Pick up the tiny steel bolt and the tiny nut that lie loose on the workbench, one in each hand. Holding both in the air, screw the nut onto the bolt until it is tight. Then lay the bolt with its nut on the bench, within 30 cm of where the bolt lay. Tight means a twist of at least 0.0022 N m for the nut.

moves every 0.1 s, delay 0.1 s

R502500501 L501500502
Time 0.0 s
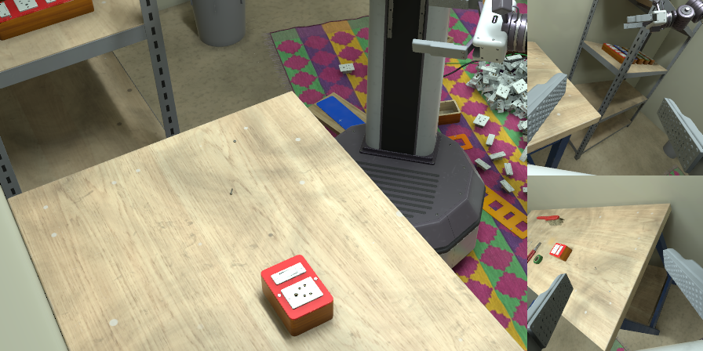C545 R442695597477550416412527540104e437640714 L555708549407507537535482592104e661699580

R502502501 L501503501
R502507501e496514497 L502508501e492507494
R502515501e497521497 L502516501e493515494
R502522501e497527497 L501522501e493521495
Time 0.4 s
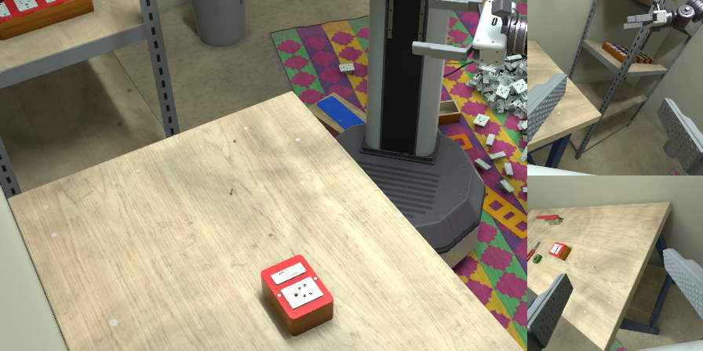C545 R442697597477550416412527540104e437641714 L555710550407507537535482592104e661700580

R502526501e495532496 L501527501e492523495
R502526501e494532496 L501527502e492523495
R501522501e495529496 L501523502e492521495
R501520501e496526497 L502520501e493519494
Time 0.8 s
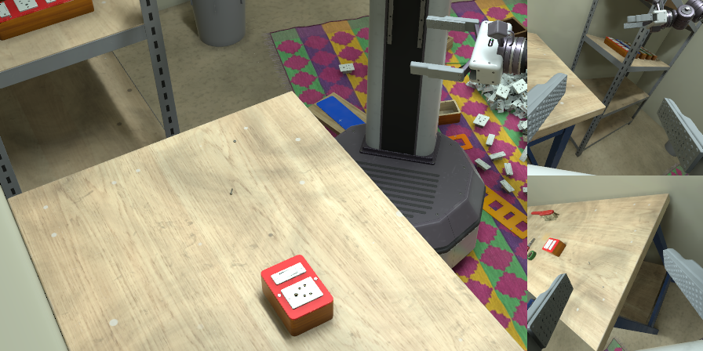C545 R442708597478550416412527540104e437652714 L555721550407507537535482592104e661710580

R502520501e497526497 L502520501e493519494
R502521501e497526496 L502521501e493521494
R502520501e497526497 L501521501e493521495
R502520501e497526497 L501521501e493521495
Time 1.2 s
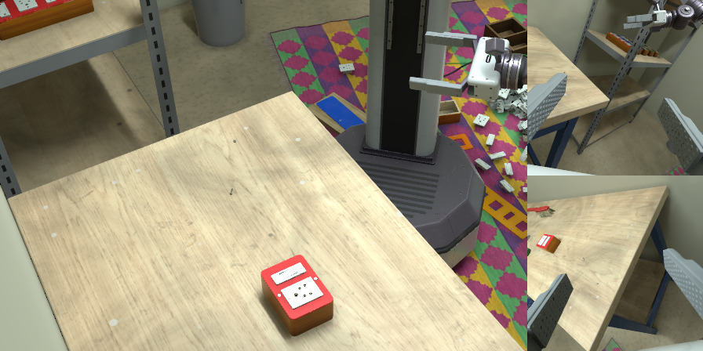C545 R442717597477550416412527540104e437660714 L555729550407507537535482592104e661719580

R502520501e497526497 L501521501e493521495
R501517501e498523497 L502518501e493520495
R501511501e499517498 L502512501e494515495
hold
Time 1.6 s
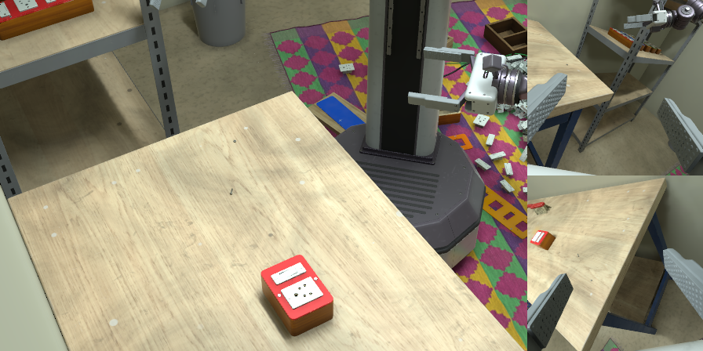C545 R442725597477550416412527540104e437669714 L555737549407507537535482592104e661728580

hold
hold
hold
hold
R507503492496497498460
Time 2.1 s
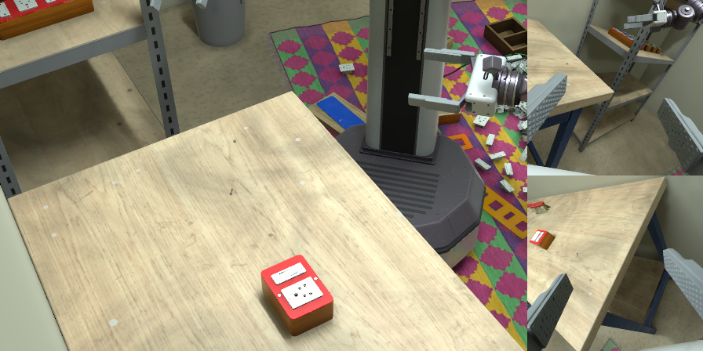C545 R442725597477550416412527540104e438670714 L555737549407507537535482592104e661729580

R513505483492494495460
R519509474488491491460
R525514468486489490460
R533521467485490491460
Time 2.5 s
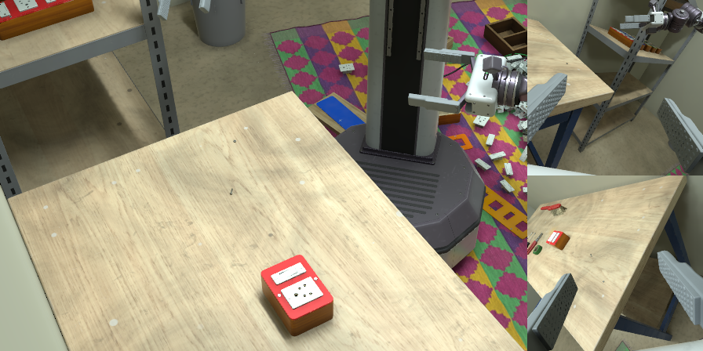C545 R445727590487542410412536530087e433682713 L555738550407507537535482592104e661729580

R539527469486493493460
R543533472489499496460
R542536473492504499460
R539534466495507501462
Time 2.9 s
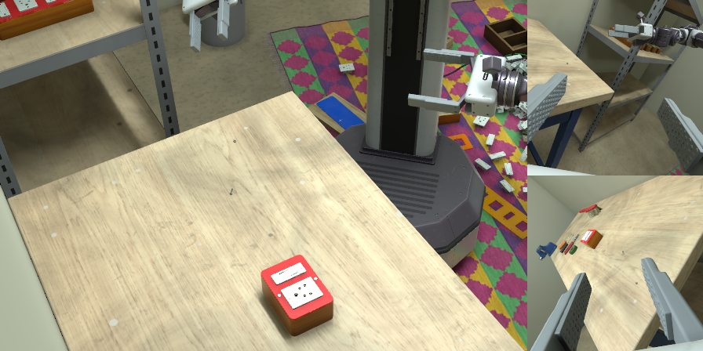C545 R459737576499525403414549513051e427707700 L555738549407508537535482592104e661729580

R534528457497508502500
R530520448498507502500
R525514443499505502500
R520508440499504501500
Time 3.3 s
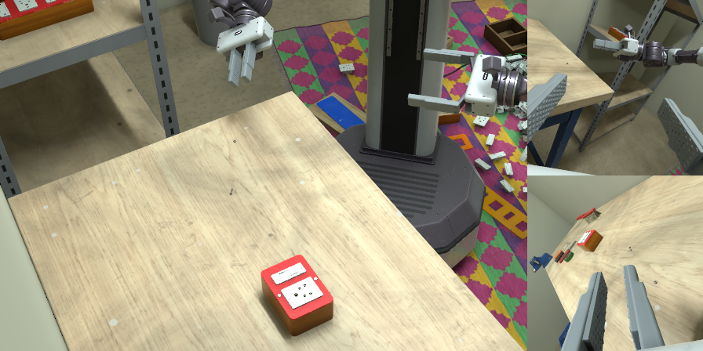C545 R472750558489520403414548519015e436746676 L555738549407508537535482592104e661729580

R517506439500504500500
R515503438502503499500
R514501438505501498500 L499501501500499500460
R511500441509499494500 L488503497500496497460
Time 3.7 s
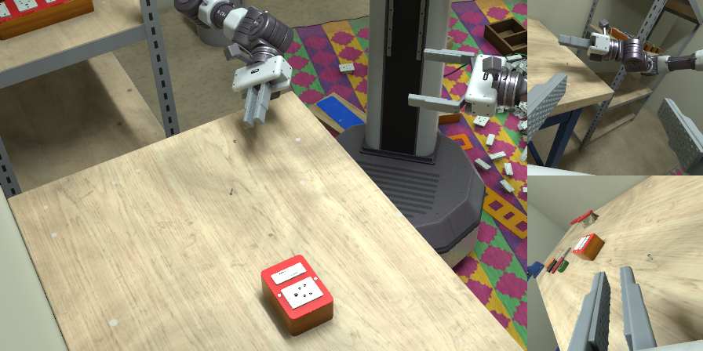C545 R478753531484521404416548525013e450757651 L555738549407507537535482592104e661729580

R507500449513497491500 L477505493500492494460
R500500468517496489500 L468506489500488493460
R495499486520495488500e511471464 L464508487500486491460
R490499499521495488500e502460468 L461509486499485490460
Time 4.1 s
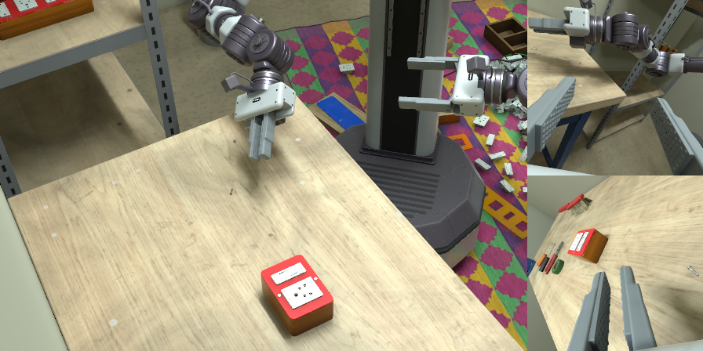C545 R481753509490539408421553531013e459751630 L546739546405514527524480595080e658731579

R483500511525496490500e498451470 L452511482499482489460
R476502524528497492500e497446474 L445514479500478487460
R474502531526498495500e493446482 L447514479500478488460
R475502532522499497500e488448491 L454513482499480489500
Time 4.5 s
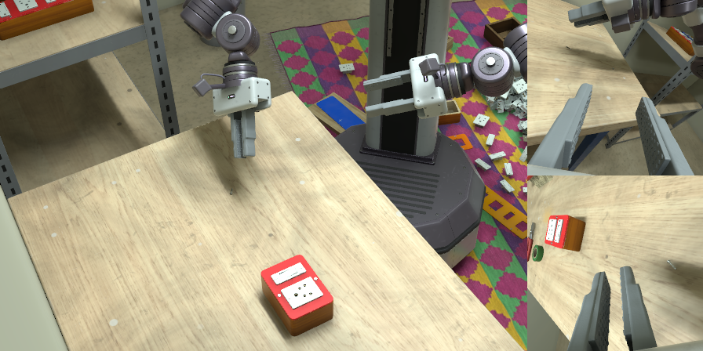C545 R474754512504567426428553544013e459733618 L525744540405530503496479598044e647734573

R476502532520500499500e483443499 L458513483499481490500
R473502534519501501500e483437502 L457513483499480490500
R469502537520501502500e488438504 L455516482499479490500
R467503541520502502500 L453519481499477490500
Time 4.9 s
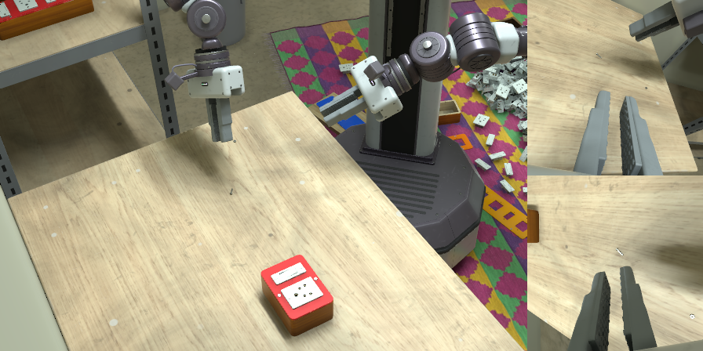C545 R464755525507585448429541558013e452710618 L505750532413544476466483592013e627734568

R466503544521502503500 L451522480498475489500
R467504544521502503500 L453524482498476490500
R471502540518502503500 L461524484498479491500
R478502534514502503500 L472524488498482493500
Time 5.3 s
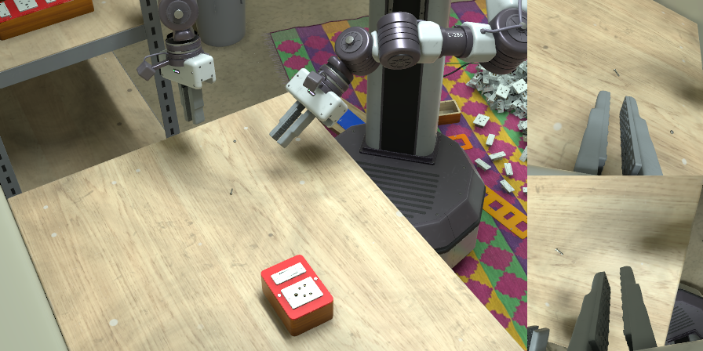C545 R449756543504597475431521569013e450689620 L484758525433554450436492577013e597732568

R486502527511502502500 L482520493497486495500
R493502519507501501500 L492513496498492497500
R499501510504500501500 L499506499499496498500
hold
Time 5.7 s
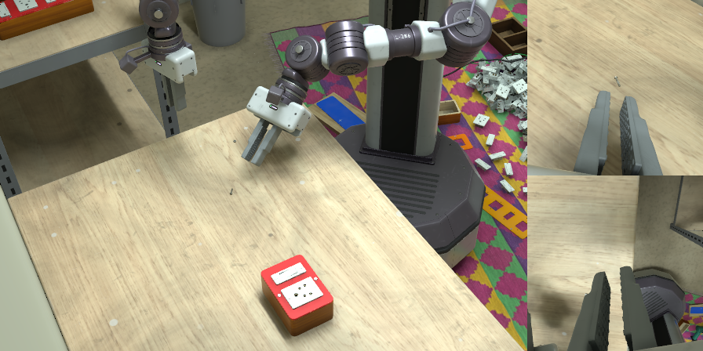C545 R441756553502600490432508573013e453681620 L474766521448557436422499563013e580731573

hold
L501501500
L498502497
L495503493
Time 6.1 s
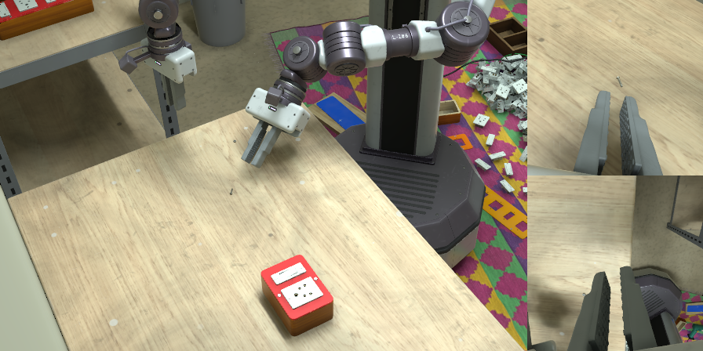C545 R441756554501600492432507573013e454681619 L474767521449557435421500562013e579730573

L492506488
L490508485
L491508485
L493508488
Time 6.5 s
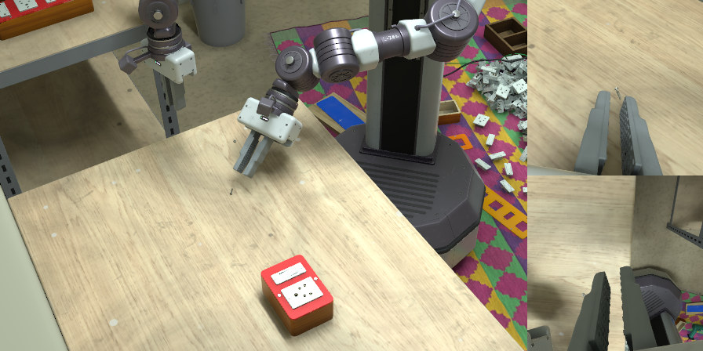C545 R441756554501600492432507573013e454681618 L470769516450558436421500562013e573728575

L496508493
L499507497
hold
L503502502
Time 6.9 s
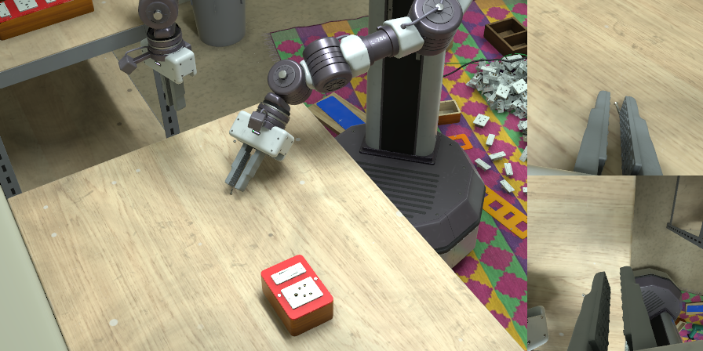C545 R441756554501600492432507573013e454681619 L467773511450557436421500562013e567727578

hold
L503500503
hold
L500500501
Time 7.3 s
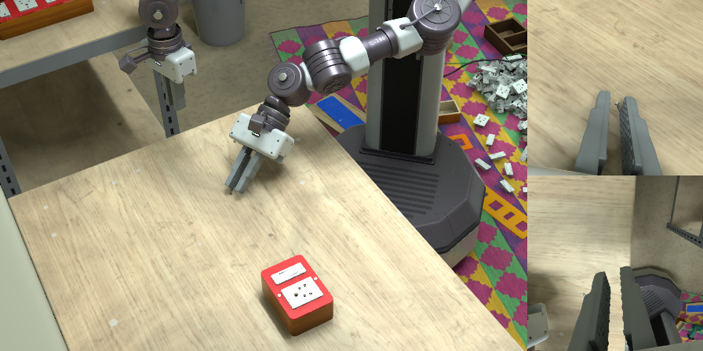C545 R441756554501600492432507573013e454681619 L467773511449557435421500562013e567727578

L497501500
L497501499
L499502498
L502502500500501501500
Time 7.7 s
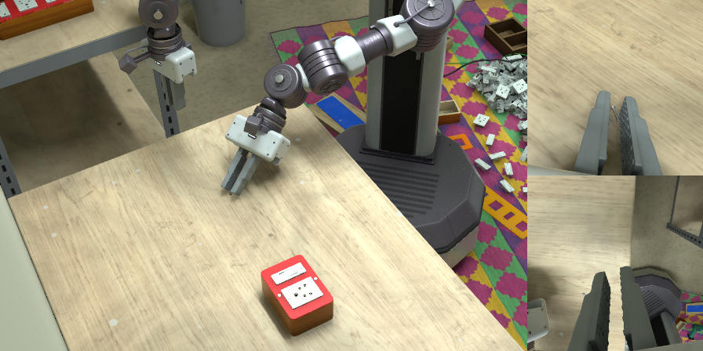C545 R441756554501600492432507573013e454681619 L465774510450557436421500562013e563726580

L504501503
R504501504
L505502503
L505502503500499500497
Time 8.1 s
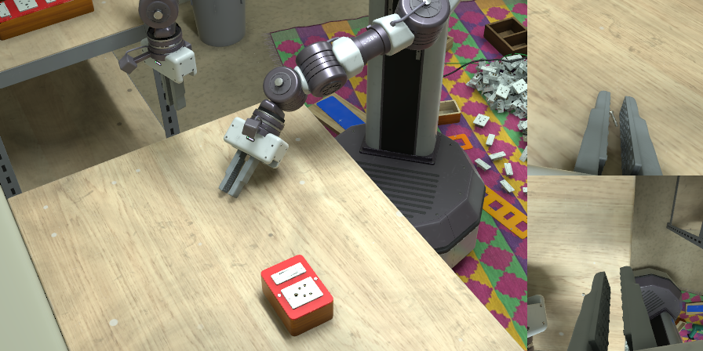C545 R441756554501600492432507573013e454681619 L464774509448557436422500563013e562725581

hold
L504501504501500500500
hold
L504501505501500500491
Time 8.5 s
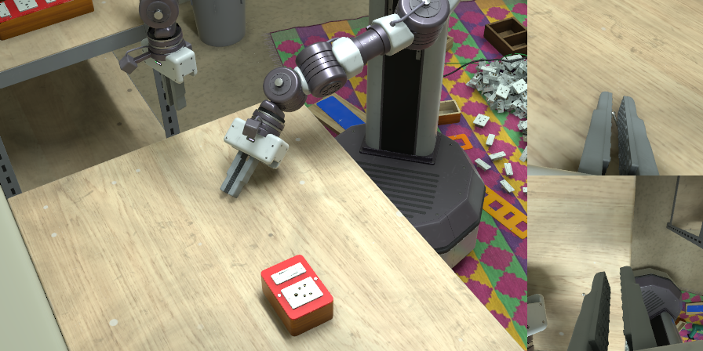C545 R441756554501600492432507573013e454681618 L464774509449557436422500562009e562725581

hold
hold
L504501505
hold
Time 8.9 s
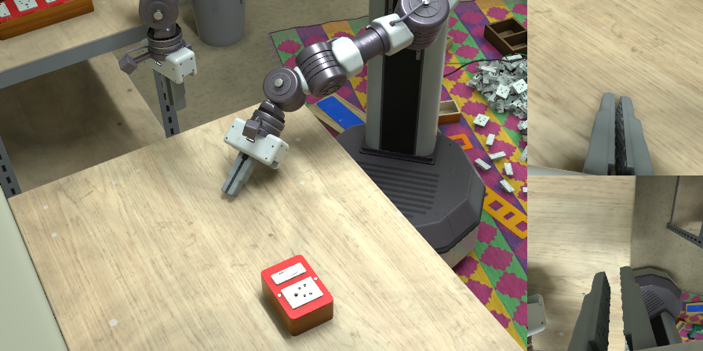C545 R441756554501600492432507573013e454681619 L464774509449557436421499562004e562725581

hold
hold
hold
L510496510
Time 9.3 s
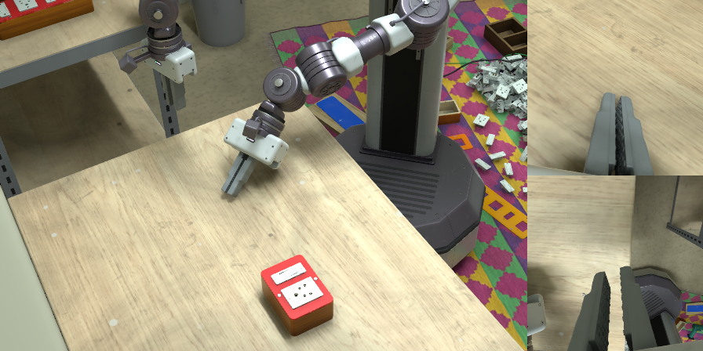C545 R441756554501600492432507573013e454681619 L464774509449557436421499562004e562725581

L518492516
L529490520
R505501504 L536491526
R507502504 L542493531500500500500
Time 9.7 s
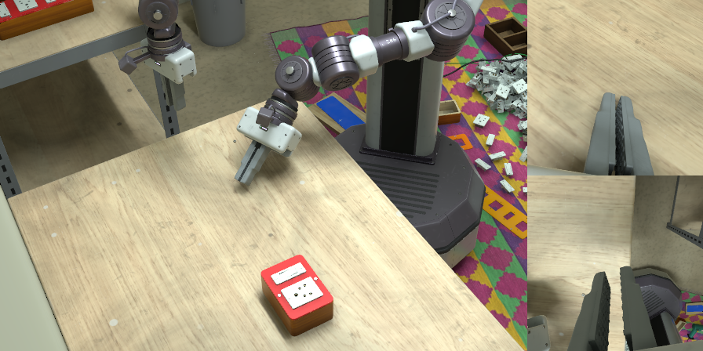C545 R441756554501600492432507573013e454681619 L472771515449557436422499562004e573728575

R510504504500499500500e508503492 L545496535
R514506503501498500500e510501492 L546500536
R518507501501497501500e512501490 L547503535
R521508500501496501500e513500489 L543505532
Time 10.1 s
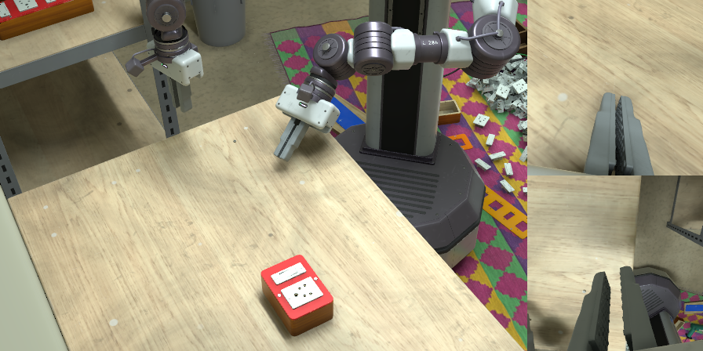C545 R445758553501600493431506572013e455680619 L491770528449557436422499562004e593737570

R522510500501496501500e514502487 L537508528
R521510500501497500500e513503488 L527509521
R521511501502497500500e514506487 L519511515500500500510
R520511500502496501500 L511507509500500500507
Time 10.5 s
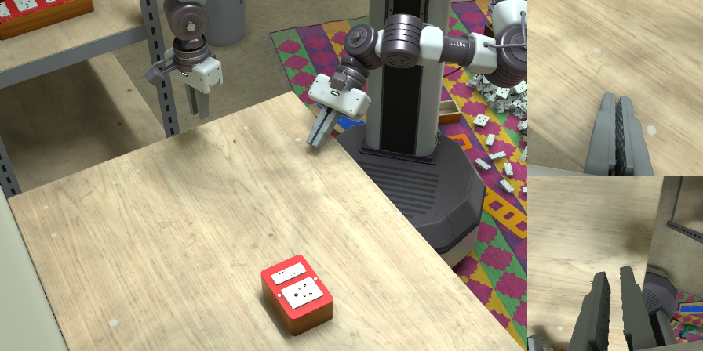C545 R453762552501600495427504568013e458678616 L505773538449557436422499562004e606745572

R521512500502496501500 L507502505
R521512500501496500500 L503499502
R520512501501497500500 L502498502
R519514501502497500500 L501497502
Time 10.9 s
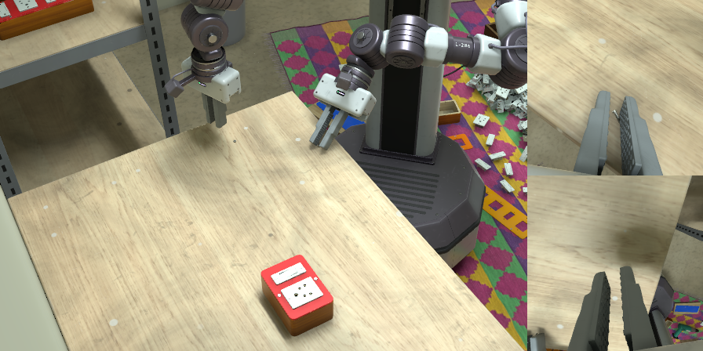C545 R461766550500600497423502564013e462680613 L507774539449557436422499562013e609746573

R518515501502496500500 L501497501
R514515501 L501496500503497502500
R511514501501498500500 L501496501508494505500
R506511502 L501498503513489509500
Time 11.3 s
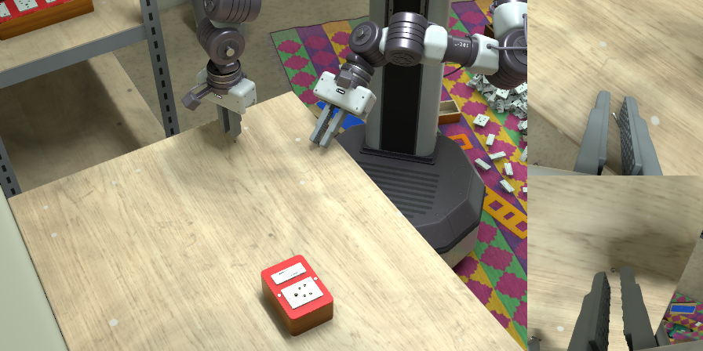C545 R467772550500600499420500560013e465683610 L507772539449558436420496560013e608747573

R504507502 L502499503516485511500
R503505503 L503499504518483511500
R502504503 L501499505518483512500e471490499
L500499504517483511500e491455474
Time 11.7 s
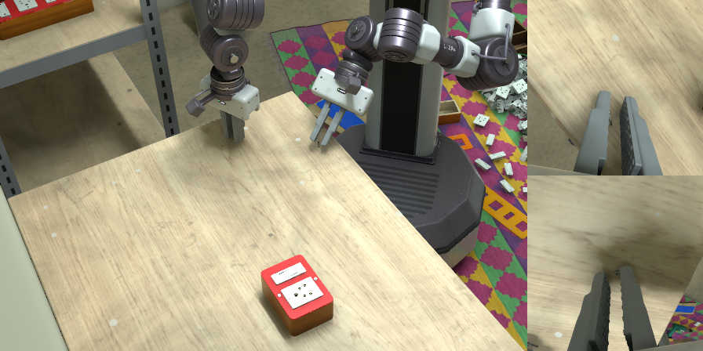C545 R468775549500600500420500560013e466685609 L507772539453566441412471538013e596755580

R502501502 L503499500517482510500e500439466
L506500500517481509500e497447475
L504500502516482509500e492461486
L502500503519478510500e489463489
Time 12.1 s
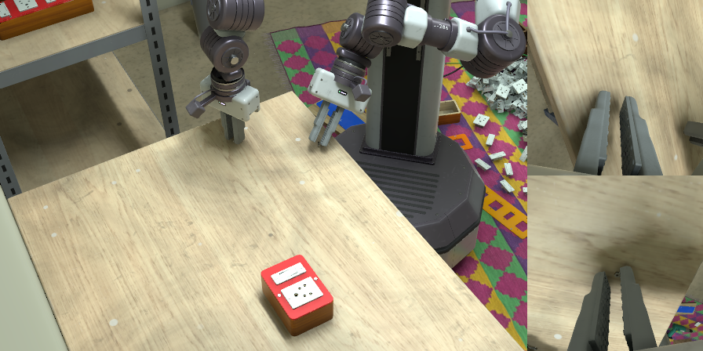C545 R468775549500600500420500560013e466686608 L507772539458573447412454506013e595736570

L502501503525468514500e484458491
L502501503529460515500e479454494
L502501503530455515500e478455497
L502501503529453513500e475458501
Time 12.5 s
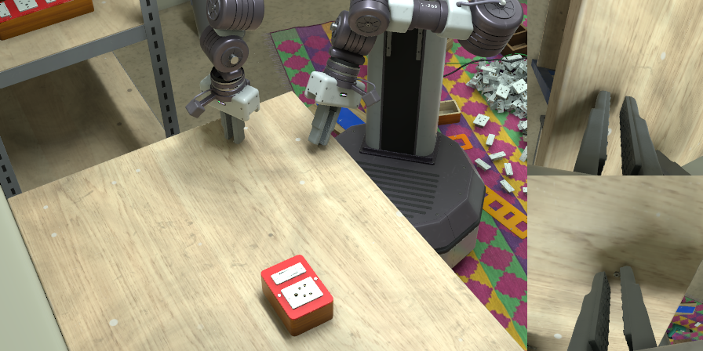C545 R468775549500600500420500560013e465686609 L507773540467585458433448448013e591719566

L503502503527452510500e471461505
Re505506496 L502502503525451508500e466464509
Re505505496 L503502503523449506500e462467514
L503503504521448503500e456473519
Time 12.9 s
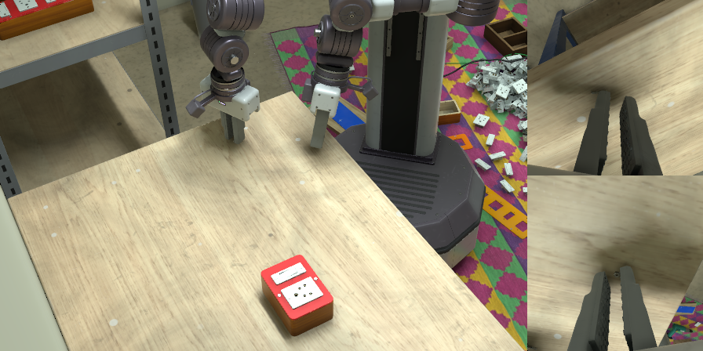C545 R468775549500600500420500560013e465686609 L507774540481595475495473404013e582703567

L505504506519448501500e452481523
L505504507517451499500e448489528
L507504507514458497500e447498531
L507503507510466496500e448506532
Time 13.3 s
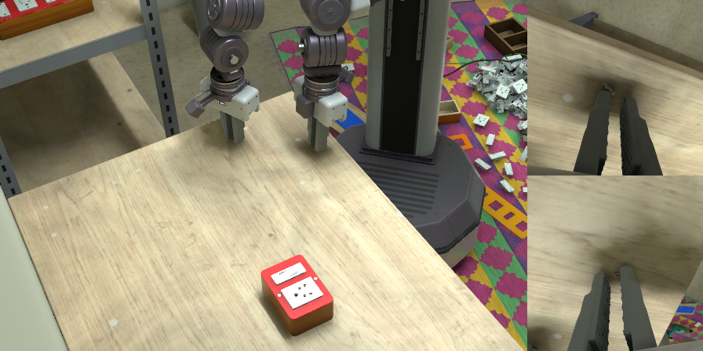C545 R468775549500600500420500560013e466686609 L508775541494599492561497421013e568693574

L505502507505480498500e464508526
L505501507502493499500e477508516
hold
L508503506500500500500
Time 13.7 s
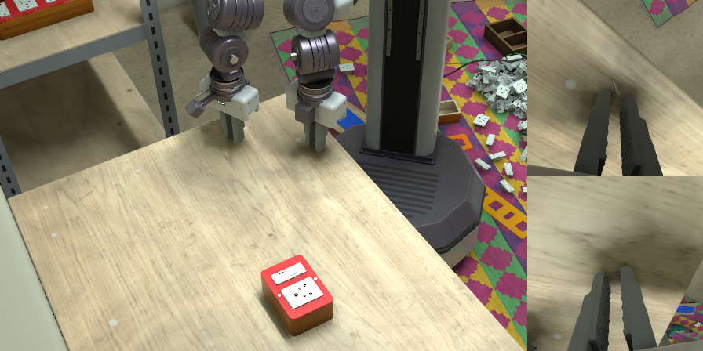C545 R468775549500600500420500560013e466685609 L508775541499600498579500439013e558693582

hold
hold
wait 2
R503501503
R503501504
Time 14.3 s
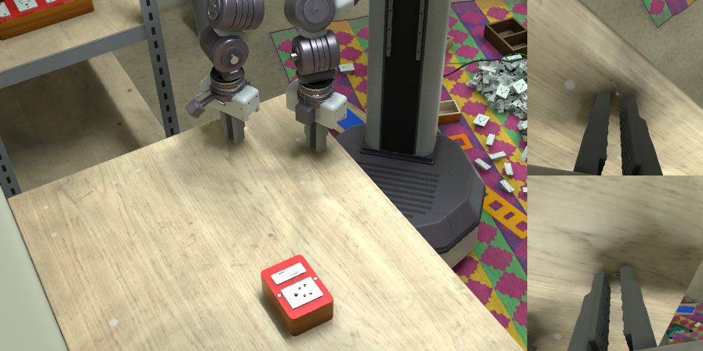C545 R468775549500600500420500560013e466685609 L508776541499600498579500438013e558693582

hold
hold
L507502506500497500500
R502501503 L508502505500484500500e491504506
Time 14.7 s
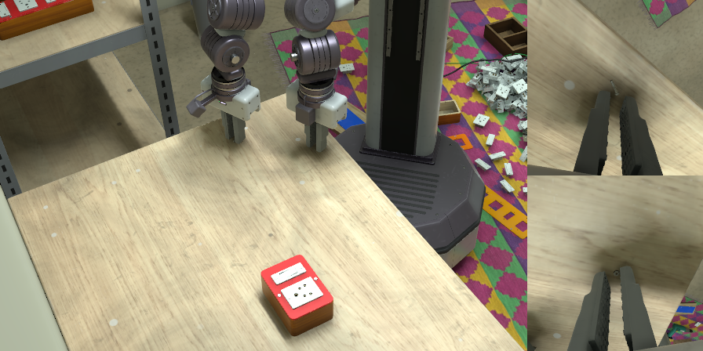C545 R468776550500600500420500560013e465685609 L508776541499600498579500438013e558693581

R501503503 L508503505499470500500e493502505
R501504503500500501500 L509503504499466500500e494502503
R501503502 L508504504500469501500e491507506
R501503502 L508504504500473501500e489511507
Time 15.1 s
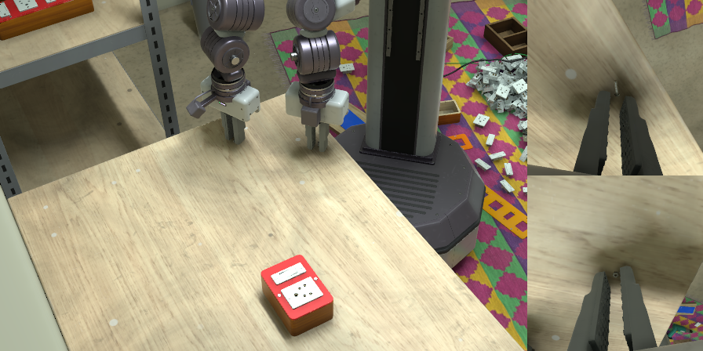C545 R468776550500600500420500560013e465686609 L509776541500600496595499468013e559691581

R501503502 L507505505500478500500e485513509
R501504503 L507505505500487500500e486512510
R501505503 L506506506
R501505503 L507506506500499500500
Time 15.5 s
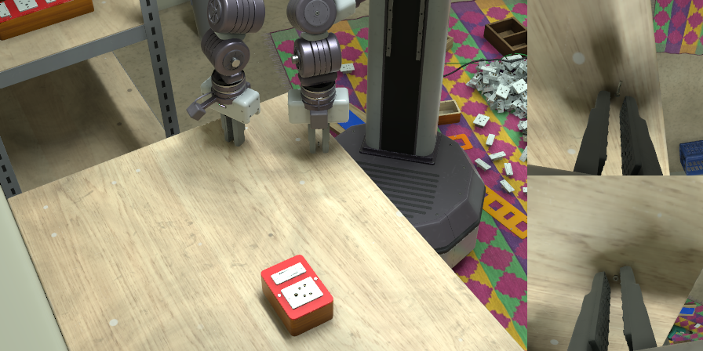C545 R468777550499600500420500560013e465687609 L509777540500600496600500499013e559693581

R502505502500500500497 L506505506500500500496
hold
R501505503500500500494 L505505506500500500489
R501505503500500500490
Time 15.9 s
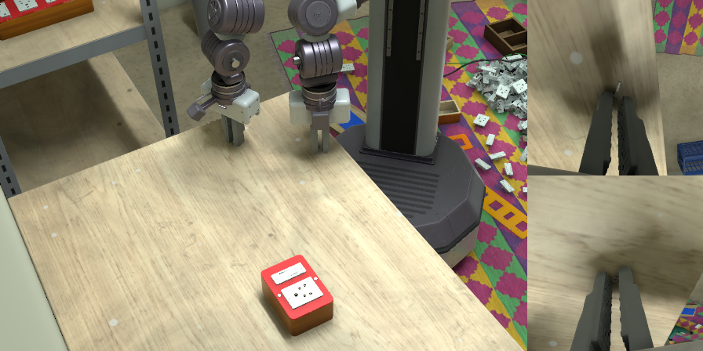C545 R468778550500600500420500560010e465687608 L510778540500600496600500500008e559693580

hold
R501504502
L505504505
hold
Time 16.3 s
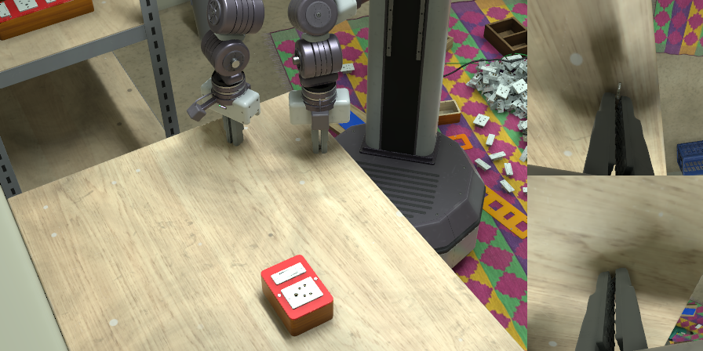C545 R468778550500600500420500560005e465687609 L510778541500600496600500500004e559693580

hold
hold
R501500502 L505502505
R501495502 L505500505500502500500
R502488502499501499500 L504496503498511501500
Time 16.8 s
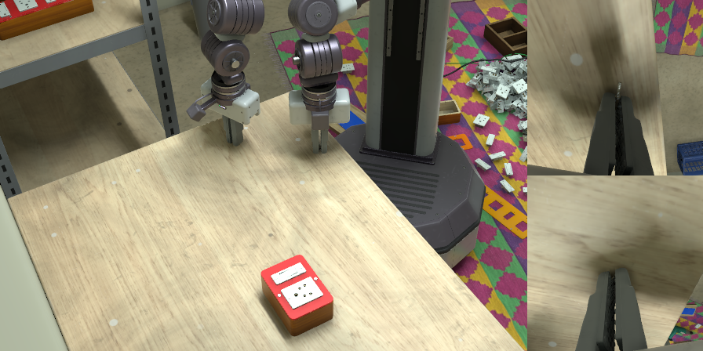C545 R468778550500600500420500560004e465687609 L510778541500600496600500500004e559693580

R504483502499501497500 L503492502495522502500
R506480502498502494500 L503489500492535503500
R508480500498502492500 L502489498489545503500
R508480499498502491500 L500489497486550502500
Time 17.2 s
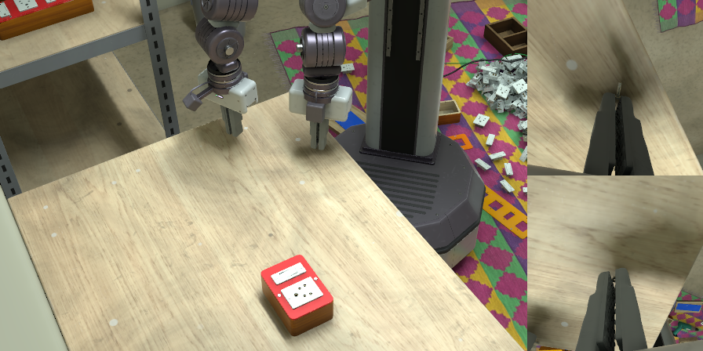C545 R469771549506600497421506561004e463684611 L509774540493599488592502462004e567688576

R508481498497503491500 L499489497484550500500
R509482499497503492500e497495503 L499489497483548498500e510482500
R509481499498503492500e500492502 L500488497482548496500e507481503
R510480498498502491500e502494500 L501488497480548494500e505483504
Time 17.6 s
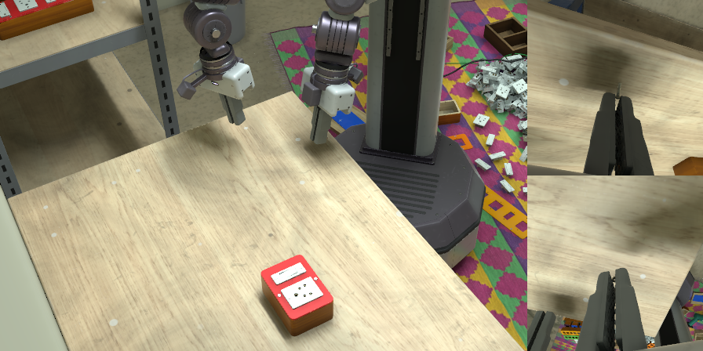C545 R472762548518598492425518564004e459681614 L508769538480595475544486411004e578678572

R511481497498502491500 L501488496478548493500e505485504
R512482496498502491500 L501488495477546491500e505490502
R512483497498503491500 L501488495476544489500e506497499
R512483496498503491500 L501488494474544488500e508501497
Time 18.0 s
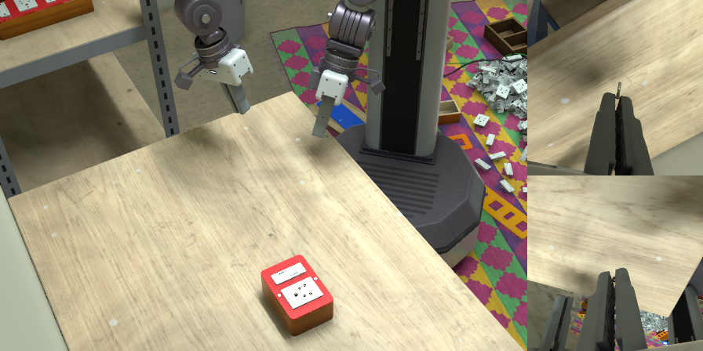C545 R475754545530595488430530565004e459677616 L507764536468587463476455414004e584670573

R513483496498502492500 L501488494473542487500e510506495
R515483495498502491500 L502489493471541485500e507503497
R516484495498502491500 L503490493470540483500e506504497
R516486495499502491500 L502489492468539482500e507507495
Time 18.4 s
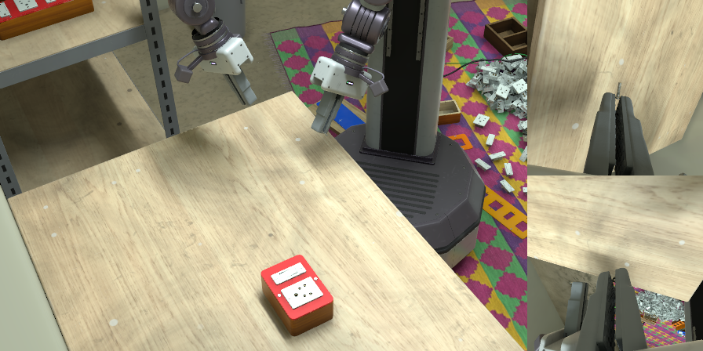C545 R480746542541590484437541566004e458677617 L507759532457576452427439468004e591669571

R517486494499503491500 L502490492468537481500e511514492
R519487494499502491500 L503491491466535480500e511515492
R519489494499502491500 L503491491465533479500e510515493
R520490493498502491500 L503491491464530477500e508516493
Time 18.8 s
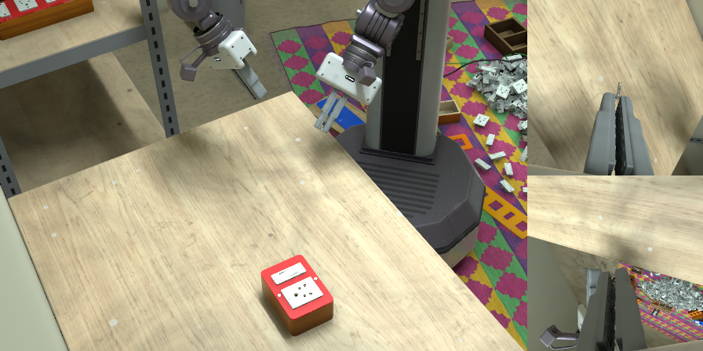C545 R486740538552583480445550567004e458677617 L507755528447563443415463537004e598671569

R521492493498502491500 L502491491463529476500e509518493
R522496493499502491500 L501491490462527475500e509520493
R523499493499502491500 L501492490461526474500e504515495
R523501493499502491500 L499491491460524474500e502516495
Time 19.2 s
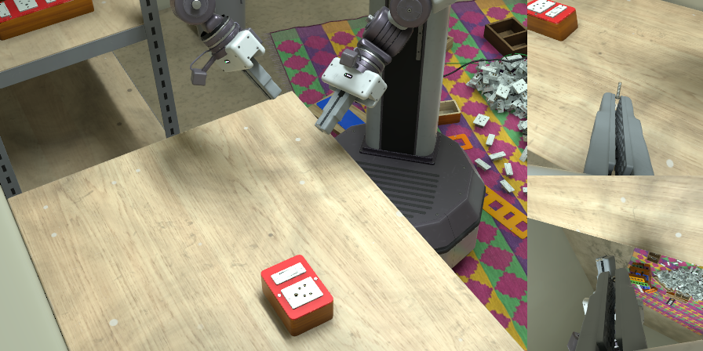C545 R494736533561575476454558567004e459680615 L507751524441547435436522574004e604676566

R521504494499502491500 L497490493462520475500e497512497
R518506496499502494500 L496492497472513482500e494510498
R515507498499501497500 L495493500484508489500e494510498
R512506499 L497495501493503495500e497512497
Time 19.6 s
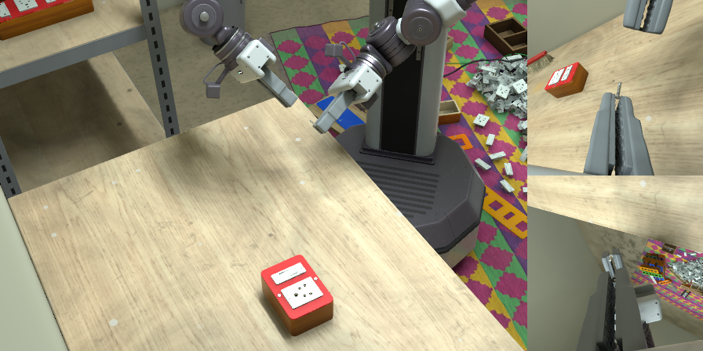C545 R501738529568568473462564567004e458687613 L506747521436534431468569564004e606680565

R509507501 L499497501498501499500e497509498
R506504502 Le495506499
L501500502
hold
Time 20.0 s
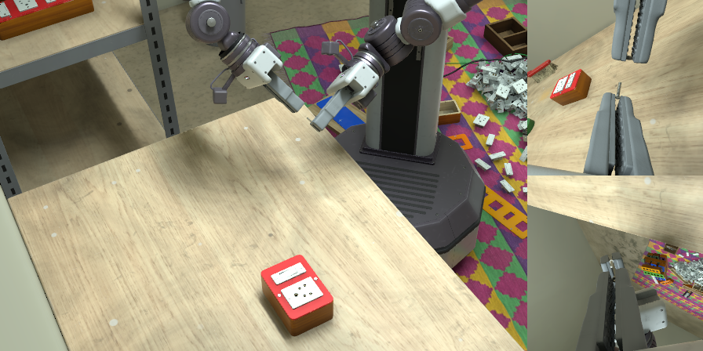C545 R503739528568568473462564567004e459689613 L505746521435532431470572562004e607682564

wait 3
L502501501
R503502502 L503501502
hold
R503501503
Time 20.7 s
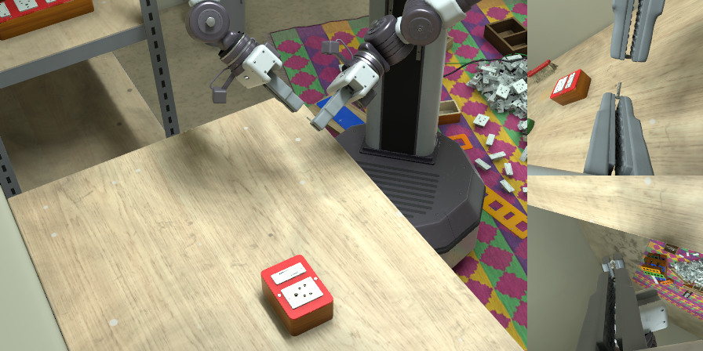C545 R503739528568568473462564567004e459689612 L505746522435533431470572562004e607682564

hold
hold
L498498502
L494495503
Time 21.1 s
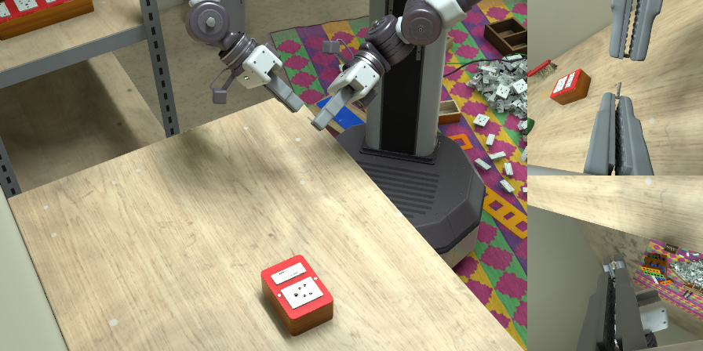C545 R503739528568568473462564567004e459689612 L505746522435533431470572562004e607682564

L493494504
L495495504
L498497502
L501499501
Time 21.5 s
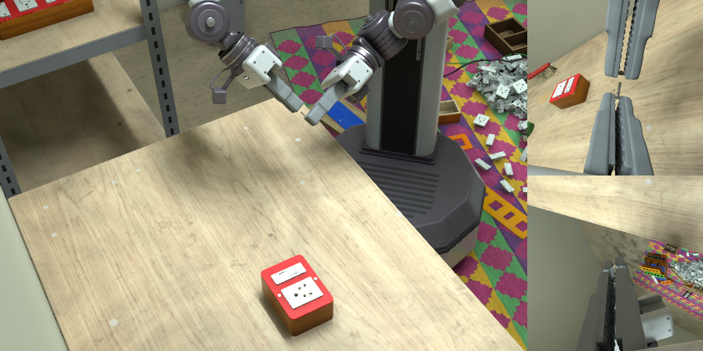C545 R503739528568568473462564567004e459689612 L502743523435533431470572562004e605681564

hold
hold
L501499502
L500498502
L499498502
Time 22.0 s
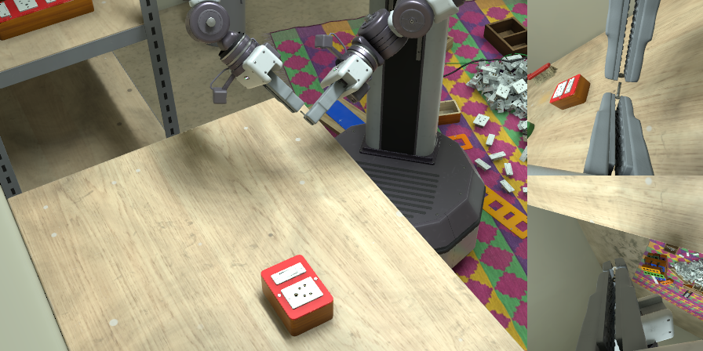C545 R503739528568568473462564567004e459689612 L502743523435533431470572562004e605681564

L499498502
hold
L500499501
hold
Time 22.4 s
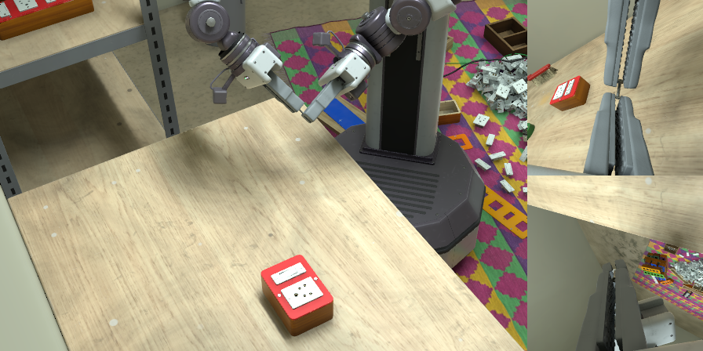C545 R503739528568568473462564567004e459689612 L501742523435533431470572562004e604680565

hold
hold
R503502504516515495500
R504502504531530489500
R504502503537536487500
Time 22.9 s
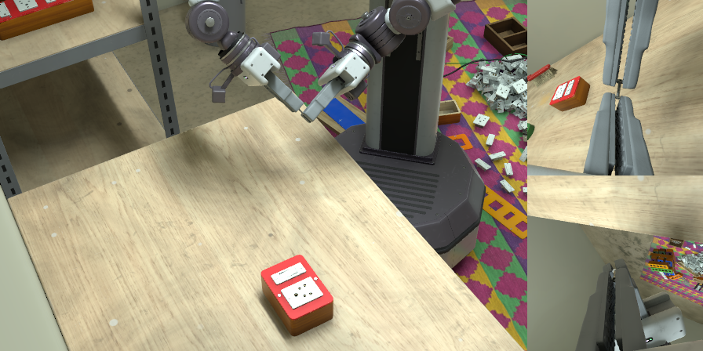C545 R503739528568568473477555580004e460689612 L501742523435533431470572562004e604680565

R504502504538536487500e513503491
R504502504538536488500e511498493
R504502504538536488500e508496495
R503502504538536487500e507497496
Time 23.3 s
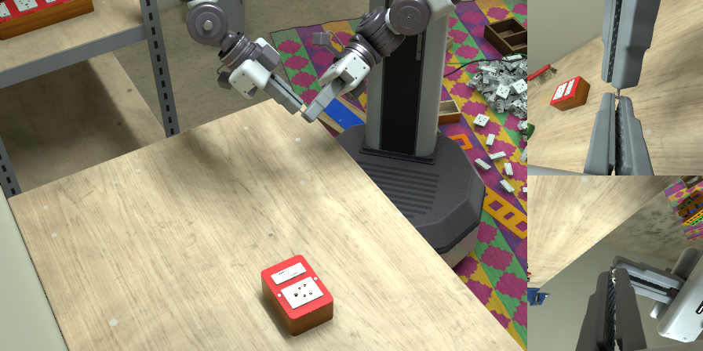C545 R503739527568568473532505595004e462691610 L501742523435533431470572562004e604680565

R503502504538537487500e508499496
R503502503538537488500e509500494
R503502504538536487500e509499495
R503502504538536487500e507499495
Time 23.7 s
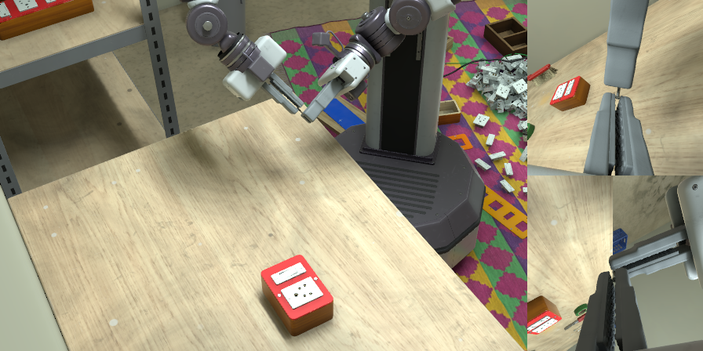C545 R503739527568568474569451553004e462690610 L501742523435533431470572562004e604680565

R503502504536534488500e507499495
R503503504522522493500e507502496
Re507503496
R503502504502502500500
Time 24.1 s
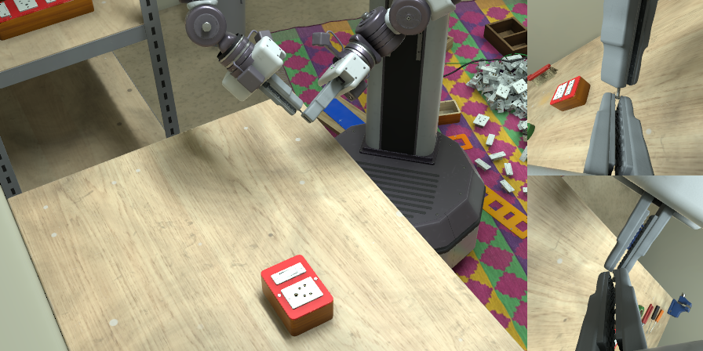C545 R503739527569568474570429501004e462690610 L501742523435533431470572562004e604680565

hold
hold
R504502505500499500510 L502500502
R504502505500499500506
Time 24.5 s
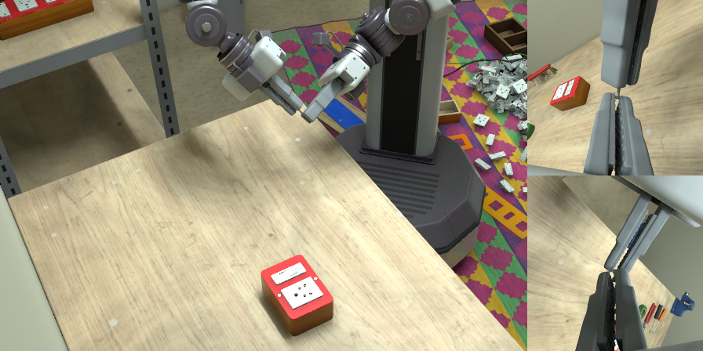C545 R503739527569568474570429500004e463690609 L501742523435533431470572562004e604680565

R503502504500500500500
R503502504
R503502505499500500500
R504502505496496501500
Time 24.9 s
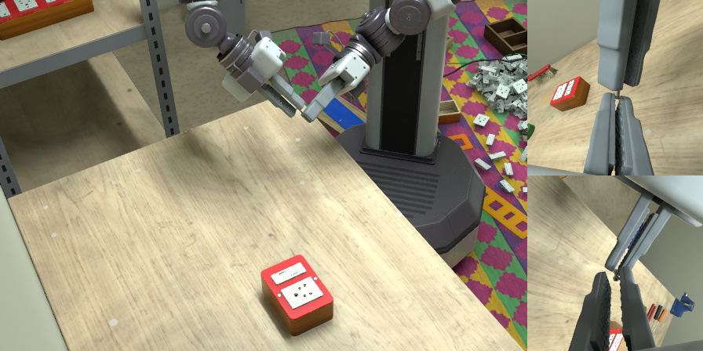C545 R503740527569568474570429500012e463690609 L501742523435533431470572562004e604680565

R504502505490491503500
R504501504478480507500
R503501504468469511500
R502500503463464513500
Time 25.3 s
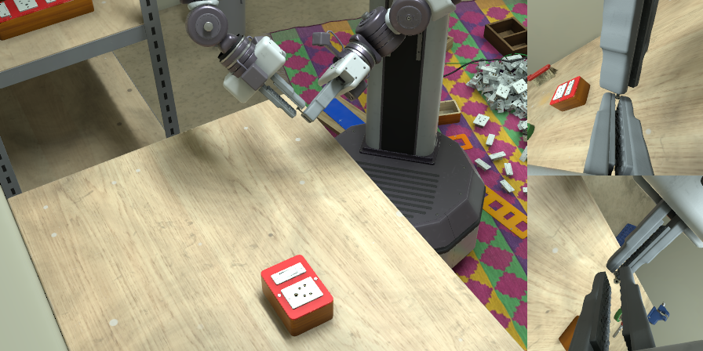C545 R503740527569567473572438531012e461691611 L501742523435533431470572562004e604680565

R502501503461463513500
R502501503461463513500
R502501502462464513500
R502500502462463513500
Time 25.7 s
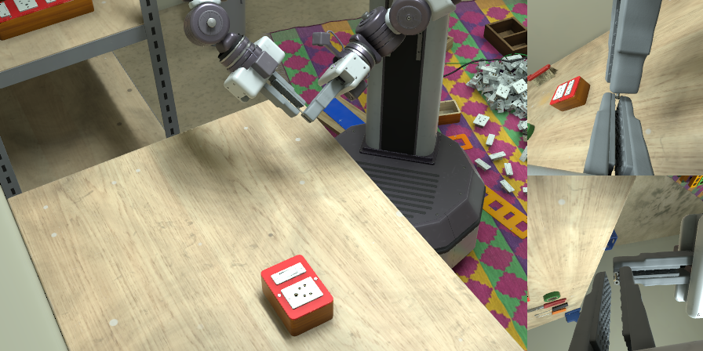C545 R503740527569568473547486587012e459687613 L501742523435533431470572562004e604680565

R502501502461463513500
R502500502461463513500
R501501502462463513500
R502500502462463513500
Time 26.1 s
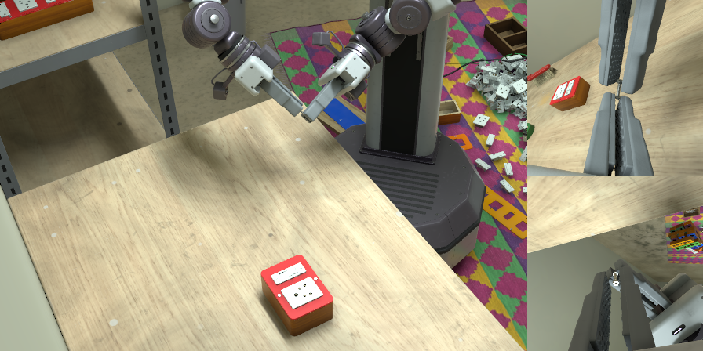C545 R503740527569567473493543590012e457683615 L501742523435533431470572562004e604680565

R502501502461463513500
R502500502461464513500
R501500502461463513500
R502500501462463513500
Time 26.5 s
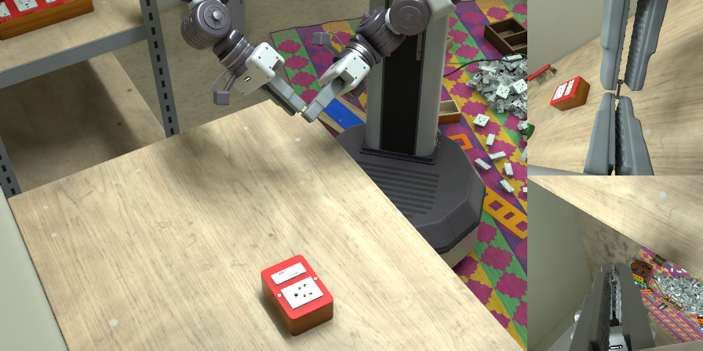C545 R503740528569567473443573537012e457679617 L501742523435533431470572562004e604680565

R502501501462463513500
R502500501461463513500
R502500502461463513500e502506496
R502500502462463513500
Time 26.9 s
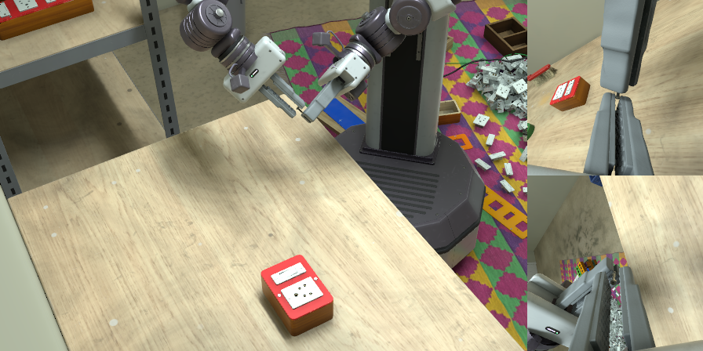C545 R503740527569567473428558462012e459676617 L501742523435533431470572562004e604680565

R501501502464466512488e501510495
R502500501475476509500
R502500502
R501500501512512496500
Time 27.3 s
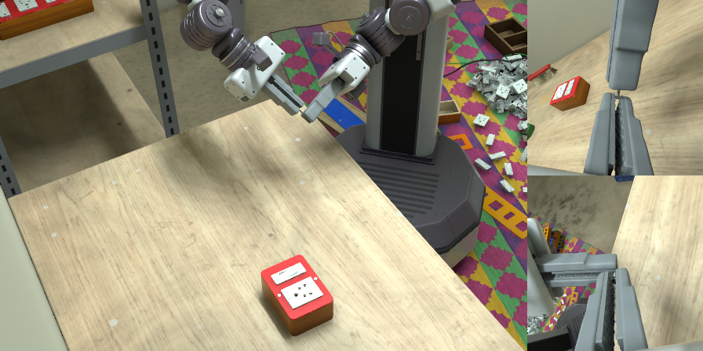C545 R503740527569568473447522418005e459676617 L501742523435533431470572562004e604680565

R501500502530529490500
R501501501539538487500
R501501501539539487500
R501500501539539487500
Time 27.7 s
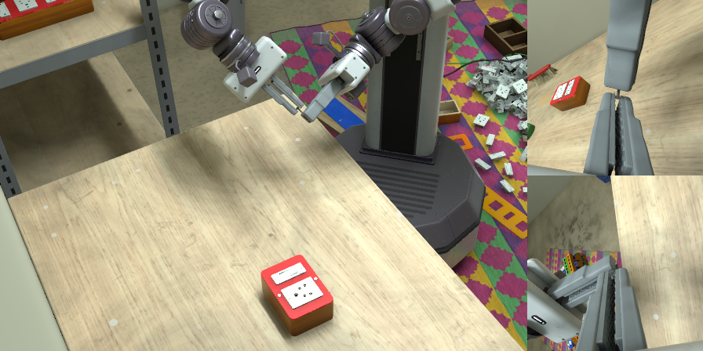C545 R503740527569568474428558461004e458678616 L501742523435533431470572562004e604680565

R502500502540539486500
R502501502540539486500
R502501502540539486500
R502501502539538487500
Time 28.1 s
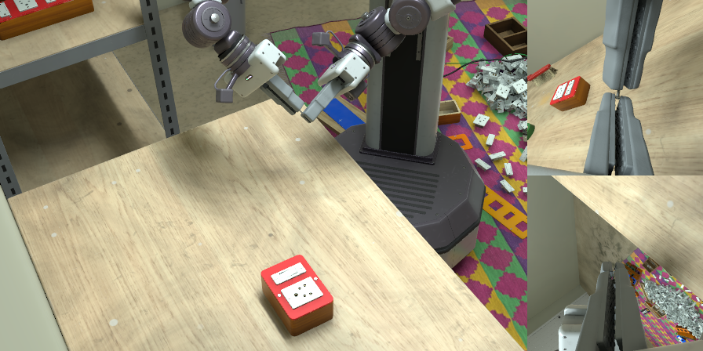C545 R503740528569567473444573540004e457682616 L501742523435533431470572562004e604680565

R502501502540538487500
R502501502540538487500
R503501503540538487500
R503501504540539487500
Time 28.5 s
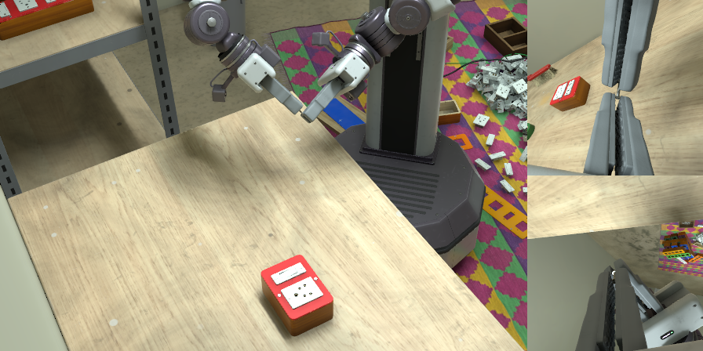C545 R503740527569568474496540592004e459687613 L501742523435533431470572562004e604680565

R503501504540539487500
R503502504540539486500
R503502504541539486500e512504491
R503502504541538487500e510499492
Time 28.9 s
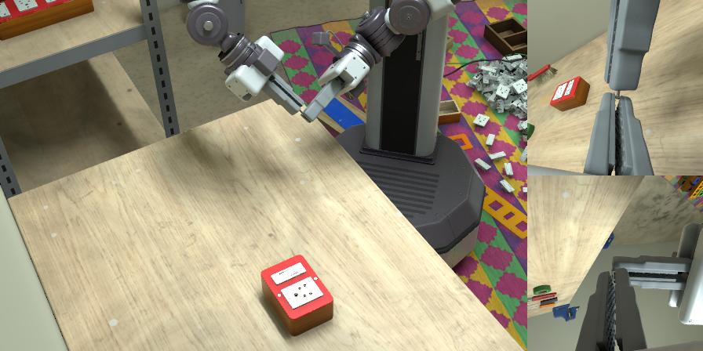C545 R503740528569567473552480583004e461691611 L501742523435533431470572562004e604680565

R503501504540538487500e508498495
R503501504540538487500e507499495
R503501505537536488500e505501496
R503502504523523493500e505500497
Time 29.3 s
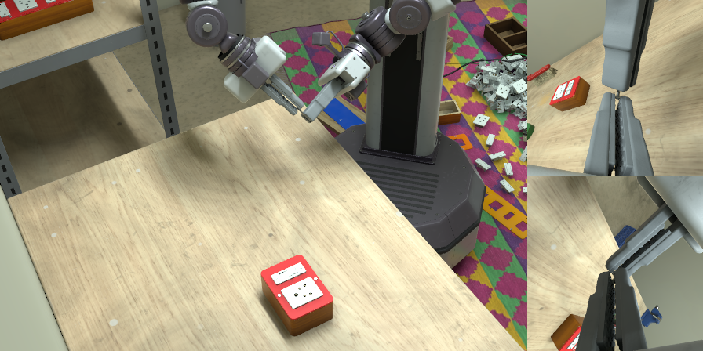C545 R503740528569567474572434520004e462691610 L501742523435533431470572562004e604680565

R503502504509508497500
hold
hold
R502501504482484506510
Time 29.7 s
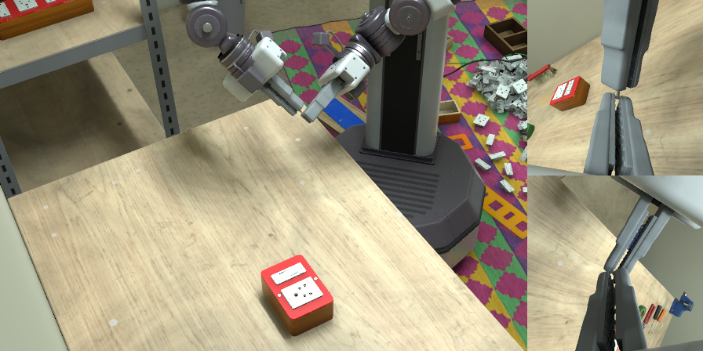C545 R503740527569567474570428500004e462691610 L501742523435533431470572562004e604680565

R502501504465467512508
R502501504457459515500
R502500502457458515500
R502501502457459515500
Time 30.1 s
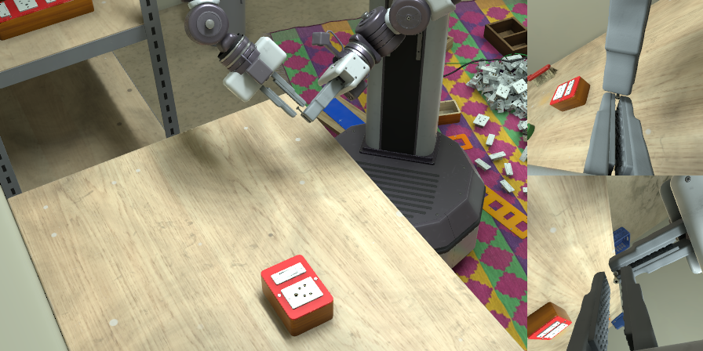C545 R503740528569568473566457561014e459689612 L501742523435533431470572562004e604680565

R502500502457459514500
R502500503457459514500
R502500502457459515500
R502500502458459515500
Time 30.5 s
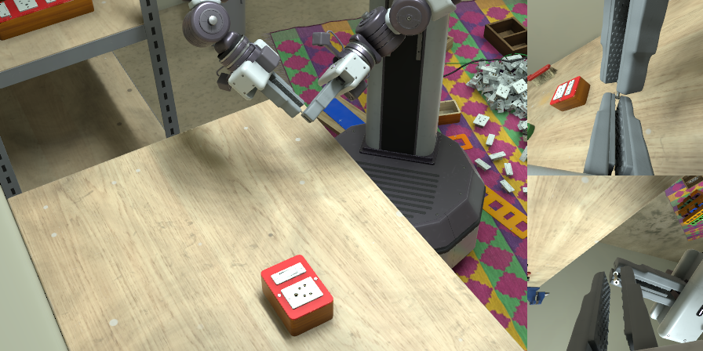C545 R503740527569567473518520596014e458684615 L501742523435533431470572562004e604680565

R502501502458459515500
R502501502457459514500
R502500501457459514500
R501500501457459515500
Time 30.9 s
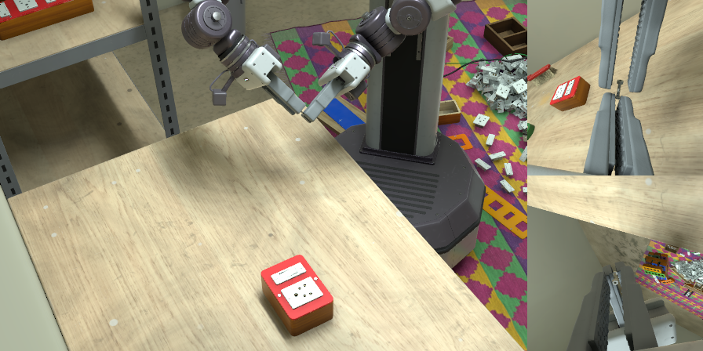C545 R503740527569567473456568559014e458680616 L501742523435533431470572562004e604680565

R502500502457459515500
R502501502457459514500
R502500502458459514500e504505495
R501501502458459515500
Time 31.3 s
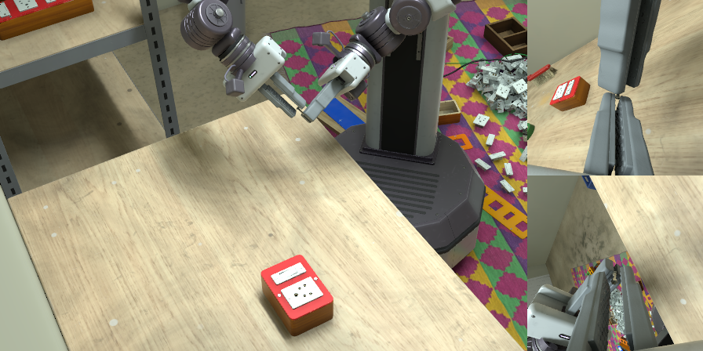C545 R503740528569567473427565477014e458676617 L501742523435533431470572562004e604680565

R502500501457459515486e502509495
R502500501457459515500
R502500501463464512500e502510495
R501500502492492503500
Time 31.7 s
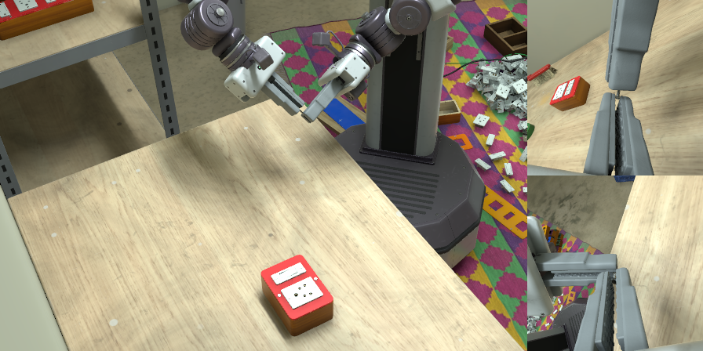C545 R503740527568568473452514413005e459676617 L501742523435533431470572562004e604680565

R501501501523523492500
R501501501539538486500
R501501502543542485500
R501500502544542486500
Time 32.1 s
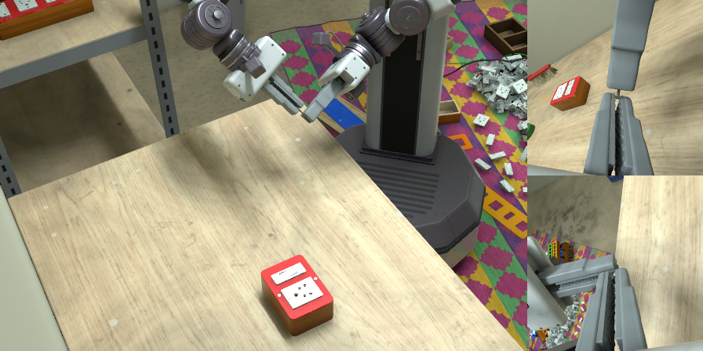C545 R503740527569567473434544440005e458678617 L501742523435533431470572562004e604680565

R502500502543542486500
R502501501543542485500
R502501502543541485500
R502501502543541486500
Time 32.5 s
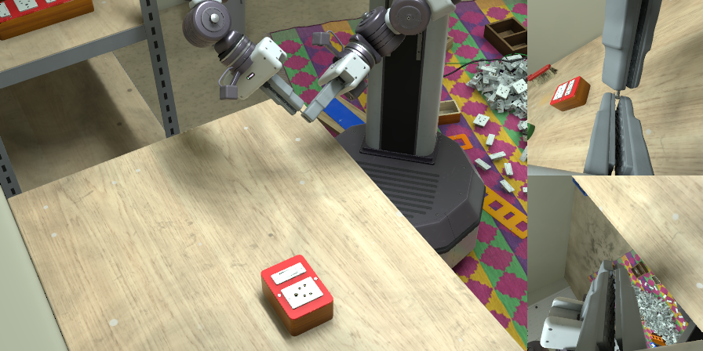C545 R503740528569567473437574522004e457683615 L501742523435533431470572562004e604680565

R502501502543541486500
R503501503543541486500
R503501503543542486500
R503501504542541486500
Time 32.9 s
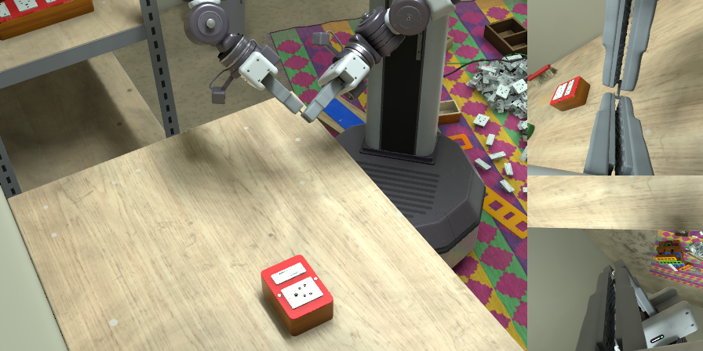C545 R503740528569568474487547587004e459687613 L501742523435533431470572562004e604680565

R503502504543541486500
R503502504543541486500e512505490
R503502504544542486500e508500494
R503501505543542486500e506499497
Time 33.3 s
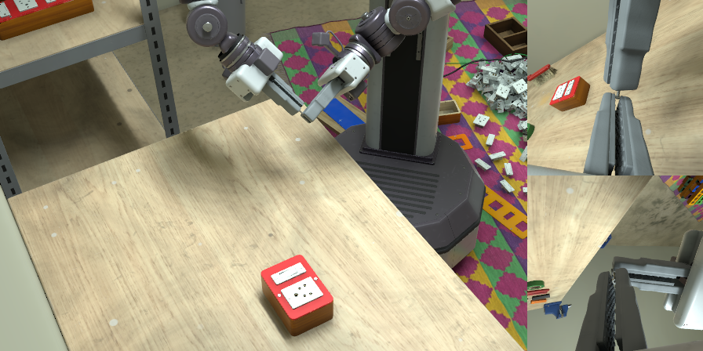C545 R503740527569568474548485587004e462691610 L501742523435533431470572562004e604680565

R503501505543541486500e506500495
R503502504543541486500e507500494
R503501504538536487510e506498496
R503501503509509497508e502496499
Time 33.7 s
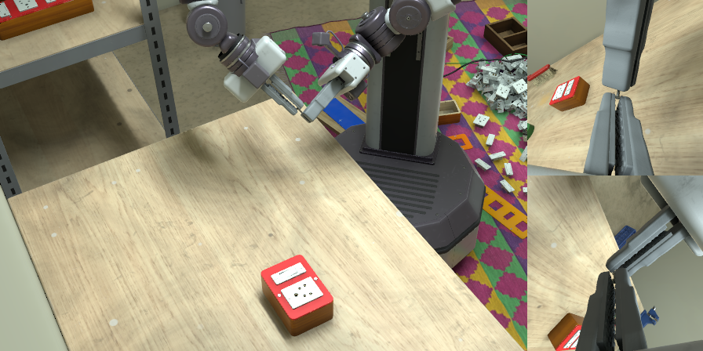C545 R503740528569568474572435522004e462691610 L501742523435533431470572562004e604681565

R502501503476478508500
R502501503460461514500
R502501503457459515500
R503500502457459515500
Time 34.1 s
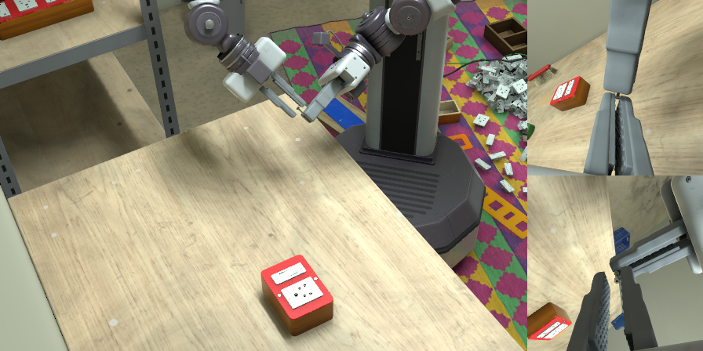C545 R503740527569568474566456561014e460689612 L501742523435533431470572562004e604680565

R502501502457458515500
R501500502457459514500
R502501502457459514500
R501500502457458515500
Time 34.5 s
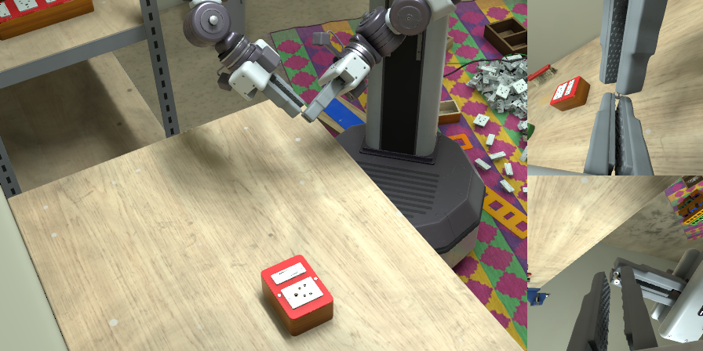C545 R503740527569567473518520596014e458684614 L501742523435533431470572562004e604680565

R502500502457459515500
R503500502457459514500
R502501502457459514500
R501501502457459515500
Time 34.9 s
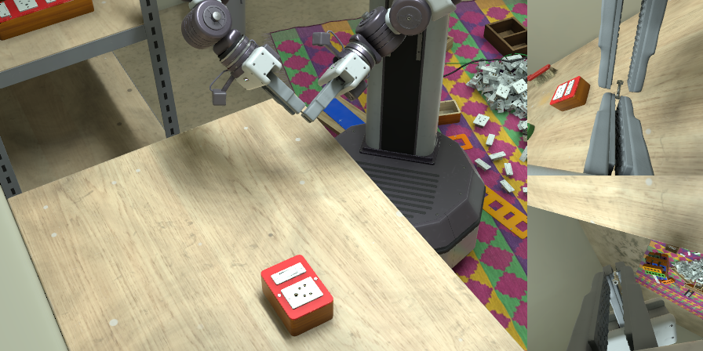C545 R503740527569567473456568558014e457680616 L501742523435533431470572562004e604681565

R501500501458459515500
R502500501458459515500
R502500501457459514500e503505496
R502501502458459514500
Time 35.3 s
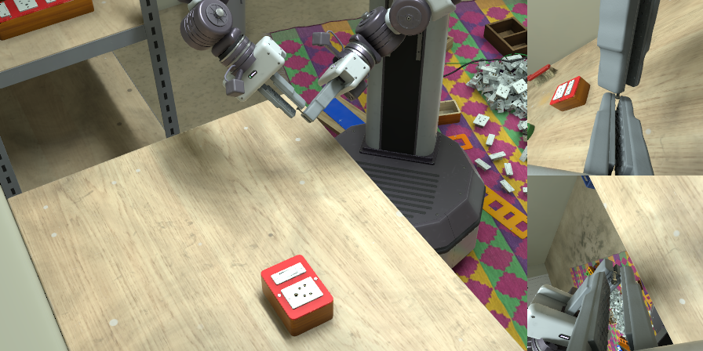C545 R503740527568568473427564477014e459676617 L501742523435533431470572562004e604680565

R501501502458459514486e502509495
R502500502457459515500e501510495
R502500502463465512500
R502500501491492503500
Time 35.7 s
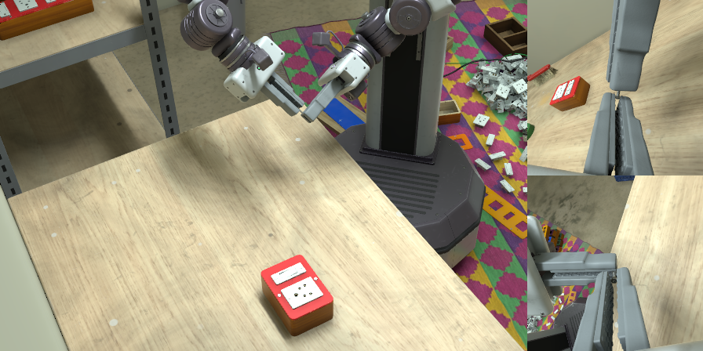C545 R503740528569568473452514413005e459676617 L501742523435533431470572562004e604681565

R502500501523522492500
R502500501540539486500
R501501501544542485500
R501501502543542486500
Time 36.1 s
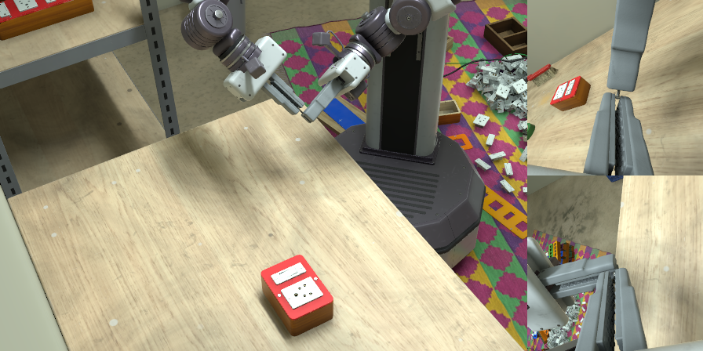C545 R503740527569567473433545441005e458678617 L501742523435533431470572562004e604681565

R501501502542542486500
R502500502543542486500
R502500502543541485500
R502501501543541485500
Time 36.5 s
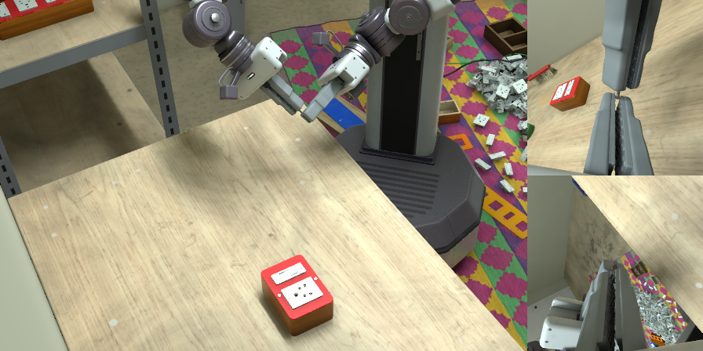C545 R503740528569568473436574523004e457682616 L501742523435532431470572562004e604681565

R502501502543541486500
R502502503543542486500
R503501503543542486500
R502501504543541486500
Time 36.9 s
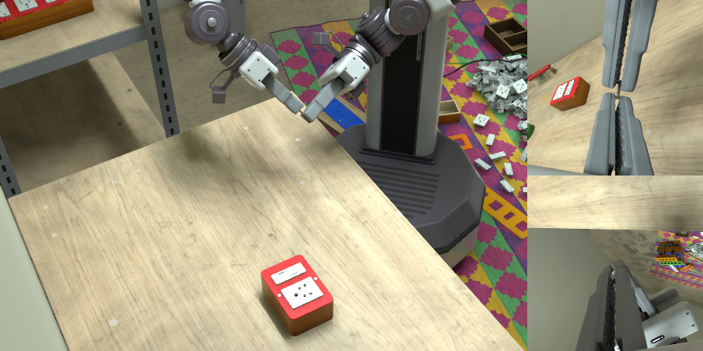C545 R503740528569568473487548587004e459687613 L501742523435533431470572562004e604681565

R503502504543541486500
R503502504543541486500
R503502504543541486500e510502492
R503502504543541486500e505498496
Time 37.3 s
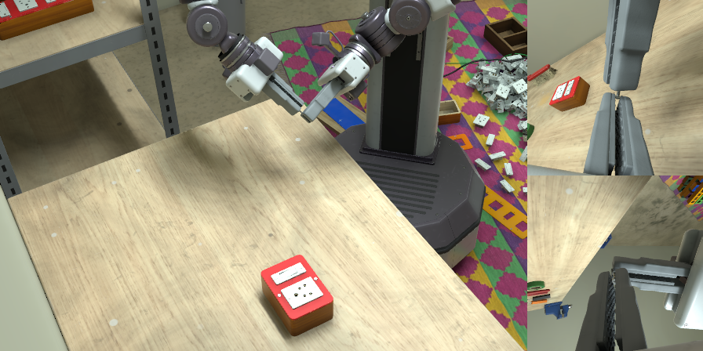C545 R503740527569568474548485586004e462691610 L501742523435533431470572562004e604681565

R503501505543541486500e504499496
R503501505543541486500e507500495
R503501504540539487500e506500496
R503502504526525492500e506499496
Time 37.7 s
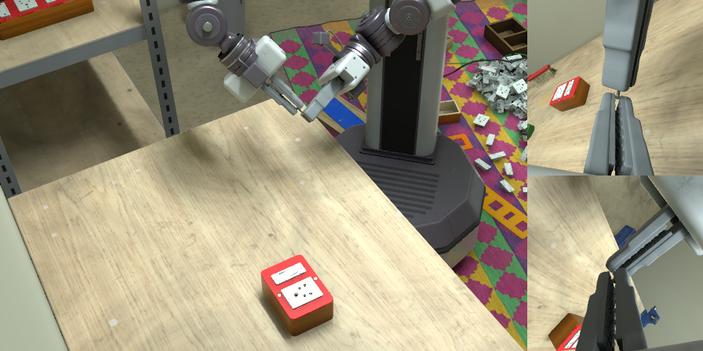C545 R503740528569567474572434521004e462691610 L501742524435533431470572562004e604681565

hold
hold
hold
R503501504483483506510
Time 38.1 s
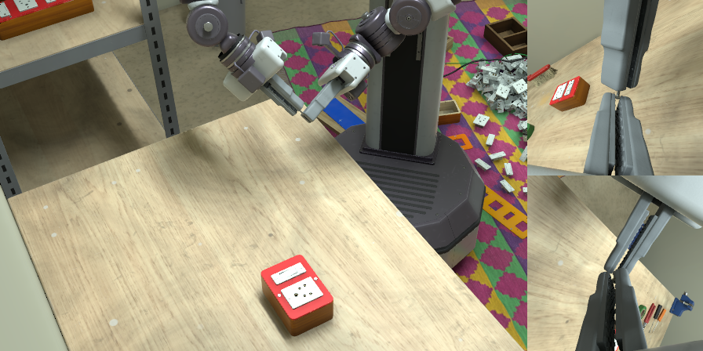C545 R503740527569568473570429500004e462691610 L501742523435533431470572562004e604681565

R502501504465466512508
R502501503457459514500
R502501503457459514500
R502500502457459515500
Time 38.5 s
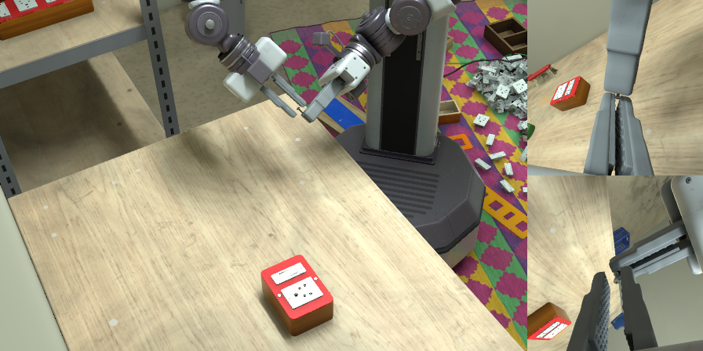C545 R503740527569567473566456561014e460689612 L501742523435533431470572562004e604681565

R502500502457458515500
R502500502457459515500
R502501502457459514500
R501500502458459514500
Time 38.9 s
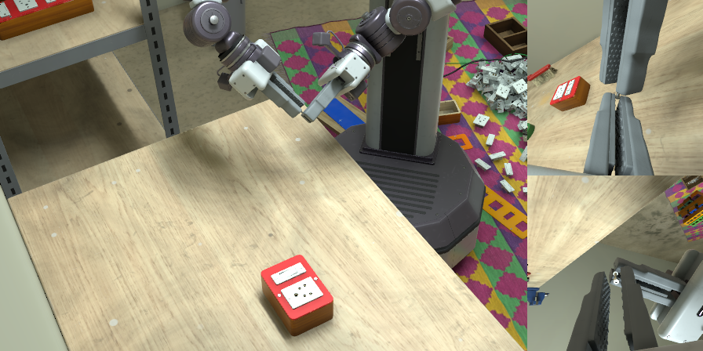C545 R503740527568568473518520596014e458684615 L501742523435533431470572562004e604681565

R502500501457459515500
R503500501457459515500
R502501502457459514500
R502501502457459514500
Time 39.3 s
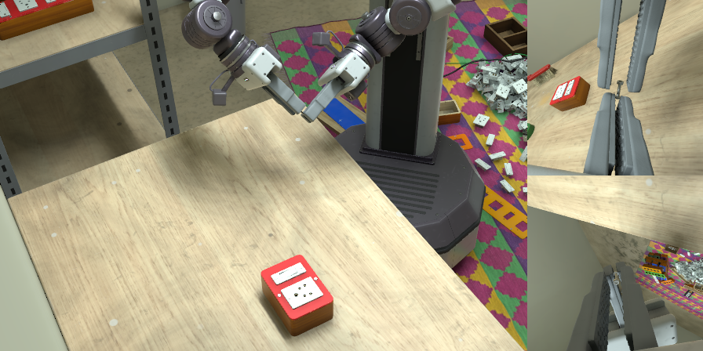C545 R503740527569568473456568558014e458680616 L501742523435533431470572562004e604681565

R501500502458459514500
R501500502458459515500
R502500501457459515500e503504496
R503501502457459515500
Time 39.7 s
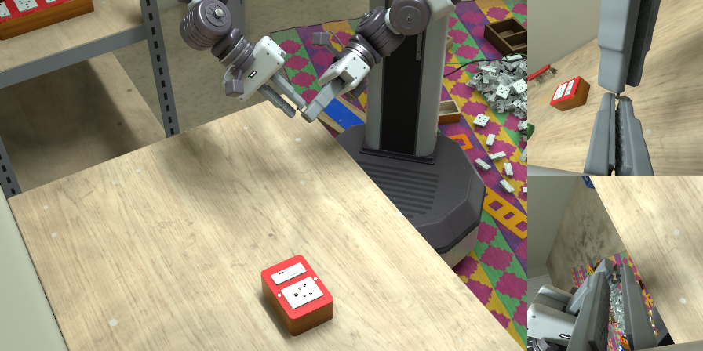C545 R503740527568568473427565477014e459676617 L501742523435533431470572562004e604681565

R502501501457459514486e502509495
R501500501457459514500
R501500501463464513500e501510496
R502500502491492503500
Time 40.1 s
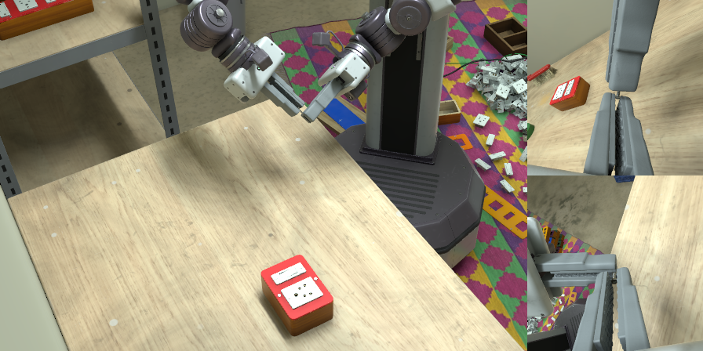C545 R503740527569567473452514413005e459676617 L501742523435533431470572562004e604681564

R502500502524523492500
R501501502540538486500
R501500501542541486500
R502501501543542486500
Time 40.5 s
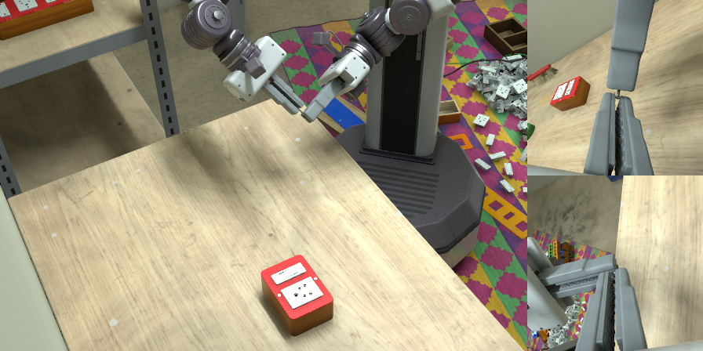C545 R503740528569567473433545440005e458679616 L501742523435533431470572562004e604681564

R502500501543542486500
R502501502543542485500
R502501502543542485500
R502501502542541486500
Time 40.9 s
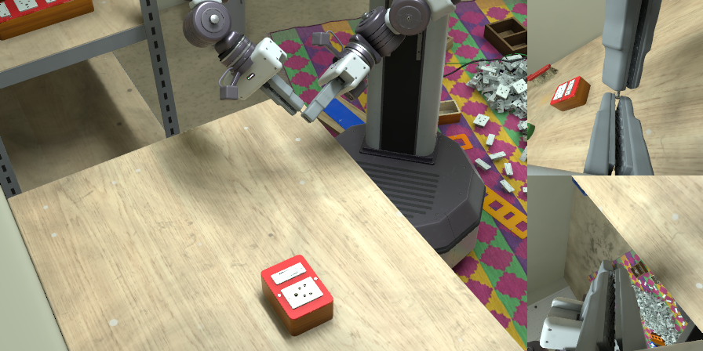C545 R503740528569567473436574522004e458683615 L501742523435533431470572562004e604681564

R502501502543541486500
R503501503543542486500
R503501503543541486500
R503501504543542485500e512509491
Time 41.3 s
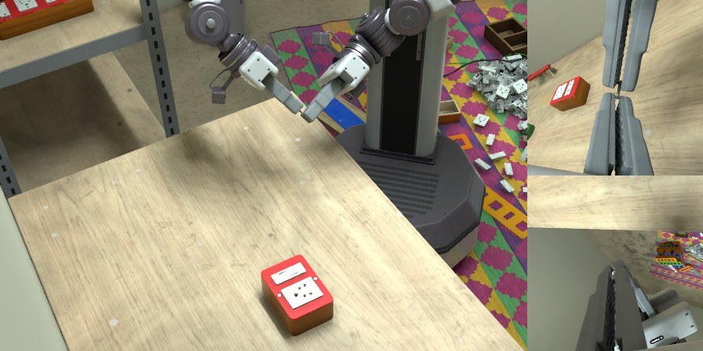C545 R503740528569568473487547587004e459688613 L501742523435533431470572562004e604681564

R503501504542541486500e511506492
R503502504543541486500e511504491
R503502504543541486500e510501493
R503502504543541486500e507500495
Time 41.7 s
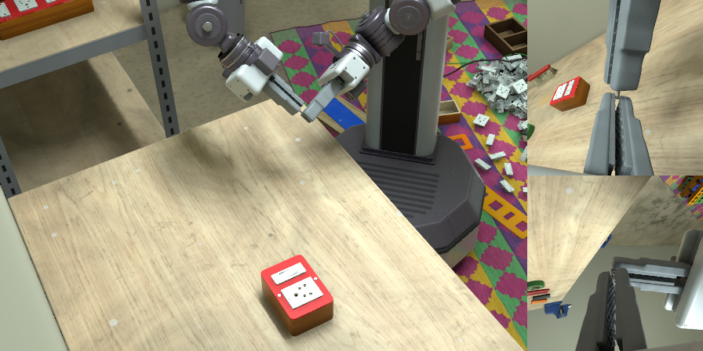C545 R503740528569567474548485586004e461691610 L501742523435533431470572562004e604681564

R503501504543541486500e506499495
R503501504543542486500e508499496
R503501504537536488510e507499496
R503502504509508497508e502495499
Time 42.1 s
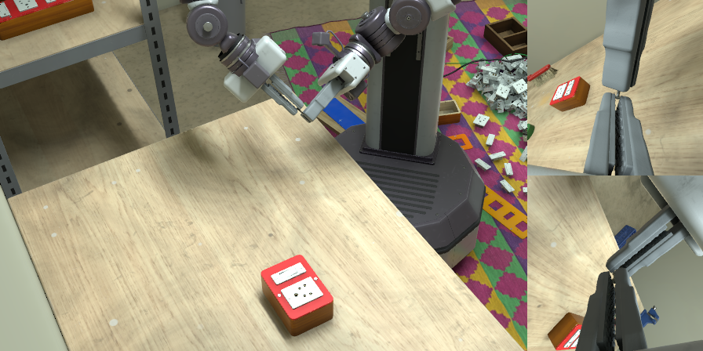C545 R503740527569568473573435522005e462691610 L501742523435533431470572562004e604681565

R503501504477478508500e498494502
R502501504460462513500e499493503
R501500502457459514500
R502500502457459515500
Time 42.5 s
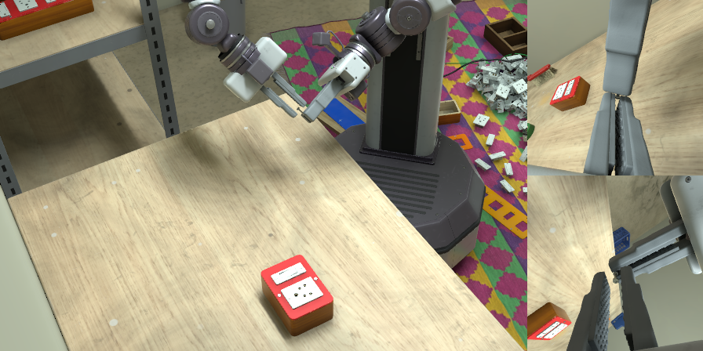C545 R503740528569567473566457561014e459689612 L501742523435533431470572562004e604681564

R502500502457459515500
R502501502458459515500
R502501502458459514500
R502500502457458514500
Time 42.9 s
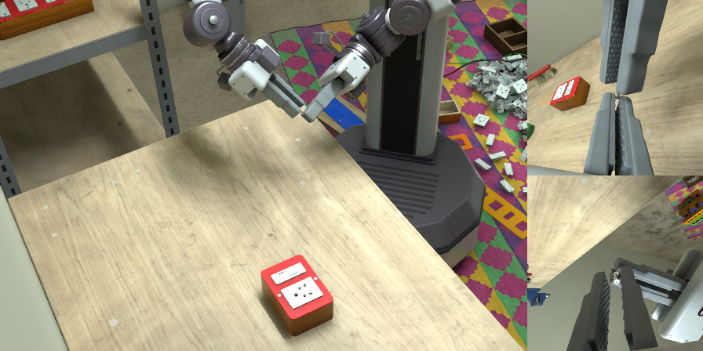C545 R503740527569568473518520596014e458684615 L501742523435533431470572562004e604681564

R501500502457459515500
R502500502457459515500
R502500502457459514500
R502501501457459514500
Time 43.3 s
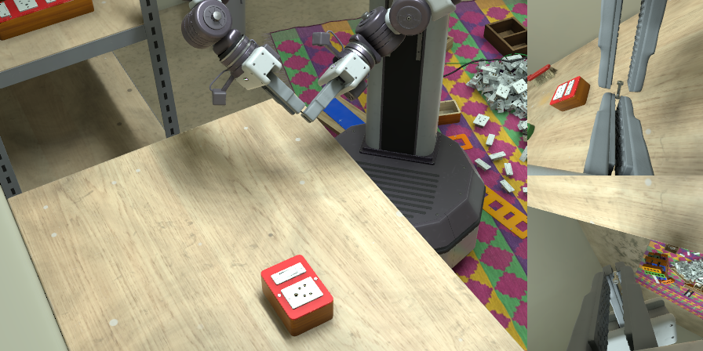C545 R503740527569568473456568559014e458680616 L501742523435533431470572562004e604681564

R502501501457459515500
R502500502457459515500
R502500502457458515500e503505496
R502501502457459514500
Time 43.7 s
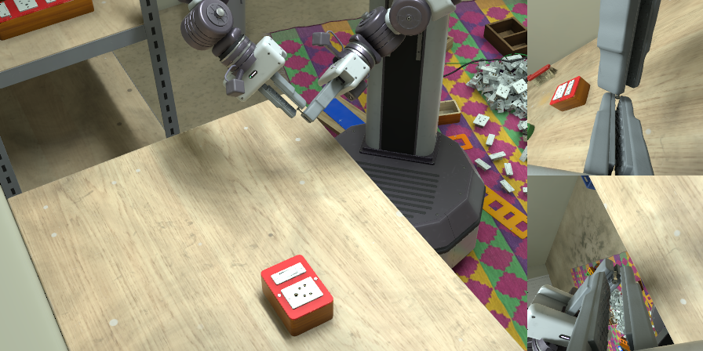C545 R503740528568568473427565477014e459676617 L501742523435533431470572562004e604681564

R501501501457459514486e502508495
R501500501457458515500e502509495
R502499501463464513500
R502501502492492503500
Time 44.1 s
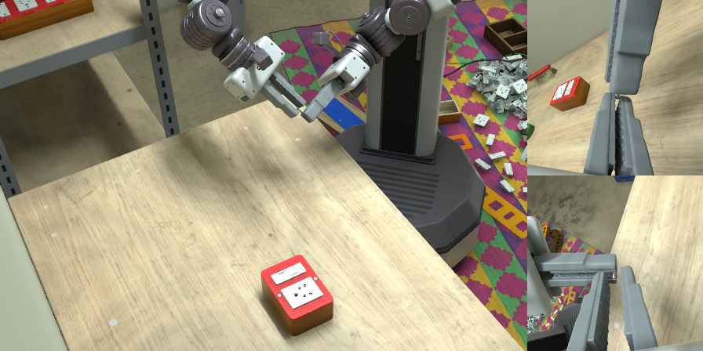C545 R503740527569567473452514413014e459676617 L501742523435533431470572562004e604681564

R502501502523522492500
R502500501539539486500
R501501501543542485500
R501500502544542486500
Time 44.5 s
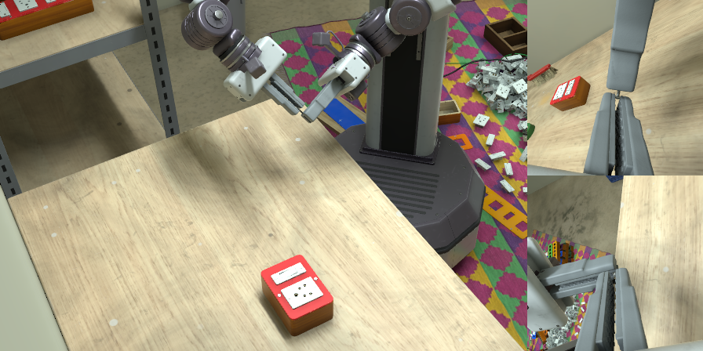C545 R503740527569567473433544440005e458678617 L501742523435533431470572562004e604681564

R502501502544542486500
R502500502543542486500
R502501502542541485500
R502501502543542485500
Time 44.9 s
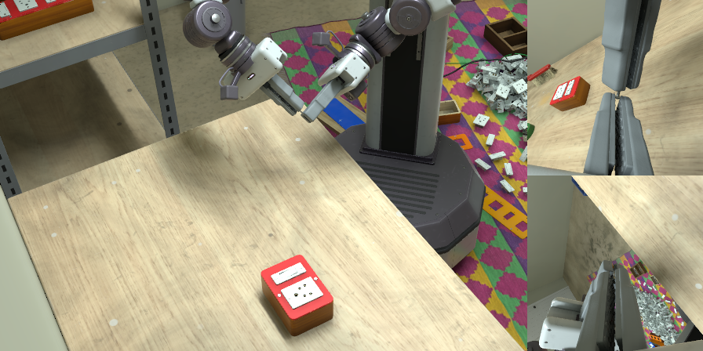C545 R503740527568568473436574522004e458682615 L501742523435532431470572562004e604681564

R502501502543541486500
R503501503543541486500
R503501503542541486500
R503501504543542486500
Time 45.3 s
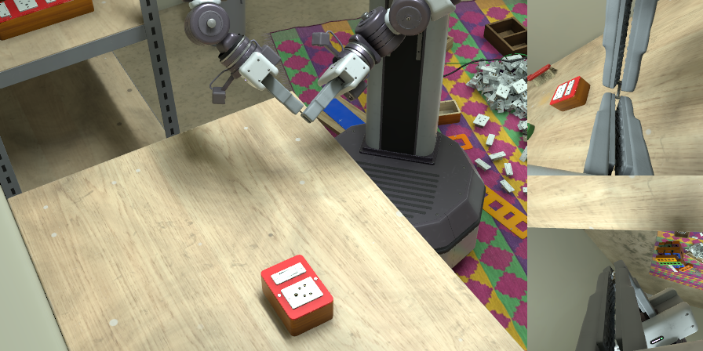C545 R503740527569568473487547587004e459687613 L501742523435533431470572562004e604681564

R503501504543542485500
R503502504543541485500e513507490
R503502504543541486500e512500493
R503501504543540486500e507498494
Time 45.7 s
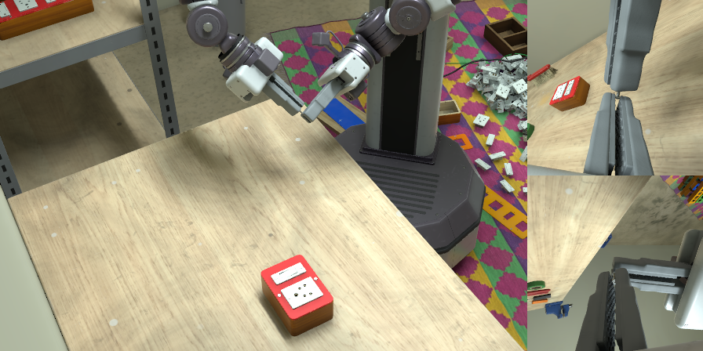C545 R503740528569567473548484586004e461692610 L501742523435533431470572562004e604681564

R503501504542541486500e507498497
R503501505543542486500e507501496
R503502504541539487500e507499495
R503502504525524491500
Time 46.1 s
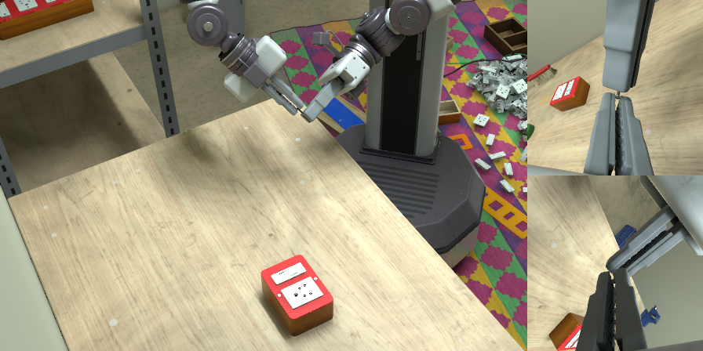C545 R503740528569568473573434521004e462691610 L501742523435533431470572562004e604681564

R503501504510509497500
hold
hold
R503501504482483506510
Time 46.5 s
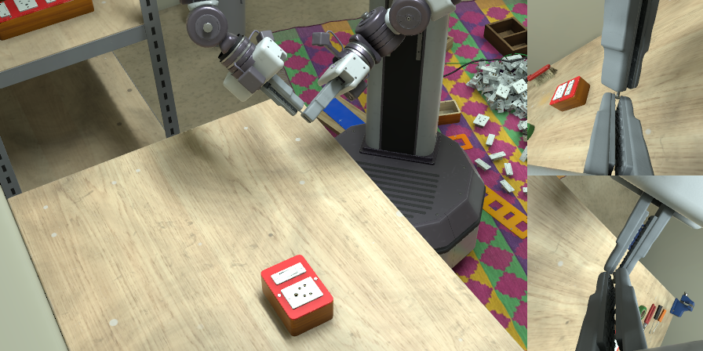C545 R503740527569568474570429500004e462691610 L501742523435533431470572562004e604681564

R502501503465467512508
R502501503457459514500
R502500503457458515500
R502501503457459515500
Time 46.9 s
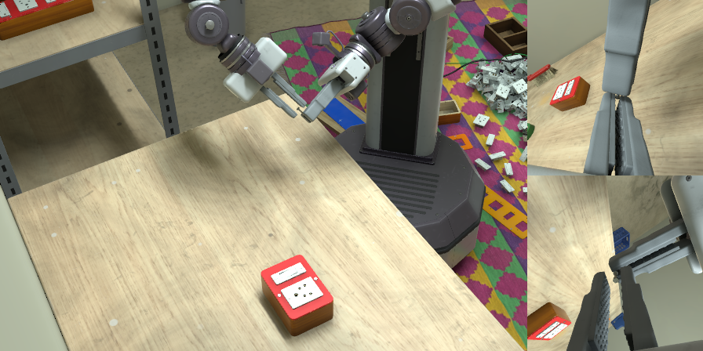C545 R503740527569567474566457561014e460689612 L501742523435533431470572562004e604681564

R502500502457459514500
R502501502457459514500
R501500502457459515500
R502500502457459515500
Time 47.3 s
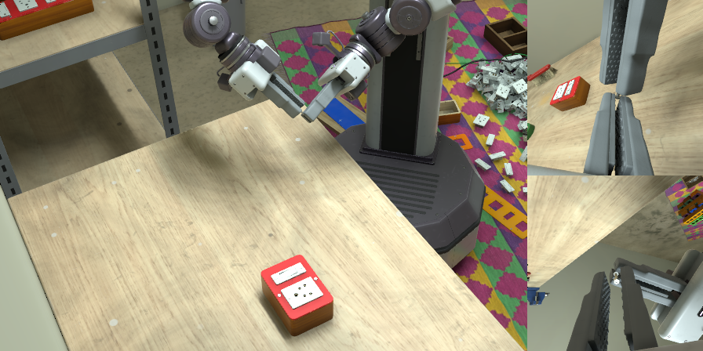C545 R503740527569567473518520596014e458685614 L501742523435533431470572562004e604681564

R502500502457459515500
R502501502458459514500
R502500501458459514500
R502501501458459515500
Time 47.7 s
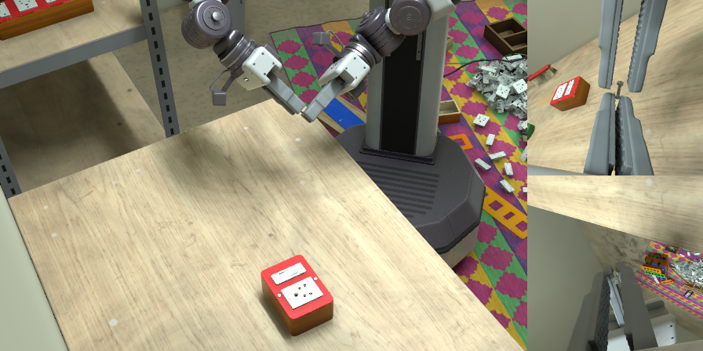C545 R503740527569568473456568559014e458680616 L501742523435533431470572562004e604681564

R502500502457459515500
R502500502457459514500
R501500502457459514500e503505496
R501501502457459515500
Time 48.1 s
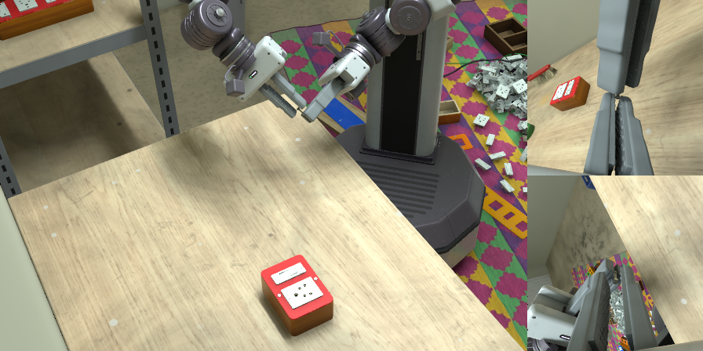C545 R503740527569568473427565477014e459676617 L501742523435533431470572562004e604681564

R502501501457459515486e502509495
R502500501457458515500
R502501502463463512500e501511495
R502500502492492503500
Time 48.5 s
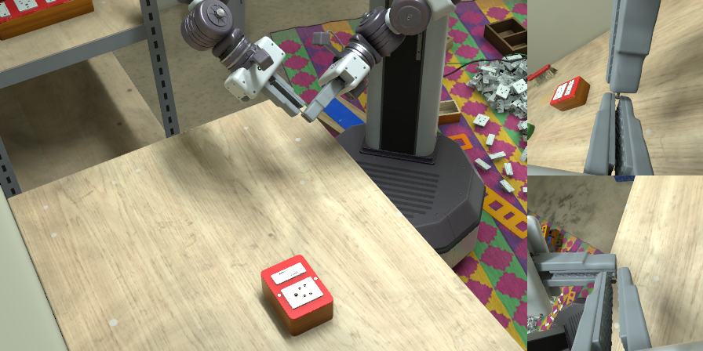C545 R503740527569568473452514413006e459676617 L501742523435533431470572562004e604681564

R502500501523523492500
R501500501539539486500
R501500501543542485500
R501500501543542485500
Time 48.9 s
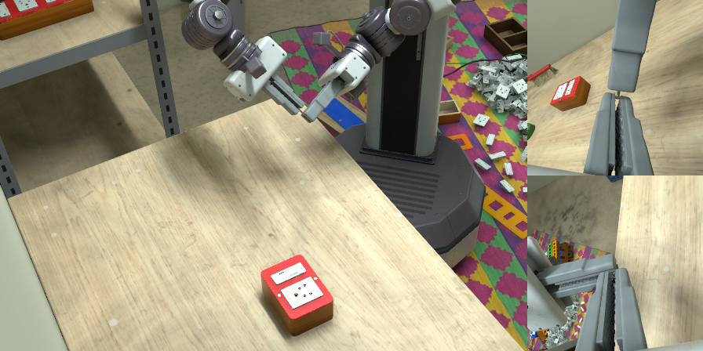C545 R503740527569567473433544440005e458678617 L501742523435532431470572562004e604681564

R502500501543542486500
R502500502543542486500
R502500502543542485500
R502501502542541485500
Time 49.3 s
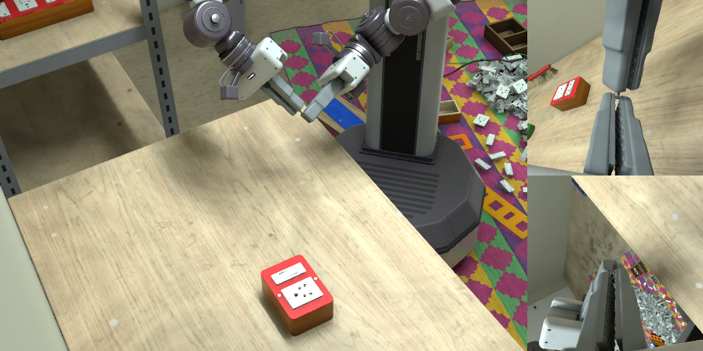C545 R503740528568568473436573522004e458683615 L501742523435532431470572562004e604681564

R502501502543542485500
R502501502543542486500
R502502503544542486500
R503502503543541486500
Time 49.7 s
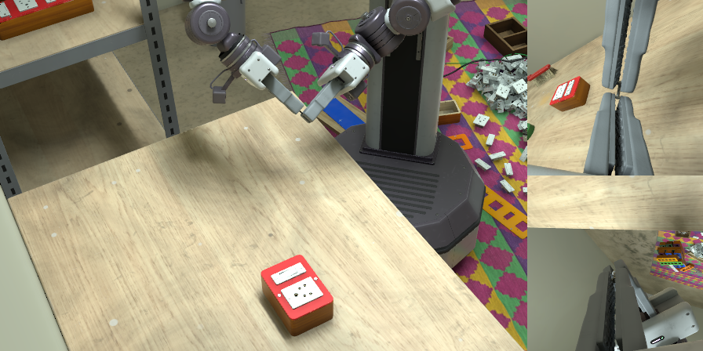C545 R503740528569568473488547587004e459688613 L500742523435533431470572562004e604681564

R503502504543541486500
R503502504543541486500e512504491
R502502504543542485500e508501496
R502501505543542486500e507500496
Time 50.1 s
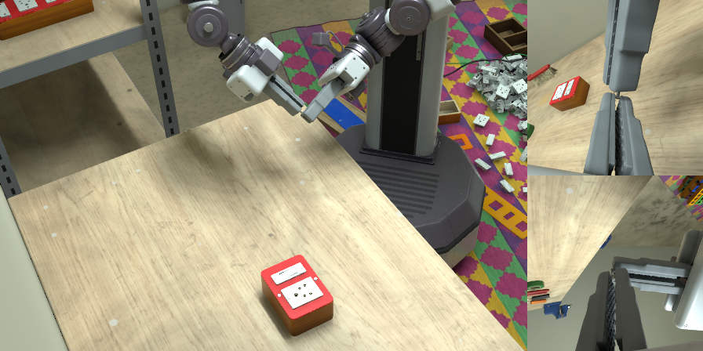C545 R503740527569568474548485587004e462691610 L501742523435533431470572562004e604681564

R502501505543542486500e507499497
R503502504543541486500e507499495
R503502504537535488510e507497496
R503501504508508497508
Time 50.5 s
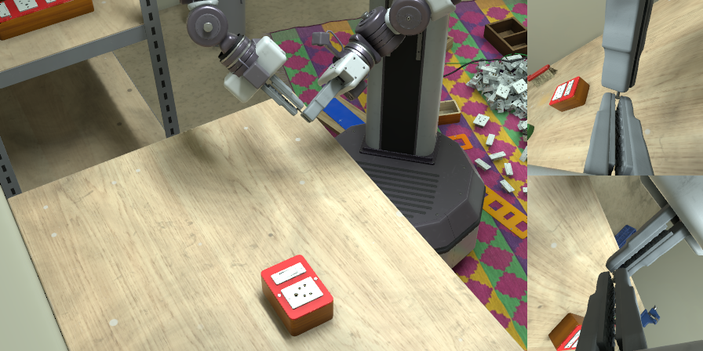C545 R503740527569568474572435522004e462691610 L501742524435533431470572562004e604681564

R503501504477478508500
R502501503460462513500
R502500502456458515500
R502501502457458515500
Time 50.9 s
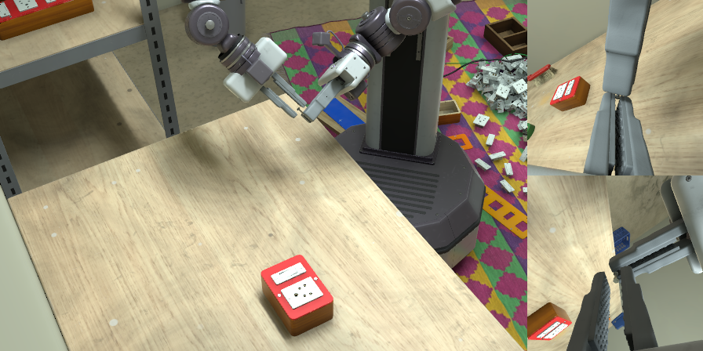C545 R503740527569567473566457561014e460689612 L501742523435533431470572562004e604681564

R502500502457459515500
R502500502457459514500
R501501503458459514500
R502500502457459515500
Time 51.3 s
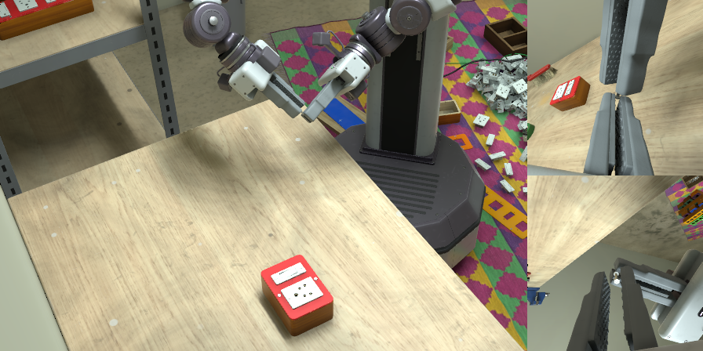C545 R503740527569567473518520596014e458685614 L501742523435533431470572562004e604681564

R502501502457459515500
R502500502458460514500
R502500502457459514500
R502501501457459515500
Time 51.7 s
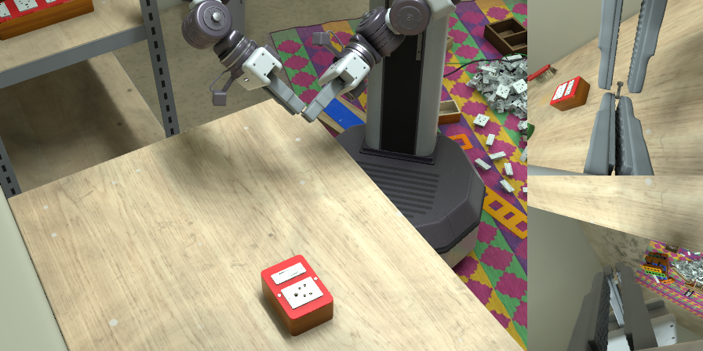C545 R503740527569567473457568559014e458680616 L501742523435533431470572562004e604681564

R502500501457458515500
R502500502457458515500
R501500502456459515500e502505496
R502501502457459514500
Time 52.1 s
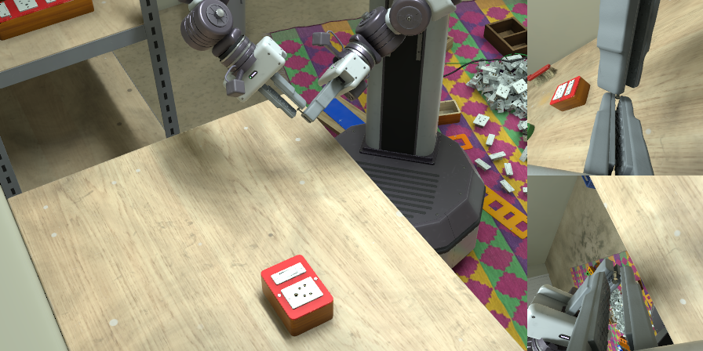C545 R503740527568568473427565477014e459676617 L501742523435533431470572562004e604681564

R502501501457459514486e502509495
R502501501457459515500
R502500501463464513500e502509495
R501500502492492503500
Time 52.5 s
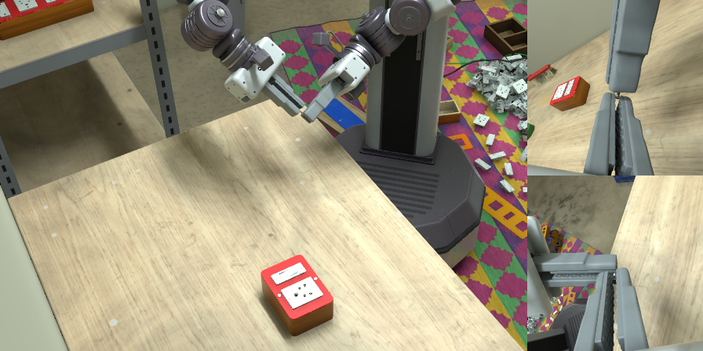C545 R503740527569568473452514413005e459676617 L501742523435533431470572562004e604681564

R501500502523523492500
R501501501540539486500
R501500501543541485500
R501500501543542485500
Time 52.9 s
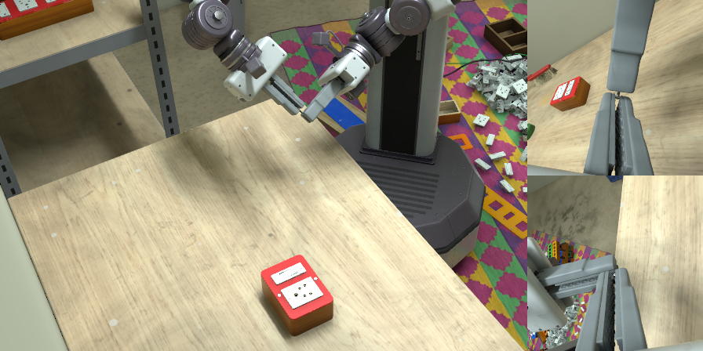C545 R503740527569567473433545441005e458679616 L501742523435533431470572562004e604681564

R502500502543542486500
R502500502543541486500
R502500502542541486500
R502501502542541486500
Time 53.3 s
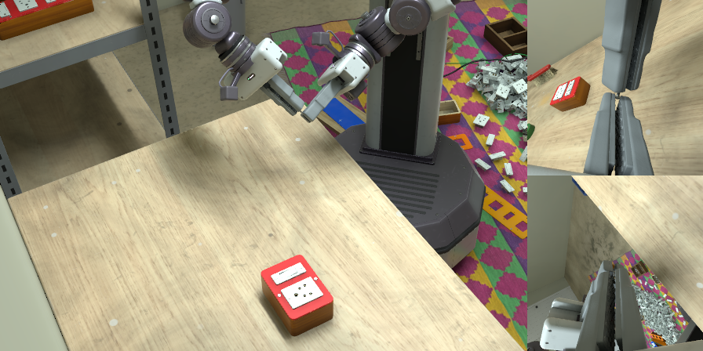C545 R503740527569568474436574523004e458683615 L501742523435532431470572562004e604681564

R502501502542541486500
R502501503543541485500
R502501503543541486500
R503501504543542486500
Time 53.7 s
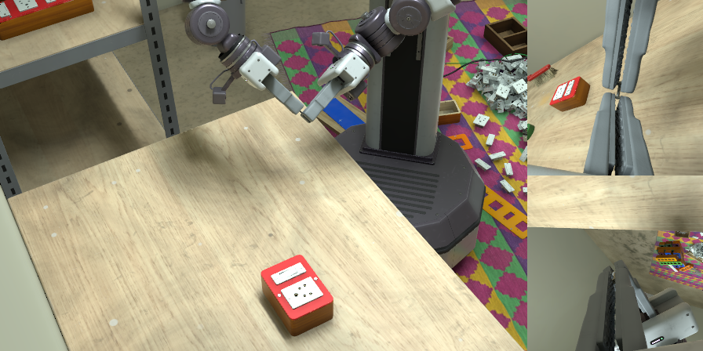C545 R503740527569567473488547587004e459688612 L500742523435533431470572562004e604681564

R503501504543541486500e511507490
R503502505543542485500e511505493
R503501504543541486500e510499494
R503502504543541486500e508498496
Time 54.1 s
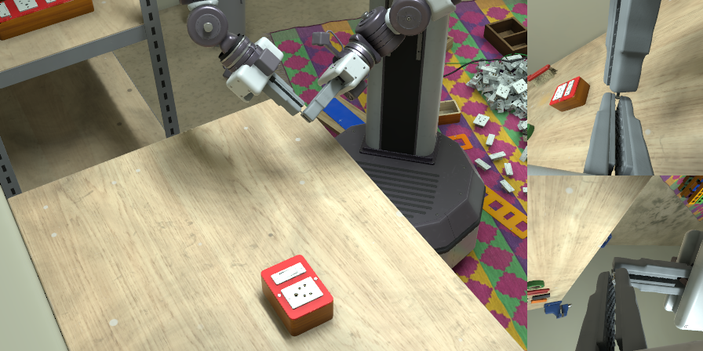C545 R503740527569567473548485586004e461692610 L501742523435533431470572562004e604681564

R503501504543541486500e508499495
R503500504543542486500e507499496
R503501505541539487500e506499495
R503502505526525491500e506500497
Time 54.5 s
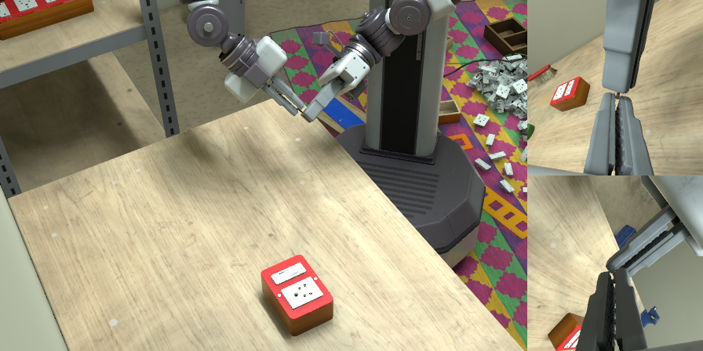C545 R503740527569568473573435522004e462691610 L501742523435533431470572562004e604681564

hold
hold
hold
R502501504483483506510
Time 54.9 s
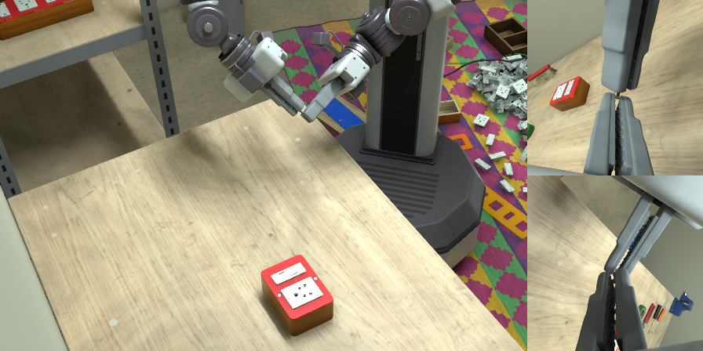C545 R503740527569567473570429501004e461692610 L501742523435533431470572562004e604681564

R502501504466467512508
R502500503458460515500
R502500503456458515500
R502501502457458514500
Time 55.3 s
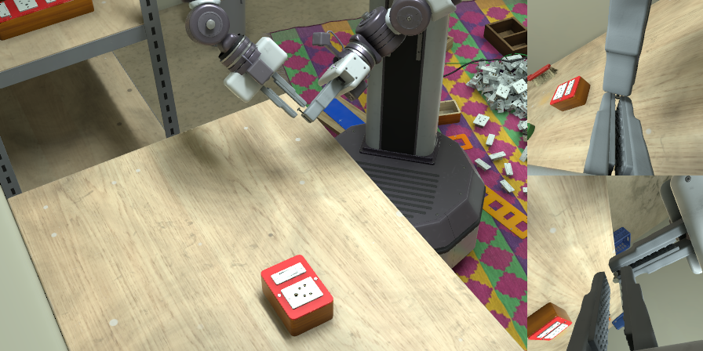C545 R503740527569568473566457561014e460689612 L501742523435533431470572562004e604681564

R502501502458459514500
R502501502457459515500
R502501502457460515500
R502500502457459514500
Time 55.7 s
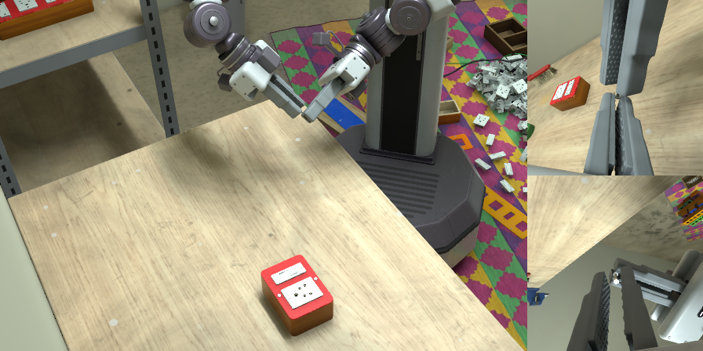C545 R503740527569568473518520596014e458685614 L501742523435533431470572562004e604681564

R502500502457458514500
R502500502457459515500
R502501501457459515500
R501500501457459515500
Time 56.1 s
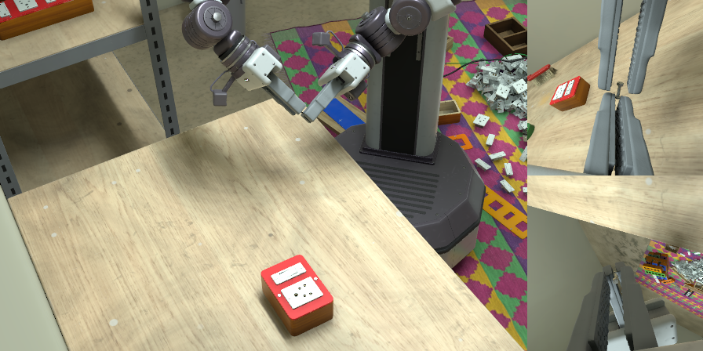C545 R503740527569568473456568559014e458680616 L501742523435533431470572562004e604681564

R502500502457459515500
R502500502457459514500
R502500502457459514500
R501501501457458515500e503507495
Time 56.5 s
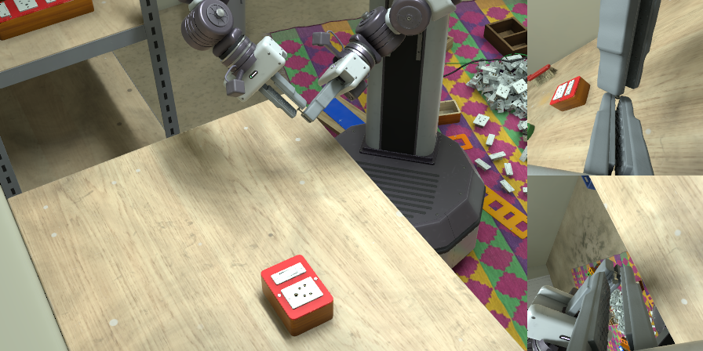C545 R503740527569567473427565478014e459676617 L501742523435533431470572562004e604681564

R502500501457458515486
R502501502458459514500e501511495
R502500502462464513500
R501500502492493503500
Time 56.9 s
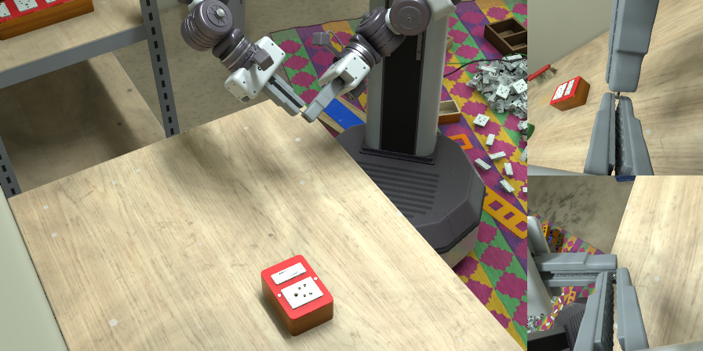C545 R503740527569567473453514413005e459676617 L501742523435533431470572562004e604681564

R501500501523523492500
R502501501540538486500
R501501501543542485500e501521492
R501501502543542486500
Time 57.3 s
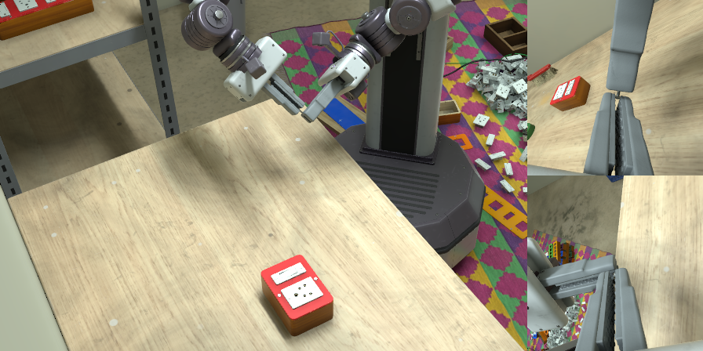C545 R503740527569567473433545441005e458678617 L501742523435533431470572562004e604681564

R501501502543541486500
R502501502543541485500
R502500502543542486500
R502501502543541486500
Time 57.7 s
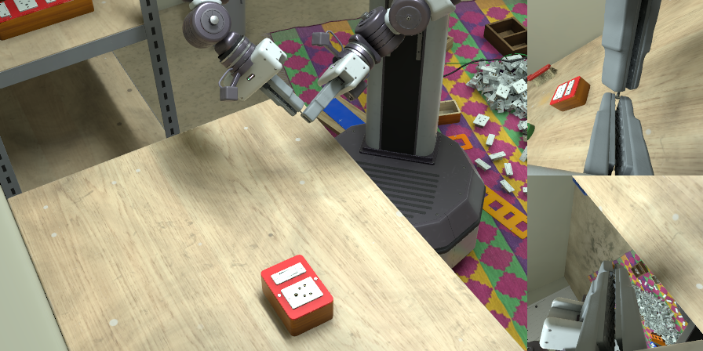C545 R503740527569567473437574523004e458684615 L501742523435533431470572562004e604681564

R503501503542541486500
R503501503542541486500
R503501504543542485500
R503501504544542485500
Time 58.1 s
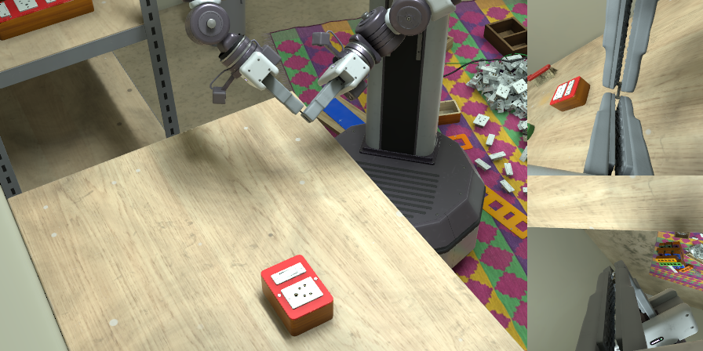C545 R503740527569568473488547587004e459688613 L501742523435533431470572562004e604681564

R503501504543540486500e514504489
R503501504543541486500e511502492
R503501504542541486500e509501495
R503501505542541486500e508500496
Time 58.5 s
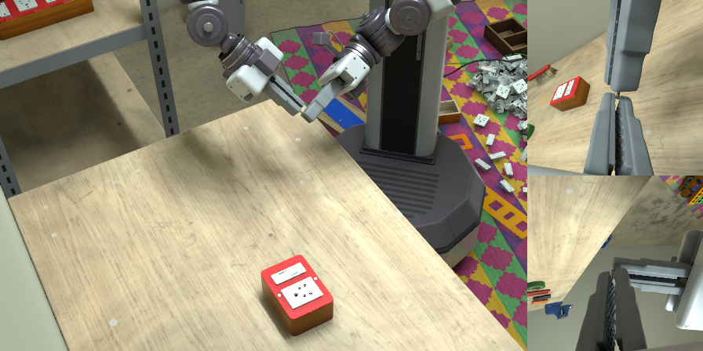C545 R503740527569568473548485586004e461691610 L501742523435532431470572562004e604681564

R503502504543541486500e507497496
R503502504544541486500e508497495
R503501504537536488510e507499496
R503500504508508497508e502498498
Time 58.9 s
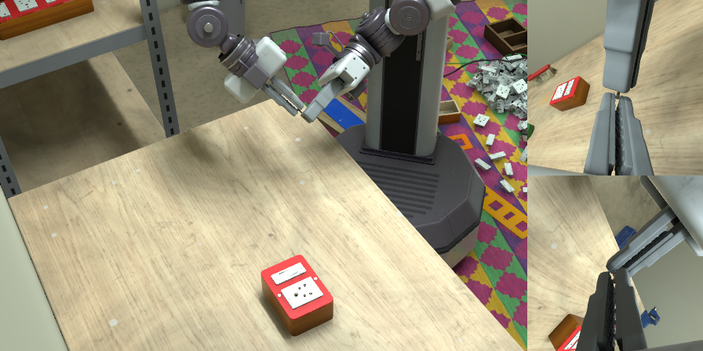C545 R503740527569568474573435522005e462691610 L501742523435533431470572562004e604681564

R503500504477478508500
R502502503460462514500
R502501502456458515500
R502501502457458514500
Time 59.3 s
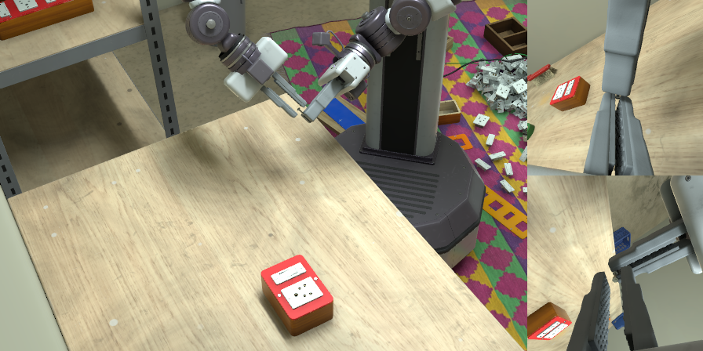C545 R503740527569568473567457561014e460689612 L501742523435533431470572562004e604681564

R502500502457459514500
R502500502457459515500
R501501502457459515500
R502500502457458515500
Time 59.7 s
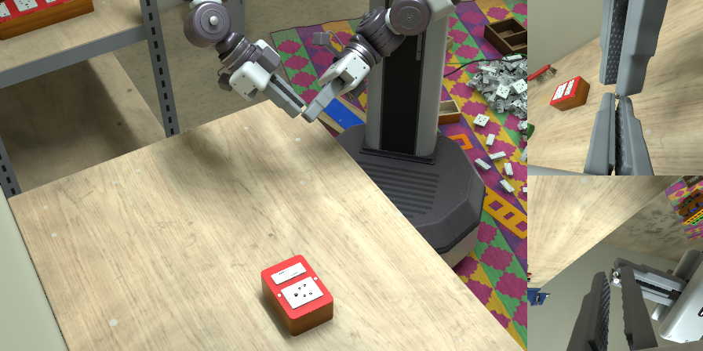C545 R503740527569568473518520596014e458685614 L501742523435533431470572562004e604681564

R502501502457459515500
R502500502457459514500
R501501502457458514500
R502501502457459515500
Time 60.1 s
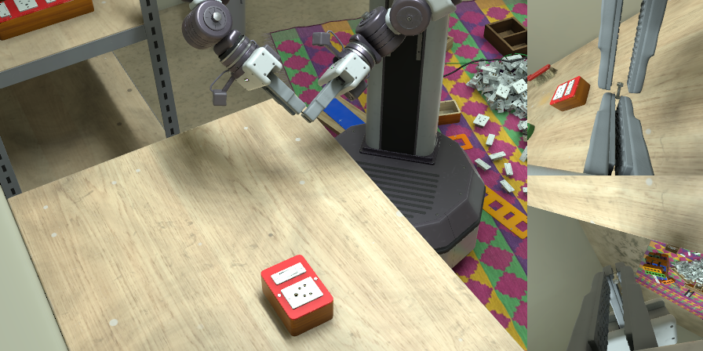C545 R503740527569567473457568559014e457680616 L501742523435533431470572562004e604681564

R502500502457459515500
R502500502457459515500
R502500501457459514500e504505495
R502501501458459514500
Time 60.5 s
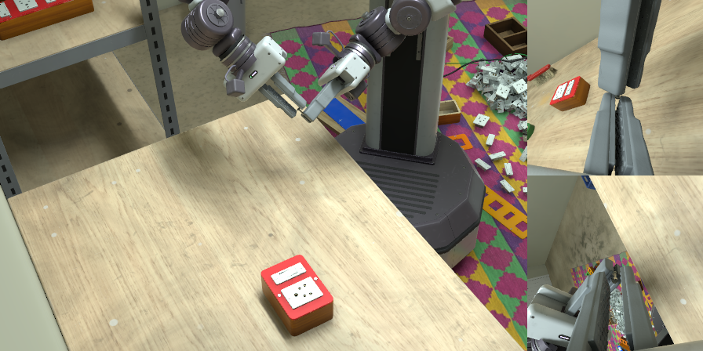C545 R503740528568568473427564477014e459676617 L501742523435533431470572562004e604681564

R501500501458459515486e502509495
R502500501456458515500
R502500502463464512500e501510496
R502501502492492503500
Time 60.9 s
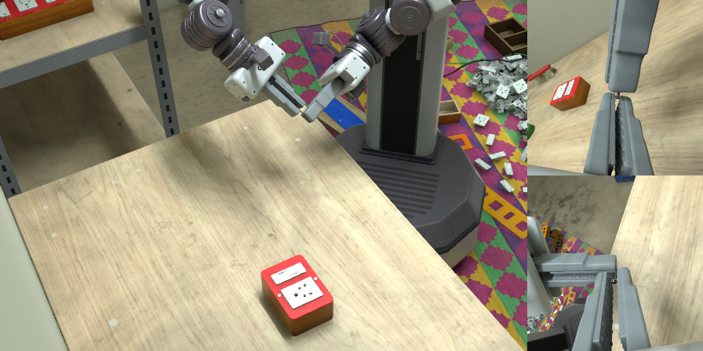C545 R503740527569567473453514413006e459676617 L501742523435533431470572562004e604681564

R501500501523523492500
R501501501540539487500
R501501502543542485500
R501501502543542485500
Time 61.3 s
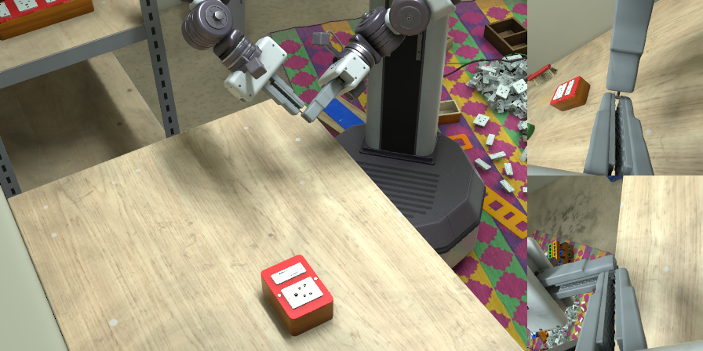C545 R503740527569568473433544441005e458678616 L501742523435533431470572562004e604681564

R502501502543541486500
R502501502543541486500
R502500502543542486500
R502501502543542486500
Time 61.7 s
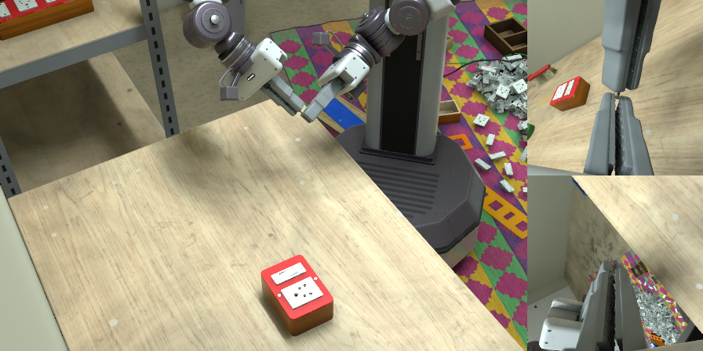C545 R503740527569567473436574523004e458683615 L501742523435533431470572562004e604681564

R502501503542541486500
R503501503543541485500
R503501504543541485500
R503501504543541486500
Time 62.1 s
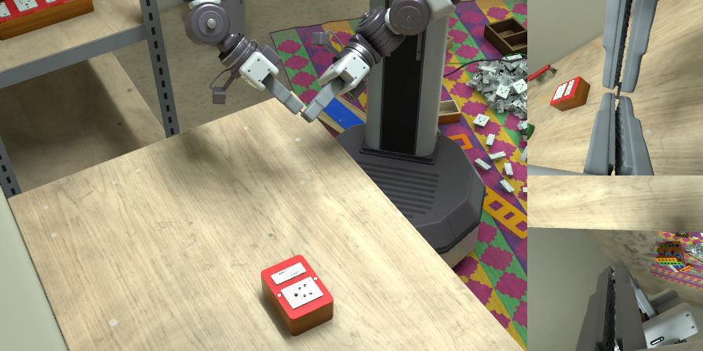C545 R503740527569567473488547587004e459688613 L501742523435533431470572562004e604681564

R503501504543541486500
R504502504543541486500e511504491
R503502504543541486500e507500494
R503501505543541486500e507499495
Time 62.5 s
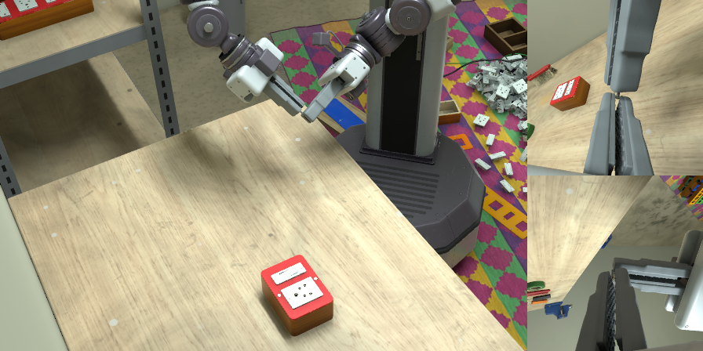C545 R503740527569568473548485587004e462691610 L501742523435533431470572562004e604681564

R503501504543542486500e507499496
R503501504543541486500e507499495
R503501504540539486500e507499497
R503501504526525491500e506499496
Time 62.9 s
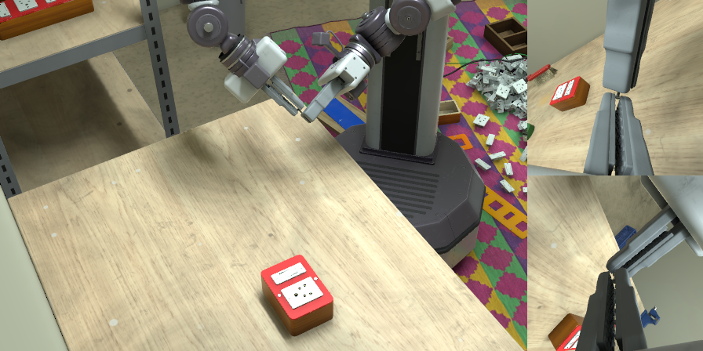C545 R503740527569568474572435522004e462691610 L501742523435533431470572562004e604681564

Re505499496
hold
hold
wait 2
R503501504483484506510
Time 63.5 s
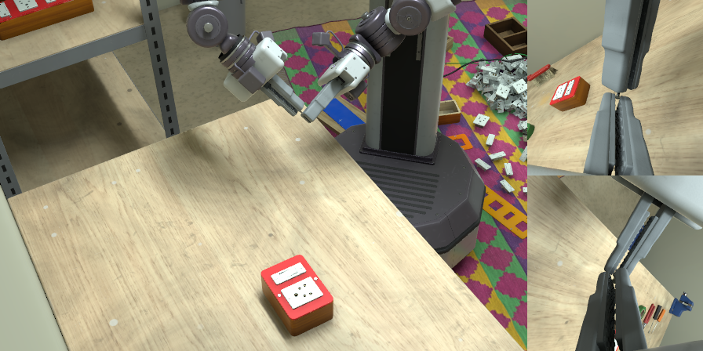C545 R503740527569567474570428501004e462691610 L501742523435533431470572562004e604681564

R502501503465467512508
R502501503457459515500
R502501503457459515500
R502501502457458515500
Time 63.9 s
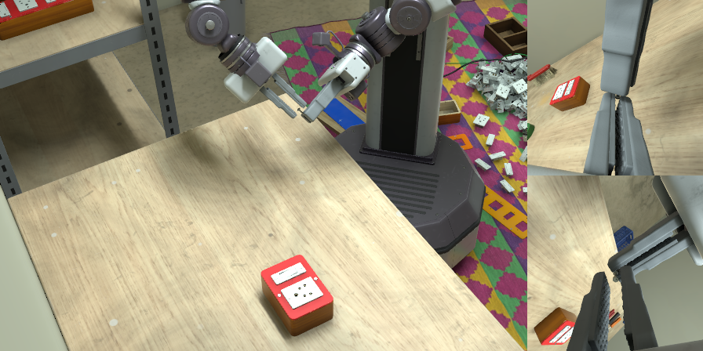C545 R503740527569568473569450552014e459689612 L501742523435533431470572562004e604681564

R502500502457458515500
R502500502458459514500
R501501502457459514500
R501500502457459514500
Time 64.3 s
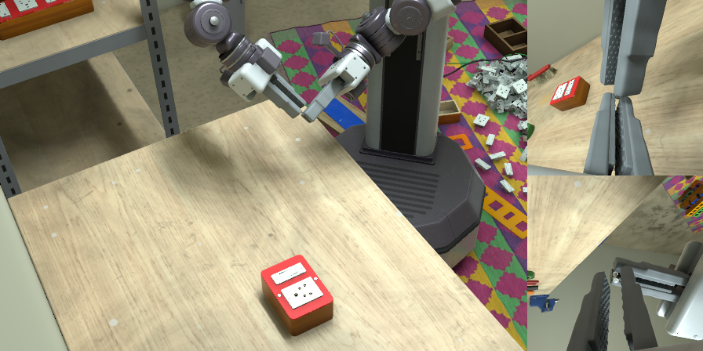C545 R503740527569568474525512596014e458684614 L501742523435533431470572562004e604681564

R502500502457459515500
R502500502457459515500
R502501501457459515500
R502501502457458515500
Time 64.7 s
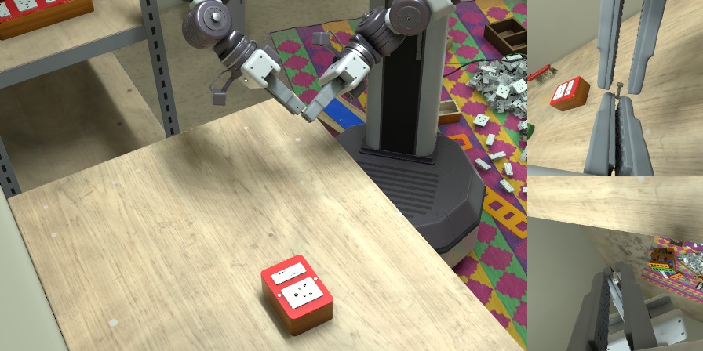C545 R503740527569568473463564567014e458680616 L501742523435533431470572562004e604681564

R502500502457459514500
R502500502457458514500
R502500501457459514500e504505495
R502500501457459515500e502508495
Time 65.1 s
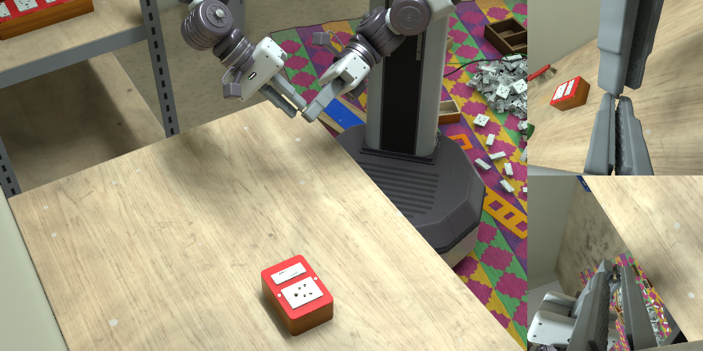C545 R503740527569567473428569488014e459676617 L501742523435533431470572562004e604681564

R502501501458459515486
R502501502457458515500e503508495
R502501502463464513500
R501500501492493502500
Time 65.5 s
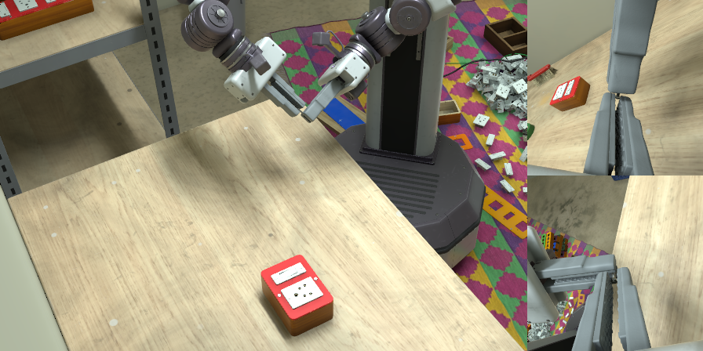C545 R504740527569568474448521417005e459676616 L501742523435533431470572562004e604681564

R501500501523523492500
R501500501539539487500
R501501502543542485500
R501501502543542485500e503521491
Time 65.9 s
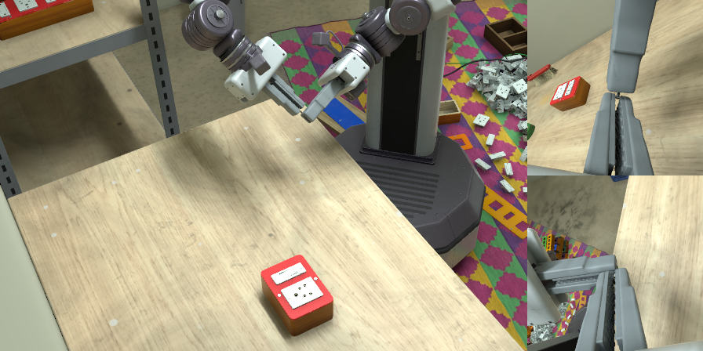C545 R503740527568568473436537432005e458678617 L501742523435533431470572562004e604681564

R501501502543541485500
R502501502543541486500
R502501502543541486500
R502500502543542486500
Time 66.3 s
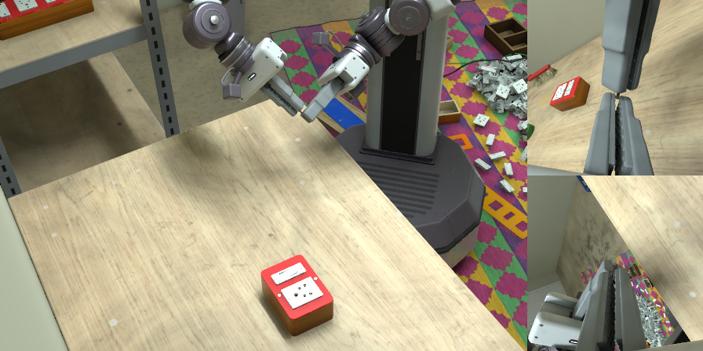C545 R503740527569567473433573511004e458684615 L500742523435533431470572562004e604681564

R502501503543542486500
R502501503543541486500
R503501504543541485500e511508491
R503501504543542486500
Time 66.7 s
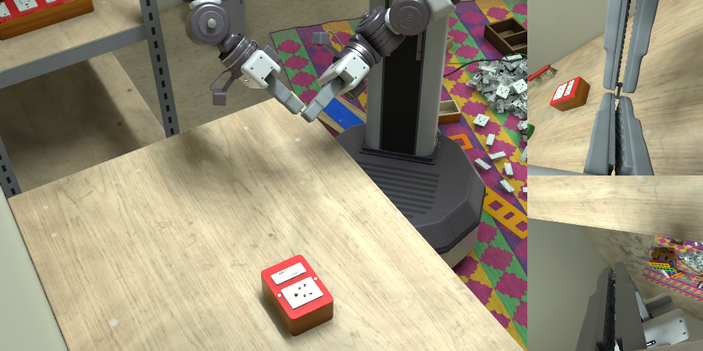C545 R503740527569568474479553582004e460688612 L501742523435532431470572562004e604681564

R503501504543542486500
R503502504543541486500e513505490
R503502504543541485500e511501494
R503501504543542486500e508499496
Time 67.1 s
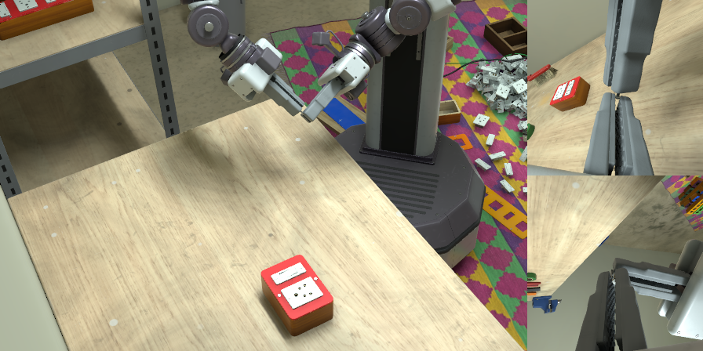C545 R503740527569568473541494591004e461691610 L501742523435533431470572562004e604681564

R503501504543541486500e506499495
R503501505543541486500e507499495
R503501504537536488510e506499496
R503501504508508497508e504497499
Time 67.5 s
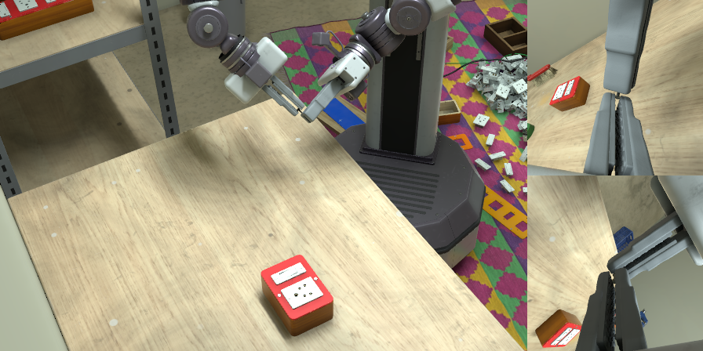C545 R503740527569568474572439532004e462691610 L501742523435533431470572562004e604681564

R502501503477477508500e500492500
R502501503460462514500
R502500503456459515500
R502500503457459514500
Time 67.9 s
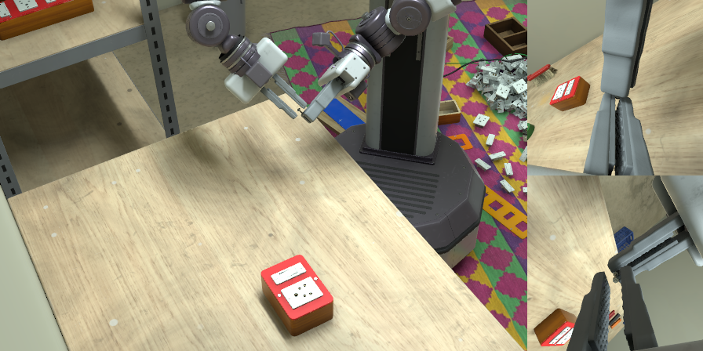C545 R503740527569568473569451553014e460689612 L501742523435533431470572562004e604681564

R502500502458459514500
R502501501458459515500
R502501502457459515500
R502500502456458515500
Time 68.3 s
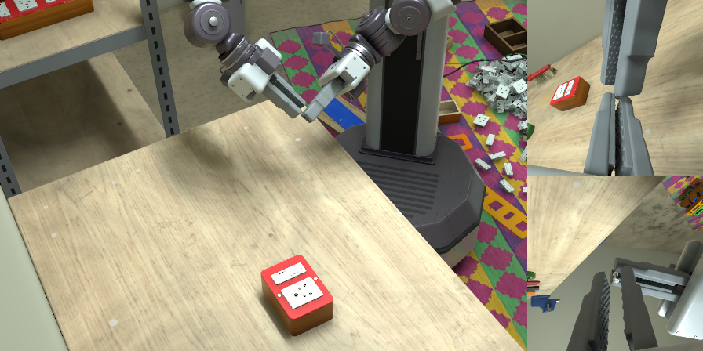C545 R503740527569568473526511596014e458685614 L501742523435533431470572562004e604681564

R501500502457459514500
R502500502458459514500
R502501501457459515500
R502501501457459515500
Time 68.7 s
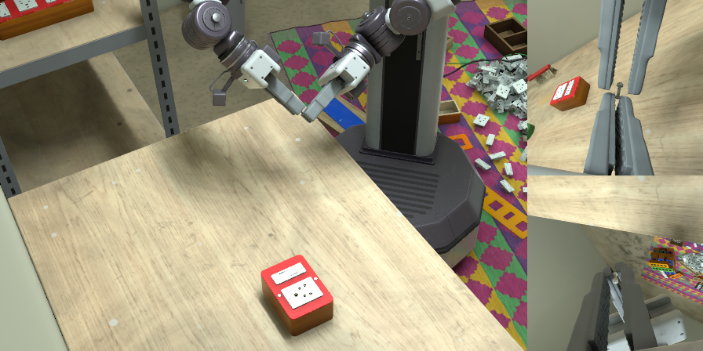C545 R503740527569567473463564567014e458680616 L501742523435533431470572562004e604681564

R502500502457459515500
R501500502457459514500
R502500502457459514500e503506495
R502501502457458515500
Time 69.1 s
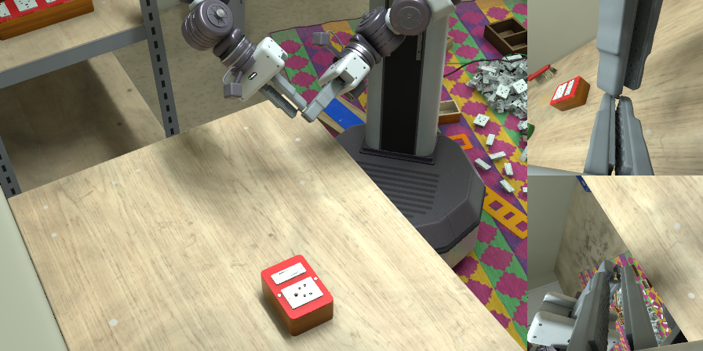C545 R503740527569567473428568488014e459676617 L501742523435533431470572562004e604681564

R502500501457459515486e502509495
R502500501457458515500
R502500502463464513500e502509495
R501501502491492503500
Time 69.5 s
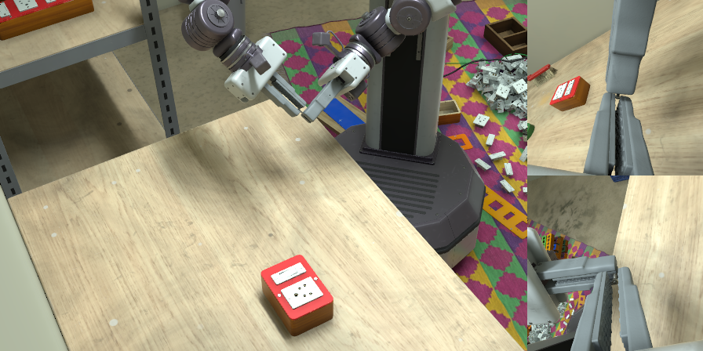C545 R504740527569567473447522418006e459676617 L501742523435533431470572562004e604681564

R501501501523523492500
R501501501540538486500
R501501501543542485500
R502501502543542486500
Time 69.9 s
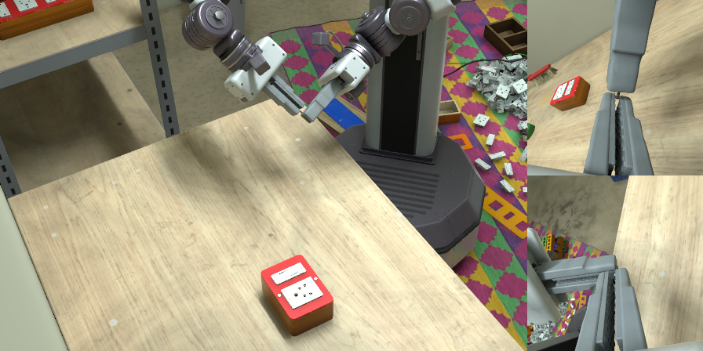C545 R503740527569567473437538432005e458679616 L501742523435533431470572562004e604681564

R502500502543542486500
R502500502542541486500
R502501502543542485500
R502501502543541485500
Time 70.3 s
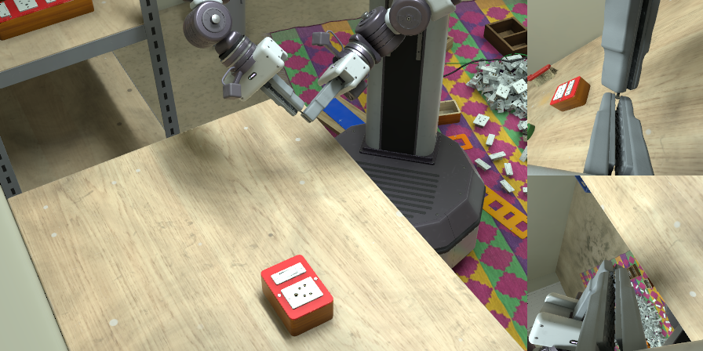C545 R503740527569568473433573512004e458683615 L501742523435532431470572562004e604681564

R502501503543541486500
R503501503543541486500
R503501504543541486500
R503501504542541486500
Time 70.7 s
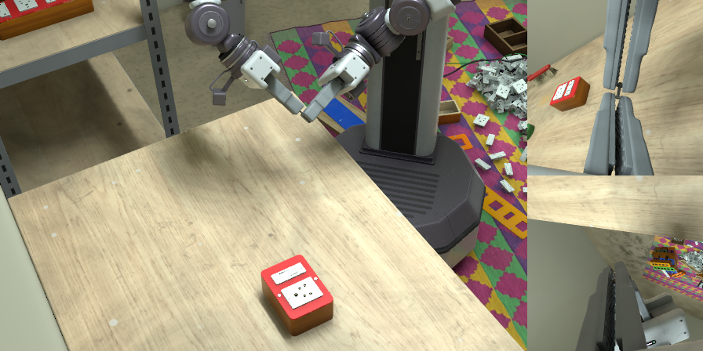C545 R503740527569568473480553582004e459688612 L501742523435532431470572562004e604681564

R503501504543541486500e512506490
R503502504544542485500e511503492
R503501504543541486500e509500493
R503501504543541486500e507500494
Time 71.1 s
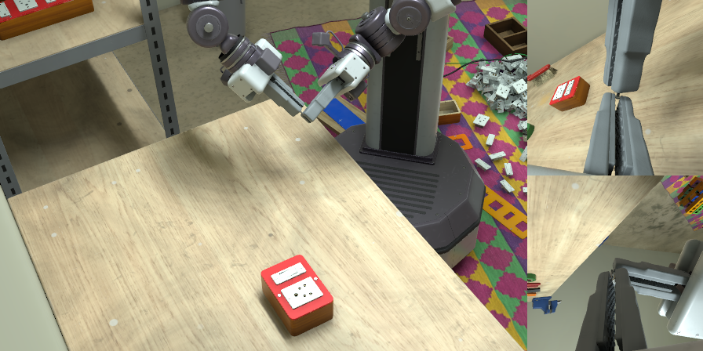C545 R503740527569567474542493591004e462691610 L501742523435533431470572562004e604681564

R503502504543542486500e507500496
R503501504543542486500e506500496
R503501504540539487500e507499496
R503501505526525491500e506499497
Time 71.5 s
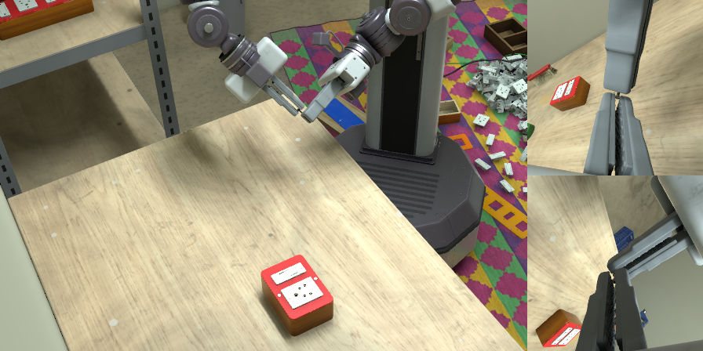C545 R503740527569568474573439531004e462691610 L501742523435533431470572562004e604681564

hold
hold
R503501504
R503501504497497501510
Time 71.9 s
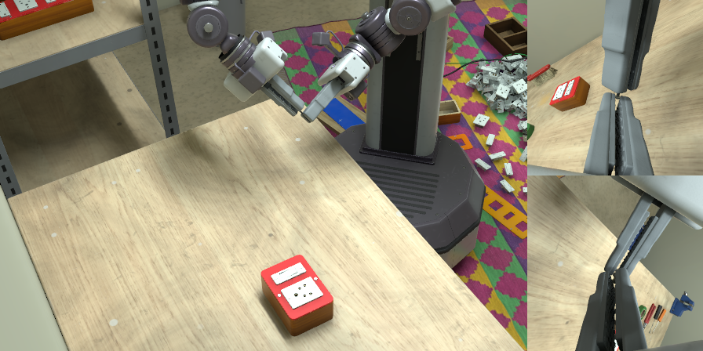C545 R503740528569567474570429500004e462691610 L501742523435533431470572562004e604681564

R503501503483483506508
R503502503467468512500
R503501503458460514500
R502501503457459514500
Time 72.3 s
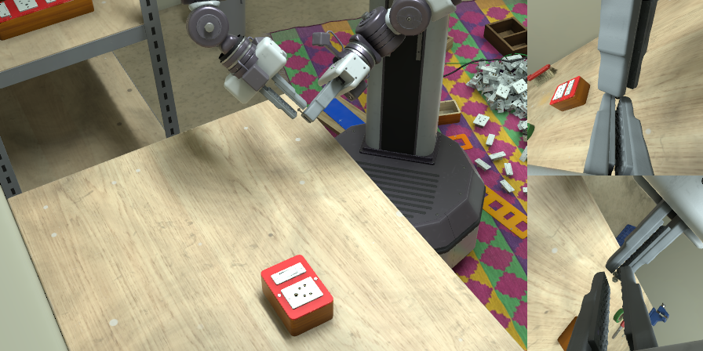C545 R504740527569568474572440533014e461690611 L501742523435533431470572562004e604681564

R501500503457459514500
R502500502457459515500
R502501502457459515500
R502501502457459515500
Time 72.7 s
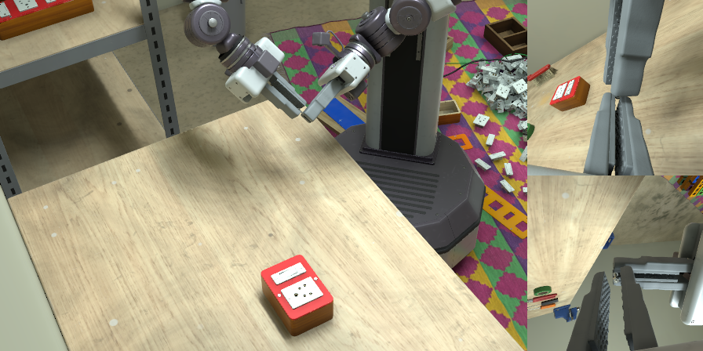C545 R503740527569567473540495591014e458686614 L501742523435533431470572562004e604681564

R501500502457459514500
R501500502457459514500
R502501502457458515500
R502501502457458515500
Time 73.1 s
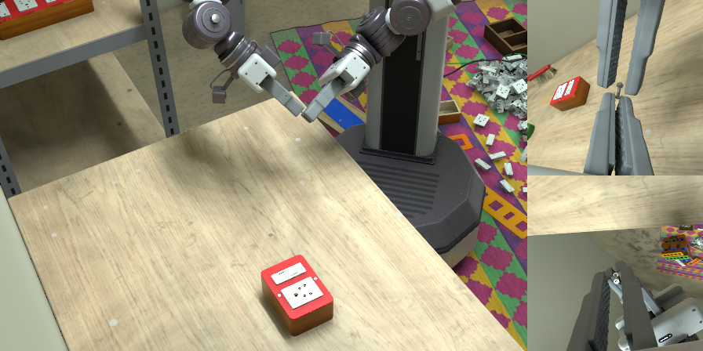C545 R503740527569567473479554581014e457682616 L501742523435533431470572562004e604681564

R502500501457459515500
R502500502456459515500
R502500502457459514500
R502500502457458514500e504505495
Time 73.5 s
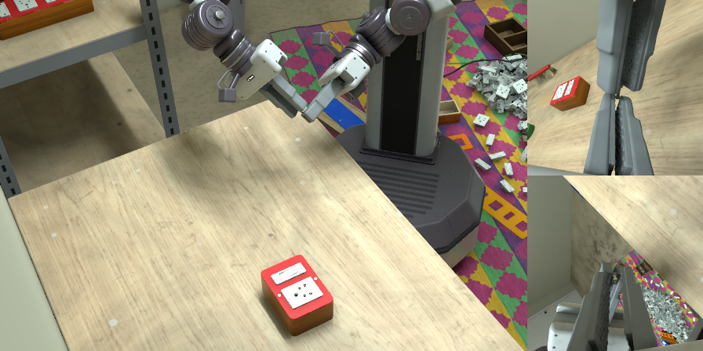C545 R503740527568568473432573510014e458677617 L501742523435533431470572562004e604681564

R502501501457458515500
R502501501457459515486e502509495
R502500501457459515500
R501500502463464512500e501510495
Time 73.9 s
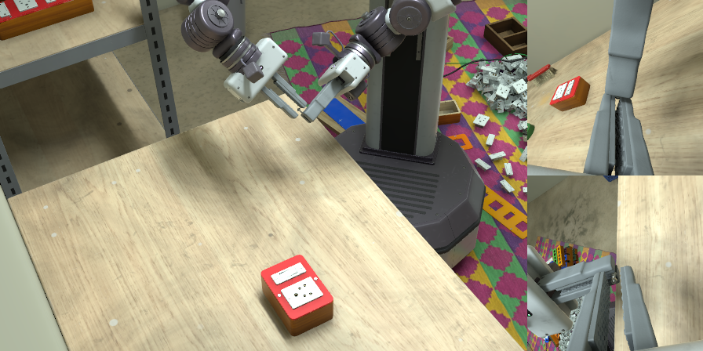C545 R504740527568568473437536431013e459676616 L501742523435533431470572562004e604681564

R501500502492493503500
R502501501523523492500
R502501501540539486500
R501500501543541485500
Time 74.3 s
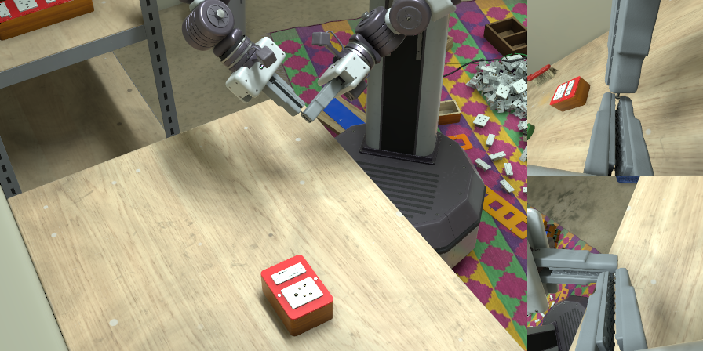C545 R504740527569568473446522419005e458677617 L501742523435533431470572562004e604681564

R501500502543541486500
R501500502543542486500
R502501502542542486500
R502501502543542485500
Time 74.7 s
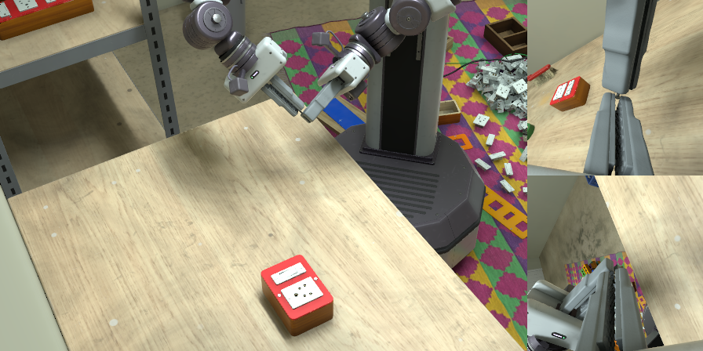C545 R503740527569568473428569490004e458682615 L501742523435532431470572562004e604681564

R502501502543541485500
R502501502543541485500
R503501503543541486500
R503501504544542486500
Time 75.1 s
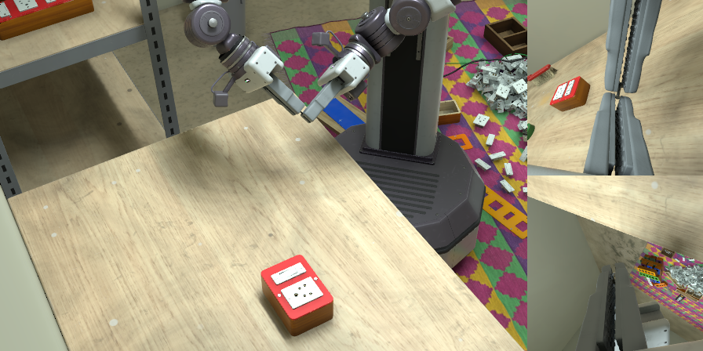C545 R503740527569567473464564568004e459687613 L501742523435533431470572562004e604681564

R503501504543541486500
R503501504543541486500
R503502504543541486500e512503492
R503502504543541486500e507501494
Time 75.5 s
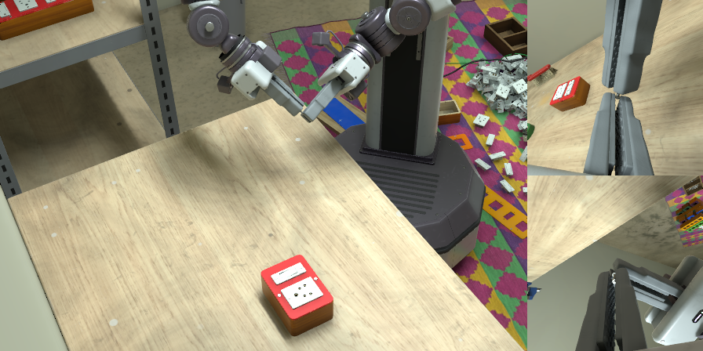C545 R504740527569568474527510596004e462691610 L501742523435533431470572562004e604681564

R503501505543541486500e507500495
R503501505543542486500e507501496
R503501504543542486500e506500496
R503501504537535488510e505498495
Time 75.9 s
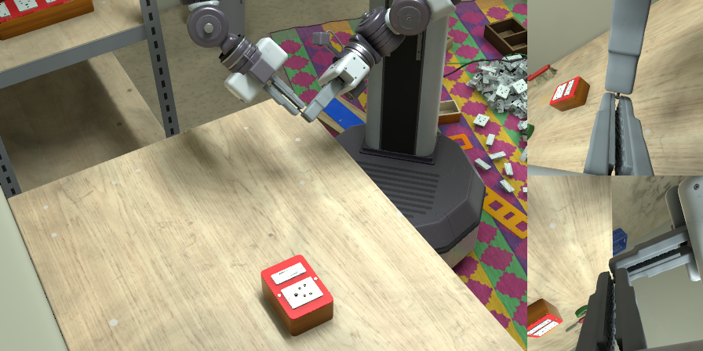C545 R504740527569568473570449550004e462692610 L501742523435533431470572562004e604681564

R503501504509508497508e503494499
R503501503477478508500
R502501503460462513500
R501500503456458515500
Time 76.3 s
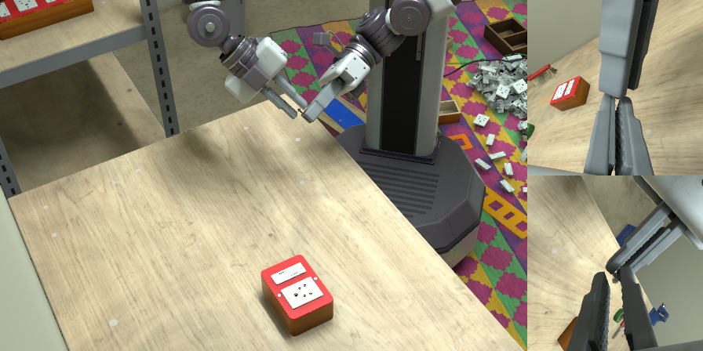C545 R504740527569568474572439533014e461690611 L501742523435533431470572562004e604681564

R501501502456458515500
R502500502457459515500
R502501502458459514500
R502500502458459514500
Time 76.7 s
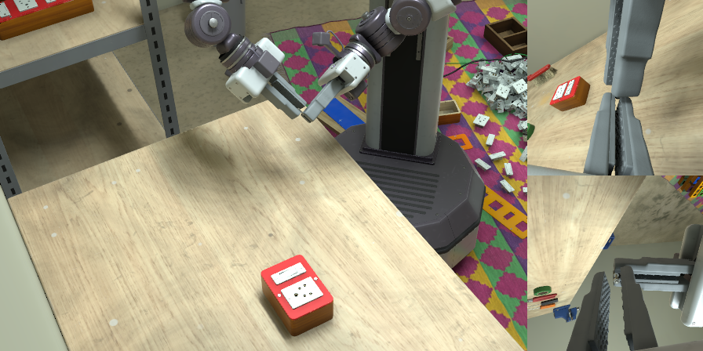C545 R503740527569568473540496591014e458686614 L501742523435533431470572562004e604681564

R502500502457459515500
R502501502456459515500
R502501502457458514500
R502500501458459514500
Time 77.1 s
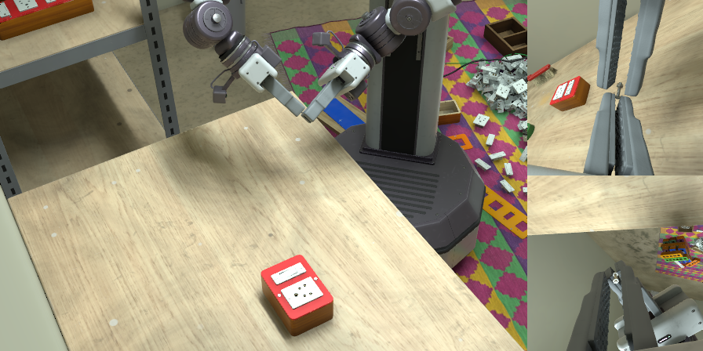C545 R503740527568568473477555580014e457681616 L501742523435533431470572562004e604681564

R502500501457459515500
R502500502457459515500
R501500502457459515500
R502500502457459514500e503505496
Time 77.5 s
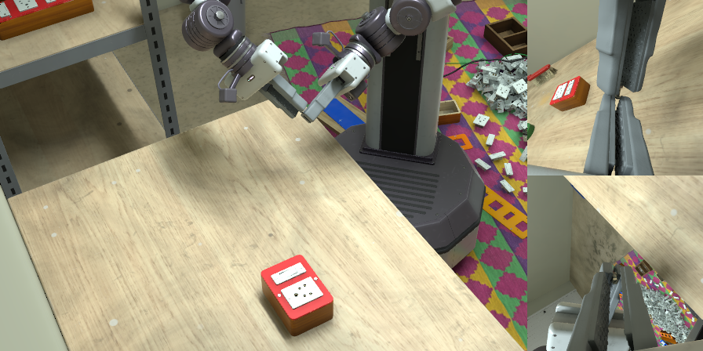C545 R503740527568568473432573509014e459677616 L501742523435533431470572562004e604681564

R502501502457459514500
R502501501458459514486e502510495
R502500501457459515500
R502500501463464513500e501511495
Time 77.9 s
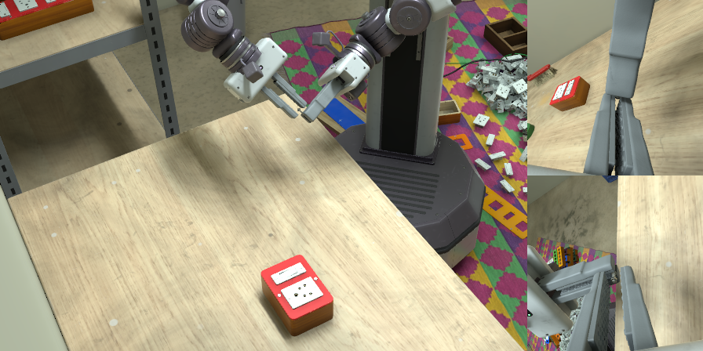C545 R503740527569567473437537431013e459676617 L501742523435533431470572562004e604681564

R502500501492492503500
R502500501523523492500
R501501501540539486500
R501500502543542485500
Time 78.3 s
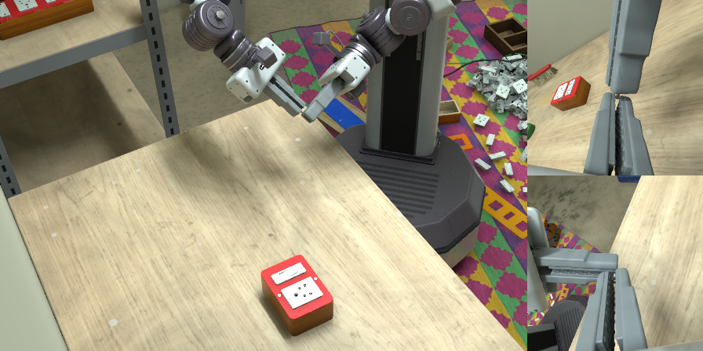C545 R504740527569568473446522418005e458678616 L501742523435532431470572562004e604681564

R501500501543542485500
R502500501544543485500
R502500501543542486500
R502501502543541486500
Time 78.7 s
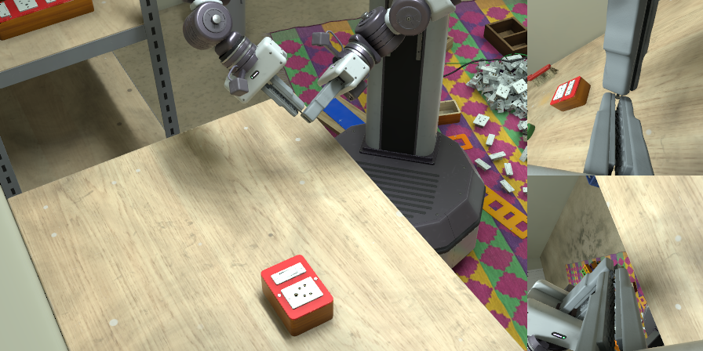C545 R504740527569567473429569490004e458683615 L501742523435532431470572562004e604681564

R502501502543542485500
R502501502543542485500
R502501503543542486500
R502501503544542486500
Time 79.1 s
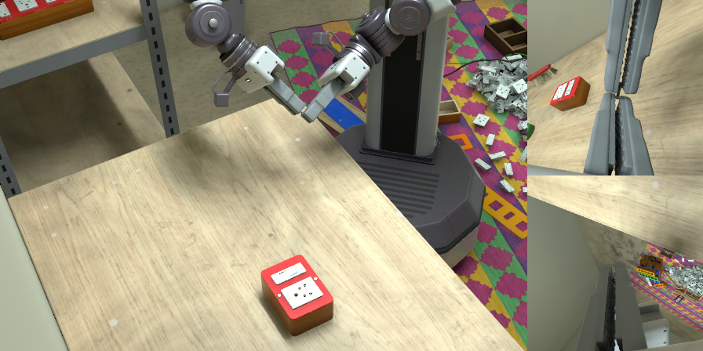C545 R504740527569567473464564568004e459687613 L501742523435533431470572562004e604681564

R503502504544542486500e512507490
R503502504544542485500
R503502504543542486500e511505492
R502502504543541486500e510500494
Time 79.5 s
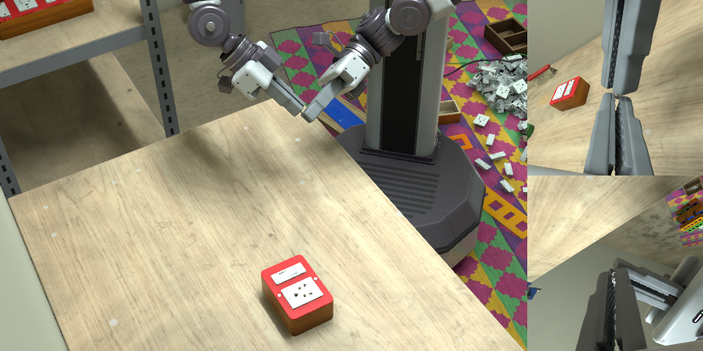C545 R504740527569567474527510596004e461691611 L501742524435533431470572562004e604681564

R503502505543541486500e508500495
R503501505543542486500e506501496
R503501505543542486500e506499497
R503502505540538486500e508499496
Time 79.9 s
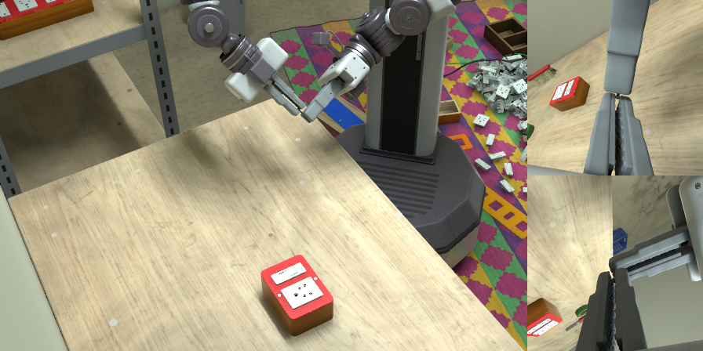C545 R504740527569568473570449551004e462692610 L501742524435533431470572562004e604681564

R503502504526524491500e507498495
R503501504510509497500e507498495
hold
hold
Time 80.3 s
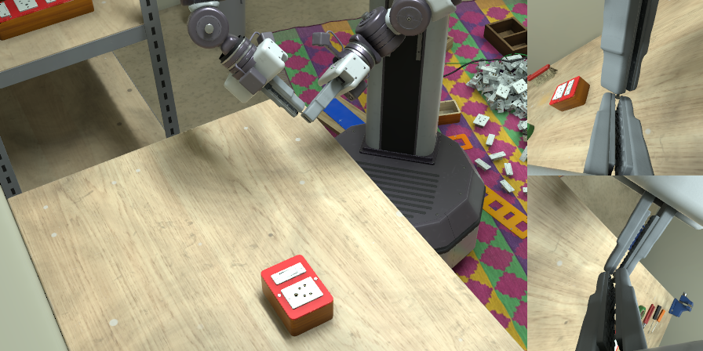C545 R504740527569568473570429501004e462691610 L501742523435533431470572562004e604681564

R503502504483483506510
R502501504465466512508
R502501504458459514500
R502500503457459514500
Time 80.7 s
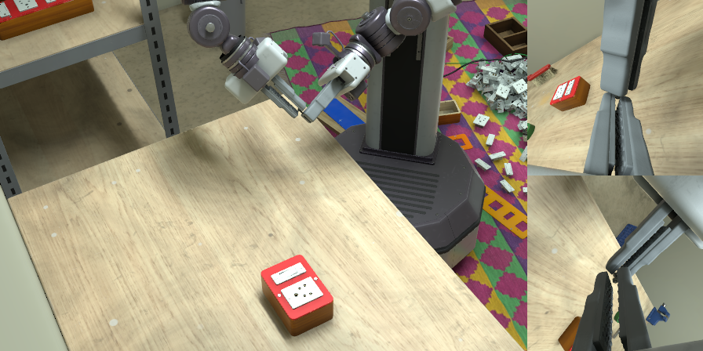C545 R504740527569568473572439533013e461690611 L501742523435533431470572562004e604681564

R502501502457459514500
R502500502456458515500
R502501502458459515500
R502500502457459515500
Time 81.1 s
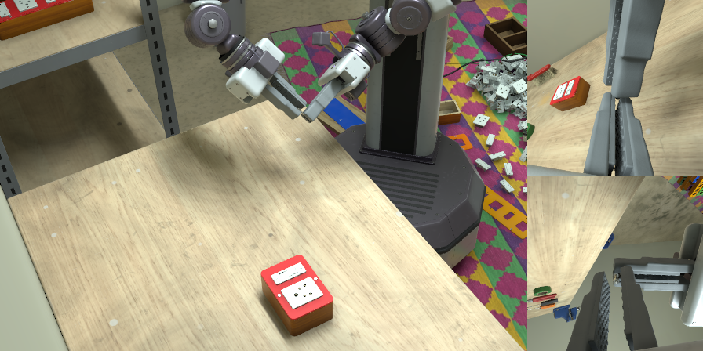C545 R504740527569567473540495591014e458686614 L501742523435533431470572562004e604681564

R502500502457460514500
R501501502457459514500
R501500502457459515500
R502500501458459515500
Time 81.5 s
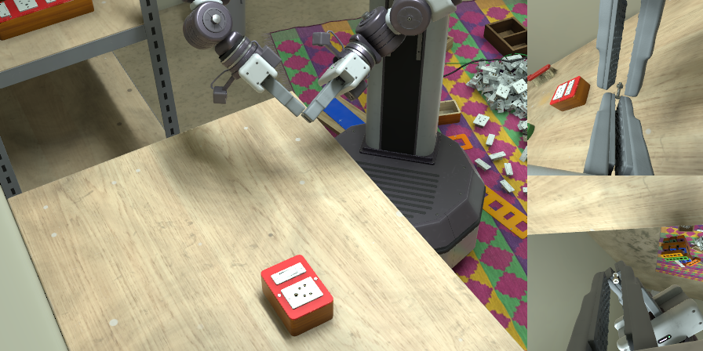C545 R503740527569567473478555580014e457682616 L501742523435533431470572562004e604681564

R502500501457459515500
R502501502457458515500
R502501502457459514500
R502500502457459514500e503505496
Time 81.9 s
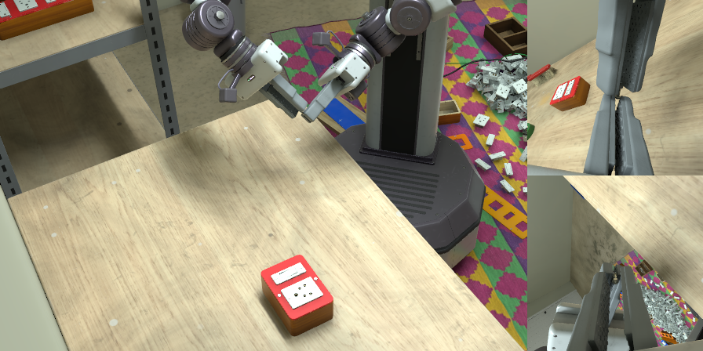C545 R503740527568568473432572509014e459677616 L501742523435533431470572562004e604681564

R502500502457459514500
R502500501457458515486e503508495
R502500501457459515500
R502500501463464513500e502510495
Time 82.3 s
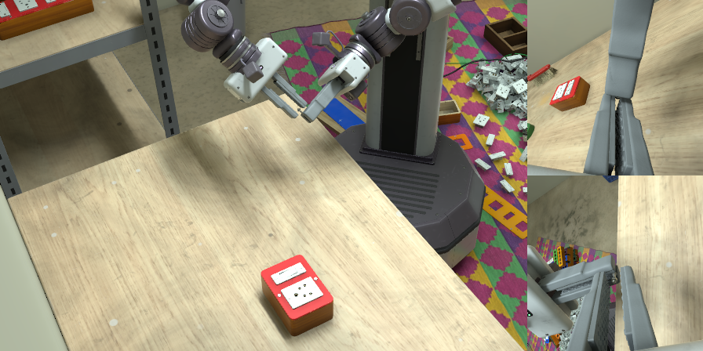C545 R503740527569568473437536431014e459676617 L501742523435533431470572562004e604681564

R502501502492492503500
R501500501523523492500
R501500501540539486500
R501500502543542485500
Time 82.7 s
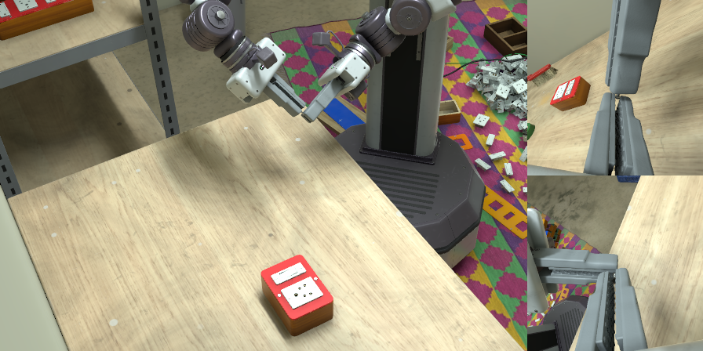C545 R504740527569568473446522419005e458678616 L501742523435533431470572562004e604681564

R502501502542541486500
R502500501543542486500
R502500501543542485500
R502501502542541485500
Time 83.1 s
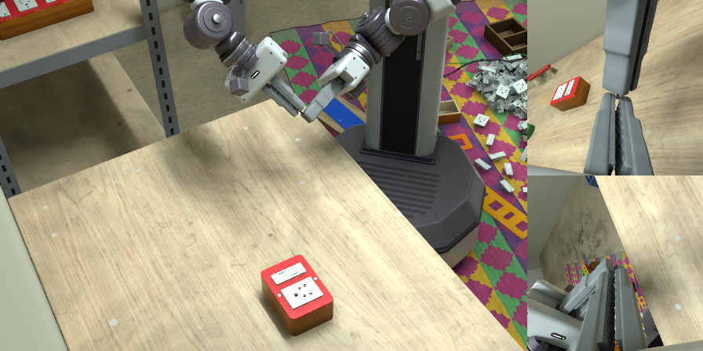C545 R504740527569568473428569490004e458682615 L501742523435532431470572562004e604681564

R502501502543541485500
R502501503543541486500
R502501503543542486500
R503501503543541486500
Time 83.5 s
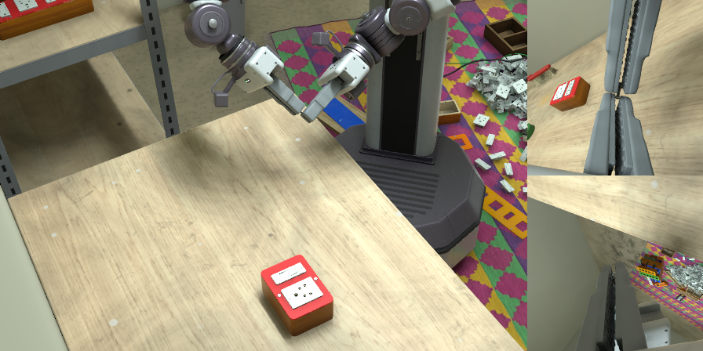C545 R504740527569567473465563569004e459687613 L501742523435533431470572562004e604681564

R503501504543541486500
R503501504543542486500e514506491
R503502504542541486500e509503494
R503502504543541485500e508501494
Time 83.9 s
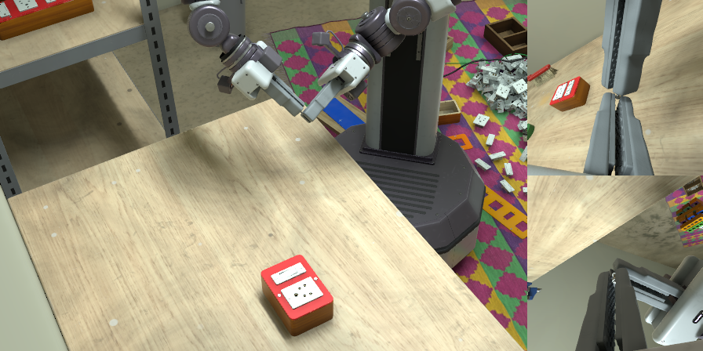C545 R504740527569568473527510596004e461691610 L501742523435533431470572562004e604681564

R503502504543541486500e509499494
R503501504543541486500e509498495
R503501504543542486500e507498497
R503501505537536488510e506499497
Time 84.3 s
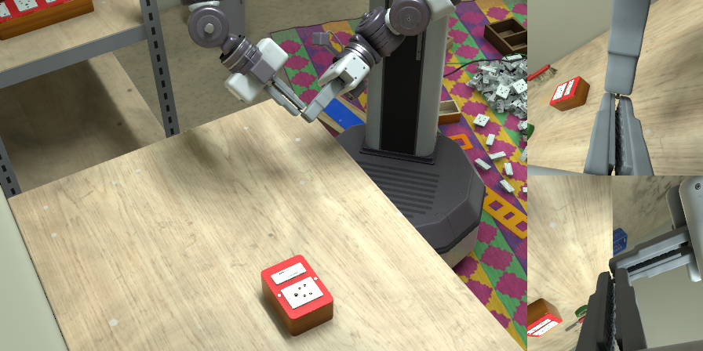C545 R504740527569568474570449551004e462692610 L501742523435533431470572562004e604681564

R502501504508508497508e502497499
R503501504477477507500
R502501503460461513500
R502500502457459515500
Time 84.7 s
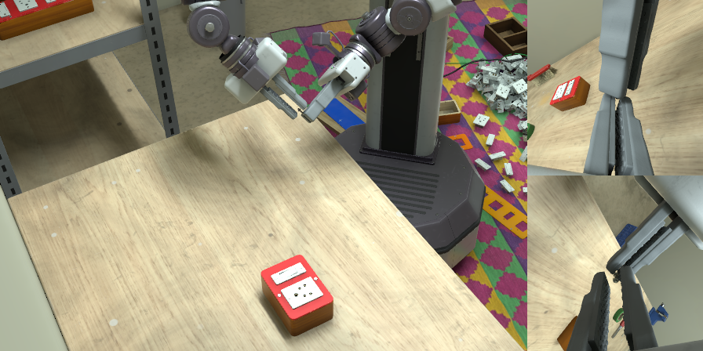C545 R504740527569567474572439533014e461690611 L501742523435533431470572562004e605681564

R502501502456459515500
R502500502457459514500
R501501502457459515500
R502500502458459515500
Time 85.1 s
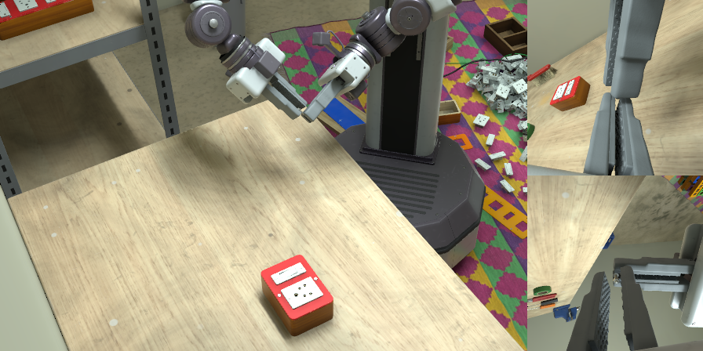C545 R504740527569567473540496592014e458686614 L501742523435533431470572562004e605681564

R502500502457459515500
R502500502457459514500
R501501502457459514500
R502501502457459515500
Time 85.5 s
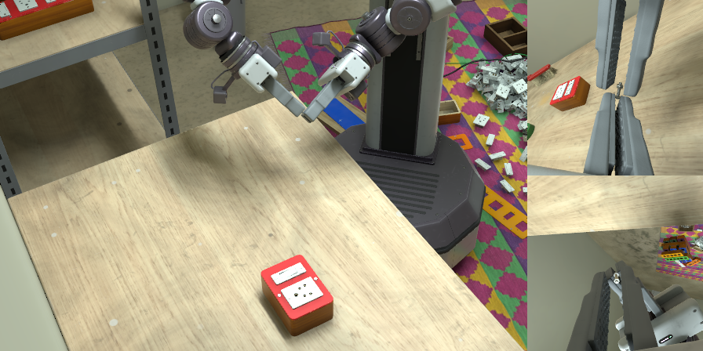C545 R503740527569567473478555581014e458682616 L501742523435533431470572562004e605681564

R502501502457459515500
R502500502457459515500
R502500502457458515500
R502500501457458515500e505504495
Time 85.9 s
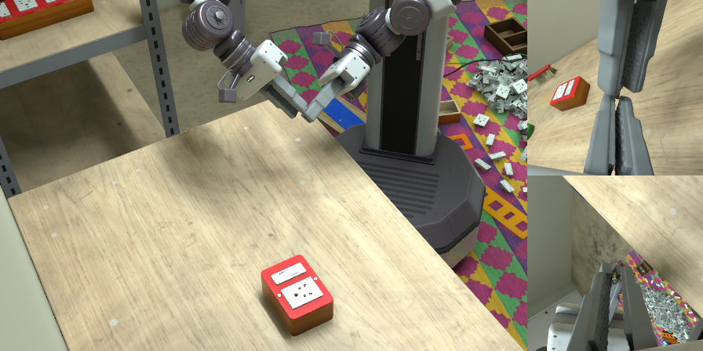C545 R504740527569568473432573510014e458677617 L501742523435533431470572562004e604681564

R502501501457459514500
R502501501457458514486e501510496
R502500502458459515500
R502500502463465513500e501510495
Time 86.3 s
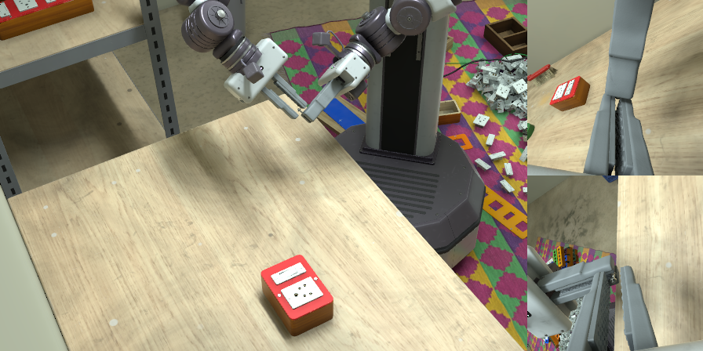C545 R504740527569568473438536431013e459676616 L501742523435533431470572562004e605681564

R502500501491492503500
R501500501523522492500
R501501501540538486500
R501500501543542485500
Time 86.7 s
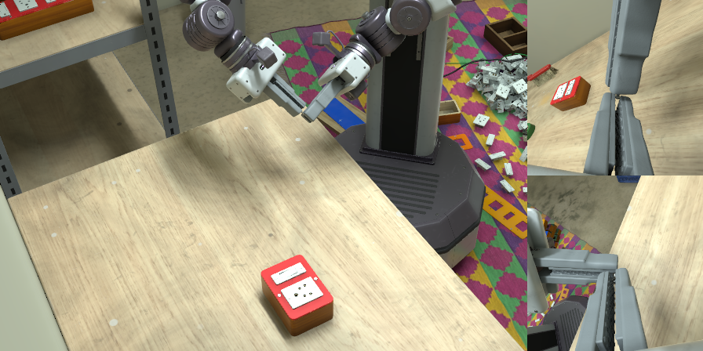C545 R504740527569568473446522419005e458678616 L501742523435532431470572562004e604681564

R501500502543543485500
R502500502543542486500
R502500502543542486500
R502501501543541486500
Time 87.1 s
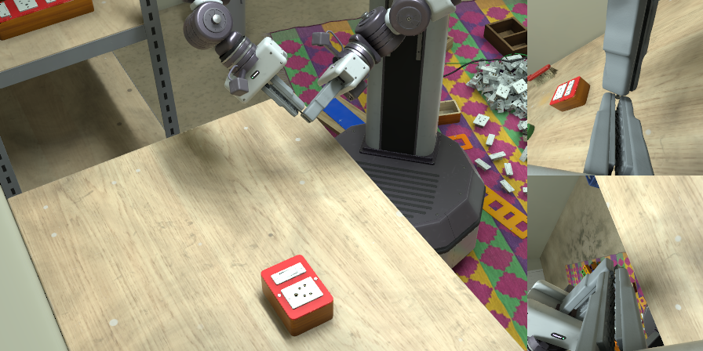C545 R504740527569567473428569490004e457683615 L501742523435532431470572562004e604681564

R502501502542541485500
R502501502543542485500
R502501503543542486500
R502501503543541486500e512507490
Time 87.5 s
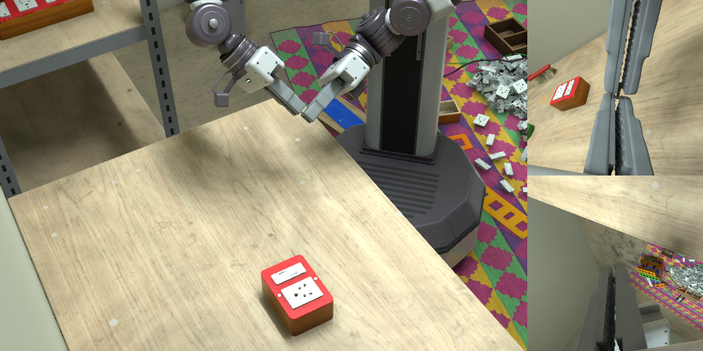C545 R504740527569567473465564569004e459688613 L501742523435533431470572562004e604681564

R503501504543541486500
R503501504543541486500
R503502504544542486500e512505490
R503502504543541486500e509501493
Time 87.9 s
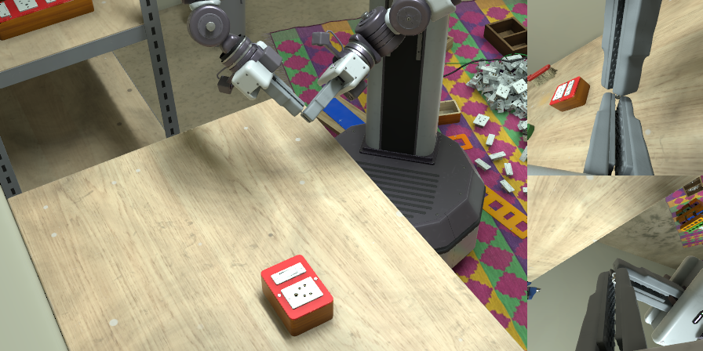C545 R504740527569568473527510596004e461691610 L501742524435532431470572562004e604681564

R503501504542541486500e506501495
R503501505543542485500e507501497
R503501505543541485500e506500496
R503501504540538487500e508497495
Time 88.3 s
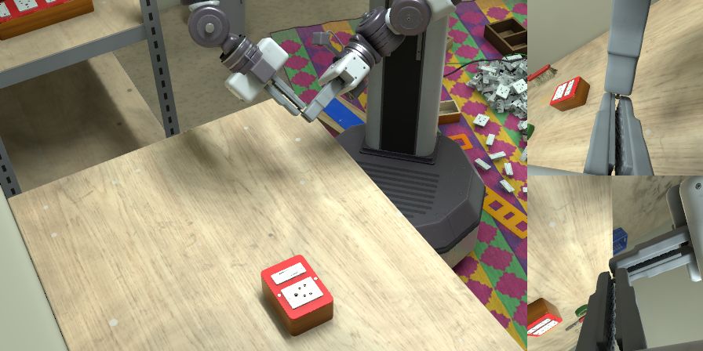C545 R504740527569567473570449551004e462692610 L501742524435533431470572562004e605681564

R503501504526525492500e509497496
R503502505510509497500e506499496
hold
hold
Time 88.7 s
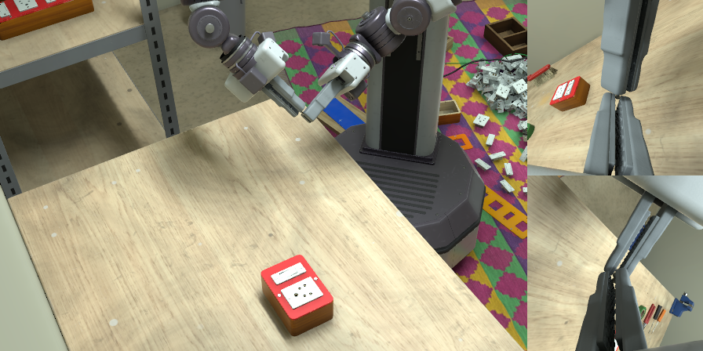C545 R504740527569568474570429500004e462692610 L501742524435533431470572562004e605681564

R503501504483483506510
R503501503465466512508
R502500503457459515500
R501500503457459514500
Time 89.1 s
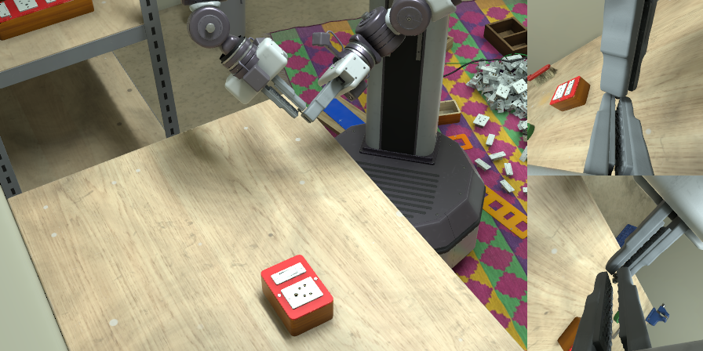C545 R504740527569568474572440534013e461690611 L501742523435533431470572562004e605681564

R501501503457459514500
R502501502457458515500
R502501502457459515500
R503500502456459515500
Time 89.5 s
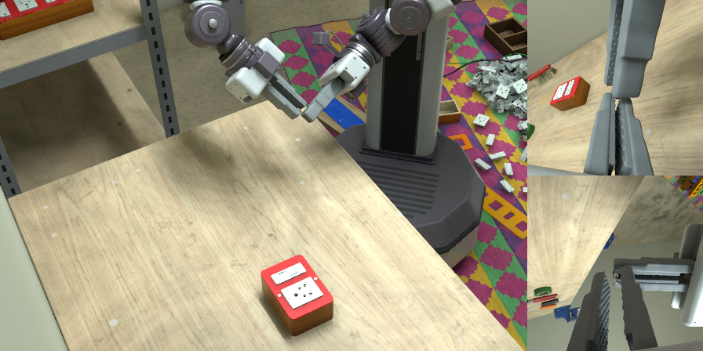C545 R503740527569568474540495591014e459686614 L501742523435533431470572562004e605681564

R502500502457459514500
R501500502457458515500
R502500501458459515500
R502501501458459514500
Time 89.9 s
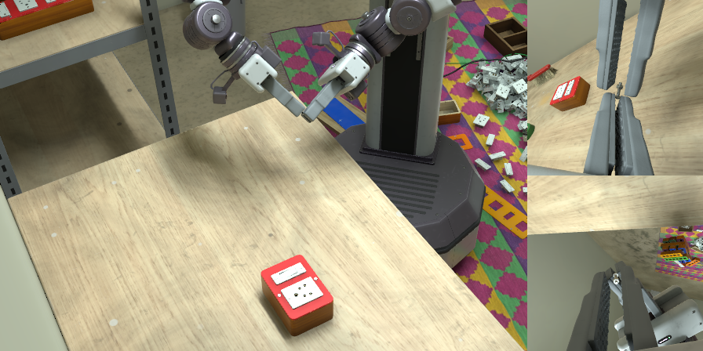C545 R503740527569568473477555581014e458681616 L501742523435533431470572562004e605681564

R502501502458459514500
R502500502457459514500
R502500502457459514500
R501500502456459515500e503504496
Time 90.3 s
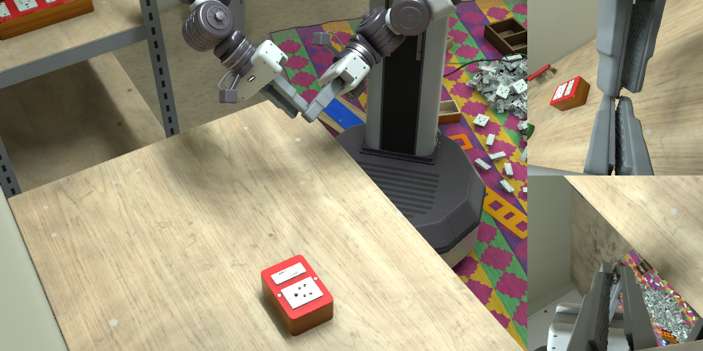C545 R504740527569568474432573510014e459677616 L501742523435533431470572562004e605681564

R502501501457459515500
R502500501458459514486e502509495
R502500501457458515500
R502500502462464513500e500510496
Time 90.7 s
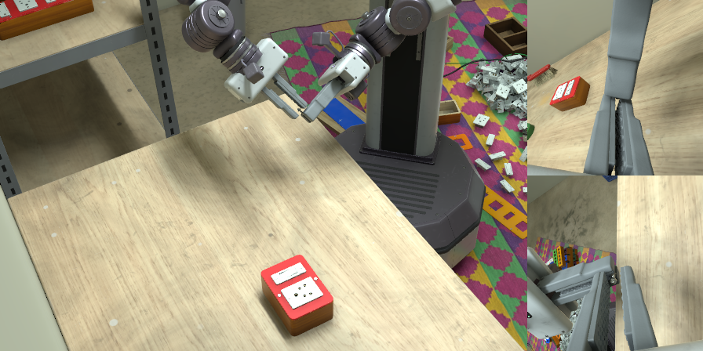C545 R504740527569568473437537431013e459676616 L501742523435533431470572562004e605681564

R502501502492492503500
R501500502523522492500
R501501501540539486500
R502501501543542485500
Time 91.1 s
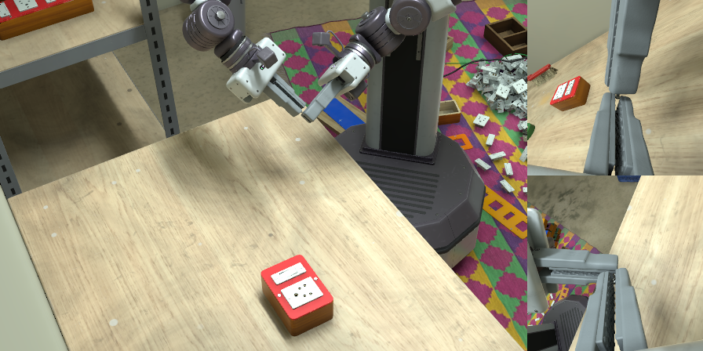C545 R504740527569568473447522418005e458678616 L501742523435533431470572562004e604681564

R502501502543542485500
R502500502543542486500
R502500502542541486500
R502501502543542486500
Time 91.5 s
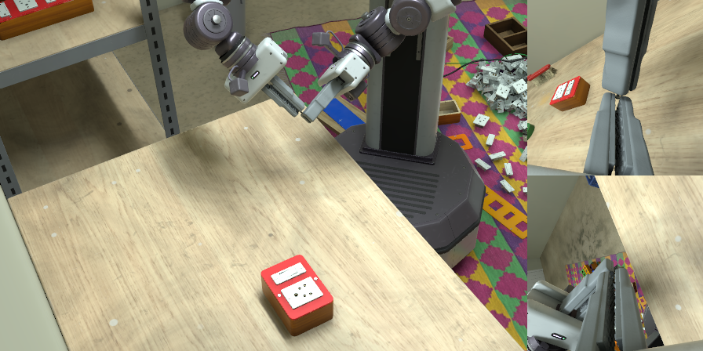C545 R504740527569567473428569490004e458683615 L501742523435533431470572562004e604681564

R502501502543541485500
R502501502543541485500
R503501503543541486500
R503501504543541486500e510508491
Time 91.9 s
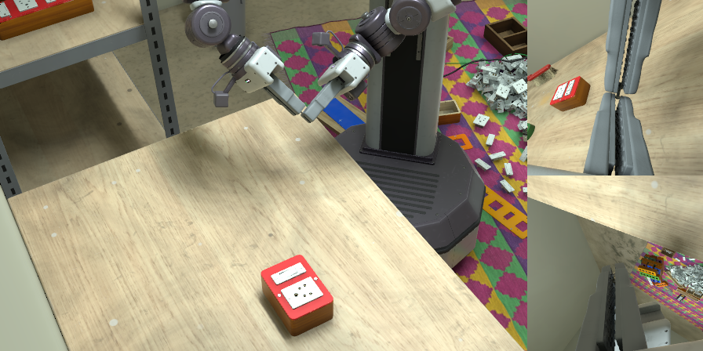C545 R504740527569567473465563569004e459688613 L501742523435533431470572562004e604681564

R503501504543542486500
R503501504543542486500
R503502504544542486500e512505490
R503502504543541485500e510501494
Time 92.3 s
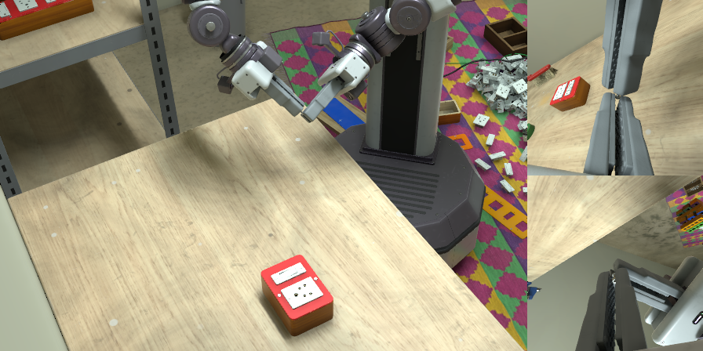C545 R504740527569568473527510596004e461691611 L501742523435532431470572562004e605681564

R503501504543541485500e508499495
R503501505543541486500e507498496
R503501505543541486500e507499496
R503501504537536488510e505500496
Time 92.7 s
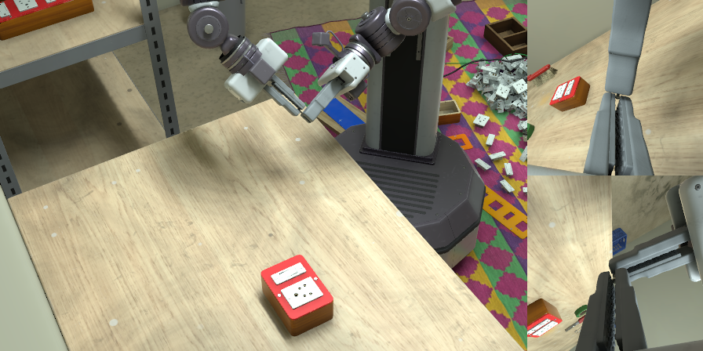C545 R504740527569567474569449551004e462692610 L501742523435533431470572562004e604681564

R503501503508508497508e503496499
R503501503477478508500
R502501503460462514500
R502501503457459515500
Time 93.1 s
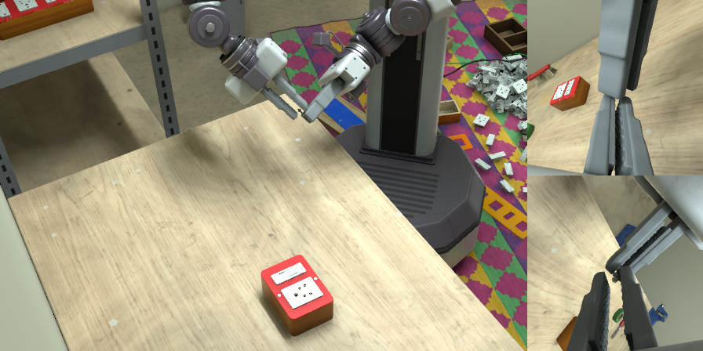C545 R504740527569567473572439534014e461690611 L501742523435533431470572562004e605681564

R502501503457459515500
R502500502457459514500
R501500502457458515500
R502501502457458515500
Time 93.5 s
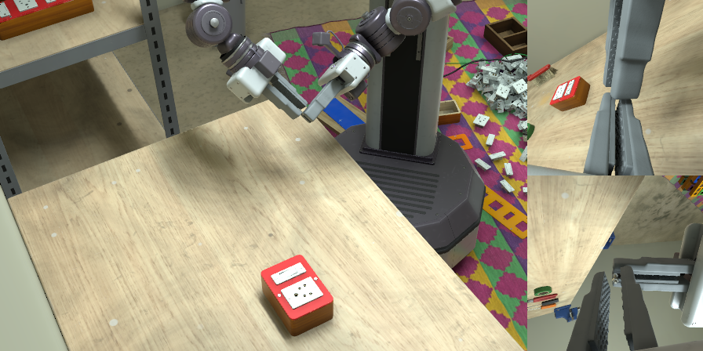C545 R504740527569567473541495591014e458686614 L501742523435533431470572562004e605681564

R502500501457459515500
R502501502458459514500
R502500502458459514500
R502501502457459514500
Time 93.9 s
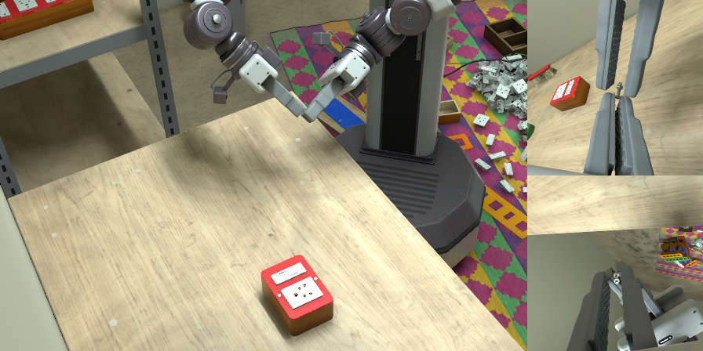C545 R504740527569568473478555581014e458681615 L501742523435533431470572562004e605681564

R501500501457459515500
R501500502458460515500
R502500502458459514500
R502500502457458514500e503505496
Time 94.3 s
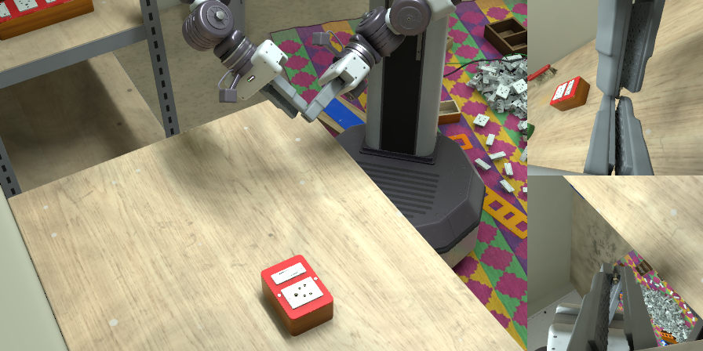C545 R504740527568568473432573510014e459677616 L501742523435533431470572562004e605681564

R502501501456458515500
R502501501457459514486e502509495
R502500502457459515500
R502500501463465512500e500511496
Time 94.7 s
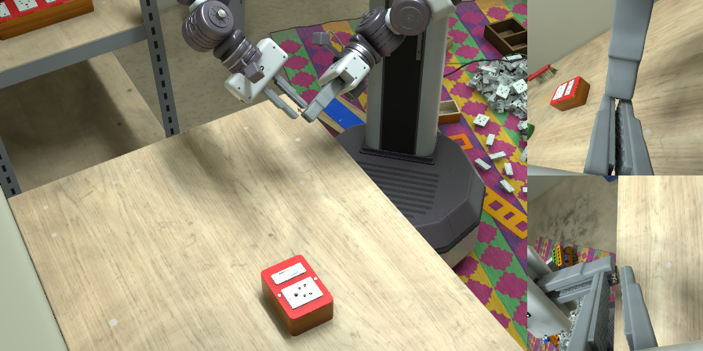C545 R504740527569568473438536430014e459676616 L501742523435533431470572562004e605681564

R502500501492493503500
R501501501524523492500
R501501501540539486500
R502500501543542485500
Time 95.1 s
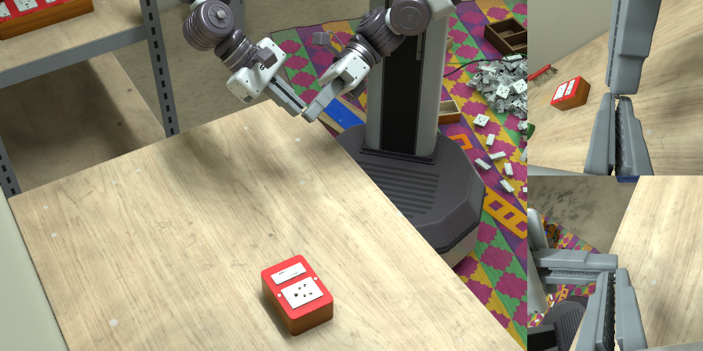C545 R504740527568568473446522419005e458677616 L501742523435533431470572562004e605681564

R502500502543542485500
R502500502543542485500
R502501502543542485500
R502501501543542485500
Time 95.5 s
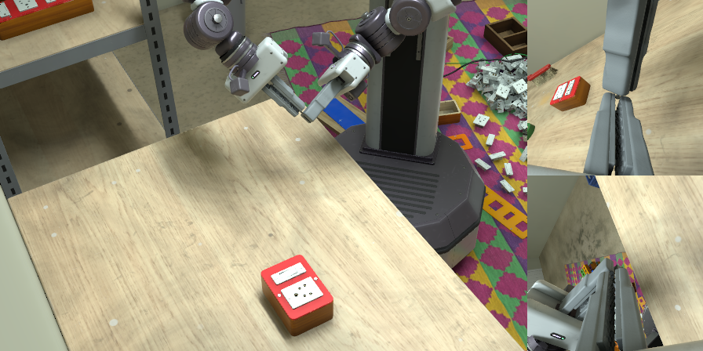C545 R504740527569567473428569489004e457682616 L501742523435533431470572562004e604681564

R502501502543541486500
R502501502544541486500
R503501503543541486500
R503502503543542485500
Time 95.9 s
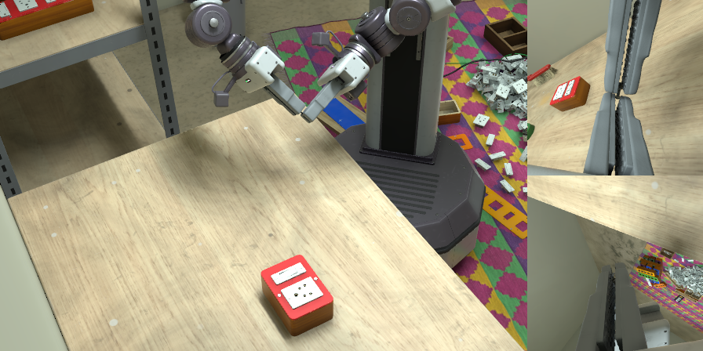C545 R504740527569568474464563568004e459687613 L501742523435533431470572562004e604681564

R503502504543542485500
R503502504543542486500
R503502504544542486500e512503492
R503502504543541486500e510499494
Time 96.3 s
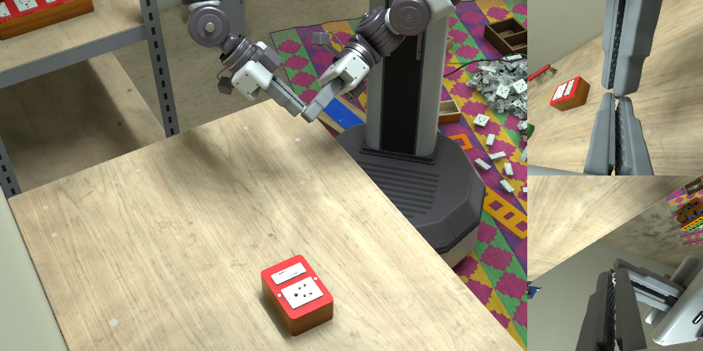C545 R504740527569567473528510596004e461692610 L501742523435533431470572562004e604681564

R503501504543541486500e509497495
R503501505543541486500e507499495
R503501505543542485500e507500495 Le491500502
R503502504540539486500e507501496
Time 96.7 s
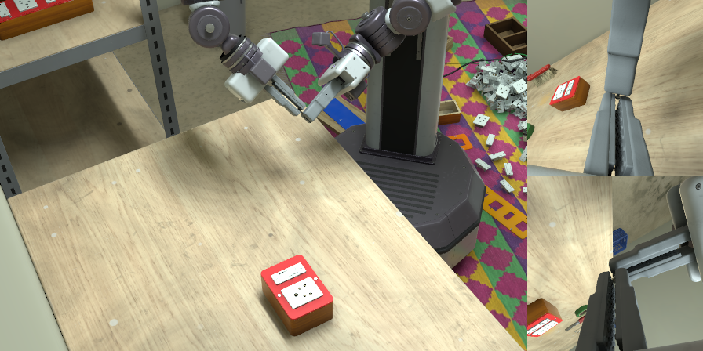C545 R504740527569568473570449551004e462691610 L501742523435533431470572562004e605681564

R503502504526525491500e508499496
R503502505510509497500e506499496
hold
hold
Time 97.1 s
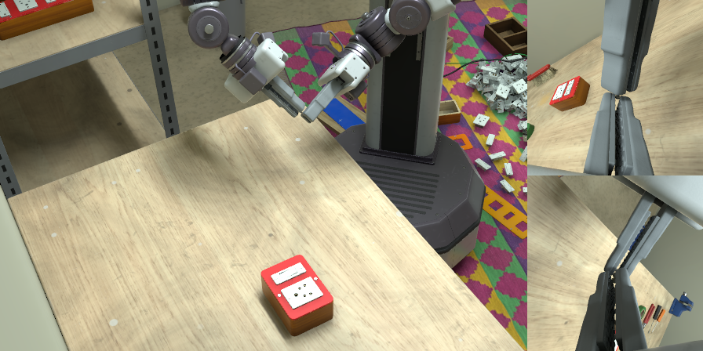C545 R504740527569567473570429500004e462692610 L501742523435533431470572562004e604680565

R503501504483483506510
R503501503465466512508
R502501503457459515500
R502500503457458515500
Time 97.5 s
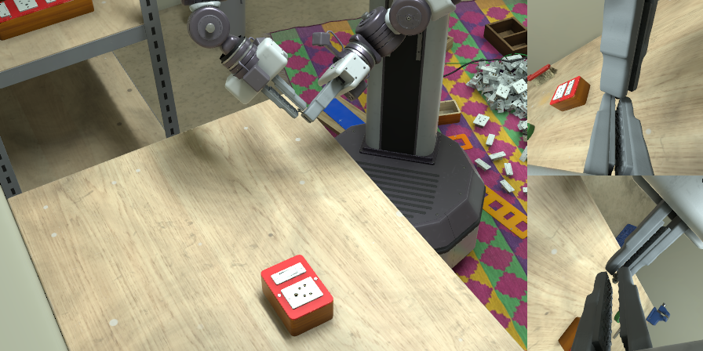C545 R504740527569567473572439533013e461690611 L501742523435533431470572562004e604680565

R502500503457459514500
R502500502456458514500
R501502502457459515500
R501500502457459515500
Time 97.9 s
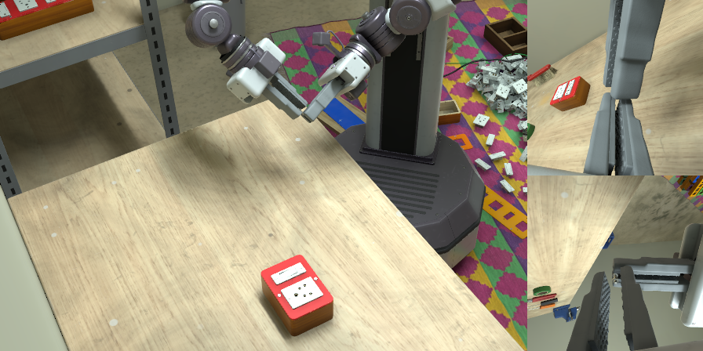C545 R504740527569567473540495592014e458686614 L501742523435533431470572562004e604680565

R502500502457459515500
R502500502457459515500
R502500501458459514500
R502501502457458514500
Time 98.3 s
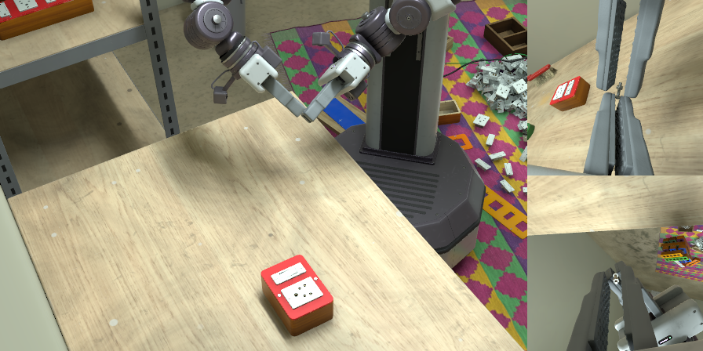C545 R504740527568568473478555581014e458682615 L501742523435533431470572562004e604680565

R502501501457459515500
R502501502457459515500
R502500502457458515500
R502500502458459514500
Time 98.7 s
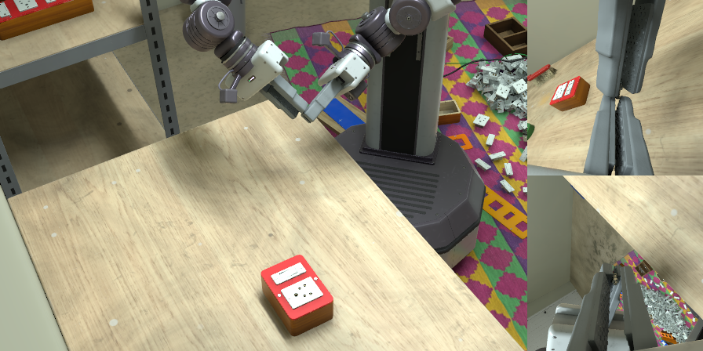C545 R504740527568568473432572509014e459677616 L501742523435533431470572562004e604680565

R502500501457459514500e502507496
R502500501457459514486e500511496
R501501502457459514500
R502501502462464513500e502508495
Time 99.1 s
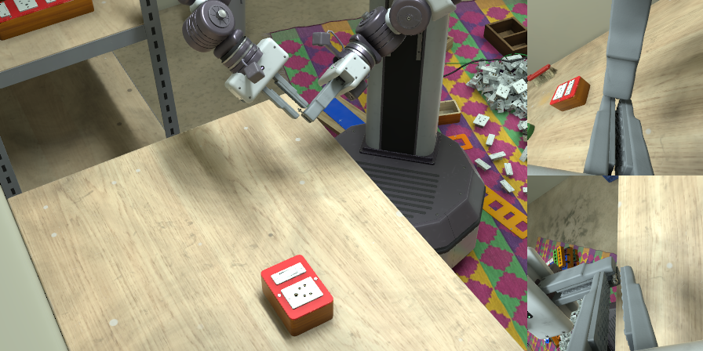C545 R504740527569568473437537431014e459676616 L501742523435533431470572562004e604680565

R502500502492492503500
R502500501523522492500
R502500501540539486500
R501500501543542485500
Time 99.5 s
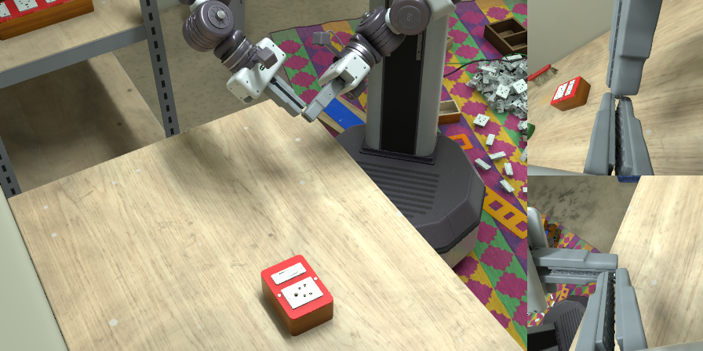C545 R504740527569567473447522418005e459677616 L501742523435532431470572562004e604680565

R501500501543542485500
R502500501543542486500
R502500501543542486500
R502500501543542486500
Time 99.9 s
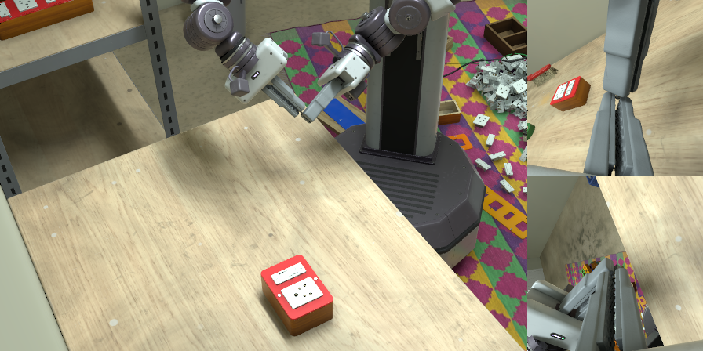C545 R504740527569567473428569490004e458682615 L501742523435532431470572562004e604680565

R502501502543542485500
R502501502543542485500
R502501503543541486500
R502502503543542486500
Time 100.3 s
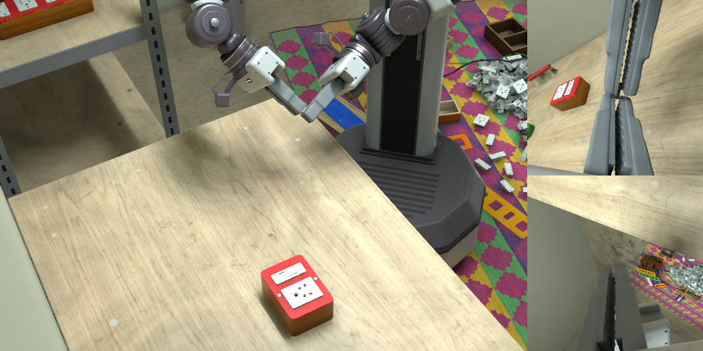C545 R504740527569567473464564568004e458687613 L501742523435533431470572562004e604680565

R503502503543542486500
R502502504543541486500
R503502504544541485500e515505489
R503502504543541486500e510501493
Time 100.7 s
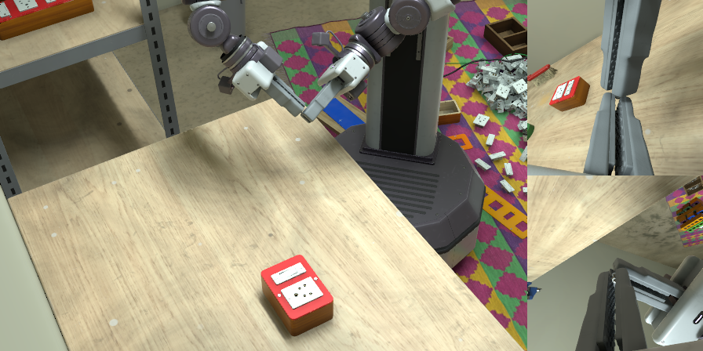C545 R504740527569568473528510596004e461691610 L500742524435533431470572562004e604680565

R503502504543542486500e508499497
R503501505543541486500e506499496
R503502505543541486500e507500495
R503501504537536488510e508499496
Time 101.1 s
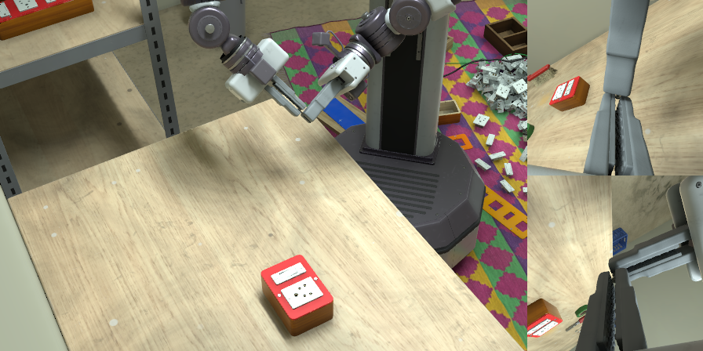C545 R504740527569567473570449551004e462692610 L501742524435533431470572562004e604680565

R503502504508508498508e503495500
R502501504477477508500
R502500504461461513500
R502500502457459514500
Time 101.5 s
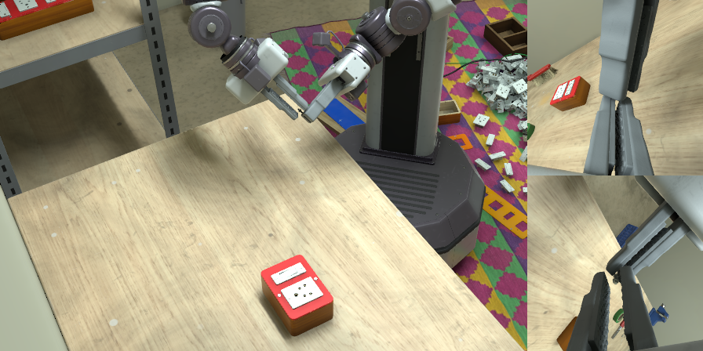C545 R504741527569568474572440533014e461690611 L501742523435533431470572562004e604680565

R502501502456458515500
R502501502457459514500
R502500502458459514500
R502501502457459515500
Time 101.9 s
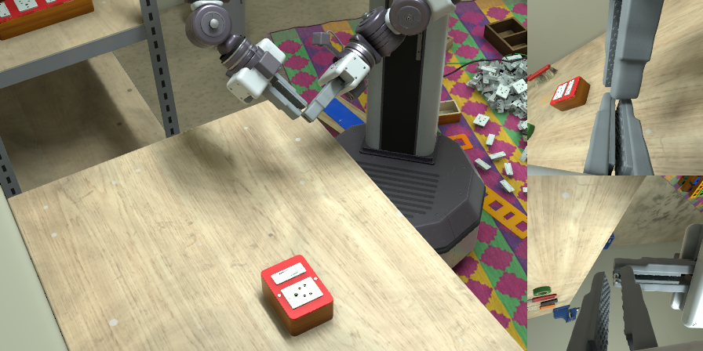C545 R504740527569567473540495592014e459686613 L501742523435533431470572562004e604680565

R502500502456459515500
R501501502458460514500
R501500502457459515500
R502500502457458515500
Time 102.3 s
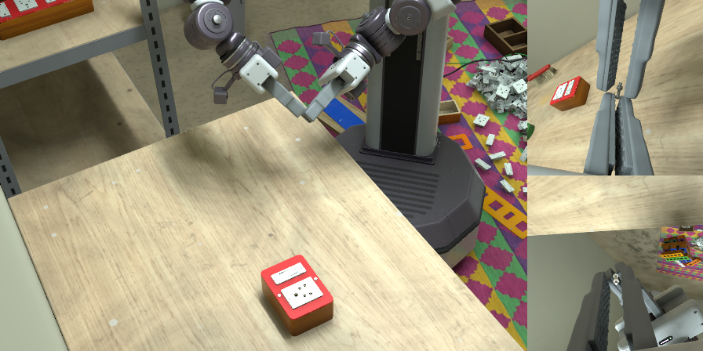C545 R504740527569568473478554581014e458682615 L501742523435533431470572562004e604680565

R502500502457458515500
R502500501457458514500
R502501502458459514500
R502500502457460514500e503504496
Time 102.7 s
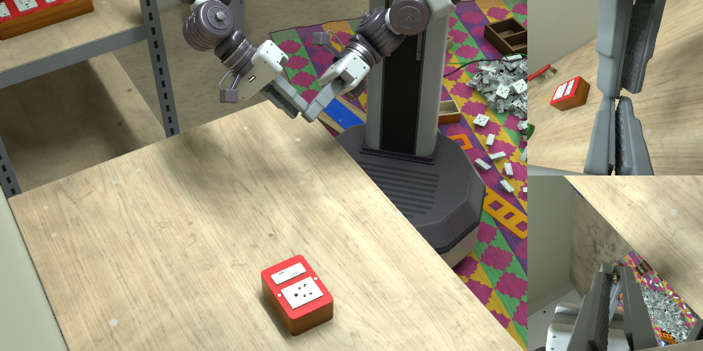C545 R504740527569568474432573509014e459677616 L501742523435533431470572562004e604680565

R502500501457459515500e502508496
R502501501457458515486
R502501501457459514500e502508495
R502501502463464512500e501509496
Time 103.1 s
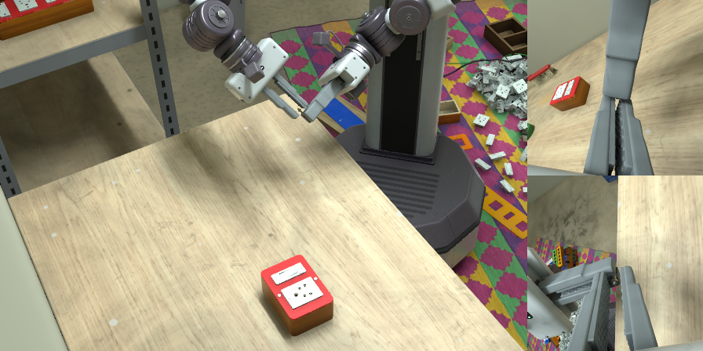C545 R504740527569568473437536431013e459676616 L501742523435533431470572562004e604680565

R501500502492493503500
R501500502524523492500
R501500501539538487500
R501500501543542485500
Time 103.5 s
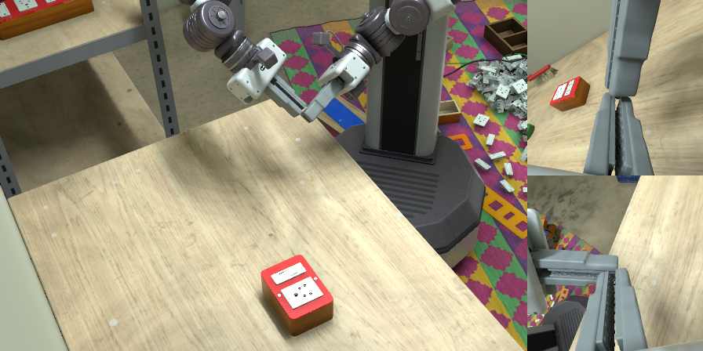C545 R504741527569567473446522419005e459677616 L501742523435532431470572562004e604680565

R501500501543542485500
R501500502543541486500
R501500502543541486500
R502500502543542486500
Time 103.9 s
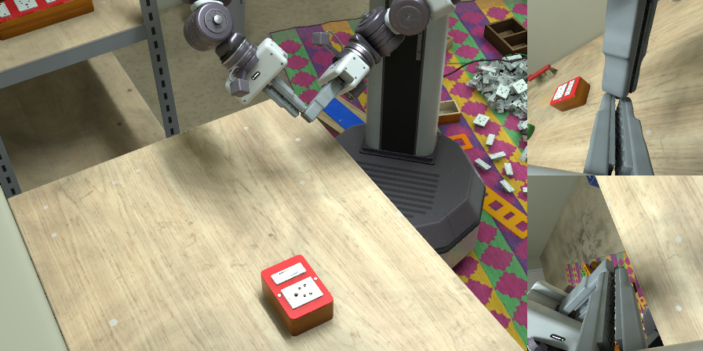C545 R504741527569567473428569489004e458682615 L500742523435532431470572562004e604680565

R502501502543542486500
R502501503543542486500
R502501503542541486500
R502501504543541485500
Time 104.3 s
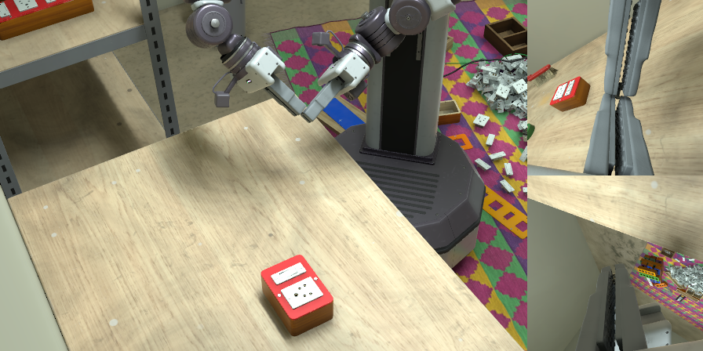C545 R504741527568568473465563569004e459687613 L501742523435532431470572562004e604680565

R503501504543541485500
R503501504543541486500
R503501504543541486500e513504491
R503501504543541486500e509500494
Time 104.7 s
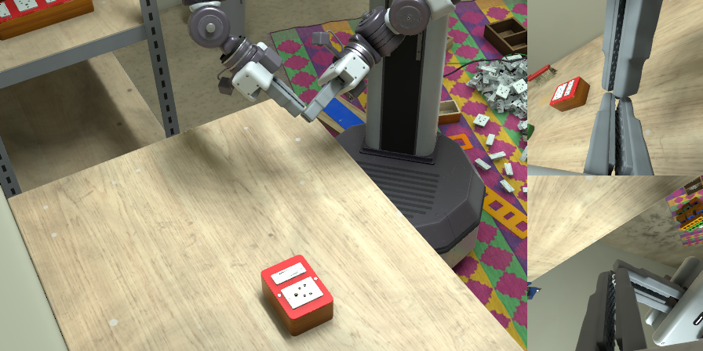C545 R504741527569567473527510596004e461691610 L500742523435532431470572562004e604680565

R503501504544542486500e507498495
R503501504543542486500e506500496
R503501504543542486500e508499496
R503501505540539486500e507500496
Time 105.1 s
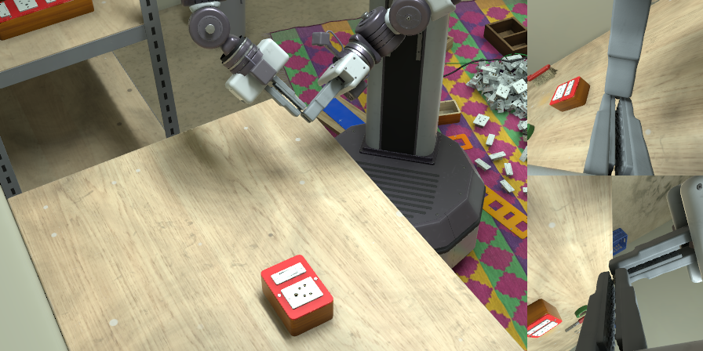C545 R504741527569568473570449551004e462692610 L501742523435532431470572562004e604680565

R503501504525524492500e507498496
R503501504510509497500
hold
R502499504500500500500
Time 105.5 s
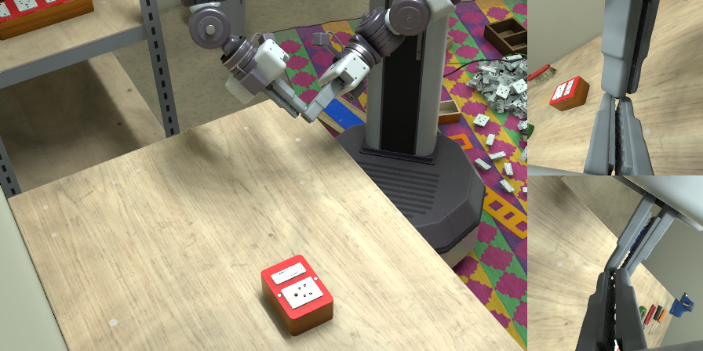C545 R504741527569568474570429500004e462692610 L501742524435533431470572562004e604681564

R502501505497497501510
R502501504483483506508
R502501504467468511500
R503501503458460514500
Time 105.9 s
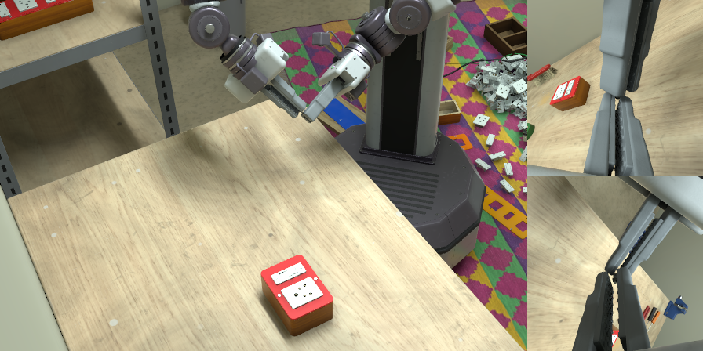C545 R504740527569568474572432514012e462691610 L501742523435533431470572562004e604681565

R502501503457459514500
R502501502457459515500
R502501502458459515500
R502501502457459515500
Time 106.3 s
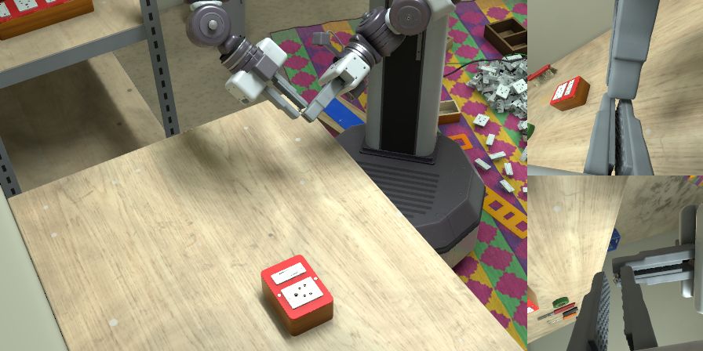C545 R504740527569567473553479582014e459687613 L501742523435533431470572562004e604680565

R502500502457459514500
R501500502457459514500
R502500502457459515500
R502500502457459515500
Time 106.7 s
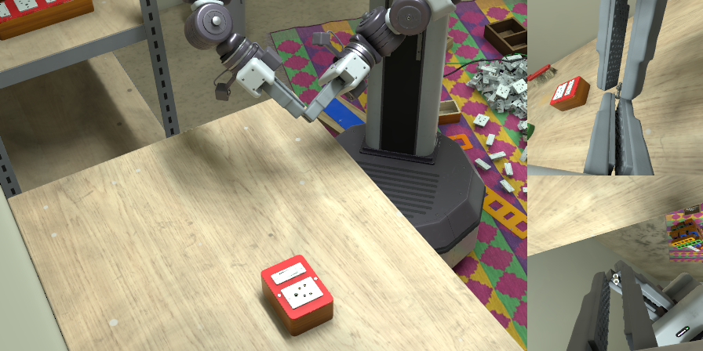C545 R504740527569567473494542590014e458683615 L501742523435533431470572562004e604680565

R502501502458459515500
R502501502458459514500
R502500501458459514500
R501500501457459515500
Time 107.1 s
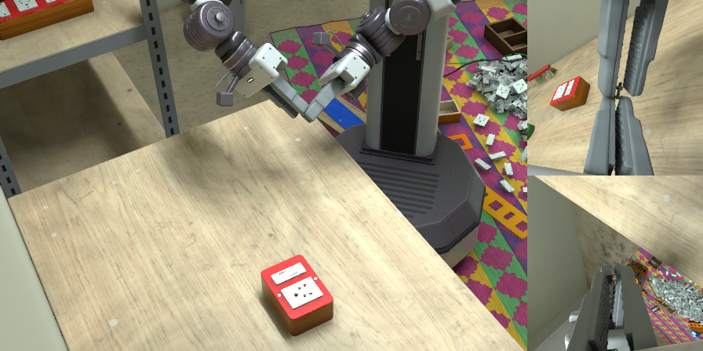C545 R504741527569568473440574531014e458679616 L501742523435533431470572562004e604680565

R502500502456458515500
R502500502457459514500e502508495
R502500502457458514486
R501501501458460514500e501510495
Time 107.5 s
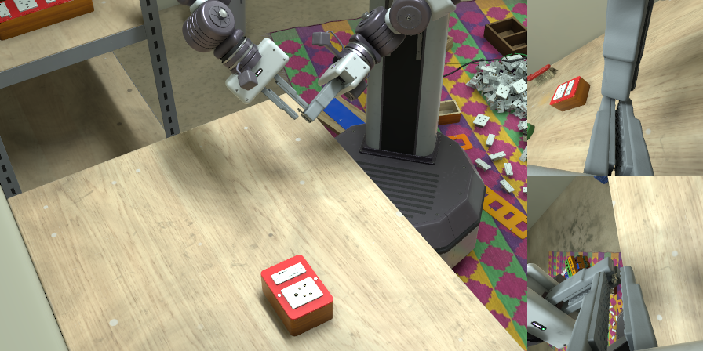C545 R504740527569568473431549447014e459676616 L501742523435533431470572562004e604680565

R502501501463465513500e502509495
R502500501491492503500
R501500502523522492500
R501500502540539486500
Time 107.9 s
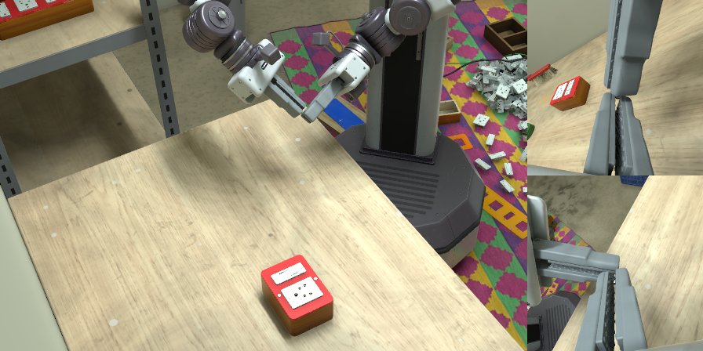C545 R504741527569567473456509411005e459676616 L501742523435533431470572562004e604681564

R501501501543542486500
R501500501543542486500
R502500501543542485500
R502500502542541485500
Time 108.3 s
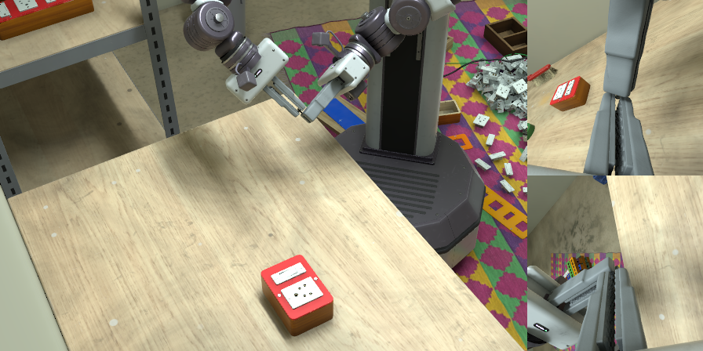C545 R504740527569568473427561469004e458681616 L501742523435532431470572562004e604681565

R502501502543541486500
R502501502544542486500
R502501502543542486500
R502501503542541486500
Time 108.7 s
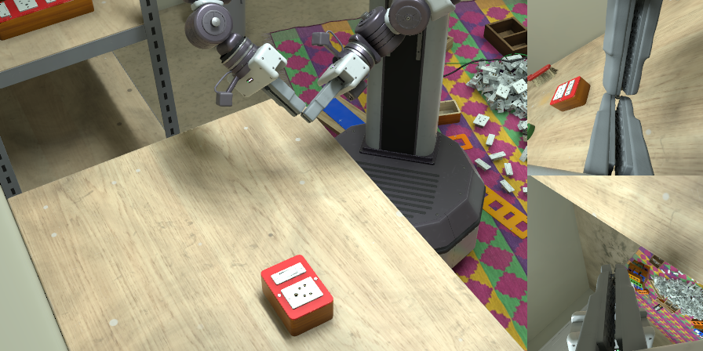C545 R504740527569568473451570553004e458685614 L501742523435533431470572562004e604681565

R502501504543541485500
R503501504543541485500
R503502504544542486500
R504502504543541486500e514505491
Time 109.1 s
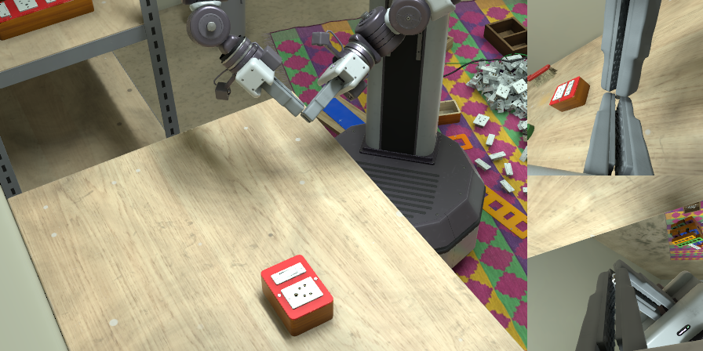C545 R504740527569567473512526596004e460690611 L500742523435533431470572562004e604681565

R503501504543541486500e510502492
R503501504543541486500e508498495
R503501504543541486500e507498495
R503501505543542486500e507501496
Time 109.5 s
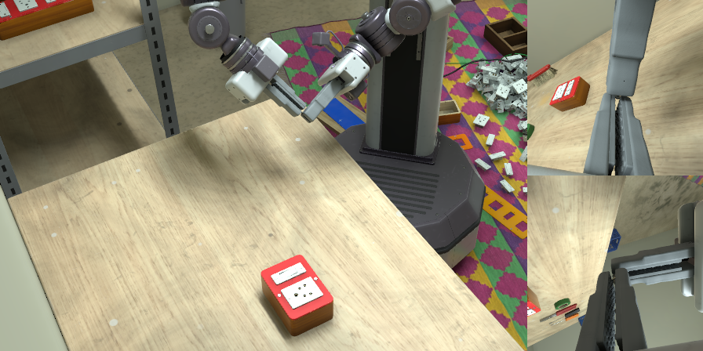C545 R504741527569568474563462568004e462692610 L501742523435533431470572562004e604681565

R503501505537536488510e505500497
R503502504509508497508e502495499
R502500503477477508500
R502501503460462513500
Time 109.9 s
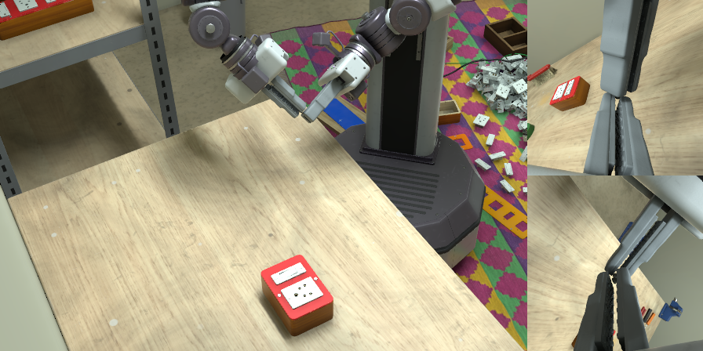C545 R504741527569568474572433516010e461691610 L501742523435533431470572562004e604681564

R502500503456459514500
R502501503457458515500
R502500502457458515500
R502501501457459515500
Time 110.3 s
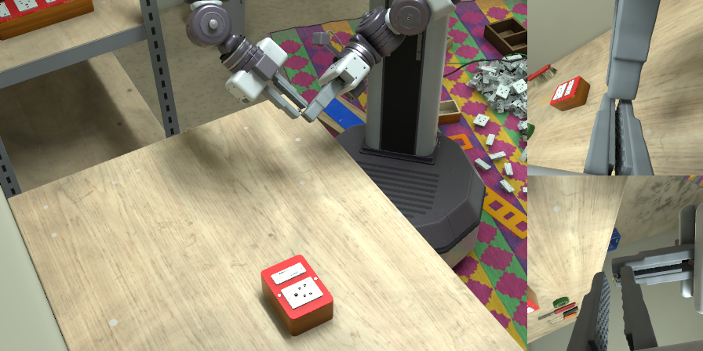C545 R504740527569568473553479582014e459687613 L501742523435533431470572562004e604681565

R501501502457459514500
R501500502457459514500
R502501502457459515500
R502500502457459515500
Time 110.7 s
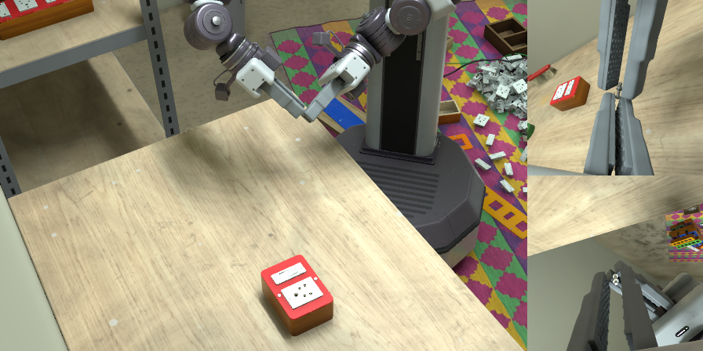C545 R504741527569567473494542590014e458683615 L501742523435533431470572562004e604681565

R502500502457459515500
R502500501457459514500
R502500501457459514500
R502501502458459515500
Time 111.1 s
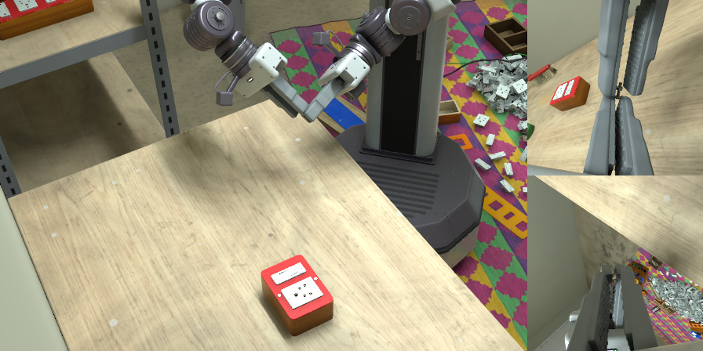C545 R504740527569567473440574530014e458678616 L501742523435533431470572562004e604681565

R502500502457458515500e505503495
R502500502457458515500e502509495
R502501501458459514486
R502501501457459514500e503508495
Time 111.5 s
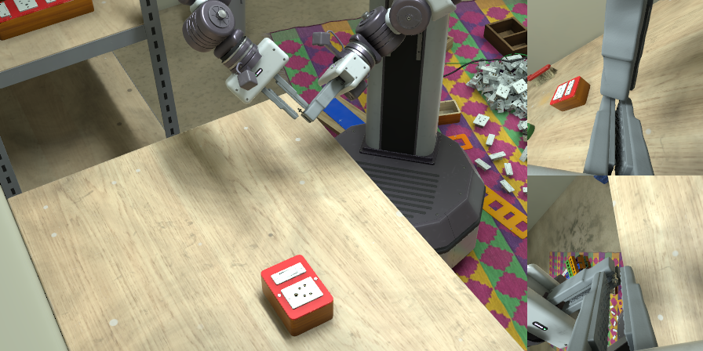C545 R504740527569568473431550448014e459676616 L501742523435533431470572562004e604680564

R502501501463465513500e501509496
R501500502492492503500
R501500502523523492500
R501501501539539486500
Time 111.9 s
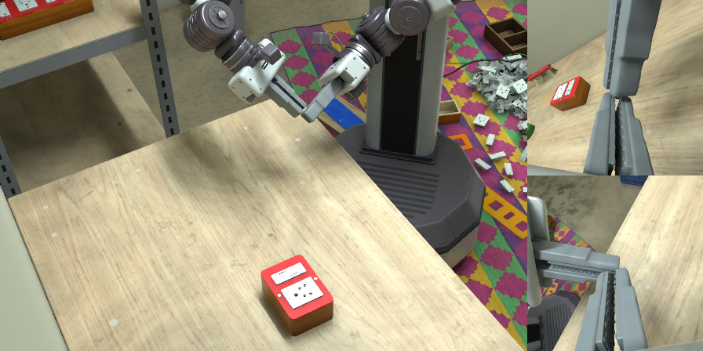C545 R504740527569568473456509411005e459677616 L501742523435533431470572562004e604680564

R501500501543541485500
R501501502543541486500
R502501502543542486500
R502500502543542486500
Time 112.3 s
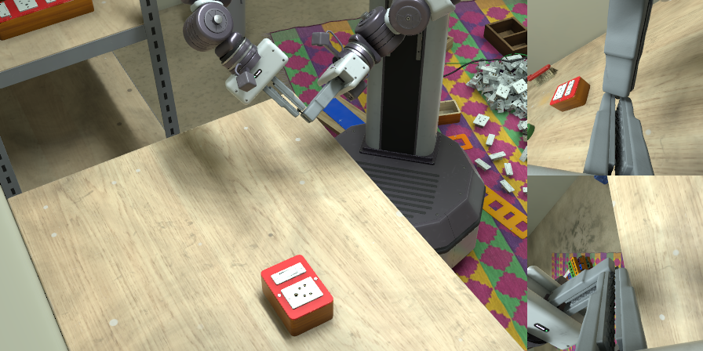C545 R504741527569567473428562469004e458682615 L501742523435533431470572562004e604681564

R502500502543542485500
R502501502543541485500
R502501503542541486500
R502501503543541486500
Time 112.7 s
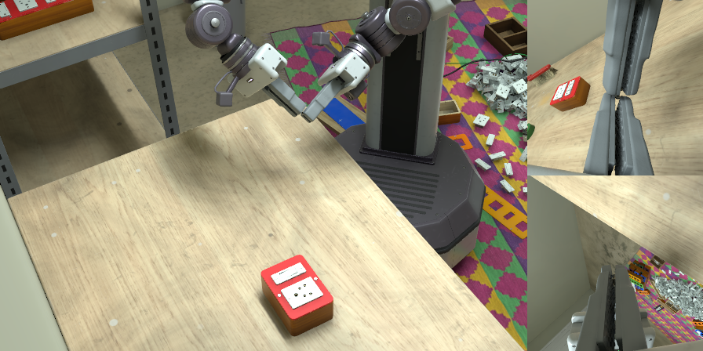C545 R504741527569567473452570552004e458687613 L501742523435532431470572562004e604681564

R503501504543541486500
R503501504543541485500
R503501504543541485500
R503501504543541486500e512502492
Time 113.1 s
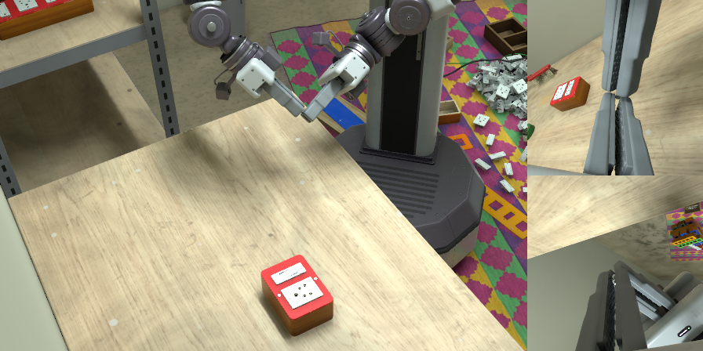C545 R504741527569567473512526596004e461691611 L501742523435532431470572562004e604681564

R503501504543541486500e508499495
R503501505543541486500e507497497
R503501505543542486500e506499497
R503501504543541486500e507499495
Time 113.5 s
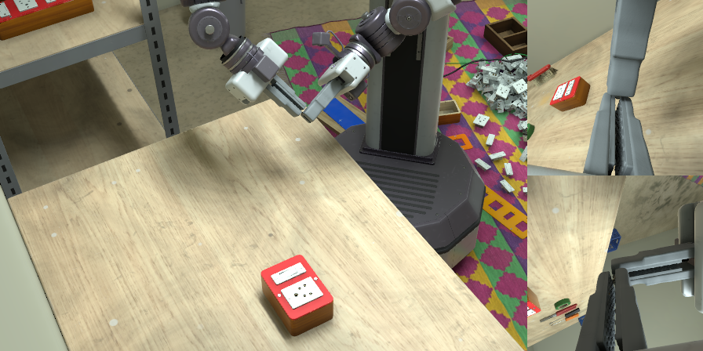C545 R504741527569567474563462568004e462692610 L501742523435533431470572562004e604681564

R503501504541539486500e507498496
R503501504525524492500
R503501504510510497500
hold
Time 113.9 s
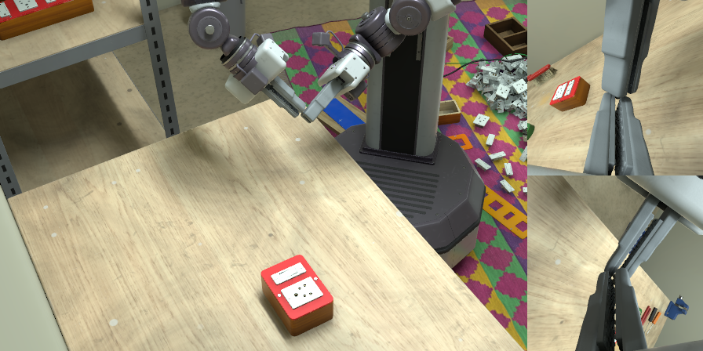C545 R504741527569568474570429503004e462692610 L501742523435532431470572562004e604681564

R503501504500500500500
R503501504500500500510
R503501504502502500506
R503501505501501500500
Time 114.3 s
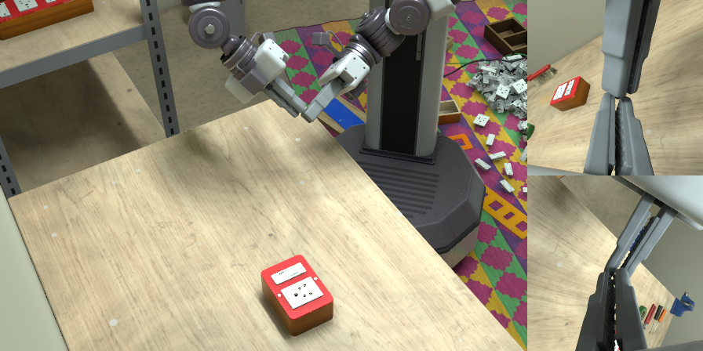C545 R504741527569567474570429500004e462692610 L501742523435533431470572562004e604681564

R503501504486487505500
R502501503470471510500
R502501503462463513500
R502501503460461513500
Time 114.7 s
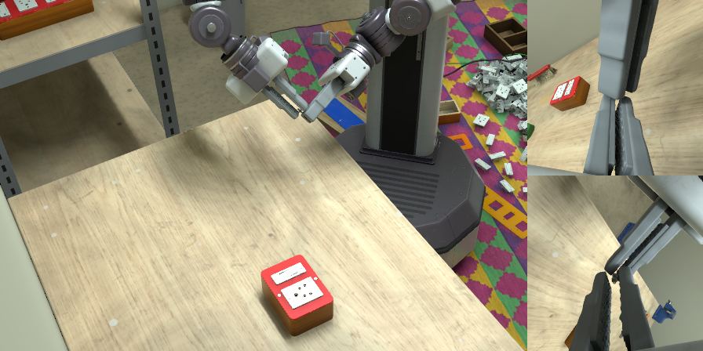C545 R504741527569568473573437526012e461691611 L501742523435533431470572562004e604681564

R502501503460461513500
R502501502460462514500
R502500502460462514500
R502500502460461514500
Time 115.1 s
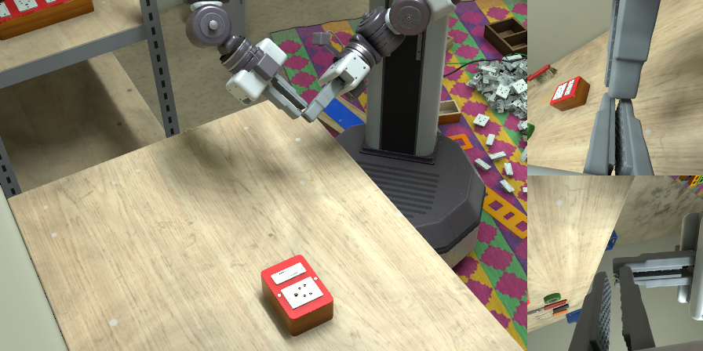C545 R504741527569568473548485586012e459687613 L501742523435533431470572562004e604681564

R501501502460461514500
R502501502460462513500
R502501502460462513500
R501500502460462513500
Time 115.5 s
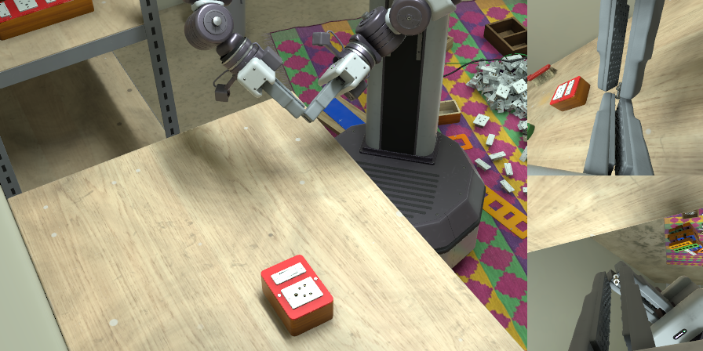C545 R504741527569568473491544589012e458683615 L501742523435533431470572562004e604681564

R502500502460462514500
R502500502460462514500
R502500502461462514500
R501500501460461513500
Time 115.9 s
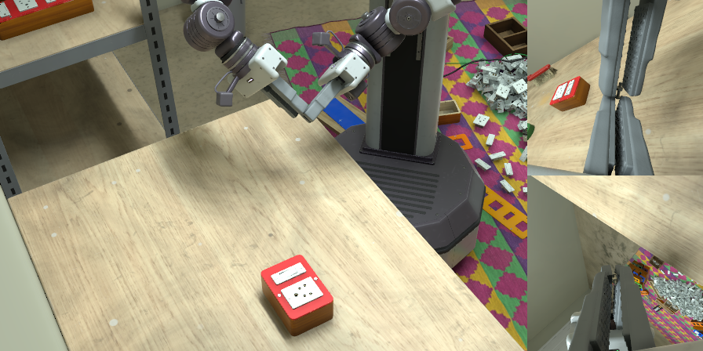C545 R504741527569568473441573533012e458679616 L501742523435533431470572562004e604681564

R502500501460461513500
R502501502460462514500e502507496
R502501502460462514500
R502500502463464512488e502509495
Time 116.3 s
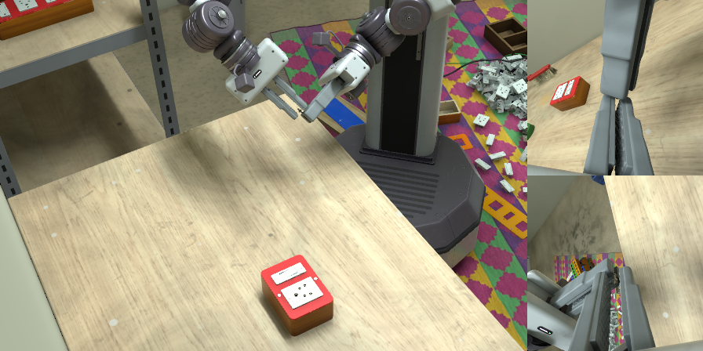C545 R504740527568568473429554455012e459676616 L501742523435533431470572562004e604681564

R502500502474475509500
R502501501490491503500
R501501501512512496500
R501501501530529490500
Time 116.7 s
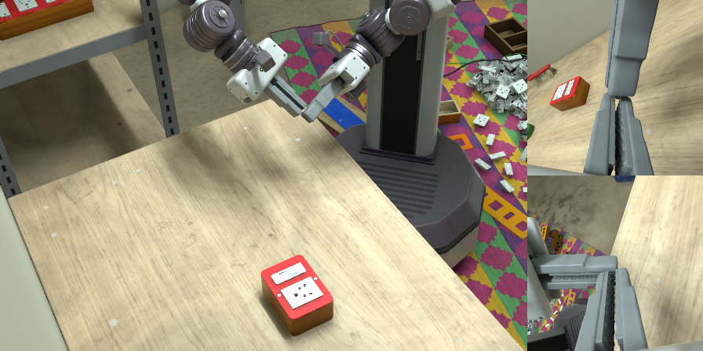C545 R504741527569567473447521418005e459676616 L501742523435533431470572562004e604681564

R501501502538537487500e501518493
R501501502540539486500
R501500502540539486500
R502500502540539487500
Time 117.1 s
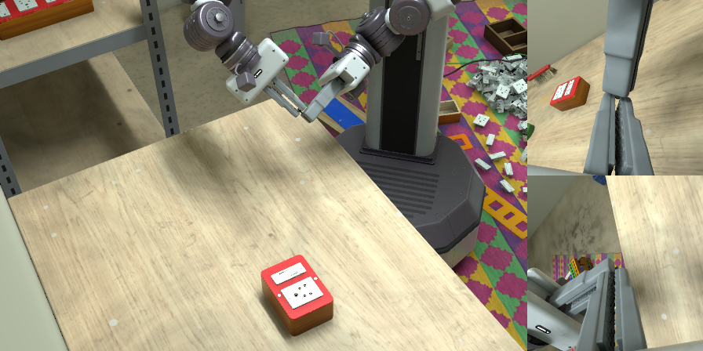C545 R504741527569567473428562471004e458680616 L501742523435533431470572562004e604681564

R502501502540538487500
R503501502540538486500
R502501502540538486500
R502501503541539487500
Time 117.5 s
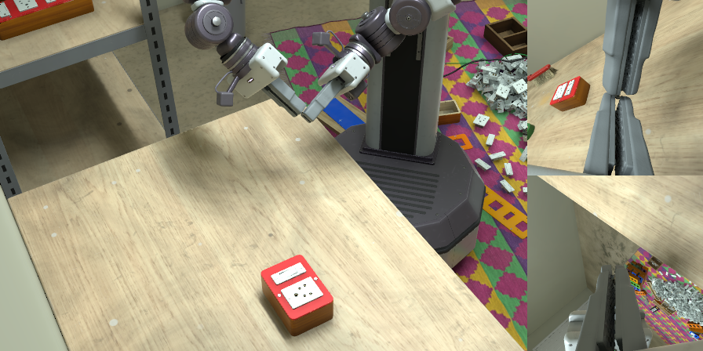C545 R504741527569567473449571548004e458685614 L501742523435533431470572562004e604681564

R502501503540539487500
R503501504540538487500
R503501504541539486500
R504501504541539486500
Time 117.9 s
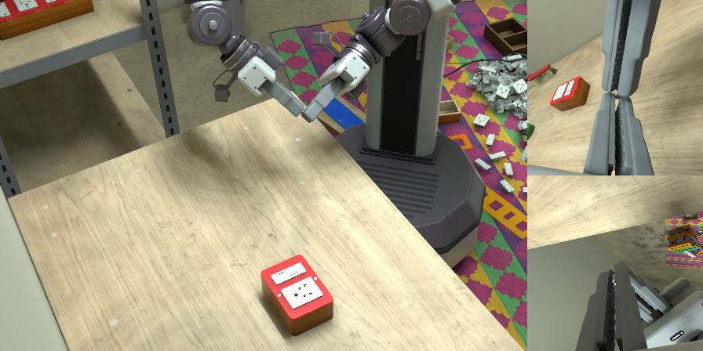C545 R504741527569568473504533594004e460689612 L501742523435533431470572562004e604681564

R504501504540539487500
R503501504540538487500e509501493
R503501504540538486500e507499495
R503501505539537487500e507498496
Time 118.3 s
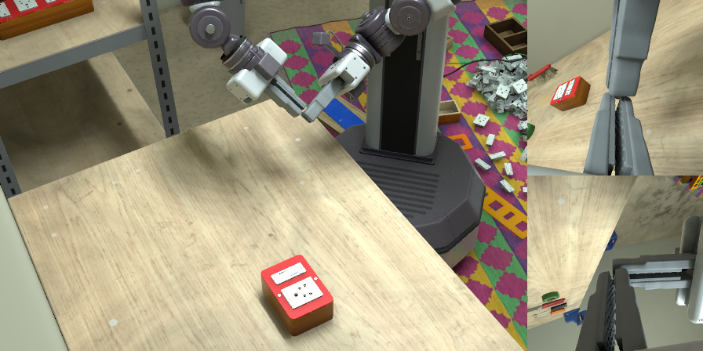C545 R504741527569568473557473578004e462692610 L501742523435533431470572562004e604681564

R503501504534532489500e507498495
R503501504528527491500e506499496
R503501504522521493500e507498496
R503501504517516495500e506499495
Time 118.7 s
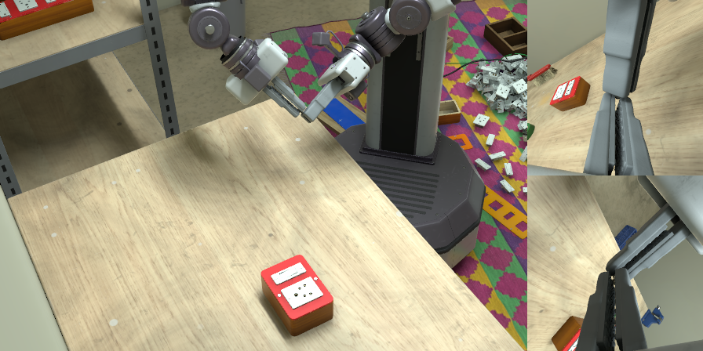C545 R504741527569568474572435522004e462692610 L501742523435533431470572562004e604681564

R503501504509509497500
hold
hold
R503501504500500500510
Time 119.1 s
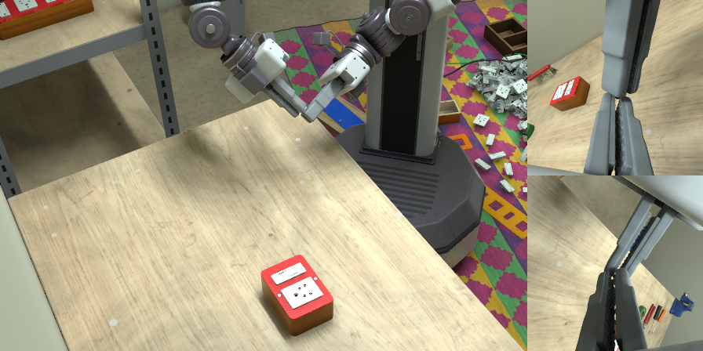C545 R504741527569568473570429501004e462692610 L501742523435533431470572562004e604681565

R503502504500500500507
hold
hold
R502500505
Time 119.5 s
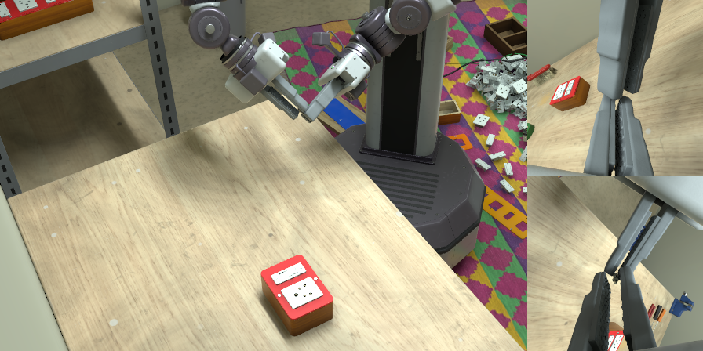C545 R504741527569567473570429501013e462692610 L501742523435533431470572562004e604681565

R498496506
R493490508501500500540 L502501502
R487483510501500500540e502484500 L506503505503500497500
R484478511500500500540e500479504 L509508509507500494500
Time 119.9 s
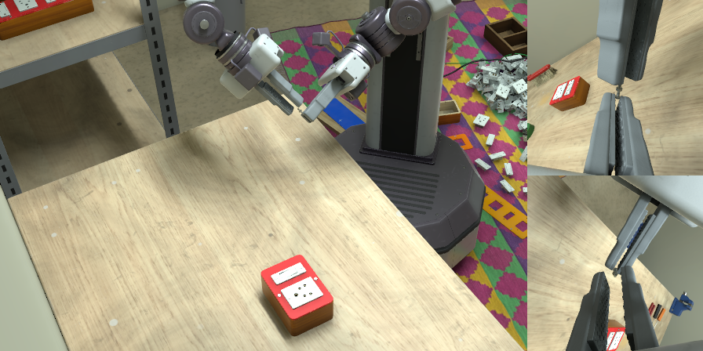C545 R501738528569568474570429500018e461690611 L501742524435533431471572563004e604681565

R484478512 L509515515513500488500
R487479511 L508525520519500483500
R491484508 L507531521524499479500
R496489506 L506534521526499478500e459491509
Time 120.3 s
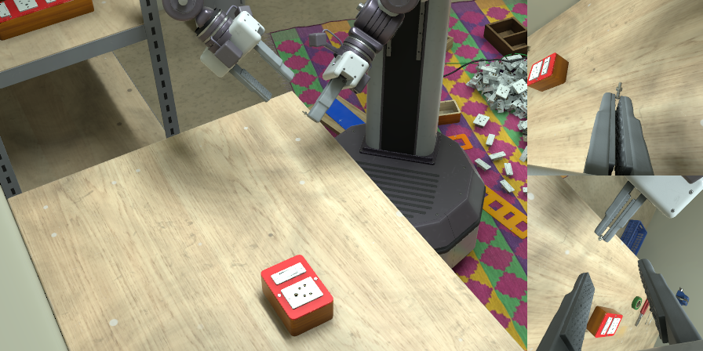C545 R493727531569567473570429501053e460682614 L504750530444558441484562577004e602676566

R500495505 L505534521526499477500
L505533520525500477500
L505534520526500478500
R504503505 L506532518525500479500
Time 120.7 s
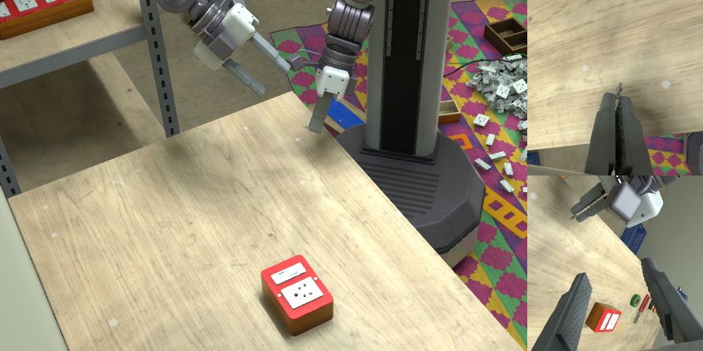C545 R492725532569567474570429501055e461678614 L506764538471590468501534594004e587674570

L507529516521500482500
L506523513515500487500
L505517509508500493500
L504512505
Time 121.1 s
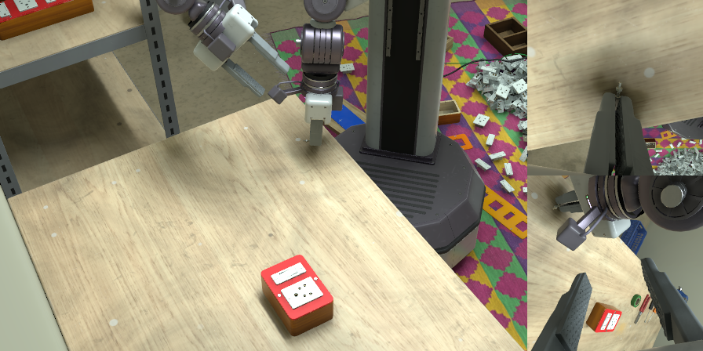C545 R492725532569568474570429501055e461679614 L507775543494600493505507600004e567682577

L505509502
L505506502
L504504502
L503503503
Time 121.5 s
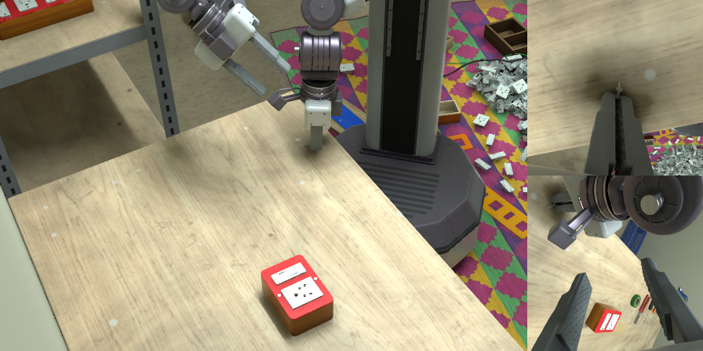C545 R492725532569568474570429501055e461678614 L508778543495600494506506600004e565685578

hold
hold
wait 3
L504502502500500500510
L504502502500500500504
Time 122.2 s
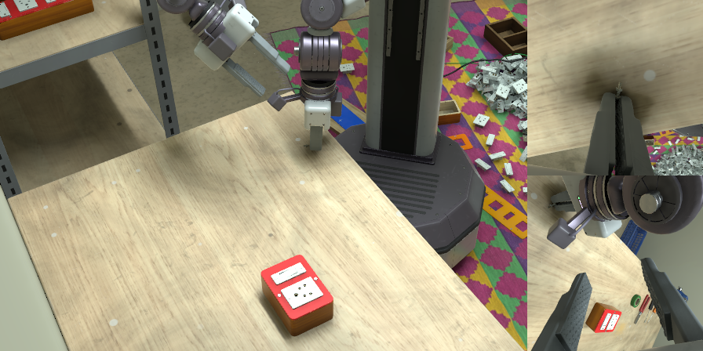C545 R492725532569568474570429501055e461679614 L508778543495600494506506600004e565685578

hold
L503500504
L503497504501500500511
L504491503500499501500
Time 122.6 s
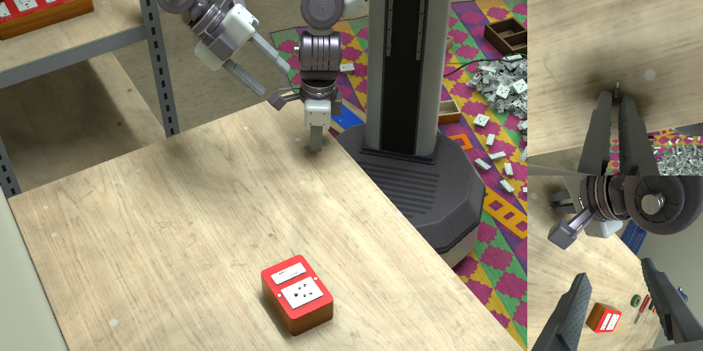C545 R492725532569568474570429501055e461679614 L508777543495600494506506600010e565685578

L504485502498499501540
L505478503495500504537
L506472505491500508500
L509472507490500510500
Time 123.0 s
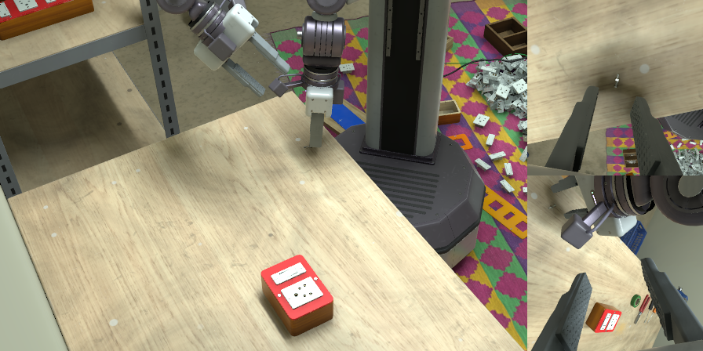C545 R492725532569567474570429501055e461678614 L508770543490599489505511599040e569680576

L509476508491500509500
L508482508494500506500
L505488507496500504500
L503495504498500502500
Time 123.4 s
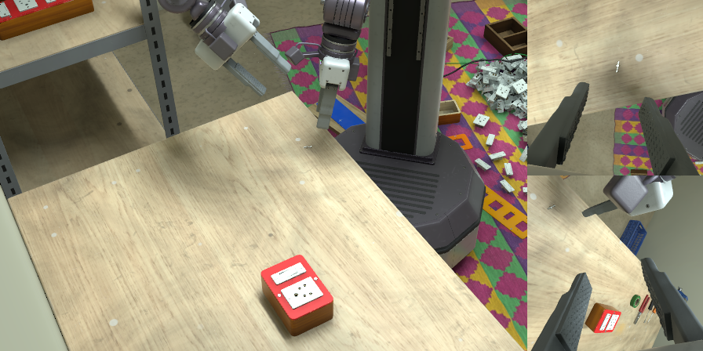C545 R492725532569568474570429501055e461679614 L511760546479595478503523597055e584671572

L502499502499500501500
hold
hold
L502500502
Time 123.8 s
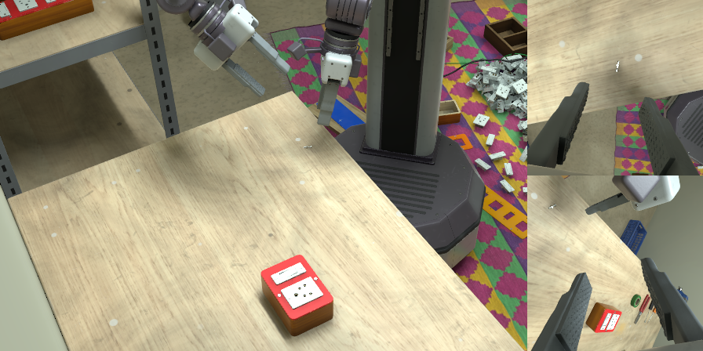C545 R492725532569568474570429501055e461679614 L511759546477595477503525597055e587670572

hold
L502500502
hold
hold
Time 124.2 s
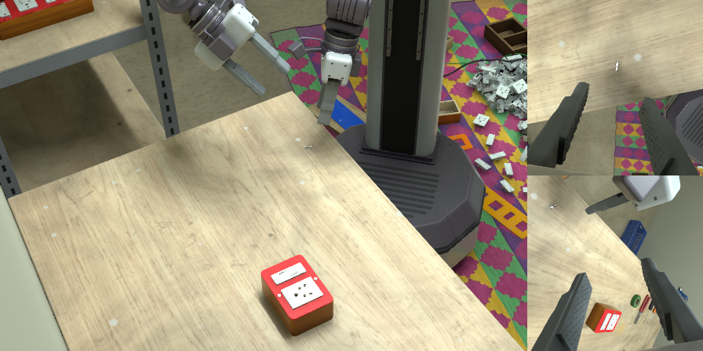C545 R492725532569568474570429501055e461679614 L511759546477595477503524597055e587670572

L502501502
hold
hold
hold
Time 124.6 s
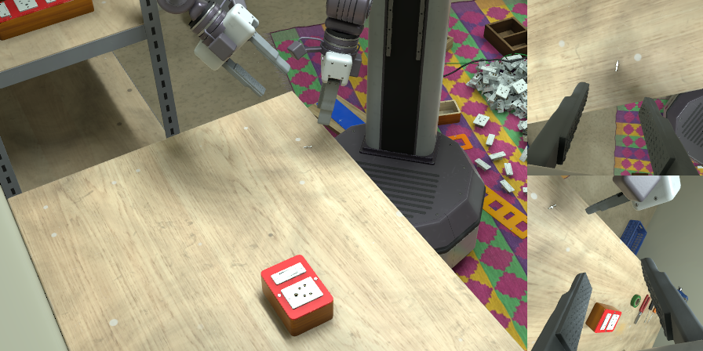C545 R492725532569568474570429501055e461679614 L511759546477595477503524597055e587670572

done
